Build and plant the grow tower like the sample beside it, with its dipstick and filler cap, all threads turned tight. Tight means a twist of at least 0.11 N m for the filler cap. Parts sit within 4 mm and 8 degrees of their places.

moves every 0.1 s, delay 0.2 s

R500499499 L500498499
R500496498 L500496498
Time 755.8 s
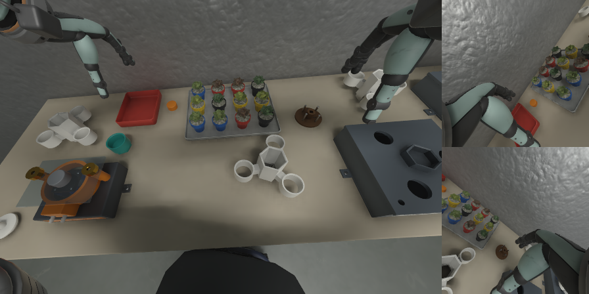C559 R548540294500600500517500599081t513490603i518589604m503590605e614509249 L450546319500600500483500402081t513510603i518411604m503410605e380527268

R500490497501500500500e499491496 L500490497501500500500e501492499
R500484497e499483492 L500484497e500483496
R500479496e498477491 L500478496e501479496
R500476497e498476491 L500475497e502478498
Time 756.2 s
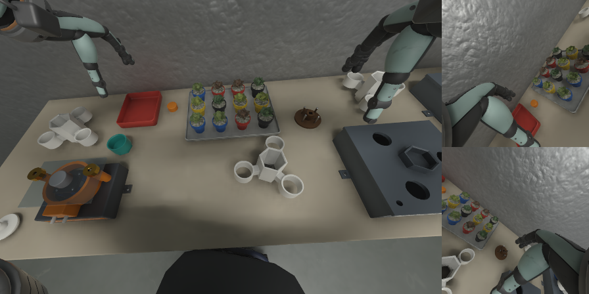C559 R548540295500600501517499598081t513490603i518589604m503590605e614509249 L450546320500600500483500402081t513510603i518411604m503410605e381528268

R500474499e497476492 L500475499e503479499
R501480499e498480494 L501480500e502482499
R501482500501500500500e499480494 L501481500501500500500e501481498
R500479499e498476493 L501478499e501479497
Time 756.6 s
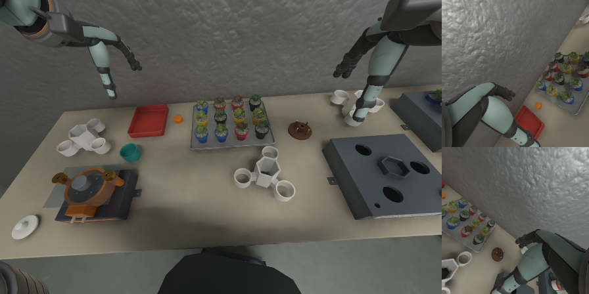C555 R549541301500600501518499598081t513490603i518589604m503590605e614510252 L451547326500600501482501402081t513510603i518411604m503410605e382529274

R500476498e497474492 L500476498e502477497
R500478498e497477493 L500478498e502478497
R501481500e497481495 L500482499e502482498
R501483501e498482496 L500482500e502483499
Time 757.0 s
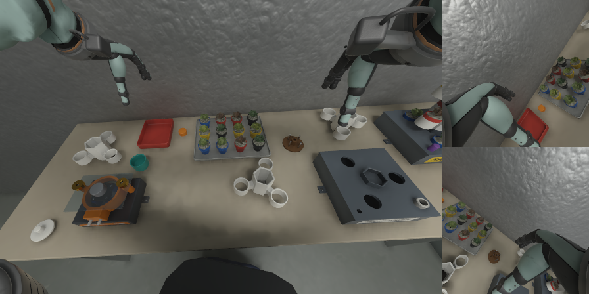C552 R550545308500600502518498598081t513490603i518589604m503590605e615512255 L453551334500600501482501402081t513510603i518411604m503410605e384532279

R501481500500500500500e497479495 L501480500e502480499
R500479499e497477494 L501479499500500500500e503479498
R500481498e497480495 L500481498e502481499
R500483499e498482496 L500482499e502483499
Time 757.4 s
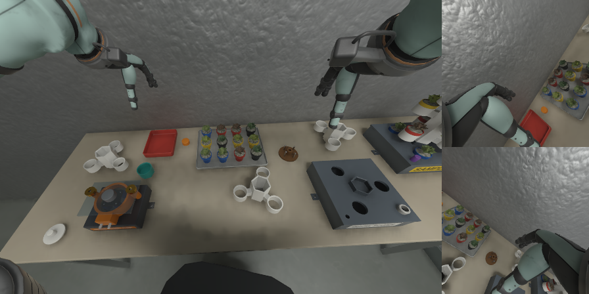C549 R552548314500600501518499598081t513490603i518589604m503590605e615514257 L454554340500600501482501402081t513510603i518411604m503410605e386534283

R501481500e498481496 L501481500e503482499
R501480500e497480496 L501481500e503480499
R501481499e497480496 L501481500500500500500e502481498
R501482499499500500500e497480497 L500481499e502481499
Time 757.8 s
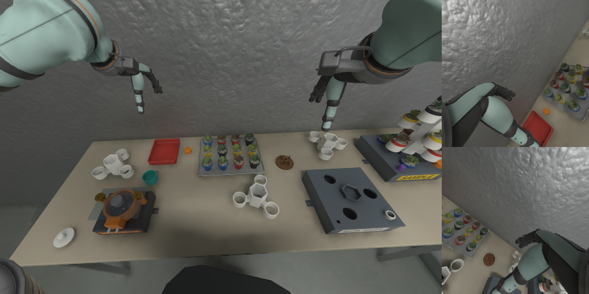C547 R553550319500600501518499598081t513490603i518589604m503590605e615515260 L455556345500600501482501402081t513510603i518411604m503410605e388535288

R500483500e497480497 L500482499e502480498
R500486500e498482497 L501486500500500500500e502482499
R501492500e499488498 L501492500499500500500e502488500
Re500495500
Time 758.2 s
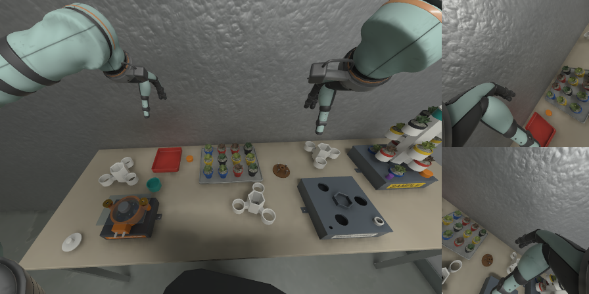C545 R554553325501600500518500598081t513490603i518589604m503590605e614515263 L456559350500600501482501402081t513510603i518411604m503410605e389536291

L500499500
hold
hold
hold
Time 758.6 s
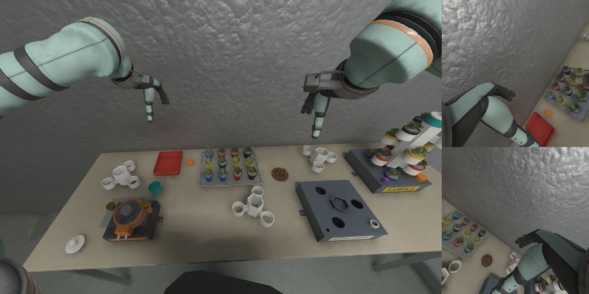C544 R554555327500600500518500598081t513490603i518589604m503590605e614515264 L456561352500600500482500402081t513510603i518411604m503410605e390536293

B500499499
B502492496
B506481491
R505499499500500501500 B510469485
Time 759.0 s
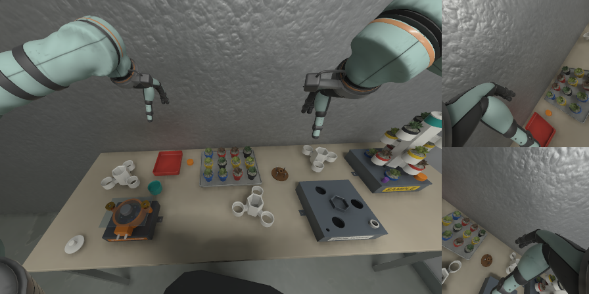C544 R554555326501600500518500598081t513490603i518589604m503590605e614515264 L456561352500600500482500402081t513510603i518411604m503410605e390536292

B513458479
B515449475
B516444473
B517441471
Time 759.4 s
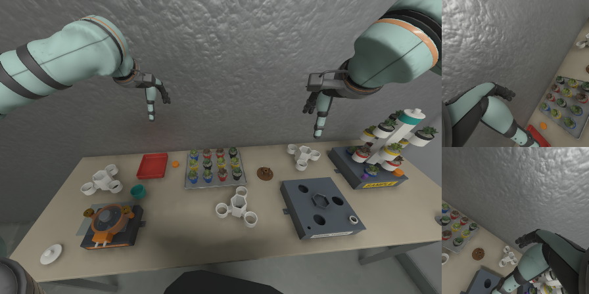C544 R556555326500600500518500598081t513490603i518589604m503590605e613516264 L458561352500600500482500402081t513510603i518411604m503410605e389536292

B517441471
B516445473
B514452476
B512460480
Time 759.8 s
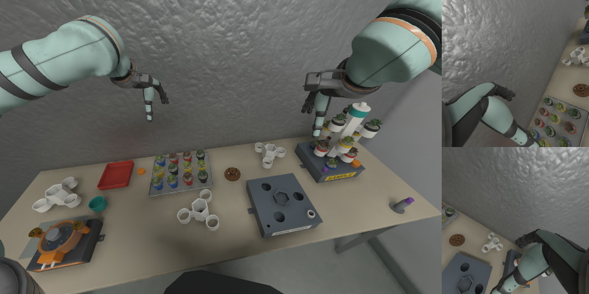C544 R554555326500600500518500598081t513490603i518589604m503590605e610515265 L456561352500600500482500402081t513510603i518411604m503410605e385536290

B509471485
B505483492
hold
hold
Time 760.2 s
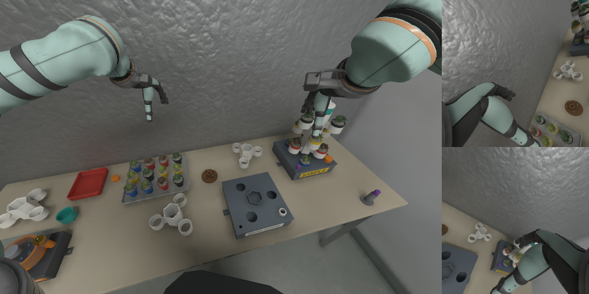C544 R553555326499600500518500598081t513490603i518589604m503590605e610515264 L455561352499600500482500402081t513510603i518411604m503410605e385536291

hold
hold
hold
hold
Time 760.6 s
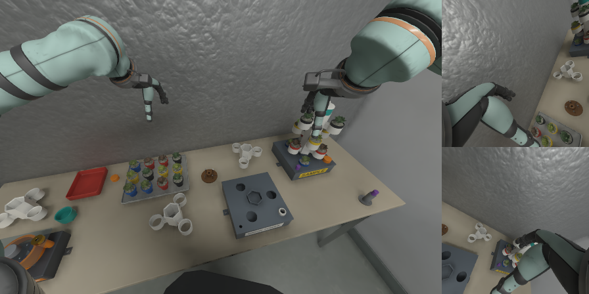C544 R554554326500600500518500598081t513490603i518589604m503590605e615515264 L456561352500600500482500402081t513510603i518411604m503410605e391536292

R503499499
hold
hold
hold
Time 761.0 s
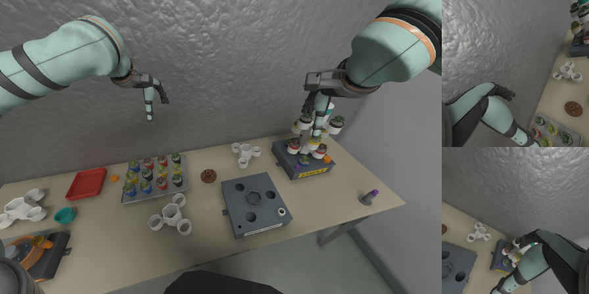C544 R554555326500600500518500598081t513490603i518589604m503590605e614515264 L456561352500600500482500402081t513510603i518411604m503410605e389536292

R500499499
R498501499499500503500
R493504500497501508500
R485508500495502515500e501510506
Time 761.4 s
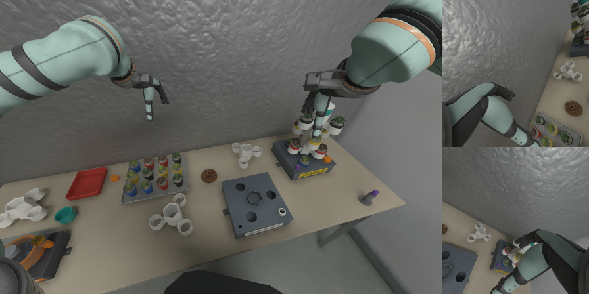C544 R554555326500600500518500598081t513490603i518589604m503590605e614515264 L456561352500600500482500402081t513510603i518411604m503410605e390536292

R477510500493504522500e502513507
R471510499490506529500e503518508
R466508500486509536500e504523509
R462503502482513543500e504528510
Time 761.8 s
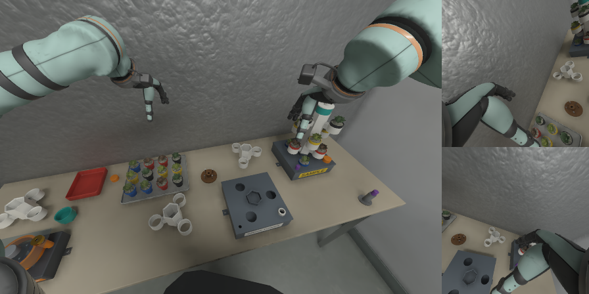C544 R545559327473596491521515597081t513490603i518589604m503590605e615519267 L456561352500600500482500402081t513510603i518411604m503410605e390536292

R461494505478517550500e504535511
R466484511472522556500e506539508
R478475521466526561500e507545505
R496469534460531566500e507550502
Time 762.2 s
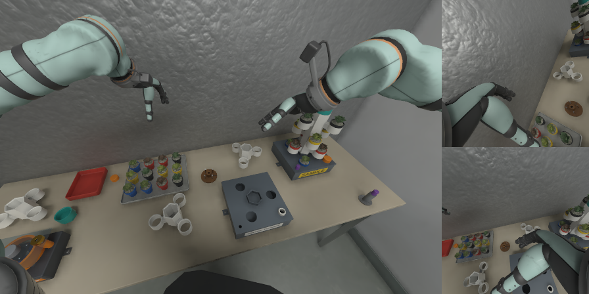C544 R526558328417552481516556581081t513490603i518589604m503590605e617531271 L456561352500600500482500402081t513510603i518411604m503410605e390536292

R519469548454534570500e506551498
R547479560450537573500e505553493
R576500567446539576500e504554489
R602529565445540579500
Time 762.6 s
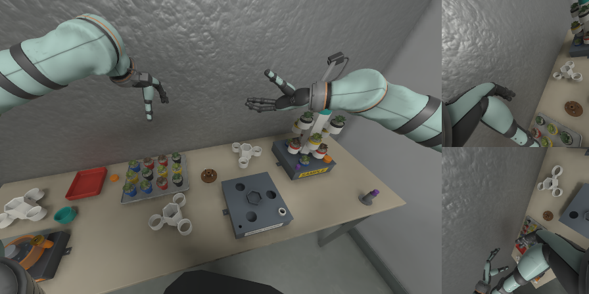C544 R528542348414456526465588533081t513490603i518589604m503590605e619550271 L456561352500600500482500402081t513510603i518411604m503410605e390536292

R620563554446541580500
R627592533450544579500
R629602509456547576500
R625588488466548569500
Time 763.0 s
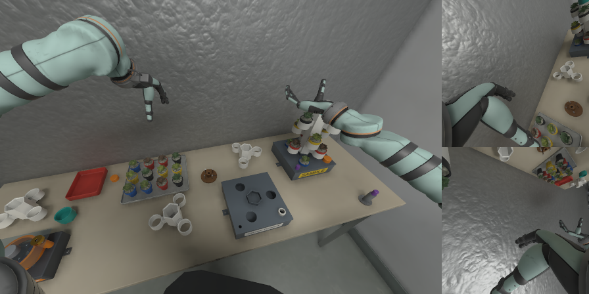C544 R577561376517466592406522525081t513490603i518589604m503590605e621573264 L456561352500600500482500402081t513510603i518411604m503410605e389536292

R616570472474547561500
R608564462477547554500
R600568461478546551500m497455527
R589569456478544546500i486477515m504469515e499510491
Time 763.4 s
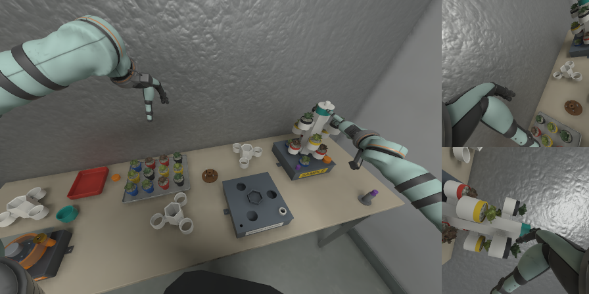C544 R628597369560551561450465579081t513490603i525606595m505621590e626587254 L457561353501600501482501402081t513510603i518411604m503410605e393536295

R500498512503493491500i468454546m501489503e498500504 B500500500
Ri483463528m500498500
Ri496489505m500501500 L494497497
Ri500501500
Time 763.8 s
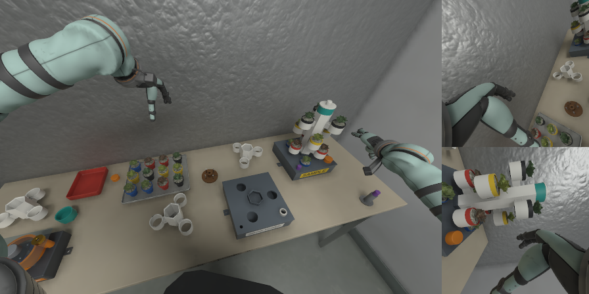C544 R635607363553569549468462587081t513489603i519591603m503588606e623587247 L458561352499600500482499402081t513510603i518411604m503410605e389536293

Ri501503499
R499499498500501502500t500506502i500492501m500494500
R507505496498502504500t500511501i500488501m500488500
R512509490496504507500t500515501i500491500
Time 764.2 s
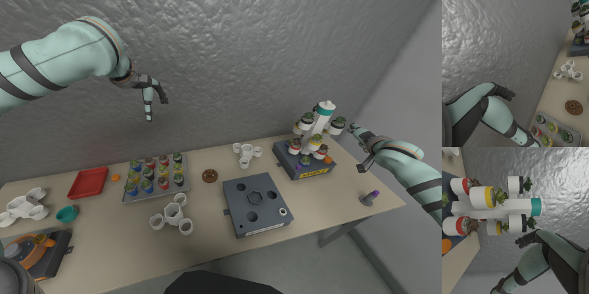C544 R634604364555567549468463587081t513490603i518587605m503589606e625587249 L456561352500600500482500402081t513510603i518411604m503410605e390536292

R515511483494506511500m500489500 L503498498
R515512478492507514500t500510500i500494499m500488500
R515513477491508514500t500511500i500491500m500488500
R515514478491508514500t500512500i500490500m500488500
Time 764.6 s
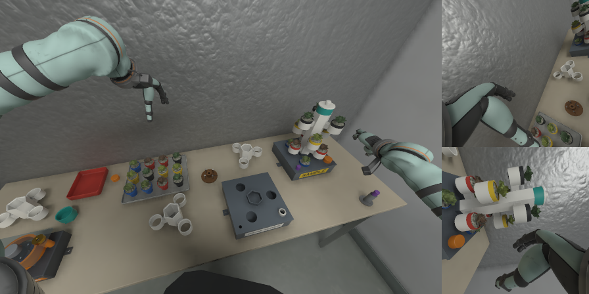C544 R638609358548578540479466592058t513504605i517575606m503576606e625586246 L456561352500600500482500402081t513510603i518411604m503410605e389536292

R516516478491508515500i500491500m500495500
R517516478491508515500t500503500i500495500m500496500
R517515479491507515500t500501499i500497499m500498499
R517515478491507514500t501511497i500491498m500494498
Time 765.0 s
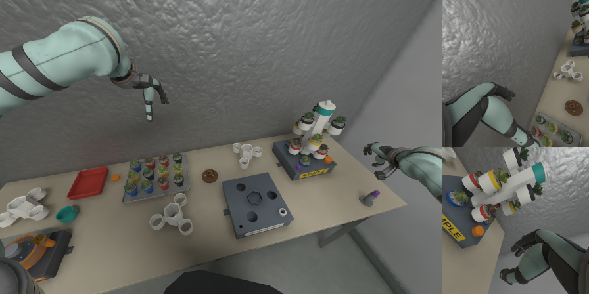C544 R645617348533591524497476597035t513516605i517564606m503564606e628583242 L456561352500600500482500402081t513510603i518411604m503410605e389536292

R517516478491508514500t500501500i500499500m500499500
R516519478491508514500
R515523479492507514500
R512524484494505510500
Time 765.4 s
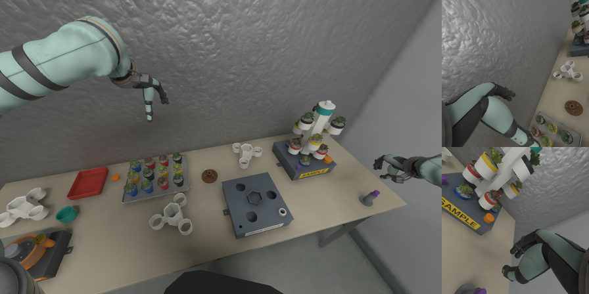C544 R652625338513599508513490599026t513521604i517559605m503560605e630580240 L456561352500600500482500402081t513510603i518411604m503410605e389536292

R507523491496503505500
R502516496498502502500
hold
R499499499
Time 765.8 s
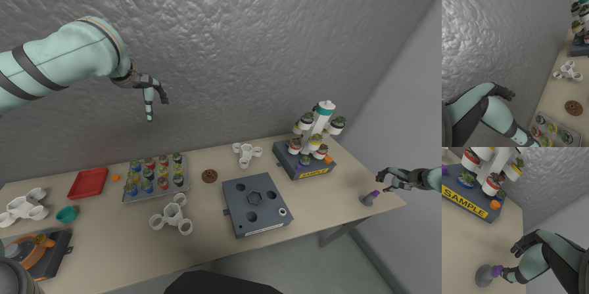C544 R656636333500600499520500598031t513517605i517561606m503561605e629583241 L456561352500600500482500402081t513510603i518411604m503410605e389536292

hold
hold
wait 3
R499497498
R499496498
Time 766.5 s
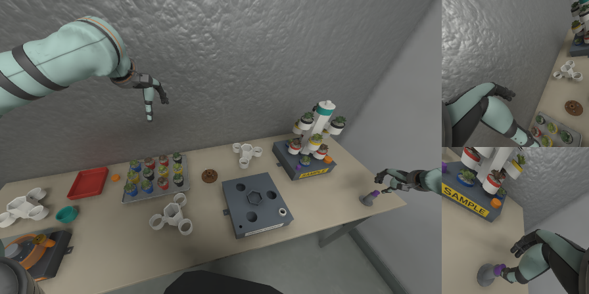C544 R656637333500600499520501598031t513517605i517561606m503561605e628583241 L456561352500600500482500402081t513510603i518411604m503410605e389536292

hold
hold
hold
R502500499
R505502499501499500500
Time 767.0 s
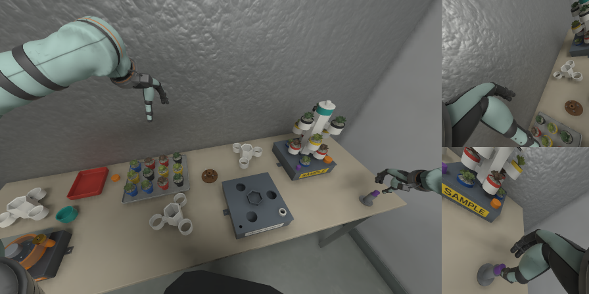C544 R656637332500600499520501598031t513517605i517562606m503561605e628583241 L456561352500600500482500402081t513510603i518411604m503410605e389536292

R505503500
R505502500
R503501499
R500499499
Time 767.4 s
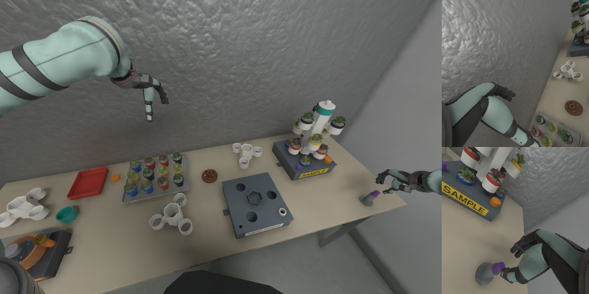C544 R658638333500600500519500598031t513517605i517562606m503561605e628584242 L456561352500600500482500402081t513510603i518411604m503410605e389536292

hold
hold
hold
R499507498500500501500
R499517497t500503500i500496500m500497500
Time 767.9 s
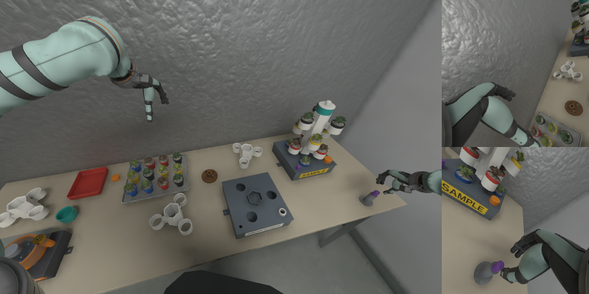C544 R659639333500600500519500598031t513517605i517562606m503561605e628584243 L456561352500600500482500402081t513510603i518411604m503410605e389536292

R499520498t500505500i500494500m500495500
R499519499t500505500m500495500
R499511499t500505500i500494500m500495500
Rt500501500i500498500m500499500
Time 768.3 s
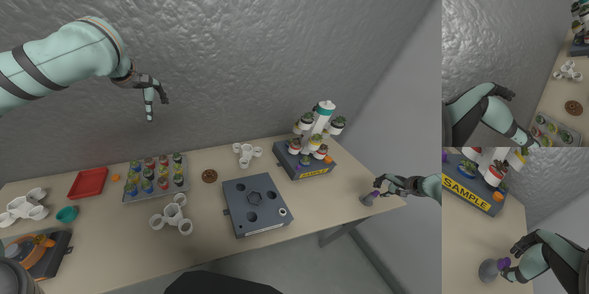C544 R659645332499600500519500598027t513519605i517559606m503559605e626587244 L456561352500600500482500402081t513510603i518411604m503410605e389536292

Rt500505499i500496499m500498499
Rt500502500i500499500m500498500
Rt500502499i500497499
Rt500506498i500495498m500498499
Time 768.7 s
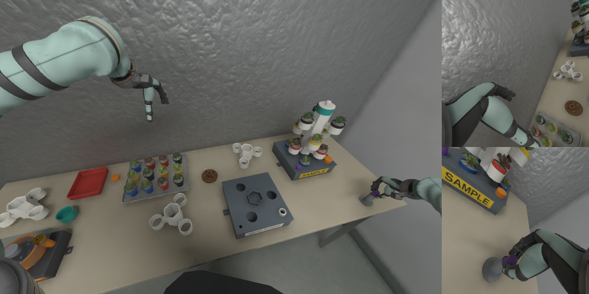C544 R658648332499600500519500598018t513524605i517554605m503555605e625588245 L456561352500600500482500402081t513510603i518411604m503410605e389536292

R500496499t501508498i500493498m500498499
R500487499t500504499i500497499m500499499
R499476499
R499462499t501504499i500496499
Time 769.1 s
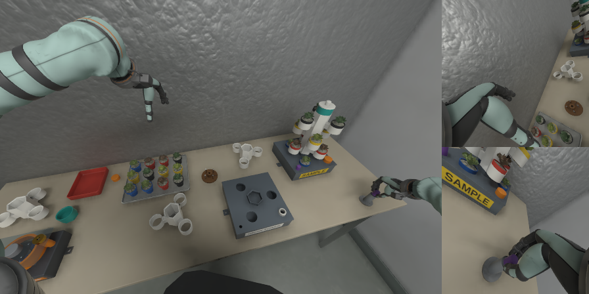C544 R659648332499600500519500598013t513526604i517552605m503553604e625588245 L456561352500600500482500402081t513510603i518411604m503410605e389536292

R498450498
R493446497500499500500t501506499i500495499m500499500
R486449496500498500500t501507498i500494498
R471462493500495500500t501508498i499493498m500498500
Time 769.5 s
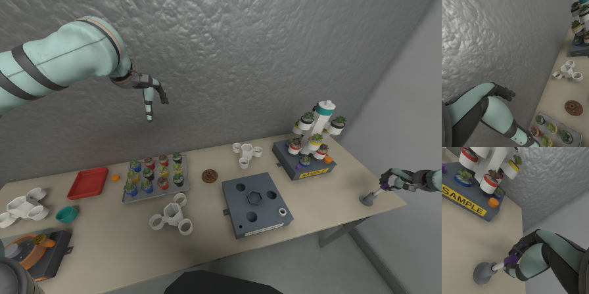C544 R658633332500600500520500598013t513526604i518552605m503552604e629582241 L456561352500600500482500402081t513510603i518411604m503410605e389536292

R457477490500493501500t501509498i499492498
R449488488500492501500t502510497i499491497
R446495488500491501500
R446497487500491501500t502512497i500490497m500497499
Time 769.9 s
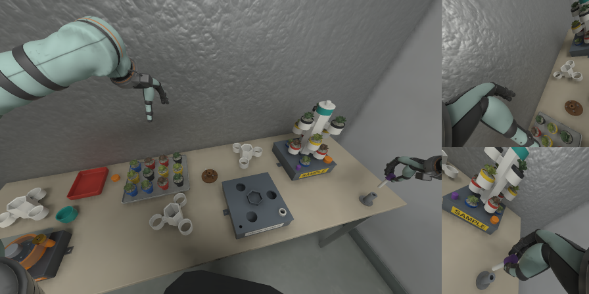C544 R647617329500600500513500599012t513527604i518552605m503551604e634574233 L456561352500600500482500402081t513510603i518411604m503410605e389536292

R446498487500491501500
R446498488500491501500
R445498488500491501500
R445498487499491501500
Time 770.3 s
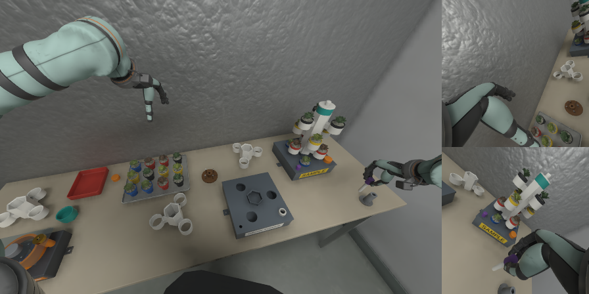C544 R623615324501600500500500600011t513528604i518551605m503551604e635572228 L456561352500600500482500402081t513510603i518411604m503410605e389536292

R445498487499491501500
R445498488500491501500
R446498488500491500500
R446498487500491500500
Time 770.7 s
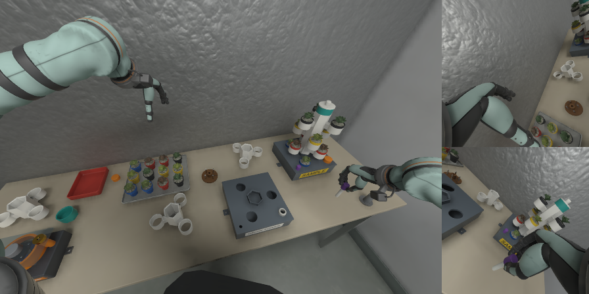C544 R600615319500600500487500599011t513528604i518551605m503551604e635573229 L456561352500600500482500402081t513510603i518411604m503410605e389536293

R446499487500492501500
R446500487500492501500
R447500488500491501500
R447500488500491501500e481522529
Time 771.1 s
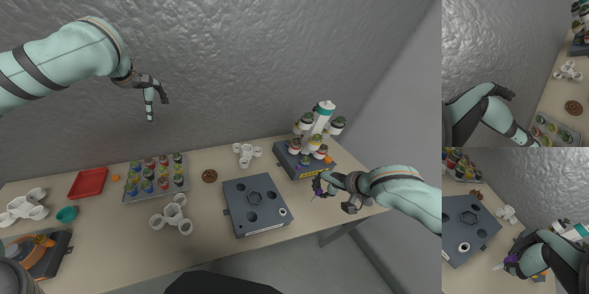C544 R576615314501600500475500597011t513528604i518551605m503551604e632578237 L456561352500600500482500402081t513510603i518411604m503410605e389536292

R447501487500491500500e477523531
R447502487500491500500e473521532
R447502487500492501500
R447503487499492501500
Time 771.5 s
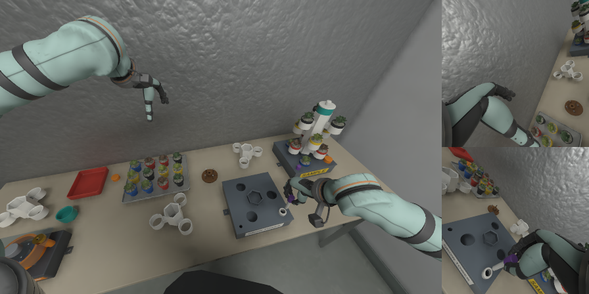C544 R553615309501600501462500593011t513528604i518551605m503551604e624587249 L456561352500600500482500402081t513510603i518411604m503410605e389536292

R448505487499491500500
R453514488500492500500
R462523490500494501500
R478525494500496501500
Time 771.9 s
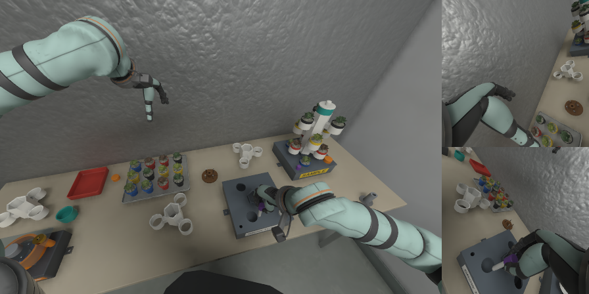C544 R529618304501600500450500587011t513528604i518551605m503551604e609595264 L456561352500600500482500402081t513510603i518411604m503410605e390536292

R493522497
R500512498
R501503498t503511496i499489496m501497499
hold
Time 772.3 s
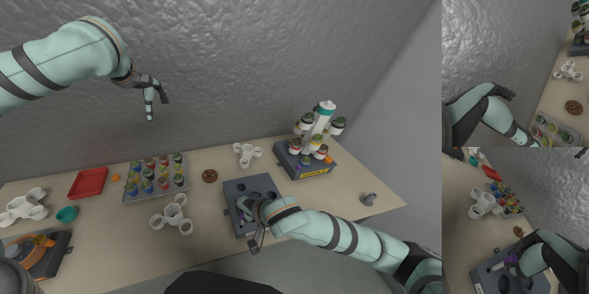C544 R518628301501600500445500584011t513528604i518551605m503551604e601603264 L456561352500600500482500402081t513510603i518411604m503410605e390536292

hold
hold
hold
hold
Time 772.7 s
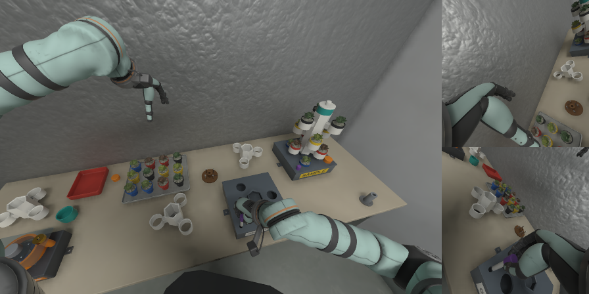C544 R518630301500600500445500584011t514527604i518551605m504550604e601604263 L456561352500600500482500402081t513510603i518411604m503410605e390536292

hold
hold
R501499499
hold
R501499499
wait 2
R501502499500500501500
R501506500500500502500
R501508499
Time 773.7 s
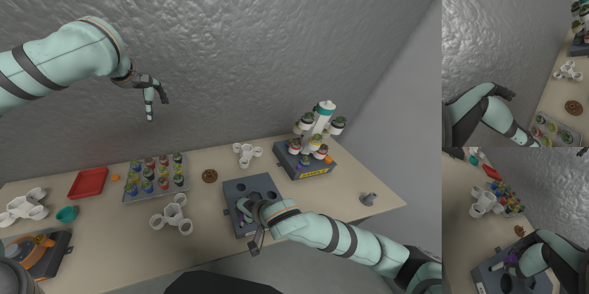C544 R519630301500600500445500584011t514527604i518551605m504550604e601604263 L456561352500600500482500402081t513510603i518411604m503410605e390536292

R501507499
R500506499
R500506499
hold
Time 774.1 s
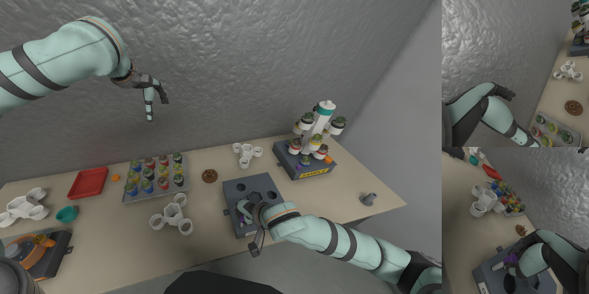C544 R519633301499600500445499584011t514527604i518551605m504550604e602605260 L456561352500600500482500402081t513510603i518411604m503410605e390536292

hold
hold
R501506499
R501513499
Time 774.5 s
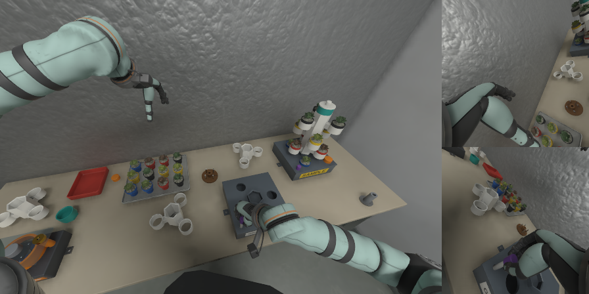C544 R519635301499600500445499584011t514527604i518551605m504550604e602606259 L456561352500600500482500402081t513510603i518411604m503410605e390536292

R500517499
R500519498
R500516498
R501510499
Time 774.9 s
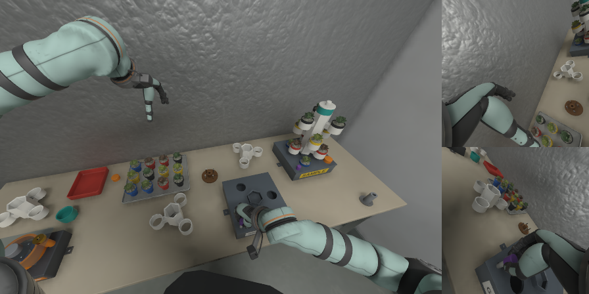C544 R519640301499600500445499584011t514527604i518551605m504550604e601608257 L456561352500600500482500402081t513510603i518411604m503410605e390536292

R501504499
hold
hold
Rt501509497i499492497m500499499
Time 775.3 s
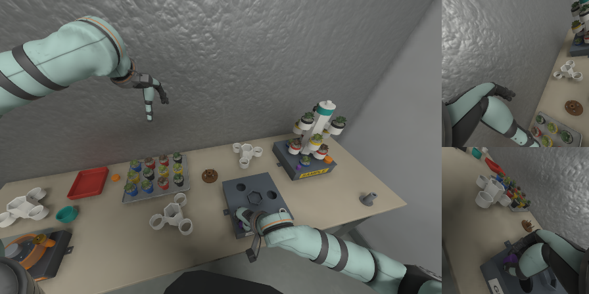C544 R519646301499600500445499584011t514527604i518551605m504550604e601609255 L456561352500600500482500402081t513510603i518411604m503410605e390536292

Rt500503499i499497499m500499500
R500498499t500499500i500501500m500501500
Rt500499500i500501500
Rt500498500i500502500m500502500
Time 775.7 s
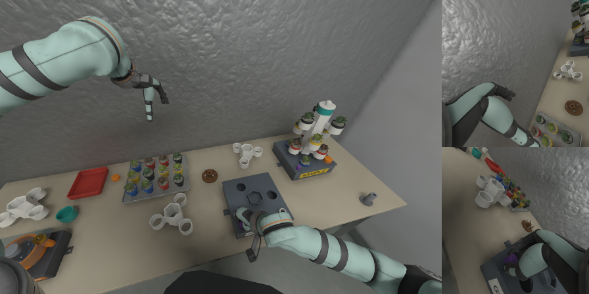C544 R519646301499600500445499584012t514526604i518551605m504550604e601609255 L456561352500600500482500402081t513510603i518411604m503410605e390536292

Rt500498500i500502500m500503500
Rt500494500i500507500m500506500
Rt500493500i500508500m500509501
hold
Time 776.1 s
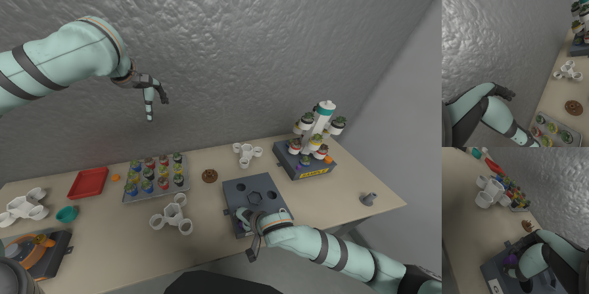C544 R518646301499600500445499584017t514524604i518554605m504553604e601609255 L456561352500600500482500402081t513510603i518411604m503410605e390536292

Rt499497500
hold
Rm500501500
Rt500499500
hold
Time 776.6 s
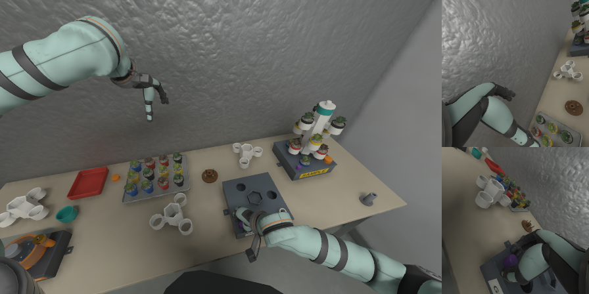C544 R518646301499600500445499584032t513517604i518561605m504561605e601609255 L456561352500600500482500402081t513510603i518411604m503410605e390536292

hold
Ri499500500
R501497499
R501489499
R502478500
R508465502500502500500
R516456506500504500500
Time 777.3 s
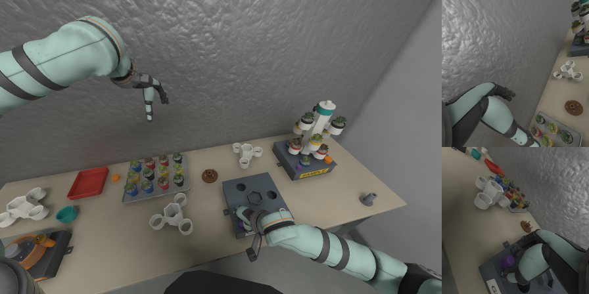C544 R519643301499600500445499584032t513517604i517561605m504562605e601609255 L456561352500600500482500402081t513510603i518411604m503410605e390536292

R525456509500506500500
R532459511500507500500
R536462513500507500500
R537463514500508499500
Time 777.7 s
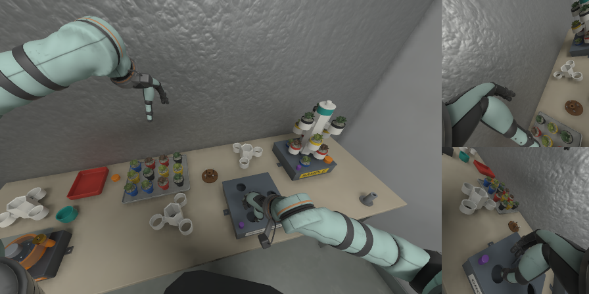C544 R527625305498600500451499587032t513517604i517561605m504562605e606601260 L456561352500600500482500402081t513510603i518411604m503410605e390536292

R537463514500509499500
R537463514500509500500
R536463513500508500500
R536463513500508499500
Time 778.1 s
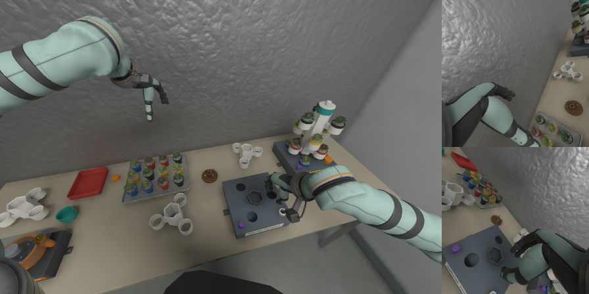C544 R543609311499600500462499593032t513517604i517561605m504562605e617587261 L456561352500600500482500402081t513510603i518411604m503410605e389536292

R537464514500508499500
R537464514500508500500
R537463514500508500500
R536463514500509499500e508476494
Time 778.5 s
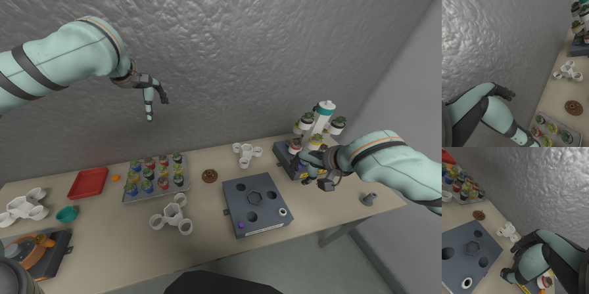C544 R559593318499600500474499597032t513517604i517561605m504562605e626572257 L456561352500600500482500402081t513510603i518411604m503410605e389536292

R536464514500509499500
R537464513500508499500
R537463513500508499500
R536463514500509500500
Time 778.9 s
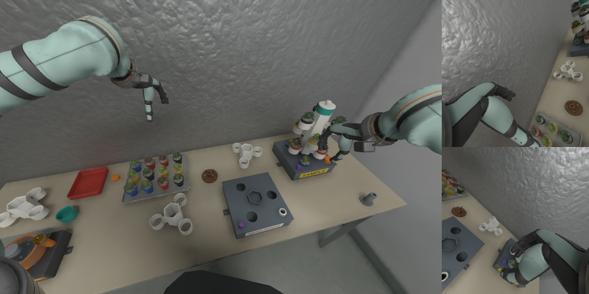C544 R576577324499600500487500599032t513517604i517561605m504562605e630561254 L456561352500600500482500402081t513510603i518411604m503410605e389536292

R535464513501508500500
R534466512501508499500
R526474509500506499500
R516482506500504499500
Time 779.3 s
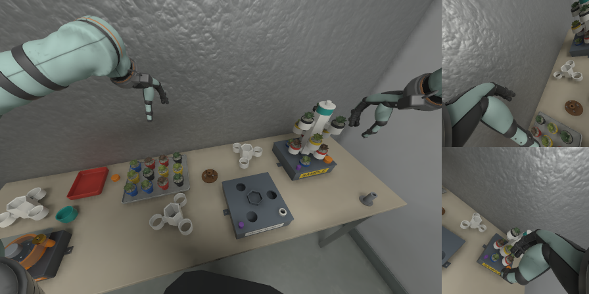C544 R592562330499600500499500600032t513517604i517561605m504562605e631551252 L456561352500600500482500402081t513510603i518411604m503410605e389536292

R508490503
hold
hold
hold
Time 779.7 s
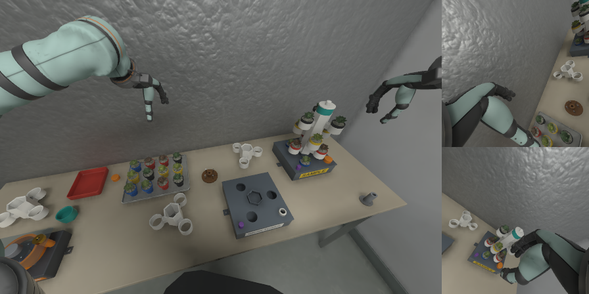C544 R598555333500600500504500600032t513517604i517561605m504562605e630547253 L456561352500600500482500402081t513510603i518411604m503410605e389536292

hold
hold
R499499498
hold
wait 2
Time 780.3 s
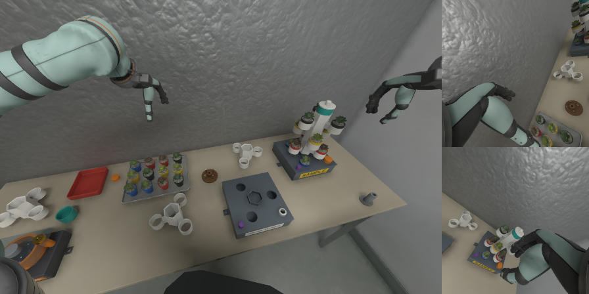C544 R598555333500600500504500600032t513517604i517561605m504562605e630547253 L456561352500600500482500402081t513510603i518411604m503410605e389536292

R499502499 L500501499
R499509500e502501498 L500509500e501509502
R500518500e504503495 L500518500e500517504
R501523500e504507495 L499523500499500500500e500520504
R500520500e503508496 L500521500e499519503
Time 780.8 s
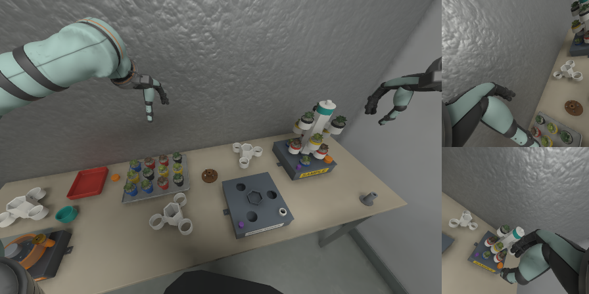C544 R598556333500600500504500600032t513517604i517561605m504562605e631545252 L456562352500600500482500402081t513510603i518411604m503410605e389536292

R500518499e503511498 L500519498e499519503
R500511497e502510500 L499512497501500500500e499516502
R499503496e501507500 Le500512502
Re500500500 L499497497
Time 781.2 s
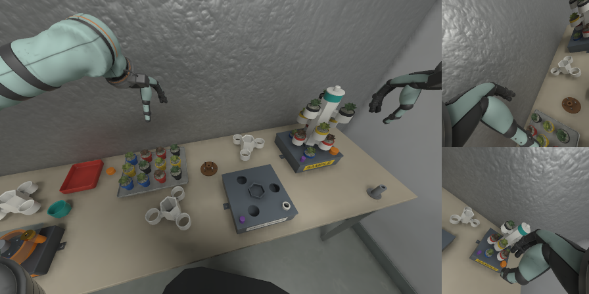C546 R597557328500600500504500600032t513517604i517561605m504562605e631539245 L455562348500600499482499402081t513510603i518411604m503410605e387535288

hold
hold
hold
R500499499 L496505502500498500500t500499500i500501500m500501500
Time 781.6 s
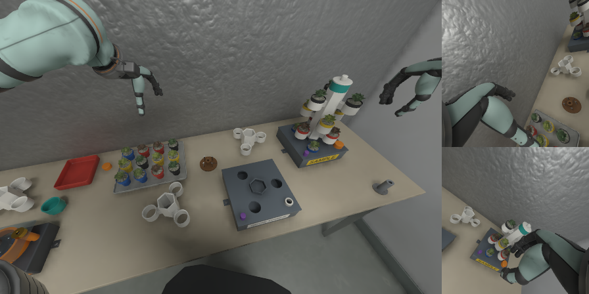C547 R596553325500600500504500600032t513517604i517561605m504562605e631535242 L454558344500600500482500402081t513510603i518411604m503410605e386532285

L489511505500495500500t500494501i500506501m500507500
L480519507500491500500t500489501i500511501m500512500
L472526509500487500500t500492501i500512501m500512500
L467531511500485500500t500494500i500505500m500505500
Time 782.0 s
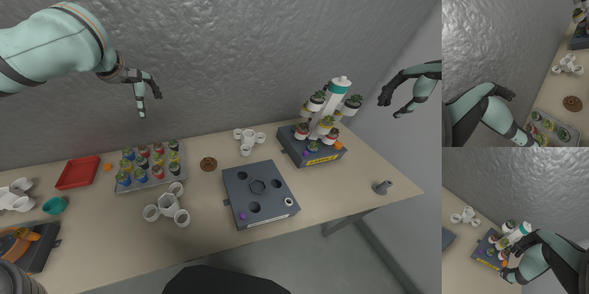C547 R597554326500600500504500600032t513517604i517561605m504562605e631536242 L452561346500600500485500401081t513509604i518413605m503412605e386533285

L464533512501484500500t500495500i500504500m500504500
L464534513501483500500m500503500
L464534513500483501500t500491501i500506500m500504500
L465534513500484501500t500498500i500501500m500501500
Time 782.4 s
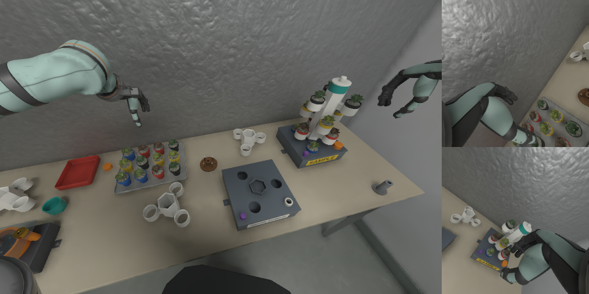C547 R597553326500600500504500600032t513517604i517561605m504562605e631536242 L439575351501600500507500400063t513499605i518423605m504423605e382536280

L465534513500484500500
L465533513501483500500
L464534512501483501500
L465534512500484501500t500501500
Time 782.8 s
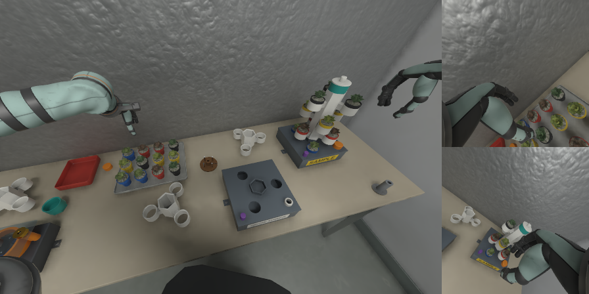C547 R597553326500600500504500600032t513517604i517561605m504562605e631536242 L423591357501600499532499405056t513494605i518426606m504425605e380540279

L465534513500484500500
L465533514501483500500
L466534513501483501500
L468534512501485501500
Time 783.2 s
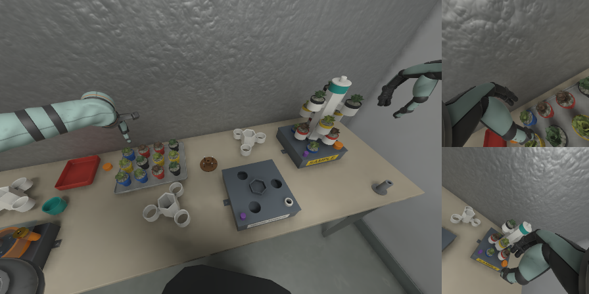C547 R597553326500600500504500600032t513517604i517561605m504562605e631536242 L407606363501600499555499416058t513496605i518426605m504425605e381546281

L472533510501487500500
L482528506500491500500
L493520503
L499510500501499501500
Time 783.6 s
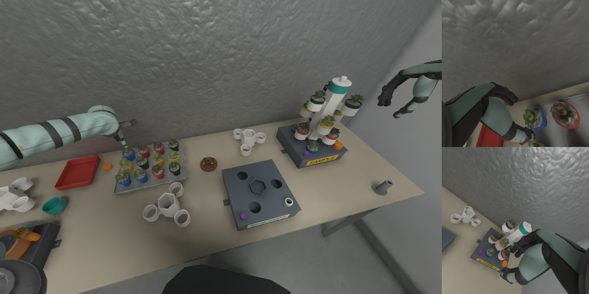C547 R597553326500600500504500600032t513517604i517561605m504562605e631536242 L393622369500600500572499431058t513496605i518426605m504425605e384555285

hold
hold
hold
hold
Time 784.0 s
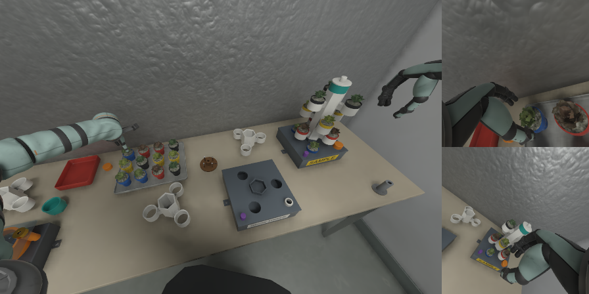C547 R597553325500600500504500600032t513517604i517561605m504562605e631536242 L391628370500600500575500434058t513496605i518426605m504425605e385559286

hold
hold
L501497499
L501496499
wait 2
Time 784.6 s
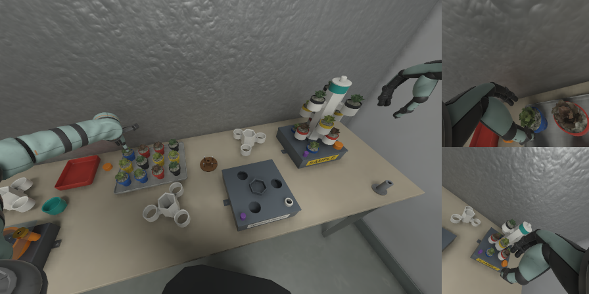C547 R597553325500600500504500600032t513517604i517561605m504562605e631536242 L391628370500600500575500434058t513496605i518426605m504425605e385558287

hold
L500504499
L500511499
L500517499
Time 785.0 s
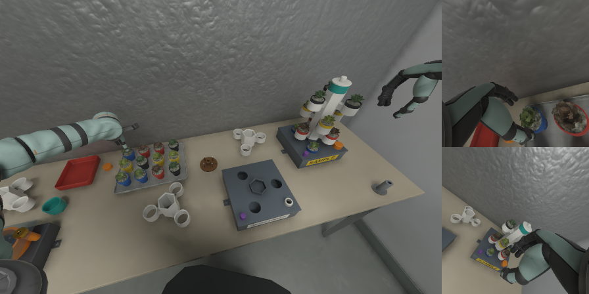C547 R597553326500600500504500600032t513517604i517561605m504562605e631536242 L391627370500600500575500434058t513496605i518426605m504425605e385558287

L500521499t500498500i500502500m500503500
L500519499t500496500i500504500m500505500
L500513499t500496500i500504500m500505500
L500506499t500496500i500504500m500505500
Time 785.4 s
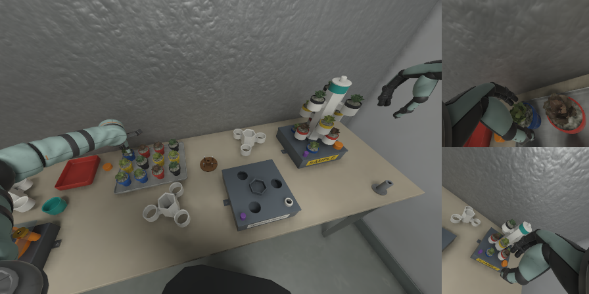C547 R597553326500600500504500600032t513517604i517561605m504562605e631536242 L391636370500600500575500434056t513495605i518427605m504426605e386563288

Lt500496500i500504500m500505500
L500499498t500496500i500505500
Lt500496500
Li500502500
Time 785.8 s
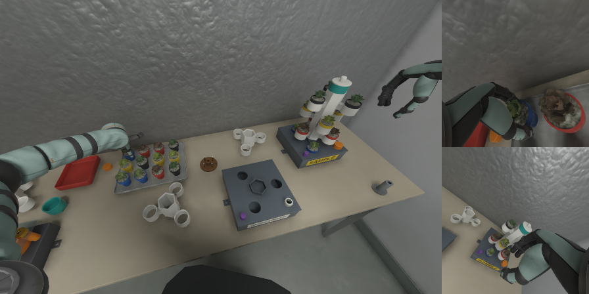C547 R597553325500600500504500600032t513517604i517561605m504562605e631536242 L391639370500600500575500434046t513491605i518432605m504433605e387565288

Lt500493499i500504499m500502499
Lt500492499
Lt500491499i500505499m500504499
L500493499i500506500
L501483499m500504500
L502469499
L504456498500501499500
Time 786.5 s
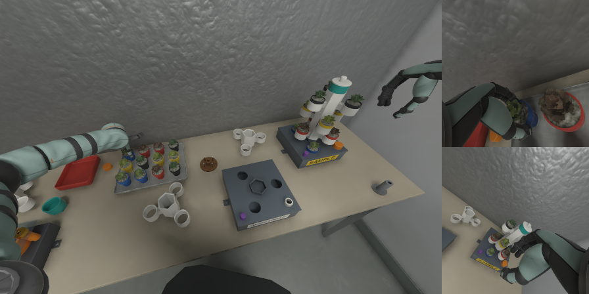C547 R597554325500600500504500600032t513517604i517561605m504562605e632536242 L391638370500600500575500434042t513489604i518433605m504434605e387565288

L512453496500504499500
L526459492499508500500
L539469489499512500500e498483498
L547481486500515500500
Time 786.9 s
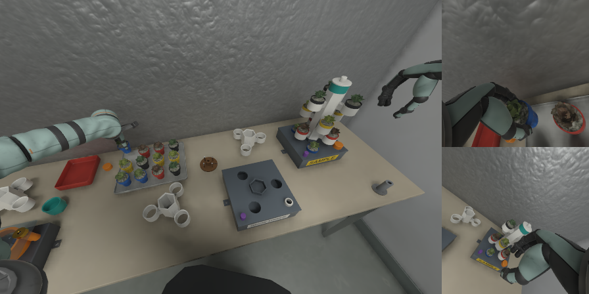C547 R597553325500600500504500600032t513517604i517561605m504562605e632536242 L393622369500600500573500432042t513489604i518434606m503434605e384556285

L550488485500517500500
L551490485499517500500
L552491485499517499500
L552491485500517499500
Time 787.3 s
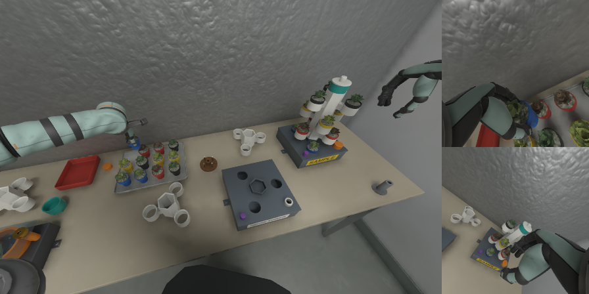C547 R597553326500600500504500600032t513517604i517561605m504562605e631536242 L412613364500600500557501418042t513489604i518434606m503434605e383551284

L551490485500517499500
L551490485499517499500
L551491485499517500500
L551493485500517500500e516505518
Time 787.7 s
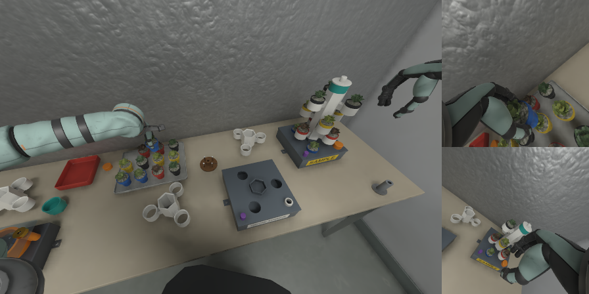C547 R597553325500600500504500600032t513517604i517561605m504562605e631536242 L435609358500600500534500406042t513489604i518434606m503434605e385552288

L551493485500517499500
L551494485500517499500
L551495485500517500500
L551497485500516500500
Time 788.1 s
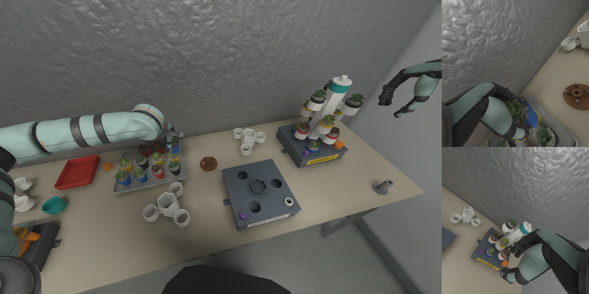C547 R597553325500600500504500600032t513517604i517561605m504562605e631535242 L457606351500600500509500400042t513489604i518434606m503434605e392553295

L551497485500517499500t502492499i499505499
L551498485499517499500
L550500485499517499500
L550501485500517499500
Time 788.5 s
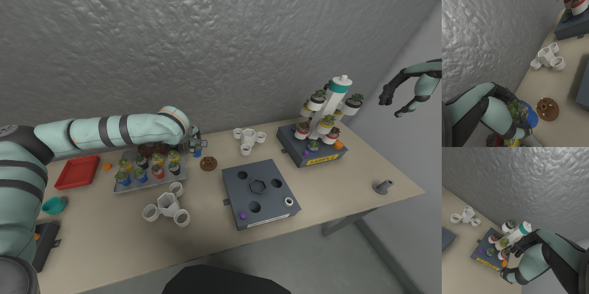C547 R597553325500600500504500600032t513517604i517561605m504562605e631535242 L480605345500600500483500401042t513489604i518434606m503434605e403558304

L550503484501516499500
L550505485500516500500t499491499
L546512486500516500500
L539523488500513499500
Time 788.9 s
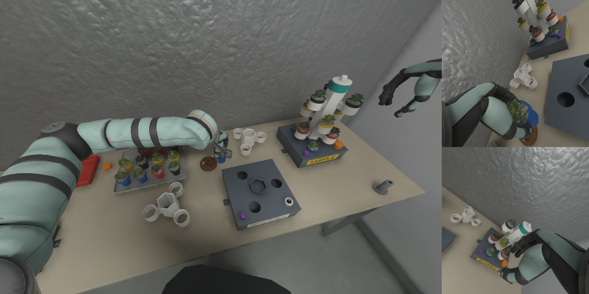C547 R596553325500600500504500600032t513517604i517561605m504562605e631535242 L503606338500600499459499409042t514489604i517434605m503434605e418562311

L526528491500509499500
L511525496
L501517499501501499500
L498507499
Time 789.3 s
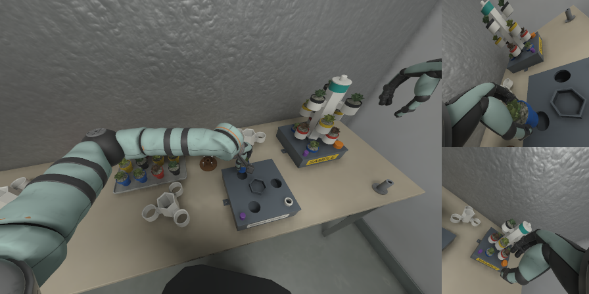C547 R596553325500600500504500600032t513517604i517561605m504562605e631535242 L520615333499600499441499419042t513489604i517434605m503434605e431570313

hold
L499499499
hold
hold
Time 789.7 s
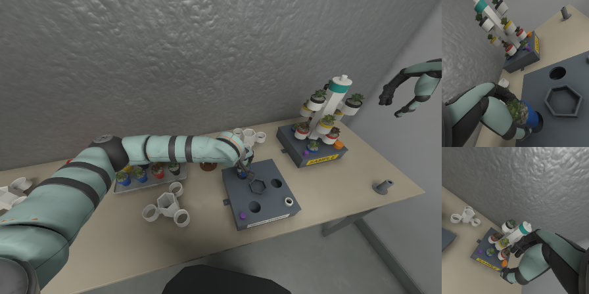C547 R596553325500600500504500600032t513517604i517561605m504562605e631535242 L521620333500600500441500420042t513489604i517434605m503434605e432574312

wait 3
L498498499
L497498499
hold
hold
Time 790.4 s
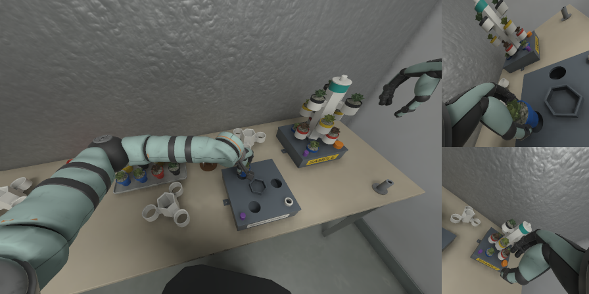C547 R596553325500600500504500600032t513517604i517561605m504562605e631535242 L521620333500600500441500420042t513489604i517434605m503434605e432574312

hold
L499507499
L498515499
L498520500t499492499
L498521500t499494500i500504500
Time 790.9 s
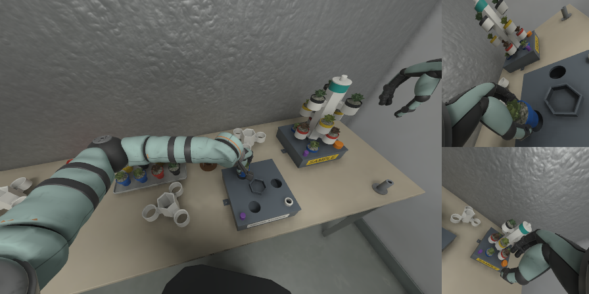C547 R596553325500600500504500600032t513517604i517561605m504562605e631535242 L520621333500600500441500420042t513489604i517434605m503434605e431575311

L498515499t500498500i500501500m500501500
L499508499t501500500i500499500m500499500e501502499
L499503499t501501500i500499500m500498500
Lt500502500i500498500m500497500
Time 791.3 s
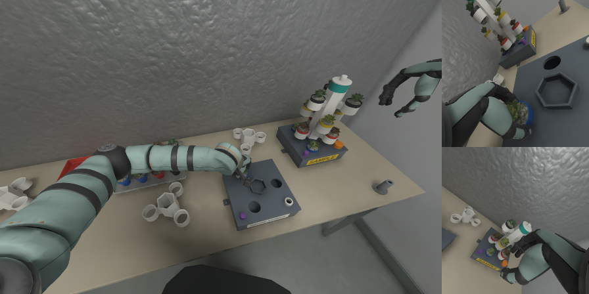C548 R596553325500600500504500600032t513517604i517561605m504562605e631535242 L520630333500600500441500420043t513489604i518434605m503434605e431580309

Lt500502500i500497500m500496500
Lt500506500i500493500m500492500
Lt499507500i500491500m500490500
Lt499507500i500490500m500491500
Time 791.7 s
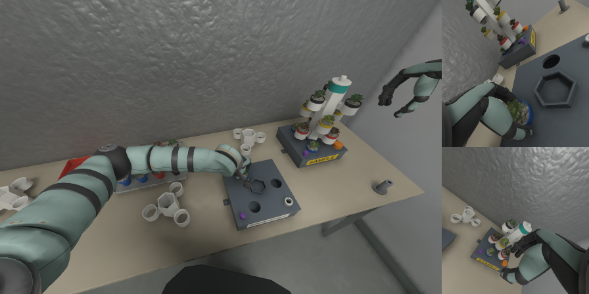C547 R597553325500600500504500600032t513517604i517561605m504562605e631536242 L520631334500600500441500420046t514491604i517432605m503433605e432580310

L499496499t499503500i500492500m500493501
L499487499t500499500
L494475500499499500500t500495500i500504500m500504500
L483463502500497500500t500495500i500505500m500504500
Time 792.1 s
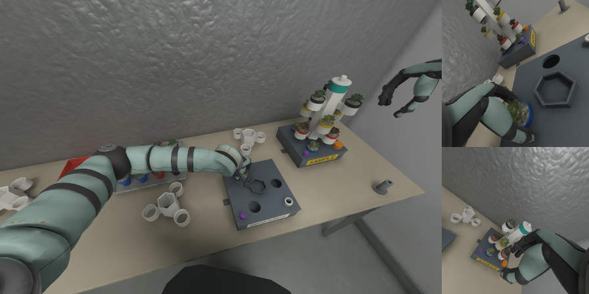C547 R596553325500600500504500600032t513517604i517561605m504562605e631535242 L520631334500600500441500420063t513498604i518423605m503423605e431579310

L471463503500495500500t500495500i500505500m500504500
L459474505499492500500i500505500m500505500
L451485506499490500500i500502500m500501500
L447492507500490500500t500494500i500505500m500502500
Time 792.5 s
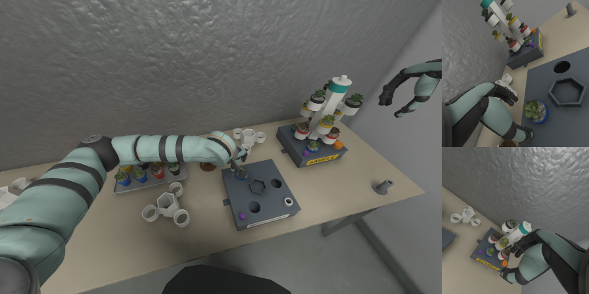C547 R596553325500600500504500600032t513517604i517561605m504562605e631535242 L513618334500600500444500417055t513493604i518426605m503425605e425572311

L446496507500490500500t500501500i500501500
L447498507500489501500t500496500i500503500m500503500
L447498507500489501500t500501500i501500500
L447499507500489501500
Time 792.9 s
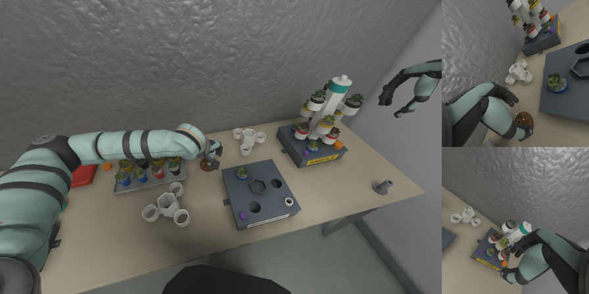C547 R597553325500600500504500600032t513517604i517561605m504562605e631535242 L491614338501600499457500410048t513490605i517430605m503428605e407566304

L448500507500490500500i500499500e471483476
L448500507500490500500
L448499507500489500500t500501500
L448499507500489501500
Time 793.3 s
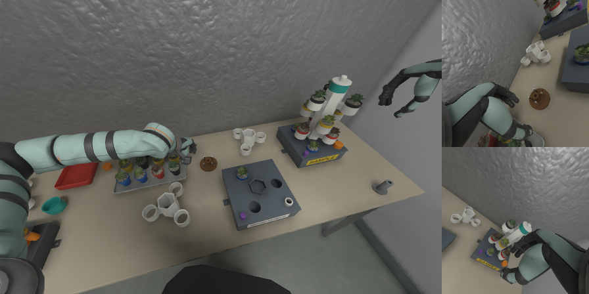C547 R597553325500600500504500600032t513517604i517561605m504562605e631535242 L468614341500600500472500404047t513490605i518431605m503430605e391560294

L448499507500490501500
L448500507500490500500
L448500506500489500500
L448499506500489501500
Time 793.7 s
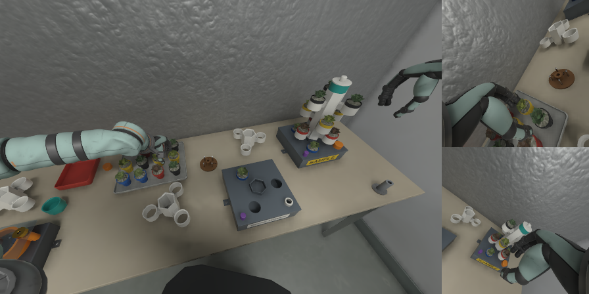C547 R597553325500600500504500600032t513517604i517561605m504562605e631536242 L445614345500600500488500401048t513491605i518430605m503430605e381552282

L448499507500490501500
L448499507500490500500
L449499507500489500500
L449499507500489500500
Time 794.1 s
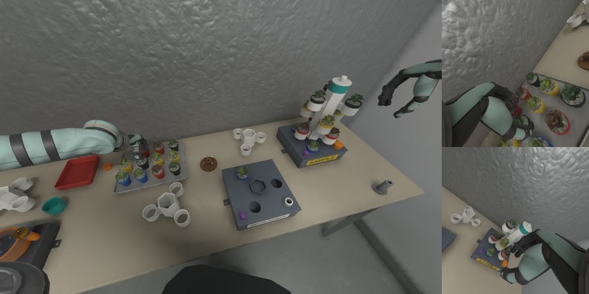C547 R597553325500600500504500600032t513517604i517561605m504562605e631536242 L422615348500600499504499400048t513491605i518430605m503430605e376544273

L448500506500490501500
L448499506500490501500
L449499507500489500500
L449499507501489501500
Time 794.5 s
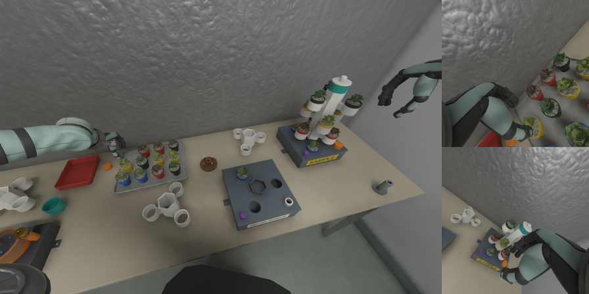C547 R597553326500600500504500600032t513517604i517561605m504562605e631536242 L399615352501600499520499402048t513491605i518430605m503430605e375540267

L451504506501490501500
L455515505500491500500
L466528504500493501500
L483540502e503526513
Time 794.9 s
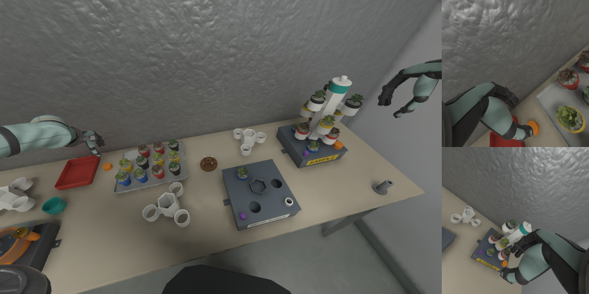C547 R597553326500600500504500600032t513517604i517561605m504562605e632536242 L376616355501600499535499406048t513491605i518430605m503430605e375541267

L495542500e504526513
L501533499e504521510
L502520498
L502507499
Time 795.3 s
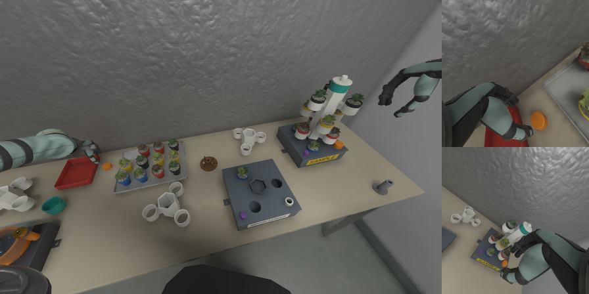C547 R597553325500600500504500600032t513517604i517561605m504562605e632535242 L367632357501600499541499409048t513491605i518430605m503430605e376550271

L501500499
hold
hold
hold
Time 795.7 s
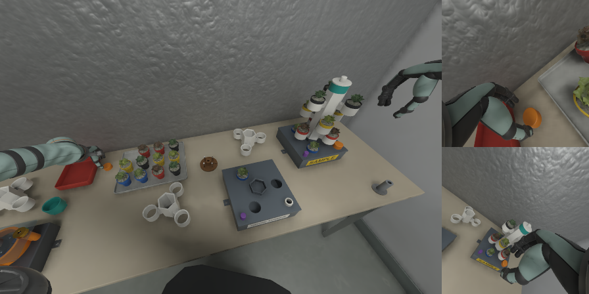C547 R597553326500600500504500600032t513517604i517561605m504562605e632536242 L367638357500600499541499409048t513491605i518430605m503430605e376554273

hold
L502498499
hold
L502498500
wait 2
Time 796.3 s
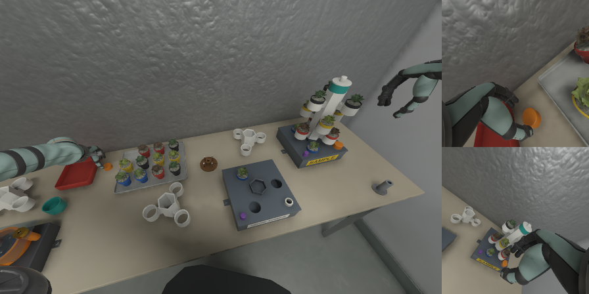C547 R597553326500600500504500600032t513517604i517561605m504562605e632536242 L367638357500600499541499409048t513491605i518430605m503430605e376554273

hold
L501507499
L502516499501499500500t500497500i500503500m500503500
L501519499t500495500i500505500m500505500
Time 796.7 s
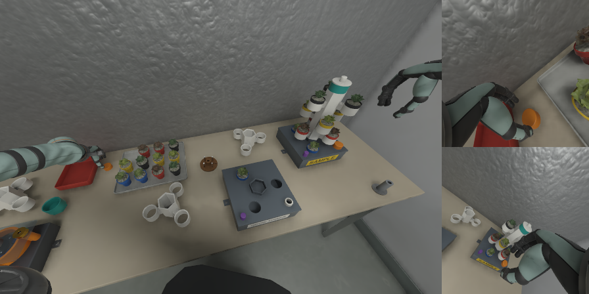C547 R597553326500600500504500600032t513517604i517561605m504562605e632536242 L368638357500600499541499409048t513491605i518430605m503430605e376554273

L501518499i500505500m500505500
L500510499t500496500i500505500m500505500
Lt500496500i500505500m500505500
Lt500496500
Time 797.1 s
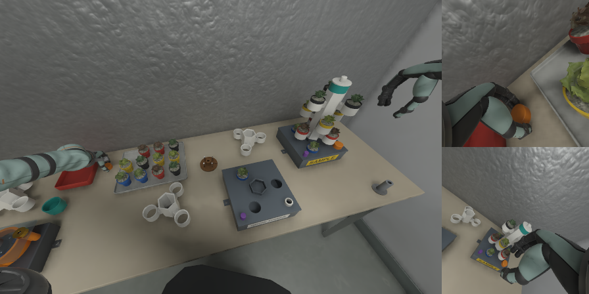C547 R597553326500600500504500600032t513517604i517561605m504562605e632536242 L368647357501600500542500409039t513487605i518435605m503435605e378560274

Li500502500m500501500
Lt500491498i500506499m500504499
Lt501483496i500511498m500506498
L501497499t501480495i500513497m500508498
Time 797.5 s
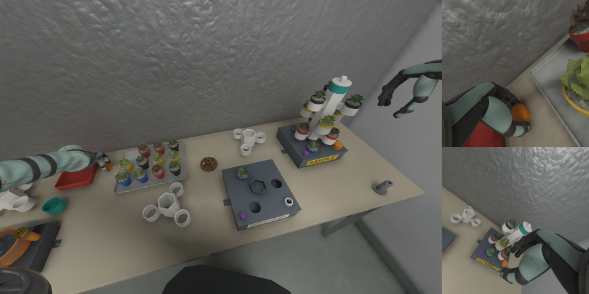C547 R597553326500600500504500600032t513517604i517561605m504562605e632536242 L368647357500600500542500409033t513484605i518439605m503438606e378561275

L501489499
L500477499t502481495i499513497m501509498
L500463499
L501452499
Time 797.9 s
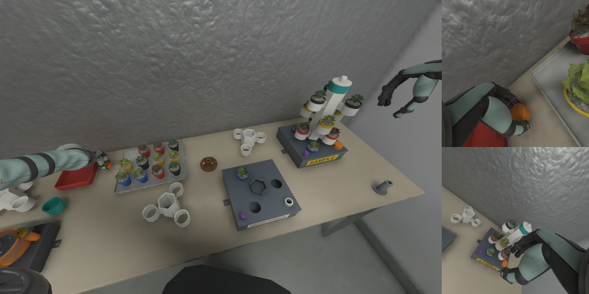C547 R597553326500600500504500600032t513517604i517561605m504562605e632536242 L368644357500600500542500409029t513482604i518440605m503440605e377560274

L501447499
L501449499
L501459499
L501472499
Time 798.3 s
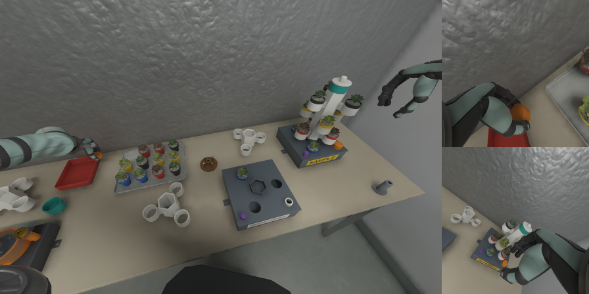C547 R597553326500600500504500600032t513517604i517561605m504562605e632536242 L368624357500600500542500409029t513482604i518441605m504440606e375548270

L500486499
hold
hold
hold
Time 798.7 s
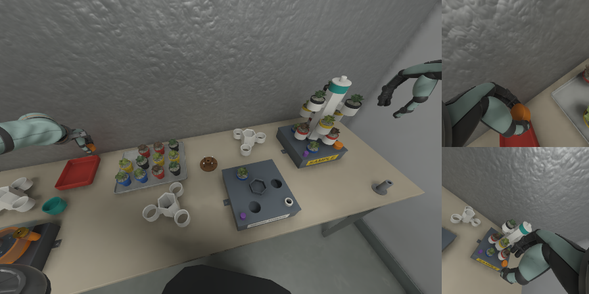C547 R597553326500600500504500600032t513517604i517561605m504562605e632536242 L368614357500600500542500409029t513482604i518441605m504440606e375541267

B500499500
B501492499
B504479499
B507466500
B509454500
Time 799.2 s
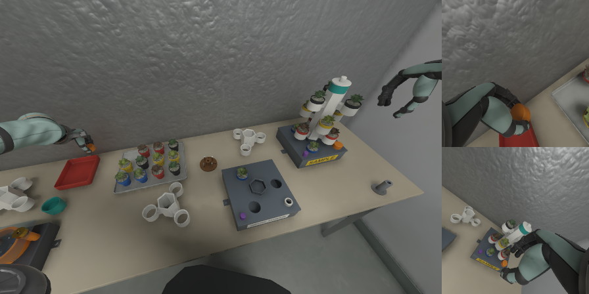C547 R597553326501600500504500600032t513517604i517561605m504562605e633536242 L368615357501600500542500409029t513482604i518441605m504440606e376541267

B510446499
B510443498
B510445499
B509450499
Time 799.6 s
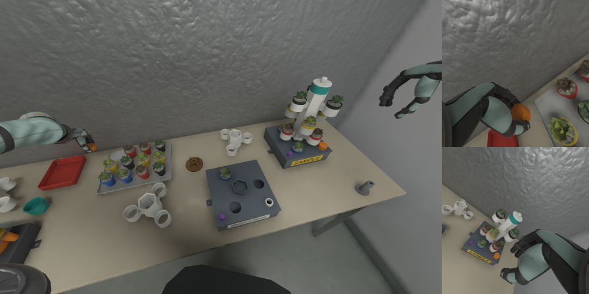C547 R598554326500600500504500600032t513517604i517561605m504562605e633536242 L369614357500600500542500409029t513482604i518441605m504440606e376541267

B508458499
B506471499
B503485500
hold
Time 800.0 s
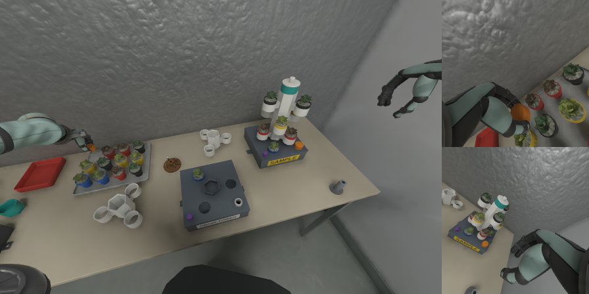C547 R596554326500600500504500600032t513517604i517561605m504562605e630536242 L367614357500600500542500409029t513482604i518441605m504440606e373541267

hold
hold
hold
hold
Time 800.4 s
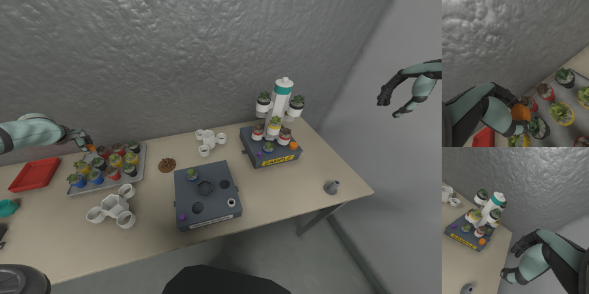C547 R596553325500600500504500600032t513517604i517561605m504562605e631535243 L367615357500600500542500409029t513482604i518441605m504440606e375541267

hold
hold
hold
L501499498
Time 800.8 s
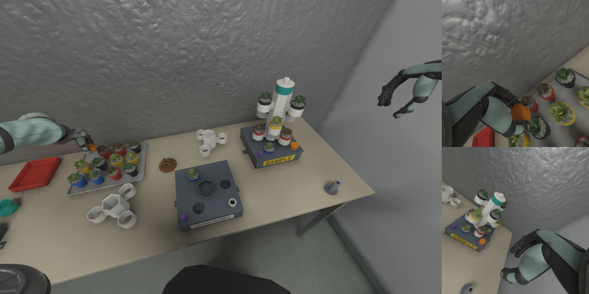C547 R597554326500600500504500600032t513517604i517561605m504562605e631536242 L368614357500600500542500409029t513482604i518441605m504440606e374541267

L509498496500501500500
L520497492500502500500
L535497486500504500500
L546497482500505500500
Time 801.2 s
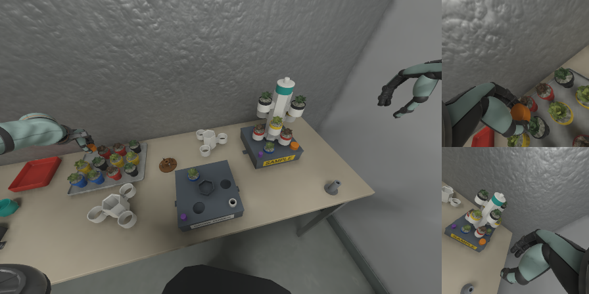C547 R597553326500600500504500600032t513517604i517561605m504562605e632536242 L370615357500600500541500409029t513482604i518441605m504440606e375540267

L551497480500506500500
L552498480500506500500
L553498480500506499500
L552498480499506499500
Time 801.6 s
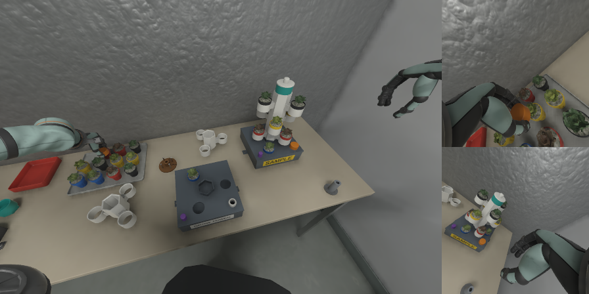C547 R597553326500600500504500600032t513517604i517561605m504562605e631536242 L388614350500600500535501406029t513482604i518441605m504440606e374537264

L552498480499505499500
L552498480500505499500
L552497480500506500500
L552497481499506500500
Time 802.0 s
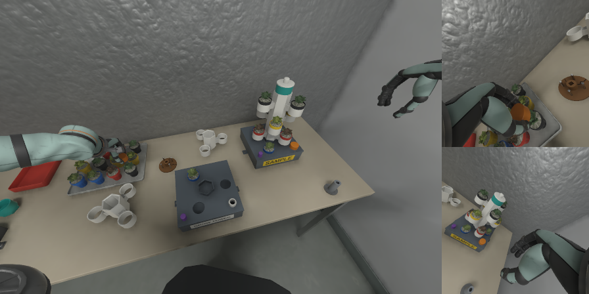C547 R597553326500600500504500600032t513517604i517561605m504562605e631536242 L411614342500600500527500404029t513482604i518441605m504440606e375538266

L551498481499506499500
L551498481500506499500e512521527
L551499480500506500500e516525531
L551499480500506500500
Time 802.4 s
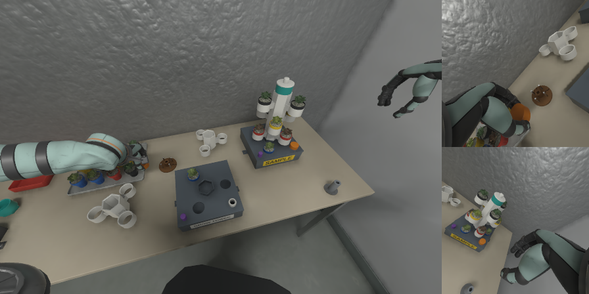C547 R597553326500600500504500600032t513517604i517561605m504562605e631536243 L433613333500600500518500402029t513482604i518441605m504440606e376546273

L552500480499506500500
L551500481500506500500
L551501481500506500500
L551502480499506500500
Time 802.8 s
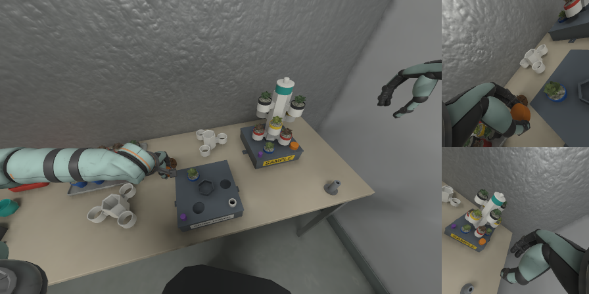C547 R597553326500600500504500600032t513517604i517561605m504562605e631536242 L456613325500600500509500400029t513482604i518441605m504440606e385558287

L551502480500505499500
L550502480500505499500
L550502480500506500500
L550503481500506500500
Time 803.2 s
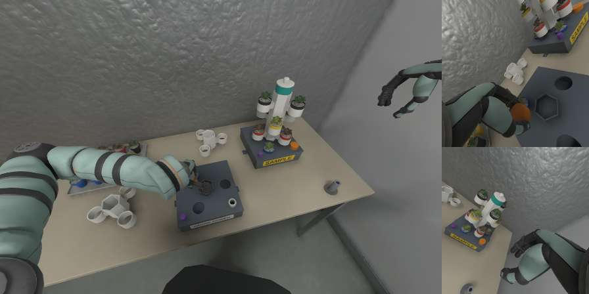C547 R597553326500600500504500600032t513517604i517561605m504562605e631536242 L479615316500600500501500400029t513482604i518441605m504440606e405569303

L549507481500506499500
L544513482500505499500
L528517488500503499500
L511518495
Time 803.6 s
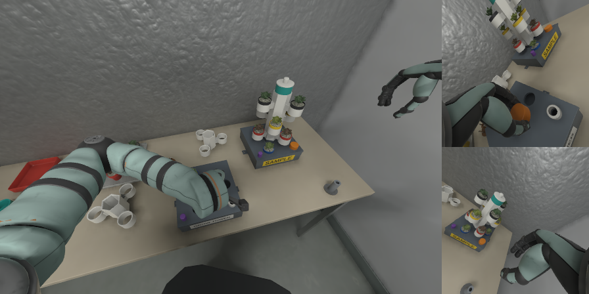C547 R597554325500600500504500600032t513517604i517561605m504562605e631536242 L501617308500600500492500400029t513482604i518441605m504440606e429574311

L501512498
L498503499500500500500
hold
hold
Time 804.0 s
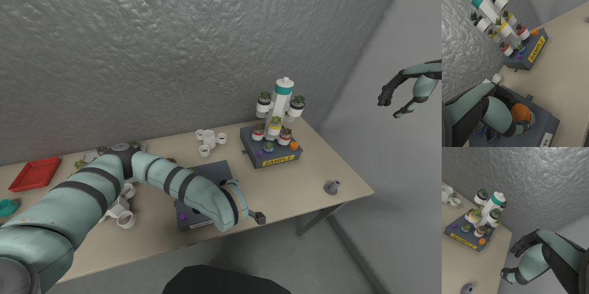C547 R596554325500600500504500600032t513517604i517561605m504562605e631536242 L509624305500600500489500401029t513482604i518441605m504440606e437580310

hold
hold
hold
hold
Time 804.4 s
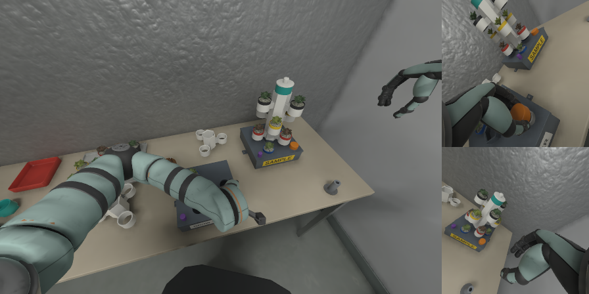C547 R597554325500600500504500600032t513517604i517561605m504562605e631536242 L509625305500600500489500401029t513482604i518441605m504440606e437580310

hold
L498499499
L497499499
hold
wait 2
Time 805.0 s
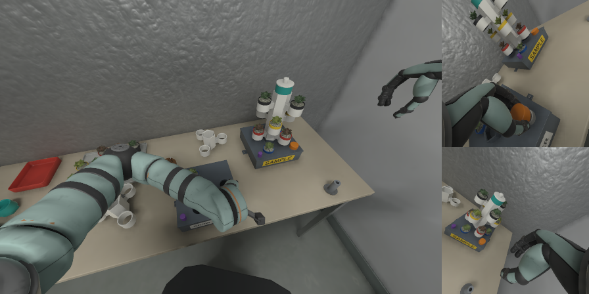C547 R596554325500600500504500600032t513517604i517561605m504562605e631536242 L508625305500600500489500401029t513482604i518441605m504440606e437580310

Le498505498
Le497512494
hold
hold
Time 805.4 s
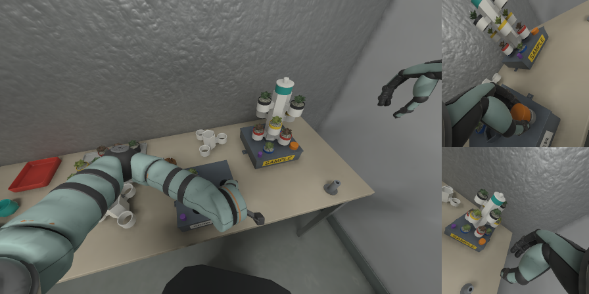C547 R597554325500600500504500600032t513517604i517561605m504562605e631536242 L508625305500600500489500401029t513482604i518441605m504440606e436581310

hold
L501500499
L502502500
L501505500
L499507499
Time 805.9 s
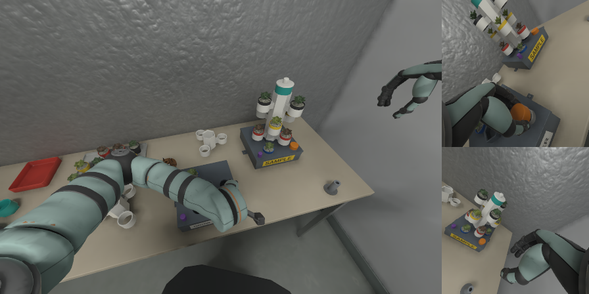C547 R597554326500600500504500600032t513517604i517561605m504562605e631536242 L509625306500600500489500401029t513482604i518441605m504440606e436583309

L499508499
L499508499500503500500
L499504499500516500500
L498501499500531499500
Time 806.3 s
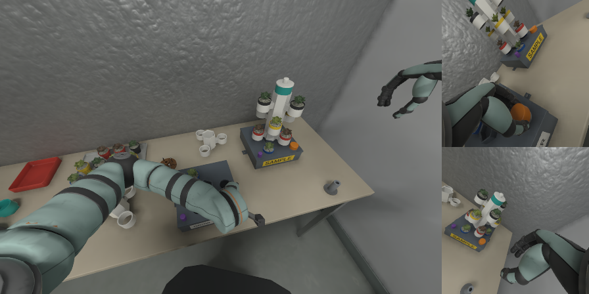C547 R597554326500600500504500600032t513517604i517561605m504562605e631536242 L509629306500600500489500401029t513482604i518441605m504440606e436586308

L498501499499542499500
L499501499499548500500
L499501499500550500500
L499501499500551500500e477465504
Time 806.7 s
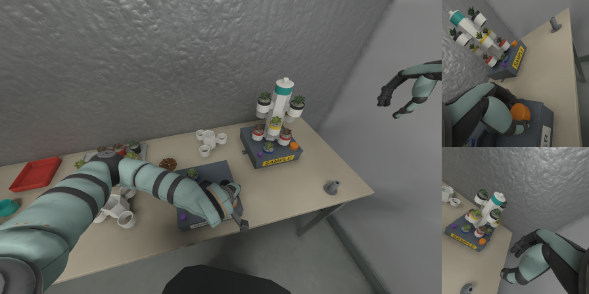C547 R597554326500600500504500600032t513517604i517561605m504562605e631536243 L509630306500600500450500413029t514482604i518441605m504441605e426582308

L498501499499551500500
L499501499499550499500
L499501500499547499500
L499500501500543500500e516480508
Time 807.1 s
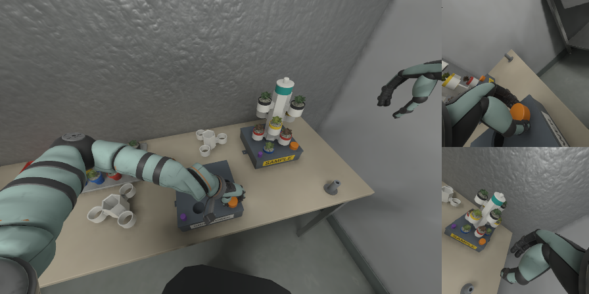C547 R597554326500600500504500600032t513517604i517561605m504562605e631536243 L509630305499600500404499472029t514482604i518441605m504441605e417566310

L499501502500543500500e513509503
L499501501499547500500
L500500500499550499500
L500500500499551499500t498480495
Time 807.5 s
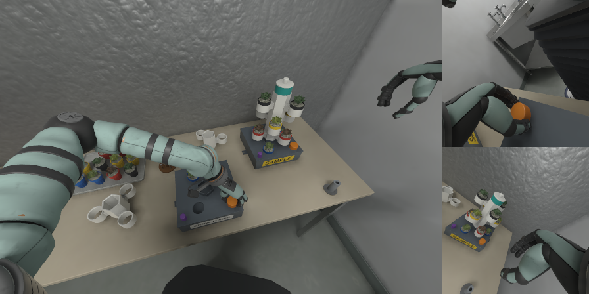C547 R597554326500600500504500600032t513517604i517561605m504562605e631536243 L509630306499600501408499539029t516482604i518441605m504441605e421558313

L500500500499551500500
L500500500500550500500
L500500499501550500500
L501500499501551501500t496481495m500507497e546496502
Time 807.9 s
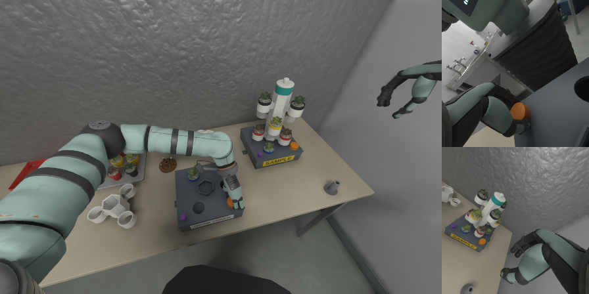C547 R597554326500600500504500600032t513517604i517561605m504562605e631536243 L509630306500600500460501592028t516482604i518440605m504441605e435565315

L501500500500551501500
L501500500500551500500
L501500499500551500500
L501500499501550500500e530494495
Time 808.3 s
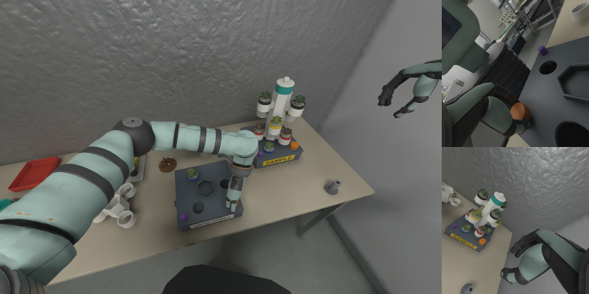C547 R597553325500600500504500600032t513517604i517561605m504562605e631535242 L509630306500600500534500594029t515482604i518440605m503441605e452563315

L501500498501550500500
L500500498500551500500
L500500498500551500500
L500500498501551500500
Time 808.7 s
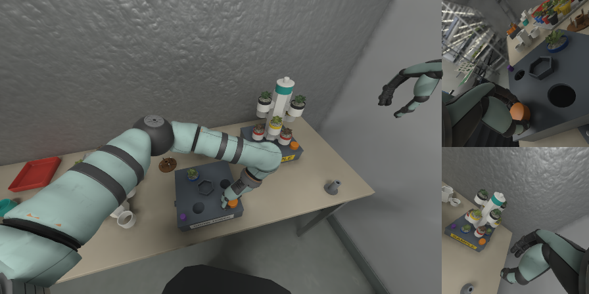C547 R597553325500600500504500600032t513517604i517561605m504562605e631535242 L509630306500600500589500545029t513481604i518440605m503440605e464561314

L500500498500547500500e500503499
L500500498500542500500e496499501
L500500498500529500500
L499500498500512500500
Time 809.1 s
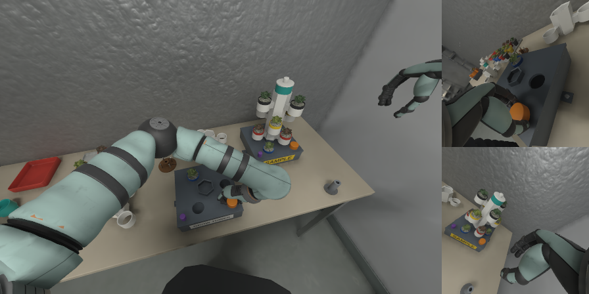C547 R596553325500600500504500600032t513517604i517561605m504562605e631535242 L509630306500600500596500472029t513481604i518440605m503440605e465562313

L499500498500503500500
hold
Lt500483496
L499499498t500492499i500506499m500504499
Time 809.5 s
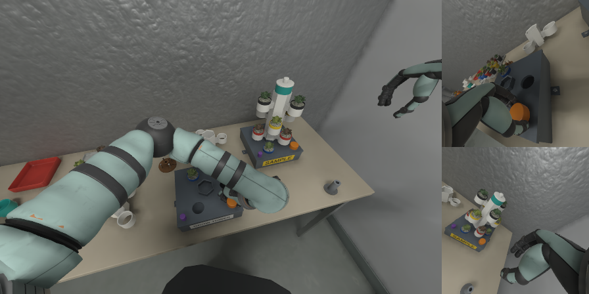C547 R596553325500600500504500600032t513517604i517561605m504562605e631535242 L509630306500600500586500448029t512481604i518440605m503440605e464562313

Lt500501500i500499500m500500501
Lm500499500
Lt500501500i500498500m500498500
Lt500502500i500498500m500498499
Lt500503500i500497500m500497500
Lt500508500i499492500m500492500
Li499494500m500494500
hold
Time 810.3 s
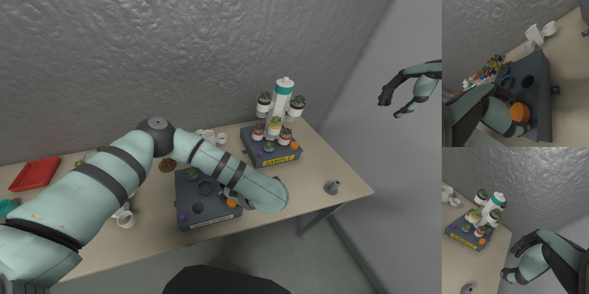C547 R596553325500600500504500600032t513517604i517561605m504562605e631535242 L509630306500600500586500448035t512484604i518436606m503437605e464562313

hold
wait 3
L499498499
L499498499500490500500
L499498499500475500500
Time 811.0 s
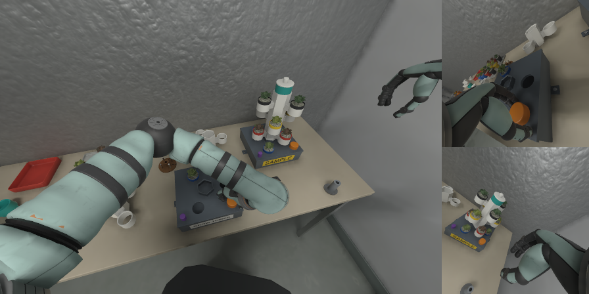C547 R596553325500600500504500600032t513517604i517561605m504562605e631535242 L509630306500600500586500448048t512491604i517431606m503431605e464562313

L499498500500462500500
L499499500500454500500
L499499499500451500500
L499498499500451500500
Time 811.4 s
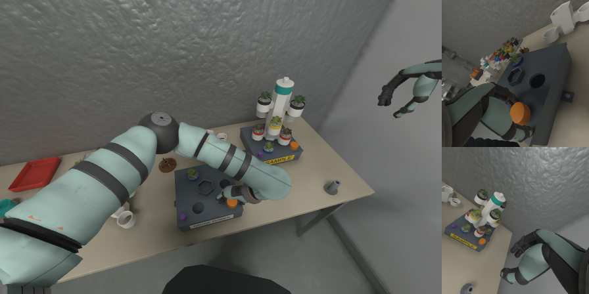C547 R596553325500600500504500600032t513517604i517561605m504562605e631536242 L509630306500600500599500489048t512491604i517431606m503431605e467558313

L499498500500451499500
L499499500500451499500
L499499499500451500500
L499498499500451500500
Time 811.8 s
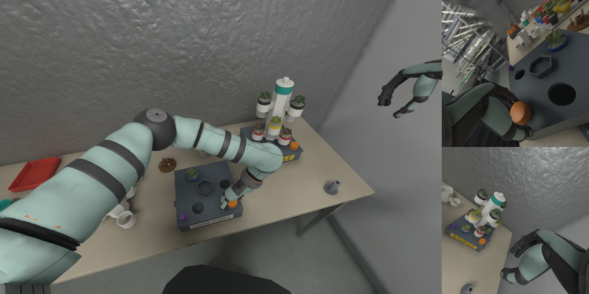C547 R596553325500600500504500600032t513517604i517561605m504562605e631535242 L509630306500600500579500561048t512491604i517431606m503431605e465556314

L498498499500451500500
L498499499500451499500
L498499499500451499500e460501501
L498499499500451499500
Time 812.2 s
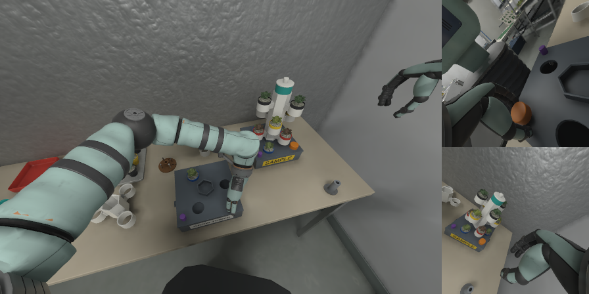C547 R596553325500600500504500600032t513517604i517561605m504562605e631535242 L509630305499600500515500599048t512491604i517431606m503431605e453558316

L499499499500451499500
L499499499500451499500e465491496
L498499499500451499500
L498499499501451500500
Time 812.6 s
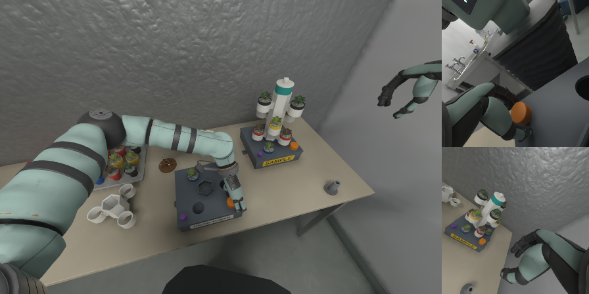C547 R597554325500600500504500600032t513517604i517561605m504562605e631536242 L509630306499600500443499582048t512491604i517431606m503431605e435558316

L499499498501459499500e501462500
L500498498500472499500
L500498498499480499500e515473500
L500498496499482500500
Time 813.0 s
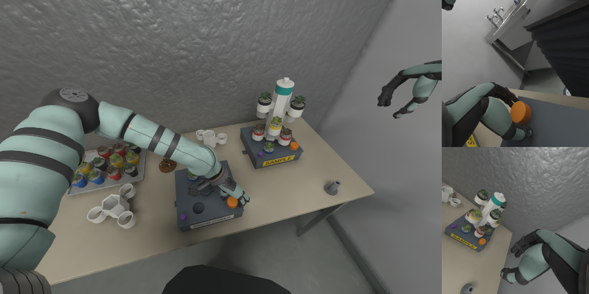C547 R597554325500600500504500600032t513517604i517561605m504562605e631536242 L509631306499600501404499529048t512491604i517431606m503431605e429545315

L499498496499482500500
L498500498500477499500
L499500499501466500500
L500499501501455500500
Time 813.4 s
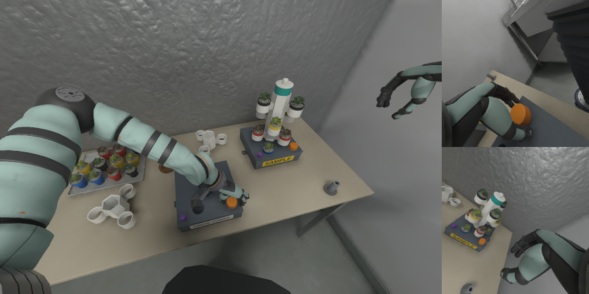C547 R596554326500600500504500600032t513517604i517561605m504562605e631536242 L509631306499600499400499501048t512491604i517431606m503431605e427544315

L500498501501449499500e501542496
L500498499501449499500
L500498499501450500500
L500498499501451501500t500497500i500503500m500503500e537525502
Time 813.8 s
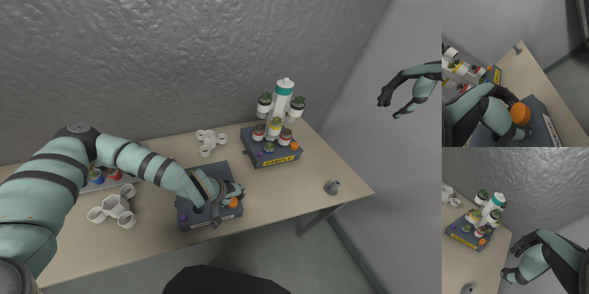C547 R597554325500600500504500600032t513517604i517561605m504562605e631535242 L509630306500600499422500438048t512491604i517431606m503431605e421564312

L500499498500456501500t501494500m500501500
L500499498501466500500t500498500i500501500
L500499498501482501500t500496500i500502500m500501500
Lt500501500i500501500
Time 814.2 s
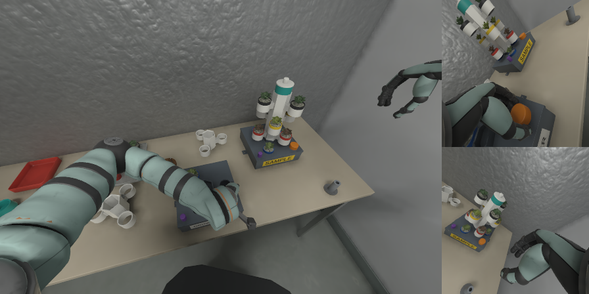C547 R597554326500600500504500600032t513517604i517561605m504562605e631536242 L509630306501600499479500402043t513488605i517433606m503432605e434575312

hold
L498499499500500500500t500497500i500504500m500503500
Lt500495500i500505500m500505500
Li500506500
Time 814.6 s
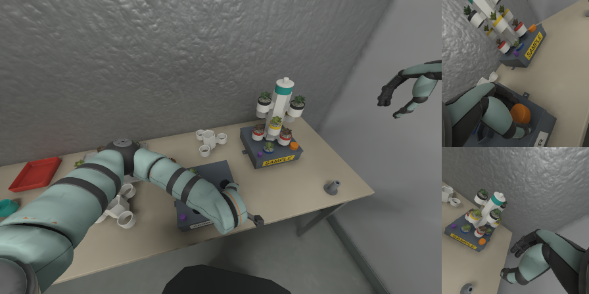C547 R596554326500600500504500600032t513517604i517561605m504562605e631536242 L509630306500600500489500401042t513488605i517434606m503433605e439577312

Lt500496500i500506500m500505500
Lt500501500i500506500m500505500
L499499499i500501500m500505500
Lm500505500
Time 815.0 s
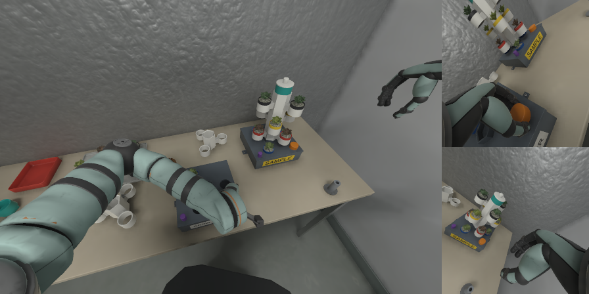C547 R597554326500600500504500600032t513517604i517561605m504562605e631536242 L509630306500600500489500401032t513484605i517439606m503439605e438577312

Lt501492499i500506499m500501500
Lt501485497i500511497m500503498
Lt502479495i500515496m501505498
Lt501483496i500514496
Lt501483496
Lm500506498
Lt501482496
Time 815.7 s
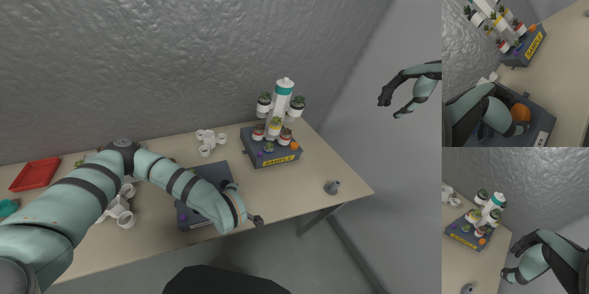C547 R597554325500600500504500600032t513517604i517561605m504562605e631536242 L509630306500600500489500401029t513483604i518441606m503441605e438577312

hold
L499499499500505500500t502481495i498514496
L499499499500519500500i498515496
L499499499500533500500t502480495e471489500
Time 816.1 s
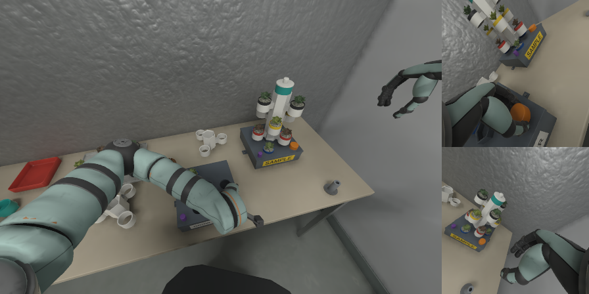C547 R597554325500600500504500600032t513517604i517561605m504562605e631536242 L509630306500600500488500401029t512483604i519442606m503441605e438577312

L499499499500543500500
L499499499500548500500
L499499499499550499500e470469499
L498500499499551499500
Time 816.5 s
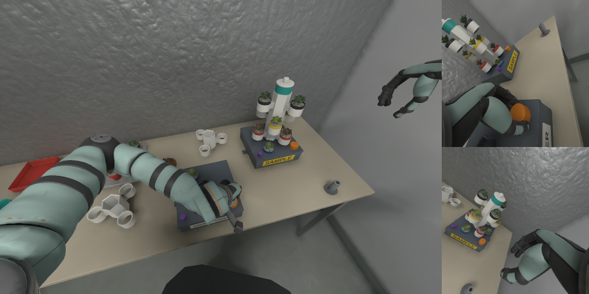C547 R596553325500600500504500600032t513517604i517561605m504562605e631536242 L509630306499600500440500420029t513483604i517441606m503441605e428572312

L498500499499551500500
L499499499499546500500e515449509
L499499500500533499500
L500499500500522499500
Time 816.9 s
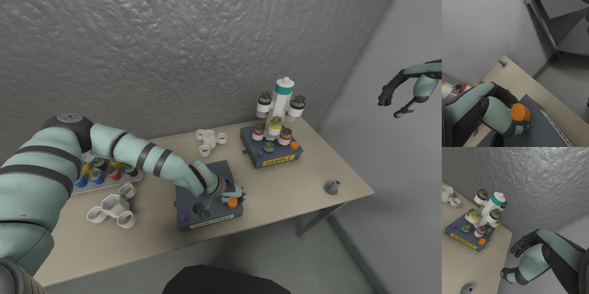C547 R597553325500600500504500600032t513517604i517561605m504562605e631536242 L509630305499600500401499484029t513482604i517441606m503441605e420557312

L499499500499517500500e533463504
L499499501500516500500
L500499501501516500500
L500499500501522501500
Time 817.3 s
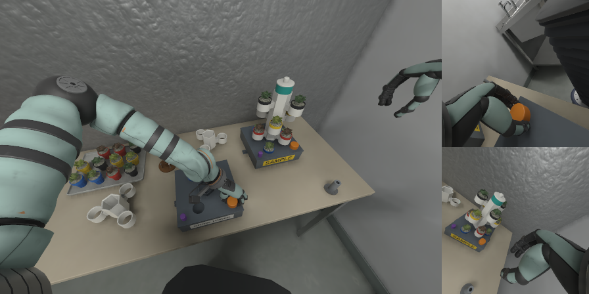C547 R596553325500600500504500600032t513517604i517561605m504562605e631535242 L509630305500600499402500519029t514483604i517441606m503441605e431539315

L499500500500535500500t498479494
L499499500499546500500e505539501
L499499500499550500500
L500499500500551500500t498481495i500516495
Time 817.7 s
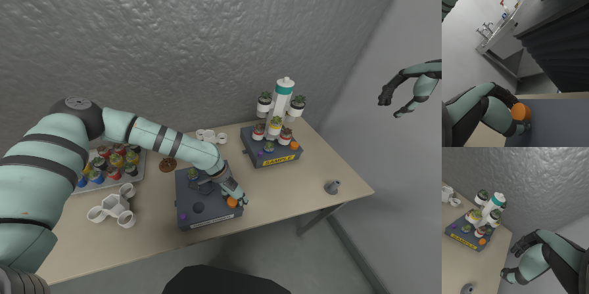C547 R597553326500600500504500600032t513517604i517561605m504562605e631536243 L509630306499600500418499558028t515482604i517441606m503442605e428550315

L500499500500551500500
L500499500500550500500
L500499500500550500500
L501499500501551500500e543499498
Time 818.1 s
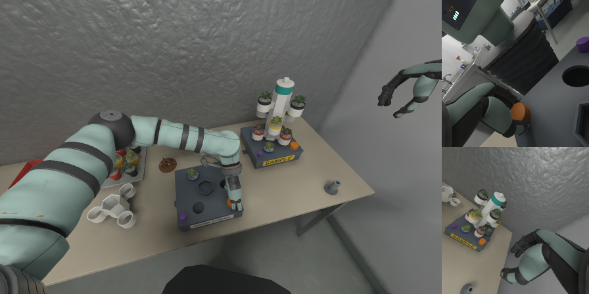C547 R597553325500600500504500600032t513517604i517561605m504562605e631536242 L509631305500600499482500598028t514482604i518441606m503441605e440559316

L501499500501551500500
L501499500501551500500
L501499499501550501500t497481495
L500499499501550501500
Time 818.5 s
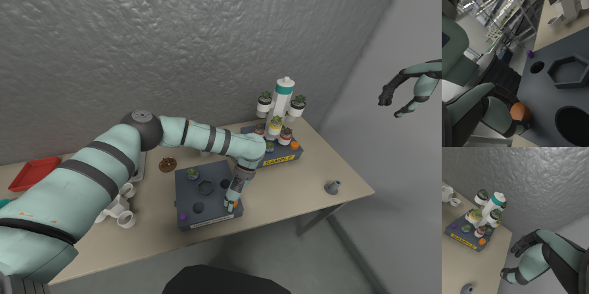C547 R597553325500600500504500600032t513517604i517561605m504562605e631535242 L509631305501600499555500584028t514482604i519441606m503441605e457559315

L501499499501551500500e519496495
L501499499501551500500
L500499499501551500500
L500499500500549500500
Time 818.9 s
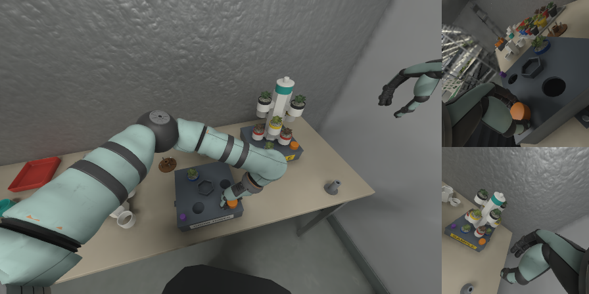C547 R596553325500600500504500600032t513517604i517561605m504562605e631535242 L509631305500600500597500523028t515481604i518440606m503441605e467557313

L500499500500545500500t492482495i499518495
L500499500501535499500
L501499500501518499500
Lt491482495i501517496
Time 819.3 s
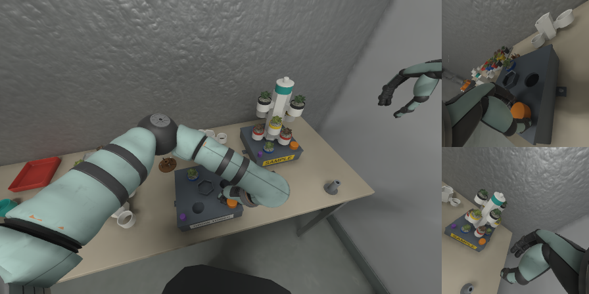C547 R596553325500600500504500600032t513517604i517561605m504562605e631535242 L509631306499600499590500457028t518481604i517440606m503442605e466559313

Lt491482495i501518495
hold
Lt495489497i500511497m501503499
Lt500498500i499502500m500501500
Lt501501500i499499500m500499500
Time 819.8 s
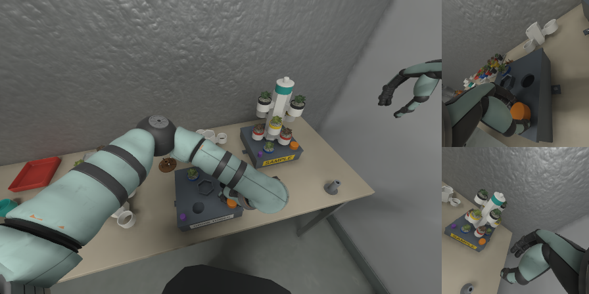C547 R596553325500600500504500600032t513517604i517561605m504562605e631535242 L509631305499600500586500449028t515481604i518440606m503441605e465561313

Lt501501500i499498500m500499500
Lt500502500i500498500m500498500
Lt500503500i500498500m500498500
Lt499507500i500493500m501493500
Lt498507500i501491499m501490500
Lt497506500i501491499m501492500
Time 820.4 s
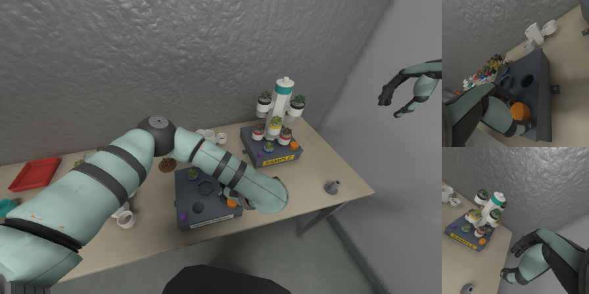C547 R596553325500600500504500600032t513517604i517561605m504562605e631535242 L509631306500600500586500449035t516485605i517436606m502438605e465561313

Li501494499m501497500
Lt498501500i501500500
Li500503500
L499498499
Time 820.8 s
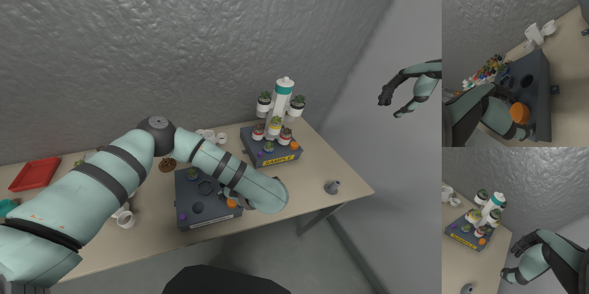C547 R596553325500600500504500600032t513517604i517561605m504562605e631535242 L509631306500600500586500449050t513491605i518428605m504430605e465561313

hold
L499494499
L499485499
L499477499
L499474499
L499478499500494500500
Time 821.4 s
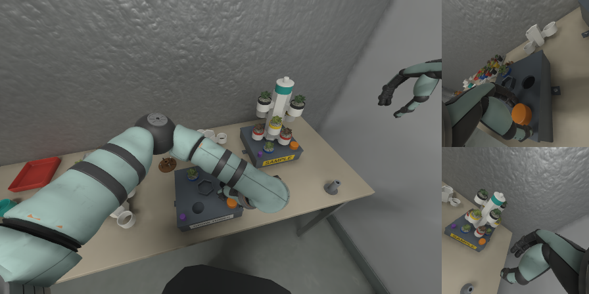C547 R596553325500600500504500600032t513517604i517561605m504562605e631535242 L509628305500600500586500448048t513491605i518430605m504430605e465558314

L499488500500479500500
L499496500500464500500
L499498499500454500500
L499498499500449500500
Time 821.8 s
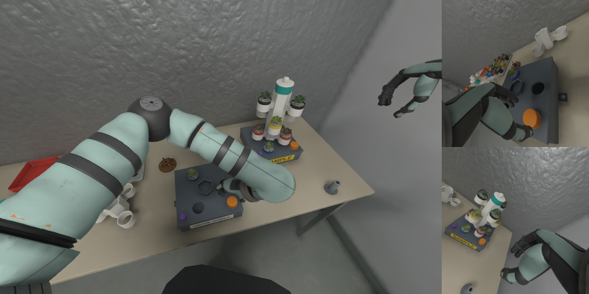C547 R596553325500600500504500600032t513517604i517561605m504562605e631535242 L509620306500600500592500461048t513491605i518430605m504430605e466549314

L499498500500447500500
L498499500500447500500
L498499499500448500500
L498499499499448499500
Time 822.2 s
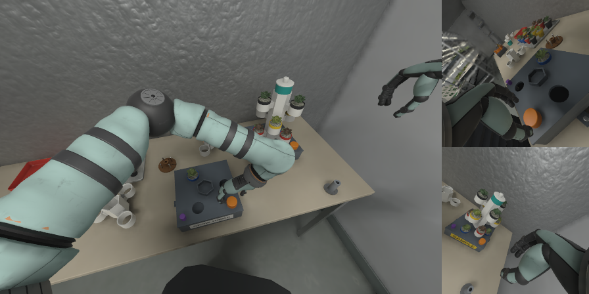C547 R596553325500600500504500600032t513517604i517561605m504562605e631535242 L509620305500600501594500535048t513491605i518430605m504430605e467545313

L499499499499448499500
L499499499500448500500e461512505
L499498499500448500500
L498499500500448499500
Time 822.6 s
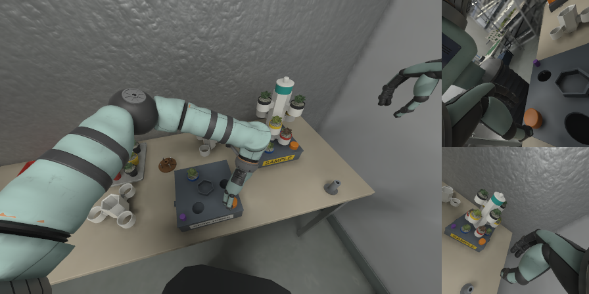C547 R596553325500600500504500600032t513517604i517561605m504562605e631535242 L509620305500600500539500592048t513491605i518430605m504430605e456547316

L498499499500448499500
L498499499500448499500e461491495
L498499499501448499500
L499498498501451499500
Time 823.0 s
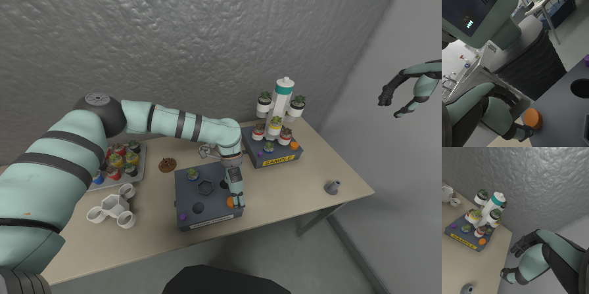C547 R596553325500600500504500600032t513517604i517561605m504562605e631535242 L509620305499600500460500592048t513491605i518430605m504430605e437549316

L500499498500458499500e496464495
L500499498500463500500
L502499495499466500500
L502497495499467499500e588426475
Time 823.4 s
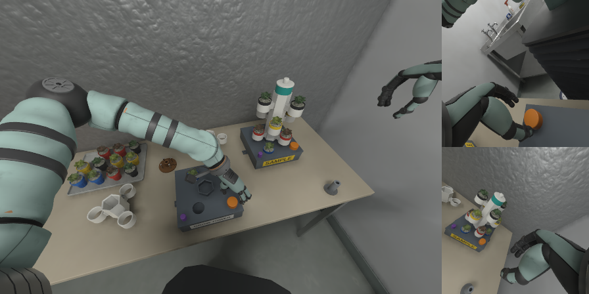C547 R597554325500600500504500600032t513517604i517561605m504562605e631536242 L509620306500600500409500541048t513491605i518430605m504430605e428537314

L499496500500466499500e577451471
L498498504502464500500e552478478
L497499502501462500500e540488482
L496499501501465501500e534494484
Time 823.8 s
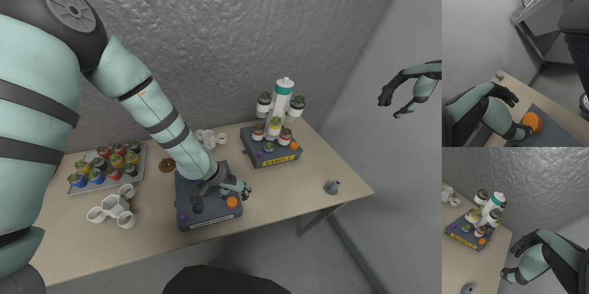C547 R596554325500600500504500600032t513517604i517561605m504562605e631536242 L509620305500600498400500491048t513491605i518430605m504430605e458509305

L498499499501480501500e519498491
hold
hold
hold
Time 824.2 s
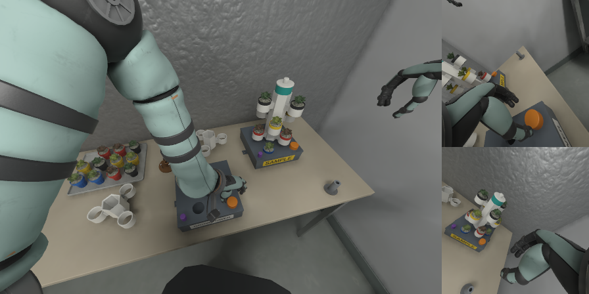C547 R596554326500600500504500600032t513517604i517561605m504562605e631536242 L509620306500600500415500448048t513491605i518430605m504430605e471505298

L499490499
L499478499t500503500i500497500m500497500
L499464499t500505500i500495500m500495500
L499454499e484462471
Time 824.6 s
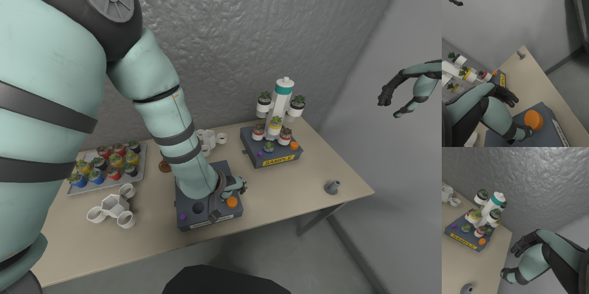C547 R596553325500600500504500600032t513517604i517561605m504562605e631536242 L509618305500600500415500447048t513491605i518430605m504430605e471504297

L499448499e480461466
L499447499e475465465
L499448499499500499500e471470466
L499450499e470476468
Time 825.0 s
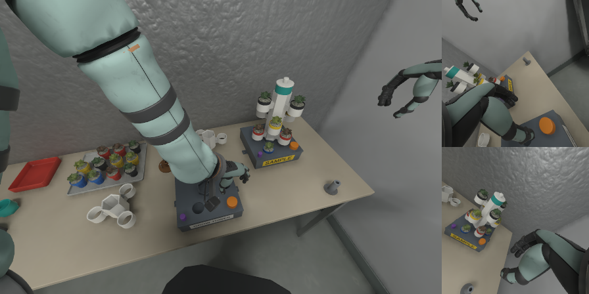C547 R596554325500600500504500600032t513517604i517561605m504562605e631536242 L509600306500600500415500447057t513495605i518425605m504426605e464488285

L499459500
L499468500
L499473499
L500472498e475497494
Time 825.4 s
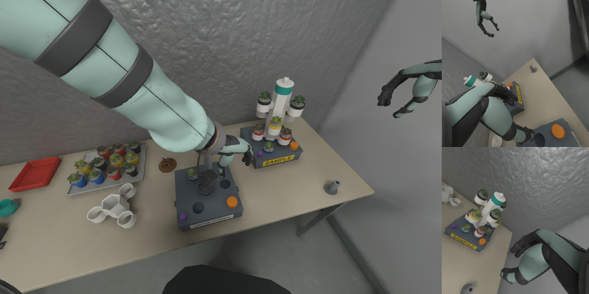C547 R596554326500600500504500600032t513517604i517561605m504562605e631536243 L509579306501600500415500447058t513496605i518425605m504425605e451477271

L500463498
L498453501e446511511
L497460501e456514513
L497473500e475512510
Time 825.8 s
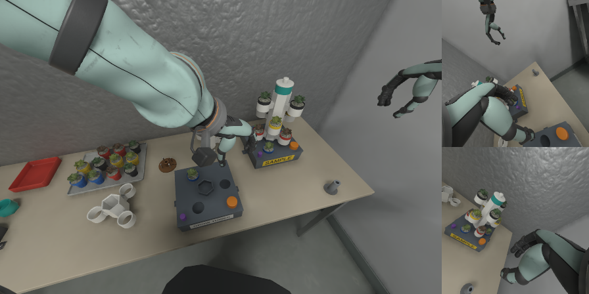C547 R596554326500600500504500600032t513517604i517561605m504562605e631536243 L509566305500600500415500448058t513496605i518425605m504425605e438475267

L499487499e489507506
L500495499e497502503
Le500501502
hold
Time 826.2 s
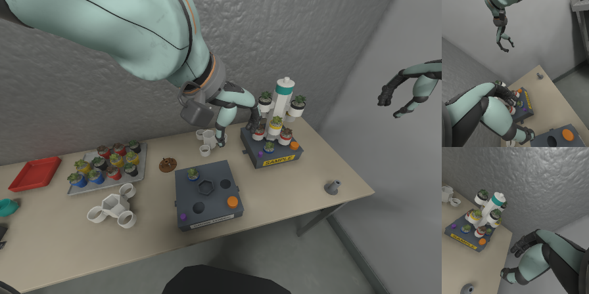C547 R597553326500600500504500600032t513517604i517561605m504562605e631536242 L509553306501600500415500447058t513496605i518425605m504425605e426480271

B500501500
B501510500
B504524500
B506535499
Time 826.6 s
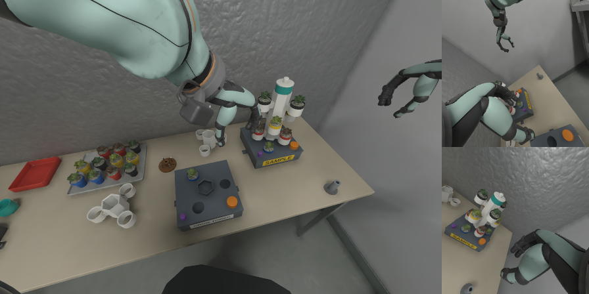C547 R596553326500600500504500600032t513517604i517561605m504562605e631536243 L509553306500600500415500447058t513496605i518425605m504425605e425480271

B506538499
B505532500
B502517500
hold
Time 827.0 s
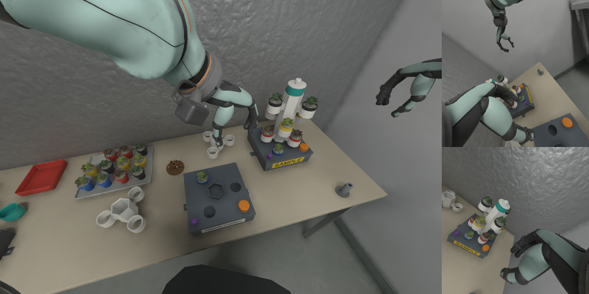C547 R595553326500600500504500600032t513517604i517561605m504562605e630536243 L508553306501600499415500447058t513496605i518425605m504425605e424480271

hold
hold
hold
L491500503
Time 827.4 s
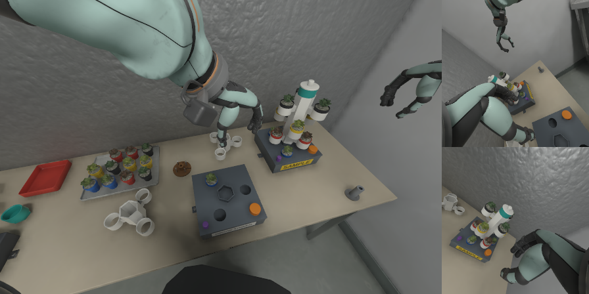C547 R598553325500600500504500600032t513517604i517561605m504562605e632535241 L510553305500600500415500447058t513496605i518425605m504425605e427479271

hold
hold
hold
hold
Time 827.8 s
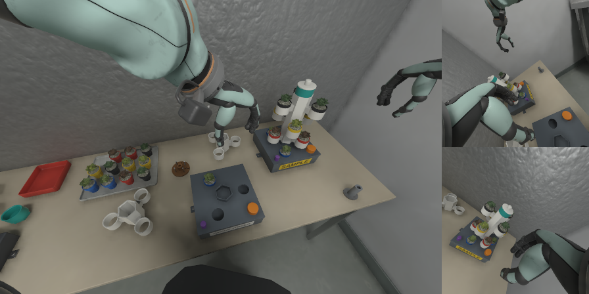C547 R596553326500600500504500600032t513517604i517561605m504562605e632536242 L509553306501600499415500447058t513496605i518425605m504425605e426480270

L495502502500498500500e497503503
L486506508500494500500e492505505
L475512515500490500500e487508507
L467517519500486500500e482511508
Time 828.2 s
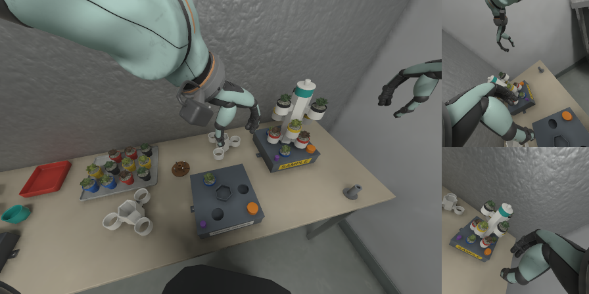C547 R596553326500600500504500600032t513517604i517561605m504562605e630536243 L508554306500600499416500446058t513496605i518425605m504425605e424480271

L463520522500483500500e478516510
L461522523500482501500e475521513
L461522524501481501500e472526515
L460522525501481500500e471530515
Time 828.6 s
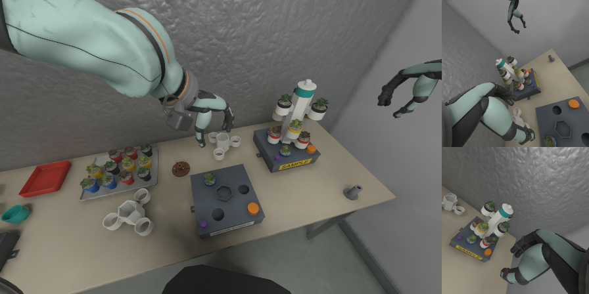C547 R597553326500600500504500600032t513517604i517561605m504562605e631536242 L496561314501600499428500431058t513496605i518425605m504425605e417485274

L460522526501481500500e472532513
L460522525500481501500e474534511
L460522524500482501500e476535509
L459522523501482501500e478534506
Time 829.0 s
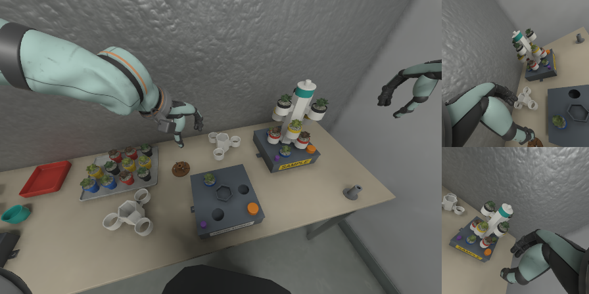C547 R597553326500600500504500600032t513517604i517561605m504562605e631536242 L479572326501600500451500413058t513496605i518425605m504425605e403498280

L459522520501481501500e480530503
L458522517500481501500
L458522512500481501500
L458522508501481501500e486519494
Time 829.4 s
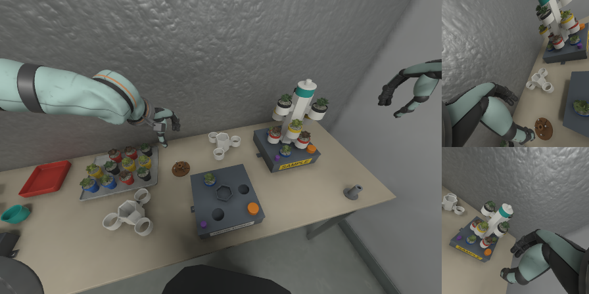C547 R597553325500600500504500600032t513517604i517561605m504562605e631536242 L461582336501600500477500403058t513496605i518425605m504425605e393513282

L456522504501482501500
L455522500500482500500
L455522495500481500500
L455522492500481501500
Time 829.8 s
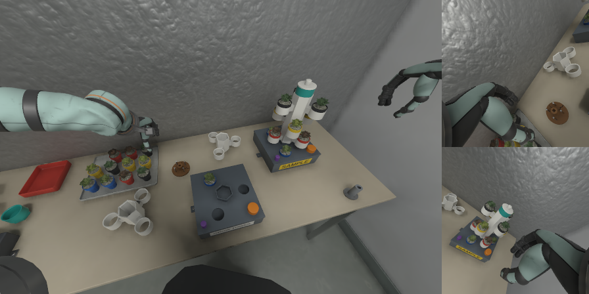C547 R597553325500600500504500600032t513517604i517561605m504562605e631535242 L442592341500600500505500400058t513496605i518425605m504425605e386520278

L454521492500482501500
L454521492500482501500
L454522492500482501500
L454522491500482500500
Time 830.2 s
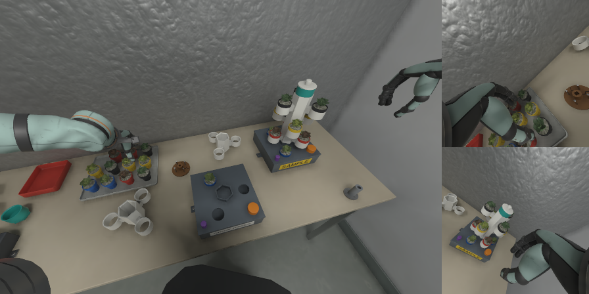C547 R597553325500600500504500600032t513517604i517561605m504562605e631535242 L422603338500600500533500406058t513496605i518425605m504425605e380526271

L454522491500481500500
L455522491500481501500
L457523492500483501500
L462523493501485501500
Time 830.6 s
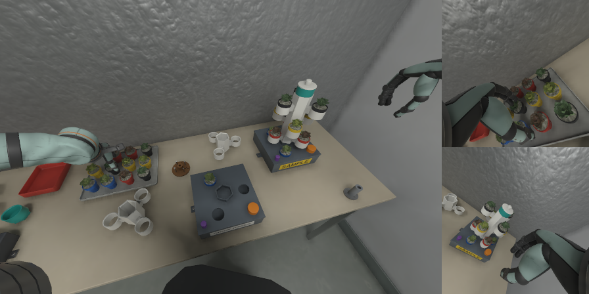C547 R597553325500600500504500600032t513517604i517561605m504562605e631535242 L402613335501600499558499419058t513496605i518425605m504425605e377529265

L476521495501490501500
L489517497500495500500e502507511
L496509498
hold
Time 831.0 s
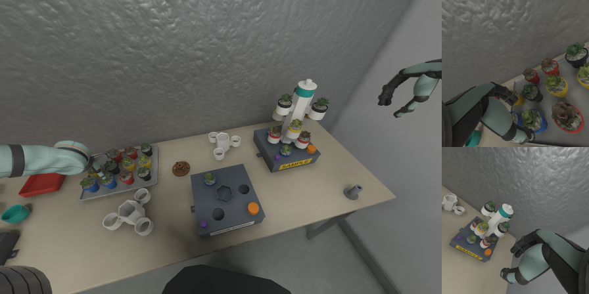C547 R597553326500600500504500600032t513517604i517561605m504562605e632536242 L386624333500600500575500433058t513496605i518425605m504425605e377531267

hold
hold
hold
L501499500
hold
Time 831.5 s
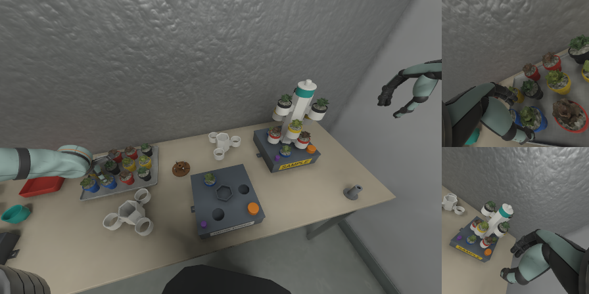C547 R597553326500600500504500600032t513517604i517561605m504562605e631536242 L385627332500600500576500435058t513496605i518425605m504425605e377533268

hold
hold
L500503500
L500510501
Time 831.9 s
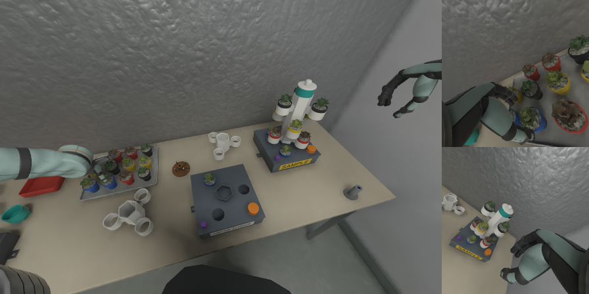C547 R597553326500600500504500600032t513517604i517561605m504562605e631536242 L385627333500600500576500435058t513496605i518425605m504425605e377533268

L500517500
L501521500t500497500i500504500m500503500
L501518500t500495500i500506500m500505500e503512512
L500513499i500506500e502510508
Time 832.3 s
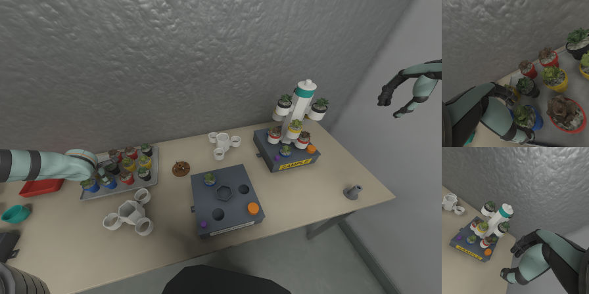C547 R597553326500600500504500600032t513517604i517561605m504562605e631536242 L385633333500600500576500435058t513496605i518425605m504425605e378534272

L500506498t500496500i500506500m500505500
Lt500496500m500505500
Lt500496500
Li500502500m500501500
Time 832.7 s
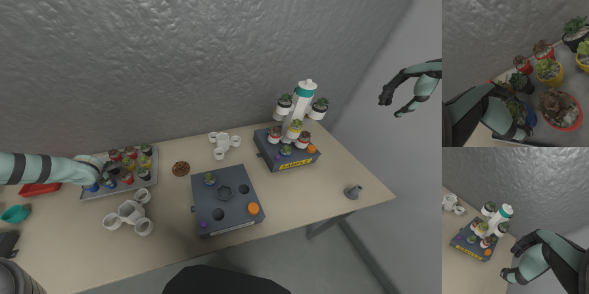C547 R597553325500600500504500600032t513517604i517561605m504562605e632535242 L385638333500600500576500435046t513491605i518432605m504431605e379538275

Lt500493500i500505500m500501500
hold
L500497499t500491499i500506500m500503500
L500488499i500506499m500504499
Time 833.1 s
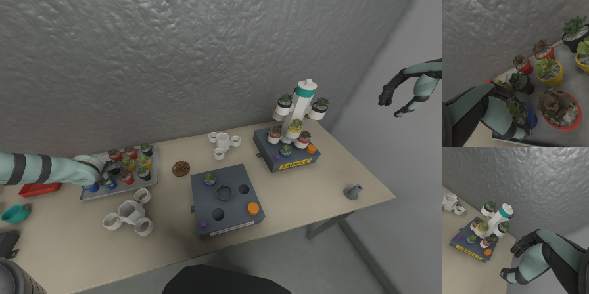C547 R597553325500600500504500600032t513517604i517561605m504562605e631535242 L385638333500600500576500435043t513489605i518434605m504433605e379538275

L500477500
L502463499t501492499i499507499
L507452498500502500500t501491499i499506500
L518451497500505500500
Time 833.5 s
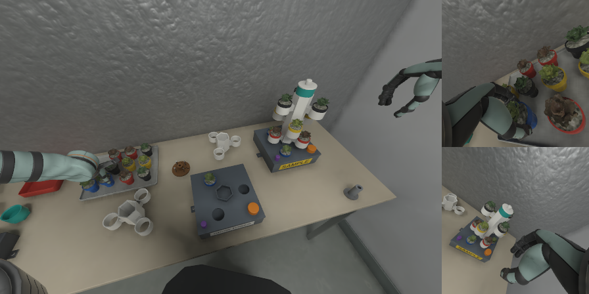C547 R597553325500600500504500600032t513517604i517561605m504562605e632535242 L385632333500600500576500435042t512489605i518435605m504434605e378536272

L529457496500508500500
L540467495500511500500
L547475495500513500500
L551483495500514500500
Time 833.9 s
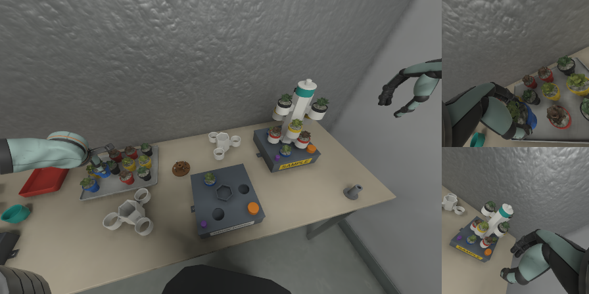C547 R597553326500600500504500600032t513517604i517561605m504562605e631536243 L395612332500600500569500428042t513489605i517435606m504434605e375531261

L553489494500515500500
L554494494500515500500
L554497493500515499500e512497530
L554498493500515499500e518497535
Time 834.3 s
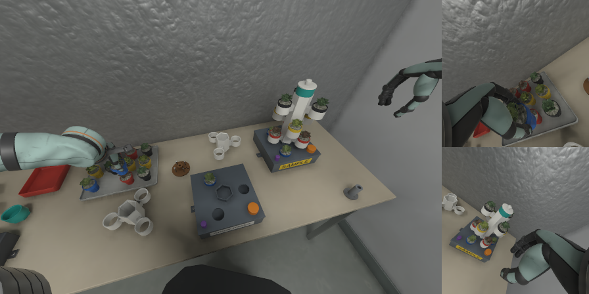C547 R597553326500600500504500600032t513517604i517561605m504562605e631536242 L417606330499600500552501415041t513488605i517436606m504433605e376530265

L553499494500515500500e520498537
L553501494500515499500e524500538
L553501493500515499500
L553500493500515500500
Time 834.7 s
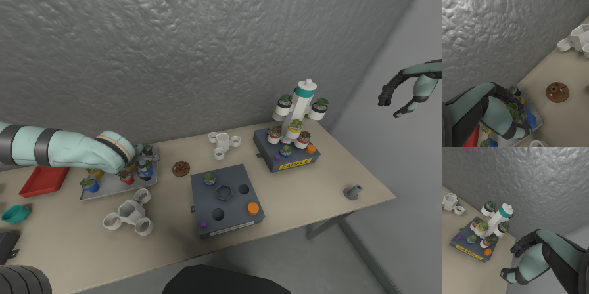C547 R597553326500600500504500600032t513517604i517561605m504562605e631536242 L441606327499600501531501405041t513488605i517436606m504433605e384529280

L554501493500515499500
L554501494500515499500
L553500494500515499500e541501530
L553500493500515499500e542499526
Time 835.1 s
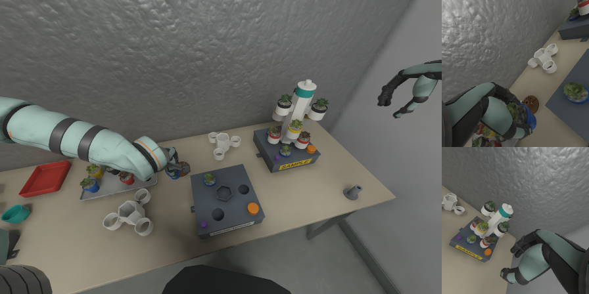C547 R597554326500600500504500600032t513517604i517561605m504562605e631536242 L465607325500600501509501400041t513488605i517436606m504433605e398530297

L553500493500515499500
L553500494500516499500
L552501494500516500500
L552500494500515499500
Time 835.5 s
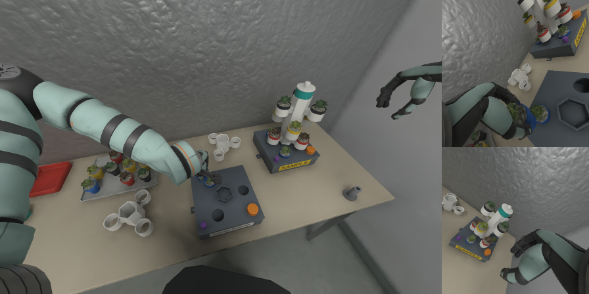C547 R597554326500600500504500600032t513517604i517561605m504562605e631536242 L489609322500600501485501401041t513488605i517436606m504433605e417532309

L551502495500514499500
L546512495500513499500
L538522496500511499500e532522507
L522524497500507499500
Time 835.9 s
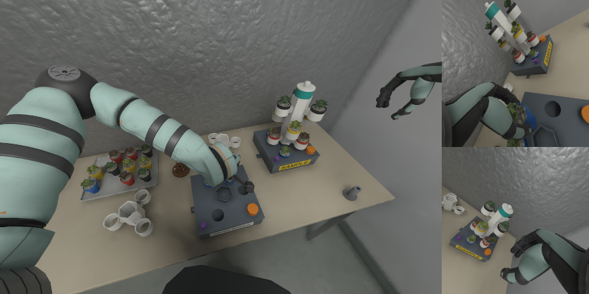C547 R597554326500600500504500600032t513517604i517561605m504562605e631536242 L512611320499600500464500407041t513488605i517436606m504433605e435535315

L507521499
L499511501
hold
L498499499
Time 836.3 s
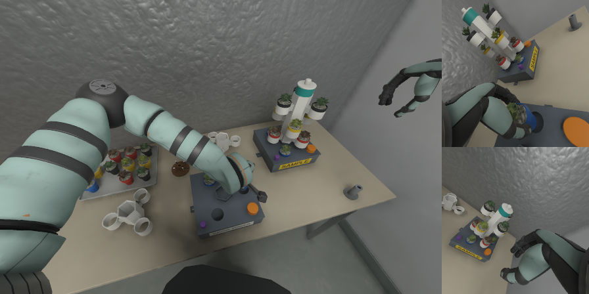C548 R596553325500600500504500600032t513517604i517561605m504562605e631535242 L520620318500600500456500410041t513488605i517436606m504433605e445542316

hold
hold
hold
hold
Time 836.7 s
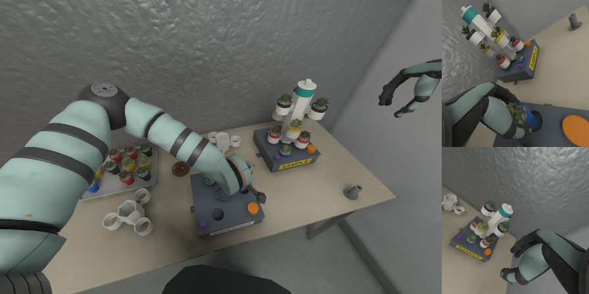C547 R596553325500600500504500600032t513517604i517561605m504562605e631535242 L520620318500600500456500410041t513488605i517436606m504433605e445544317

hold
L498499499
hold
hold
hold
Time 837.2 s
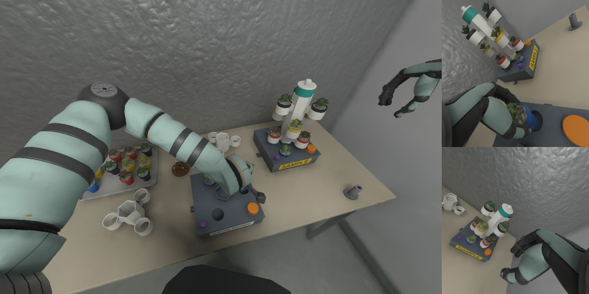C547 R596553325500600500504500600032t513517604i517561605m504562605e631535242 L520620318500600500456500410041t513488605i517436606m504433605e445544317

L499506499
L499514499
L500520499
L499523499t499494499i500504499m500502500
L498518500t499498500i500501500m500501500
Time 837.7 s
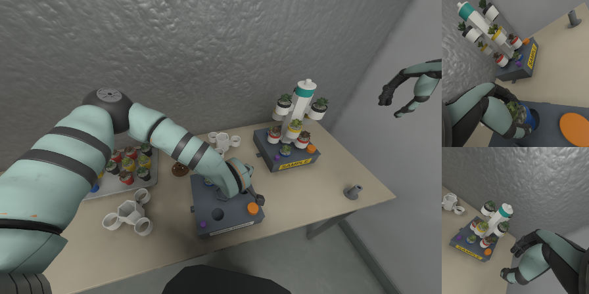C547 R596553325500600500504500600032t513517604i517561605m504562605e631535242 L520624318500600500456500410041t513488605i517436606m504433605e445546317

L499509500t500505500i500497500m500498500
Lt500506500i500496500m500497500
Lt500506500i500495500m500496500
L499501499t500505500i500494500m500496500
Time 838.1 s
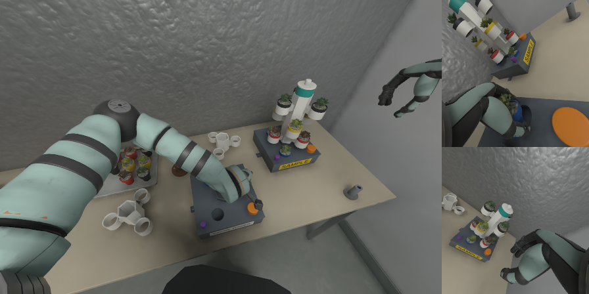C547 R596553325500600500504500600032t513517604i517561605m504562605e631535242 L520631319500600500456500410038t513486604i517438605m504434605e446553317

Lt500508500i500489500m500493500
Lt500510500i500486500m500491500
Lt500510500i501487500m500491500
L498492499t499507500i501490500m500493501
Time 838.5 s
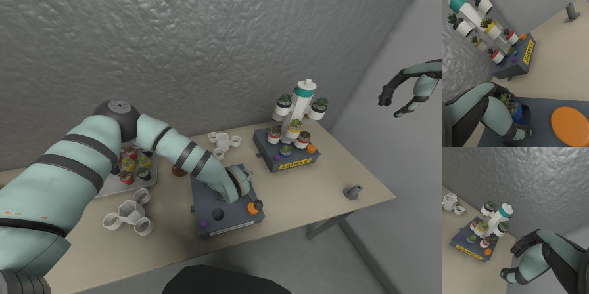C547 R596553325500600500504500600032t513517604i517561605m504562605e631536242 L520631319500600500456500410050t513492604i517431605m504429605e446553317

L497481500m500494501
L487470500500497500500t500498500i500502500m500501500e490475499
L473464500500493500500t500496500i500505500m500504500e478468498
L459473501500488500500i500505500m500505500e468475496
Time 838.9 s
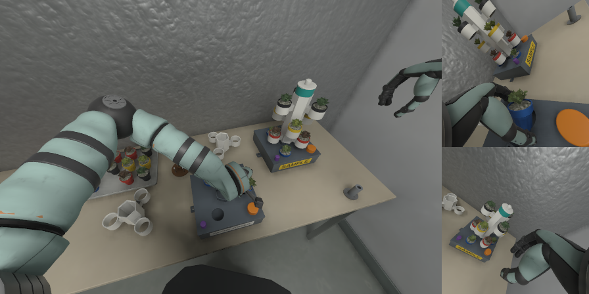C547 R596553325500600500504500600032t513517604i517561605m504562605e631535242 L519626318500600500457500410068t512501604i518419605m503420605e445550317

L449486503500485500500t500497500e461485494
L444493504500484500500e458490491
L443497503500484501500e459494488
L444498503500484501500e459495485
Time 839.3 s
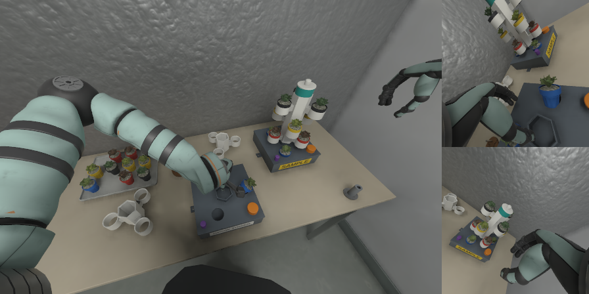C547 R596553325500600500504500600032t513517604i517561605m504562605e631535242 L501617320501600500474501403059t513497604i518425605m504425605e432540315

L444498502500484501500e458495482
L443498502500484501500e457495478
L443497503500484501500e457494474
L443497503500484500500e460495470
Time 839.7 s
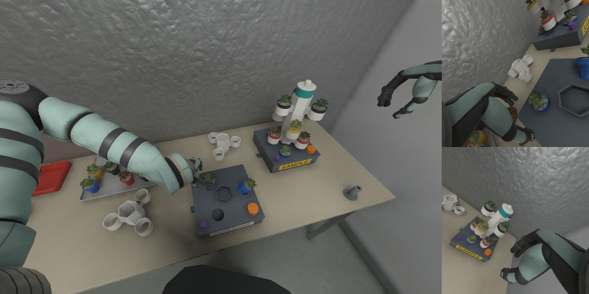C547 R597554326500600500504500600032t513517604i517561605m504562605e631536242 L477616322501600501497501400059t513496604i518425605m504425605e413538309

L444498503500484500500e462494467
L445497503500484501500
L444497503500484501500
L445497502500484501500
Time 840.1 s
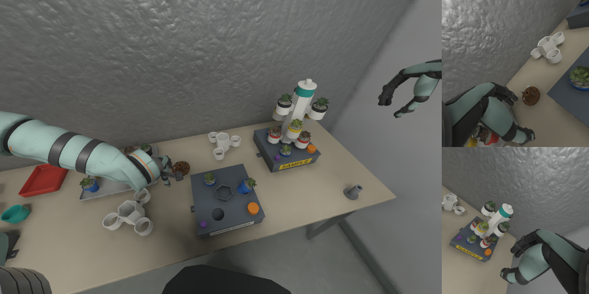C547 R597553325500600500504500600032t513517604i517561605m504562605e631536242 L452615323501600501521500402059t513496604i518425605m504425605e394534295

L445497502500484501500
L445497503500484501500
L445497503500484500500
L445498503500484500500
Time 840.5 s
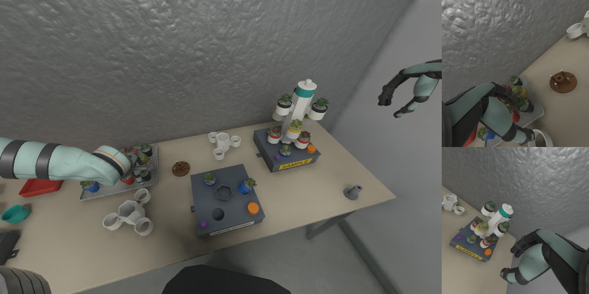C547 R597553325500600500504500600032t513517604i517561605m504562605e631536242 L428615325500600500544500410059t513496604i518425605m504425605e381532278

L445499503500484501500
L446500503500484501500
L446502503500485501500
L446506503500485501500
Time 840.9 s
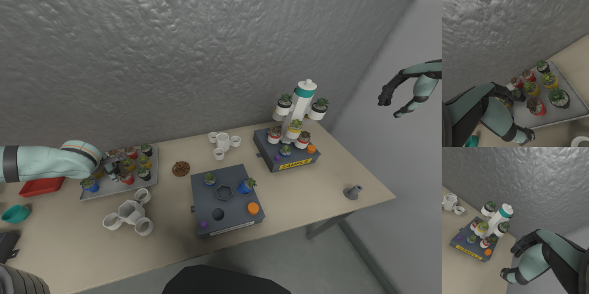C547 R597553326500600500504500600032t513517604i517561605m504562605e631536243 L404615327500600500565500424059t513496604i518425605m504425605e375531263

L448510502500485500500
L450514502500485500500
L453518502501486501500
L467520502501490501500
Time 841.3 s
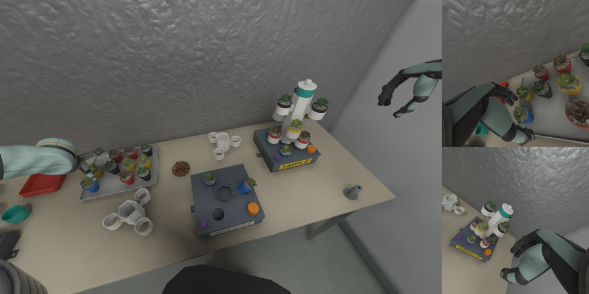C547 R597553326500600500504500600032t513517604i517561605m504562605e631536243 L380619328501600500581499441058t513496604i518425605m504425605e374531258

L483519501500495501500
L494511499
L500503499
L501499499
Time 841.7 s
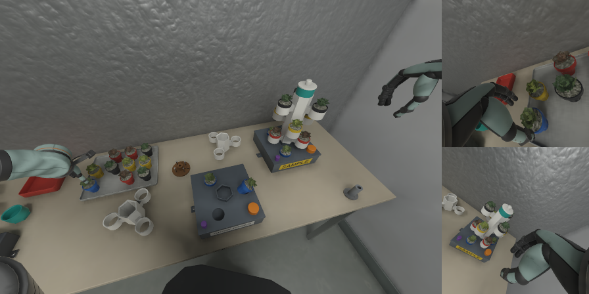C547 R597553326500600500504500600032t513517604i517561605m504562605e632536242 L367627329500600500587500452058t513496604i518425605m504425605e375533263

hold
hold
hold
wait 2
L502498499
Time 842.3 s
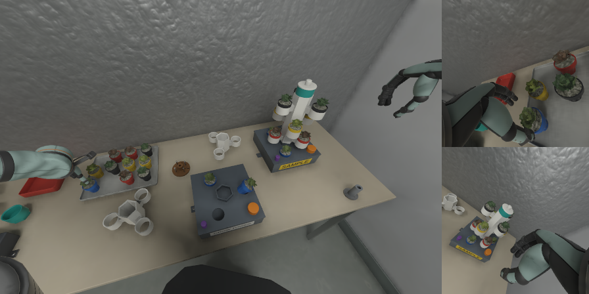C547 R597553326500600500504500600032t513517604i517561605m504562605e632536242 L367628329500600500587500451058t513496604i518425605m504425605e375534264

hold
hold
L501504499
L502510499
L502516499
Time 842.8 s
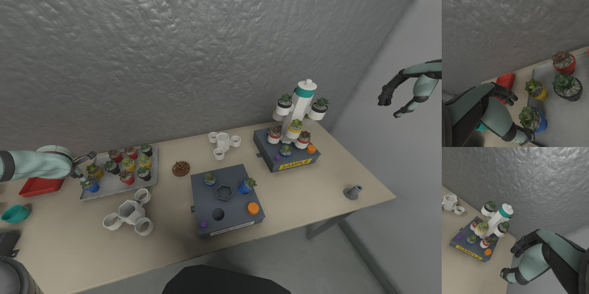C547 R597553326500600500504500600032t513517604i517561605m504562605e632536242 L368628329500600500587500451058t513496604i518425605m504425605e375534264

L501520499t500496500i500504500m500503500
L500518499t500494500i500506500m500505500
L500512499i500506500m500505500
L501505499t500495500i500506500m500505500
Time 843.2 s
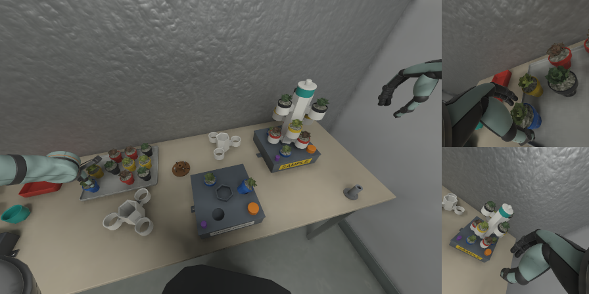C547 R597553326500600500504500600032t513517604i517561605m504562605e631536242 L368635329500600500587500451057t513495604i518425605m504426605e376537268

Lt500496500m500505500
Lt500496500m500501500
Lt500492500i500505500m500502500
hold
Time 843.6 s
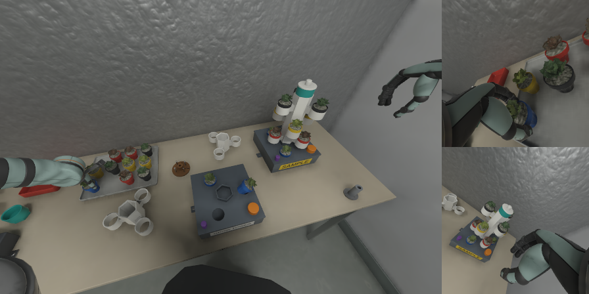C547 R597553325500600500504500600032t513517604i517561605m504562605e632536242 L368639329500600500587500451044t513489604i518433605m504432605e376538270

Lt501491499i499506499m500503499
L500497499m500504499
L500488499
L500476500i500506500
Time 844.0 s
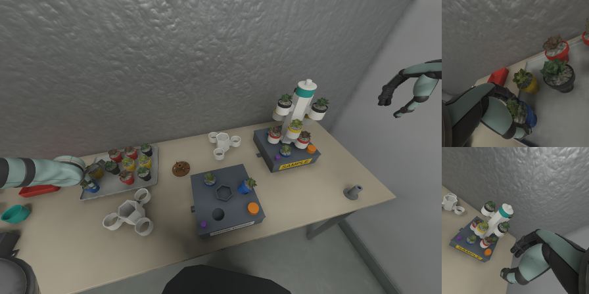C547 R597553326500600500504500600032t513517604i517561605m504562605e632536242 L368639329500600500587500451042t513488605i518433605m504432605e376538270

L503462500500501500500
L507453501500503500500
L518455506500509500500
L530465512500514500500
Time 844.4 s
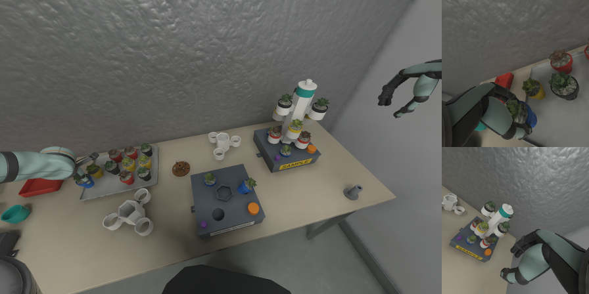C547 R597553325500600500504500600032t513517604i517561605m504562605e632536242 L369626330500600500587500450042t513488604i518434605m503433605e375534265

L536477515500517499500
L538486516500518499500
L539490516500519500500
L540491515500519500500
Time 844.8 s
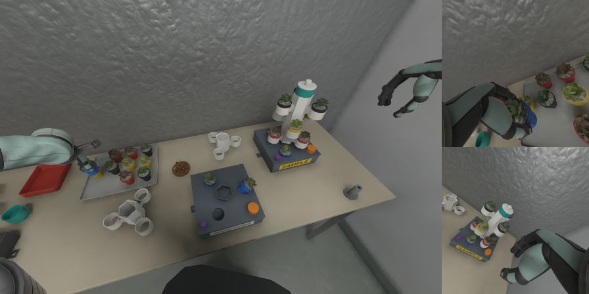C547 R597553326500600500504500600032t513517604i517561605m504562605e631536243 L382613335500600500574500433042t513488604i518434605m503433605e374531260

L539491515500518499500
L539491515501518499500
L538492515501519500500
L538491515500519500500e508499519
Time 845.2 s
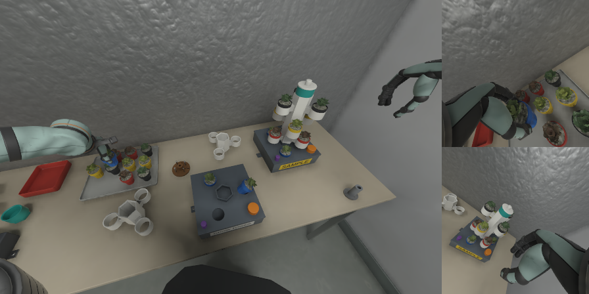C547 R597553326500600500504500600032t513517604i517561605m504562605e631536242 L399610342500600500552500415042t513488604i518434605m503433605e376531265

L539492515500519499500
L539492515500518499500
L538494515500518500500t499491499
L538495515501519500500
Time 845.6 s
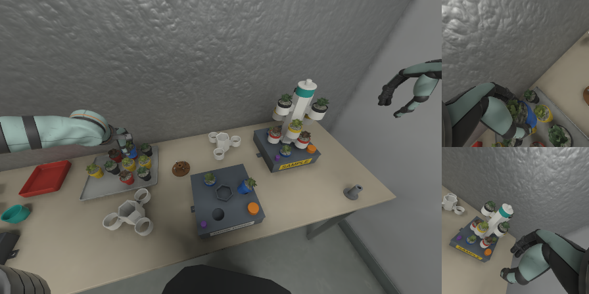C547 R597553325500600500504500600032t513517604i517561605m504562605e631536242 L417607349500600500525500403042t513488604i518434605m503433605e379531272

L539497515501519499500
L538499513500519499500
L536499506500518500500
L534499498501518500500
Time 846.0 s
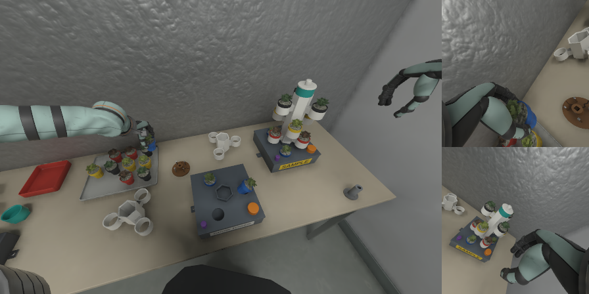C547 R597553325500600500504500600032t513517604i517561605m504562605e631535242 L434606356500600500497500400042t512488604i518434605m503433605e384533282

L531499488501519499500
L529498481500519499500e504498504
L528497475500518500500e504495503
L527497471500518500500t502491499e500498500
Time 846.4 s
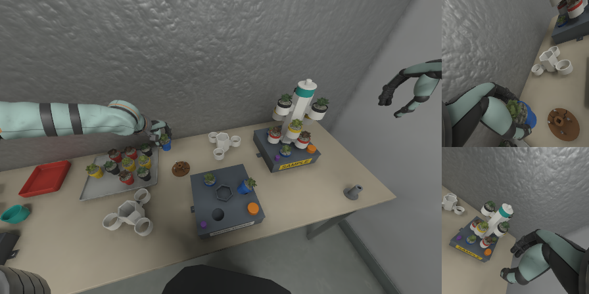C547 R597553325500600500504500600032t513517604i517561605m504562605e631535242 L448606354500600500468500405042t512488604i518434605m503433605e388534287

L527497468500519500500
L526498467499519500500
L526498466499518499500
L526499466499518499500
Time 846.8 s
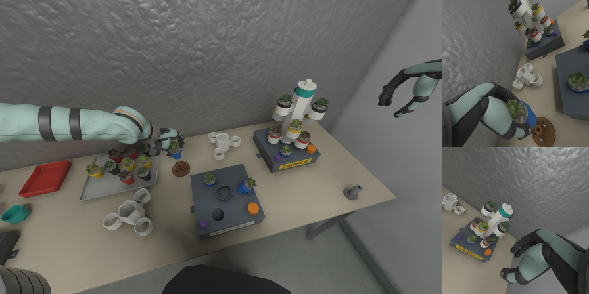C547 R597553325500600500504500600032t513517604i517561605m504562605e631535242 L461606342500600501443500418042t513488604i518434605m503433605e388533288

L526500466500519500500
L526500466500519500500
L526500467499519500500
L527501467499519500500e512500514
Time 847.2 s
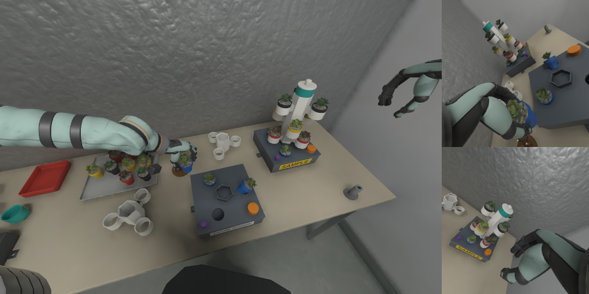C547 R597553325500600500504500600032t513517604i517561605m504562605e631535242 L472606327500600500422500437042t513488604i518434605m503433605e389533289

L526502466500518499500e516501515
L526503466500518499500
L526503466499519500500
L526505467499518500500
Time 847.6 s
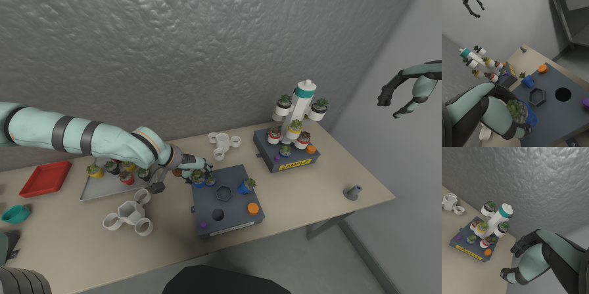C547 R597554326500600500504500600032t513517604i517561605m504562605e631536242 L484607313500600500408500462042t513488604i518434605m503433605e394534295

L524514470500517500500
L520523474500515500500
L511525483500509499500
L503522493
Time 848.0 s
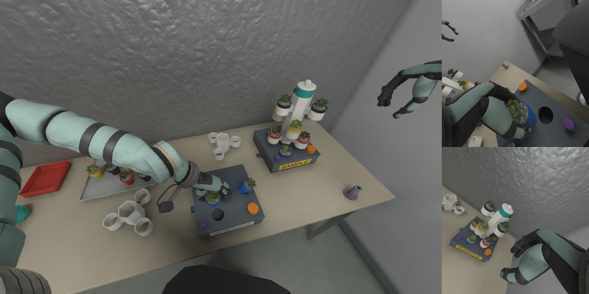C547 R597554326500600500504500600032t513517604i517561605m504562605e631536242 L495613299499600500401499488042t513488604i518434605m503433605e404537304

L500512498
L499502499500500500500t500491499
hold
hold
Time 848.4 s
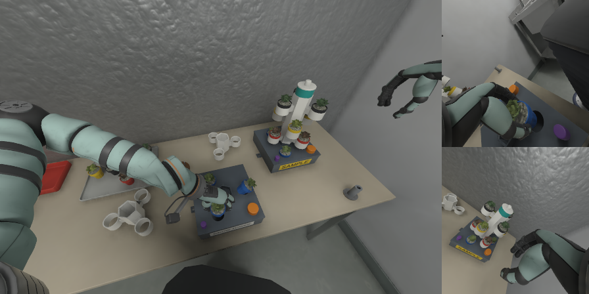C547 R597554326500600500504500600032t513517604i517561605m504562605e631536242 L497620296500600500400500493042t513488604i518434605m503433605e408546307

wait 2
L499499499
hold
L499503498
L499511497
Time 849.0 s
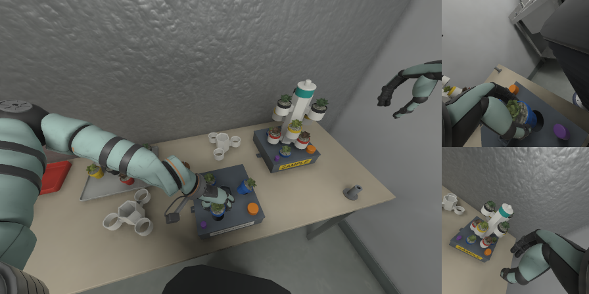C547 R597554326500600500504500600032t513517604i517561605m504562605e631536242 L497620297500600500400500493042t513488604i518434605m503433605e408546307

L499518497
L499522498
L499519498t500496500i500503500m500501500
L499512499t501500500i500501500m500501500
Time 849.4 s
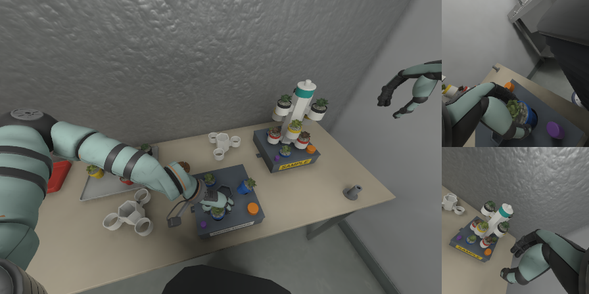C547 R597554326500600500504500600032t513517604i517561605m504562605e631536242 L497627296500600500400500493042t513488604i518434605m503433605e408551307

L500506499t500501500i500499500m500499500
Lt500501500i500498500m500498500
Lt500502500i500496500m500496500
Lt500503500i500495500m500496500
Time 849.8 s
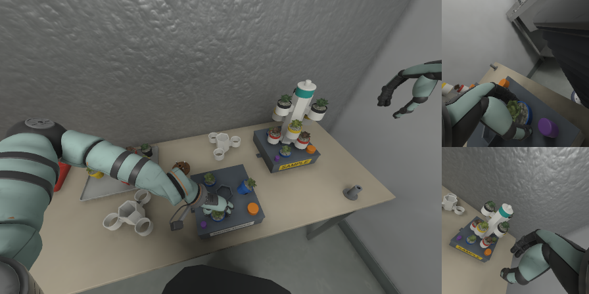C547 R597554326500600500504500600032t513517604i517561605m504562605e631536242 L497631296500600500400500493044t513490604i518434605m503433605e408556307

Lt500508500i500491500m500492500
Lt500508500i500490500m500491500
Lt500509500i500491500m500492500
L499497499i500493499m500494500
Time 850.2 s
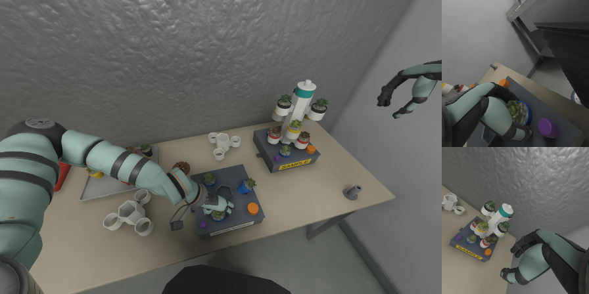C547 R597554326500600500504500600032t513517604i517561605m504562605e631536243 L497631296500600500400500493052t513493604i518429605m503427605e408556307

L499487500
L500475506500497500500t500505500i500496500m500495500
L500465517500493500500t500503500i500498500m500499500
L501467528500488500500t500501500
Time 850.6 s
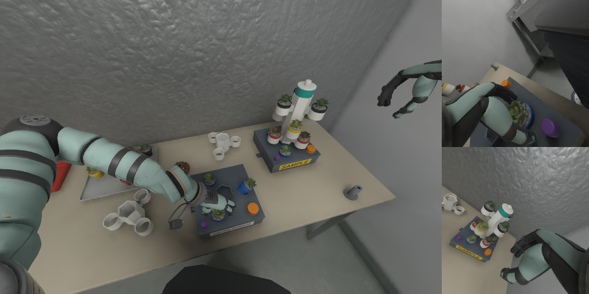C547 R597554326500600500504500600032t513517604i517561605m504562605e631536242 L497628296500600500400500493067t513500604i518421605m503420605e408554307

L501479537500484500500i500501500e502480500
L501489543500482500500
L502494545500482500500
L502495545500482500500
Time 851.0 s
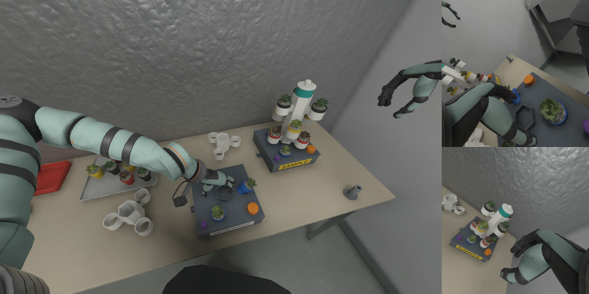C547 R597553326500600500504500600032t513517604i517561605m504562605e631536242 L497617310500600499404500473070t512502604i518419605m503419605e407543307

L501495544501481500500
L501496544501481500500
L502497544501481500500
L502497544501481500500
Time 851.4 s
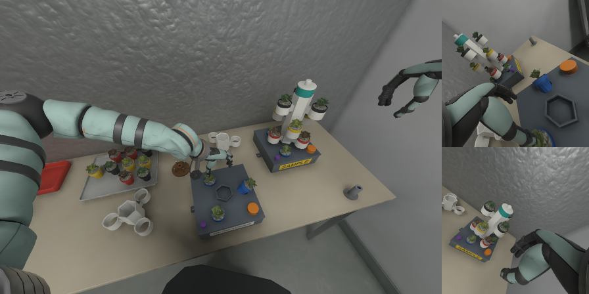C547 R597553325500600500504500600032t513517604i517561605m504562605e631535242 L498615330500600499415499447069t512501604i518420605m503419605e410542308

L502498544501482500500
L501499544501482500500e522502509
L501500545501481500500
L502500544501481500500
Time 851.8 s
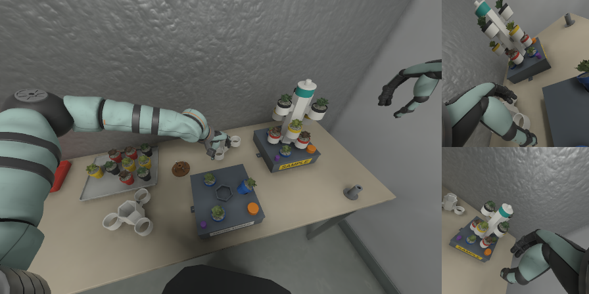C547 R597553325500600500504500600032t513517604i517561605m504562605e631535242 L500614350500600499433499425069t512501604i518420605m503419605e417543311

L502501544501482500500
L501504543501482501500
L501509541501482501500
L501514532501486500500
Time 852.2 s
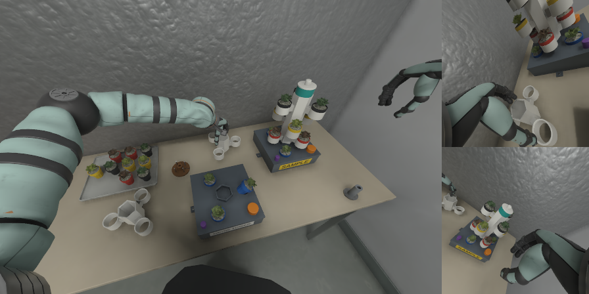C547 R596553325500600500504500600032t513517604i517561605m504562605e631535242 L501615370500600499457499410069t512501604i518420605m503419605e427545314

L500518517501492500500
L499516506
hold
L499501499
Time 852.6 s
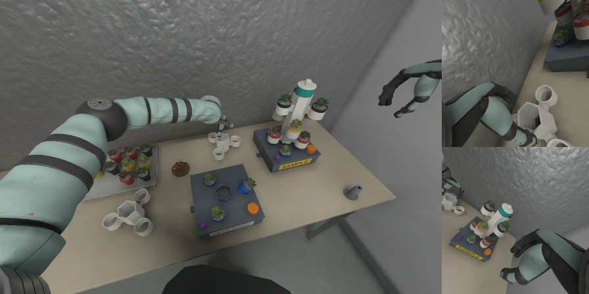C547 R596553325500600500504500600032t513517604i517561605m504562605e631535242 L501622382500600498473499404069t512501604i518420605m503419605e438552316

L499499499501500500500
hold
hold
hold
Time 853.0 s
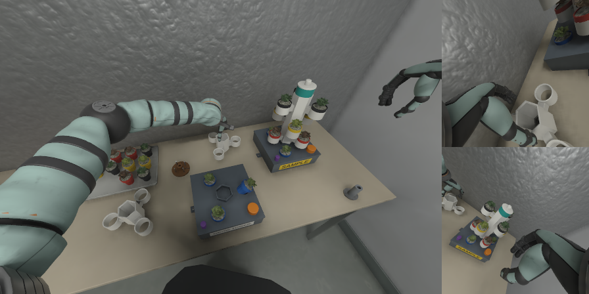C547 R596553325500600500504500600032t513517604i517561605m504562605e631535242 L501623382500600499473500404069t512501604i518420605m503419605e439553316

L499499498
L498499498
hold
hold
hold
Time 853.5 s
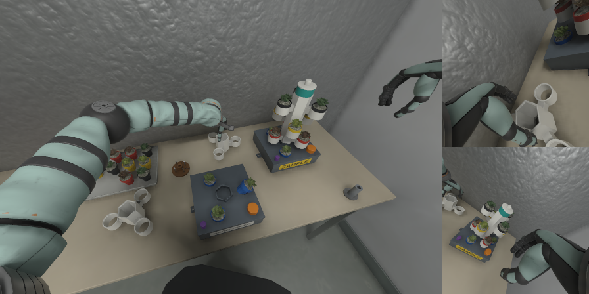C547 R596553325500600500504500600032t513517604i517561605m504562605e631535242 L501623382500600500473500404069t512501604i518420605m503419605e439553316

L499507498
L500516497t500497500i500504500m500503500
L500520497t500495500i500507500m500506500e508512500
L500518498
L499510499t500495500i500506500m500505500
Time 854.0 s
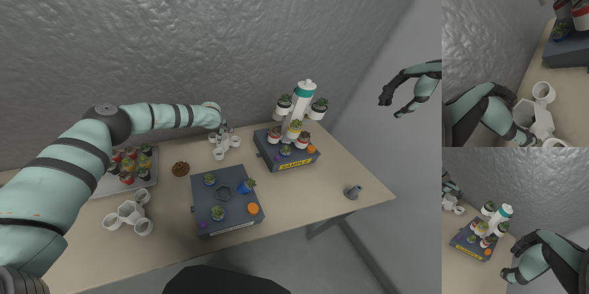C547 R596553325500600500504500600032t513517604i517561605m504562605e631535242 L501627382500600499473499404068t512501605i518420605m503420605e440556316

Lt500495500m500505500
Lt500497500i500504500m500501500
Lt500491500i500507500m500503500
Lt501483499i499512500m500505500
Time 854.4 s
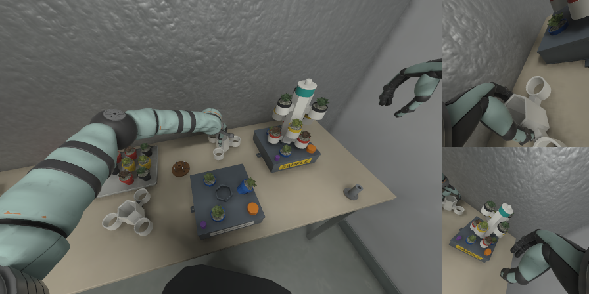C548 R596553325500600500504500600032t513517604i517561605m504562605e631535242 L501632382500600500473500404055t513495605i518428605m503427605e441558316

Lt501480498i499513499m500506499
L499497498t502480498i499514499m500507500
L499488498i500515498m500507499
L499476499
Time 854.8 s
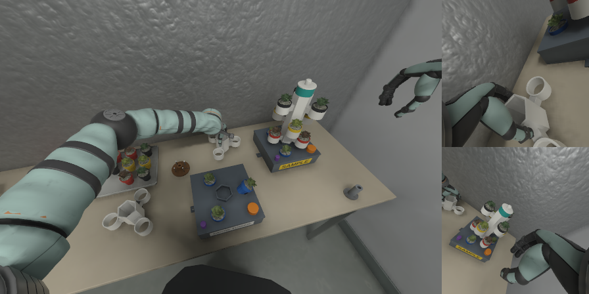C547 R596553325500600500504500600032t513517604i517561605m504562605e631535242 L501632382500600500473500404051t512493605i518429605m503429605e441558316

L499461499m500506499
L499449498
L499445493500502500500e490468498
L499448487500505500500e487467496
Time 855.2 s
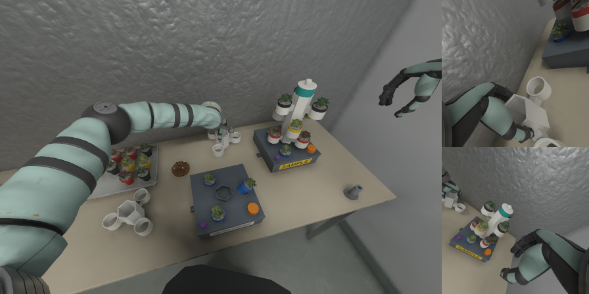C548 R596553325500600500504500600032t513517604i517561605m504562605e631535242 L501623382500600500473500404051t513493605i518430605m503429605e439553316

L499460474500511500500
L500475463500516500500
L499486458500519500500t501479497
L499493456499520500500
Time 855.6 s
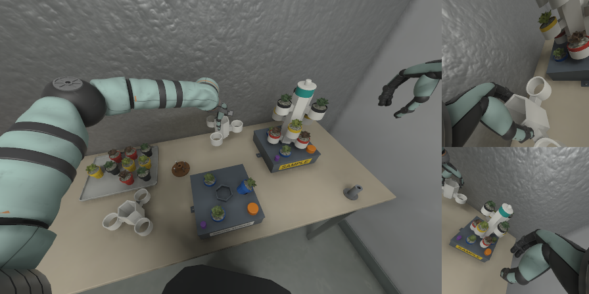C547 R596553325500600500504500600032t513517604i517561605m504562605e631535242 L501602376500600500465500406051t513493605i518430605m503429605e431539315

L500497456499519500500
L500498456499519500500
L500499456499519500500
L500500456499519500500
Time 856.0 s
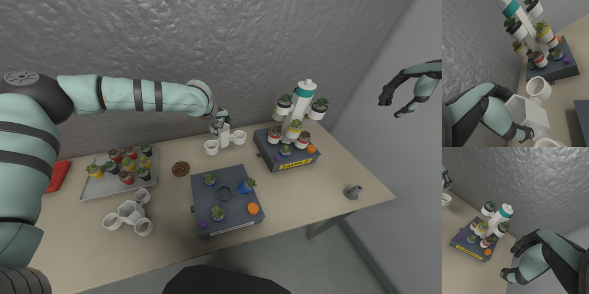C547 R597553325500600500504500600032t513517604i517561605m504562605e631535242 L501599358500600501440501420051t513493605i518430605m503429605e420536311

L500501456499520500500
L500502456499520500500e490500495
L500504456499519500500e492501496
L501505457499519500500e493502497
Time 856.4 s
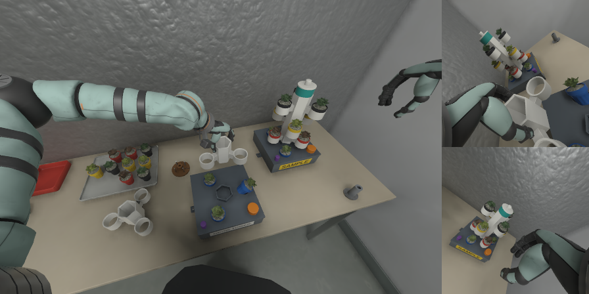C547 R596553325500600500504500600032t513517604i517561605m504562605e631535242 L501599339500600501419500441051t513493605i518430605m503429605e413536308

L501509458499518499500e494506498
L500514462499517499500e497510500
L499519474500511500500e499513502
L500519488500505500500
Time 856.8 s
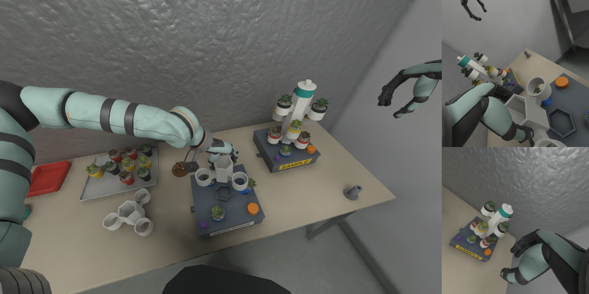C547 R597554326500600500504500600032t513517604i517561605m504562605e631536242 L502602321500600500406501465051t513493605i518430605m503429605e409537307

L500511495
hold
hold
hold
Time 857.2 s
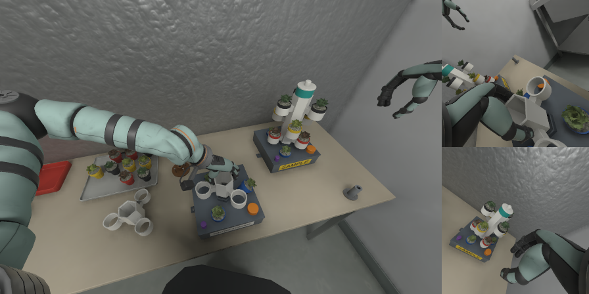C547 R597554326500600500504500600032t513517604i517561605m504562605e631536242 L502610314501600500403501476051t513493605i518430605m503429605e409542307

hold
hold
hold
L500503501
L500507501500500501500
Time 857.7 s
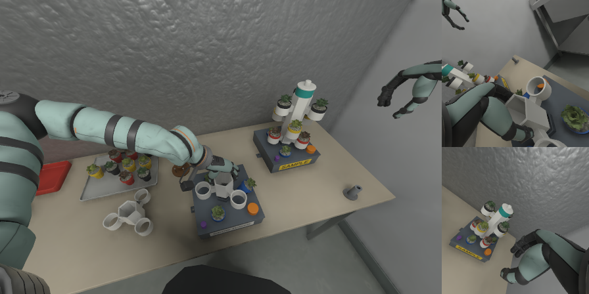C547 R597554326500600500504500600032t513517604i517561605m504562605e631536242 L502610314501600500403501476051t513493605i518430605m503429605e409542307

L500509500
L500509499
L500508499
L499507499
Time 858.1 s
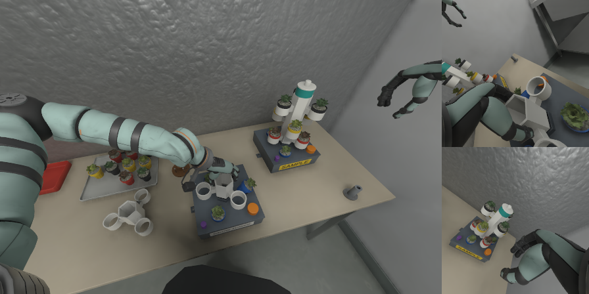C547 R597554326500600500504500600032t513517604i517561605m504562605e631536242 L502613315500600500403500476051t513493605i518430605m503429605e410544308

hold
hold
hold
hold
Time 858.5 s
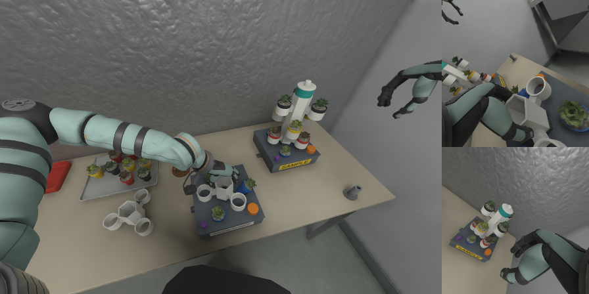C547 R597554326500600500504500600032t513517604i517561605m504562605e631536242 L502616315500600500403500476051t513493604i518430605m503429605e410546308

Lt500490500i500507500m500503500
Lt500499500i500500501m500501500
Lt500501500i500499500m500499500
Lt500501500i500499500m500498500
Lt500502500i500498500m500498500
Lt500503500i500498500m500497500
Lt500507500i500491500m500492500
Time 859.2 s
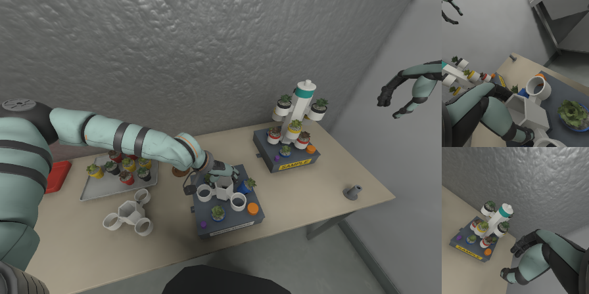C547 R597554326500600500504500600032t513517604i517561605m504562605e631536242 L502616315500600500403500476055t512495604i518428605m503427605e410547308

Lt500506500i500493500m500493500
Lt500504500
hold
hold
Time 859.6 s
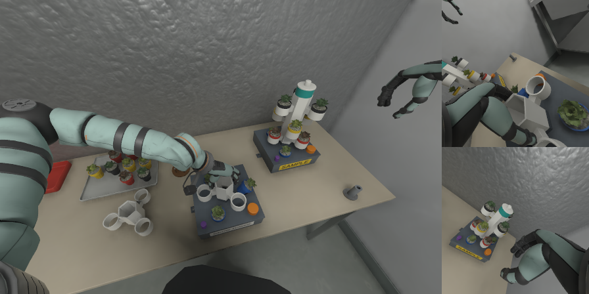C547 R597554326500600500504500600032t513517604i517561605m504562605e631536242 L502616314500600500403500476068t512501604i518420606m503420605e410547308

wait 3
L499493499
L499483499
L490475501500499500500t500495500i499504500m500505500
L476469504499497500500
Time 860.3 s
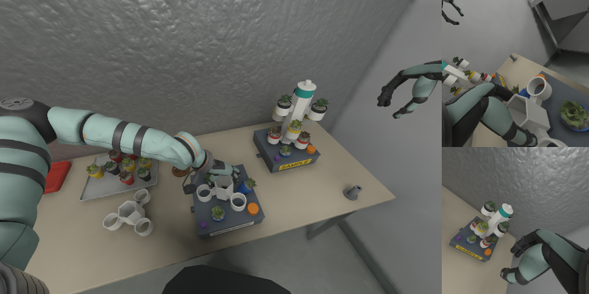C547 R597554326500600500504500600032t513517604i517561605m504562605e631536242 L502614315500600500403500476070t512502604i518420606m503420605e410546308

L462473507499495500500t500495500i500504500m500505500
L452484509500493500500t500498500i500501500m500501500
L447494511500492500500t500492500i500505500m500503500
L446499512500493500500t500498500i500501500m500501500
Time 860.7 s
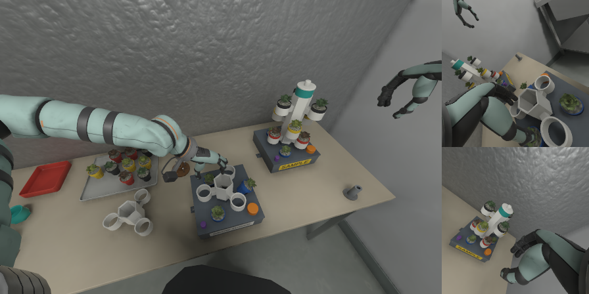C547 R597554326500600500504500600032t513517604i517561605m504562605e631536242 L490603317500600500405500470060t513497605i518424606m503425605e401537301

L446502511500493500500t500491500i500505500m500504500
L447504511500492500500t500503500i500499500m500499500
L448507511500492501500m500499500
L448510511500493501500
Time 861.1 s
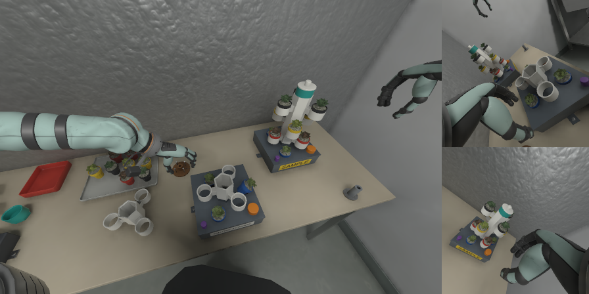C547 R597554326500600500504500600032t513517604i517561605m504562605e631536242 L466603323501600500409501459051t513491605i518428606m503427605e385534284

L448513511500493501500
L449515511500493500500
L450515510500493500500
L450515510500493501500
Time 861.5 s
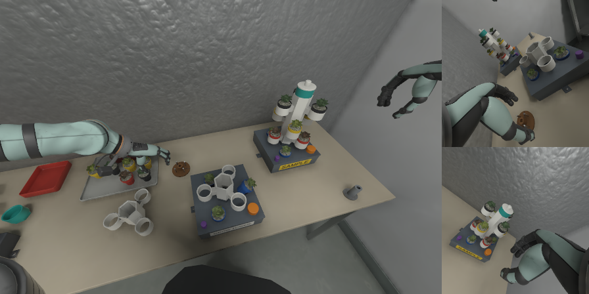C547 R597554326500600500504500600032t513517604i517561605m504562605e631536243 L444609328501600500414500449057t512496605i518426606m503426605e378533271

L450516510500493501500
L450516510500493501500
L450516510500493501500
L451518510501493501500
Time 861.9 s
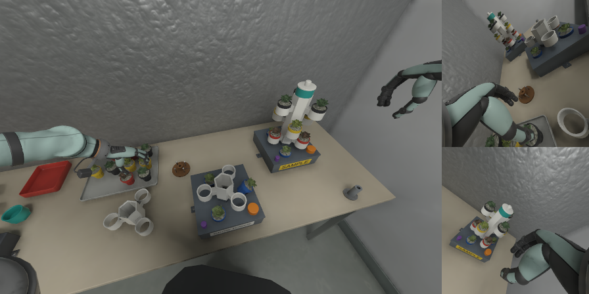C547 R597554326500600500504500600032t513517604i517561605m504562605e631536243 L421616333501600499420500440057t512496605i518426606m503426605e375533265

L461519508501494501500
L478519504
L491515501500498500500
Le502503506
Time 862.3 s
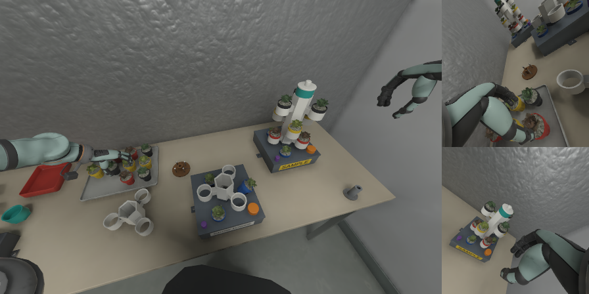C547 R597554326500600500504500600032t513517604i517561605m504562605e632536242 L403625337501600499426500433057t512496605i518426606m503426605e375536266

hold
L501498499
hold
hold
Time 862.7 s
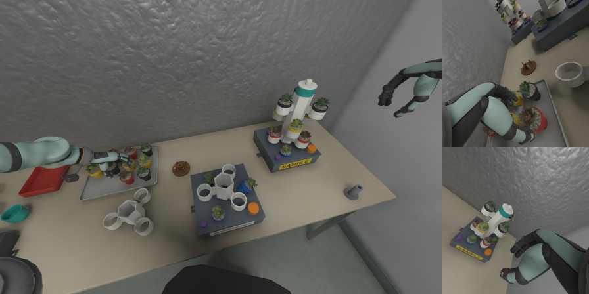C547 R597553325500600500504500600032t513517604i517561605m504562605e631535242 L401627337501600499427500432057t512496605i518426606m503426605e375537267

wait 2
L502498500
hold
L501498499
hold
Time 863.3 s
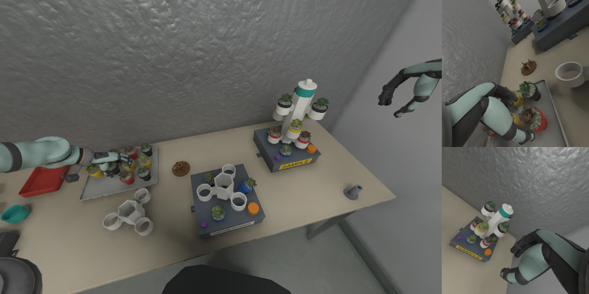C547 R597553325500600500504500600032t513517604i517561605m504562605e632535242 L402627337501600499427500432057t512496605i518426606m503426605e375537268

hold
L501504499501500501500
L501510498
L501516498
L500519498t500498500i500501500m500503500
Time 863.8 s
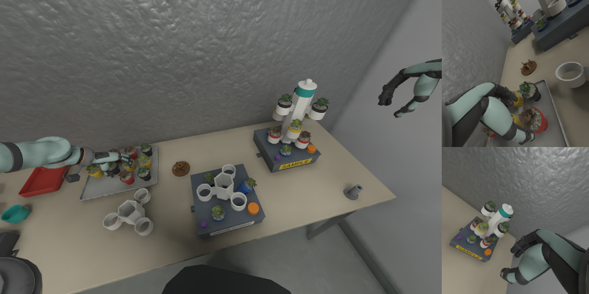C547 R597553325500600500504500600032t513517604i517561605m504562605e631535242 L402628337500600500427500432057t512496605i518426606m503426605e376538268

L500518498t500496500i500504500m500505500
L500513498m500505500
L500506499t500496500i500504500m500505500
Lt500496500i500504500m500505500
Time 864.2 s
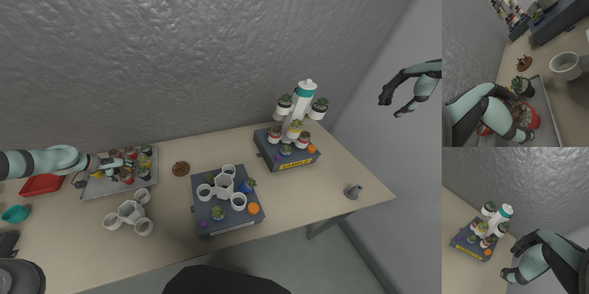C547 R597553325500600500504500600032t513517604i517561605m504562605e632535242 L402636337500600500427500432054t513494605i518427606m503428605e376543270

L501498499t500496500i500504500
Lt500496500i500504500
Li500501500
Lt500493499i500503499m500502499
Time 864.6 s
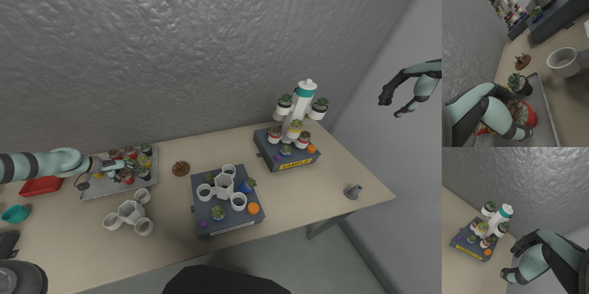C547 R597553325500600500504500600032t513517604i517561605m504562605e632535242 L402638337500600500427500432045t513490605i518432606m503433605e376544271

L500497499t500492499m500503499
L500489499t500491499i500505499m500505499
L501478499
L502464499i500505500
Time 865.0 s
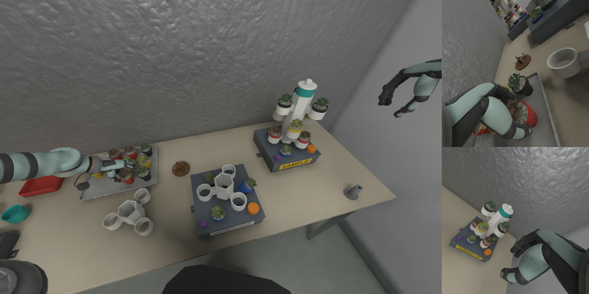C547 R597553325500600500504500600032t513517604i517561605m504562605e632535242 L402638337500600500427500432043t513489604i518433605m503433605e376544271

L506453499500501500500
L516453498500503500500
L528458497500504500500
L539468497500505500500
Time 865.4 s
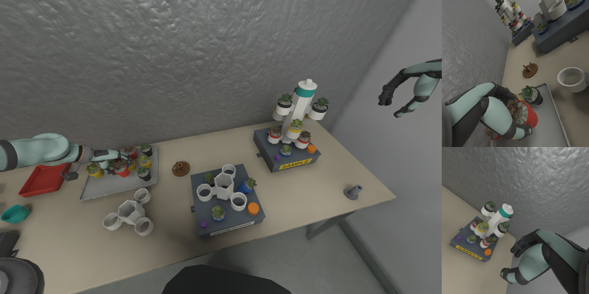C547 R597553325500600500504500600032t513517604i517561605m504562605e632535242 L404621337500600500426500433042t513489604i518434605m503434605e375536265

L546476496500507500500
L549480496500507499500
L549481496500507499500
L549481496499507499500
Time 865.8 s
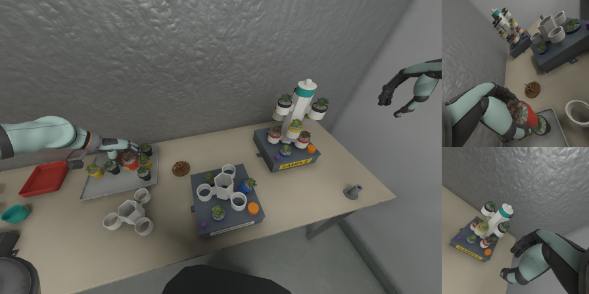C547 R597553326500600500504500600032t513517604i517561605m504562605e631536242 L422609336499600501420500439042t513489604i518434605m503434605e375532263

L549481496499507499500
L550482495500507499500
L550482495500506499500
L550483496500506500500
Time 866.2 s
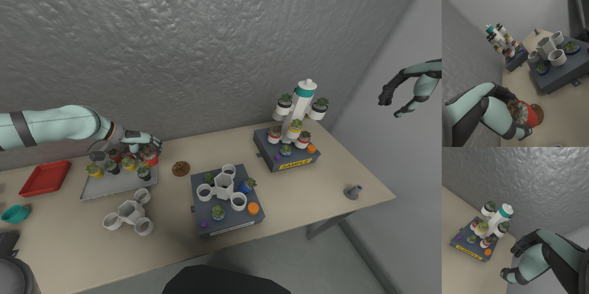C547 R597553325500600500504500600032t513517604i517561605m504562605e631535242 L443601334499600500414500448042t513489604i518434605m503434605e377533270

L550485496500507500500
L550488496500507499500
L551491496500507499500
L551494495500507499500
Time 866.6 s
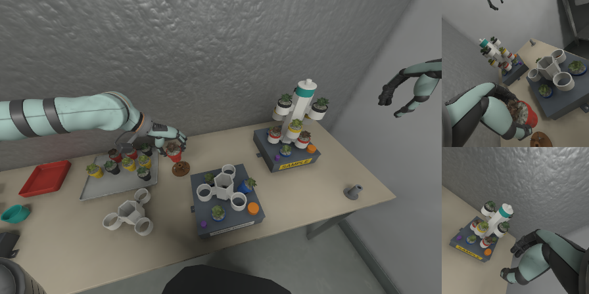C547 R597553325500600500504500600032t513517604i517561605m504562605e631535242 L465595333499600500410499457042t513489604i518434605m503434605e383535282

L551496495500508499500
L552499495501508499500
L550503496501507500500
L544513496500506500500
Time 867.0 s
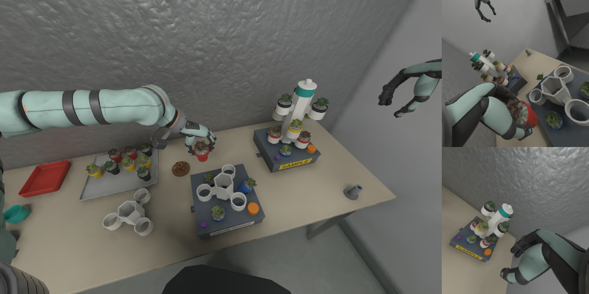C547 R597553325500600500504500600032t513517604i517561605m504562605e631535242 L488593331500600500405500468042t513489604i518434605m503434605e396538297

L536523496500505499500e531515519
L520526497
L505521498501501499500
L499512499
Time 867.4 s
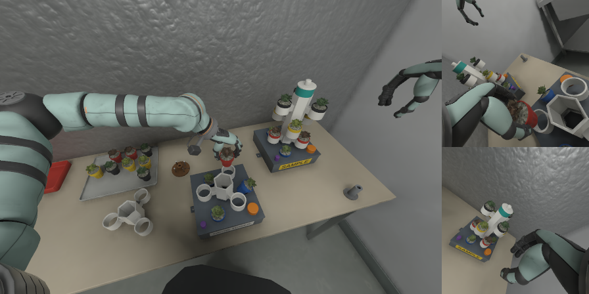C547 R597554325500600500504500600032t513517604i517561605m504562605e631536242 L506601330499600500403499476042t513489604i518434605m503434605e412544309

hold
hold
hold
hold
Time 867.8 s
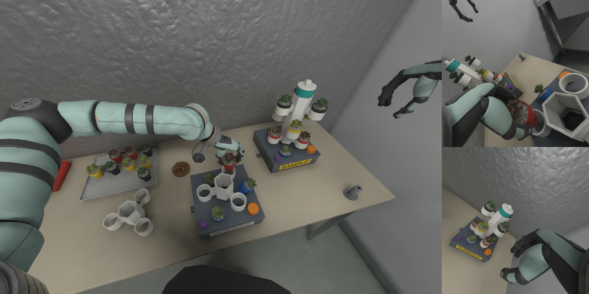C547 R597554325500600500504500600032t513517604i517561605m504562605e631536242 L507606330500600501403500477042t513489604i518434605m503434605e414547310

hold
L498499499
L497499499
hold
hold
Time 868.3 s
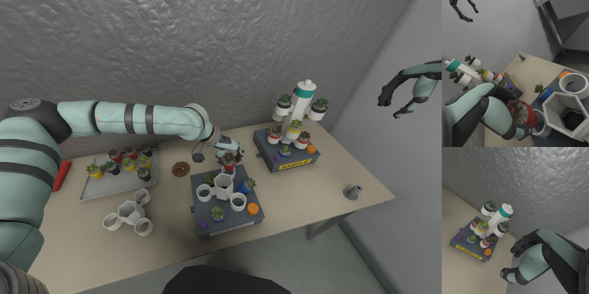C547 R597554325500600500504500600032t513517604i517561605m504562605e631536242 L507606330500600501403500477042t513489604i518434605m503434605e414547310

hold
L500506498
L500514498
L499520498
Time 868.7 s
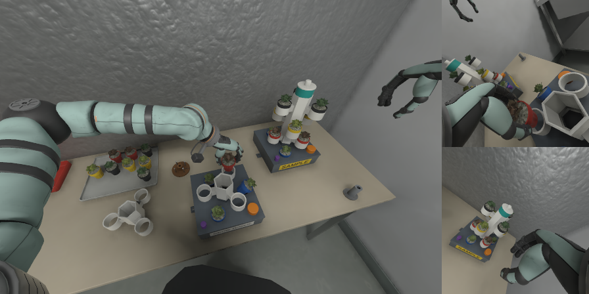C547 R597554325500600500504500600032t513517604i517561605m504562605e631536242 L507606330500600501403500477042t513489604i518434605m503434605e413547310

L499522498t501494500i499504500m500503500
L500517499t500498500i500501500m500501500
L499509499t500501500i500499500m500499500
Lt500501500i500498500
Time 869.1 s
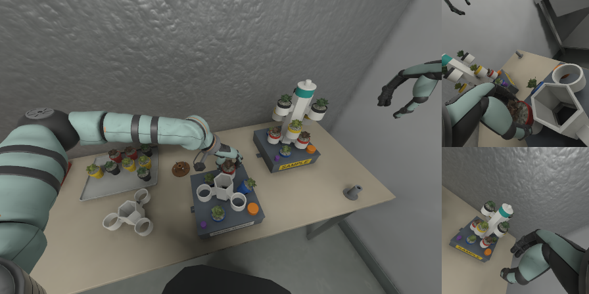C547 R597554325500600500504500600032t513517604i517561605m504562605e631536242 L507615329500600500403500477043t513489605i517434605m503434605e414553310

Lt500502500i500498500m500498500
L500499499t500502500i500497500m500497500
Lt500505500i500494500m500494500
Lt500505500i500494500m500494500
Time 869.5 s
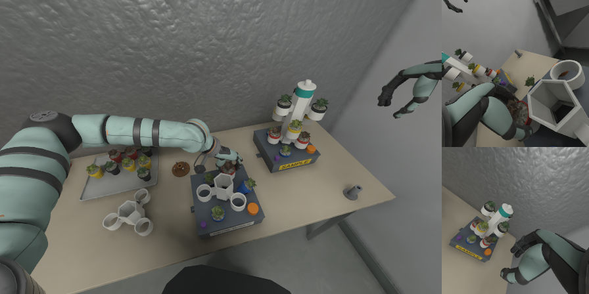C547 R597554325500600500504500600032t513517604i517561605m504562605e631536242 L507617330500600501403500477047t513491605i518432605m503432605e414555310

L499498499
L499491499
L498481499
L490471502500497500500
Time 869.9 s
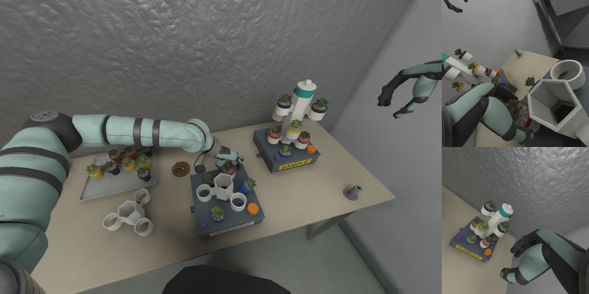C547 R597554325500600500504500600032t513517604i517561605m504562605e631536242 L507617330500600500403500477057t513496605i518426606m503426605e414555310

L478464505500494500500
L465470508500492500500
L455483511499489500500
L449493513499487500500
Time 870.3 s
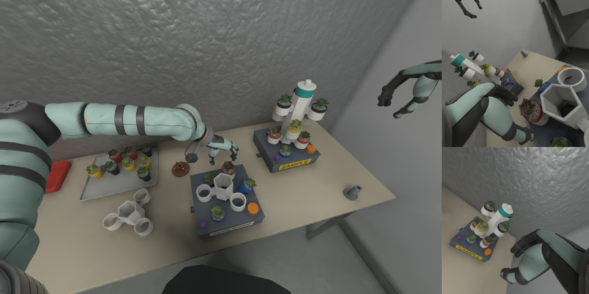C547 R596554325500600500504500600032t513517604i517561605m504562605e631536242 L500604331500600501404500471058t513496605i518425606m503426605e409547308

L448498514500487500500
L448501514500488501500
L449503514500488501500
L449506514500487500500
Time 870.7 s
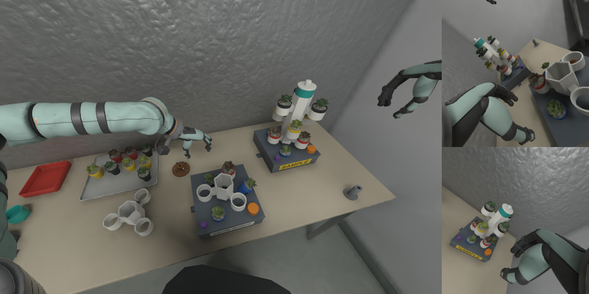C547 R597554326500600500504500600032t513517604i517561605m504562605e631536242 L478602338500600500412500453058t513496605i518425606m503426605e395542297

L449508513500487500500
L449508513500487501500
L450509514500487501500
L450509514500487500500
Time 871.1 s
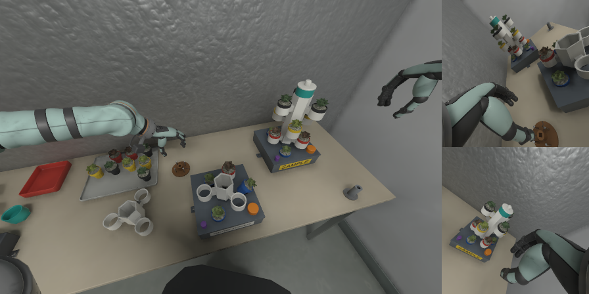C547 R597554326500600500504500600032t513517604i517561605m504562605e631536242 L456605344500600500422500437058t513496605i518425606m503426605e385541285

L450509513500487500500e493497487
L449510513500487501500e495497490
L449509514500488501500e496501493
L450509513500488500500e497502495
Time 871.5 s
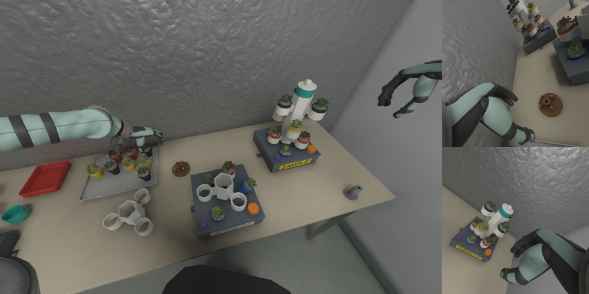C547 R597553325500600500504500600032t513517604i517561605m504562605e631535242 L433610351501600500437500423058t513496605i518425606m503426605e380539278

L450509513501487500500
L450509513501487501500
L450509513500487501500
L450509514500487501500
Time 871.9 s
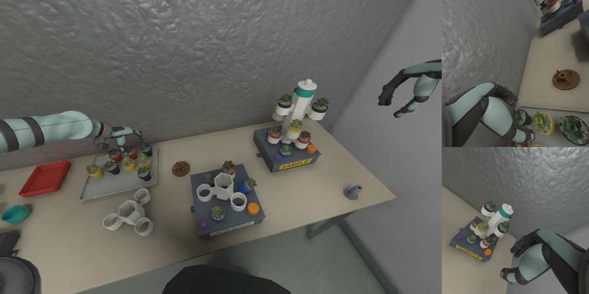C547 R597553325500600500504500600032t513517604i517561605m504562605e631536242 L411614357501600500452500412058t513496605i518425606m503426605e378539274

L450510514500487501500
L452511513500488501500
L454513512501488501500
L466515509501491500500
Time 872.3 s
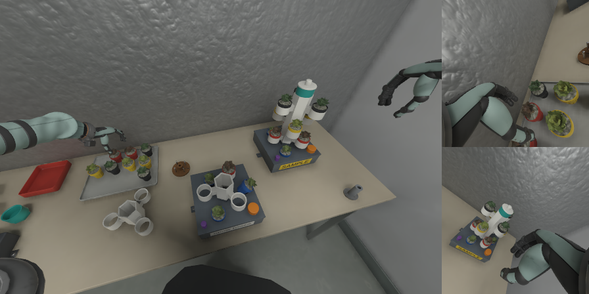C547 R597553325500600500504500600032t513517604i517561605m504562605e632536242 L389619364500600499470499405058t513496605i518425606m503426605e378543275

L482517504500495500500
L494512501
hold
hold
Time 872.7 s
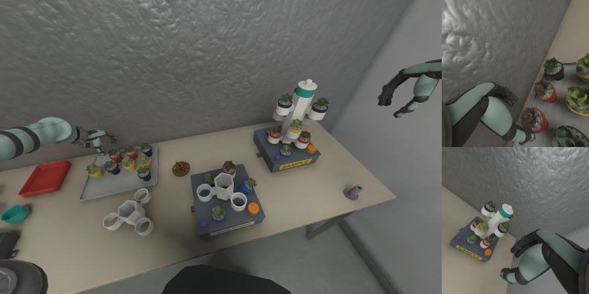C547 R597553325500600500504500600032t513517604i517561605m504562605e632535242 L376627367501600499481499402058t513496605i518425606m503426605e380551279

hold
hold
hold
L502498499
hold
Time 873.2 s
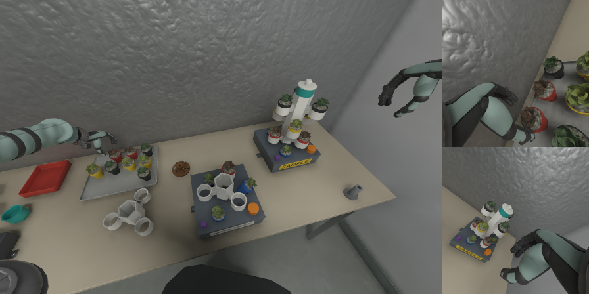C547 R597553325500600500504500600032t513517604i517561605m504562605e632535242 L376627367500600499481500402058t513496605i518425606m503426605e380552279

hold
L502503499
L502510499501500500500
L501517499
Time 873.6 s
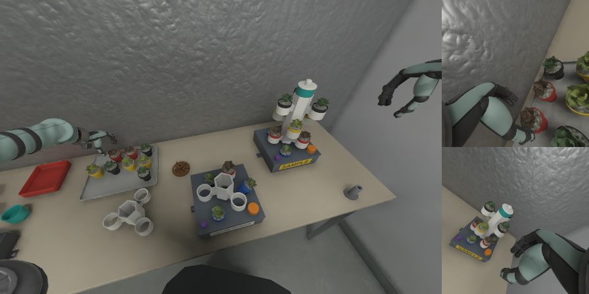C547 R597553325500600500504500600032t513517604i517561605m504562605e632536242 L376627367500600500481500402058t513496605i518425606m503426605e380552279

L501520499t500497500i500502500m500503500e505513507
L501518499t500495500i500504500m500505500
L501513499i500504500
L501506498t500496500i500504500m500505500
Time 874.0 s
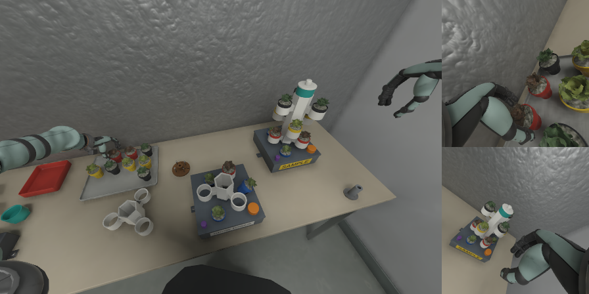C547 R597553325500600500504500600032t513517604i517561605m504562605e632536242 L377635367500600500481500402056t513495605i518426605m503427605e381556281

Lt500496500i500504500m500505500
Lt500496500i500505500
L500498499t500499500i500501500m500501500
Lt500495500i500502500m501502500
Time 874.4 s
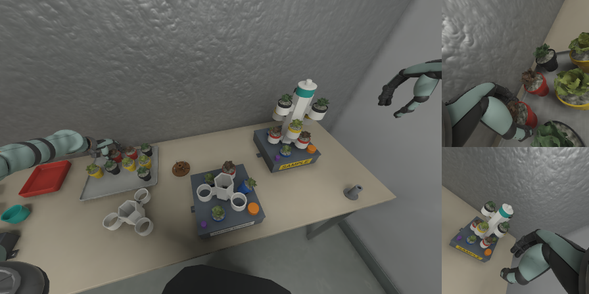C547 R597553325500600500504500600032t513517604i517561605m504562605e632535242 L377638367500600500481500402046t513490605i518431605m503433605e381559282

Lt500492499i500503499m501502499
hold
L501496499t500492499i500505499m500505499
L501487499i500505500
L501476499
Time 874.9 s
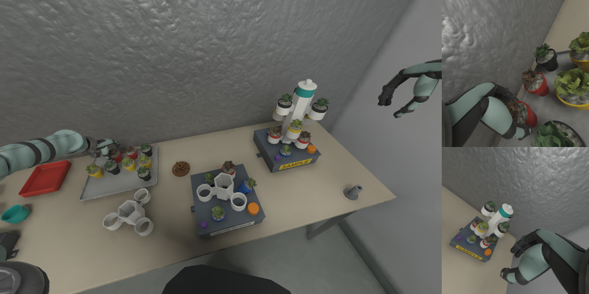C547 R597553325500600500504500600032t513517604i517561605m504562605e632536242 L377639367500600500481500402043t513488604i518433605m504433605e382559282

L503461498
L507451496500501500500
L519453489500504500500
L533461484500507500500
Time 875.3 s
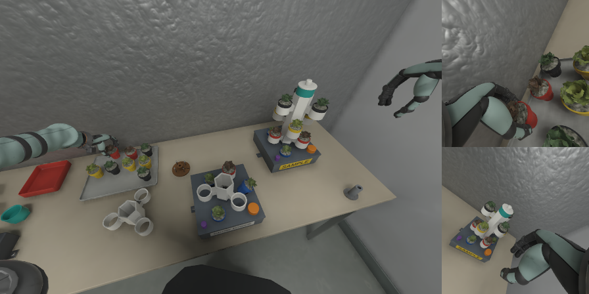C547 R597553325500600500504500600032t513517604i517561605m504562605e632535242 L378629367500600500481500402042t513488604i518434605m503433605e380552279

L542472480500509500500
L547482477500510500500
L549485476499510500500
L550485476499510499500
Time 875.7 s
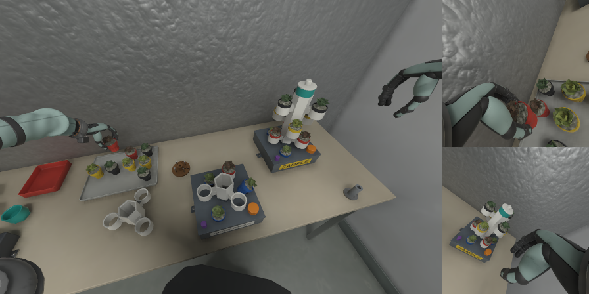C547 R597553325500600500504500600032t513517604i517561605m504562605e632536242 L390613361499600501472501404042t513488604i518434605m503434605e377539272

L550486476500510499500
L550486476500510499500
L550485476499510499500
L550486476499511500500
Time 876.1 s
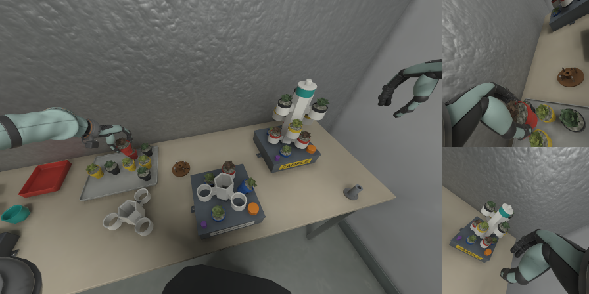C547 R597553325500600500504500600032t513517604i517561605m504562605e631536242 L411607351499600501459501409042t513488604i518434605m503434605e376534267

L549486476500511500500
L549486476499510499500e505497510
L550486476499510499500e506499514
L550486476500510500500
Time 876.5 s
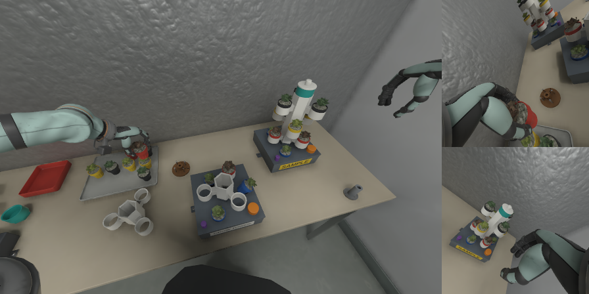C547 R597553326500600500504500600032t513517604i517561605m504562605e631536242 L432601341499600501445500416042t513488604i518434605m503434605e376533267

L549488476500510500500
L549489476499510499500
L549492476499510499500t501492499
L549493476500510499500
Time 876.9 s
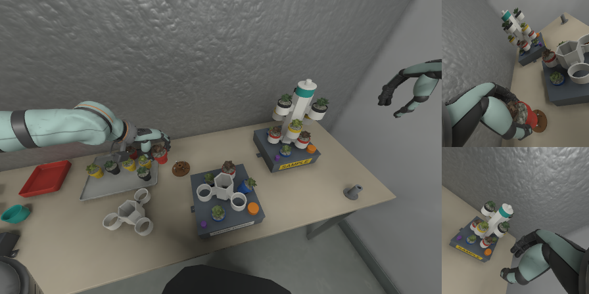C547 R597553325500600500504500600032t513517604i517561605m504562605e631536242 L454596331499600501433500425042t513488604i518434605m503434605e379533274

L549495476500510499500
L550497476500511500500
L550499476500511500500e534507539
L549500475500510499500
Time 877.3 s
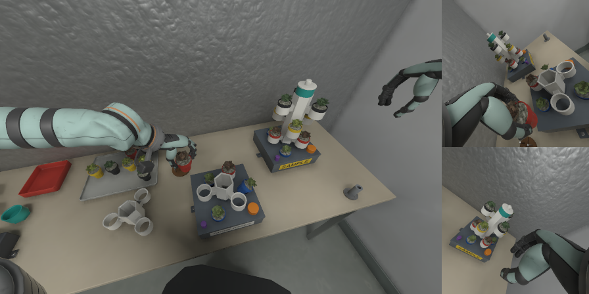C547 R597553325500600500504500600032t513517604i517561605m504562605e631536242 L476593320500600500423500436042t513489604i518434605m503434605e387536287

L549500475500510499500
L548502476500510499500
L543512478500509499500
L536522481500508500500
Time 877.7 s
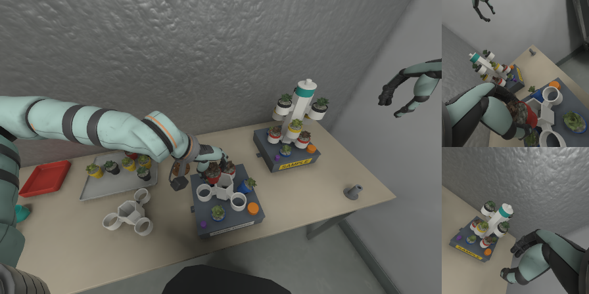C547 R597553325500600500504500600032t513517604i517561605m504562605e631535242 L498593310499600501414500450042t513489604i518434605m503434605e404539304

L521525489
L507522495500501499500
L499512499
hold
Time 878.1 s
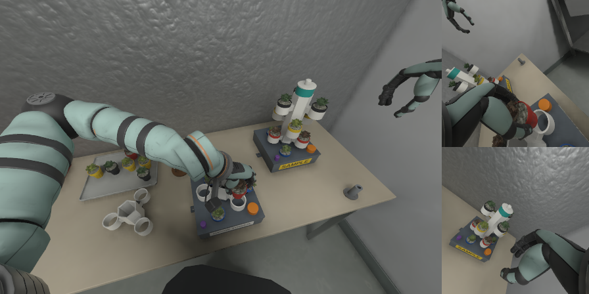C547 R596553325500600500504500600032t513517604i517561605m504562605e631535242 L513602302499600501409499459042t513489604i518434605m503434605e421547313

L498500499
hold
hold
hold
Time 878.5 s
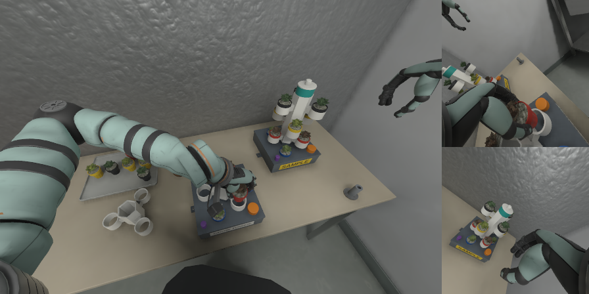C547 R597553325500600500504500600032t513517604i517561605m504562605e631535242 L514605302500600501409500459042t513489604i518434605m503434605e421551313

hold
hold
L498498499
hold
L498499500
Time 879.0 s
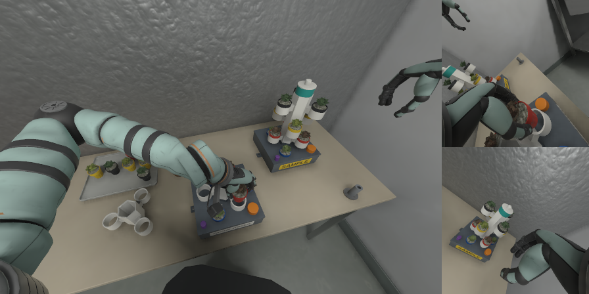C547 R596553325500600500504500600032t513517604i517561605m504562605e631535242 L513606302500600501409500459042t513489604i518434605m503434605e421551313

hold
L499499499
hold
L500503498
L501510498
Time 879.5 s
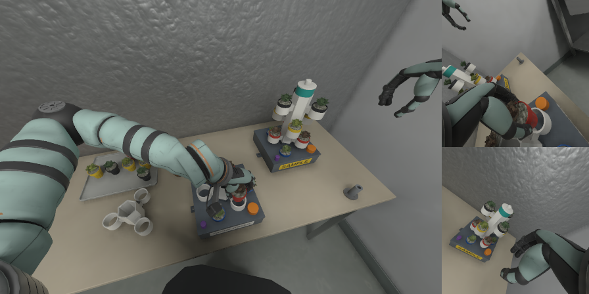C547 R597553325500600500504500600032t513517604i517561605m504562605e631535242 L513606302500600501409500459042t513489604i518434605m503434605e421551313

L501516498
L500521498
L499520498t500496500i500502500m500502500
L499512499t500501500i500501500m500501500
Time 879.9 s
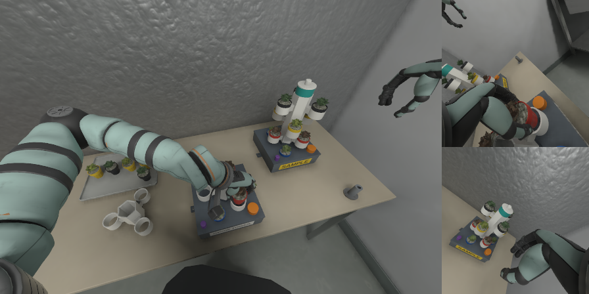C547 R596553325500600500504500600032t513517604i517561605m504562605e631535242 L514610302500600501409500459042t513489604i518434605m503434605e421555313

L499505499i500499500m500499500
Lt500501500i500498500m500498500
Lt500502500i500497500m500497500
Lt500503500i500497500m500497500
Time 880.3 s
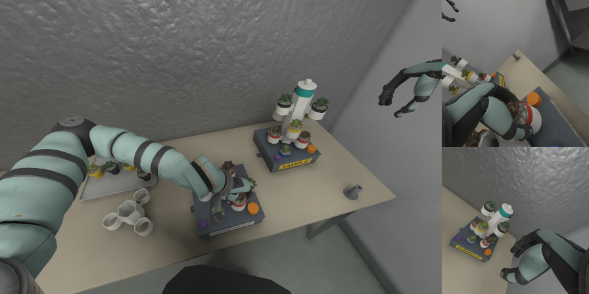C547 R596553325500600500504500600032t513517604i517561605m504562605e631535242 L514617302500600501409500459044t513490604i518434605m503433605e422560312

Lt500506500i500493500m500494500
hold
hold
L499492499
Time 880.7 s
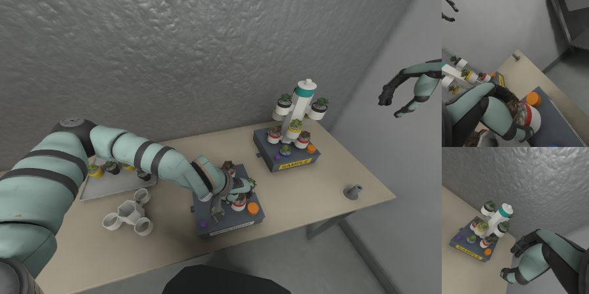C547 R596553325500600500504500600032t513517604i517561605m504562605e631535242 L514617302500600501409500459051t513493604i518430605m503429605e422561312

L499482499
L493473506500497500500t499500500
L483466515500493500500
L473470524499489500500
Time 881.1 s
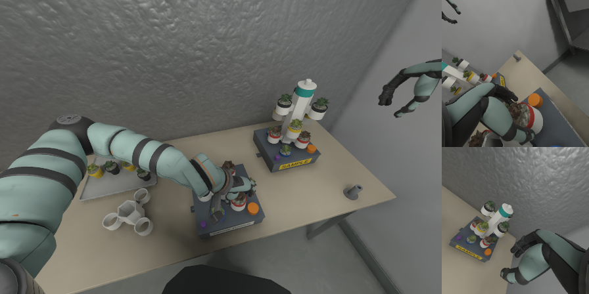C547 R596553325500600500504500600032t513517604i517561605m504562605e631535242 L514613302500600501409500459058t513496604i518425605m503426605e422558313

L466484532499486500500
L462494537500484500500
L460499538500483500500
L461499538500483500500
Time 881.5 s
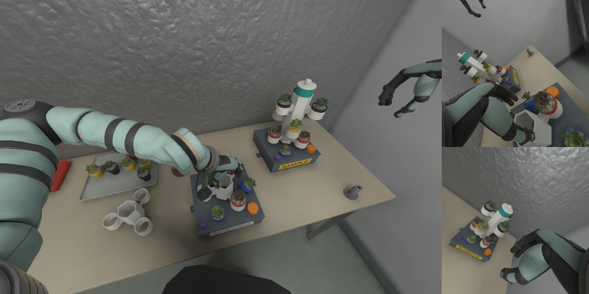C547 R596553325500600500504500600032t513517604i517561605m504562605e631535242 L503602312500600500416500446058t512496604i518425605m503426605e410547308

L461499538501483500500e478492483
L462499536501484500500
L464499534500485501500
L471499528500487501500
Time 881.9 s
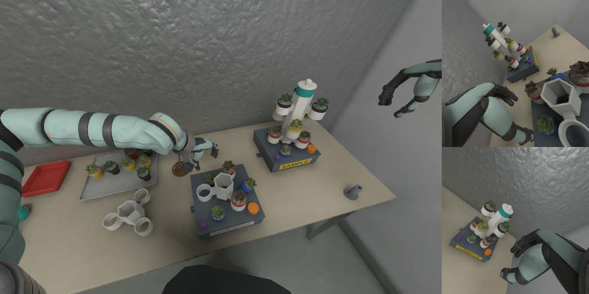C547 R597553325500600500504500600032t513517604i517561605m504562605e631535242 L486602329501600500433500426058t512496604i518425605m503426605e398544300

L481498519501491500500
L490498510501495500500
L496499502
L499499499
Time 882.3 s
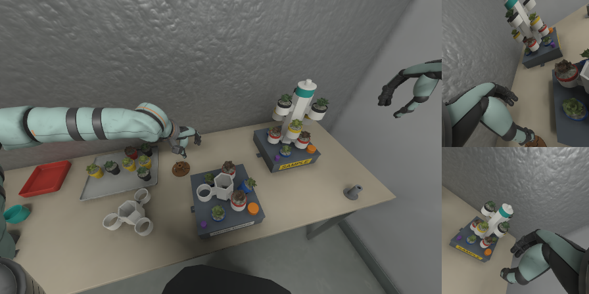C547 R597553325500600500504500600032t513517604i517561605m504562605e631536242 L474603342501600500448500415058t512496604i518425605m503426605e393543296

hold
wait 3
L501498498
hold
L500499499
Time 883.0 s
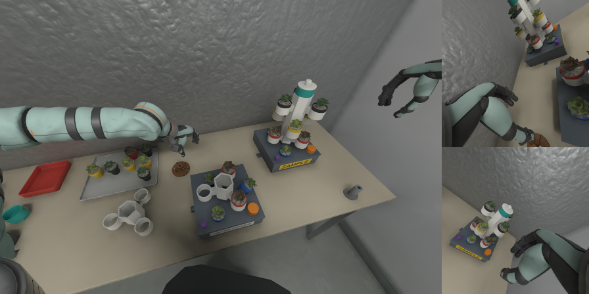C547 R597553325500600500504500600032t513517604i517561605m504562605e631535242 L473603343500600500449500414058t512496604i518425605m503426605e393543295

hold
hold
B500502500
B497509500
B491520500
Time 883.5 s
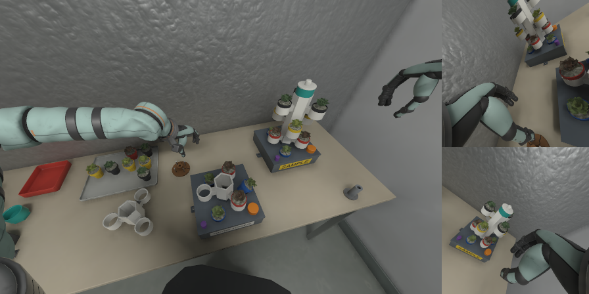C547 R597553325500600500504500600032t513517604i517561605m504562605e631535242 L473603343500600500449500414058t512496604i518425605m503426605e393543296

B485533500
B481544500
B479550499
B478553499
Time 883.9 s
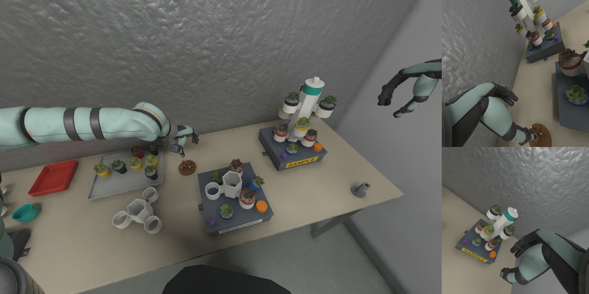C548 R595554325500600500504500600032t513517604i517561605m504562605e631535242 L472602342500600500449500414058t512496604i518425605m503426605e393543295

B478551500
B481545500
B485535500
B490524500
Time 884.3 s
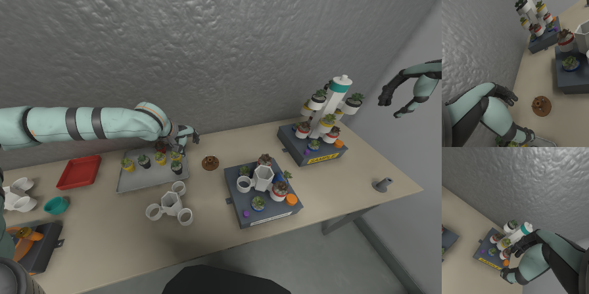C547 R597553325501600500504500600032t513517604i517561605m504562605e635536243 L474603343501600500449500414058t512496604i518425605m503426605e397543296

B495511500
hold
hold
hold
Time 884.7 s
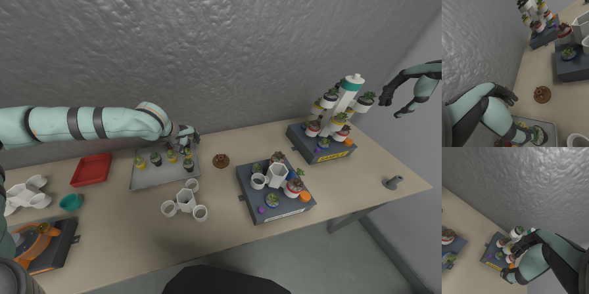C547 R598553326501600500504500600032t513517604i517561605m504562605e633536243 L474603343501600500449500414058t512496604i518425605m503426605e396543297

hold
hold
hold
hold
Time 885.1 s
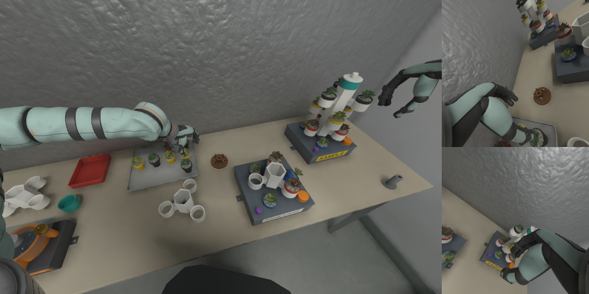C547 R596553325500600500504500600032t513517604i517561605m504562605e631536242 L473603343500600500449500414058t512496604i518425605m503426605e393543295

hold
L494502506500499500500
L485506514
L475511524500498500500
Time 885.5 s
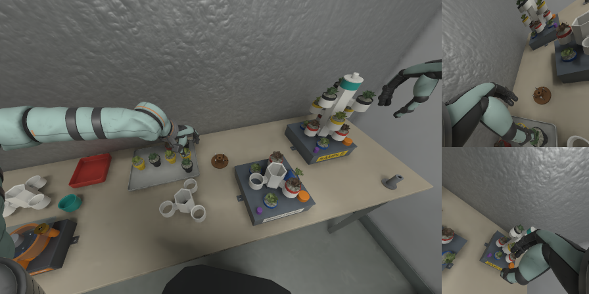C547 R597553325500600500504500600032t513517604i517561605m504562605e631536242 L473603343500600500450500414058t512496604i518425605m503426605e393543296

L468516533500496500500
L464518536501496500500
L464517537501496500500
L465517537501496501500
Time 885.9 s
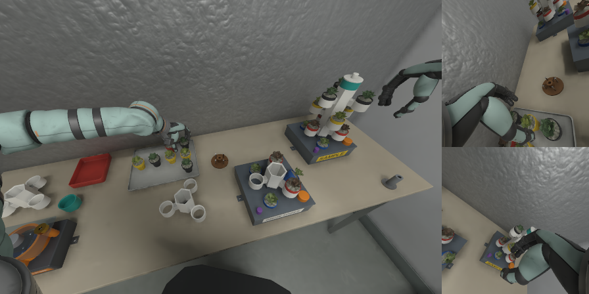C547 R597553325500600500504500600032t513517604i517561605m504562605e631536242 L461609356500600499453500412058t512496604i518425605m503426605e391545294

L465518536501496501500
L466519536501496500500
L468521533500496500500
L478521522
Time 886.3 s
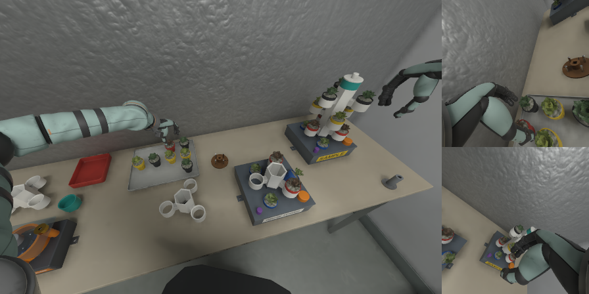C547 R597553325500600500504500600032t513517604i517561605m504562605e631535242 L446618372500600500458500409058t512496604i518425605m503426605e392550295

L489518511501499501500
L496510504
hold
hold
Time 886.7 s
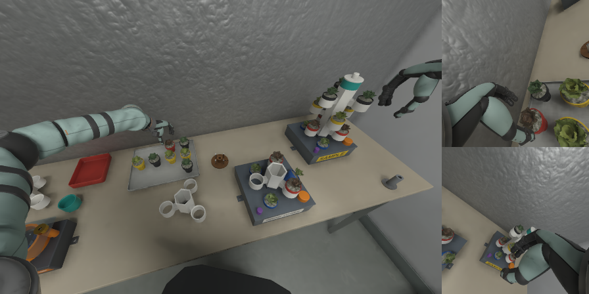C547 R597553325500600500504500600032t513517604i517561605m504562605e631535242 L438627381500600499461499408058t512496604i518425605m503426605e396557298

hold
hold
hold
hold
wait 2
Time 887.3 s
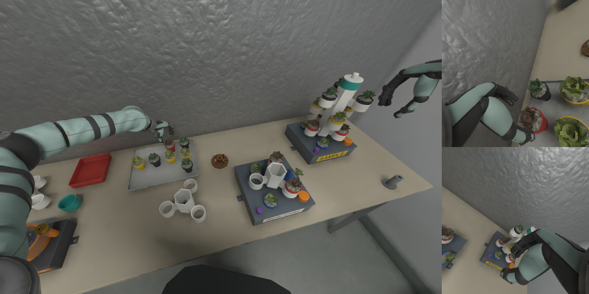C547 R597553325500600500504500600032t513517604i517561605m504562605e631535242 L438627381499600500461500408058t512496604i518425605m503426605e396557298

L501498499
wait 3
L500504498
L499511498
L499517499500500499500
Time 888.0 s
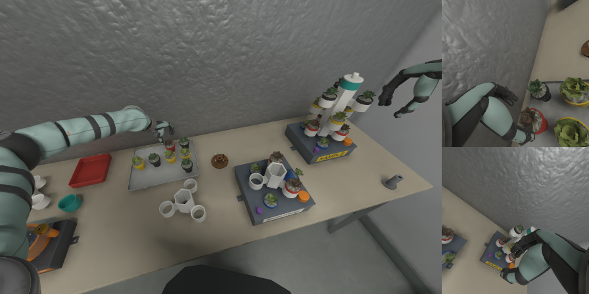C547 R597553325500600500504500600032t513517604i517561605m504562605e631535242 L438627381499600500461500408058t512496604i518425605m503426605e396557298

L500521499t500497500i500503500m500503500e507511504
L501518499t500495500i500505500m500505500
L500513499t500495500m500505500
L500506498t500495500i500505500m500505500
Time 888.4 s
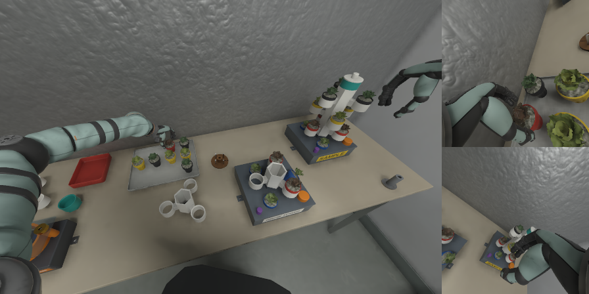C547 R597553325500600500504500600032t513517604i517561605m504562605e631535242 L438635381500600499461500408057t512496604i518426605m503426605e398561299

Lt500495500i500505500m500504500
Lt500499500i500501500m500501500
Lt500496500i500502500m500502500
L500499499t501492499i500504499m500503499
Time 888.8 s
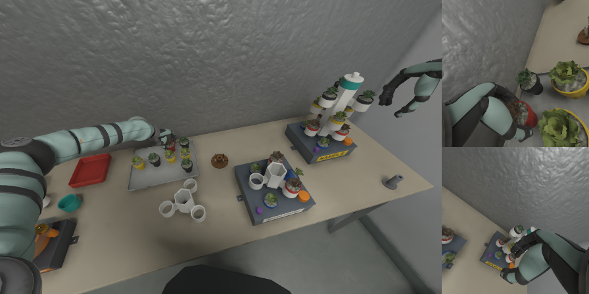C547 R597553325500600500504500600032t513517604i517561605m504562605e631535242 L438638381500600500461500408046t513490604i518432605m503432605e399563300

hold
L500497499t500491499i500506499m500504499
L500488499
L500477499
L502462497
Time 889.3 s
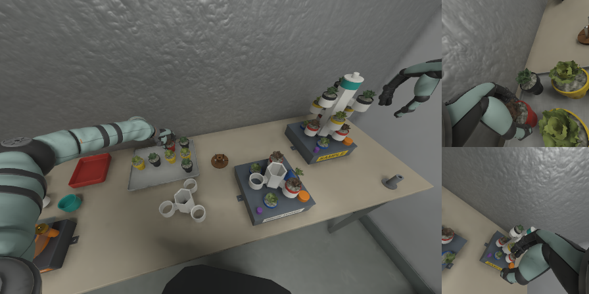C547 R597553325500600500504500600032t513517604i517561605m504562605e631535242 L438638381500600500461500408043t513488604i518433605m503433605e399563300

L506451495501499500500
L517453488500498500500
L528461481500497500500
L536471476500497500500
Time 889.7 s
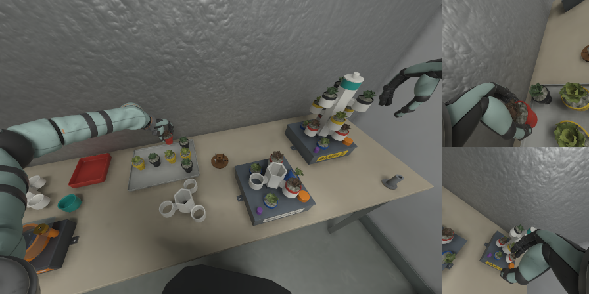C547 R597553325500600500504500600032t513517604i517561605m504562605e631535242 L440621380500600501462501407042t512488604i518434605m503433605e395555298

L541480472499497500500
L543484471499496500500
L544485471500496500500e511492509
L544484471500496499500
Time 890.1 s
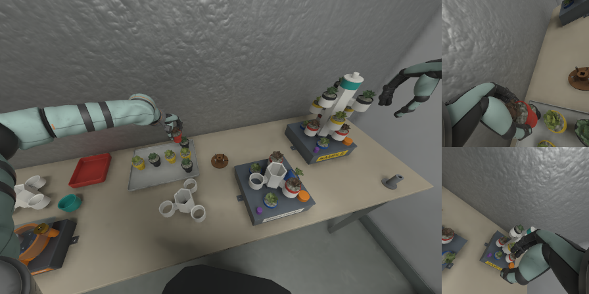C547 R597553325500600500504500600032t513517604i517561605m504562605e631535242 L456610369500600500467500406042t512488604i518434605m503433605e395547297

L544484470499496499500
L543485470499496500500
L543485471500496500500
L543484471500496500500
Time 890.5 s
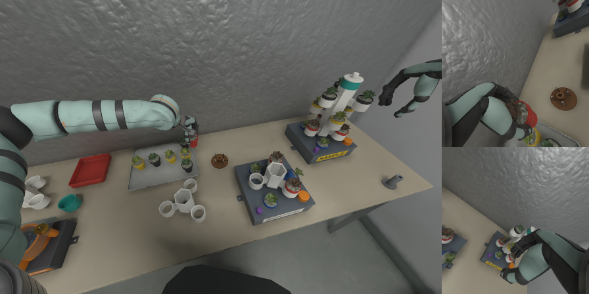C547 R597553325500600500504500600032t513517604i517561605m504562605e631535242 L475604356500600500473500404042t512488604i518434605m503433605e401545302

L543484471500496500500
L543486471500496500500e539487516
L543487470499496500500
L544488470499496499500
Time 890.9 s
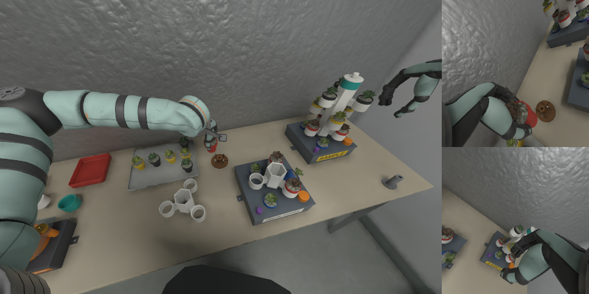C547 R597553325500600500504500600032t513517604i517561605m504562605e631535242 L494598344500600501479501402042t512488604i518434605m503433605e414542309

L544491470500496499500
L544494470500496500500
L542500471500497500500
L538512474500497499500
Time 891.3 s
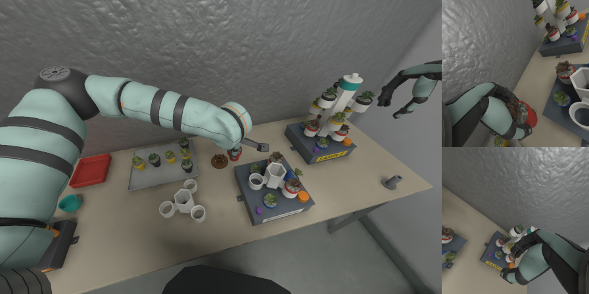C547 R597554326500600500504500600032t513517604i517561605m504562605e631536242 L514594331500600501485501401042t512488604i518434605m503433605e434536315

L531523478500497499500
L517525487
L505522495
L499512498
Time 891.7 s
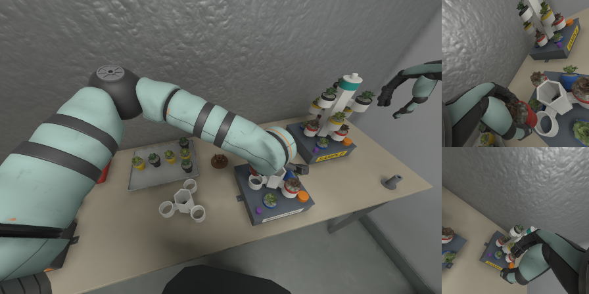C547 R596554326500600500504500600032t513517604i517561605m504562605e631536242 L529601321499600501489501401042t512488604i518434605m503433605e456536315

hold
L499498499500500500500
hold
hold
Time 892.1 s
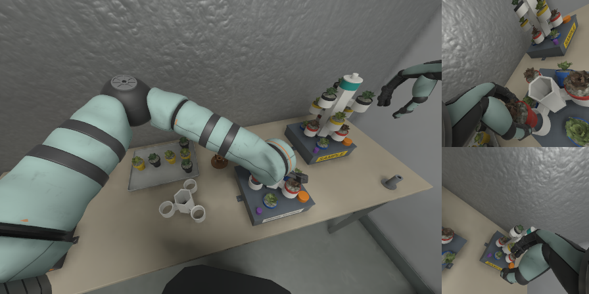C547 R596554325500600500504500600032t513517604i517561605m504562605e631536242 L530606320500600501490501401042t512488604i518434605m503433605e459540315

hold
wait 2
L498499499
L497499499
hold
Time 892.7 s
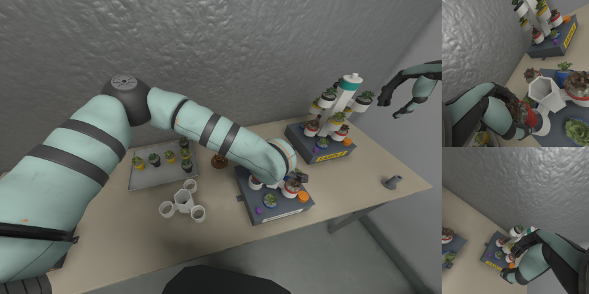C547 R596554326500600500504500600032t513517604i517561605m504562605e631536242 L530606320500600500490500401042t512488604i518434605m503433605e459540315

Lt502492499i499505500
hold
hold
L500506500
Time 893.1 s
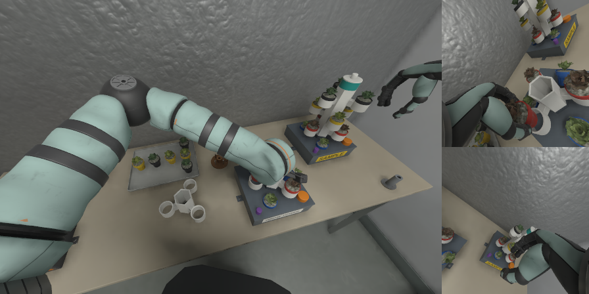C547 R596554326500600500504500600032t513517604i517561605m504562605e631536242 L530606320500600501490500401042t513488604i518434605m503433605e458540315

L500514499
L500519499t499492500
L499521499t499494500i500504500m500503500
L499516499t500498500i500501500m500501500
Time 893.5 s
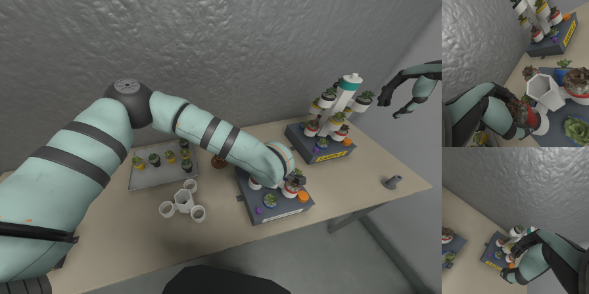C547 R596554326500600500504500600032t513517604i517561605m504562605e631536242 L530610320500600501490500401042t514488604i517433605m503433605e459542315

L499508499t501500500i500499500m500499500
L499502499t501501500i500498500m500498500
Lt501502500i500498500m500498500
Lt500503500i500497500m500497500
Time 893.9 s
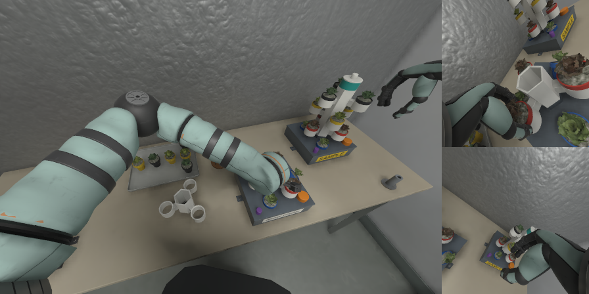C547 R596554325500600500504500600032t513517604i517561605m504562605e631536242 L530617320500600501490500401044t513489605i518433605m503433605e460548315

Lt500506500i500495500m500494500
Lt499505500i500495500
Li500496500
L499497499
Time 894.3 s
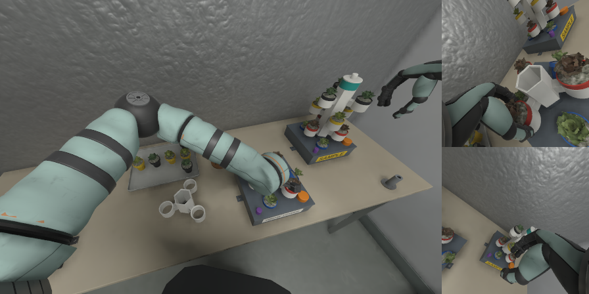C547 R596554326500600500504500600032t513517604i517561605m504562605e631536242 L530617320500600500490500401053t514494605i518428605m503428605e460548315

L498489499
L497479499t499502500i500498500m500498500
L488468502500498500500t499506500i500494500m500494500
L475463504500495500500
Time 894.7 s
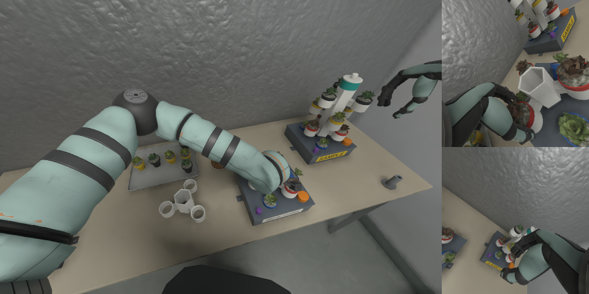C547 R596554325500600500504500600032t513517604i517561605m504562605e631536242 L530614320500600500490500401057t513496605i518426605m503426605e459547315

L461472507499493500500t500504500
L451485509499491500500
L446494510500490500500
L445499511500490501500
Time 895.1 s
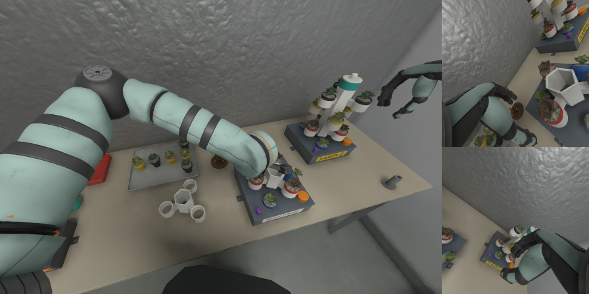C547 R596554326500600500504500600032t513517604i517561605m504562605e631536242 L518602323500600500497500400069t512501605i518420605m503420605e449536316

L445502511500490501500
L446503510500490500500
L446504510500490501500
L446504510500490501500
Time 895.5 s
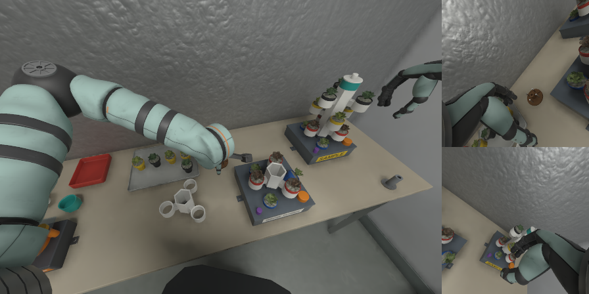C547 R597554325500600500504500600032t513517604i517561605m504562605e631536242 L494602328501600500512500401069t513502605i518420605m503420605e429533313

L446504510500490500500
L446504510500490500500
L446503510500490501500
L446503510500490501500
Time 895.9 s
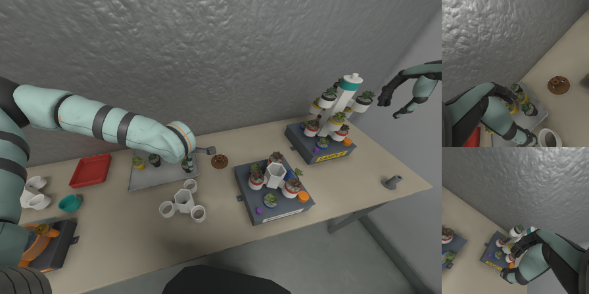C547 R597554326500600500504500600032t513517604i517561605m504562605e631536242 L471604333501600500527500404069t513502605i518420605m503420605e409534306

L447504510500490501500
L447504510500490501500
L447503509500490500500
L447503507500490500500
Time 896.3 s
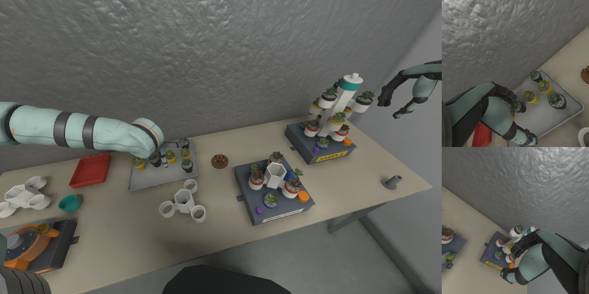C547 R597554326500600500504500600032t513517604i517561605m504562605e631536242 L447607338500600500541500409069t513502605i518420605m503420605e393535294

L446503504500490501500
L446503501501490501500
L447502497501490500500
L447502494500491500500
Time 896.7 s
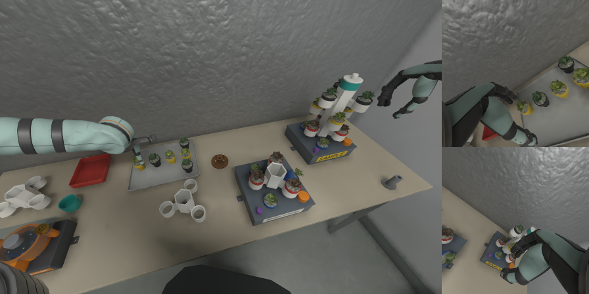C547 R597554326500600500504500600032t513517604i517561605m504562605e631536242 L423609341500600499555499416069t513502605i518420605m503420605e383534281

L447502491500491500500
L447501489500490501500
L447501487500490501500
L448502486500490500500
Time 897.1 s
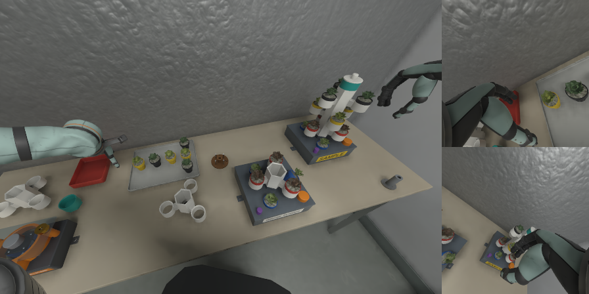C547 R597554326500600500504500600032t513517604i517561605m504562605e632536242 L400610339501600500566499425069t513502605i518420605m503420605e377532268

L449502486500490500500
L448501486500490501500
L448501486500490501500
L448501486500490501500
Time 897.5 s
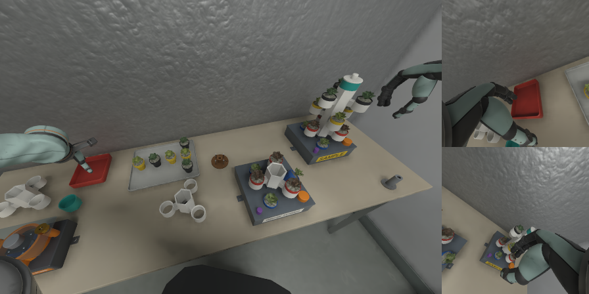C547 R597554326500600500504500600032t513517604i517561605m504562605e632536243 L377612333501600500577499436069t513502605i518420605m503420605e374530257

L448501486500490500500
L448502486500491500500
L448501486501491501500
L449501486501490501500
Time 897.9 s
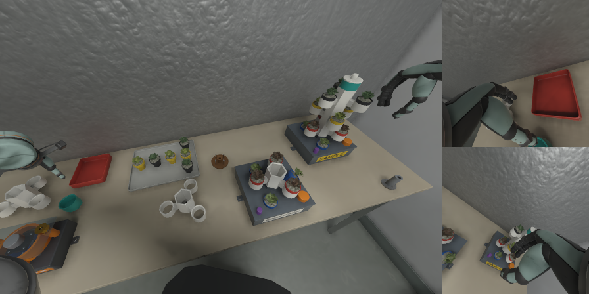C547 R597554326500600500504500600032t513517604i517561605m504562605e632536243 L353613327501600499586499449069t513502605i518420605m503420605e374528253

L449501485500490501500
L448502486500490501500
L450506487500490500500
L454510488500491500500
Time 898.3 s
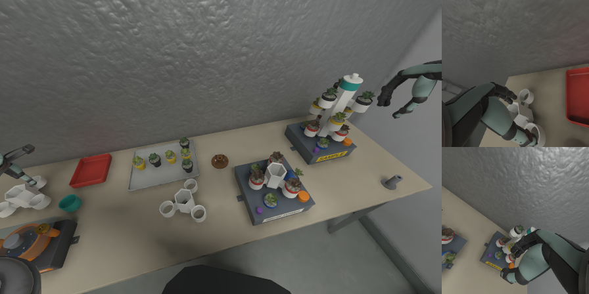C547 R597554326500600500504500600032t513517604i517561605m504562605e632536243 L330614321501600500592499462069t513502605i518420605m503420605e374529253

L469515491500494501500
L486518495
L496512498
hold
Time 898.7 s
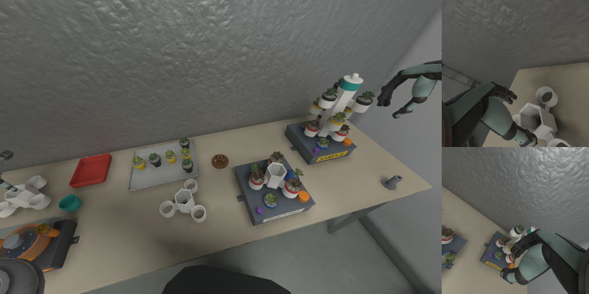C547 R597554326500600500504500600032t513517604i517561605m504562605e632536243 L313620317501600500596499472069t513502605i518420605m503420605e374535260

hold
hold
hold
hold
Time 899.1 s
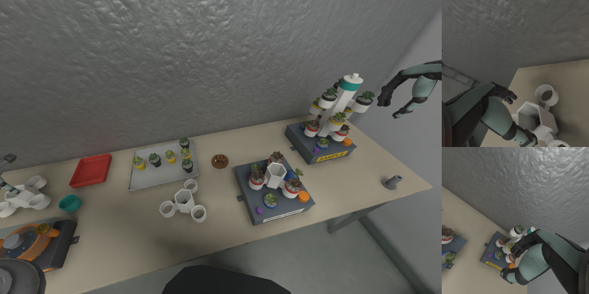C547 R597554326500600500504500600032t513517604i517561605m504562605e632536243 L312623317500600500596500472069t513502605i518420605m503420605e374537262

L503498499
hold
L502498499
hold
hold
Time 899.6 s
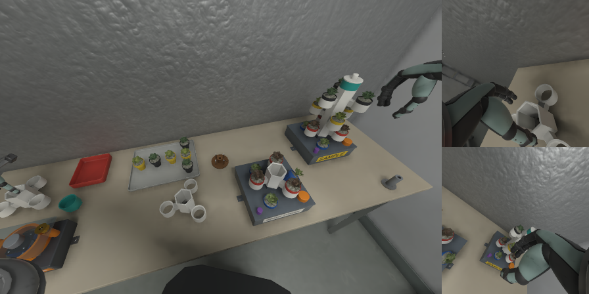C547 R597554326500600500504500600032t513517604i517561605m504562605e632536243 L313623317500600500596500472069t513502605i518420605m503420605e374537262

L501503500
L501509500
L501515499
L501518500t500498500i500502500m500503500
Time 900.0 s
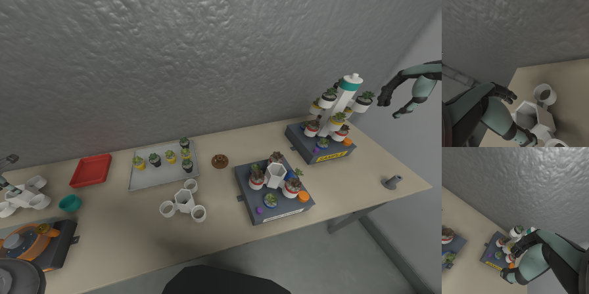C547 R597554326500600500504500600032t513517604i517561605m504562605e632536243 L313624317500600500596500472069t513502605i518420605m503420605e374537263

L501516500t500496500i500504500m500505500
L501511499t500496500i500504500
L501504498t500496500i500504500m500505500
L501499499t500496500i500504500m500505500
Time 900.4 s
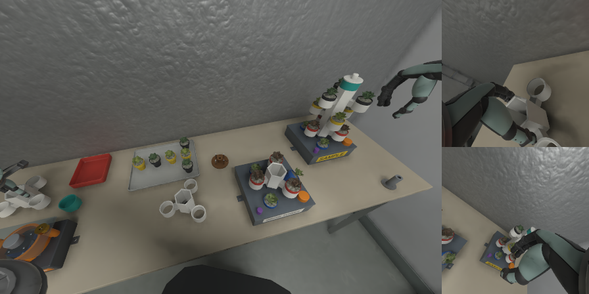C547 R597554326500600500504500600032t513517604i517561605m504562605e632536242 L314632318500600500596499472064t513499605i518422605m503423605e374542266

Lt500496500i500504500
Lt500496500i500504500
Li500502500
Lt500490500i500506500m500504500
Lt501483499i500510500m500506499
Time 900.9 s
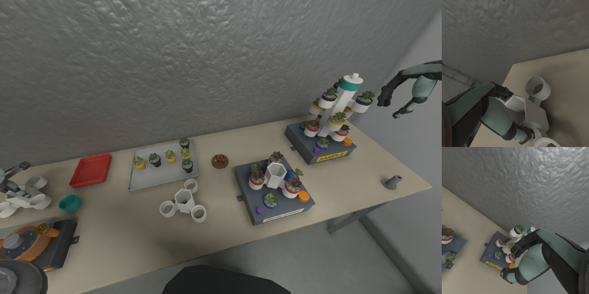C547 R597554326500600500504500600032t513517604i517561605m504562605e632536243 L314633318500600500596500472054t513494605i518428605m503428605e374543267

L500496499t501481498i500511499m500507499
L500488499t501481498i500512499m501509499
L501476499t501481498i500513499
L502460499
L502448499
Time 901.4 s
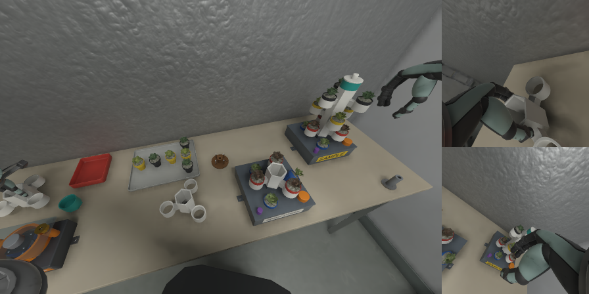C547 R597554326500600500504500600032t513517604i517561605m504562605e632536242 L313630317500600500596500472051t513493605i518429605m503429605e374542266

L506444499500501500500
L513447500500504500500
L528460503500509500500
L543473506500514500500
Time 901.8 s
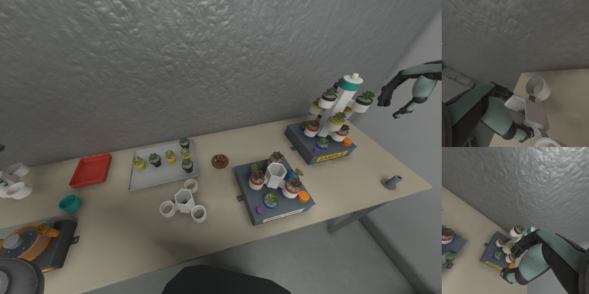C547 R597554326500600500504500600032t513517604i517561605m504562605e632536243 L315609318500600500596500471051t513493605i518430606m504429606e374531257

L551484508500517500500
L554491508500517499500e501494482
L556494508500518499500
L556495508500518499500
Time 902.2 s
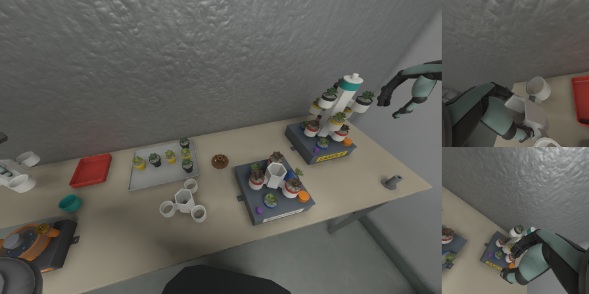C547 R597554326500600500504500600032t513517604i517561605m504562605e632536243 L333598321499600500587501451051t513493605i518430606m504429606e375523246

L556495508500518499500
L556495508500518499500
L556495508500518499500
L556495508500518499500
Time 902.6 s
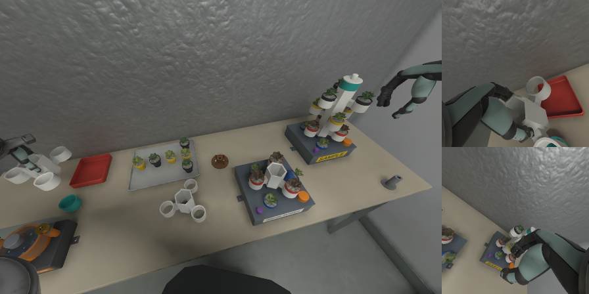C547 R597554326500600500504500600032t513517604i517561605m504562605e632536243 L358597325499600500571501430051t513493605i518430606m504429606e375522240

L556495508500518499500e498505506
L556495508500519499500
L556495508500519499500
L556496508500518499500
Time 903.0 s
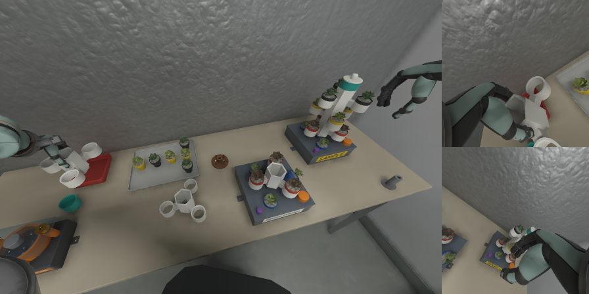C547 R597554326500600500504500600032t513517604i517561605m504562605e632536243 L382595329499600501550501413051t513493605i518430606m504429606e375522241

L556496508500518499500
L555495508500518499500
L555494508500518499500
L555494507500518499500
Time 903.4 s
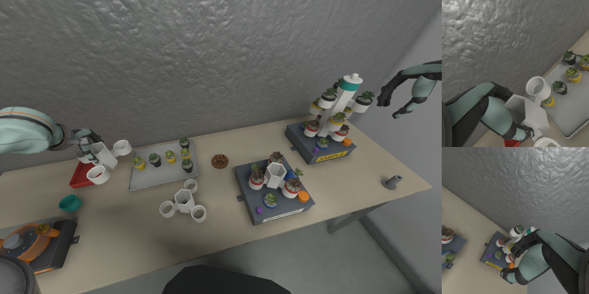C547 R597554326500600500504500600032t513517604i517561605m504562605e632536243 L406593332499600501524501403051t513493605i518430606m504429606e375524248

L554494507500518499500
L554494508500518499500
L554495508500518500500
L554495507500518500500e515509541
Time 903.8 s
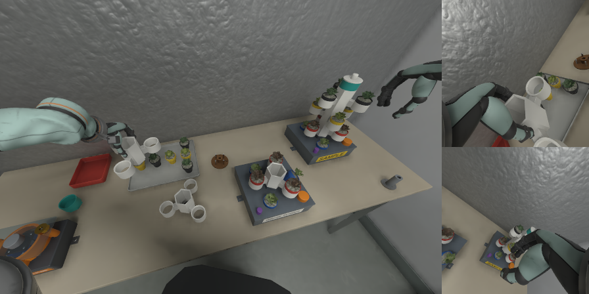C547 R597554326500600500504500600032t513517604i517561605m504562605e631536243 L430591336500600500497500400051t513493605i518430606m504429606e376528261

L555494507500517499500t502480498i499512499
L554493508501517499500
L551494507501517499500
L546495506500516499500
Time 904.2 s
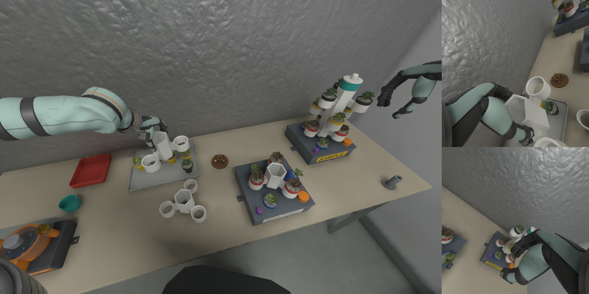C547 R597554326500600500504500600032t513517604i517561605m504562605e631536242 L454589340500600500470500405051t514493605i518430606m504429606e382533278

L534495505500512500500
L521497502501507500500
L510498500501503499500
hold
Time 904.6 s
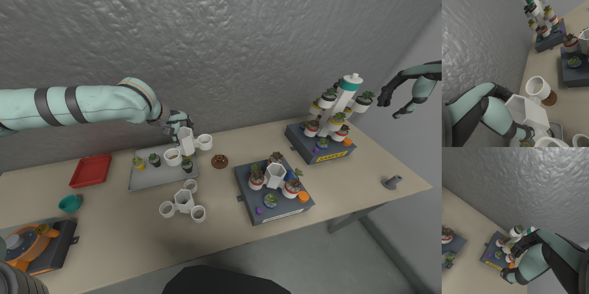C547 R597554326500600500504500600032t513517604i517561605m504562605e631536242 L472588343499600500451500413051t514493605i518430606m504430606e391536292

L499498499
hold
hold
hold
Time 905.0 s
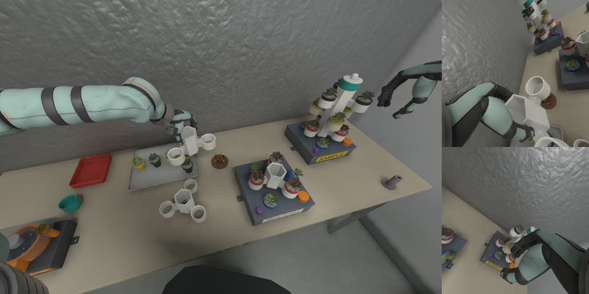C547 R597554326500600500504500600032t513517604i517561605m504562605e631536242 L474588343500600501450501414051t514493605i518430606m504430606e393537294

L499498499
L498498499
Lt500480497m499508498
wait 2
B500496500
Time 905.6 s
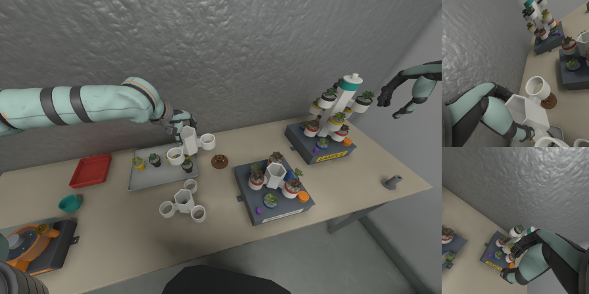C547 R597554326500600500504500600032t513517604i517561605m504562605e631536242 L473588343500600501450501413051t514493605i518430606m504430606e392536294

B501484501
L502498498 B503469501
B505456501
B505450501
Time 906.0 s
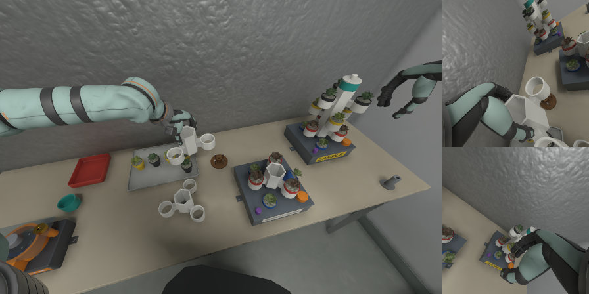C547 R597553326501600500504500600032t513517604i517561605m504562605e634536242 L474588343501600501450501413051t514493605i518430606m503430605e395536293

B505450502
Lt499480498m501507499 B504457502
B503469501
B502486500
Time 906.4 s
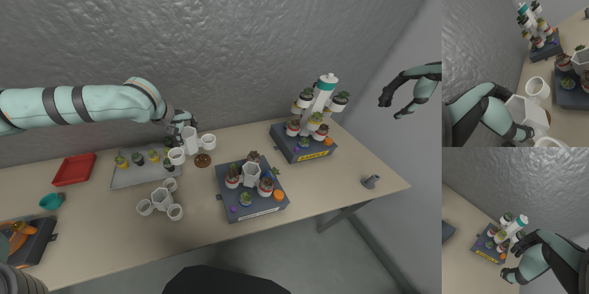C547 R597554326500600500504500600032t513517604i517561605m504562605e630536242 L473588343500600501450500414051t514493605i518430606m503430605e391536294

hold
hold
hold
hold
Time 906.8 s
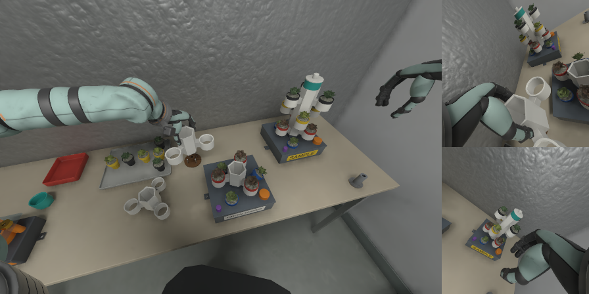C547 R595554326500600500504500600032t513517604i517561605m504562605e629536243 L472588343500600501450501413051t512493605i518430606m503429605e390536293

hold
hold
hold
hold
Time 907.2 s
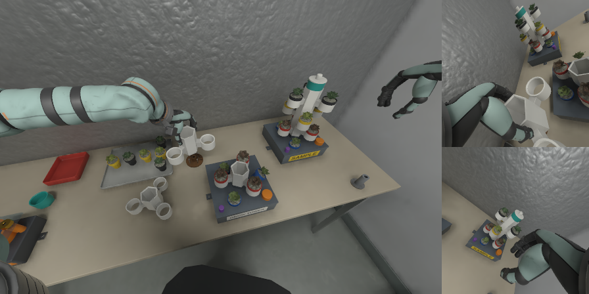C547 R597554326500600500504500600032t513517604i517561605m504562605e631536242 L473588343500600501450501413051t512493605i518430606m503429605e392536294

hold
L506498496500499500500
L515497493500498500500
L527497489500496500500
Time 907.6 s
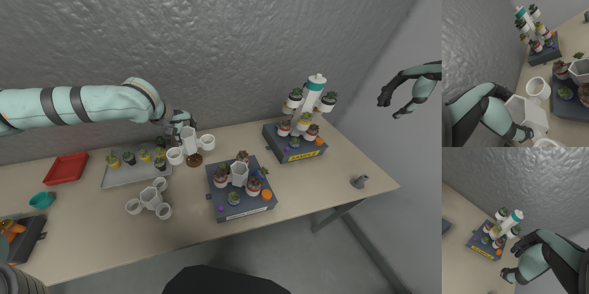C547 R597554326500600500504500600032t513517604i517561605m504562605e632536242 L473588343500600501450501413051t512493605i518430606m503429605e393536294

L537497485500494500500
L542496483500493500500t502480498
L544495483500493500500
L544496482500493500500
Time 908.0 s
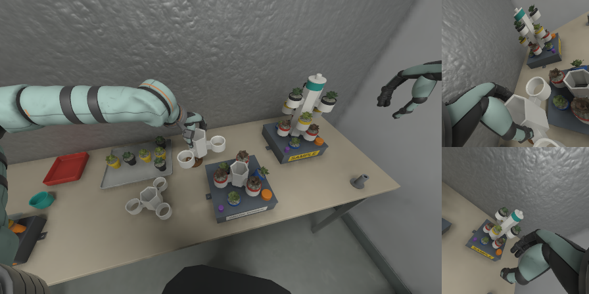C547 R597554326500600500504500600032t513517604i517561605m504562605e631536242 L484588339500600500455501411051t512493605i518430606m503429605e401536301

L543496482500493500500
L541499482500493500500
L538503484500494499500
L525507489500496499500
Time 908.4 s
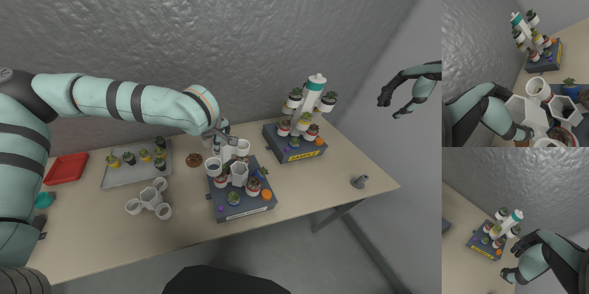C547 R597554326500600500504500600032t513517604i517561605m504562605e631536242 L503587331500600500465500406051t513493605i518430606m503430605e421534311

L510510494
L502506498
hold
L498499499
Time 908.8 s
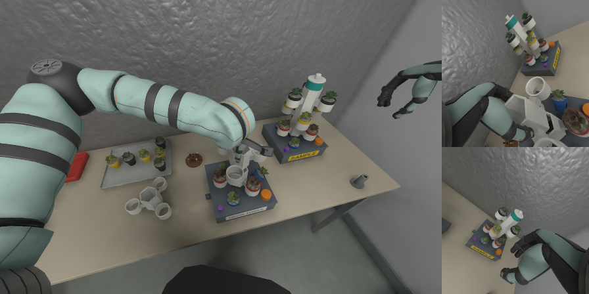C547 R596554326500600500504500600032t513517604i517561605m504562605e631536242 L515590327500600500471500404051t513493605i518430606m503430605e434533315

hold
hold
hold
hold
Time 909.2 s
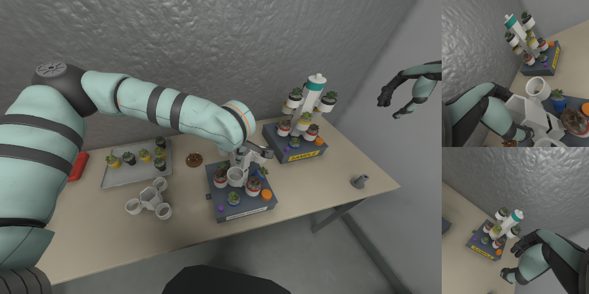C547 R597554326500600500504500600032t513517604i517561605m504562605e631536242 L515591327500600500471500404051t513493605i518430606m503430605e435534315

hold
L499502499
L499507500
L499509500499501500500
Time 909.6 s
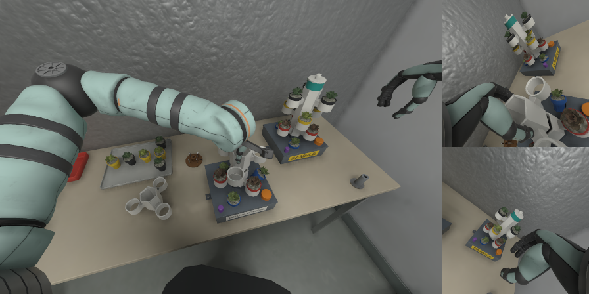C547 R597554326500600500504500600032t513517604i517561605m504562605e631536242 L515591327500600500471500404051t513493605i518430606m503430605e435534315

L499509499
L499508499
L499507499
hold
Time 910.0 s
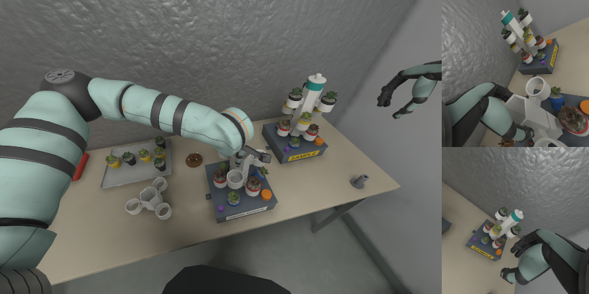C547 R597554326500600500504500600032t513517604i517561605m504562605e631536242 L515596327500600499470499404051t513493605i518430606m503430605e435537315

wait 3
Lt500490500i500506500m500504500
Lt500499500i500500501m500500501
Lt500501500i500499500m500499500
Lt500501500i500499500m500498500
Lt500502500i500498499m500498499
Lt500502500i500497500m500497500
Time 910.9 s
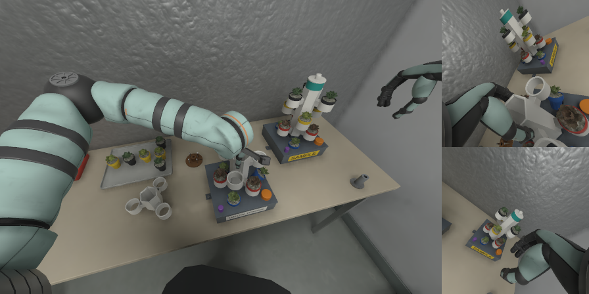C547 R597554326500600500504500600032t513517604i517561605m504562605e631536242 L515597327500600499470499404054t513495605i518428606m503428606e435538316

Lt500507500i500492500m500493500
Lt500506500m500493500
Lt500504500
hold
hold
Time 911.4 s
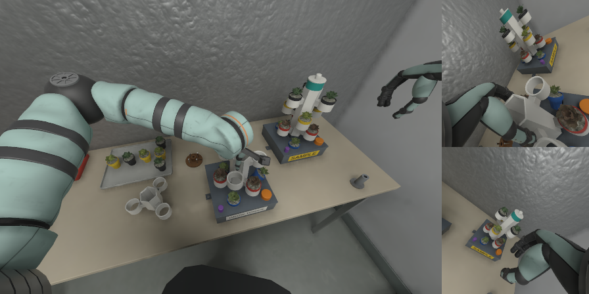C547 R597554326500600500504500600032t513517604i517561605m504562605e631536242 L515597327500600499470499404067t513501605i518421606m503422606e435539315

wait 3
L498493499
L498483499
L490473503t500496500i500503500m500505500
L476468510
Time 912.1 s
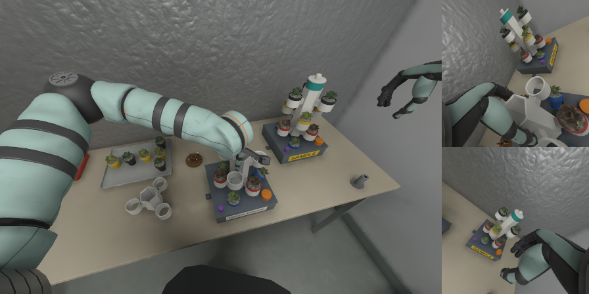C547 R597554326500600500504500600032t513517604i517561605m504562605e631536242 L515596327500600499470499404069t513502605i518420606m503420605e435538315

L463472517501501500500t500496500i500503500m500505500
L454485521501502500500t500497500i500503500
L450496523500502500500t500497500i500502500
L449503524t500499500i500501500
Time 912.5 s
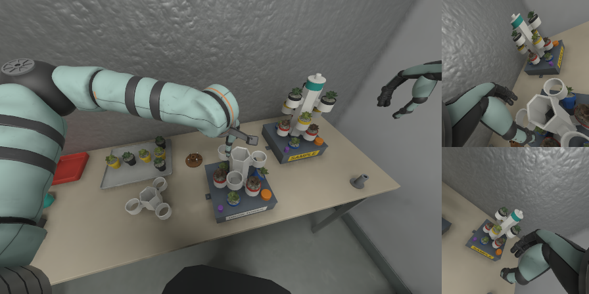C547 R596554326500600500504500600032t513517604i517561605m504562605e631536242 L506585332500600500470500405062t513498605i518423606m503424605e424532312

L451508523500501500500t500497500i500501500m500502500
L453513522501502500500t500490500i500506500m500504500
L454519521t500499500i500500499m500501500
L455523520500501501500t500503500i500499500m500498500
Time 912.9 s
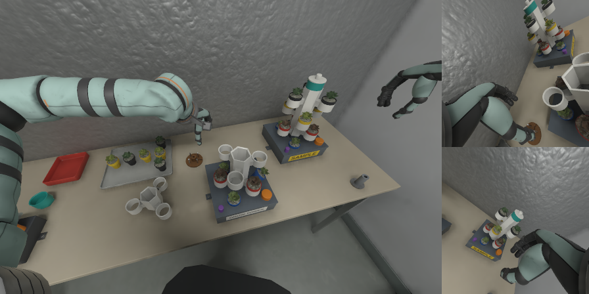C547 R597554326500600500504500600032t513517604i517561605m504562605e631536242 L485586342501600500467500405058t513496605i518424606m503426605e404535303

L456526520500501501500i500498500
L457528520500502500500
L458529519
L459528519501501500500e491508491
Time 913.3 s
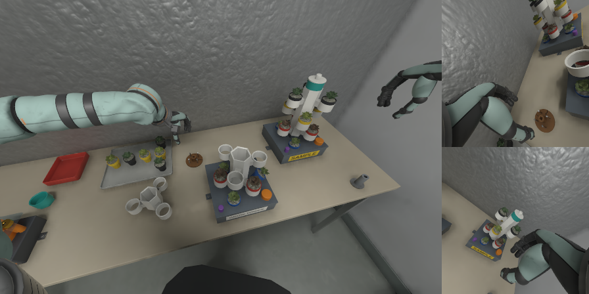C547 R597554326500600500504500600032t513517604i517561605m504562605e631536242 L465596352500600500465500406057t513495605i518425605m503426605e392541294

L458528520501501500500
L459528519500501500500
L459529519500501501500
L460531518501502501500
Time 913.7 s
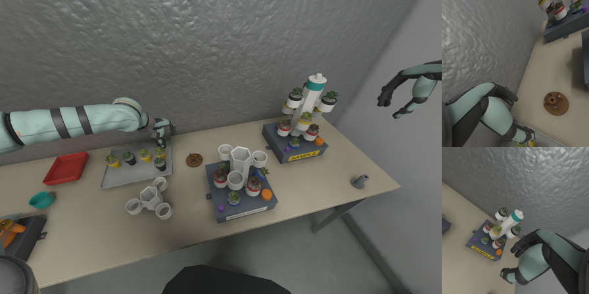C547 R597554326500600500504500600032t513517604i517561605m504562605e631536242 L447609361501600500463500407058t513496605i518426606m503425605e387545289

L468529514
L482524508
L492516503
L498506500
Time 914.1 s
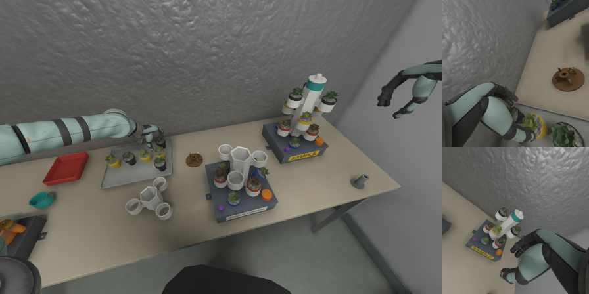C547 R597554326500600500504500600032t513517604i517561605m504562605e632536242 L430623369500600500461500408058t513496605i518426606m503425605e386551289

hold
hold
hold
hold
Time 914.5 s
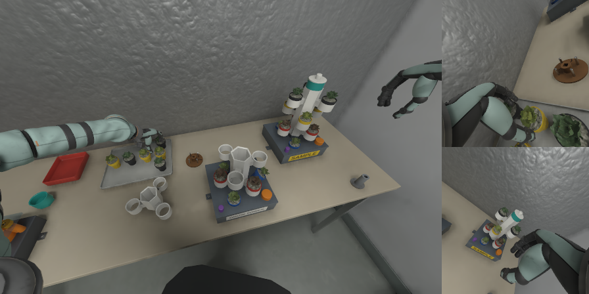C547 R597554326500600500504500600032t513517604i517561605m504562605e631536242 L428628370500600500461500408058t513496605i518426606m503425605e387553289

L502498499
hold
hold
hold
L501504499
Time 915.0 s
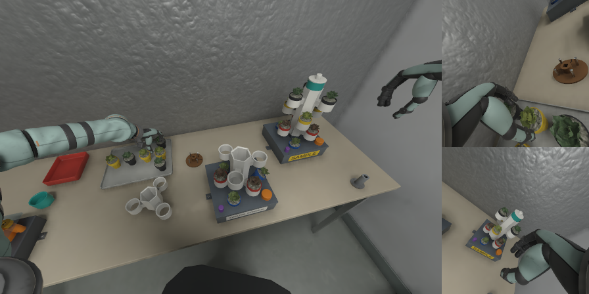C547 R597554326500600500504500600032t513517604i517561605m504562605e631536242 L428628370500600500461500408058t513496605i518426606m503425605e387553289

L502510498
L502516498
L502520499t500499500i500502500m500503500
L501518499500500500500t500493500i500504500m500505500
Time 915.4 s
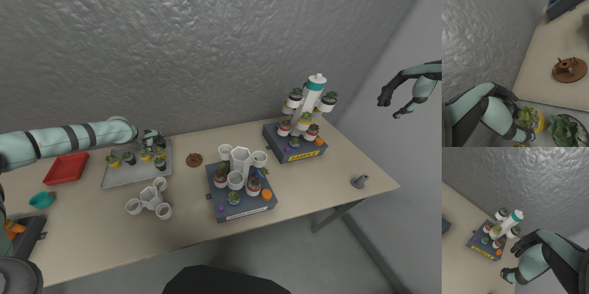C547 R597554326500600500504500600032t513517604i517561605m504562605e631536242 L429630370500600500461500408058t513496605i518426606m503425605e387555290

L501513499t500491500i500504500m500505500
L500506499500500500500t500497500i500504500m500505500
Lt500497500i500504500m500505500
Lt500497500i500505500
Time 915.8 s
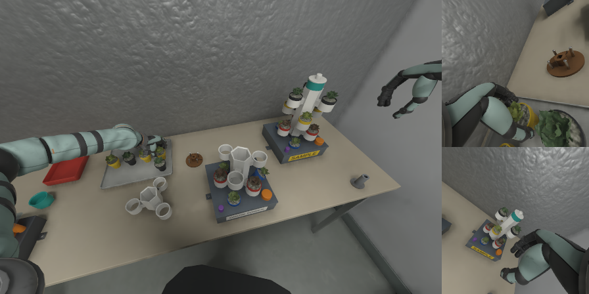C547 R597554326500600500504500600032t513517604i517561605m504562605e631536242 L429638370500600500461500408050t513491605i518429605m503429605e389559291

Li500502500m500501500
Lt500493499i500503499m500501499
Lt500492499m500502499
L500497499t500492499i500505500m500504500
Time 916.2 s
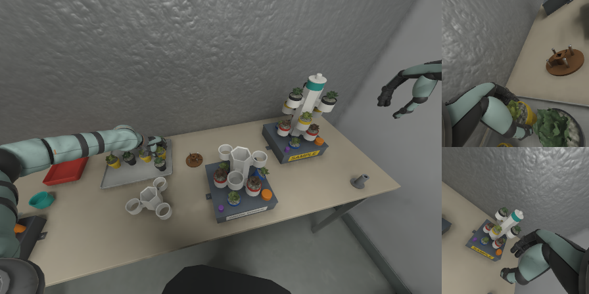C547 R597554326500600500504500600032t513517604i517561605m504562605e631536242 L429639370500600500461500408044t513489605i518433606m503432605e389560291

L500489499i500506500m500505500
L500478499t500493499
L500465498t500492499e496480497
L501453498e494474494
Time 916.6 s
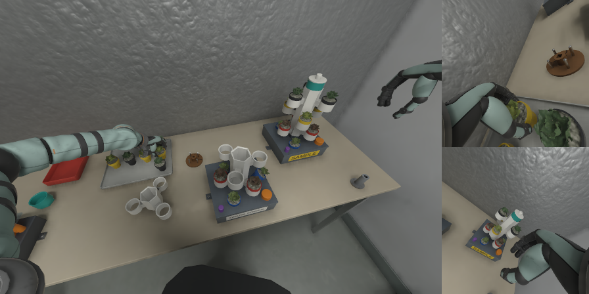C547 R597554326500600500504500600032t513517604i517561605m504562605e631536242 L429637370500600500461500408042t513488605i518433605m503432606e389559291

L503448497500501500500e495474494
L506448495500502500500
L514452489500506500500
L523459483499509500500
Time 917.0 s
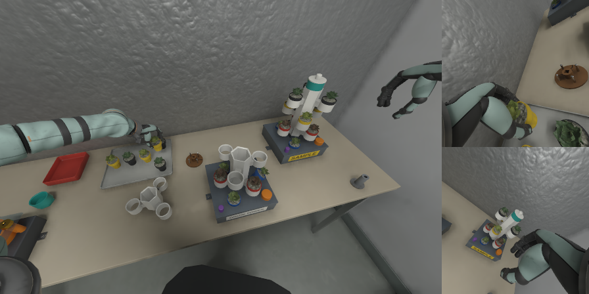C547 R597554326500600500504500600032t513517604i517561605m504562605e632536242 L429619370500600500461500408042t513488605i518434605m503433606e386549288

L530465478499512500500
L535471474500514500500
L537474473500514499500
L538475472499514499500
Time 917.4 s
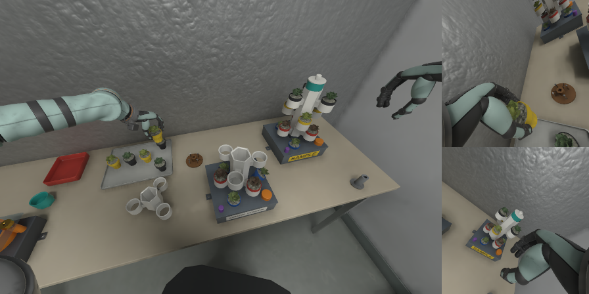C547 R597554326500600500504500600032t513517604i517561605m504562605e632536242 L439602363500600500449500414042t513488605i518434605m503433606e384541285

L538474472499515500500
L538475472500515500500
L538476473500515499500
L538476472499515499500
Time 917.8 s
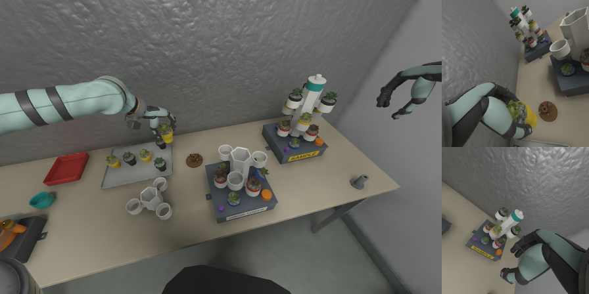C547 R597554326500600500504500600032t513517604i517561605m504562605e631536242 L455590352500600500432500427042t513488605i518434605m503433606e385537285

L539477472499515500500
L540480471500515500500e516494516
L540484470500515499500e518494517
L540488470499516499500
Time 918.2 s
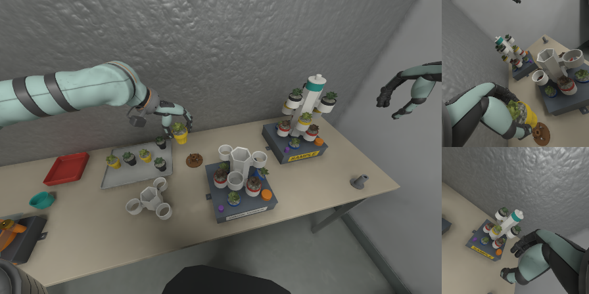C547 R597554326500600500504500600032t513517604i517561605m504562605e631536242 L471581340500600500417500444042t513488605i518434605m503433606e389535290

L541492470499516499500
L541496469500516500500
L541499469500516500500
L540503470500516499500
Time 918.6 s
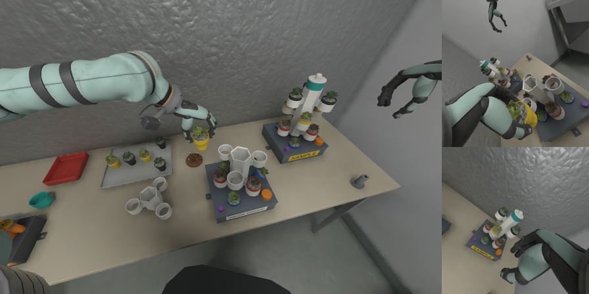C547 R597554326500600500504500600032t513517604i517561605m504562605e631536242 L489575327500600500406500465042t513488605i518434605m503433606e397533297

L535513473500514499500
L528523478500511499500
L516525487499507499500t502492499
L504521495
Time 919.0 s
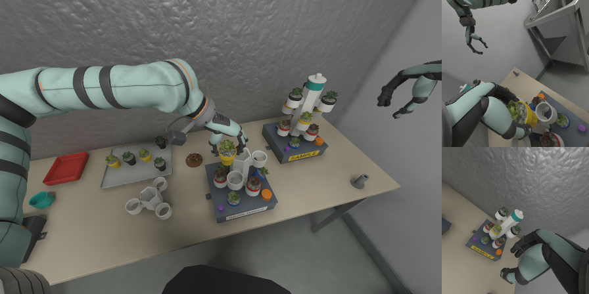C547 R597554326500600500504500600032t513517604i517561605m504562605e631536242 L507578314500600500401500488042t513488605i518434605m503433606e410535307

L499511499
hold
hold
Lt499491499
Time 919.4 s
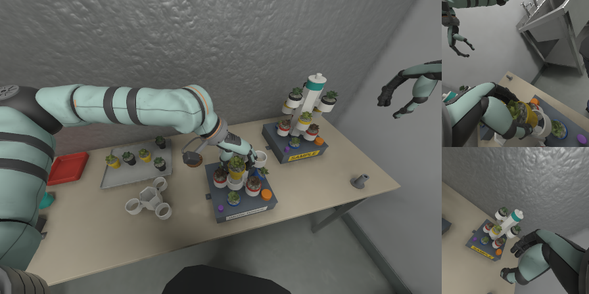C547 R597554325500600500504500600032t513517604i517561605m504562605e631536242 L511587311500600499400500494042t514488605i518434605m503433606e414541310

L499499499
hold
hold
hold
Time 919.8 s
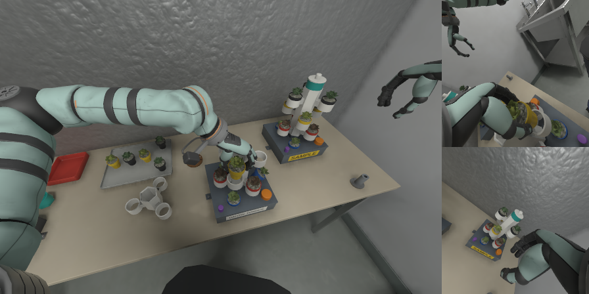C547 R597554326500600500504500600032t513517604i517561605m504562605e631536242 L511587311500600499400500494042t513488604i518434605m503433606e414541310

hold
L498499499
hold
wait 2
L499506499
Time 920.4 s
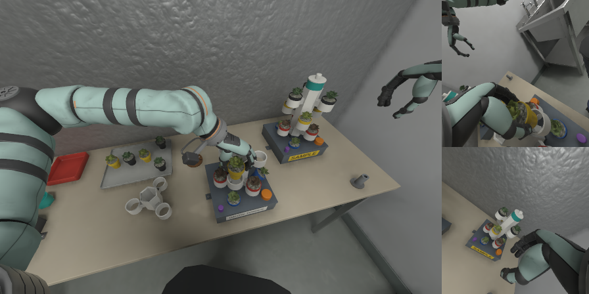C547 R597554326500600500504500600032t513517604i517561605m504562605e631536242 L511587311500600499400500494042t513488604i518434605m503433606e414541310

L498514498
L498519498
L499521498t500494500i499503500
L499516498t500498500i500501500m500501500
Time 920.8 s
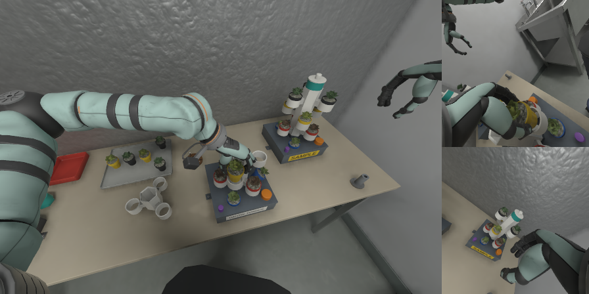C547 R597554326500600500504500600032t513517604i517561605m504562605e631536242 L510592311500600499400500494042t513488604i518434605m503433606e414543310

L499508499t500501500i500499500m500499500
L499503499t500501500i500499500m500498500
L499500499501500500500t500502500i500498500m500498500
Lt500502500i500497500m500497500
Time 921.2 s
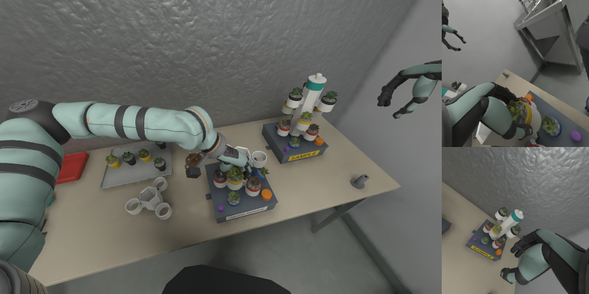C547 R597554326500600500504500600032t513517604i517561605m504562605e631536242 L510598310500600499400500494044t513489605i518433606m503432606e414548310

Lt500505500i500494500m500495500
Lt500506500i500494500m500494500
hold
L499491499
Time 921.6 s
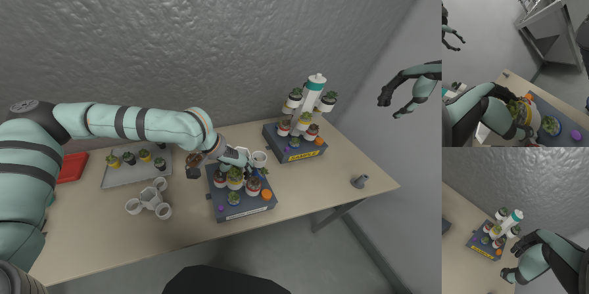C547 R597554326500600500504500600032t513517604i517561605m504562605e631536242 L510598310500600500400500494052t513493605i518428606m503428606e414548310

L499481499
L491472502500497500500
L479465506500494500500
L465470511500491500500
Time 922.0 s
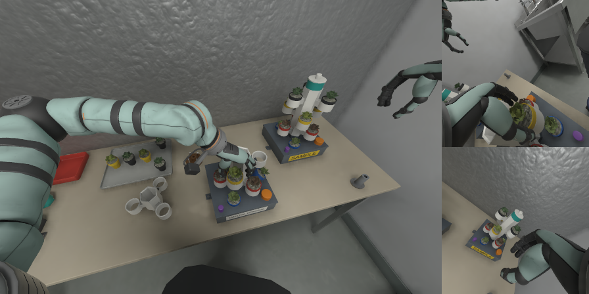C547 R597554326500600500504500600032t513517604i517561605m504562605e631536242 L510593311500600500400500493058t513496605i518426606m503425606e414546310

L455482515500488500500
L450493517500486500500t499500500
L449500517499486501500
L450505517499486501500
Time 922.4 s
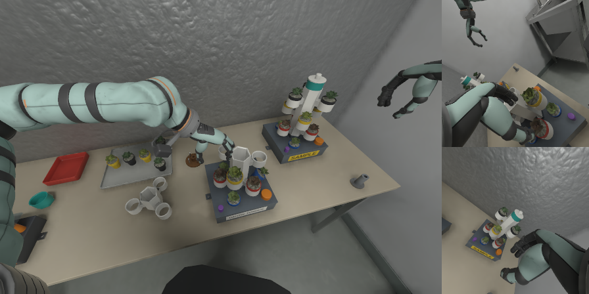C547 R597554326500600500504500600032t513517604i517561605m504562605e631536242 L494583317501600500403501478059t513496605i518426606m503425606e401538301

L451508517500486501500
L451511517500486501500
L451513517500486501500
L452515516500487500500
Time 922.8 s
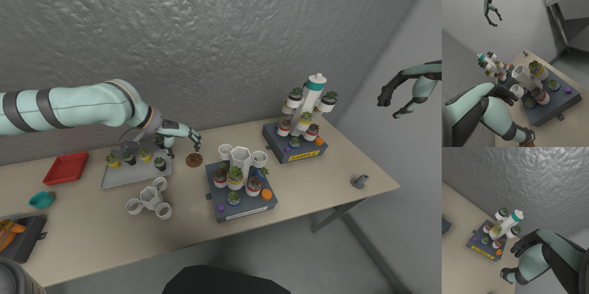C547 R597554326500600500504500600032t513517604i517561605m504562605e631536242 L472586324500600499410500457059t512497605i518426606m503425606e386536286

L453516516501487500500
L453517516501487501500
L454517516500487501500
L454517516500486501500
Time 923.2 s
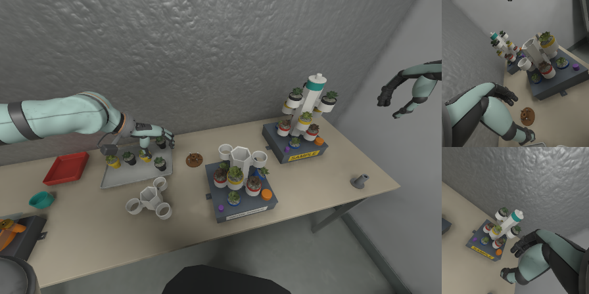C547 R597554326500600500504500600032t513517604i517561605m504562605e631536242 L451593332501600500420500440059t512497605i518426606m503425606e378534273

L453517516500486501500
L453516516500487500500
L453516516501487500500
L453517516501487501500
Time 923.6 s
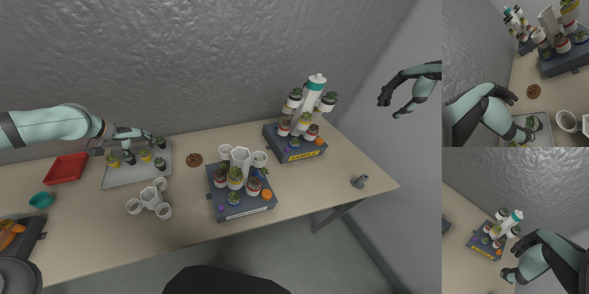C547 R597554326500600500504500600032t513517604i517561605m504562605e631536242 L430602340500600499434500425059t512497605i518426606m503425606e376533266

L453517516500487501500
L454517516500487501500
L454517516501486501500
L454517516501486500500e502508510
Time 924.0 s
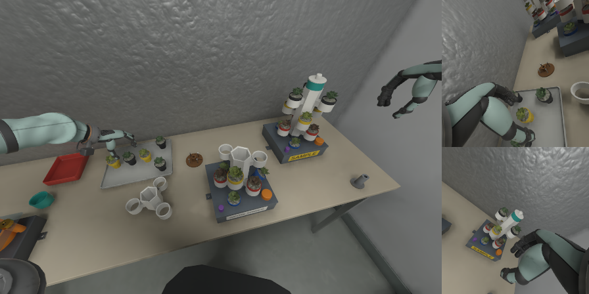C547 R597554326500600500504500600032t513517604i517561605m504562605e632536242 L409610348500600499450499413059t512497605i518426606m503425606e375534265

L454516516500487500500
L455517516500487501500
L457520514501488501500
L469520511501491501500
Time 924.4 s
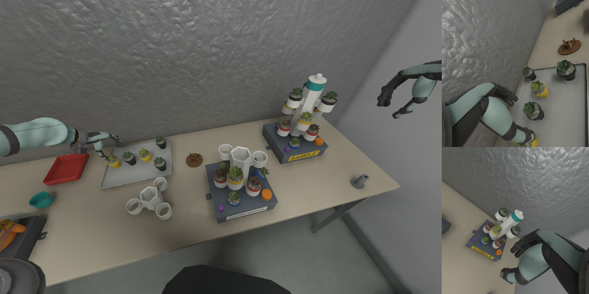C547 R597554326500600500504500600032t513517604i517561605m504562605e632536242 L389618355501600499469499405059t512497605i518426606m503425606e376538269

L484518506500495501500
L495512502500498500500
hold
hold
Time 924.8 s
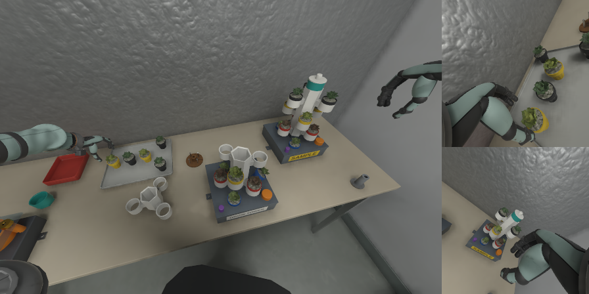C547 R597554326500600500504500600032t513517604i517561605m504562605e632536242 L377627359500600499480499402059t512497605i518426606m503425606e377546273

hold
hold
hold
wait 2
L502498499
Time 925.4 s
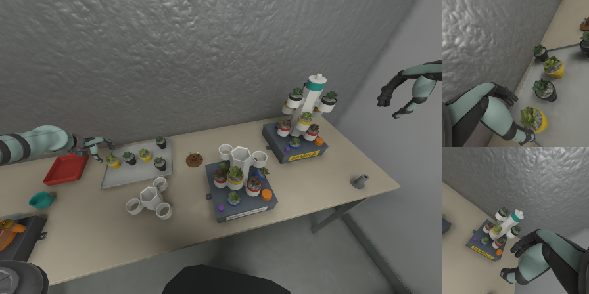C547 R597554326500600500504500600032t513517604i517561605m504562605e632536242 L377627359500600499480499402059t512497605i518426606m503425606e377547274

L503498499
hold
hold
L500504499
L501510499501500501500
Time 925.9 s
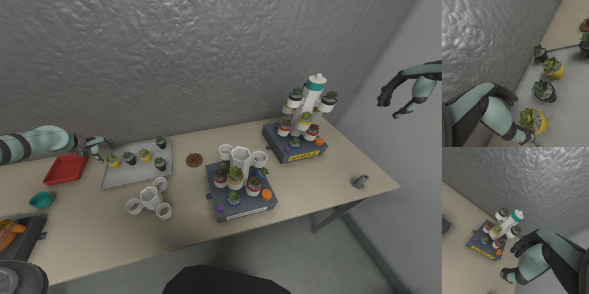C547 R597554326500600500504500600032t513517604i517561605m504562605e632536242 L378627359500600499480499402059t512497605i518426606m503425606e377547274

L502517499
L501521499t500498500i500502500m500503500
L501518499t500493500i500504500m500505500
L500513498t500491500
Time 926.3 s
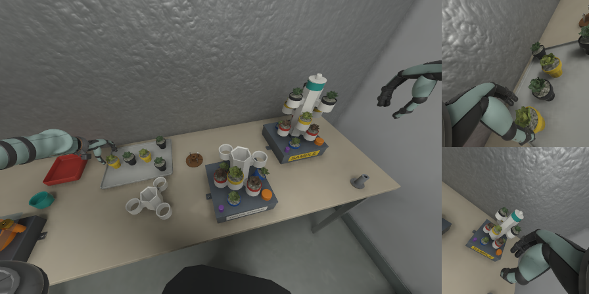C547 R597554326500600500504500600032t513517604i517561605m504562605e632536242 L378632359499600500480500402059t512497605i518426606m503425606e377550275

L500506498t500496500i500504500m500505500
Lt500497500i500504500m500505500
Lt500497500i500505500
Lt500498500i500501500m500501500
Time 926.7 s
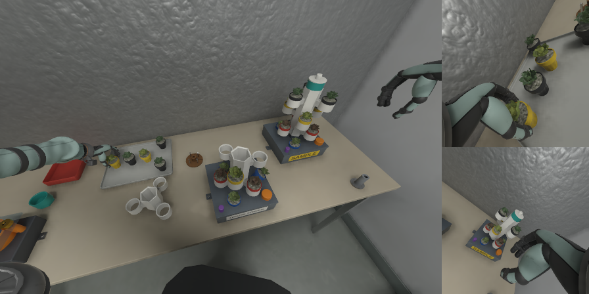C547 R597554326500600500504500600032t513517604i517561605m504562605e632536242 L378639359500600500480500402047t513490605i518429606m503430606e378554276

Lt500494499i500502499m500502499
Lt501492499i500503500
L500496499t500491499i500505500m501504499
L500488499i500506500m501505499
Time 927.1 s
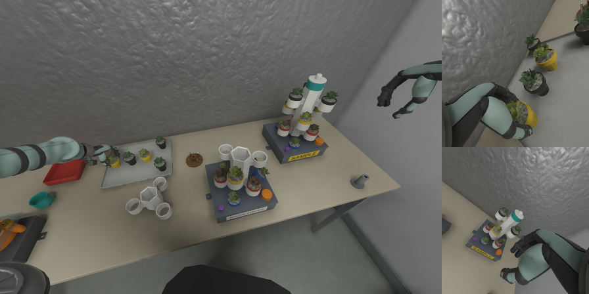C547 R597554326500600500504500600032t513517604i517561605m504562605e632536242 L378639359499600500480500402044t513489605i518432605m503432606e378554276

L501476499
L503461499m500505499
L507451498
L519451495
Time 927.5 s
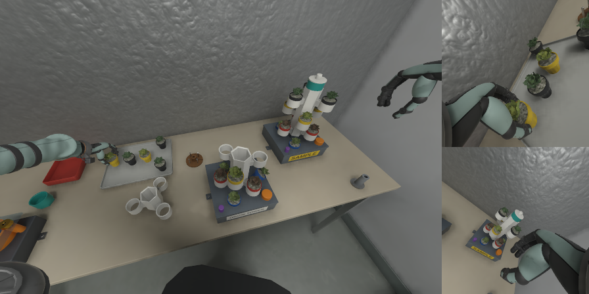C547 R597554326500600500504500600032t513517604i517561605m504562605e632536242 L378634359499600500480500402042t513488604i518433606m504432605e377551275

L532457493
L542466492500501499500
L548475490
L550478490
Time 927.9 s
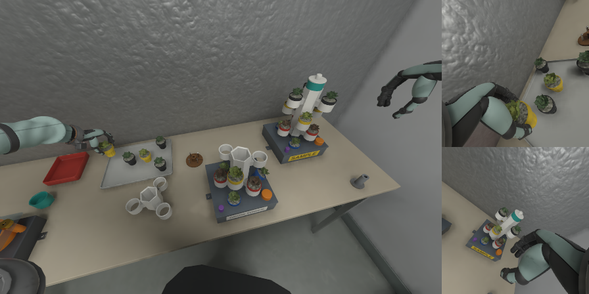C547 R597554326500600500504500600032t513517604i517561605m504562605e632536242 L386615358499600501481500402042t513488604i518434606m503433605e376538270

L551478490
L551478490500501499500
L550479490
L550479490499501499500e506498513
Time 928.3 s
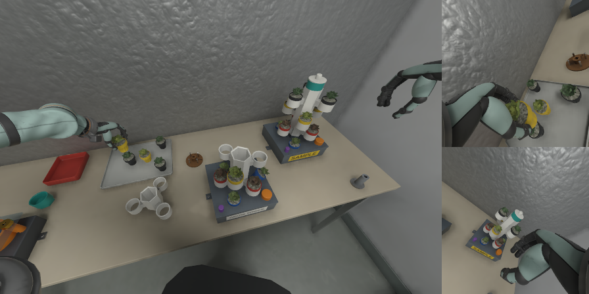C547 R597554326500600500504500600032t513517604i517561605m504562605e632536242 L407605354499600501480501402042t513488605i518434606m503433605e376534267

L550478490e507499516
L550478490500501500500e509500519
L550479490500502500500e511500522
L550479490
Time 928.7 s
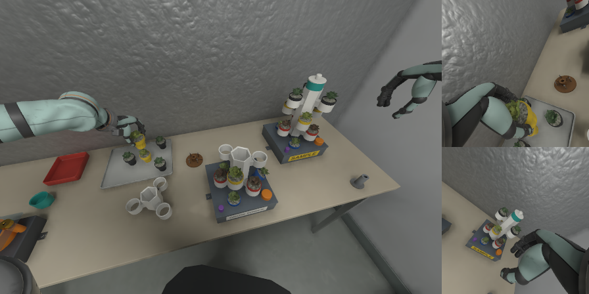C547 R597554326500600500504500600032t513517604i517561605m504562605e632536243 L429596350500600500478500402042t513488605i518434606m503433605e378533272

L550478490
L550479489500501499500
L550479489
L550480490
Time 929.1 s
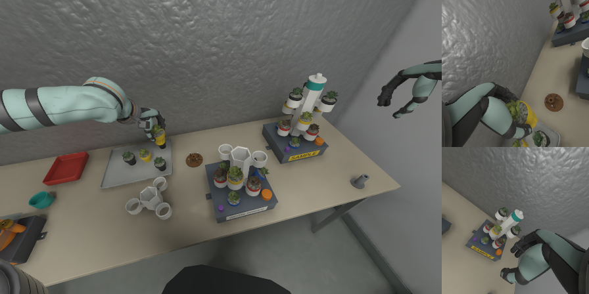C547 R597554326500600500504500600032t513517604i517561605m504562605e631536242 L451586346500600500477500403042t513488605i518434606m503433605e384532282

L550482490500501500500
L551485490
L552488489500501499500e543491529
L553491489500502499500e546491526
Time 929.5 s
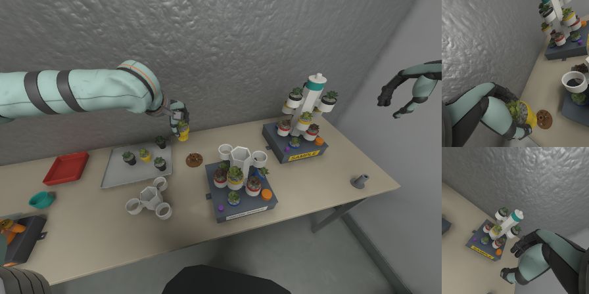C547 R597554326500600500504500600032t513517604i517561605m504562605e631536242 L474578342500600500476500403042t513488605i518434606m503433605e396531296

L552494489e548492523
L552497489
L553499489500501499500
L553501489
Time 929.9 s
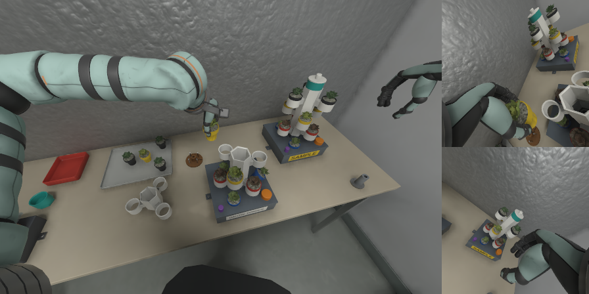C547 R597554326500600500504500600032t513517604i517561605m504562605e631536242 L497575337500600500474500403042t513488605i518434606m503433605e416527307

L551502489500501500500t501492499
L546512490
L539522492501501499500
L522524495
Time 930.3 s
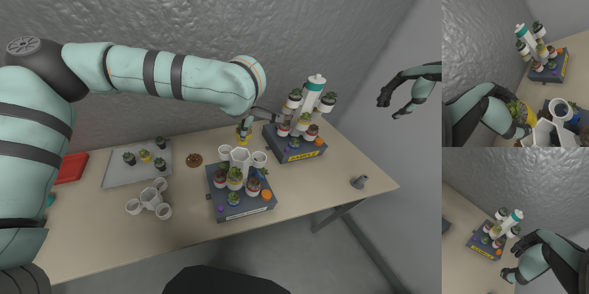C547 R597554326500600500504500600032t513517604i517561605m504562605e631536242 L521576333499600500473500404042t513488604i518434606m503433605e439525313

L506522498
L498513500
L498503499
hold
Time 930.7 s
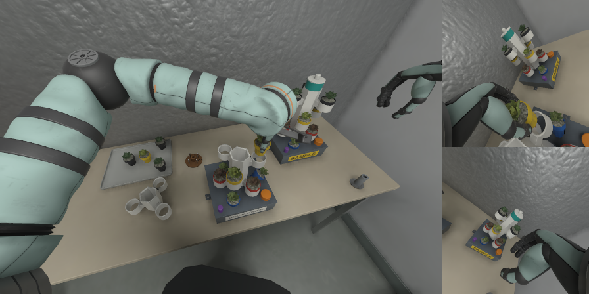C547 R596554326500600500504500600032t513517604i517561605m504562605e631536242 L532586331500600500472500404042t513488604i518434606m503433605e451530314

hold
hold
hold
hold
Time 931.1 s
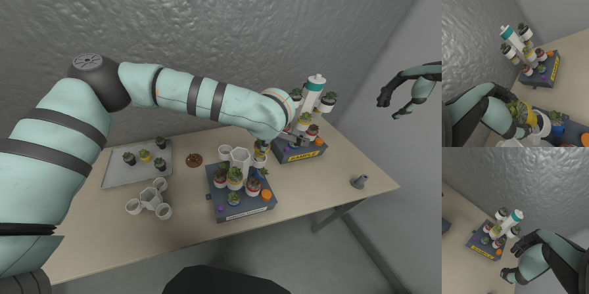C547 R596554326500600500504500600032t513517604i517561605m504562605e631536242 L532588331500600501472501404042t513488604i518434606m503433605e451531315

hold
L497498499
L496499499
L497499499
hold
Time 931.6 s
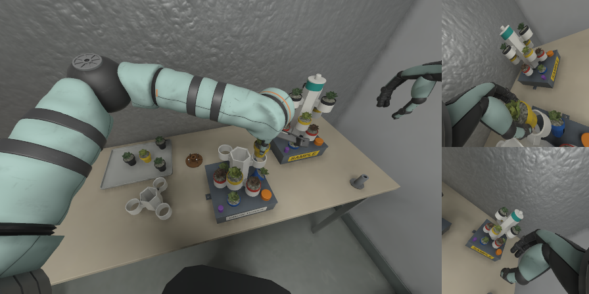C547 R596554326500600500504500600032t513517604i517561605m504562605e631536242 L532588331500600501472501404042t513488604i518434606m503433605e451531315

hold
L500506499
L500514498
L500520498
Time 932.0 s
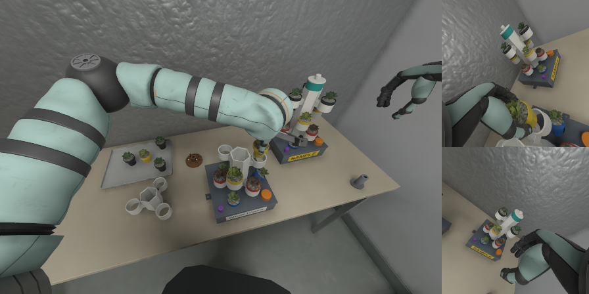C547 R596554326500600500504500600032t513517604i517561605m504562605e631536242 L531588331500600501472501404042t513488604i518434606m503433605e450531315

L500522498t500494500i500503500m500503500
L499516499t500498500i500501500m500501500
L498509499t500501500i500499500m500499500
Lt500501500i500499500m500499500
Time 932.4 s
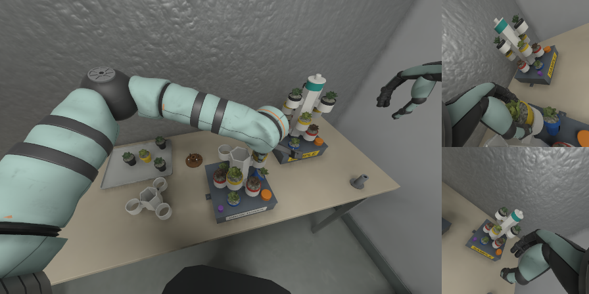C547 R596554326500600500504500600032t513517604i517561605m504562605e631536242 L532597330500600500472500404043t513488605i518433606m503433605e452537316

Lt500502500i500498500m500498500
L499499499t500502500i500497500m500497500
Lt500506500i500494500m500494500
Li500494500
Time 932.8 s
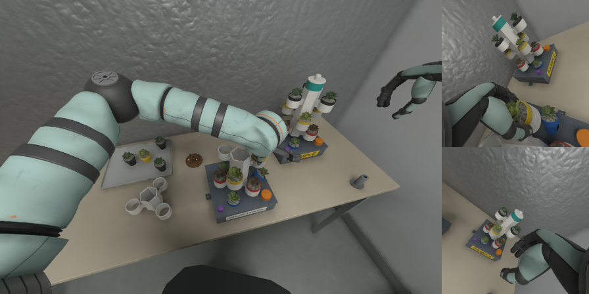C547 R596554326500600500504500600032t513517604i517561605m504562605e631536242 L532599331500600501472501404046t513490605i518432606m503431605e452538316

hold
hold
L499489499
L497478499
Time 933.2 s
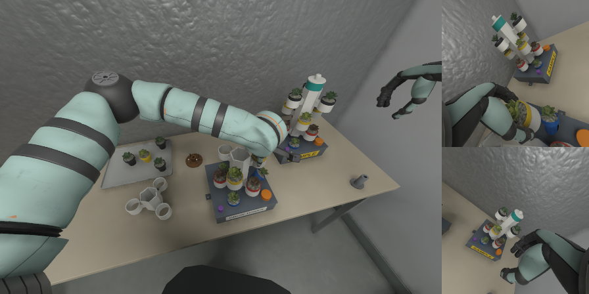C547 R596554326500600500504500600032t513517604i517561605m504562605e631536242 L532599331500600500472500404057t513495605i518426606m503426605e452538316

L487468502
L475463506500498500500
L462472510499497500500
L453486514499497500500
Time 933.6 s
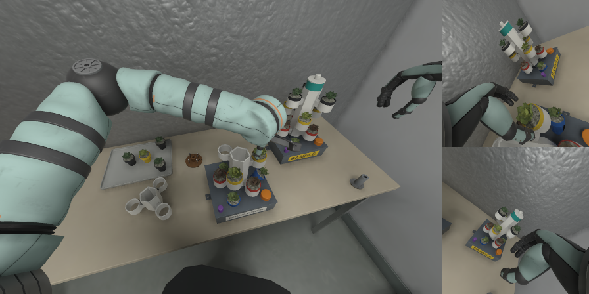C547 R596554326500600500504500600032t513517604i517561605m504562605e631536242 L528589331500600501472501404058t513496605i518425606m503426605e449533315

L449494515500496500500
L448496515500496500500
L449499514500497501500
L449501514500497501500
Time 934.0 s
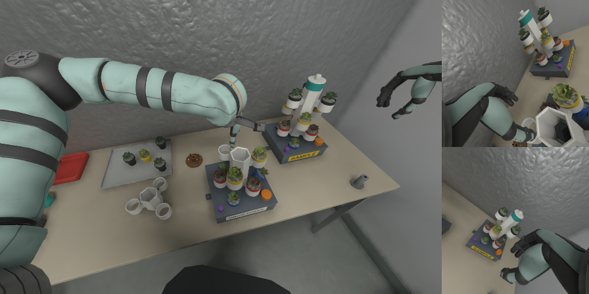C547 R596554326500600500504500600032t513517604i517561605m504562605e631536242 L508583338501600500478500403058t513496605i518425606m503426605e430529313

L449504514500496500500
L450508514499496500500
L451512514500496501500
L452515514500496501500
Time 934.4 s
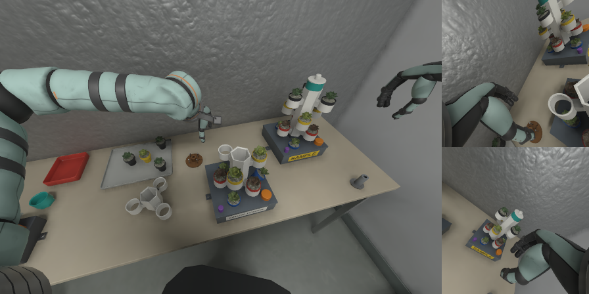C547 R597554326500600500504500600032t513517604i517561605m504562605e631536242 L486585344501600500483500402058t513496605i518425606m503426605e410531306

L453518513500497500500
L454521513500497500500
L455522512500497501500
L456522512500497500500
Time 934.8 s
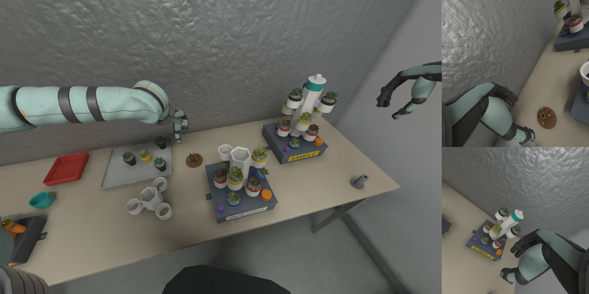C547 R597554326500600500504500600032t513517604i517561605m504562605e631536242 L465593351501600499488500401058t513496605i518425606m503426605e396536297

L455523513501496500500
L455523513501496500500
L456523512500497501500
L456523512500497501500
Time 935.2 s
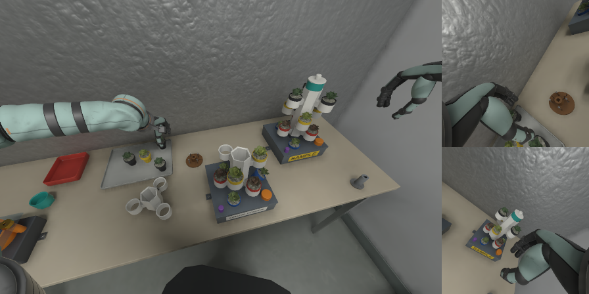C547 R597554326500600500504500600032t513517604i517561605m504562605e631536242 L445604357501600500493500400058t513496605i518425606m503426605e387539289

L455523512501497500500
L456523512501497500500
L457524512500497500500
L461525511500497500500e501509503
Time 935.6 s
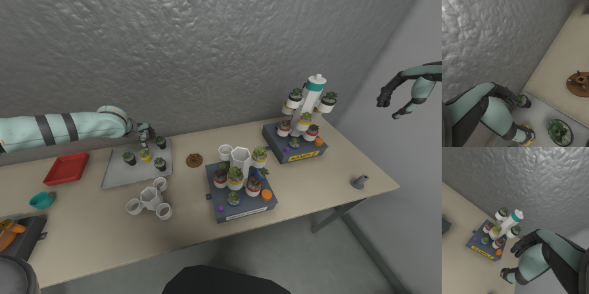C547 R597554326500600500504500600032t513517604i517561605m504562605e631536242 L425615363500600500497500400058t513496605i518425606m503426605e383542284

L474523507
L488518503501499501500
L496510500
hold
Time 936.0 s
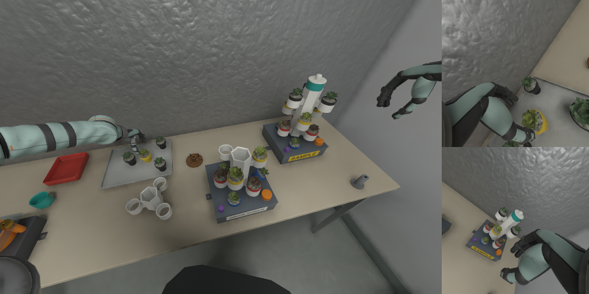C547 R597554326500600500504500600032t513517604i517561605m504562605e632536242 L411626367501600499500499400058t513496605i518425606m503426605e383546284

hold
hold
hold
hold
hold
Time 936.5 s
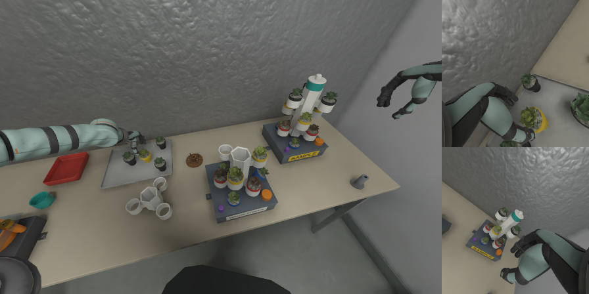C547 R597554326500600500504500600032t513517604i517561605m504562605e632536242 L411628367500600500501500400058t513496605i518425606m503426605e383548285

L501498499
L502498499
hold
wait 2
L501504499
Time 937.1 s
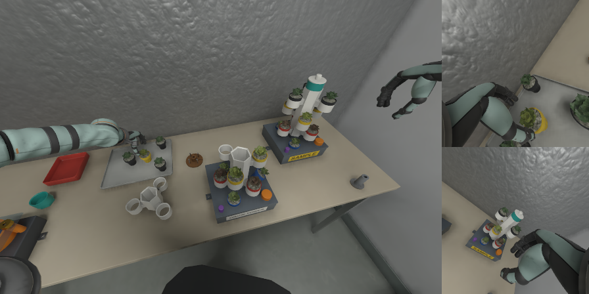C547 R597554326500600500504500600032t513517604i517561605m504562605e631536242 L411627367500600500501500400058t513496605i518425606m503426605e383548285

L501511499
L501518499
L501521499t500498500i499501500m500503500
L500518499t500495500i499507500m500505500
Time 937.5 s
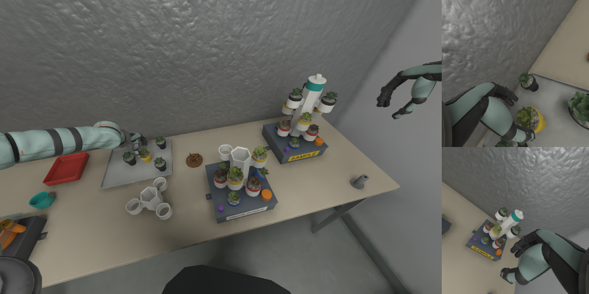C547 R597554326500600500504500600032t513517604i517561605m504562605e631536242 L412631368500600500501500400058t513496605i518425606m503426605e384549286

L500513499i500509500
L500507499t500496500i500503500m500505500
Lt500496500i500503500m500505500
Lt500496500
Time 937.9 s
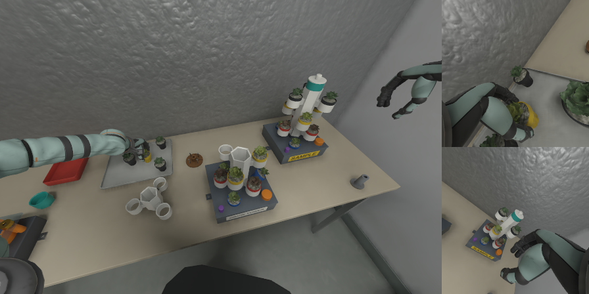C547 R597554326500600500504500600032t513517604i517561605m504562605e632536242 L412639368500600500501500400048t513492605i518432606m503430606e385554287

Lt500498500m500501500
Lt500494499i500504499m500501499
Lt500492499i500505499m500502499
L500496499
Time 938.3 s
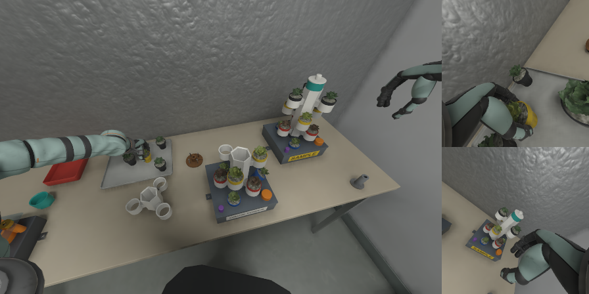C547 R597554326500600500504500600032t513517604i517561605m504562605e632536242 L412639368500600500501500400045t513490605i518433606m503433606e385555288

L500488499t500492499i500506499m500504499
L501478499
L502465498
L505454497
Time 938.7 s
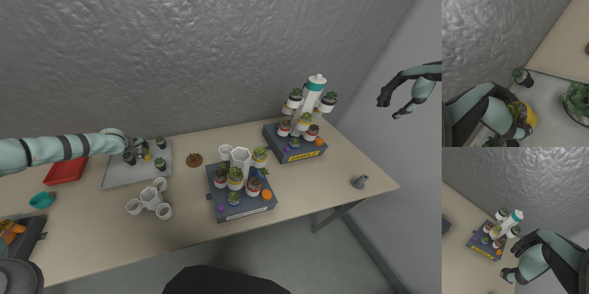C547 R597554326500600500504500600032t513517604i517561605m504562605e632536242 L412636368500600500501500400042t513489604i518434605m503433605e385554287

L513451495500502500500
L523454492500504500500
L533462489500505499500e501483499
L539469487500505499500
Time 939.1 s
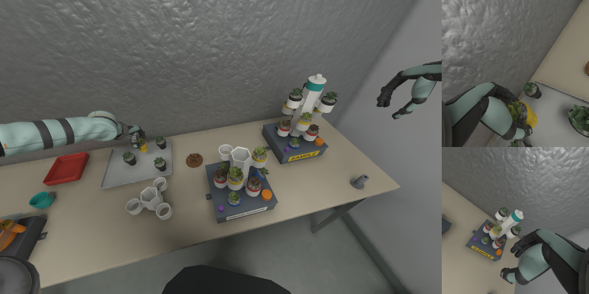C547 R597554326500600500504500600032t513517604i517561605m504562605e632536242 L416617366500600500499500400042t513489604i518435605m503434605e383545283

L543472486499506500500
L544474486499507500500
L543474486500507500500
L543473486500506500500
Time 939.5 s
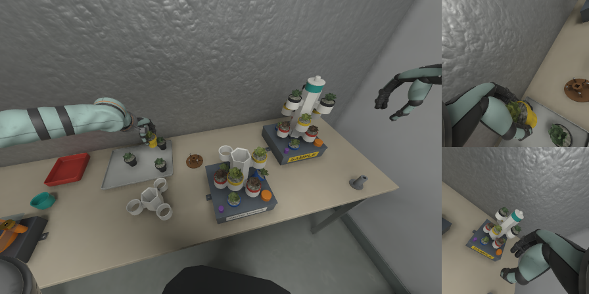C547 R597555326500600500504500600032t513517604i517561605m504562605e632536243 L433605362500600500490500400042t513489604i518435605m503434605e383540284

L543473486500506500500
L543474485500506499500
Re499501502 L543474485500507499500e517491516
L543474486500507500500
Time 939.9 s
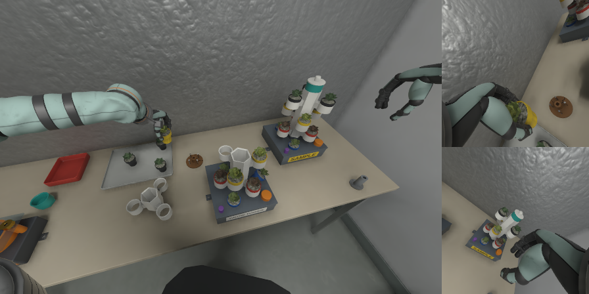C547 R597555326500600500504500600032t513517604i517561605m504562605e632536243 L452594356500600500481500402042t513489604i518435605m503434605e387537288

L544474486500506500500
L544475486499506499500
L544478485499507499500
L545481485500507500500
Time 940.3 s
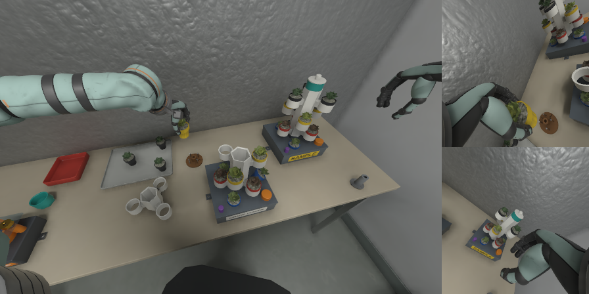C547 R597554326500600500504500600032t513517604i517561605m504562605e631535242 L472582349500600500471500404042t513489604i518435605m503434605e395532295

L547487484500507500500
L547496484500507500500
L541511486500506500500
L533523489500505499500
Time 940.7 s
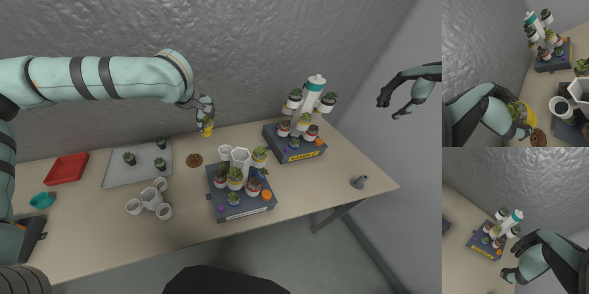C547 R597554326500600500504500600032t513517604i517561605m504562605e631536242 L492576343500600500461500408042t513489604i518435605m503434605e408529304

L518525493
L505521497
L499512498
hold
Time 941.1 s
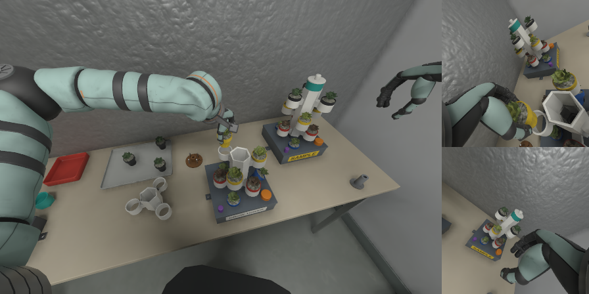C547 R597554326500600500504500600032t513517604i517561605m504562605e631535242 L504585339500600500456500410042t513489604i518435605m503434605e419533310

Lt501491500i499505500m501503500
L499498499500501500500
hold
hold
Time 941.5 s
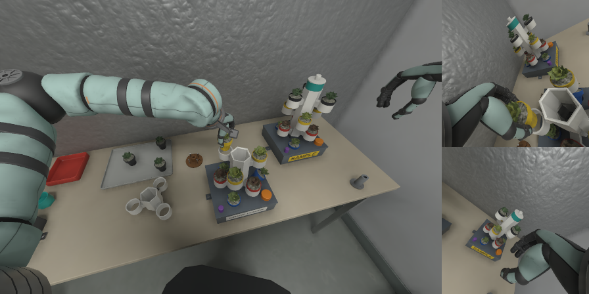C547 R597554326500600500504500600032t513517604i517561605m504562605e631535242 L504588339500600500456500410043t513489604i518434605m503433605e419535311

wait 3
L498498499
hold
L499499499
hold
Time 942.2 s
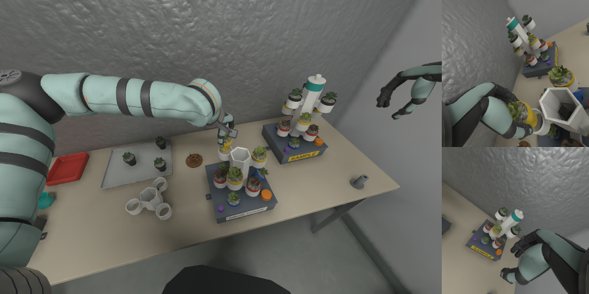C547 R597554326500600500504500600032t513517604i517561605m504562605e631535242 L504588339500600500455500410042t513489605i517434605m504433605e419535311

hold
L499506499
L500515500
L500521500
L499522500t501494499i500504499e503512503
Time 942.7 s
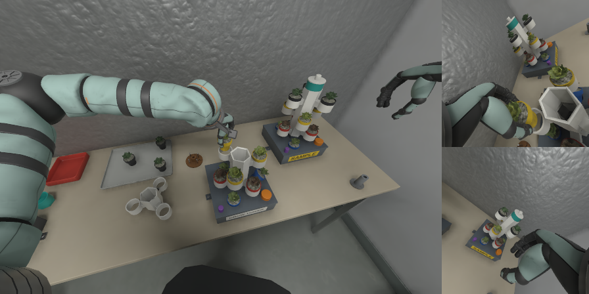C547 R597554326500600500504500600032t513517604i517561605m504562605e631536242 L504589339500600500455500410042t513489605i517434605m504433605e419536311

L499516499t500498500i500501500m500501500
L499509499t500501500i500499500m500499500
Li500498500m500498500
Lt500502500i500498500m500498500
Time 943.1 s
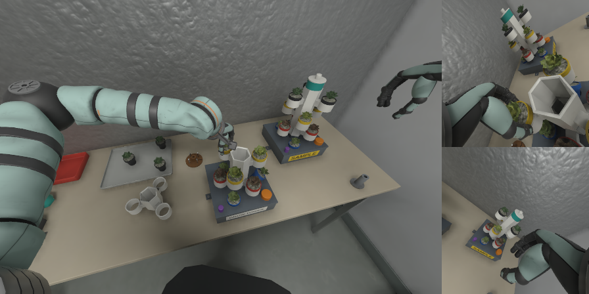C547 R597554326500600500504500600032t513517604i517561605m504562605e631535242 L504598339500600500455500410043t514489605i518434605m504433605e420540312

Lt500502500i500497500m500497500
Lt500506500i500494500m500494500
Lt499505500i500494500
Lm500496500
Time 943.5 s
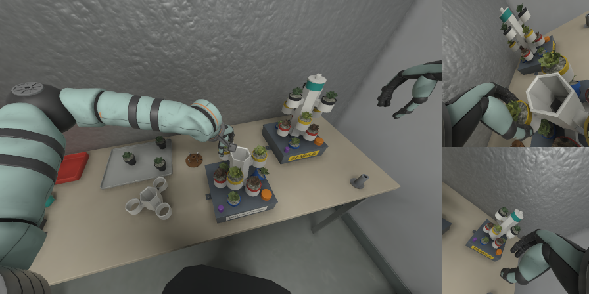C547 R597554326500600500504500600032t513517604i517561605m504562605e631535242 L504599339500600500455500410047t514491605i518431605m504431605e420541312

hold
L499491499
L498481498t500503500i500497500m500497500
L490469495501503500500t500506500i500494500m500494500
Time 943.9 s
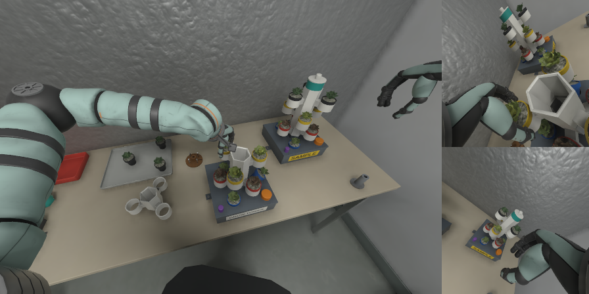C547 R597554326500600500504500600032t513517604i517561605m504562605e631535242 L504599339500600500455500410057t513496605i518426605m504426605e420541312

L480463492501506500500
L468471487500510500500
L457484483499513500500
L452497481500514500500
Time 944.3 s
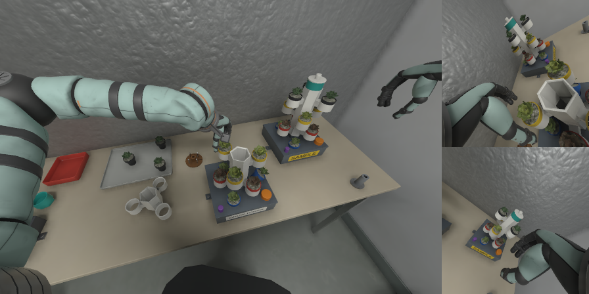C547 R596554326500600500504500600032t513517604i517561605m504562605e631535242 L500587337500600501451501413067t513501605i518421605m504421605e414534308

L452507481500514500500
L454514482499514500500
L456519483499514501500
L458524483500513501500
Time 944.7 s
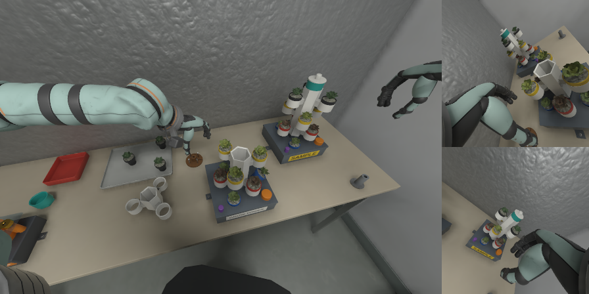C547 R597554326500600500504500600032t513517604i517561605m504562605e631535242 L481585330501600501435501424070t513502605i518420605m504420605e393534294

L459527484500513500500
L460528484499513500500
L461528484499512501500
L461528484500512501500
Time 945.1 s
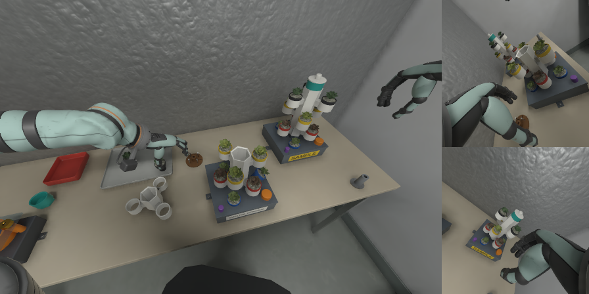C547 R597554326500600500504500600032t513517604i517561605m504562605e631535242 L462596323501600501421501439070t513502605i518420605m504420605e380534276

L461528485500512500500
L464531486500512500500
L470533488500510501500
L481529492500507501500
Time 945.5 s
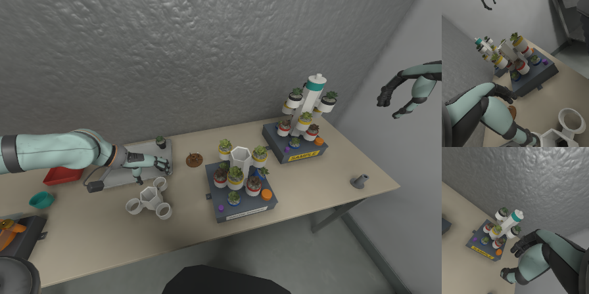C547 R597554326500600500504500600032t513517604i517561605m504562605e631535242 L445609316501600500411501454070t513502605i518420605m504420605e375532264

L492521496
L497511498
hold
hold
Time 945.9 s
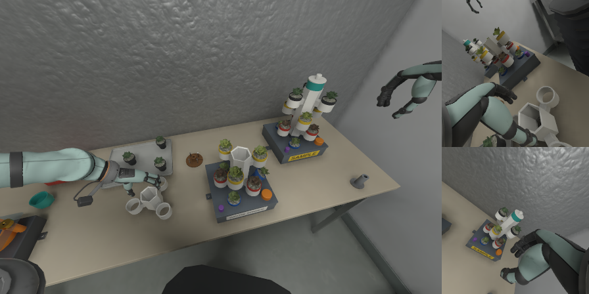C547 R597554326500600500504500600032t513517604i517561605m504562605e632535242 L436622313501600500407501464070t513502605i518420605m504420605e375534263

hold
hold
hold
hold
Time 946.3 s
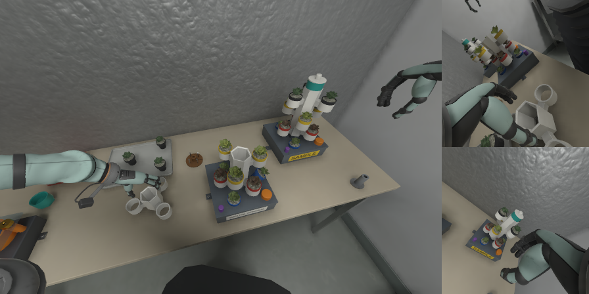C547 R597554326500600500504500600032t513517604i517561605m504562605e631535242 L436623313500600500407500464070t513502605i518420605m504420605e375535264

L501499499
L502499499
hold
hold
hold
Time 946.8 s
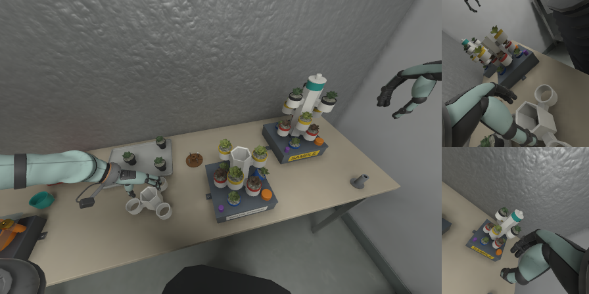C547 R597554326500600500504500600032t513517604i517561605m504562605e631535242 L436623313500600500407500464070t513502605i518420605m504420605e375535264

L500503499501501500500
L501509499
L501515499
L500519499t500499500i500502500m500503500
L500516499500500501500t500493500i500505500m500505500
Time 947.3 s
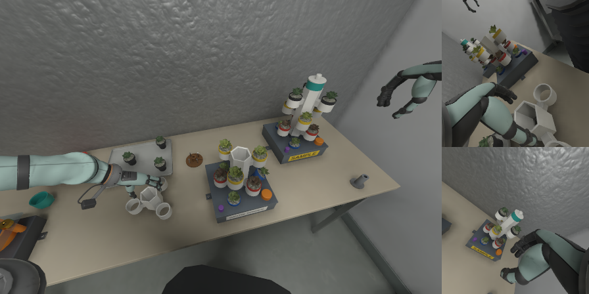C547 R597554326500600500504500600032t513517604i517561605m504562605e631535242 L437625313500600500406501465070t513502605i518420605m504420605e375536265

L500511499t500491500
L500505499t500495500i500505500m500505500
Lt500498500i500505500m500505500
Li500501500m500501500
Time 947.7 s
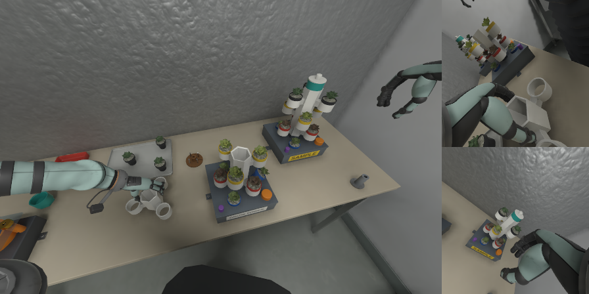C547 R597554326500600500504500600032t513517604i517561605m504562605e631535242 L437632313500600500406500465060t513497605i518424605m504424605e375540268

Lt500493500i500504500m500502500
Lt500485499i500509500m500504499
Lt501480498i500512499m500506499
L500497499t501483498m500506499
L500489499t501481497i499513499m500508499
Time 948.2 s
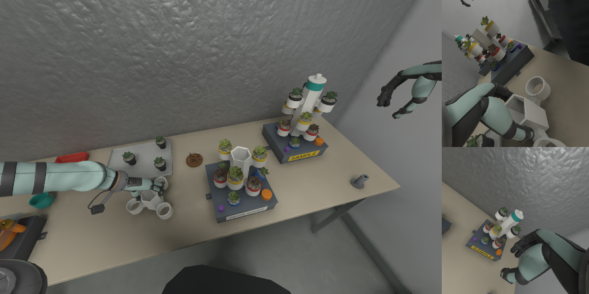C547 R597554326500600500504500600032t513517604i517561605m504562605e631535242 L437633313500600500406500465052t513493605i518428605m504427605e375541269

L500478499
L501464499
L501451499i500513499
L502447499
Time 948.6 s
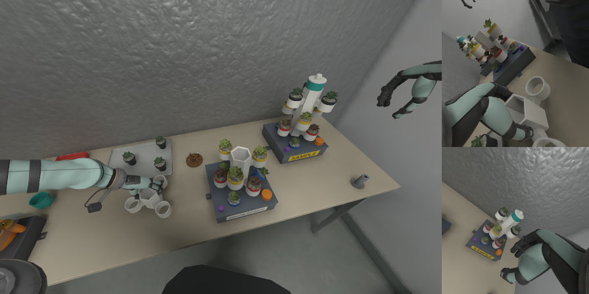C547 R597554326500600500504500600032t513517604i517561605m504562605e632535242 L437629313500600500406500465051t513492605i517429605m504428605e375538266

L505447500
L513449501500501499500
L521452503
L528456505499502500500
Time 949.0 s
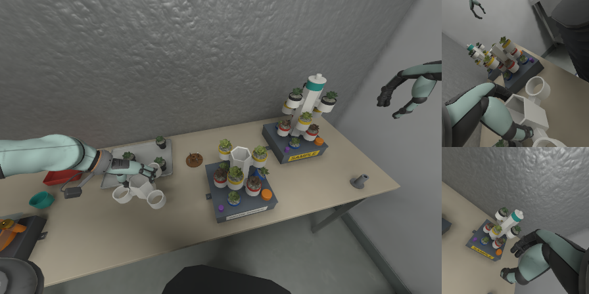C547 R597554326500600500504500600032t513517604i517561605m504562605e631535243 L438607313499600501406500465051t513492605i518429605m503428605e375528257

L533459505
L536462506500501499500
L538463506500502499500e509504532
L541466506500502499500
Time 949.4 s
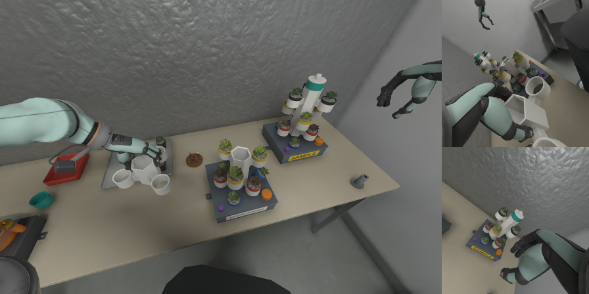C547 R597554326500600500504500600032t513517604i517561605m504562605e631535243 L449587315499600500406499467051t513492604i518429605m504428605e376527260

L543470506500502499500
L546476507500502499500
L548481508501502499500
L550487508501502499500
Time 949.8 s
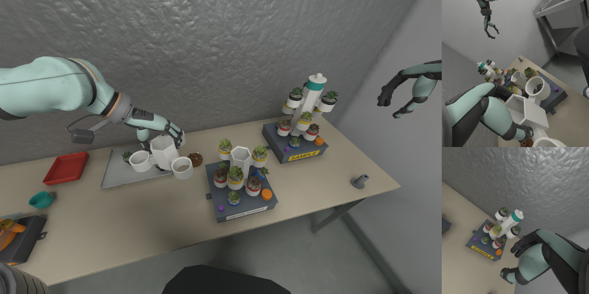C547 R597554326500600500504500600032t513517604i517561605m504562605e631535242 L467573318500600499405500469051t513492604i518429605m503428605e382529276

L551492507500502499500
L551496507500502499500
L551498508501503500500
L550501508
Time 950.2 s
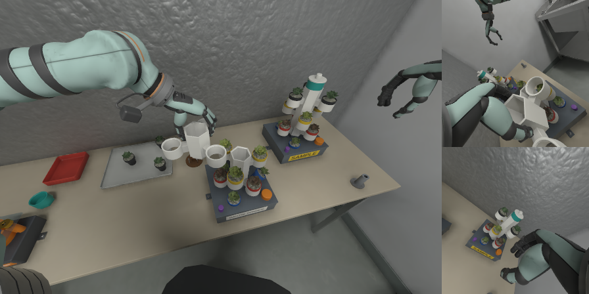C547 R597554326500600500504500600032t513517604i517561605m504562605e631535242 L489567322500600499404500473051t513492604i518429605m504428605e397529295

L547504508501502499500
L532510505
L516514502e516507508
L504509500e505505503
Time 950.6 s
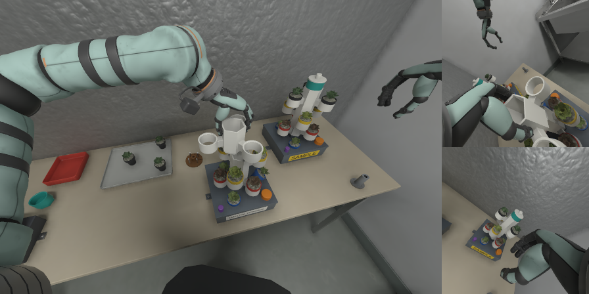C547 R597554325500600500504500600032t513517604i517561605m504562605e631535242 L511568326499600500403499476051t513492604i518429605m504428605e417529308

Le502502501
hold
hold
L499499500
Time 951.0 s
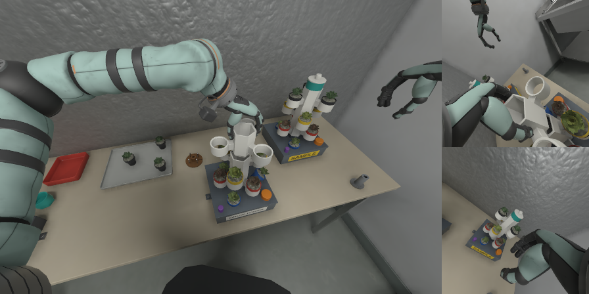C547 R597554326500600500504500600032t513517604i517561605m504562605e631535242 L516572326500600500403500476051t513492604i518429605m504428605e420531310

hold
hold
hold
hold
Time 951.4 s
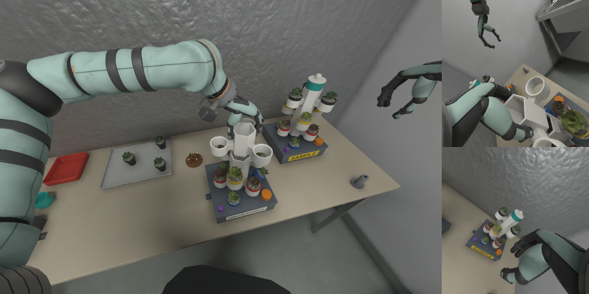C547 R597554326500600500504500600032t513517604i517561605m504562605e631535242 L516572327500600500403500476051t513492604i518429605m504428605e420531310

hold
L498499498
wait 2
L499498499
hold
L499499499
L499502499500501500500
L498506499500502499500
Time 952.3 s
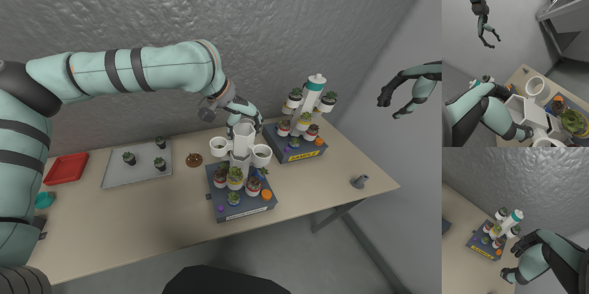C547 R597554326500600500504500600032t513517604i517561605m504562605e631535242 L515572327500600500403500476051t513492604i518429605m504428605e420531310

L498508499
L499509499
L499509499
L499507499
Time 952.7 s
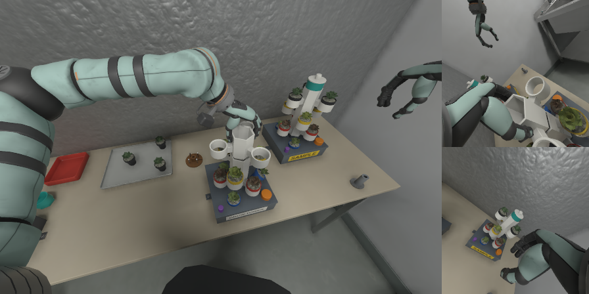C547 R597554326500600500504500600032t513517604i517561605m504562605e631535242 L515576327501600500402501478051t513492604i518429605m504428605e419533310

hold
L499500499
hold
hold
R497503500500500503500t500497500i500503500m500503500 Lt501486499i500510500m500506500
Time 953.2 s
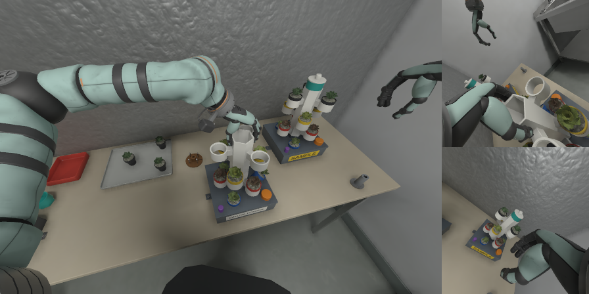C547 R597554326500600500504500600032t513517604i517561605m504562605e631535242 L515579327501600500402501478051t513492604i518429605m504428605e419535311

R495509501499499506500t500492500i500509500m500509500 L499499499t500495500i500503500m500502500
R491517503499498510500t500486500i500514500m500514500 Lt500501500i500499500m500499500
R488523505499497514500t500486500i500514500m500514500 Lt500501500i500499500m500499500
R487527505499497517500 Lt500502500i500498500m500498500
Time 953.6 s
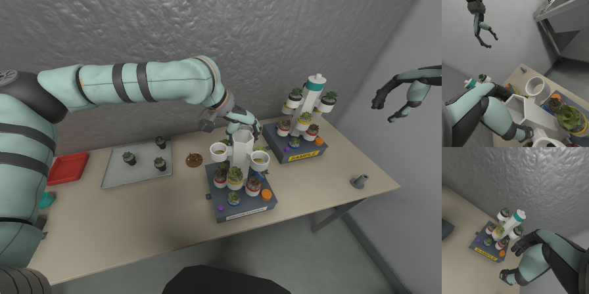C547 R595557326494600499503501600042t513513604i517567605m504567605e631536242 L515578327501600500402501478052t513493605i518428605m503428605e419535311

R487528505498497518500 L499497499t500502500i500498500m500498500
R486529505498497518500 L498488499t500506500i500494500m500494500
R486530505499497518500 L496478500500499500500t500502500i500499500m500499500
R486529505499497518500 L483470504500496500500m500501500
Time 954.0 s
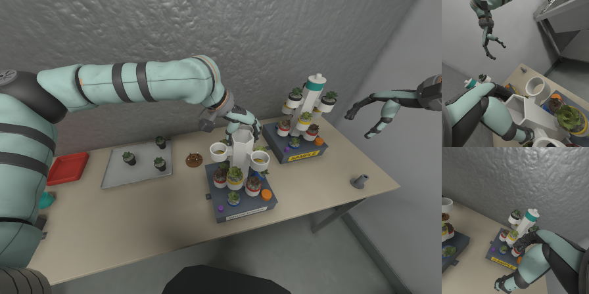C547 R589570329469595495498504600065t513501604i517578605m504578605e633544241 L515578327501600500402501478057t513495605i518426605m503425605e419535311

R486530505498497517500 L469468508500493500500
R484530506498497517500 L456477511500491501500t500499500
R484530506499497518500 L448490514500489501500
R485530506499497518500 L447499515500488500500
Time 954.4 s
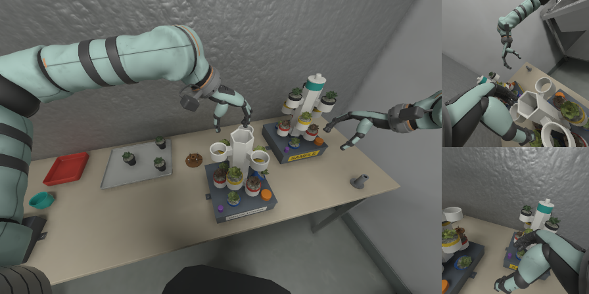C547 R582583332444583491492505600065t513500604i517578605m504578605e632555243 L506566330501600500404501471059t513497605i518425605m503425605e413529307

R485530506498497517500 L448504515500488501500
R485531505498497517500 L449511514500489501500
R486530505499497517500 L450516514500489501500
R486530505499497517500 L451520513499489501500
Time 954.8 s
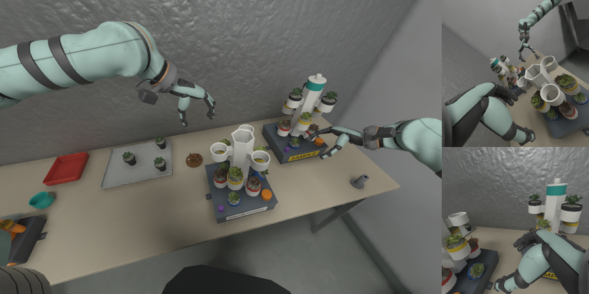C547 R575597334425564486485505599065t513500604i517578605m504578605e629571246 L483567336500600501411500454059t513497605i518425605m503425605e398529296

R484531505498497518500 L453524512500490500500
R481532504498498517500 L455527512500490500500e483505479
R478531503499498515500 L456528512500490501500e487503482
R477527501499498512500e469532508 L456528513500490501500e489504485
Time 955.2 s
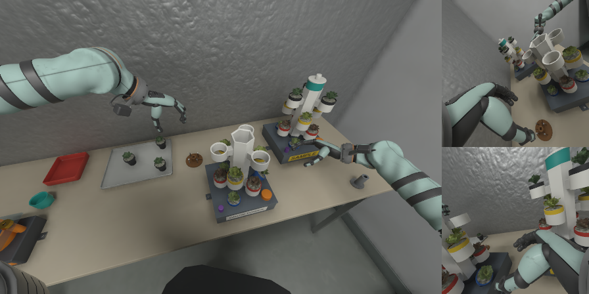C547 R568610337411541480479502598065t513500604i517578605m504578605e620588249 L462577343500600500420500440059t513497605i518425605m503425605e386532285

R475522498499499509500e471527504 L456528512500490500500
R474517495499500505500e479519500 L456528512501490500500
R474514494500500502500e485513499 L456527512501490501500
R477511494 L456527512500490501500
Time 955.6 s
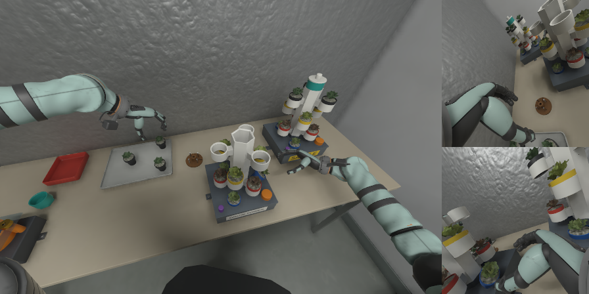C547 R557622337406525478477500597065t513500604i517578605m504578605e608602252 L442590349500600500430500429059t513497605i518425605m503425605e381534277

R482507495 L456528512500490501500
R490503496 L457528512500490500500
L457528512500490500500
R500498499 L457528512501490501500
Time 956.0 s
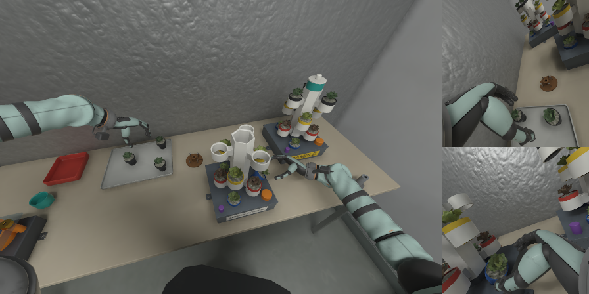C547 R548626335406524478477500597065t513500604i517578605m504578605e603607251 L423603355500600500441500419059t513497605i518425605m503425605e379536274

L457528512501490501500
L459529512500491501500
L462529510500491501500
L475526506501494500500
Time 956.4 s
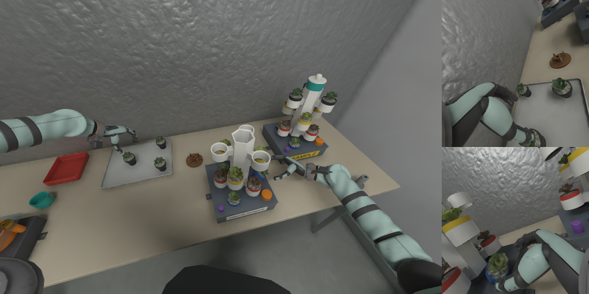C547 R548627335406524478477500597065t513500604i517578605m504578605e603607251 L403617361500600500454500411059t513497605i518425605m503425605e378541275

L489520503501497500500
L497510501
hold
L502498499
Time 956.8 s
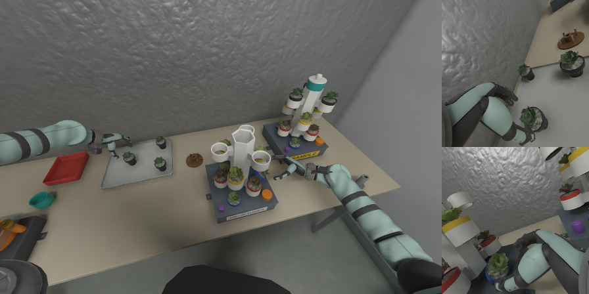C547 R548626335406524478477500597065t513500604i517578605m504578605e603607250 L394628363500600499461500408059t513497605i518425605m503425605e379549278

hold
hold
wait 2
L503497499
R501498499
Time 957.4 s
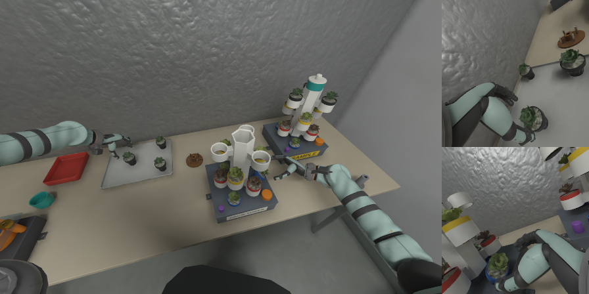C547 R548627335406524478477500597065t513500604i517578605m504578605e603607250 L394628363500600500461500408059t513497605i518425605m503425605e379550278

hold
R501499499 L501498499
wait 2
R497499498
R492500496
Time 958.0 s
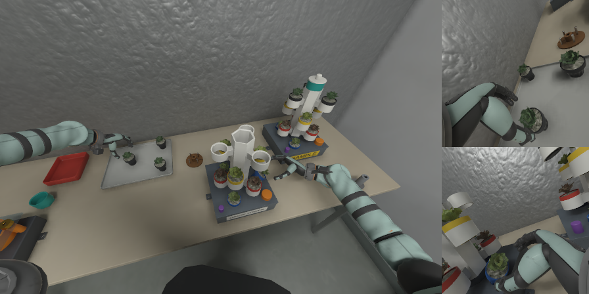C547 R548627335406524478477500597065t513500604i517578605m504578605e603607251 L394628363500600500461500408059t513497605i518425605m503425605e379550278

R487502494
R484503493t500502500m500499500
R484502493500499500500t500508500i500494500m500493500
R487502494t500512500i500489500m500488500
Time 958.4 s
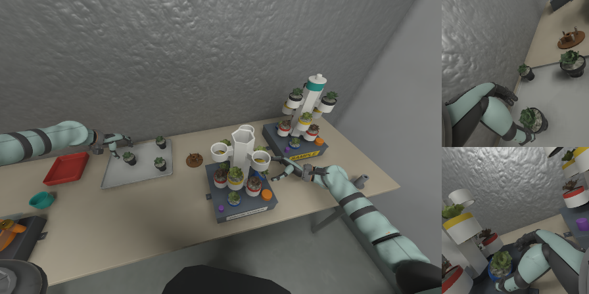C547 R544627334406524478477500597065t513500604i517578605m504578605e602608250 L394628363500600500461500408059t513497605i518425605m503425605e379550278

R492501496t500506500i500489500m500489500
Rt500505500i500496500m500495500
Rt500501500
Rt500505500i500498500m500499500
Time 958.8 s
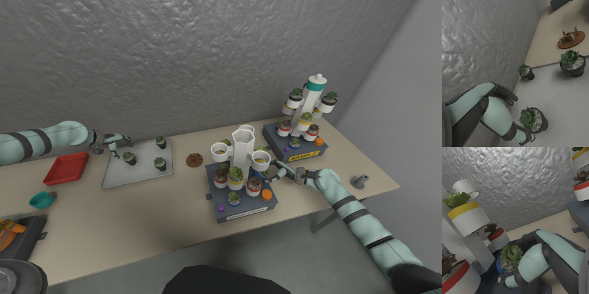C547 R539629332406524477476500597047t513509604i517569606m504569605e601610249 L394628364500600500461500408059t513497605i518425605m503425605e379550278

Rt500508499i500495499m500497499
hold
Rt500508499i500494499m500496499
R502496499
R503494500i500495500
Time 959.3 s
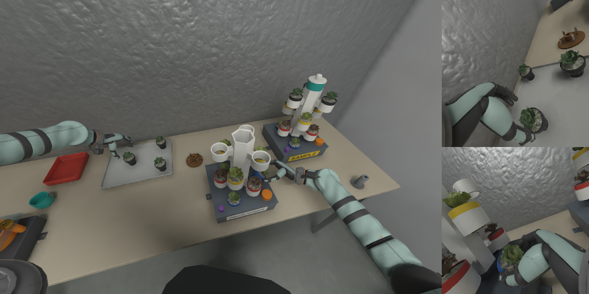C547 R539629332406524477476500597043t513511604i517567605m504567605e601610249 L394628364500600500461500408059t513497605i518425605m503425605e379550278

R503493500500501501500t501508500
R503493500
R503495500
hold
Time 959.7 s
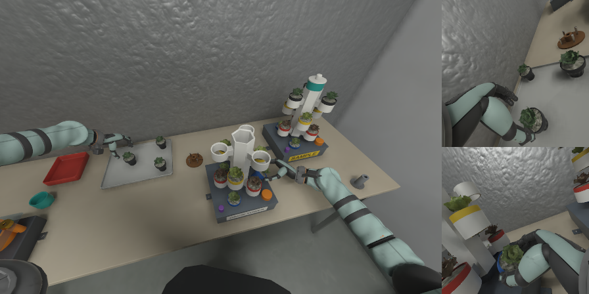C547 R539627333406524477477500597043t512511604i518567605m504567605e601609249 L394628363500600500461500408059t513497605i518425605m503425605e379550278

R501498499
hold
hold
R500498498501500497500
R499497498502500494500
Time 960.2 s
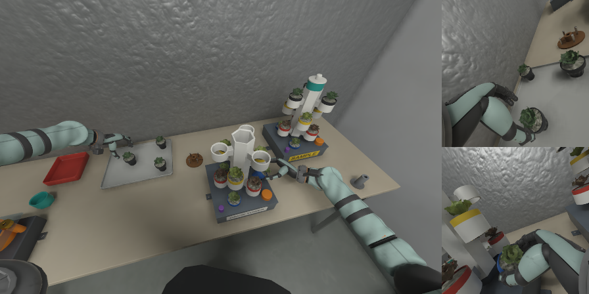C547 R540626333405524478477500597043t513511605i518567605m504567605e602609249 L394628363500600500461500408059t513497605i518425605m503425605e379550278

R498497498503500490500
R497496498503500485500
R496496498503500483500
R496496498504499483500
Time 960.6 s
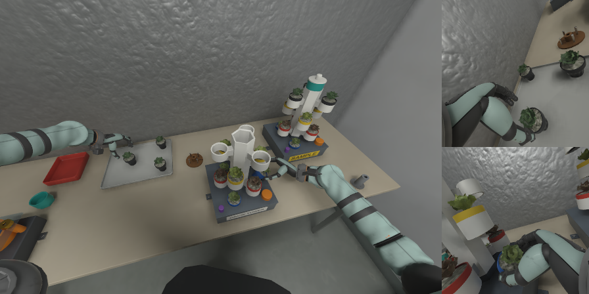C547 R539626332409536479477500597043t513511605i518567605m504567605e604607249 L394628363500600500461500408059t513497605i518425605m503425605e379550278

R495497498504499483500
R495498498504500484500
R495498497504500484500
R495499497504500483500
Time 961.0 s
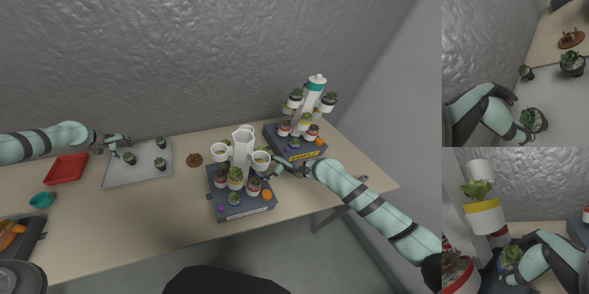C547 R537626332422559481477501597043t513511605i518567605m504567605e611599252 L394628363500600500461500408059t513497605i518425605m503425605e379550278

R495500497504500484500
R496501498503500487500
R497503498502500492500
R499506499501500496500t501506500i500496500m500497500
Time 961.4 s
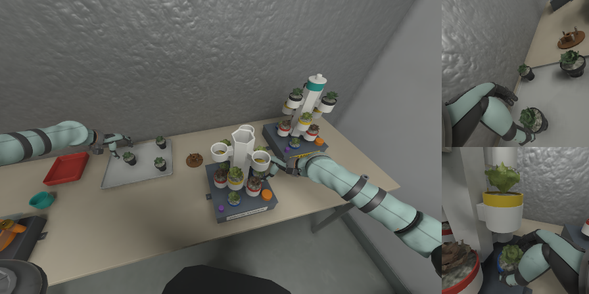C547 R535627331438577485477501597043t513511605i518567605m504567605e613593256 L394628363500600500461500408059t513497605i518425605m503425605e379550278

R500507499t500502500i500499500m500499500
R501505498500500499500t500499500i500501500m500501500
R501502498t500499500i500502500m500502500
Rt500498500i500502500m500502500
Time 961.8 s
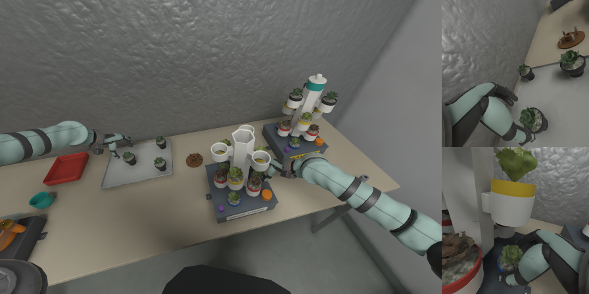C547 R535630332443581486477501597044t513511605i518567605m504567605e612593257 L395628363500600500461500408059t513497605i518425605m503425605e379550278

Rt500498500i500503500m499503500
Rt500495500i500505500m499507501
Rt500494500i500506500m499510501
Rm499512501
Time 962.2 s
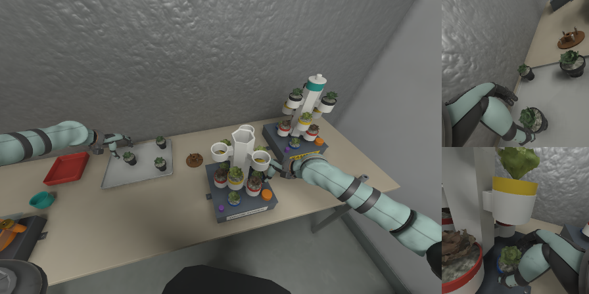C547 R535631332443581486477501597048t513508605i518570605m504568604e612593258 L395628364500600500461500408059t513497605i518425605m503425605e379550278

Rm499511501
R501500500m498509501
R506492501
R513483502m498505500
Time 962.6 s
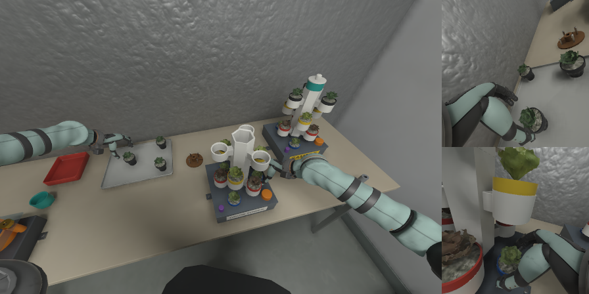C547 R535631332443581486477501597060t513503605i518575605m504576605e612593258 L395628364500600500461500408059t513497605i518425605m503425605e379550279

R520473504500500499500m500498500
R525466505501501496500m501495500
R527465505502502491500m501495500
R526470505502503486500
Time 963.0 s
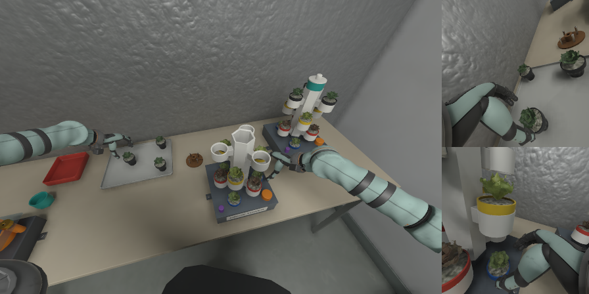C547 R541622333445582487478501597062t513503605i518575605m503580605e616588257 L394628363500600500461500408059t513497605i518425605m503425605e379550278

R523476505503503483500
R521481504503503482500m500499500
R521482503503504481500
R521480502503504481500
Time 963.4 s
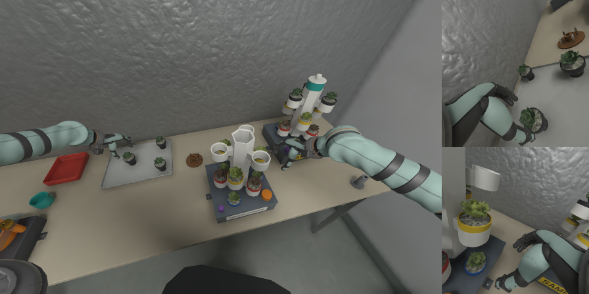C547 R553611336463593492482501598060t513503605i518575605m503576605e621576259 L394628363500600500461500408059t513497605i518425605m503425605e379550278

R525473500503504482500
R529466498503505484500
R531461494502505488500
R532457492501504492500
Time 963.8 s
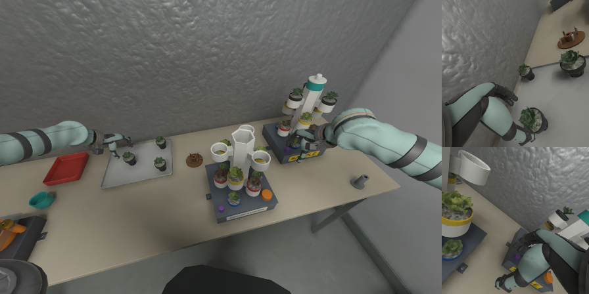C547 R564601337490599498489501599060t513503605i518575605m503576605e623565261 L394628363500600500461500408059t513497605i518425605m503425605e379550278

R532455490500504496500
R531454489500504499500
R530453488500503500500
R530454488500503500500
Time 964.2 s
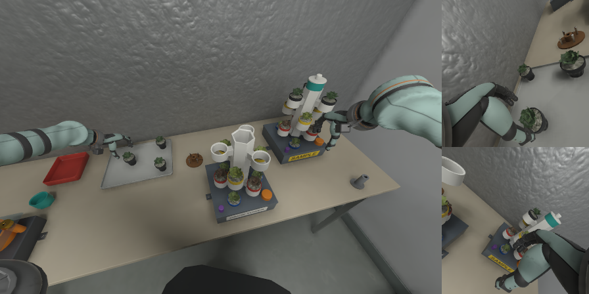C547 R578583334500600500496500600060t513503605i518575605m503576605e627551256 L394628363500600500461500408059t513497605i518425605m503425605e379550278

R530454488500504500500
R529456489500503500500
R523465491499502500500
R516476494499502500500
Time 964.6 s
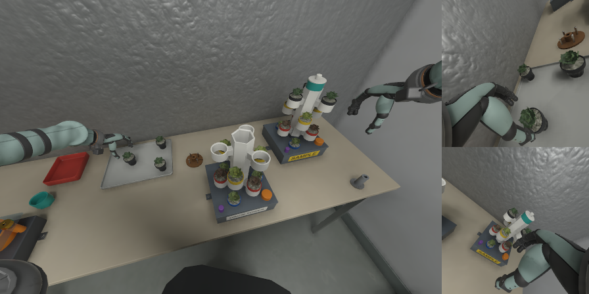C547 R591563329500600500501500600060t513503605i518575605m503576605e631540247 L394628364500600500461500408059t513497605i518425605m503425605e379550278

R508488497
hold
hold
R500499498
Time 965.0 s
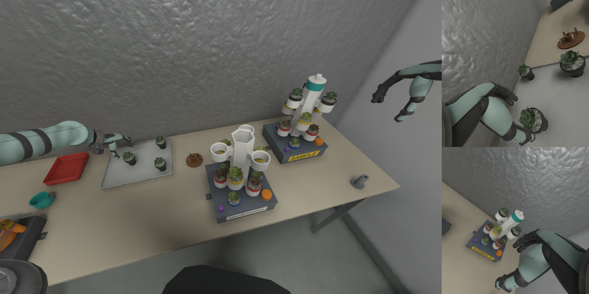C547 R597554327500600499503501600060t513503605i518575605m503576605e631535243 L394628364500600500461500408059t513497605i518425605m503425605e379550278

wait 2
L500498498
hold
L500498499
hold
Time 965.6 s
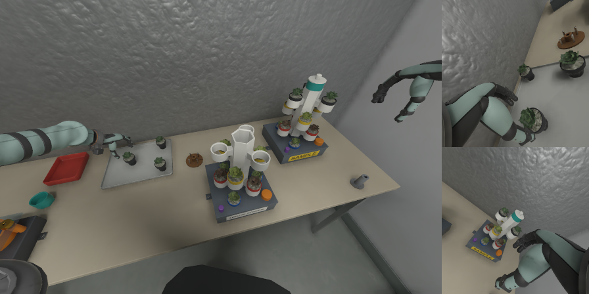C547 R597554327500600499503501600060t513503605i518575605m503576605e631535243 L394628363500600500461500408059t513497605i518425605m503425605e379550278

L500498499
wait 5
L500499499
hold
L500498499
hold
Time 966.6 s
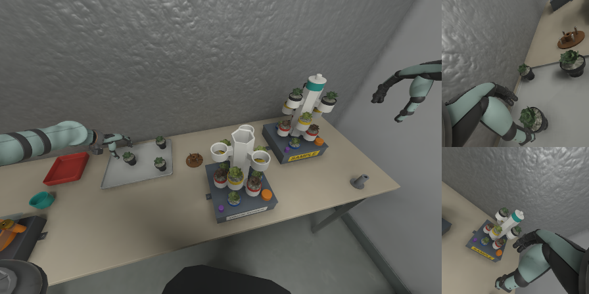C547 R597554327500600499503501600060t513503605i518575605m503576605e631535243 L394628363500600500461500408059t513497605i518425605m503425605e379550278

L500499499
L501504499
L502510499501500500500
L501516499
L500520499t500497500i500502500m500503500e504512506
L501519499t500495500i500508500m500505500e505510507
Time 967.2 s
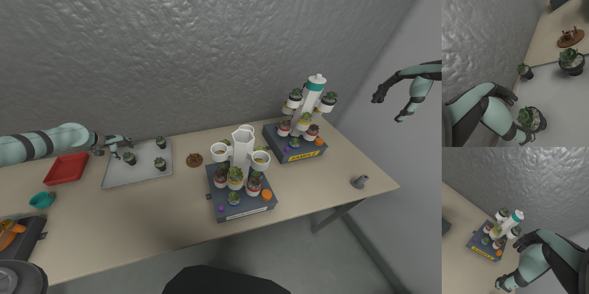C547 R597554327500600499503501600060t513503605i518575605m503576605e631535243 L394630363500600500461500408059t513497605i518425605m503425605e379551279

L501513499i500505500m500505500
L500505499t500495500i500505500m500505500
L500501498t500496500i500504500m500505500
Lt500496500
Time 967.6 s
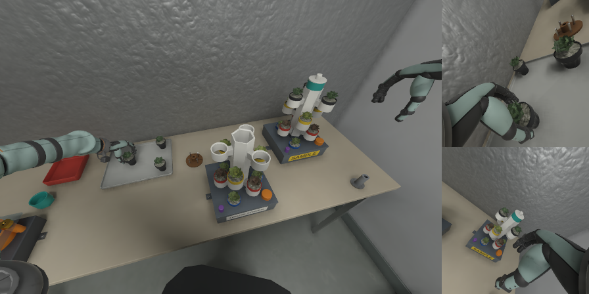C547 R597554327500600499503501600060t513503605i518575605m503576605e631535243 L395638363500600500461500408050t513493605i518430605m503429605e381555281

Lt500498500i500501500m500501500
Lt500494500i500503500m500501500
Lt500492499i500504499m500502499
L500496499
L500488499t501492499i500506499m500504499
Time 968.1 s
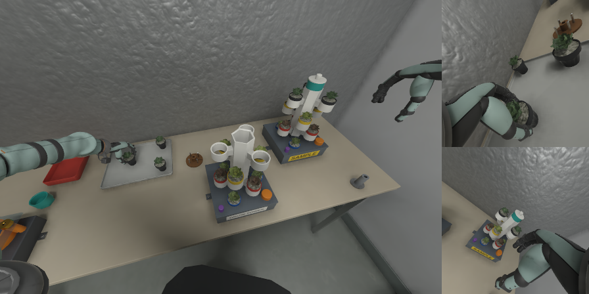C547 R597554327500600499503501600060t513503605i518575605m503576605e631535243 L394639363500600501461500408044t513489605i518433606m504433605e381556281

L501477499
L502463499500501500500
L505452498
L514450497500503500500
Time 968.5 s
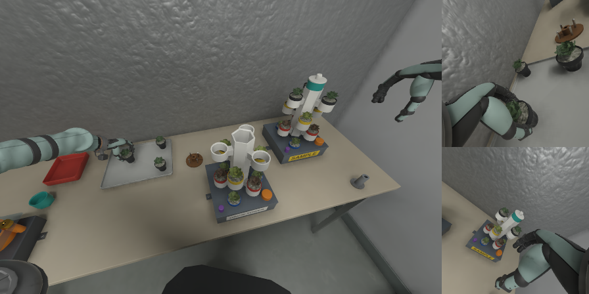C547 R597554327500600499503501600060t513503605i518575605m503576605e631535243 L395632363500600501461500408042t513489604i518434605m503434605e380553280

L524453495500505500500
L533459494500507500500
L540465493500509499500
L543468492499509499500
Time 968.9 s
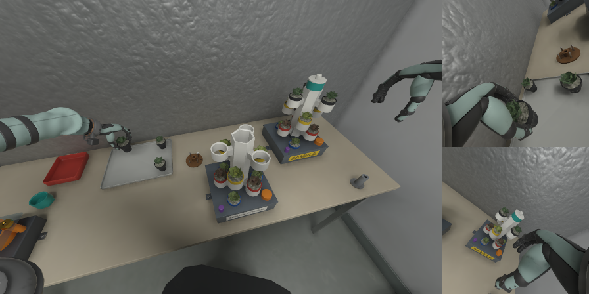C547 R597554327500600499503501600060t513503605i518575605m503576605e631535243 L402612362499600501456501410042t513489604i518434605m503434605e378542275

L544469492499509500500
L544469492500510500500
L544469492500510499500
L544470492500509499500e508494512
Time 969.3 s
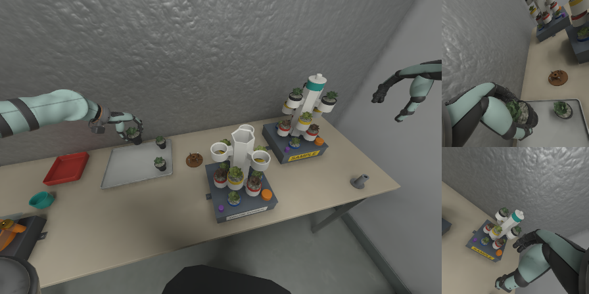C547 R597554327500600499503501600060t513503605i518575605m503576605e631535243 L421599359499600500444500417042t513489604i518434605m503434605e379537275

L544470492500509500500e510494515
L544469492499510500500e511494516
L543469492499510499500e512495517
L543469492500509499500
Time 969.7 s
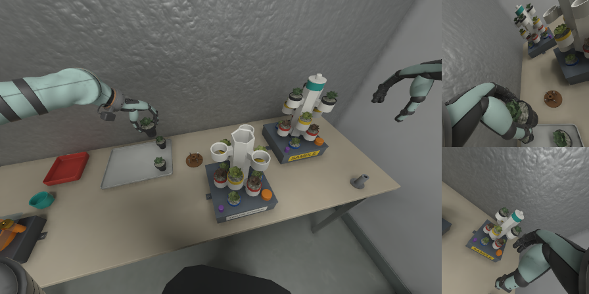C547 R597554327500600499503501600060t513503605i518575605m503576605e631535243 L440586356499600501433500426042t513489604i518434605m503434605e381534279

L543469492500509500500
L543470492500509500500t499491499
L544470492500509499500
L544471492500510499500
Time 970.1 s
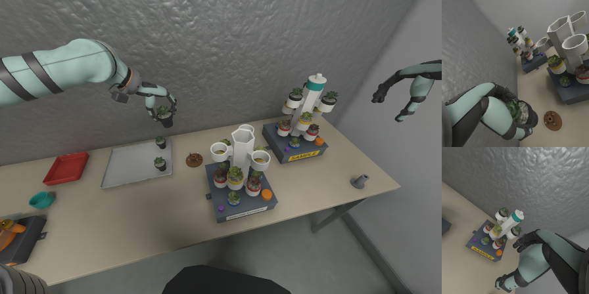C547 R597554327500600499503501600060t513503605i518575605m503576605e631535243 L459573353499600500423500437042t513489604i518434605m503434605e387532286

L545473492500510500500
L547477492500510500500
L548481491500510499500
L549486490500510499500
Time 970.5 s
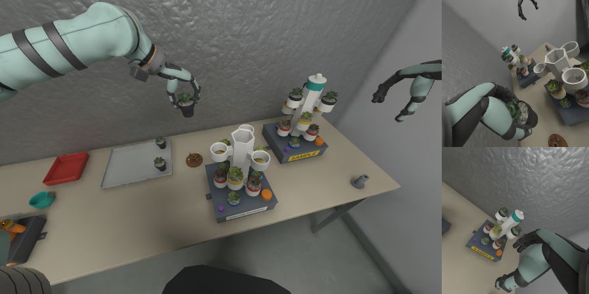C547 R597554327500600499503501600060t513503605i518575605m503576605e631535243 L479561350499600500414499449042t512489604i518434605m503434605e398528296

L551491490500511499500e537496520
L551497491500511500500t501492500e541496519
L550502491501511500500
L545513491501510499500
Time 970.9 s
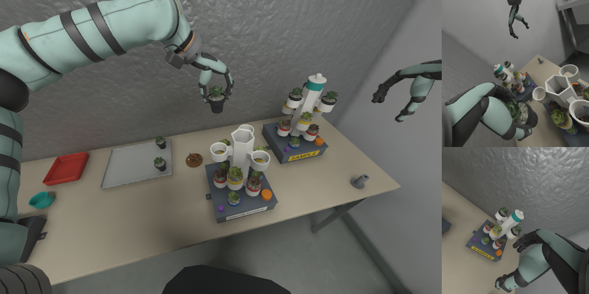C547 R597554327500600499503501600060t513503605i518575605m503576605e631535243 L502556346500600499407499464042t512489604i518434605m503434605e413526306

L536523493500508499500
L519525496500504499500
L505522498
L499512499
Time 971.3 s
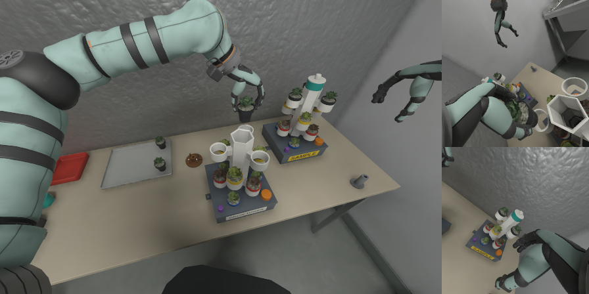C547 R597554327500600499503501600060t513503605i518575605m503576605e630535243 L520564343499600499403499477042t512489605i518434605m503434605e428529312

hold
hold
hold
hold
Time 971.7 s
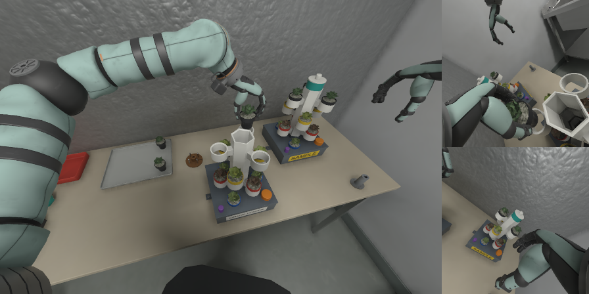C547 R597554327500600499503501600060t513503605i518575605m503576605e631535243 L521569343500600500403500477042t512489605i518434605m503434605e430532313

hold
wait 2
R499498499 L498499498
L497499498t502491499i499505500
hold
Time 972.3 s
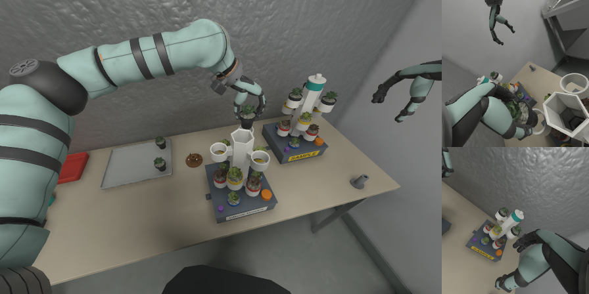C547 R597554327500600499503501600060t513503605i518575605m503576605e631535243 L520569343500600500403500477042t512489605i518434605m503434605e429532313

hold
hold
L499506499
L499514499t499492499i500506499
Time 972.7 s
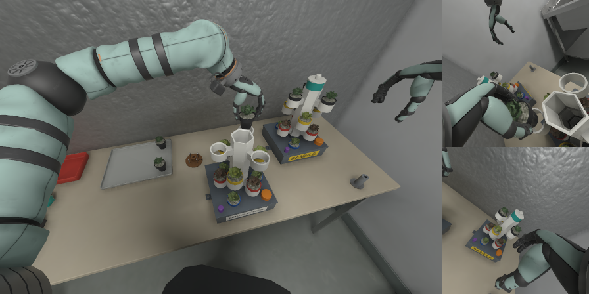C547 R597554327500600499503501600060t513503605i518575605m503576605e631535243 L520569343500600500403500477042t514489605i517434605m503434605e429532313

L499520499
L499522498t499494499i500504500m500502500
L498516498t500498500i500501500m500501500
L498508499t501500500i500499500m500499500
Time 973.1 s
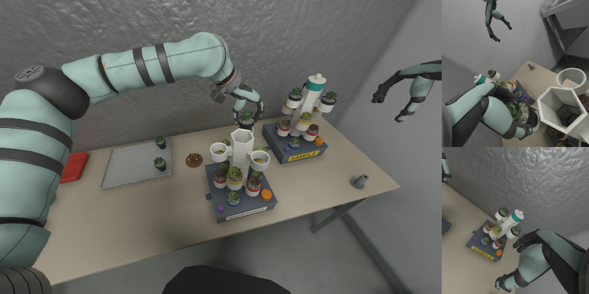C547 R597554327500600499503501600060t513503605i518575605m503576605e631535243 L520575343500600500403500477042t513489605i518434605m503434605e428536314

L499503499t501501500i500498500m500499500
Lt501502500i500498500m500498500
Lt501502500i500497500m500497500
Lt500505500i500494500m500494500
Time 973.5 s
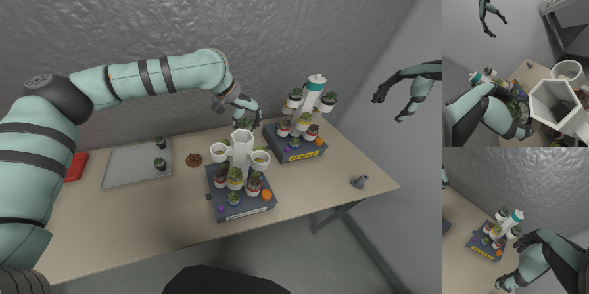C547 R597554327500600499503501600060t513503605i518575605m503576605e631535243 L520580342500600500403500477045t513490605i518432605m503433605e428538314

Lt499505500i500494500m500494500
hold
L498491499
L498481499
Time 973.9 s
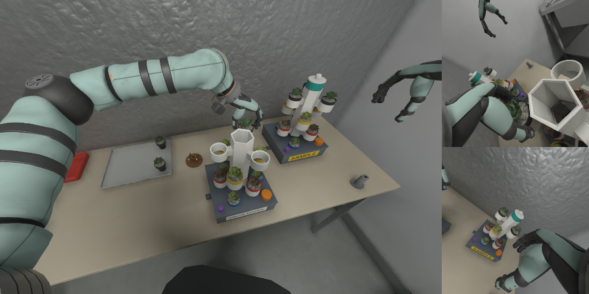C547 R597554327500600499503501600060t513503605i518575605m503576605e631535243 L520580343500600500403500477054t514494605i518427605m503428605e428538314

L490471500500497500500
L477463502500492500500
L464469503500487500500
L454483504500484500500e465484483
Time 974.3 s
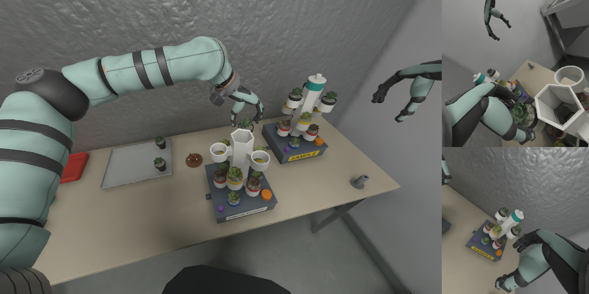C547 R597554327500600499503501600060t513503605i518575605m503576605e631535243 L518573343500600500403500475058t513496605i518425605m503426605e427535313

L449494506500482500500
L449501506500481500500
L450510506500482501500
L452517506500482501500
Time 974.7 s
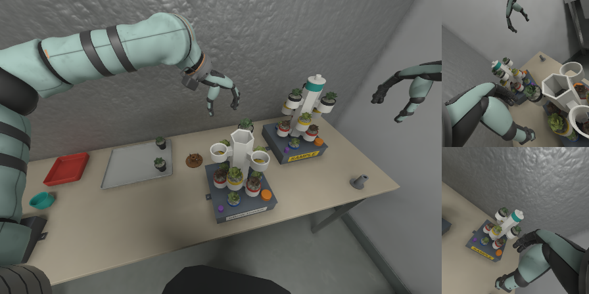C547 R597555327500600499503501600060t513503605i518575605m503576605e631536243 L500565346500600500412500453058t513496605i518425605m503426605e412528306

L455524505500483500500
L457529504500485500500
L460534504500486501500
L463537504500486501500
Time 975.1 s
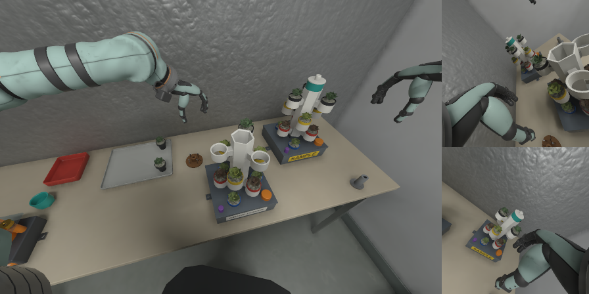C547 R597555327500600499503501600060t513503605i518575605m503576605e631536243 L479573349500600500428501431058t513496605i518425605m503426605e397529296

L464538504500486500500
L464538504500487500500
L464538503500487501500
L464538503500487501500
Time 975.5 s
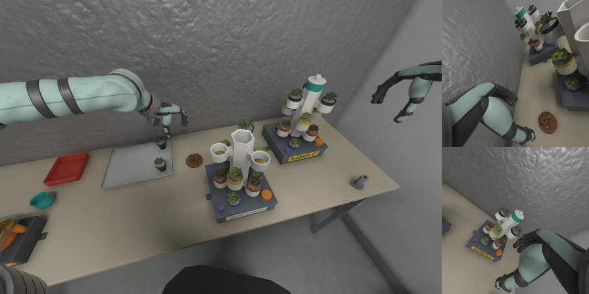C547 R597555327500600499503501600060t513503605i518575605m503576605e631536243 L462589351500600500445500417058t513496605i518425605m503426605e389534289

L464538504500487500500
L465538504500487500500
L466538504500487500500e497510499
L468539503501488500500e499513500
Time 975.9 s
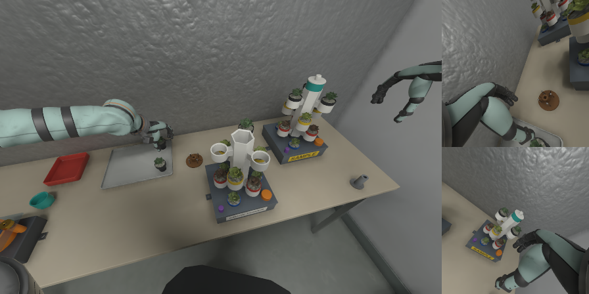C547 R597555327500600499503501600060t513503605i518575605m503576605e631536243 L446607353500600500462500407058t513496605i518425605m503426605e384539285

L477533502501491501500
L488524501500495501500
L496514499
L499504499
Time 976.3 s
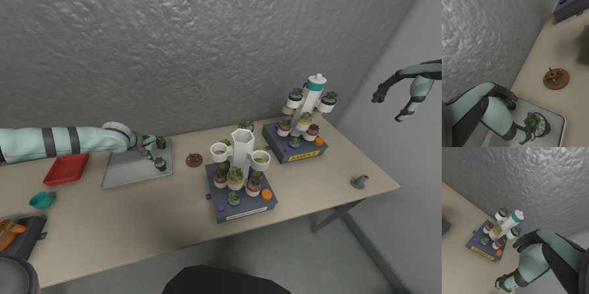C547 R597554327500600499503501600060t513503605i518575605m503576605e631535243 L433623355500600500479500402058t513496605i518425605m503426605e383545283

hold
hold
hold
hold
L502498499
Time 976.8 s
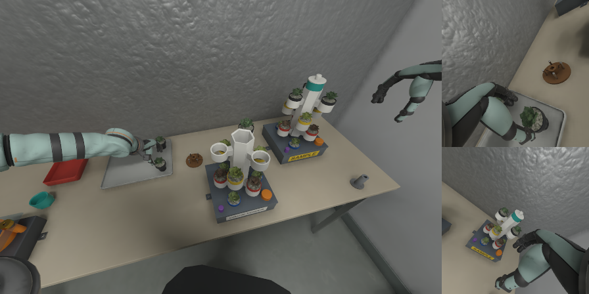C547 R597554327500600499503501600060t513503605i518575605m503576605e631535243 L432628355500600500480500402058t513496605i518425605m503426605e383547284

hold
hold
L501504499
L502511499
L502518499
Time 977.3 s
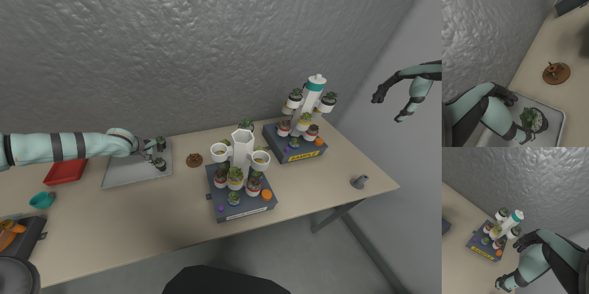C547 R597554327500600499503501600060t513503605i518575605m503576605e631535243 L432628355500600500480500402058t513496605i518425605m503426605e383547285

L501521499t500498500i500502500m500503500
L501519499501500499500t500495500i500505500m500505500
L500514499m500505500
Lt499496500i500505500m500505500
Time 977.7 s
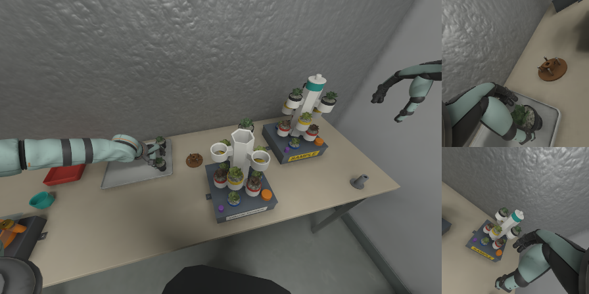C547 R597554327500600499503501600060t513503605i518575605m503576605e631535243 L433635355500600500480500402057t513496605i518426605m503426605e384552286

L499500499t499496500i500505500m500505500
Lt500496500
Lt500500499i500501500m500501500
Lt500496500i500502500m500501500
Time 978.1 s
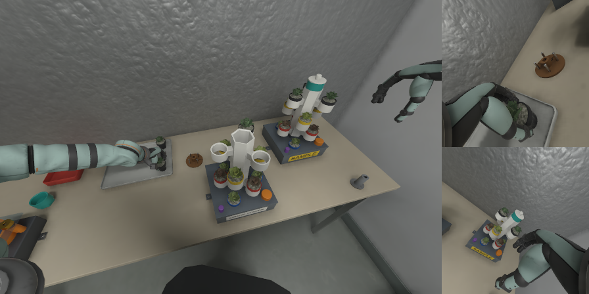C547 R597554327500600499503501600060t513503605i518575605m503576605e631535243 L433639355501600500480500402046t513491605i518432605m503432605e385555287

Lt500492499i500504499m500502499
L500497499
L500488499t500491499i500506499m500505499
L501476499
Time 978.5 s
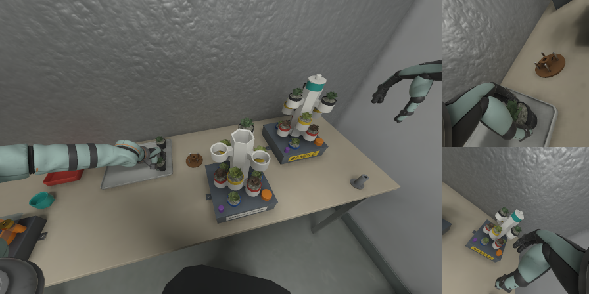C547 R597554327500600499503501600060t513503605i518575605m503576605e631535243 L433639355500600500480500402043t513489604i518434605m503433605e385555287

L502461499
L504449497500501501500
L510446494500503501500
L518447492500504500500
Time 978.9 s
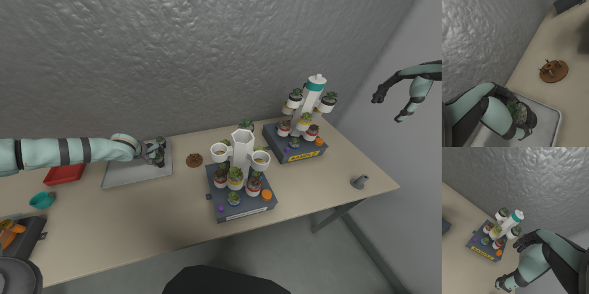C547 R597554327500600499503501600060t513503605i518575605m503576605e631535243 L433630355501600501480501402042t513489604i518435605m503434605e383549285

L525451489499506500500e503479498
L529454487499507500500
L532455487500508500500
L533455486500508500500
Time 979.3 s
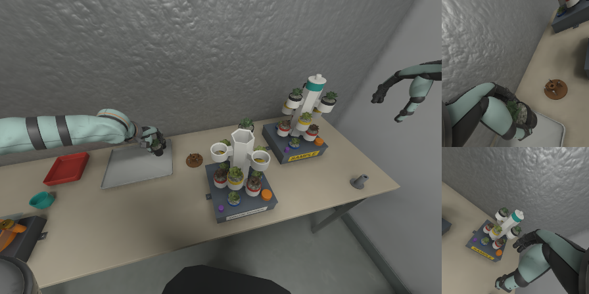C547 R597554327500600499503501600060t513503605i518575605m503576605e631535243 L440607352500600500474500403042t513489604i518435605m503434605e382538282

L532456485499508500500
L532456485499508500500
L532456486500508499500
L532456486500507499500
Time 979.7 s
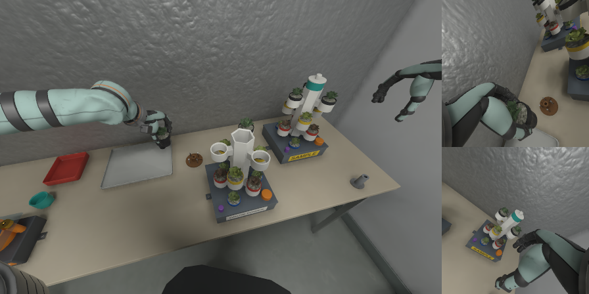C547 R597554327500600499503501600060t513503605i518575605m503576605e631535243 L454588346499600500463500407042t513489604i518435605m503434605e385532283

L534458485500508500500
L537461484500509500500i500502500
L540467482500510500500e524484518
L544473481500511500500e527484519
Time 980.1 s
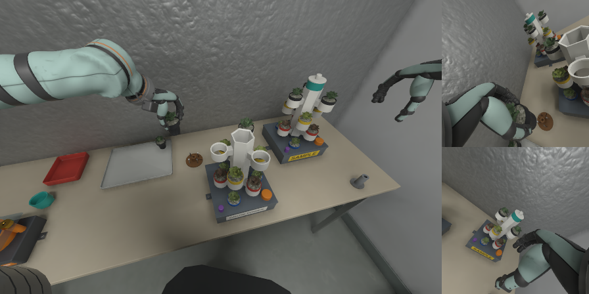C547 R597554327500600499503501600060t513503605i518575605m503576605e631535243 L469569340499600500452500412041t513488604i518437605m503434605e390526287

L547481479500511500500
L549488478499511499500
L549494478499512499500
L549498478500513499500
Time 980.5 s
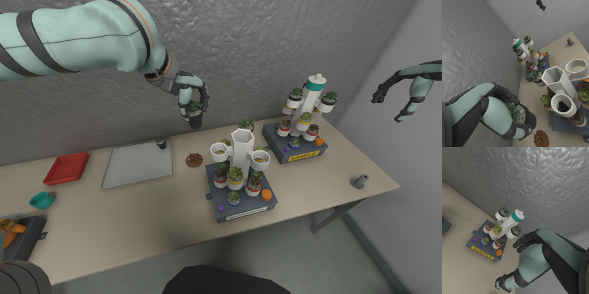C547 R597554327500600499503501600060t513503605i518575605m503576605e631535243 L488558331499600501439500421041t513488604i518437605m503434605e402519296

L550500478501512499500
L549503478500512499500
L545512480500511499500
L537521483500509499500
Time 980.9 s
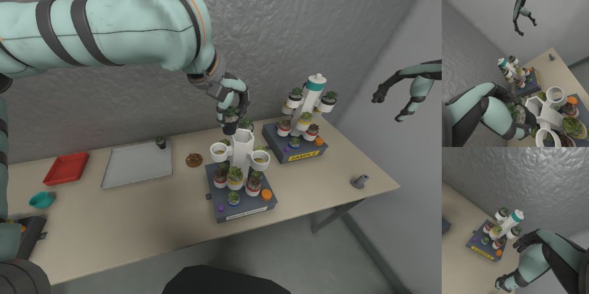C547 R597554327500600499503501600060t513503605i518575605m503576605e631535243 L511557322499600500425499434041t513488604i518437605m503434605e419517305

L521525490500506499500
L506523496
L499513499
L498503499
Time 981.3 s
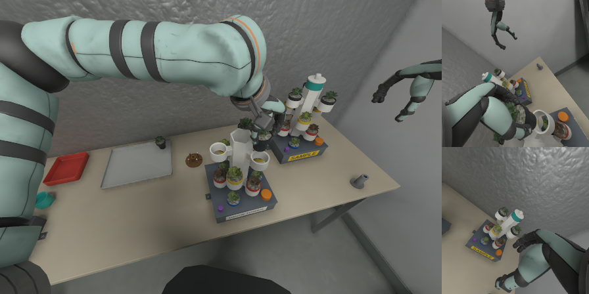C547 R597554327500600499503501600060t513503605i518575605m503576605e630535243 L527565315499600500417499444041t513488604i518437605m503434605e433520310

hold
hold
L499499499
hold
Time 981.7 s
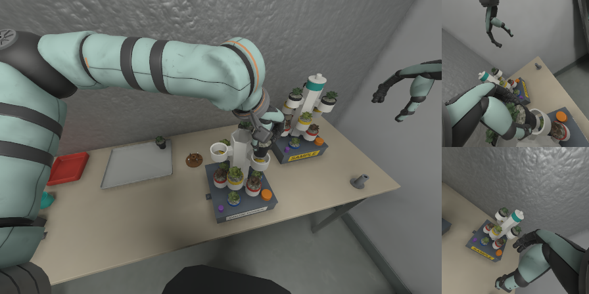C547 R597554327500600499503501600060t513503605i518575605m503576605e631535243 L527569315500600500417500445041t513488604i518437605m503434605e434523311

hold
hold
L498498499
L497499499
hold
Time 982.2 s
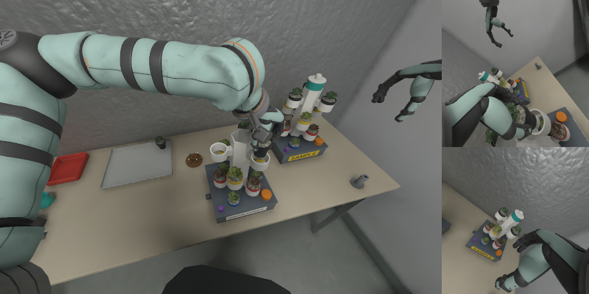C547 R597554327500600499503501600060t513503605i518575605m503576605e631535243 L527569315500600500417500445041t513488604i518437605m503434605e433523311

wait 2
L499498499
L499497499
hold
L499498499
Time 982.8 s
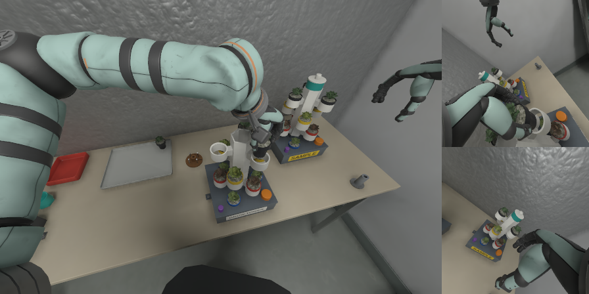C547 R597554327500600499503501600060t513503605i518575605m503576605e631535243 L527569315500600500417500445041t513488604i518437605m503434605e433523311

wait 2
L501505496502500501500
L503512494504500502500
L503519495504500502500
L501522497503500501500t500494500i499501500m501504499
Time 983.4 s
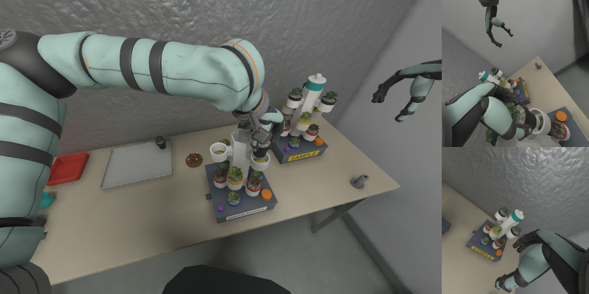C547 R597554327500600499503501600060t513503605i518575605m503576605e631535243 L527570314499600501417500445041t513488604i518437605m503434605e434523311

L500518498t500498500m500501500
L499511498t500501500i500499500m500499500
L498504498t500501500m500499500
Lt500502500i501498500m500498500
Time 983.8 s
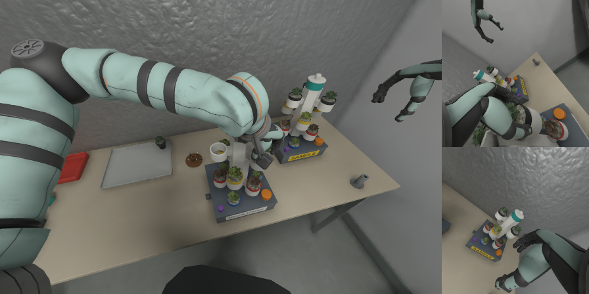C547 R597554327500600499503501600060t513503605i518575605m503576605e631535243 L528579313497600505417501445041t513489604i518436605m503433605e437526313

L499499499t500503500i500497500m500497500
Lt500506500i500492500m500494500
Li500491500
Li500493500
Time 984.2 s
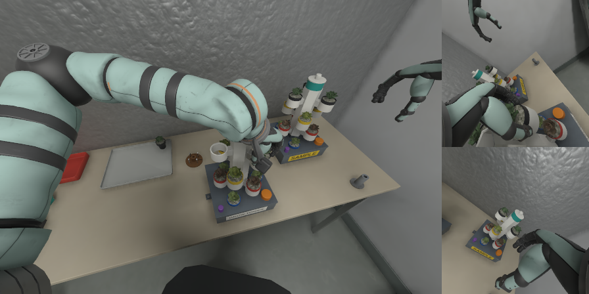C547 R597554327500600499503501600060t513503605i518575605m503576605e631535243 L528580313497600506417501445045t513491604i518435605m503431605e437527313

hold
L498493499
L498484499
L493474504500498500500
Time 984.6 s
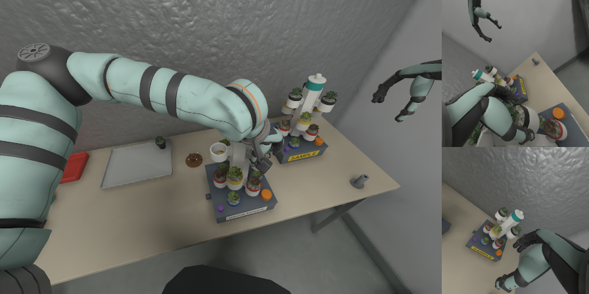C547 R597554327500600499503501600060t513503605i518575605m503576605e631535243 L528580313497600505417501445057t512496604i518426605m503426605e437527313

L484464511500495500500
L473468517500492499500
L463480524499488499500
L457490529499486499500
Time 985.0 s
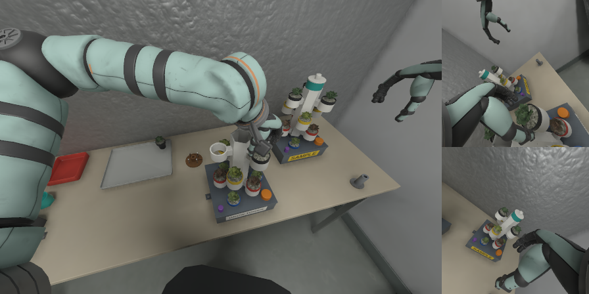C547 R597554327500600499503501600060t513503605i518575605m503576605e630535243 L525570316497600505419501442057t512496604i518426605m503426605e433521311

L455496531499486499500
L456498530499486499500
L457499529499486500500
L457502529499486500500
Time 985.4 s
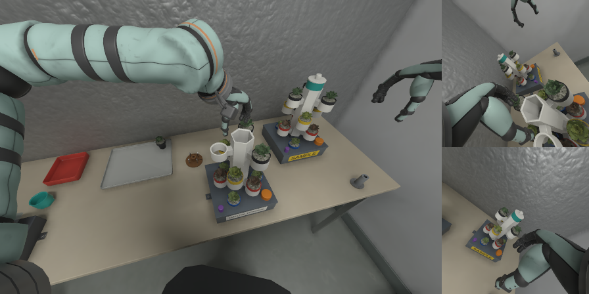C547 R597554327500600499503501600060t513503605i518575605m503576605e631535243 L508564328498600503432501427057t512496604i518426605m503426605e418520306

L457507530499486499500
L457512529500486499500
L459517528500486500500
L461521527500487500500
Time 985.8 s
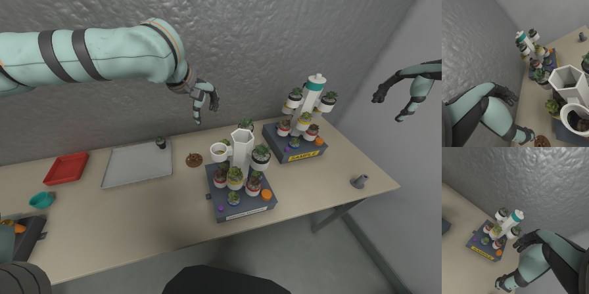C547 R597554327500600499503501600060t513503605i518575605m503576605e631535243 L489566342500600501449500414057t512496604i518426605m503426605e405523300

L463525525500488500500
L465529524500488501500
L466530523501488501500
L466531523501489500500
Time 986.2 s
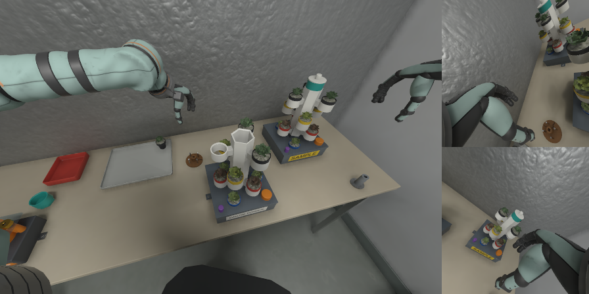C547 R597554327500600499503501600060t513503605i518575605m503576605e631535243 L472576354500600500467500406057t512496604i518426605m503426605e398529296

L466531523500489500500e496512500
L466531523500489500500e499512502
L467531522501489501500e501513504
L467531523501488501500
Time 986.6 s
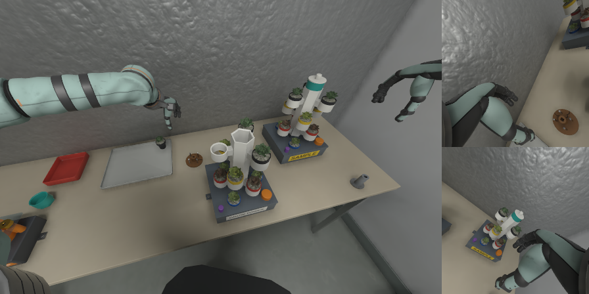C547 R597554327500600499503501600060t513503605i518575605m503576605e631535243 L457590365500600499484499401057t512496604i518426605m503426605e395535296

L467531523501488500500
L466532523501489500500
L466531523501489500500
L468531522501489500500
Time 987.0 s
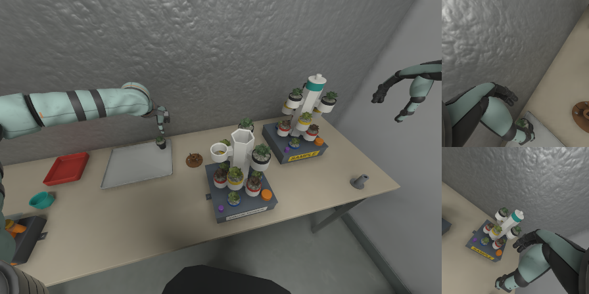C547 R597554327500600499503501600060t513503605i518575605m503576605e631535243 L442605376500600499501499400057t512496604i518426605m503426605e395541297

L470532521501490501500
L477530517501492501500
L487524509501495500500
L495515503
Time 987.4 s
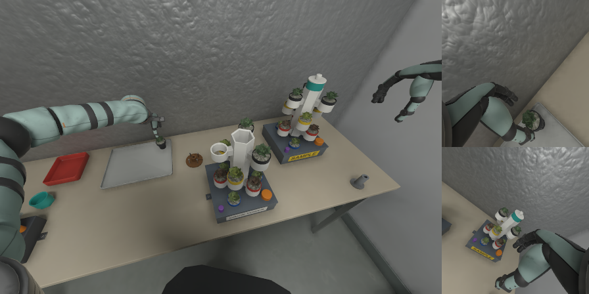C547 R597554327500600499503501600060t513503605i518575605m503576605e631535243 L427620386500600499518499402057t512496604i518426605m503426605e398550301

L500505500
hold
L501498499
hold
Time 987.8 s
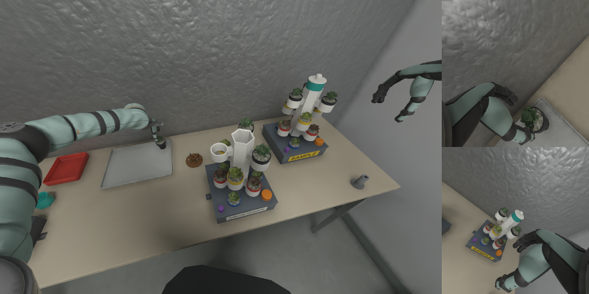C547 R597554327500600499503501600060t513503605i518575605m503576605e631535243 L423628389500600500522500402057t512496604i518426605m503426605e401555302

hold
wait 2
L501498498
L502498498
hold
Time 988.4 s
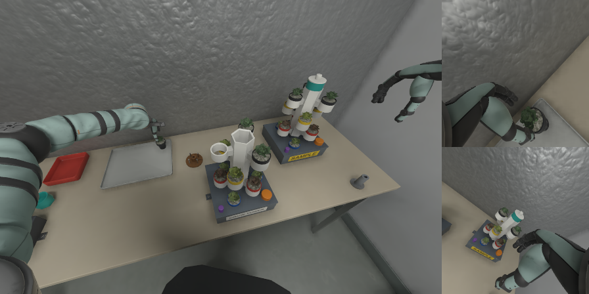C547 R597554327500600499503501600060t513503605i518575605m503576605e631535243 L424628389500600500522500402057t512496604i518426605m503426605e401555302

hold
hold
L501504499
L501510499
L501517499
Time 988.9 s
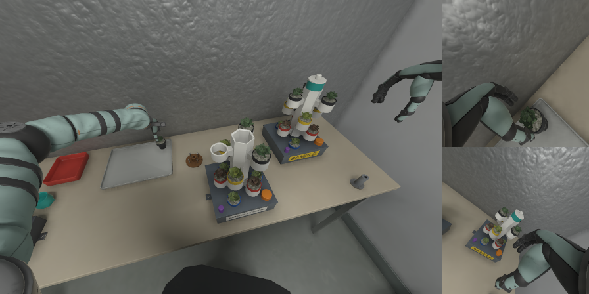C547 R597554327500600499503501600060t513503605i518575605m503576605e631535243 L424628389500600500522500402057t512496604i518426605m503426605e401555302

L500520500t500496500i500504500m500503500
L500518499t500494500i500506500m500505500
L500513499
L500506498500500500500t500495500i500505500m500505500
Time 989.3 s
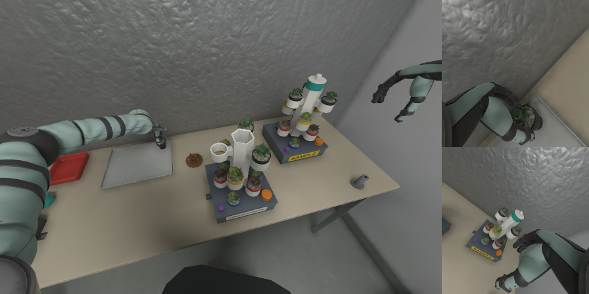C547 R597554327500600499503501600060t513503605i518575605m503576605e631535243 L425635389500600500522500402056t512495604i518426605m503426605e403560303

Lt500499500i500501500m501500500
L500498499t500495500i500503500m500502500
Lt501492500i499505500m500502500
Lt501492499m500503499
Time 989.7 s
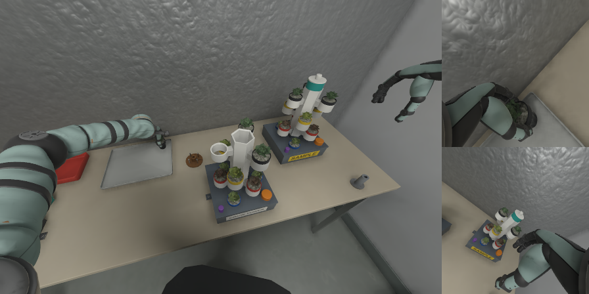C547 R597554327500600499503501600060t513503605i518575605m503576605e631535243 L425639389500600500522500402045t513490604i518432605m503432605e404562304

Lt500492499i500506499m500504499
L500497498t500492499i500507499
L500489498e500492502
L500477499i500506500
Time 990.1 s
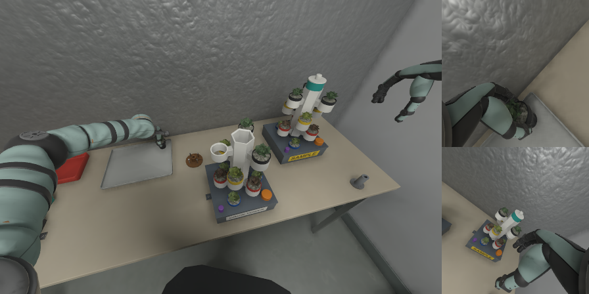C547 R597554327500600499503501600060t513503605i518575605m503576605e631535243 L425639389500600500522500402043t513488604i518433605m503432605e404562304

L501463498
L503452496
L509450491500502500500
L516452485500503500500
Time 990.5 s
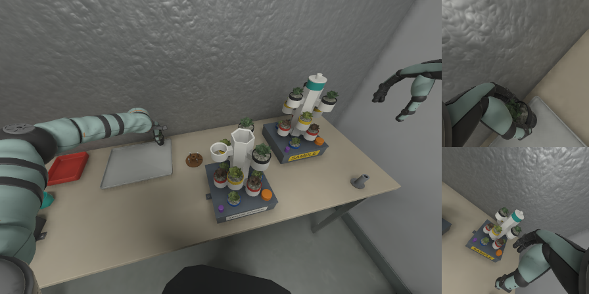C547 R597554327500600499503501600060t513503605i518575605m503576605e631535243 L425630388500600500522500402042t512488604i518434605m503433605e402555303

L522456479499504500500
L527461475499505500500
L530464473499506500500e496478493
L531465473499506499500
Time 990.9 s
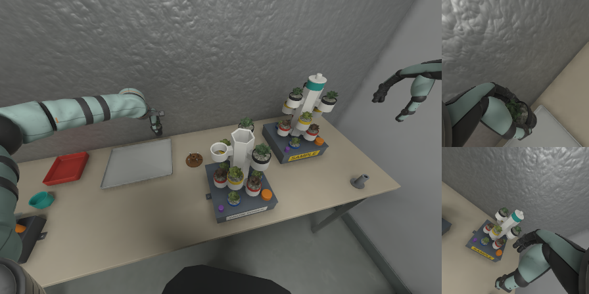C547 R597554327500600499503501600060t513503605i518575605m503576605e631535243 L431609383500600500518500402042t512488604i518434606m503433605e396544299

L531465472500506499500
L531465472500506500500
L531465473499506500500
L531465473499506500500
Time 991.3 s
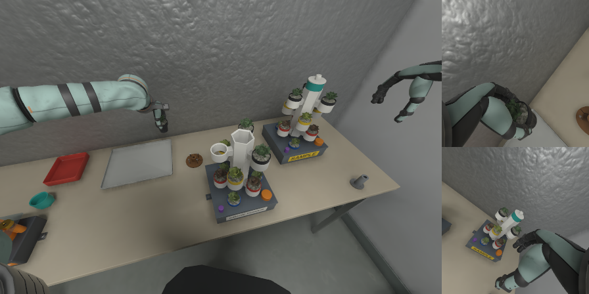C547 R597555327500600499503501600060t513503605i518575605m503576605e631535243 L444595371500600501509501400042t512488604i518434606m503433605e394536295

L531465472499506500500
L532465472499506500500
L531465472499506500500
L531465472499507499500
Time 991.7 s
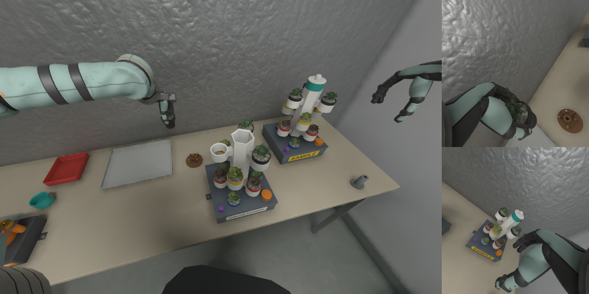C547 R597555327500600499503501600060t513503605i518575605m503576605e631535243 L458580360500600500500500400042t512488604i518434606m503433605e395529294

L532467472500507499500
L534470470500506500500
L535474469499507500500
L537479467499507500500
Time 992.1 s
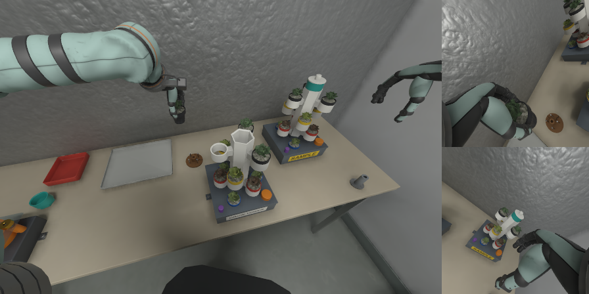C547 R597554327500600499503501600060t513503605i518575605m503576605e631535243 L472565348500600500490500400042t512488604i518434606m503433605e399522295

L538488466500507500500e523483507
L537497466500508499500
L534511469499507499500
L527523475499505500500
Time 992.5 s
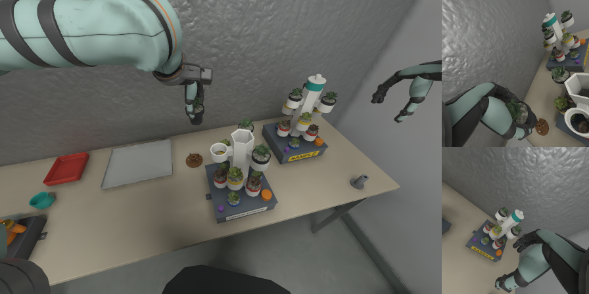C547 R597554327500600499503501600060t513503605i518575605m503576605e631535243 L488557334500600500480500402042t512488604i518434606m503433605e409514298

L515526485500503500500
L505521494
L499512498
hold
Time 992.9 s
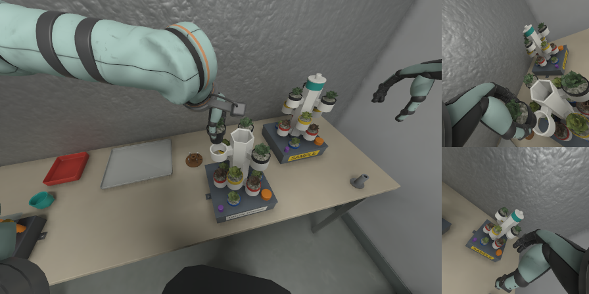C547 R597554327500600499503501600060t513503605i518575605m503576605e631535243 L499565323499600500472500404042t512488604i518434606m503433605e418513303

L498499499
hold
hold
hold
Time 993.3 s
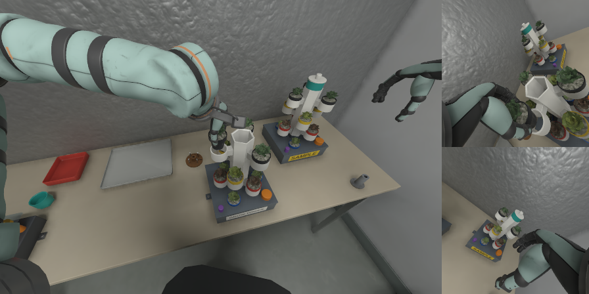C547 R597554327500600499503501600060t513503605i518575605m503576605e631535243 L500569323500600500472500404042t512488604i518434606m503433605e419515303

hold
hold
L498499499
hold
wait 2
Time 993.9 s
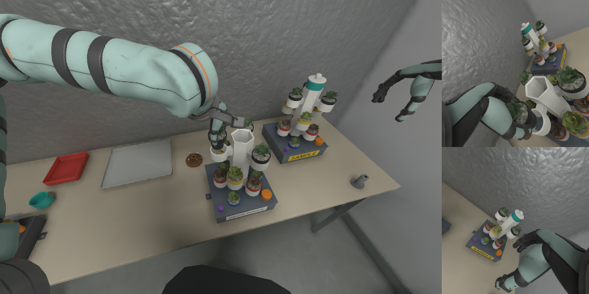C547 R597554327500600499503501600060t513503605i518575605m503576605e631535243 L499569323500600500472500404042t512488604i518434606m503433605e418515303

L500506499
L501515499
L500520499
L500522499t501494499i499504499m500502500
L500517499t500498500i500501500m500501500
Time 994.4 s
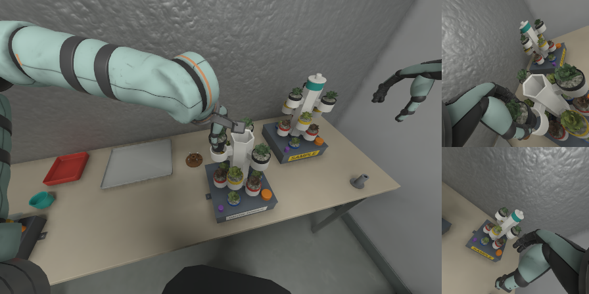C547 R597554327500600499503501600060t513503605i518575605m503576605e631535243 L500572323500600500472500404042t512488604i518434606m503433605e419517305

L499509499t500501500i500499500m500499500
Lt500501500i500499500m500498500
L499500498t500502500i500498500m500498500
Lt500502500i500497500m500497500
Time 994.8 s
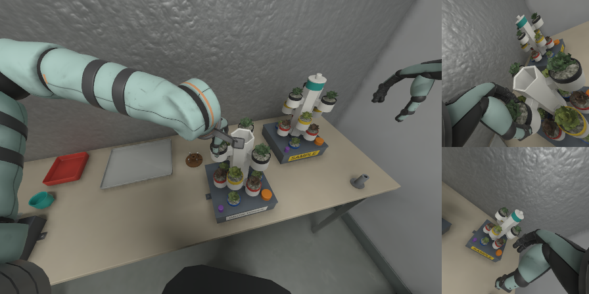C547 R597554327500600499503501600060t513503605i518575605m503576605e631535243 L500580323500600500472500404044t512489604i518433605m503432605e420521307

Lt500505500i500494500m500494500
Lt500505500i500494500m500495500
hold
hold
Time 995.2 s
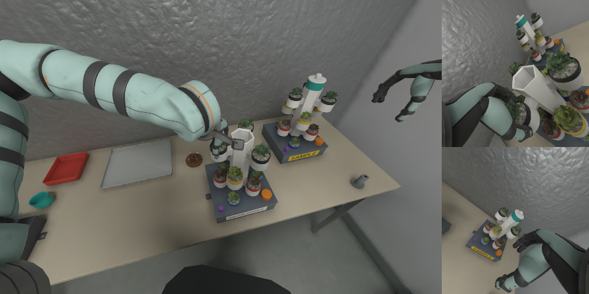C547 R597554327500600499503501600060t513503605i518575605m503576605e631535243 L500580323500600500472500404050t512492604i518430606m503429605e420521307

L499488499
L496477500t500503500i500498500m500498500
L486467502500498500500t500507500i500493500m500493500
L474462505500495500500
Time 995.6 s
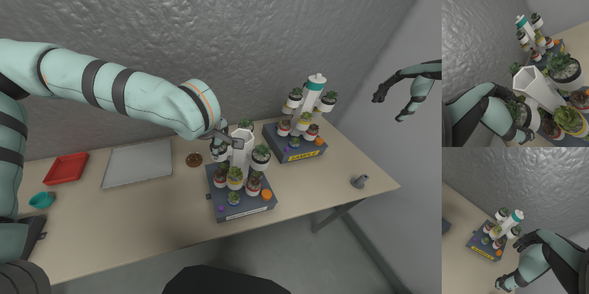C547 R597554327500600499503501600060t513503605i518575605m503576605e631535243 L500578323500600500472500404057t512495604i518426605m503426605e420520306

L461473508500492500500
L451488510500489500500
L447500512500488500500
L447507512500489500500
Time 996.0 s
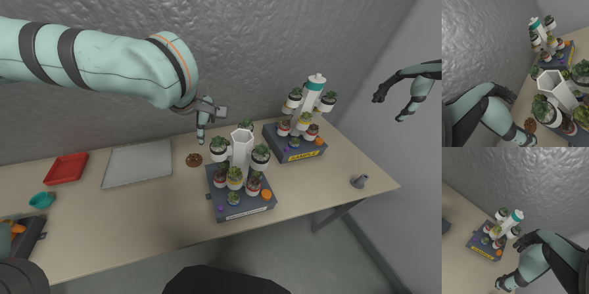C547 R597554327500600499503501600060t513503605i518575605m503576605e631535243 L490565326500600500479500402070t512502604i518419606m503419605e409514299

L448512511500489500500
L449515511500489501500
L450517511500489501500
L450519511500489501500
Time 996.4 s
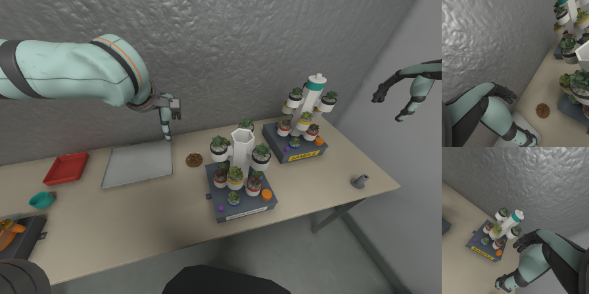C547 R597554327500600499503501600060t513503605i518575605m503576605e631535243 L467568331501600500496500400071t512502604i518419606m503419605e393519287

L450519510500489501500
L451519510500489500500
L451519511501489500500
L451518510501489501500
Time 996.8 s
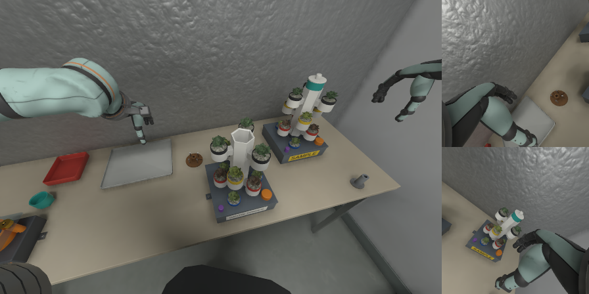C547 R597554327500600499503501600060t513503605i518575605m503576605e631535243 L445577336501600500513499401071t512502604i518419606m503419605e382525275

L450517507500489501500
L450517504500489500500
L450517500500489500500
L449516496500489501500
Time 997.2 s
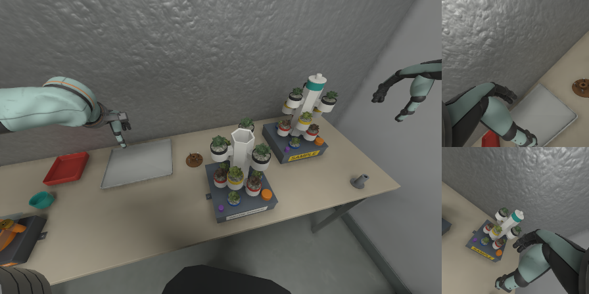C547 R597554327500600499503501600060t513503605i518575605m503576605e631535243 L423585341501600500529499404071t512502604i518419606m503419605e377528266

L449515492501489501500
L450514489501488501500
L450514486500488500500
L451513484500489500500
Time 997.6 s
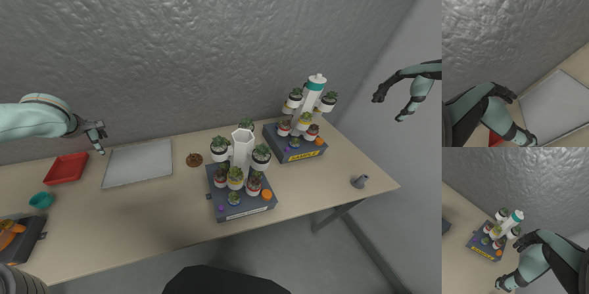C547 R597554327500600499503501600060t513503605i518575605m503576605e631535243 L400593340501600500545500411071t512502604i518419606m503419605e375528256

L451513482500489501500e498500484
L451512482500489501500e498502486
L450512483500489500500e499501490
L451512483500489500500e500499494
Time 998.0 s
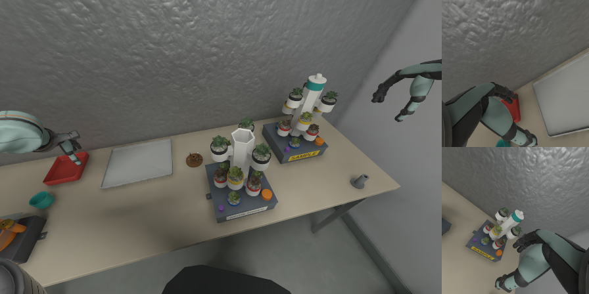C547 R597554327500600499503501600060t513503605i518575605m503576605e631535243 L378600334500600500560500420071t512502604i518419606m503419605e374527248

L451512483500489501500e500500498
L451513483500489501500e499502500
L451513482500489501500
L451513483500489501500
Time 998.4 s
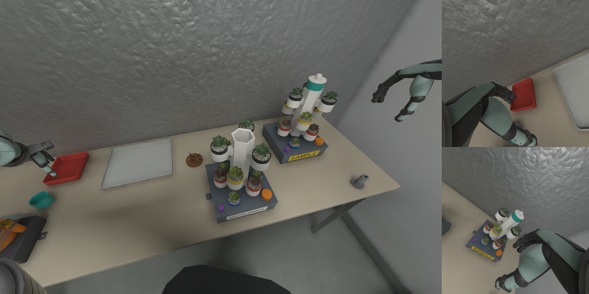C547 R597554327500600499503501600060t513503605i518575605m503576605e631535244 L356606327501600500572499431071t512502604i518419606m503419605e373527244

L452516483500489500500
L456520485500490500500
L468531489500492501500
L482541493501495501500
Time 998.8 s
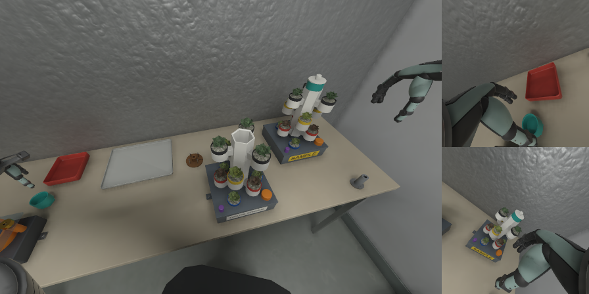C547 R597554327500600499503501600060t513503605i518575605m503576605e631536244 L334614320501600500583499444071t512502604i518419606m503419605e373529248

L493537497
L500526499
L502513499
hold
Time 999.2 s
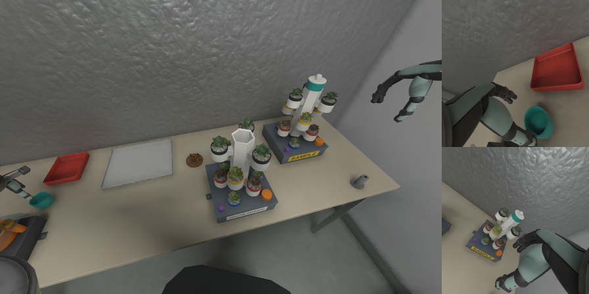C547 R597554327500600499503501600060t513503605i518575605m503576605e631536244 L324630316501600500587500451071t512502604i518419606m503419605e374534259

hold
hold
hold
hold
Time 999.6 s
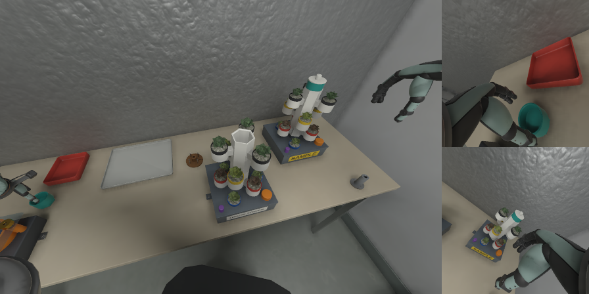C547 R597554327500600499503501600060t513503605i518575605m503576605e631536244 L324633316500600501587500451071t512502604i518419606m503419605e374536262

hold
hold
L502497499
hold
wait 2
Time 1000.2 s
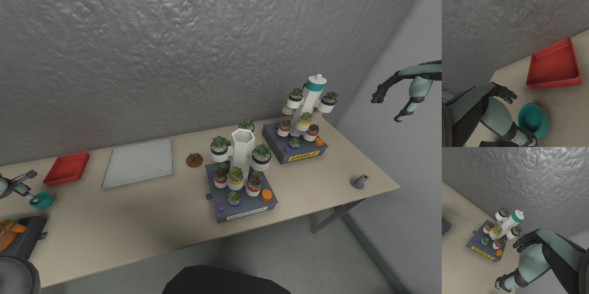C547 R597554327500600499503501600060t513503605i518575605m503576605e631536244 L325633316500600500587500451071t512502604i518419606m503419605e374536262

L502508500
L503518501499500500500t501497500i500502500m500503500
L501521500t501495500i500504500m500505500
L500519500t500495500i500504500m500505500
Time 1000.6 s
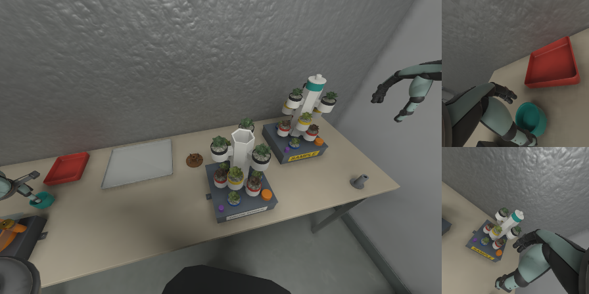C547 R597554327500600499503501600060t513503605i518575605m503576605e631536244 L325636317500600500587500451071t512502604i518419606m503419605e374537263

L500510499t500495500i500504500m500505500
Lt500495500i500504500m500505500
L501498499i500504500
Li500501500m500501500
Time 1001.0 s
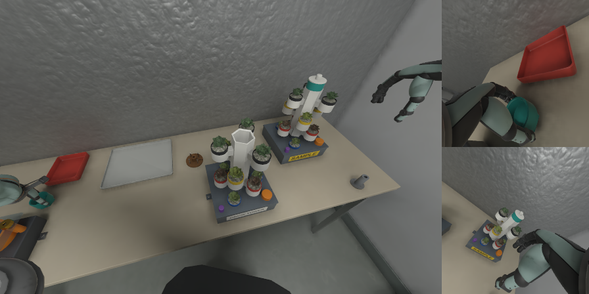C547 R597554327500600499503501600060t513503605i518575605m503576605e631536243 L325643317500600499587499451060t513496604i518424606m503425605e375543268

Lt500492500i500504500m500502500
Lt500486499i500508500m500505500
L501496499t501483499i499510500m500506500
L501487499t501485499
L501474499t501483498i499511499m501509499
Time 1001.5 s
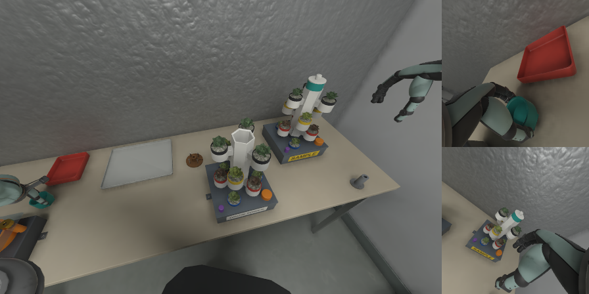C547 R597554327500600499503501600060t513503605i518575605m503576605e631536244 L325643317500600499587499451053t513492605i518427605m503427605e375543268

L501457498t501484498
L502445498
L508441500500502500500
L517444504500504500500
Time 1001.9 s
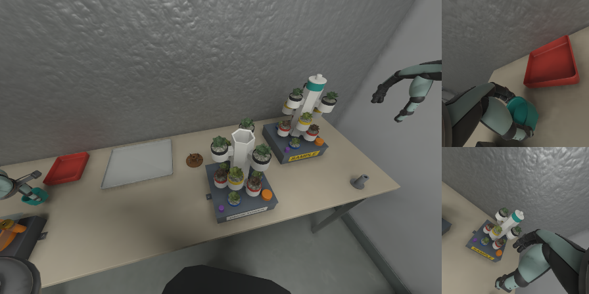C547 R597554327500600499503501600060t513503605i518575605m503576605e631535243 L325632317500600500587500451051t513492605i518428605m503428605e374536261

L533456510500507500500
L546469514500511500500
L553477516500513500500
L555481517500513500500
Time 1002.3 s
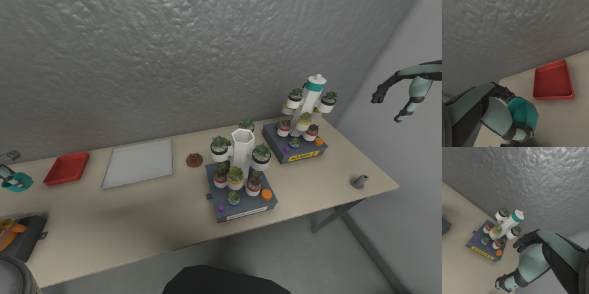C547 R597554327500600499503501600060t513503605i518575605m503576605e631536244 L333610320500600500584500446051t513492605i518429605m503428605e373528247

L556483517500513499500e500502499
L557484518500513499500e499503503
L557484518501513499500
L556483517501513500500
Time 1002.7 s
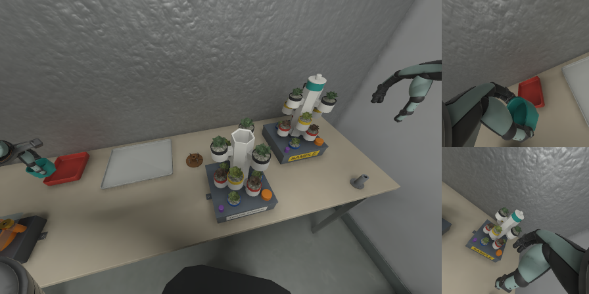C547 R597554327500600499503501600060t513503605i518575605m503576605e631535244 L356601327499600500572500431051t513492605i518429605m503428605e374526242

L556484517500513500500
L556484517500514499500
L556483517500514499500
L556483516500513499500
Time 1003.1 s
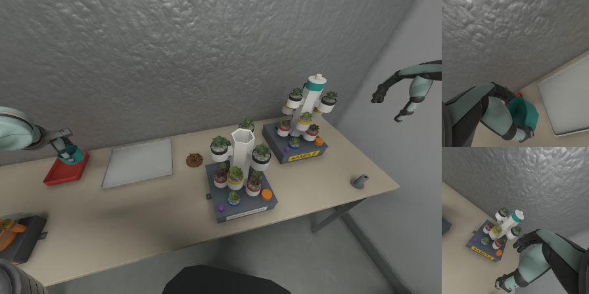C547 R597554327500600499503501600060t513503605i518575605m503576605e631536244 L381595335499600500557501418051t513492605i518429605m503428605e374527247

L556483514500513499500
L556481511500513500500
L556480507501513500500
L556479503501513499500
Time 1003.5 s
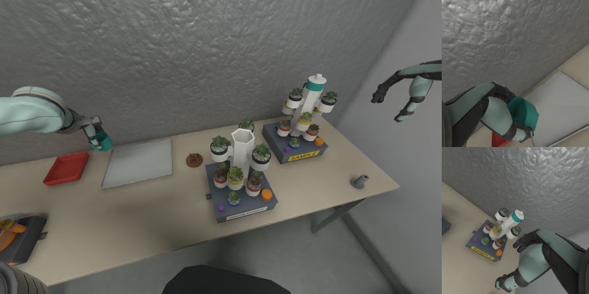C547 R597554327500600499503501600060t513503605i518575605m503576605e631535243 L406588342500600500539500408051t513492605i518429605m503428605e375528258

L556478498500513499500
L556477494500513500500e514495528
L555476491500513500500e517490527
L554475489500513499500t500483498i500509500m500507499
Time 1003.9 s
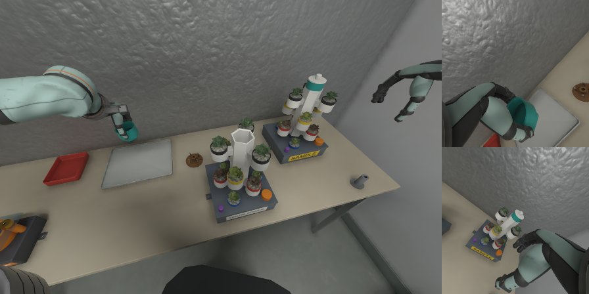C547 R597554327500600499503501600060t513503605i518575605m503576605e631535243 L431579344500600501520501402051t513492605i518429605m503428605e379528271

L554475488500513499500
L554476488500512500500
L554478488500512500500
L555480488500513499500
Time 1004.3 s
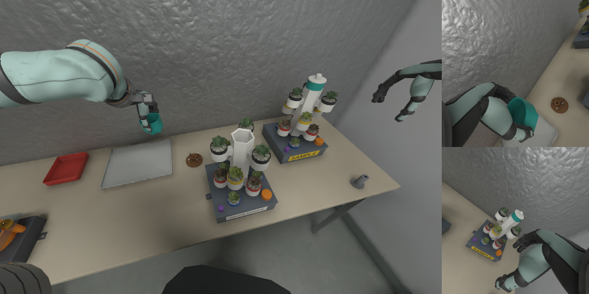C547 R597554327500600499503501600060t513503605i518575605m503576605e631535243 L455569340500600501500501400051t513492605i518429605m503428605e387523282

L556482487500513499500
L557486487500513499500
L557490487500513499500
L557494487500514499500
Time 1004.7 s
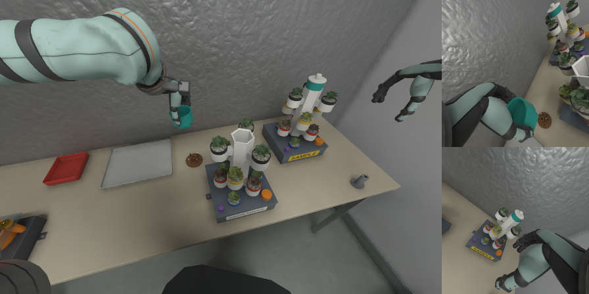C547 R597554327500600499503501600060t513503605i518575605m503576605e631535243 L479561334499600501481501402051t513492605i518429606m503428605e402518295

L557498488500514499500
L552503489500512499500
L536509492500508499500
L519513495500505499500
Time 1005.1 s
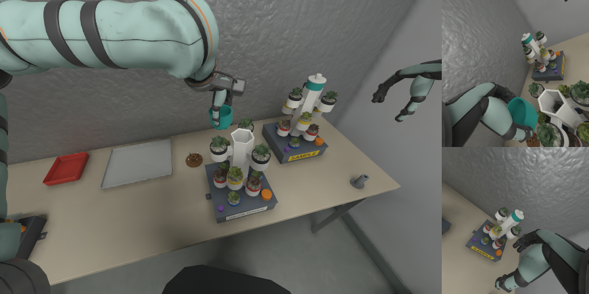C547 R597554327500600499503501600060t513503605i518575605m503576605e631535243 L505558329500600500461500408051t513492605i518429606m503428605e421515305

L506509497
hold
hold
hold
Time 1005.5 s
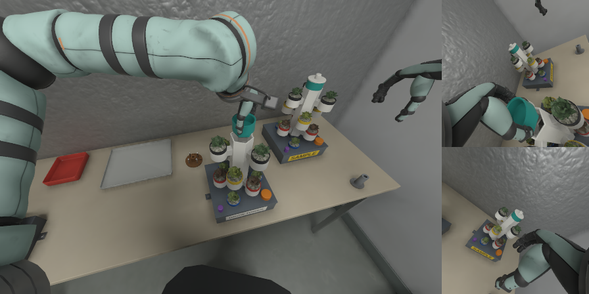C547 R597554327500600499503501600060t513503605i518575605m503576605e630535243 L516563327500600500454500411051t513492605i518429606m503428605e430517308

hold
L499499500
hold
hold
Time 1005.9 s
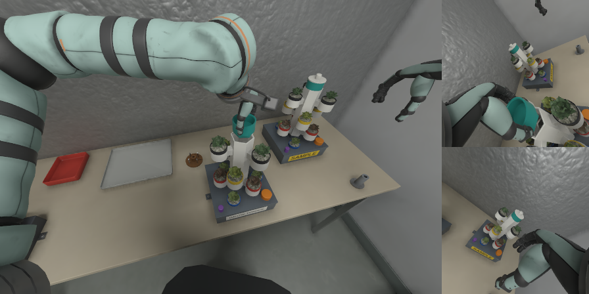C547 R597554327500600499503501600060t513503605i518575605m503576605e631535243 L516563327500600500454500411051t513492605i518429606m503428605e430518309

hold
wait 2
L497499498
hold
L498498499
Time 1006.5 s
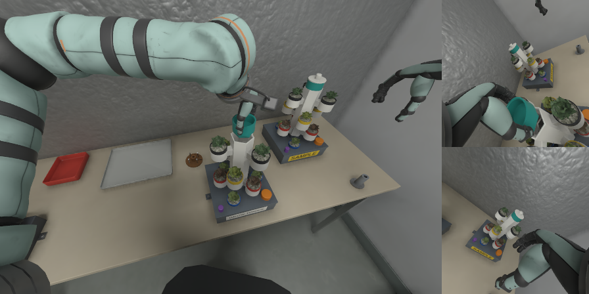C547 R597554327500600499503501600060t513503605i518575605m503576605e631535243 L516563327500600500454500411051t513492605i518429606m503428605e430518309

hold
hold
L499499499500502500500
L499500499500505500500
L498501499501510500500
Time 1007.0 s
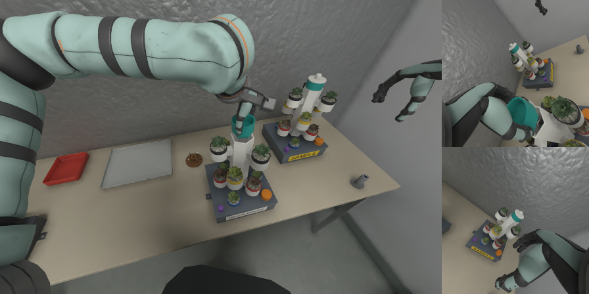C547 R597554327500600499503501600060t513503605i518575605m503576605e631535243 L516563327500600500454500411051t513492605i518429606m503428605e429518308

L498502499501513500500
L498503499500512499500
L499504499499510499500
L499506499500506500500
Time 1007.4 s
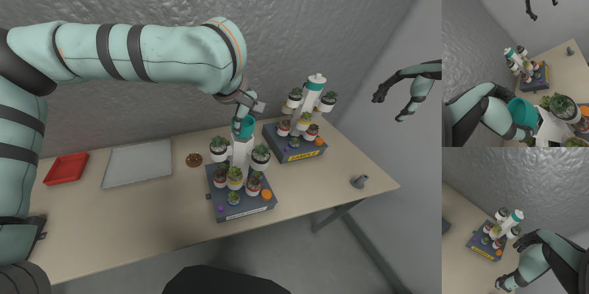C547 R597554327500600499503501600060t513503605i518575605m503576605e631535243 L516564327500600501442501419051t513492605i518429606m503428605e427521309

L499508499
L499509499
L499508499
L499504499
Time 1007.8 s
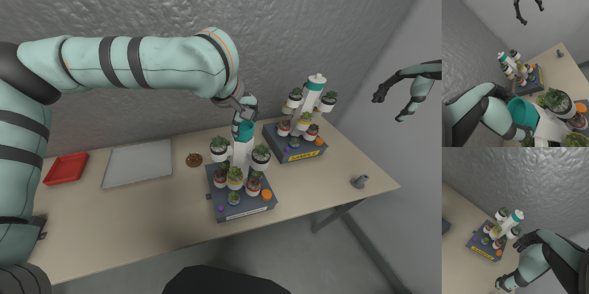C547 R597554327500600499503501600060t513503605i518575605m503576605e631535243 L516567327500600501434501425051t513492605i518429606m503428605e425525310

hold
hold
Lt499487499i500507500m500506499
Lt500496500i500502500m500502500
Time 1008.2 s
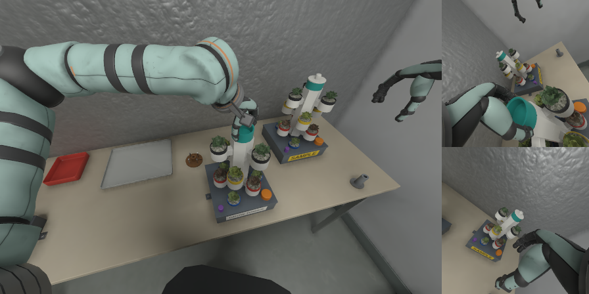C547 R597554327500600499503501600060t513503605i518575605m503576605e631535243 L516569327500600501434501425051t513492605i518429606m503428605e425527311

Lt500501500i500499500m500499500
Lt500501500i500499500m500499500
Lt500501500i500498500m500498500
Lt500502500i500497500m500497500
Lt500506500i500494500m500494500
Lt500509500i500493500m500493500
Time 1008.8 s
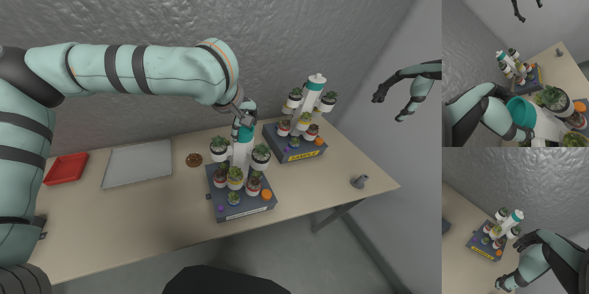C547 R597554327500600499503501600060t513503605i518575605m503576605e631535243 L516570327500600501434501424055t513495604i518427606m503426605e425527311

Lt500507500
L499498499
Li499499500
hold
hold
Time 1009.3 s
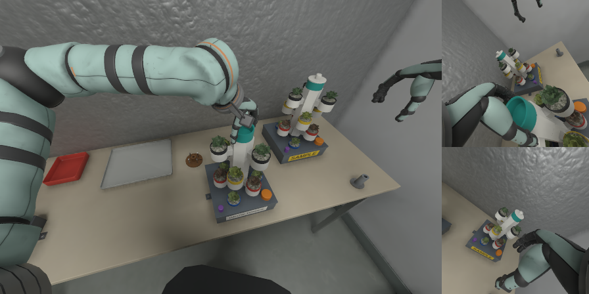C547 R597554327500600499503501600060t513503605i518575605m503576605e631535243 L516570327500600501434501424071t513503604i518419606m503419605e425527311

hold
L498497499
L497489499
L493480499500498500500t500497500i500501500m500503500
L477477499500494500500t500492500i500507500m500508500
L461478499499490500500t500488500i500511500m500512500
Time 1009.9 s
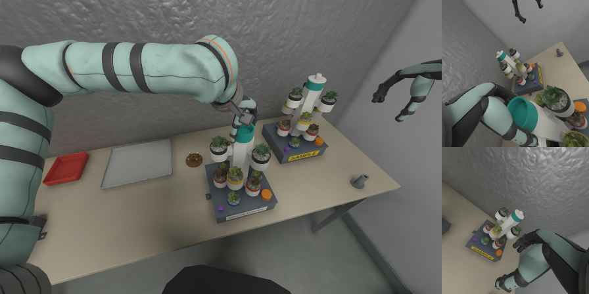C547 R597554327500600499503501600060t513503605i518575605m503576605e631535243 L515568327500600501434501424071t513503605i517419606m503419605e425526310

L450487500499486500500t500489500i500510500m500512500
L445497501500485500500t500489500i500510500m500512500
L445505501500485501500t500489500i500511500m500505500
L446510500499485501500t500497500i500504500m500505500
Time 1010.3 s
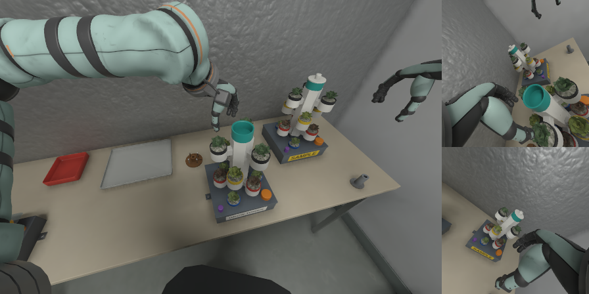C547 R597554327500600499503501600060t513503605i518575605m503576605e631535243 L501560327501600500446500416051t513493605i517429606m503430605e412520303

L447513500499485501500t500497500i500505500m500504500
L447515500500485501500t500501500m500501500
L447516500500485501500t500495499i500506499m500501499
L447517500500486501500t500498500i500501500m500501500
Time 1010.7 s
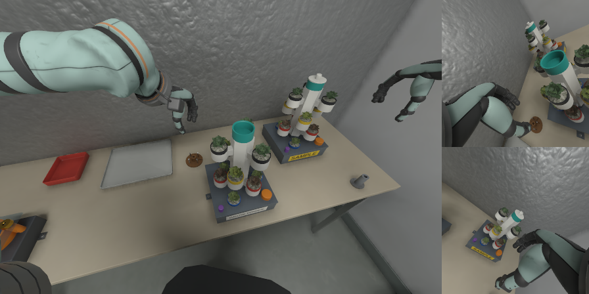C547 R597554327500600499503501600060t513503605i518575605m503576605e631535243 L477564328501600500466500406036t513485605i517437606m503438606e395522291

L448517500500486500500t500497499i500502499
L448517500499486500500t500492499i500505499m500504500
L448517500499486501500t499500500i500499500m500501500
L449517500500485501500
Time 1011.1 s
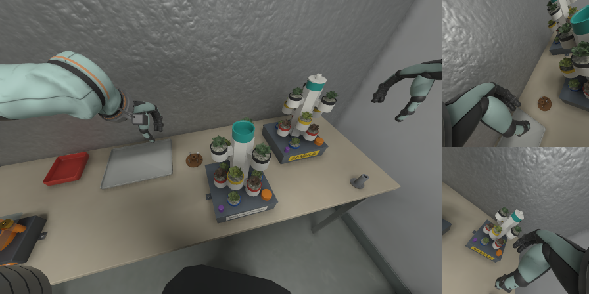C547 R597554327500600499503501600060t513503605i518575605m503576605e631535243 L454572328501600500487500401030t513483604i517441605m503439605e382525275

L450516500500485501500
L449516500500486501500m500499500
L449517500500486500500
L449517500500486500500
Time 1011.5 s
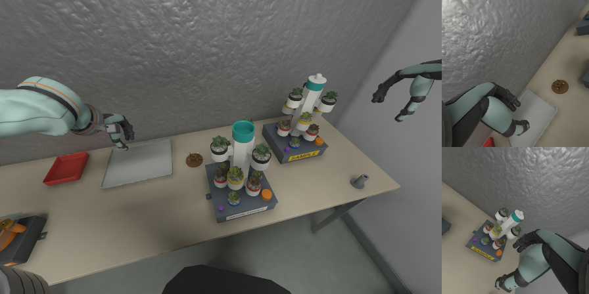C547 R597554327500600499503501600060t513503605i518575605m503576605e631535243 L432580329501600499510499400029t513482604i517440605m503440605e376526259

L449516500501486501500e498501482
L449516500501486501500
L449516500500486501500
L449516500500485501500
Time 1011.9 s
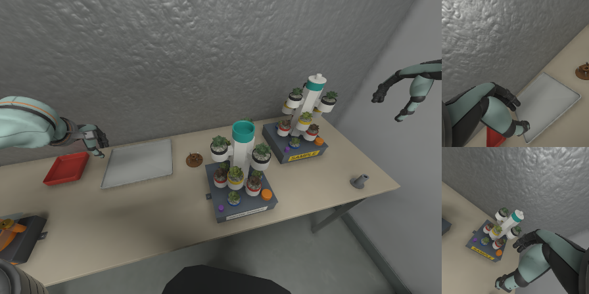C547 R597554327500600499503501600060t513503605i518575605m503576605e631535244 L409588329501600500531500405030t512482604i517440605m503440605e374526247

L450517501500485500500
L450517500500486500500
L449516500500486501500
L449516501500486501500
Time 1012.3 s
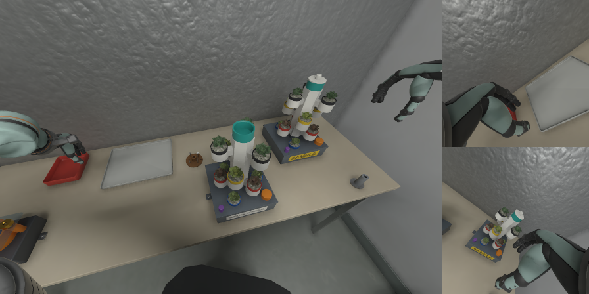C547 R597554327500600499503501600060t513503605i518575605m503576605e631535244 L386597330501600500551499414030t512482604i517440605m503440605e374525244

L450516501501486501500
L450516501501486501500
L450517501500485500500
L451516501500485500500
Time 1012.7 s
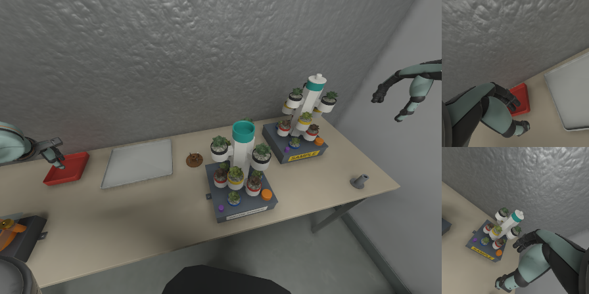C547 R597554327500600499503501600060t513503605i518575605m503576605e631535244 L363604330501600500568499427030t512482604i517440605m503440605e374526247

L452516501500486501500
L456515501501488501500
L467511501501491501500
L479506501500493501500
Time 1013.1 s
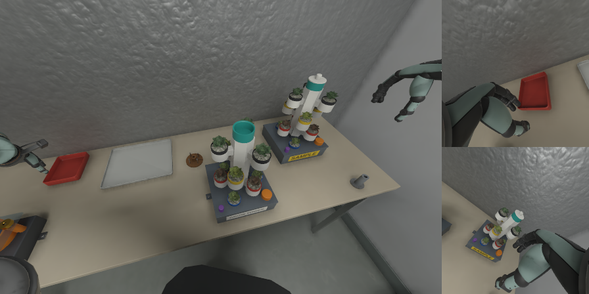C547 R597554327500600499503501600060t513503605i518575605m503576605e631535243 L341612331501600499582499443030t512482604i517440605m503440605e374529255

L490502500
hold
hold
hold
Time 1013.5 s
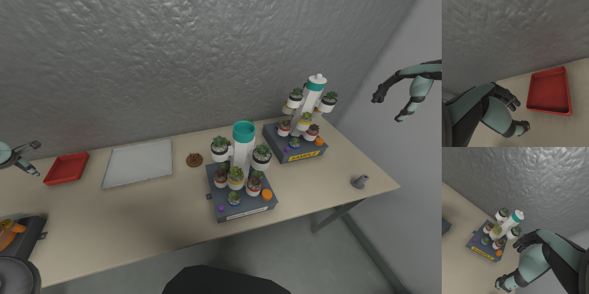C547 R597554327500600499503501600060t513503605i518575605m503576605e631535243 L330616331500600499588499452030t512482604i517440605m503440605e374533260

hold
hold
L502498500
L503498500
hold
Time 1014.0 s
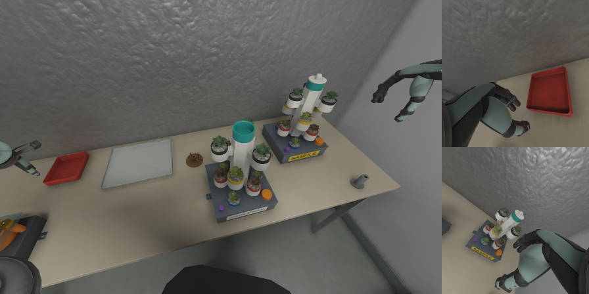C547 R597554327500600499503501600060t513503605i518575605m503576605e631535243 L330616331500600500588500452030t512482604i517440605m503440605e374533261

hold
hold
B500501503
B499504514
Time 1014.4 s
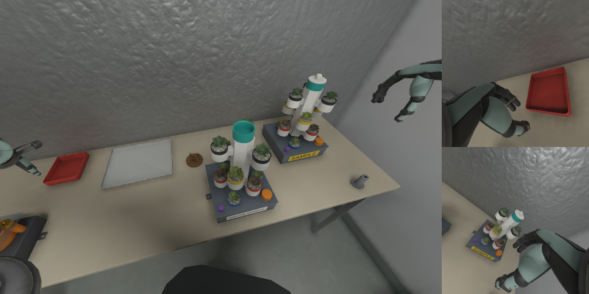C547 R597554327500600499503501600060t513503605i518575605m503576605e631535243 L331616331500600500588500452030t512482604i517440605m503440605e374533261

B498509529
B497515544
B496519555
B496521563
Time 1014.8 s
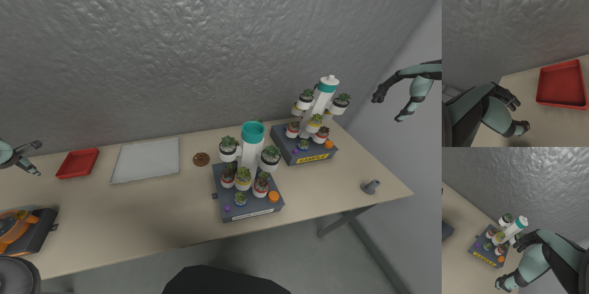C547 R596555327499600499503501600060t513503605i518575605m503576605e631535241 L330616331500600500588500452030t512482604i517440605m503440605e374533263

B496522567
B495522567
B495520562
B496517553
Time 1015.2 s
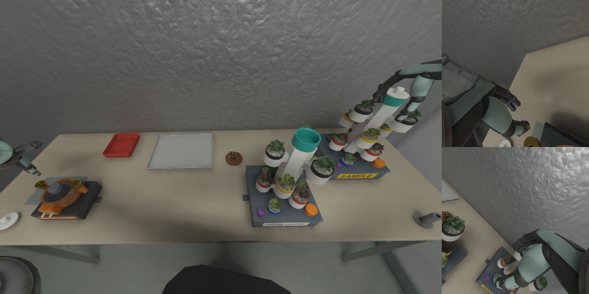C547 R597554327500600499503501600060t513503605i518575605m503576605e634535239 L331617331500600500588500452030t512482604i517440605m503440605e377533263

B497513541
B499508526
hold
hold
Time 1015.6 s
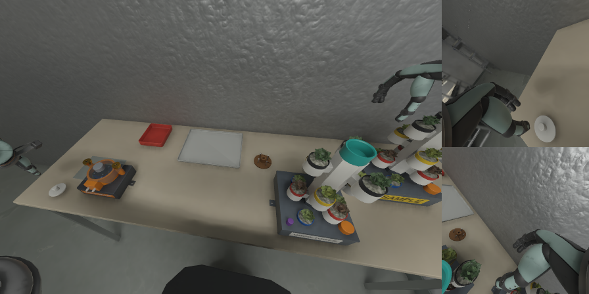C547 R597554327500600499503501600060t513503605i518575605m503576605e633535242 L331617331500600500588500452030t512482604i517440605m503440605e376533262

hold
hold
hold
hold
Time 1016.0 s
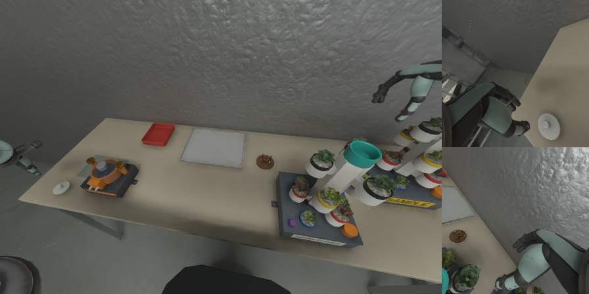C547 R597554327500600499503501600060t513503605i518575605m503576605e631535243 L331616331500600500588500452030t512482604i517440605m503440605e373533260

hold
hold
hold
hold
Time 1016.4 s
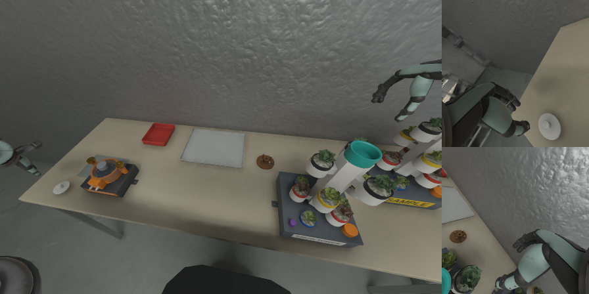C547 R597554327500600499503501600060t513503605i518575605m503576605e632535243 L331617331500600500588500452030t512482604i517440605m503440605e375533261

L500506499
L500517498
L500530498
L500538499
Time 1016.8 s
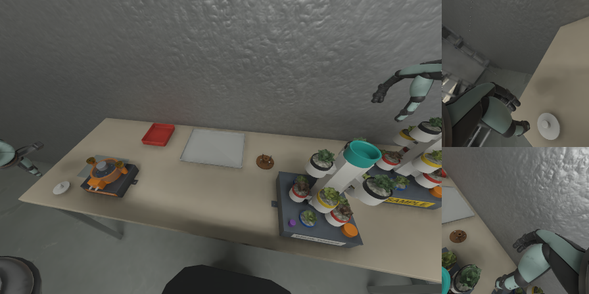C547 R597554327500600499503501600060t513503605i518575605m503576605e631535244 L331619331500600500588500452030t512482604i517440605m503440605e374534261

L500532499
L501521498
L501509498
hold
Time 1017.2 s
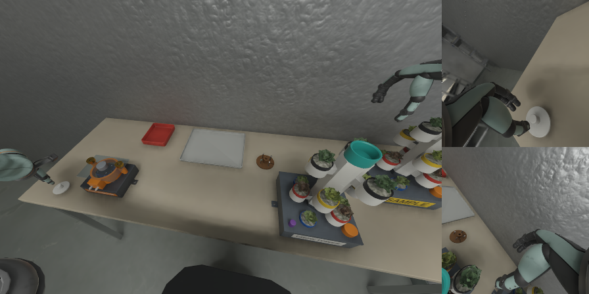C547 R597554327500600499503501600060t513503605i518575605m503576605e631535243 L331634331500600499588499452030t512482604i517440605m503440605e375541268

L501498499
hold
hold
L501508500501500500500
L501517501t500497500i500503500m500503500
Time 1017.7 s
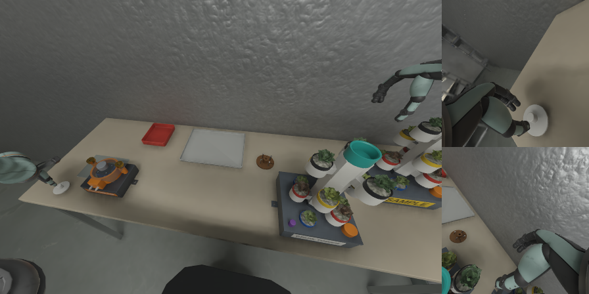C547 R597554327500600499503501600060t513503605i518575605m503576605e631535243 L331635331500600500588500452030t512482604i517440605m503440605e375542269

L501520501t500495500i500505500m500505500
L501519500i500505500m500505500
L501511499t500496500i500505500m500505500
Lt500496500
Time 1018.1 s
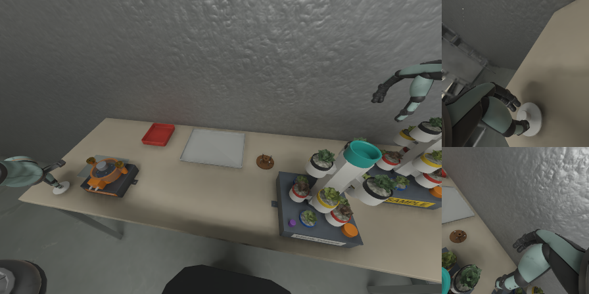C547 R597554327500600499503501600060t513503605i518575605m503576605e631535243 L331642332500600500588500452026t512480604i517442605m503442605e376547272

L501499498i500503499
Lt501490498i500507498m500503499
Lt501485495i500511497m501506498
Lt501485495i500510497
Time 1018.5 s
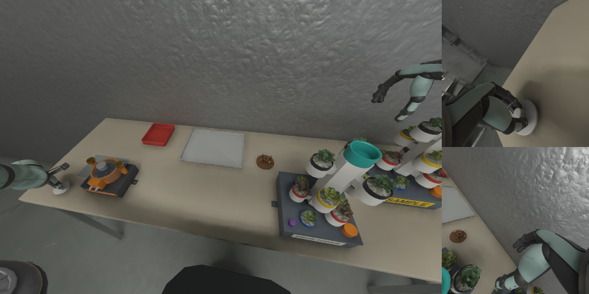C547 R597554327500600499503501600060t513503605i518575605m503576605e631535243 L331645332500600500588500452017t513476604i517447605m503447605e376549273

L500497499t501492497i500507498m500503499
L500488499t501492498
L501476499i499507498
L501461499
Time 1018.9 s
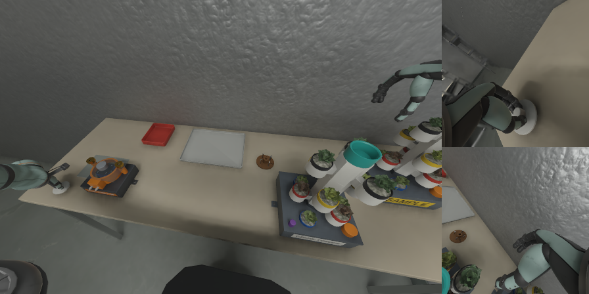C547 R597554327500600499503501600060t513503605i518575605m503576605e631535243 L331645331500600500588500452011t513472604i518449605m504449605e376549273

L502449499i499508498
L506445499500502500500t502489497i499509497m501503499
L514448499500505500500t502487496i500510497
L529462498500510500500t502486495i500510496m500504499
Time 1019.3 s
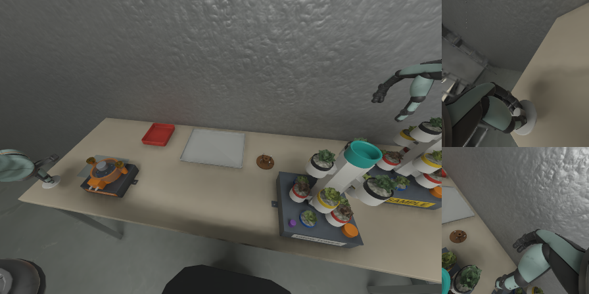C547 R597554327500600499503501600060t513503605i518575605m503576605e631535243 L331630332500600501588500452011t513473604i518449605m503449605e375539266

L544477498500515500500
L552488499500518500500t502485495i499511496m500505498
L555496499500519499500
L556499499500519499500
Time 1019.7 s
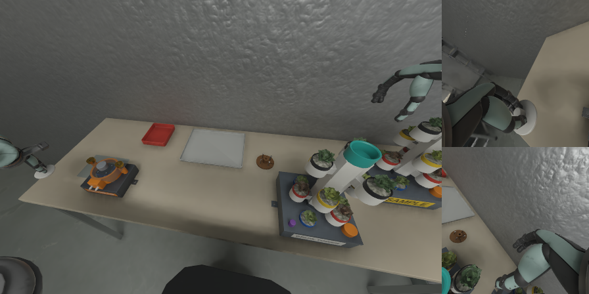C547 R597554327500600499503501600060t513503605i518575605m503576605e631535244 L343613331499600501580501440010t513472604i518449605m503450605e374529255

L555500498500519499500e499500494
L555500498499520499500
L556499498499520499500
L556500498500519499500
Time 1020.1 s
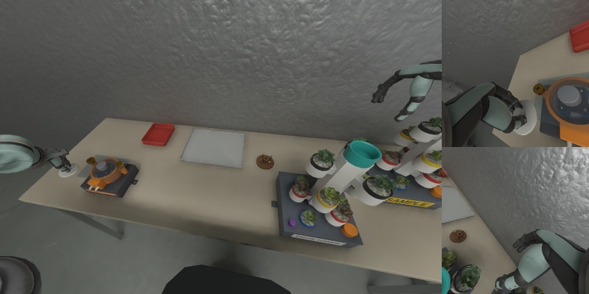C547 R597554327500600499503501600060t513503605i518575605m503576605e631535244 L366613331499600501560501420010t513472604i518449605m503450605e374527250

L556500499500519499500
L555500499500519499500
L555500498500519499500
L555499498500519499500
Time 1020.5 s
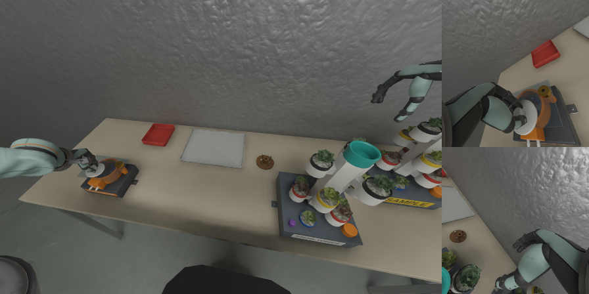C547 R597554327500600499503501600060t513503605i518575605m503576605e631536244 L391613331499600501534501406010t513472604i518449605m503450605e374527252

L554499498500519500500
L552499498500519500500
L547499499500517499500
L535499499499512499500
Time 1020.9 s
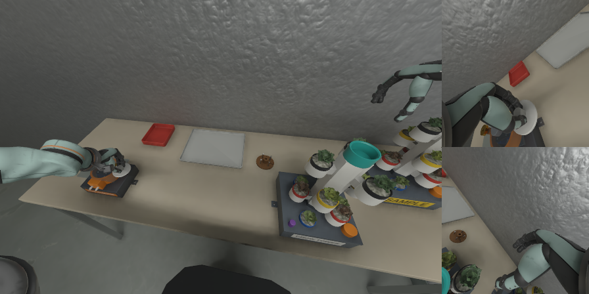C547 R597554327500600499503501600060t513503605i518575605m503576605e631536244 L415613330499600501506501400010t513472604i518449605m503450605e374530259

L522498499500507499500t502488497i499510497m500503499
L510498498500504500500t502490497i499509497
hold
L500499499500500499500t502490497
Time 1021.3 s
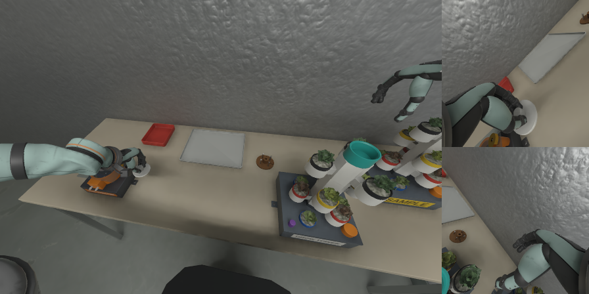C547 R597554327500600499503501600060t513503605i518575605m503576605e631535243 L430613330500600500487500401010t513472604i518449605m503450605e376533266

Lm500502499
hold
hold
hold
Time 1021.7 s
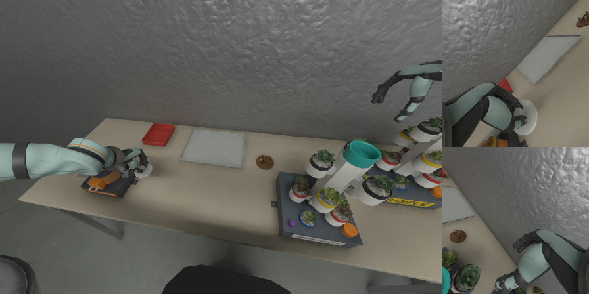C547 R597554327500600499503501600060t513503605i518575605m503576605e631535243 L431613330500600500485500401011t513473604i518450605m503450605e376533266

L499498499
L498498498
hold
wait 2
B500500496
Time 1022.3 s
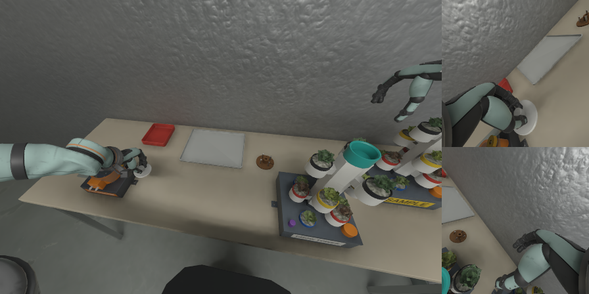C547 R597554327500600499503501600060t513503605i518575605m503576605e631535243 L431613330500600500485500401011t513473604i518450605m503450605e376533266

B500499485
B500498470
B500497455
L502498499 B499496443
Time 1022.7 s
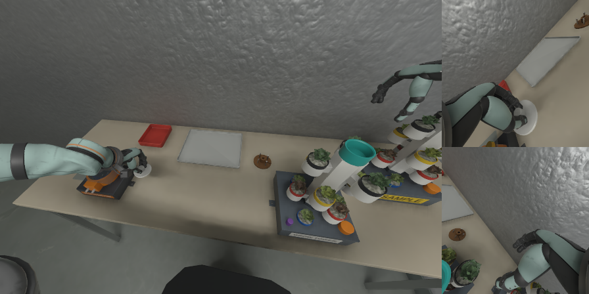C547 R597554327500600499503501600060t513503605i518575605m503576605e631536245 L431613330501600500485500401011t513473604i518450605m503450605e376533264

B499495435
B500495432
B500496433
B499496439
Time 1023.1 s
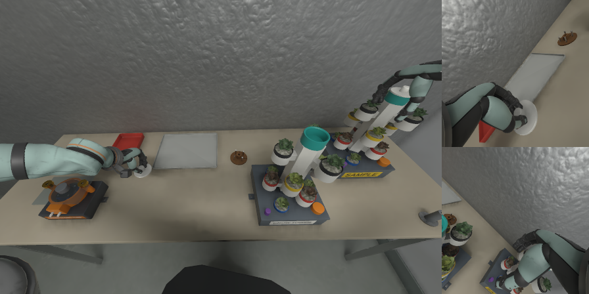C547 R597554327500600499503501600060t513503605i518575605m503576605e630535247 L431613330500600500485500401011t513473604i518450605m503450605e374533262

B499496447
B500497459
B500499475
B500500490
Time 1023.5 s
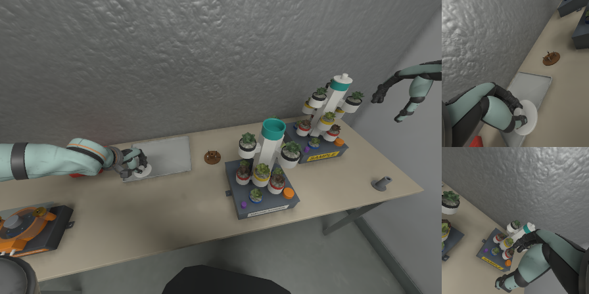C547 R597554327500600499503501600060t513503605i518575605m503576605e630535246 L431613330500600500485500401011t513473604i518450605m503450605e375533264

hold
hold
hold
hold
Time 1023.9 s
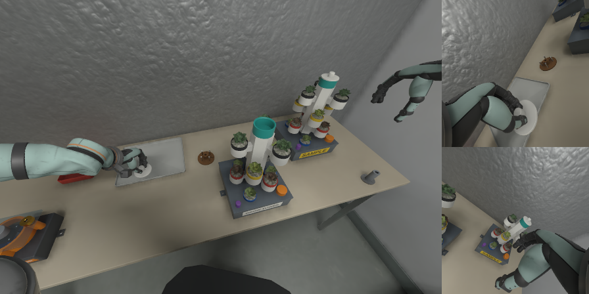C547 R597554327500600499503501600060t513503605i518575605m503576605e631536243 L431613330500600500485500401011t513473604i518450605m503450605e376533266

L502497499
L508492499500501500500
L517484499
L528475499500502500500
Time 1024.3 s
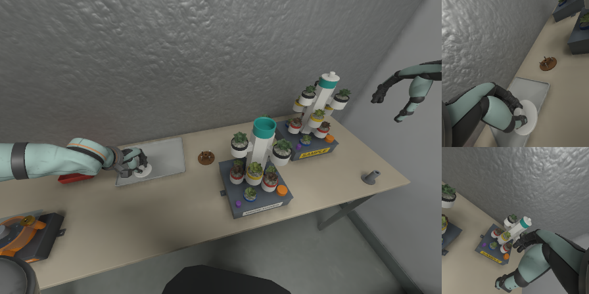C547 R597554327500600499503501600060t513503605i518575605m503576605e631535244 L431612330500600500485500401011t513473604i518450605m503450605e376533266

L538467500500504500500
L542463500500504500500i499510496m501502499
L543462499500504500500t501488496i499511496m501503499
L542463499500504500500t502486496i499512496
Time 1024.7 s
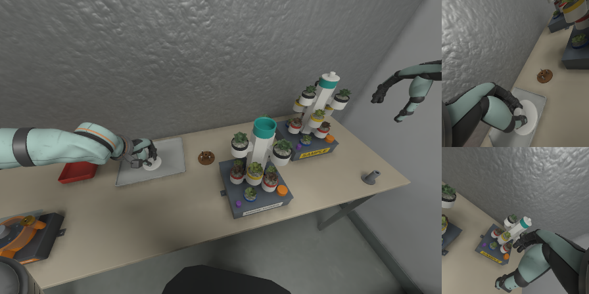C547 R597554327500600499503501600060t513503605i518575605m503576605e631535244 L445601330500600500481500402010t513473604i518450605m503450605e378533271

L542463499500504500500t502485495i499512495
L542463500500504499500e525488530
L542463500500504499500
L542463499501504500500
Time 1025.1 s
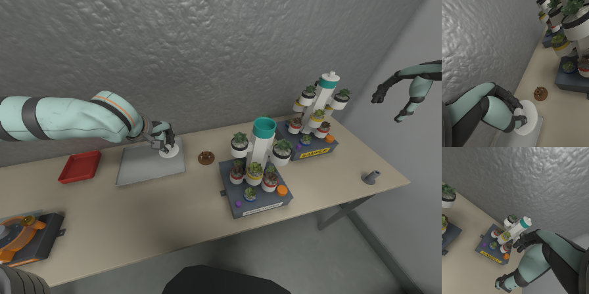C547 R597554327500600499503501600060t513503605i518575605m503576605e631536243 L463585330500600500475500403010t513473604i518450605m504450605e385531283

L543464499501504500500
L545467499500504500500
L546470499500504500500
L548473500500504499500
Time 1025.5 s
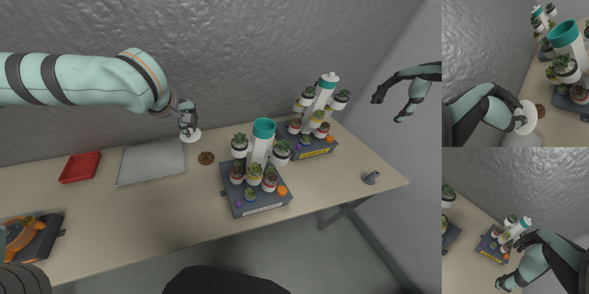C547 R597555327500600499503501600060t513503605i518575605m503576605e631536243 L483570330500600500470500405010t513473604i518450605m504450605e399524296

L549477500500504499500
L551481499501505499500
L552485499501505499500
L553490500501505499500
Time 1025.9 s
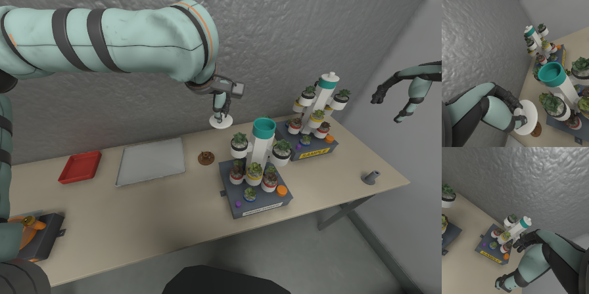C547 R597555327500600499503501600060t513503605i518575605m503576605e631536243 L504559331499600500464499407010t513473604i518450605m504450605e418517304

L550494500501505499500
L535502500
L518510500500502499500
L505508500
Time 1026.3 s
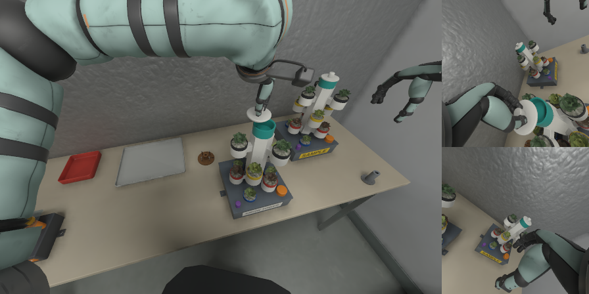C547 R597555327500600499503501600060t513503605i518575605m503576605e631536243 L527556330499600500457500410010t513473604i518450605m504450605e440514309

L499502500t502490497i499508497m500502499
hold
hold
Lt502490497
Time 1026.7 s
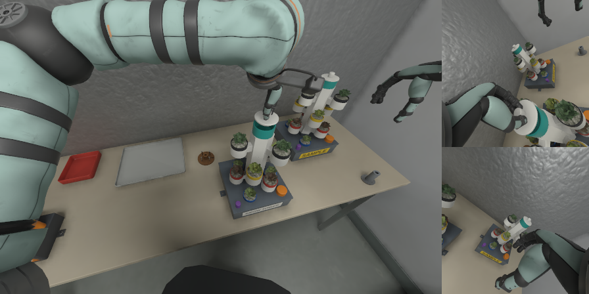C547 R596555327500600499503501600060t513503605i518575605m503576605e631535243 L530559331500600500456500410011t513473604i518450605m504450605e444516310

hold
hold
hold
hold
hold
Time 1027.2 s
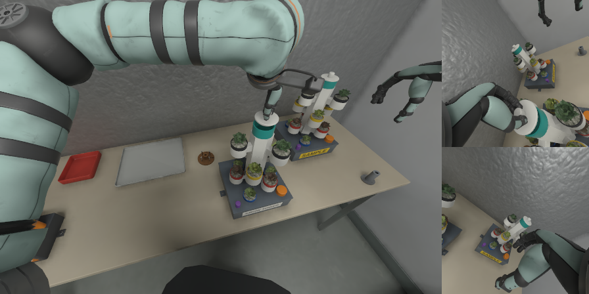C547 R597555327500600499503501600060t513503605i518575605m503576605e631536243 L530559331500600500456500410011t514473604i518450605m504450605e444516310

hold
hold
L498498499
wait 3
L498502499
L498506499
L498508499
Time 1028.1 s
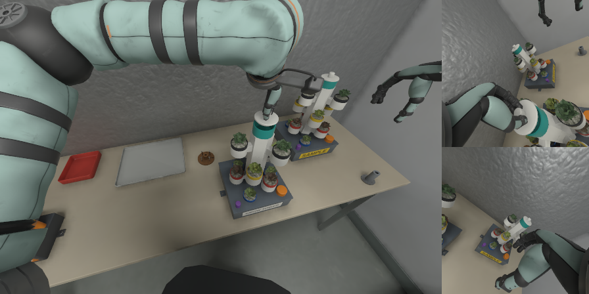C547 R597555327500600499503501600060t513503605i518575605m503576605e631536243 L530559331500600500456500410011t514473604i518450605m504450605e444516310

L498508499
L498507499
L499505499
L499502499
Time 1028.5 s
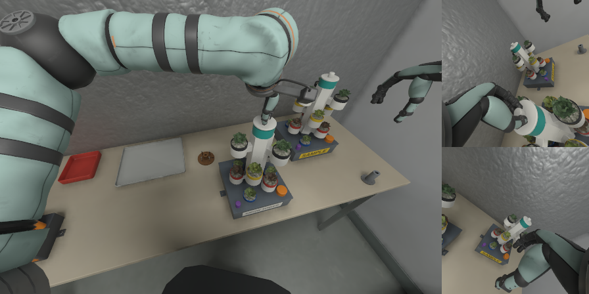C547 R597555327500600499503501600060t513503605i518575605m503576605e631536243 L530563331500600500456500410011t514473604i518450605m504450605e444518311

Lt502489497i499509497
Lt502487496i499510496
Lt502486495i499511496m500503499
Lt502489497i499509497m500502499
Lt501496499i500503499m500501500
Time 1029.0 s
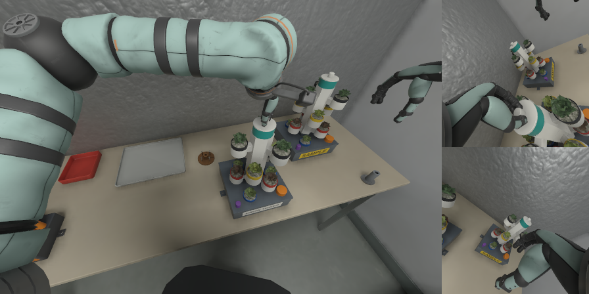C547 R597555327500600499503501600060t513503605i518575605m503576605e631536243 L530564331500600500456500410010t513473604i518450605m504450605e444519311

Lt500501500i500499500m500499500
Lt500502500i500498500m500498500
Lt500502500i500498500m500498500
Lt500503500i500497500m500497500
Lt500506500i500494500m500494500
Lt500509500i500490500m500492500
Lt500510500i500490500
Lt499509501i499491501m500495501
Lt499507501i499494501
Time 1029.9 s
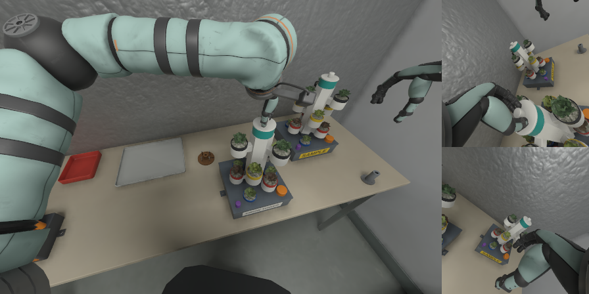C547 R597555327500600499503501600060t513503605i518575605m503576605e631536243 L530564331500600500456500410021t513478604i518444605m504444605e444519311

Lm500497501
hold
Lt500497500i500499500m500499500
L499499500t501489498i500505499m500503499
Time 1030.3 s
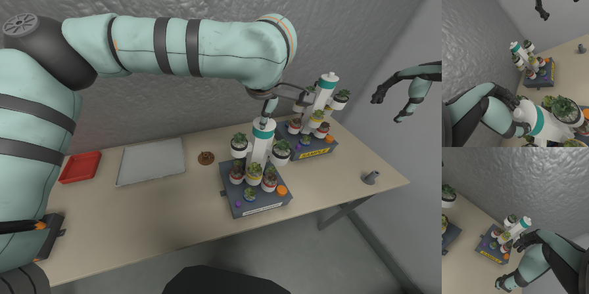C547 R597555327500600499503501600060t513503605i518575605m503576605e631536244 L530564331500600500456500410036t512487605i517436605m504439605e444519311

L499490500t501483497i500509499m500505499
L497479497
L488471487t500497500i501500500m500498500
L478469476t500514502i500488501m500488501
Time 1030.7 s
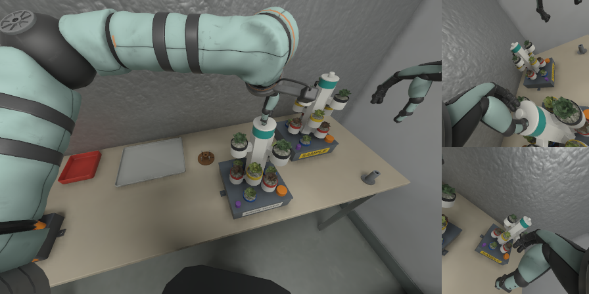C547 R597555327500600499503501600060t513503605i518575605m503576605e631536243 L530561331500600500456500410021t513475603i517442605m504442604e444518310

L470479467t499524502i500481501m500482501
L466492463t500521501
L471498469i500491500m500491500
L480499479t500506500
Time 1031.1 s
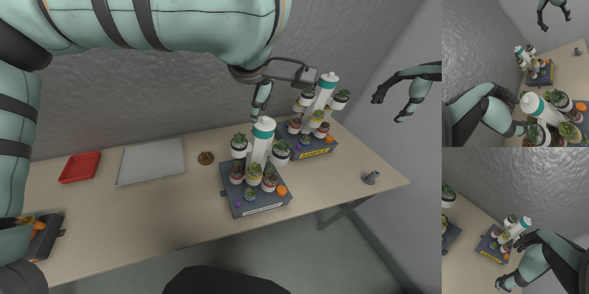C547 R597555327500600499503501600060t513503605i518575605m503576605e631535243 L520552320500600501456501410045t513488605i517430606m503430605e436510306

L489499489
hold
hold
hold
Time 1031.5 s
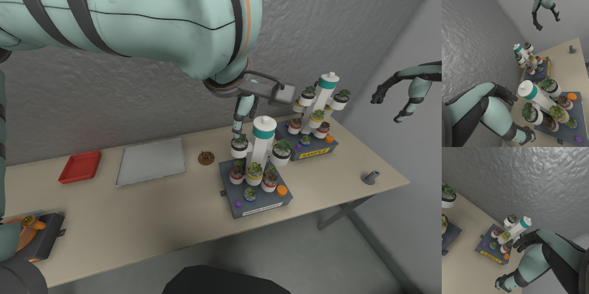C547 R597555327500600499503501600060t513503605i518575605m503576605e631536243 L513552313500600500456500410060t513497605i517425606m503424605e428507302

hold
hold
hold
hold
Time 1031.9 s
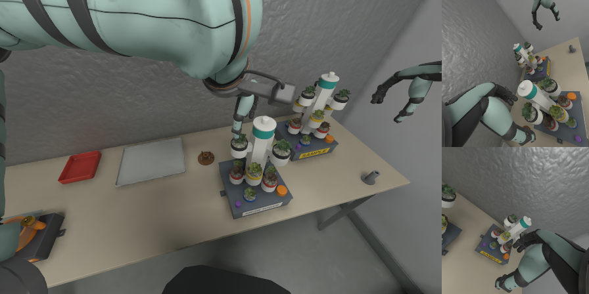C547 R597555327500600499503501600060t513503605i518575605m503576605e631536243 L513552313500600500456500410060t513497605i517425606m503424605e428507302

L499499499
hold
hold
hold
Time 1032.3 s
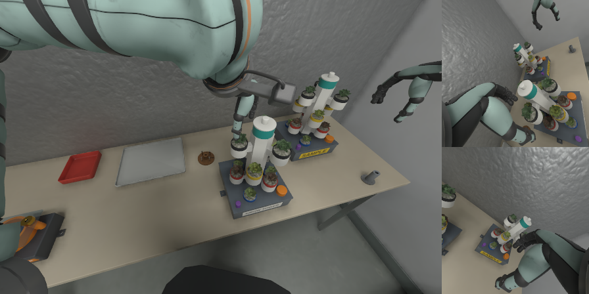C547 R597555327500600499503501600060t513503605i518575605m503576605e631536243 L513552313500600500456500410060t513497605i517425606m503424605e428507302

done
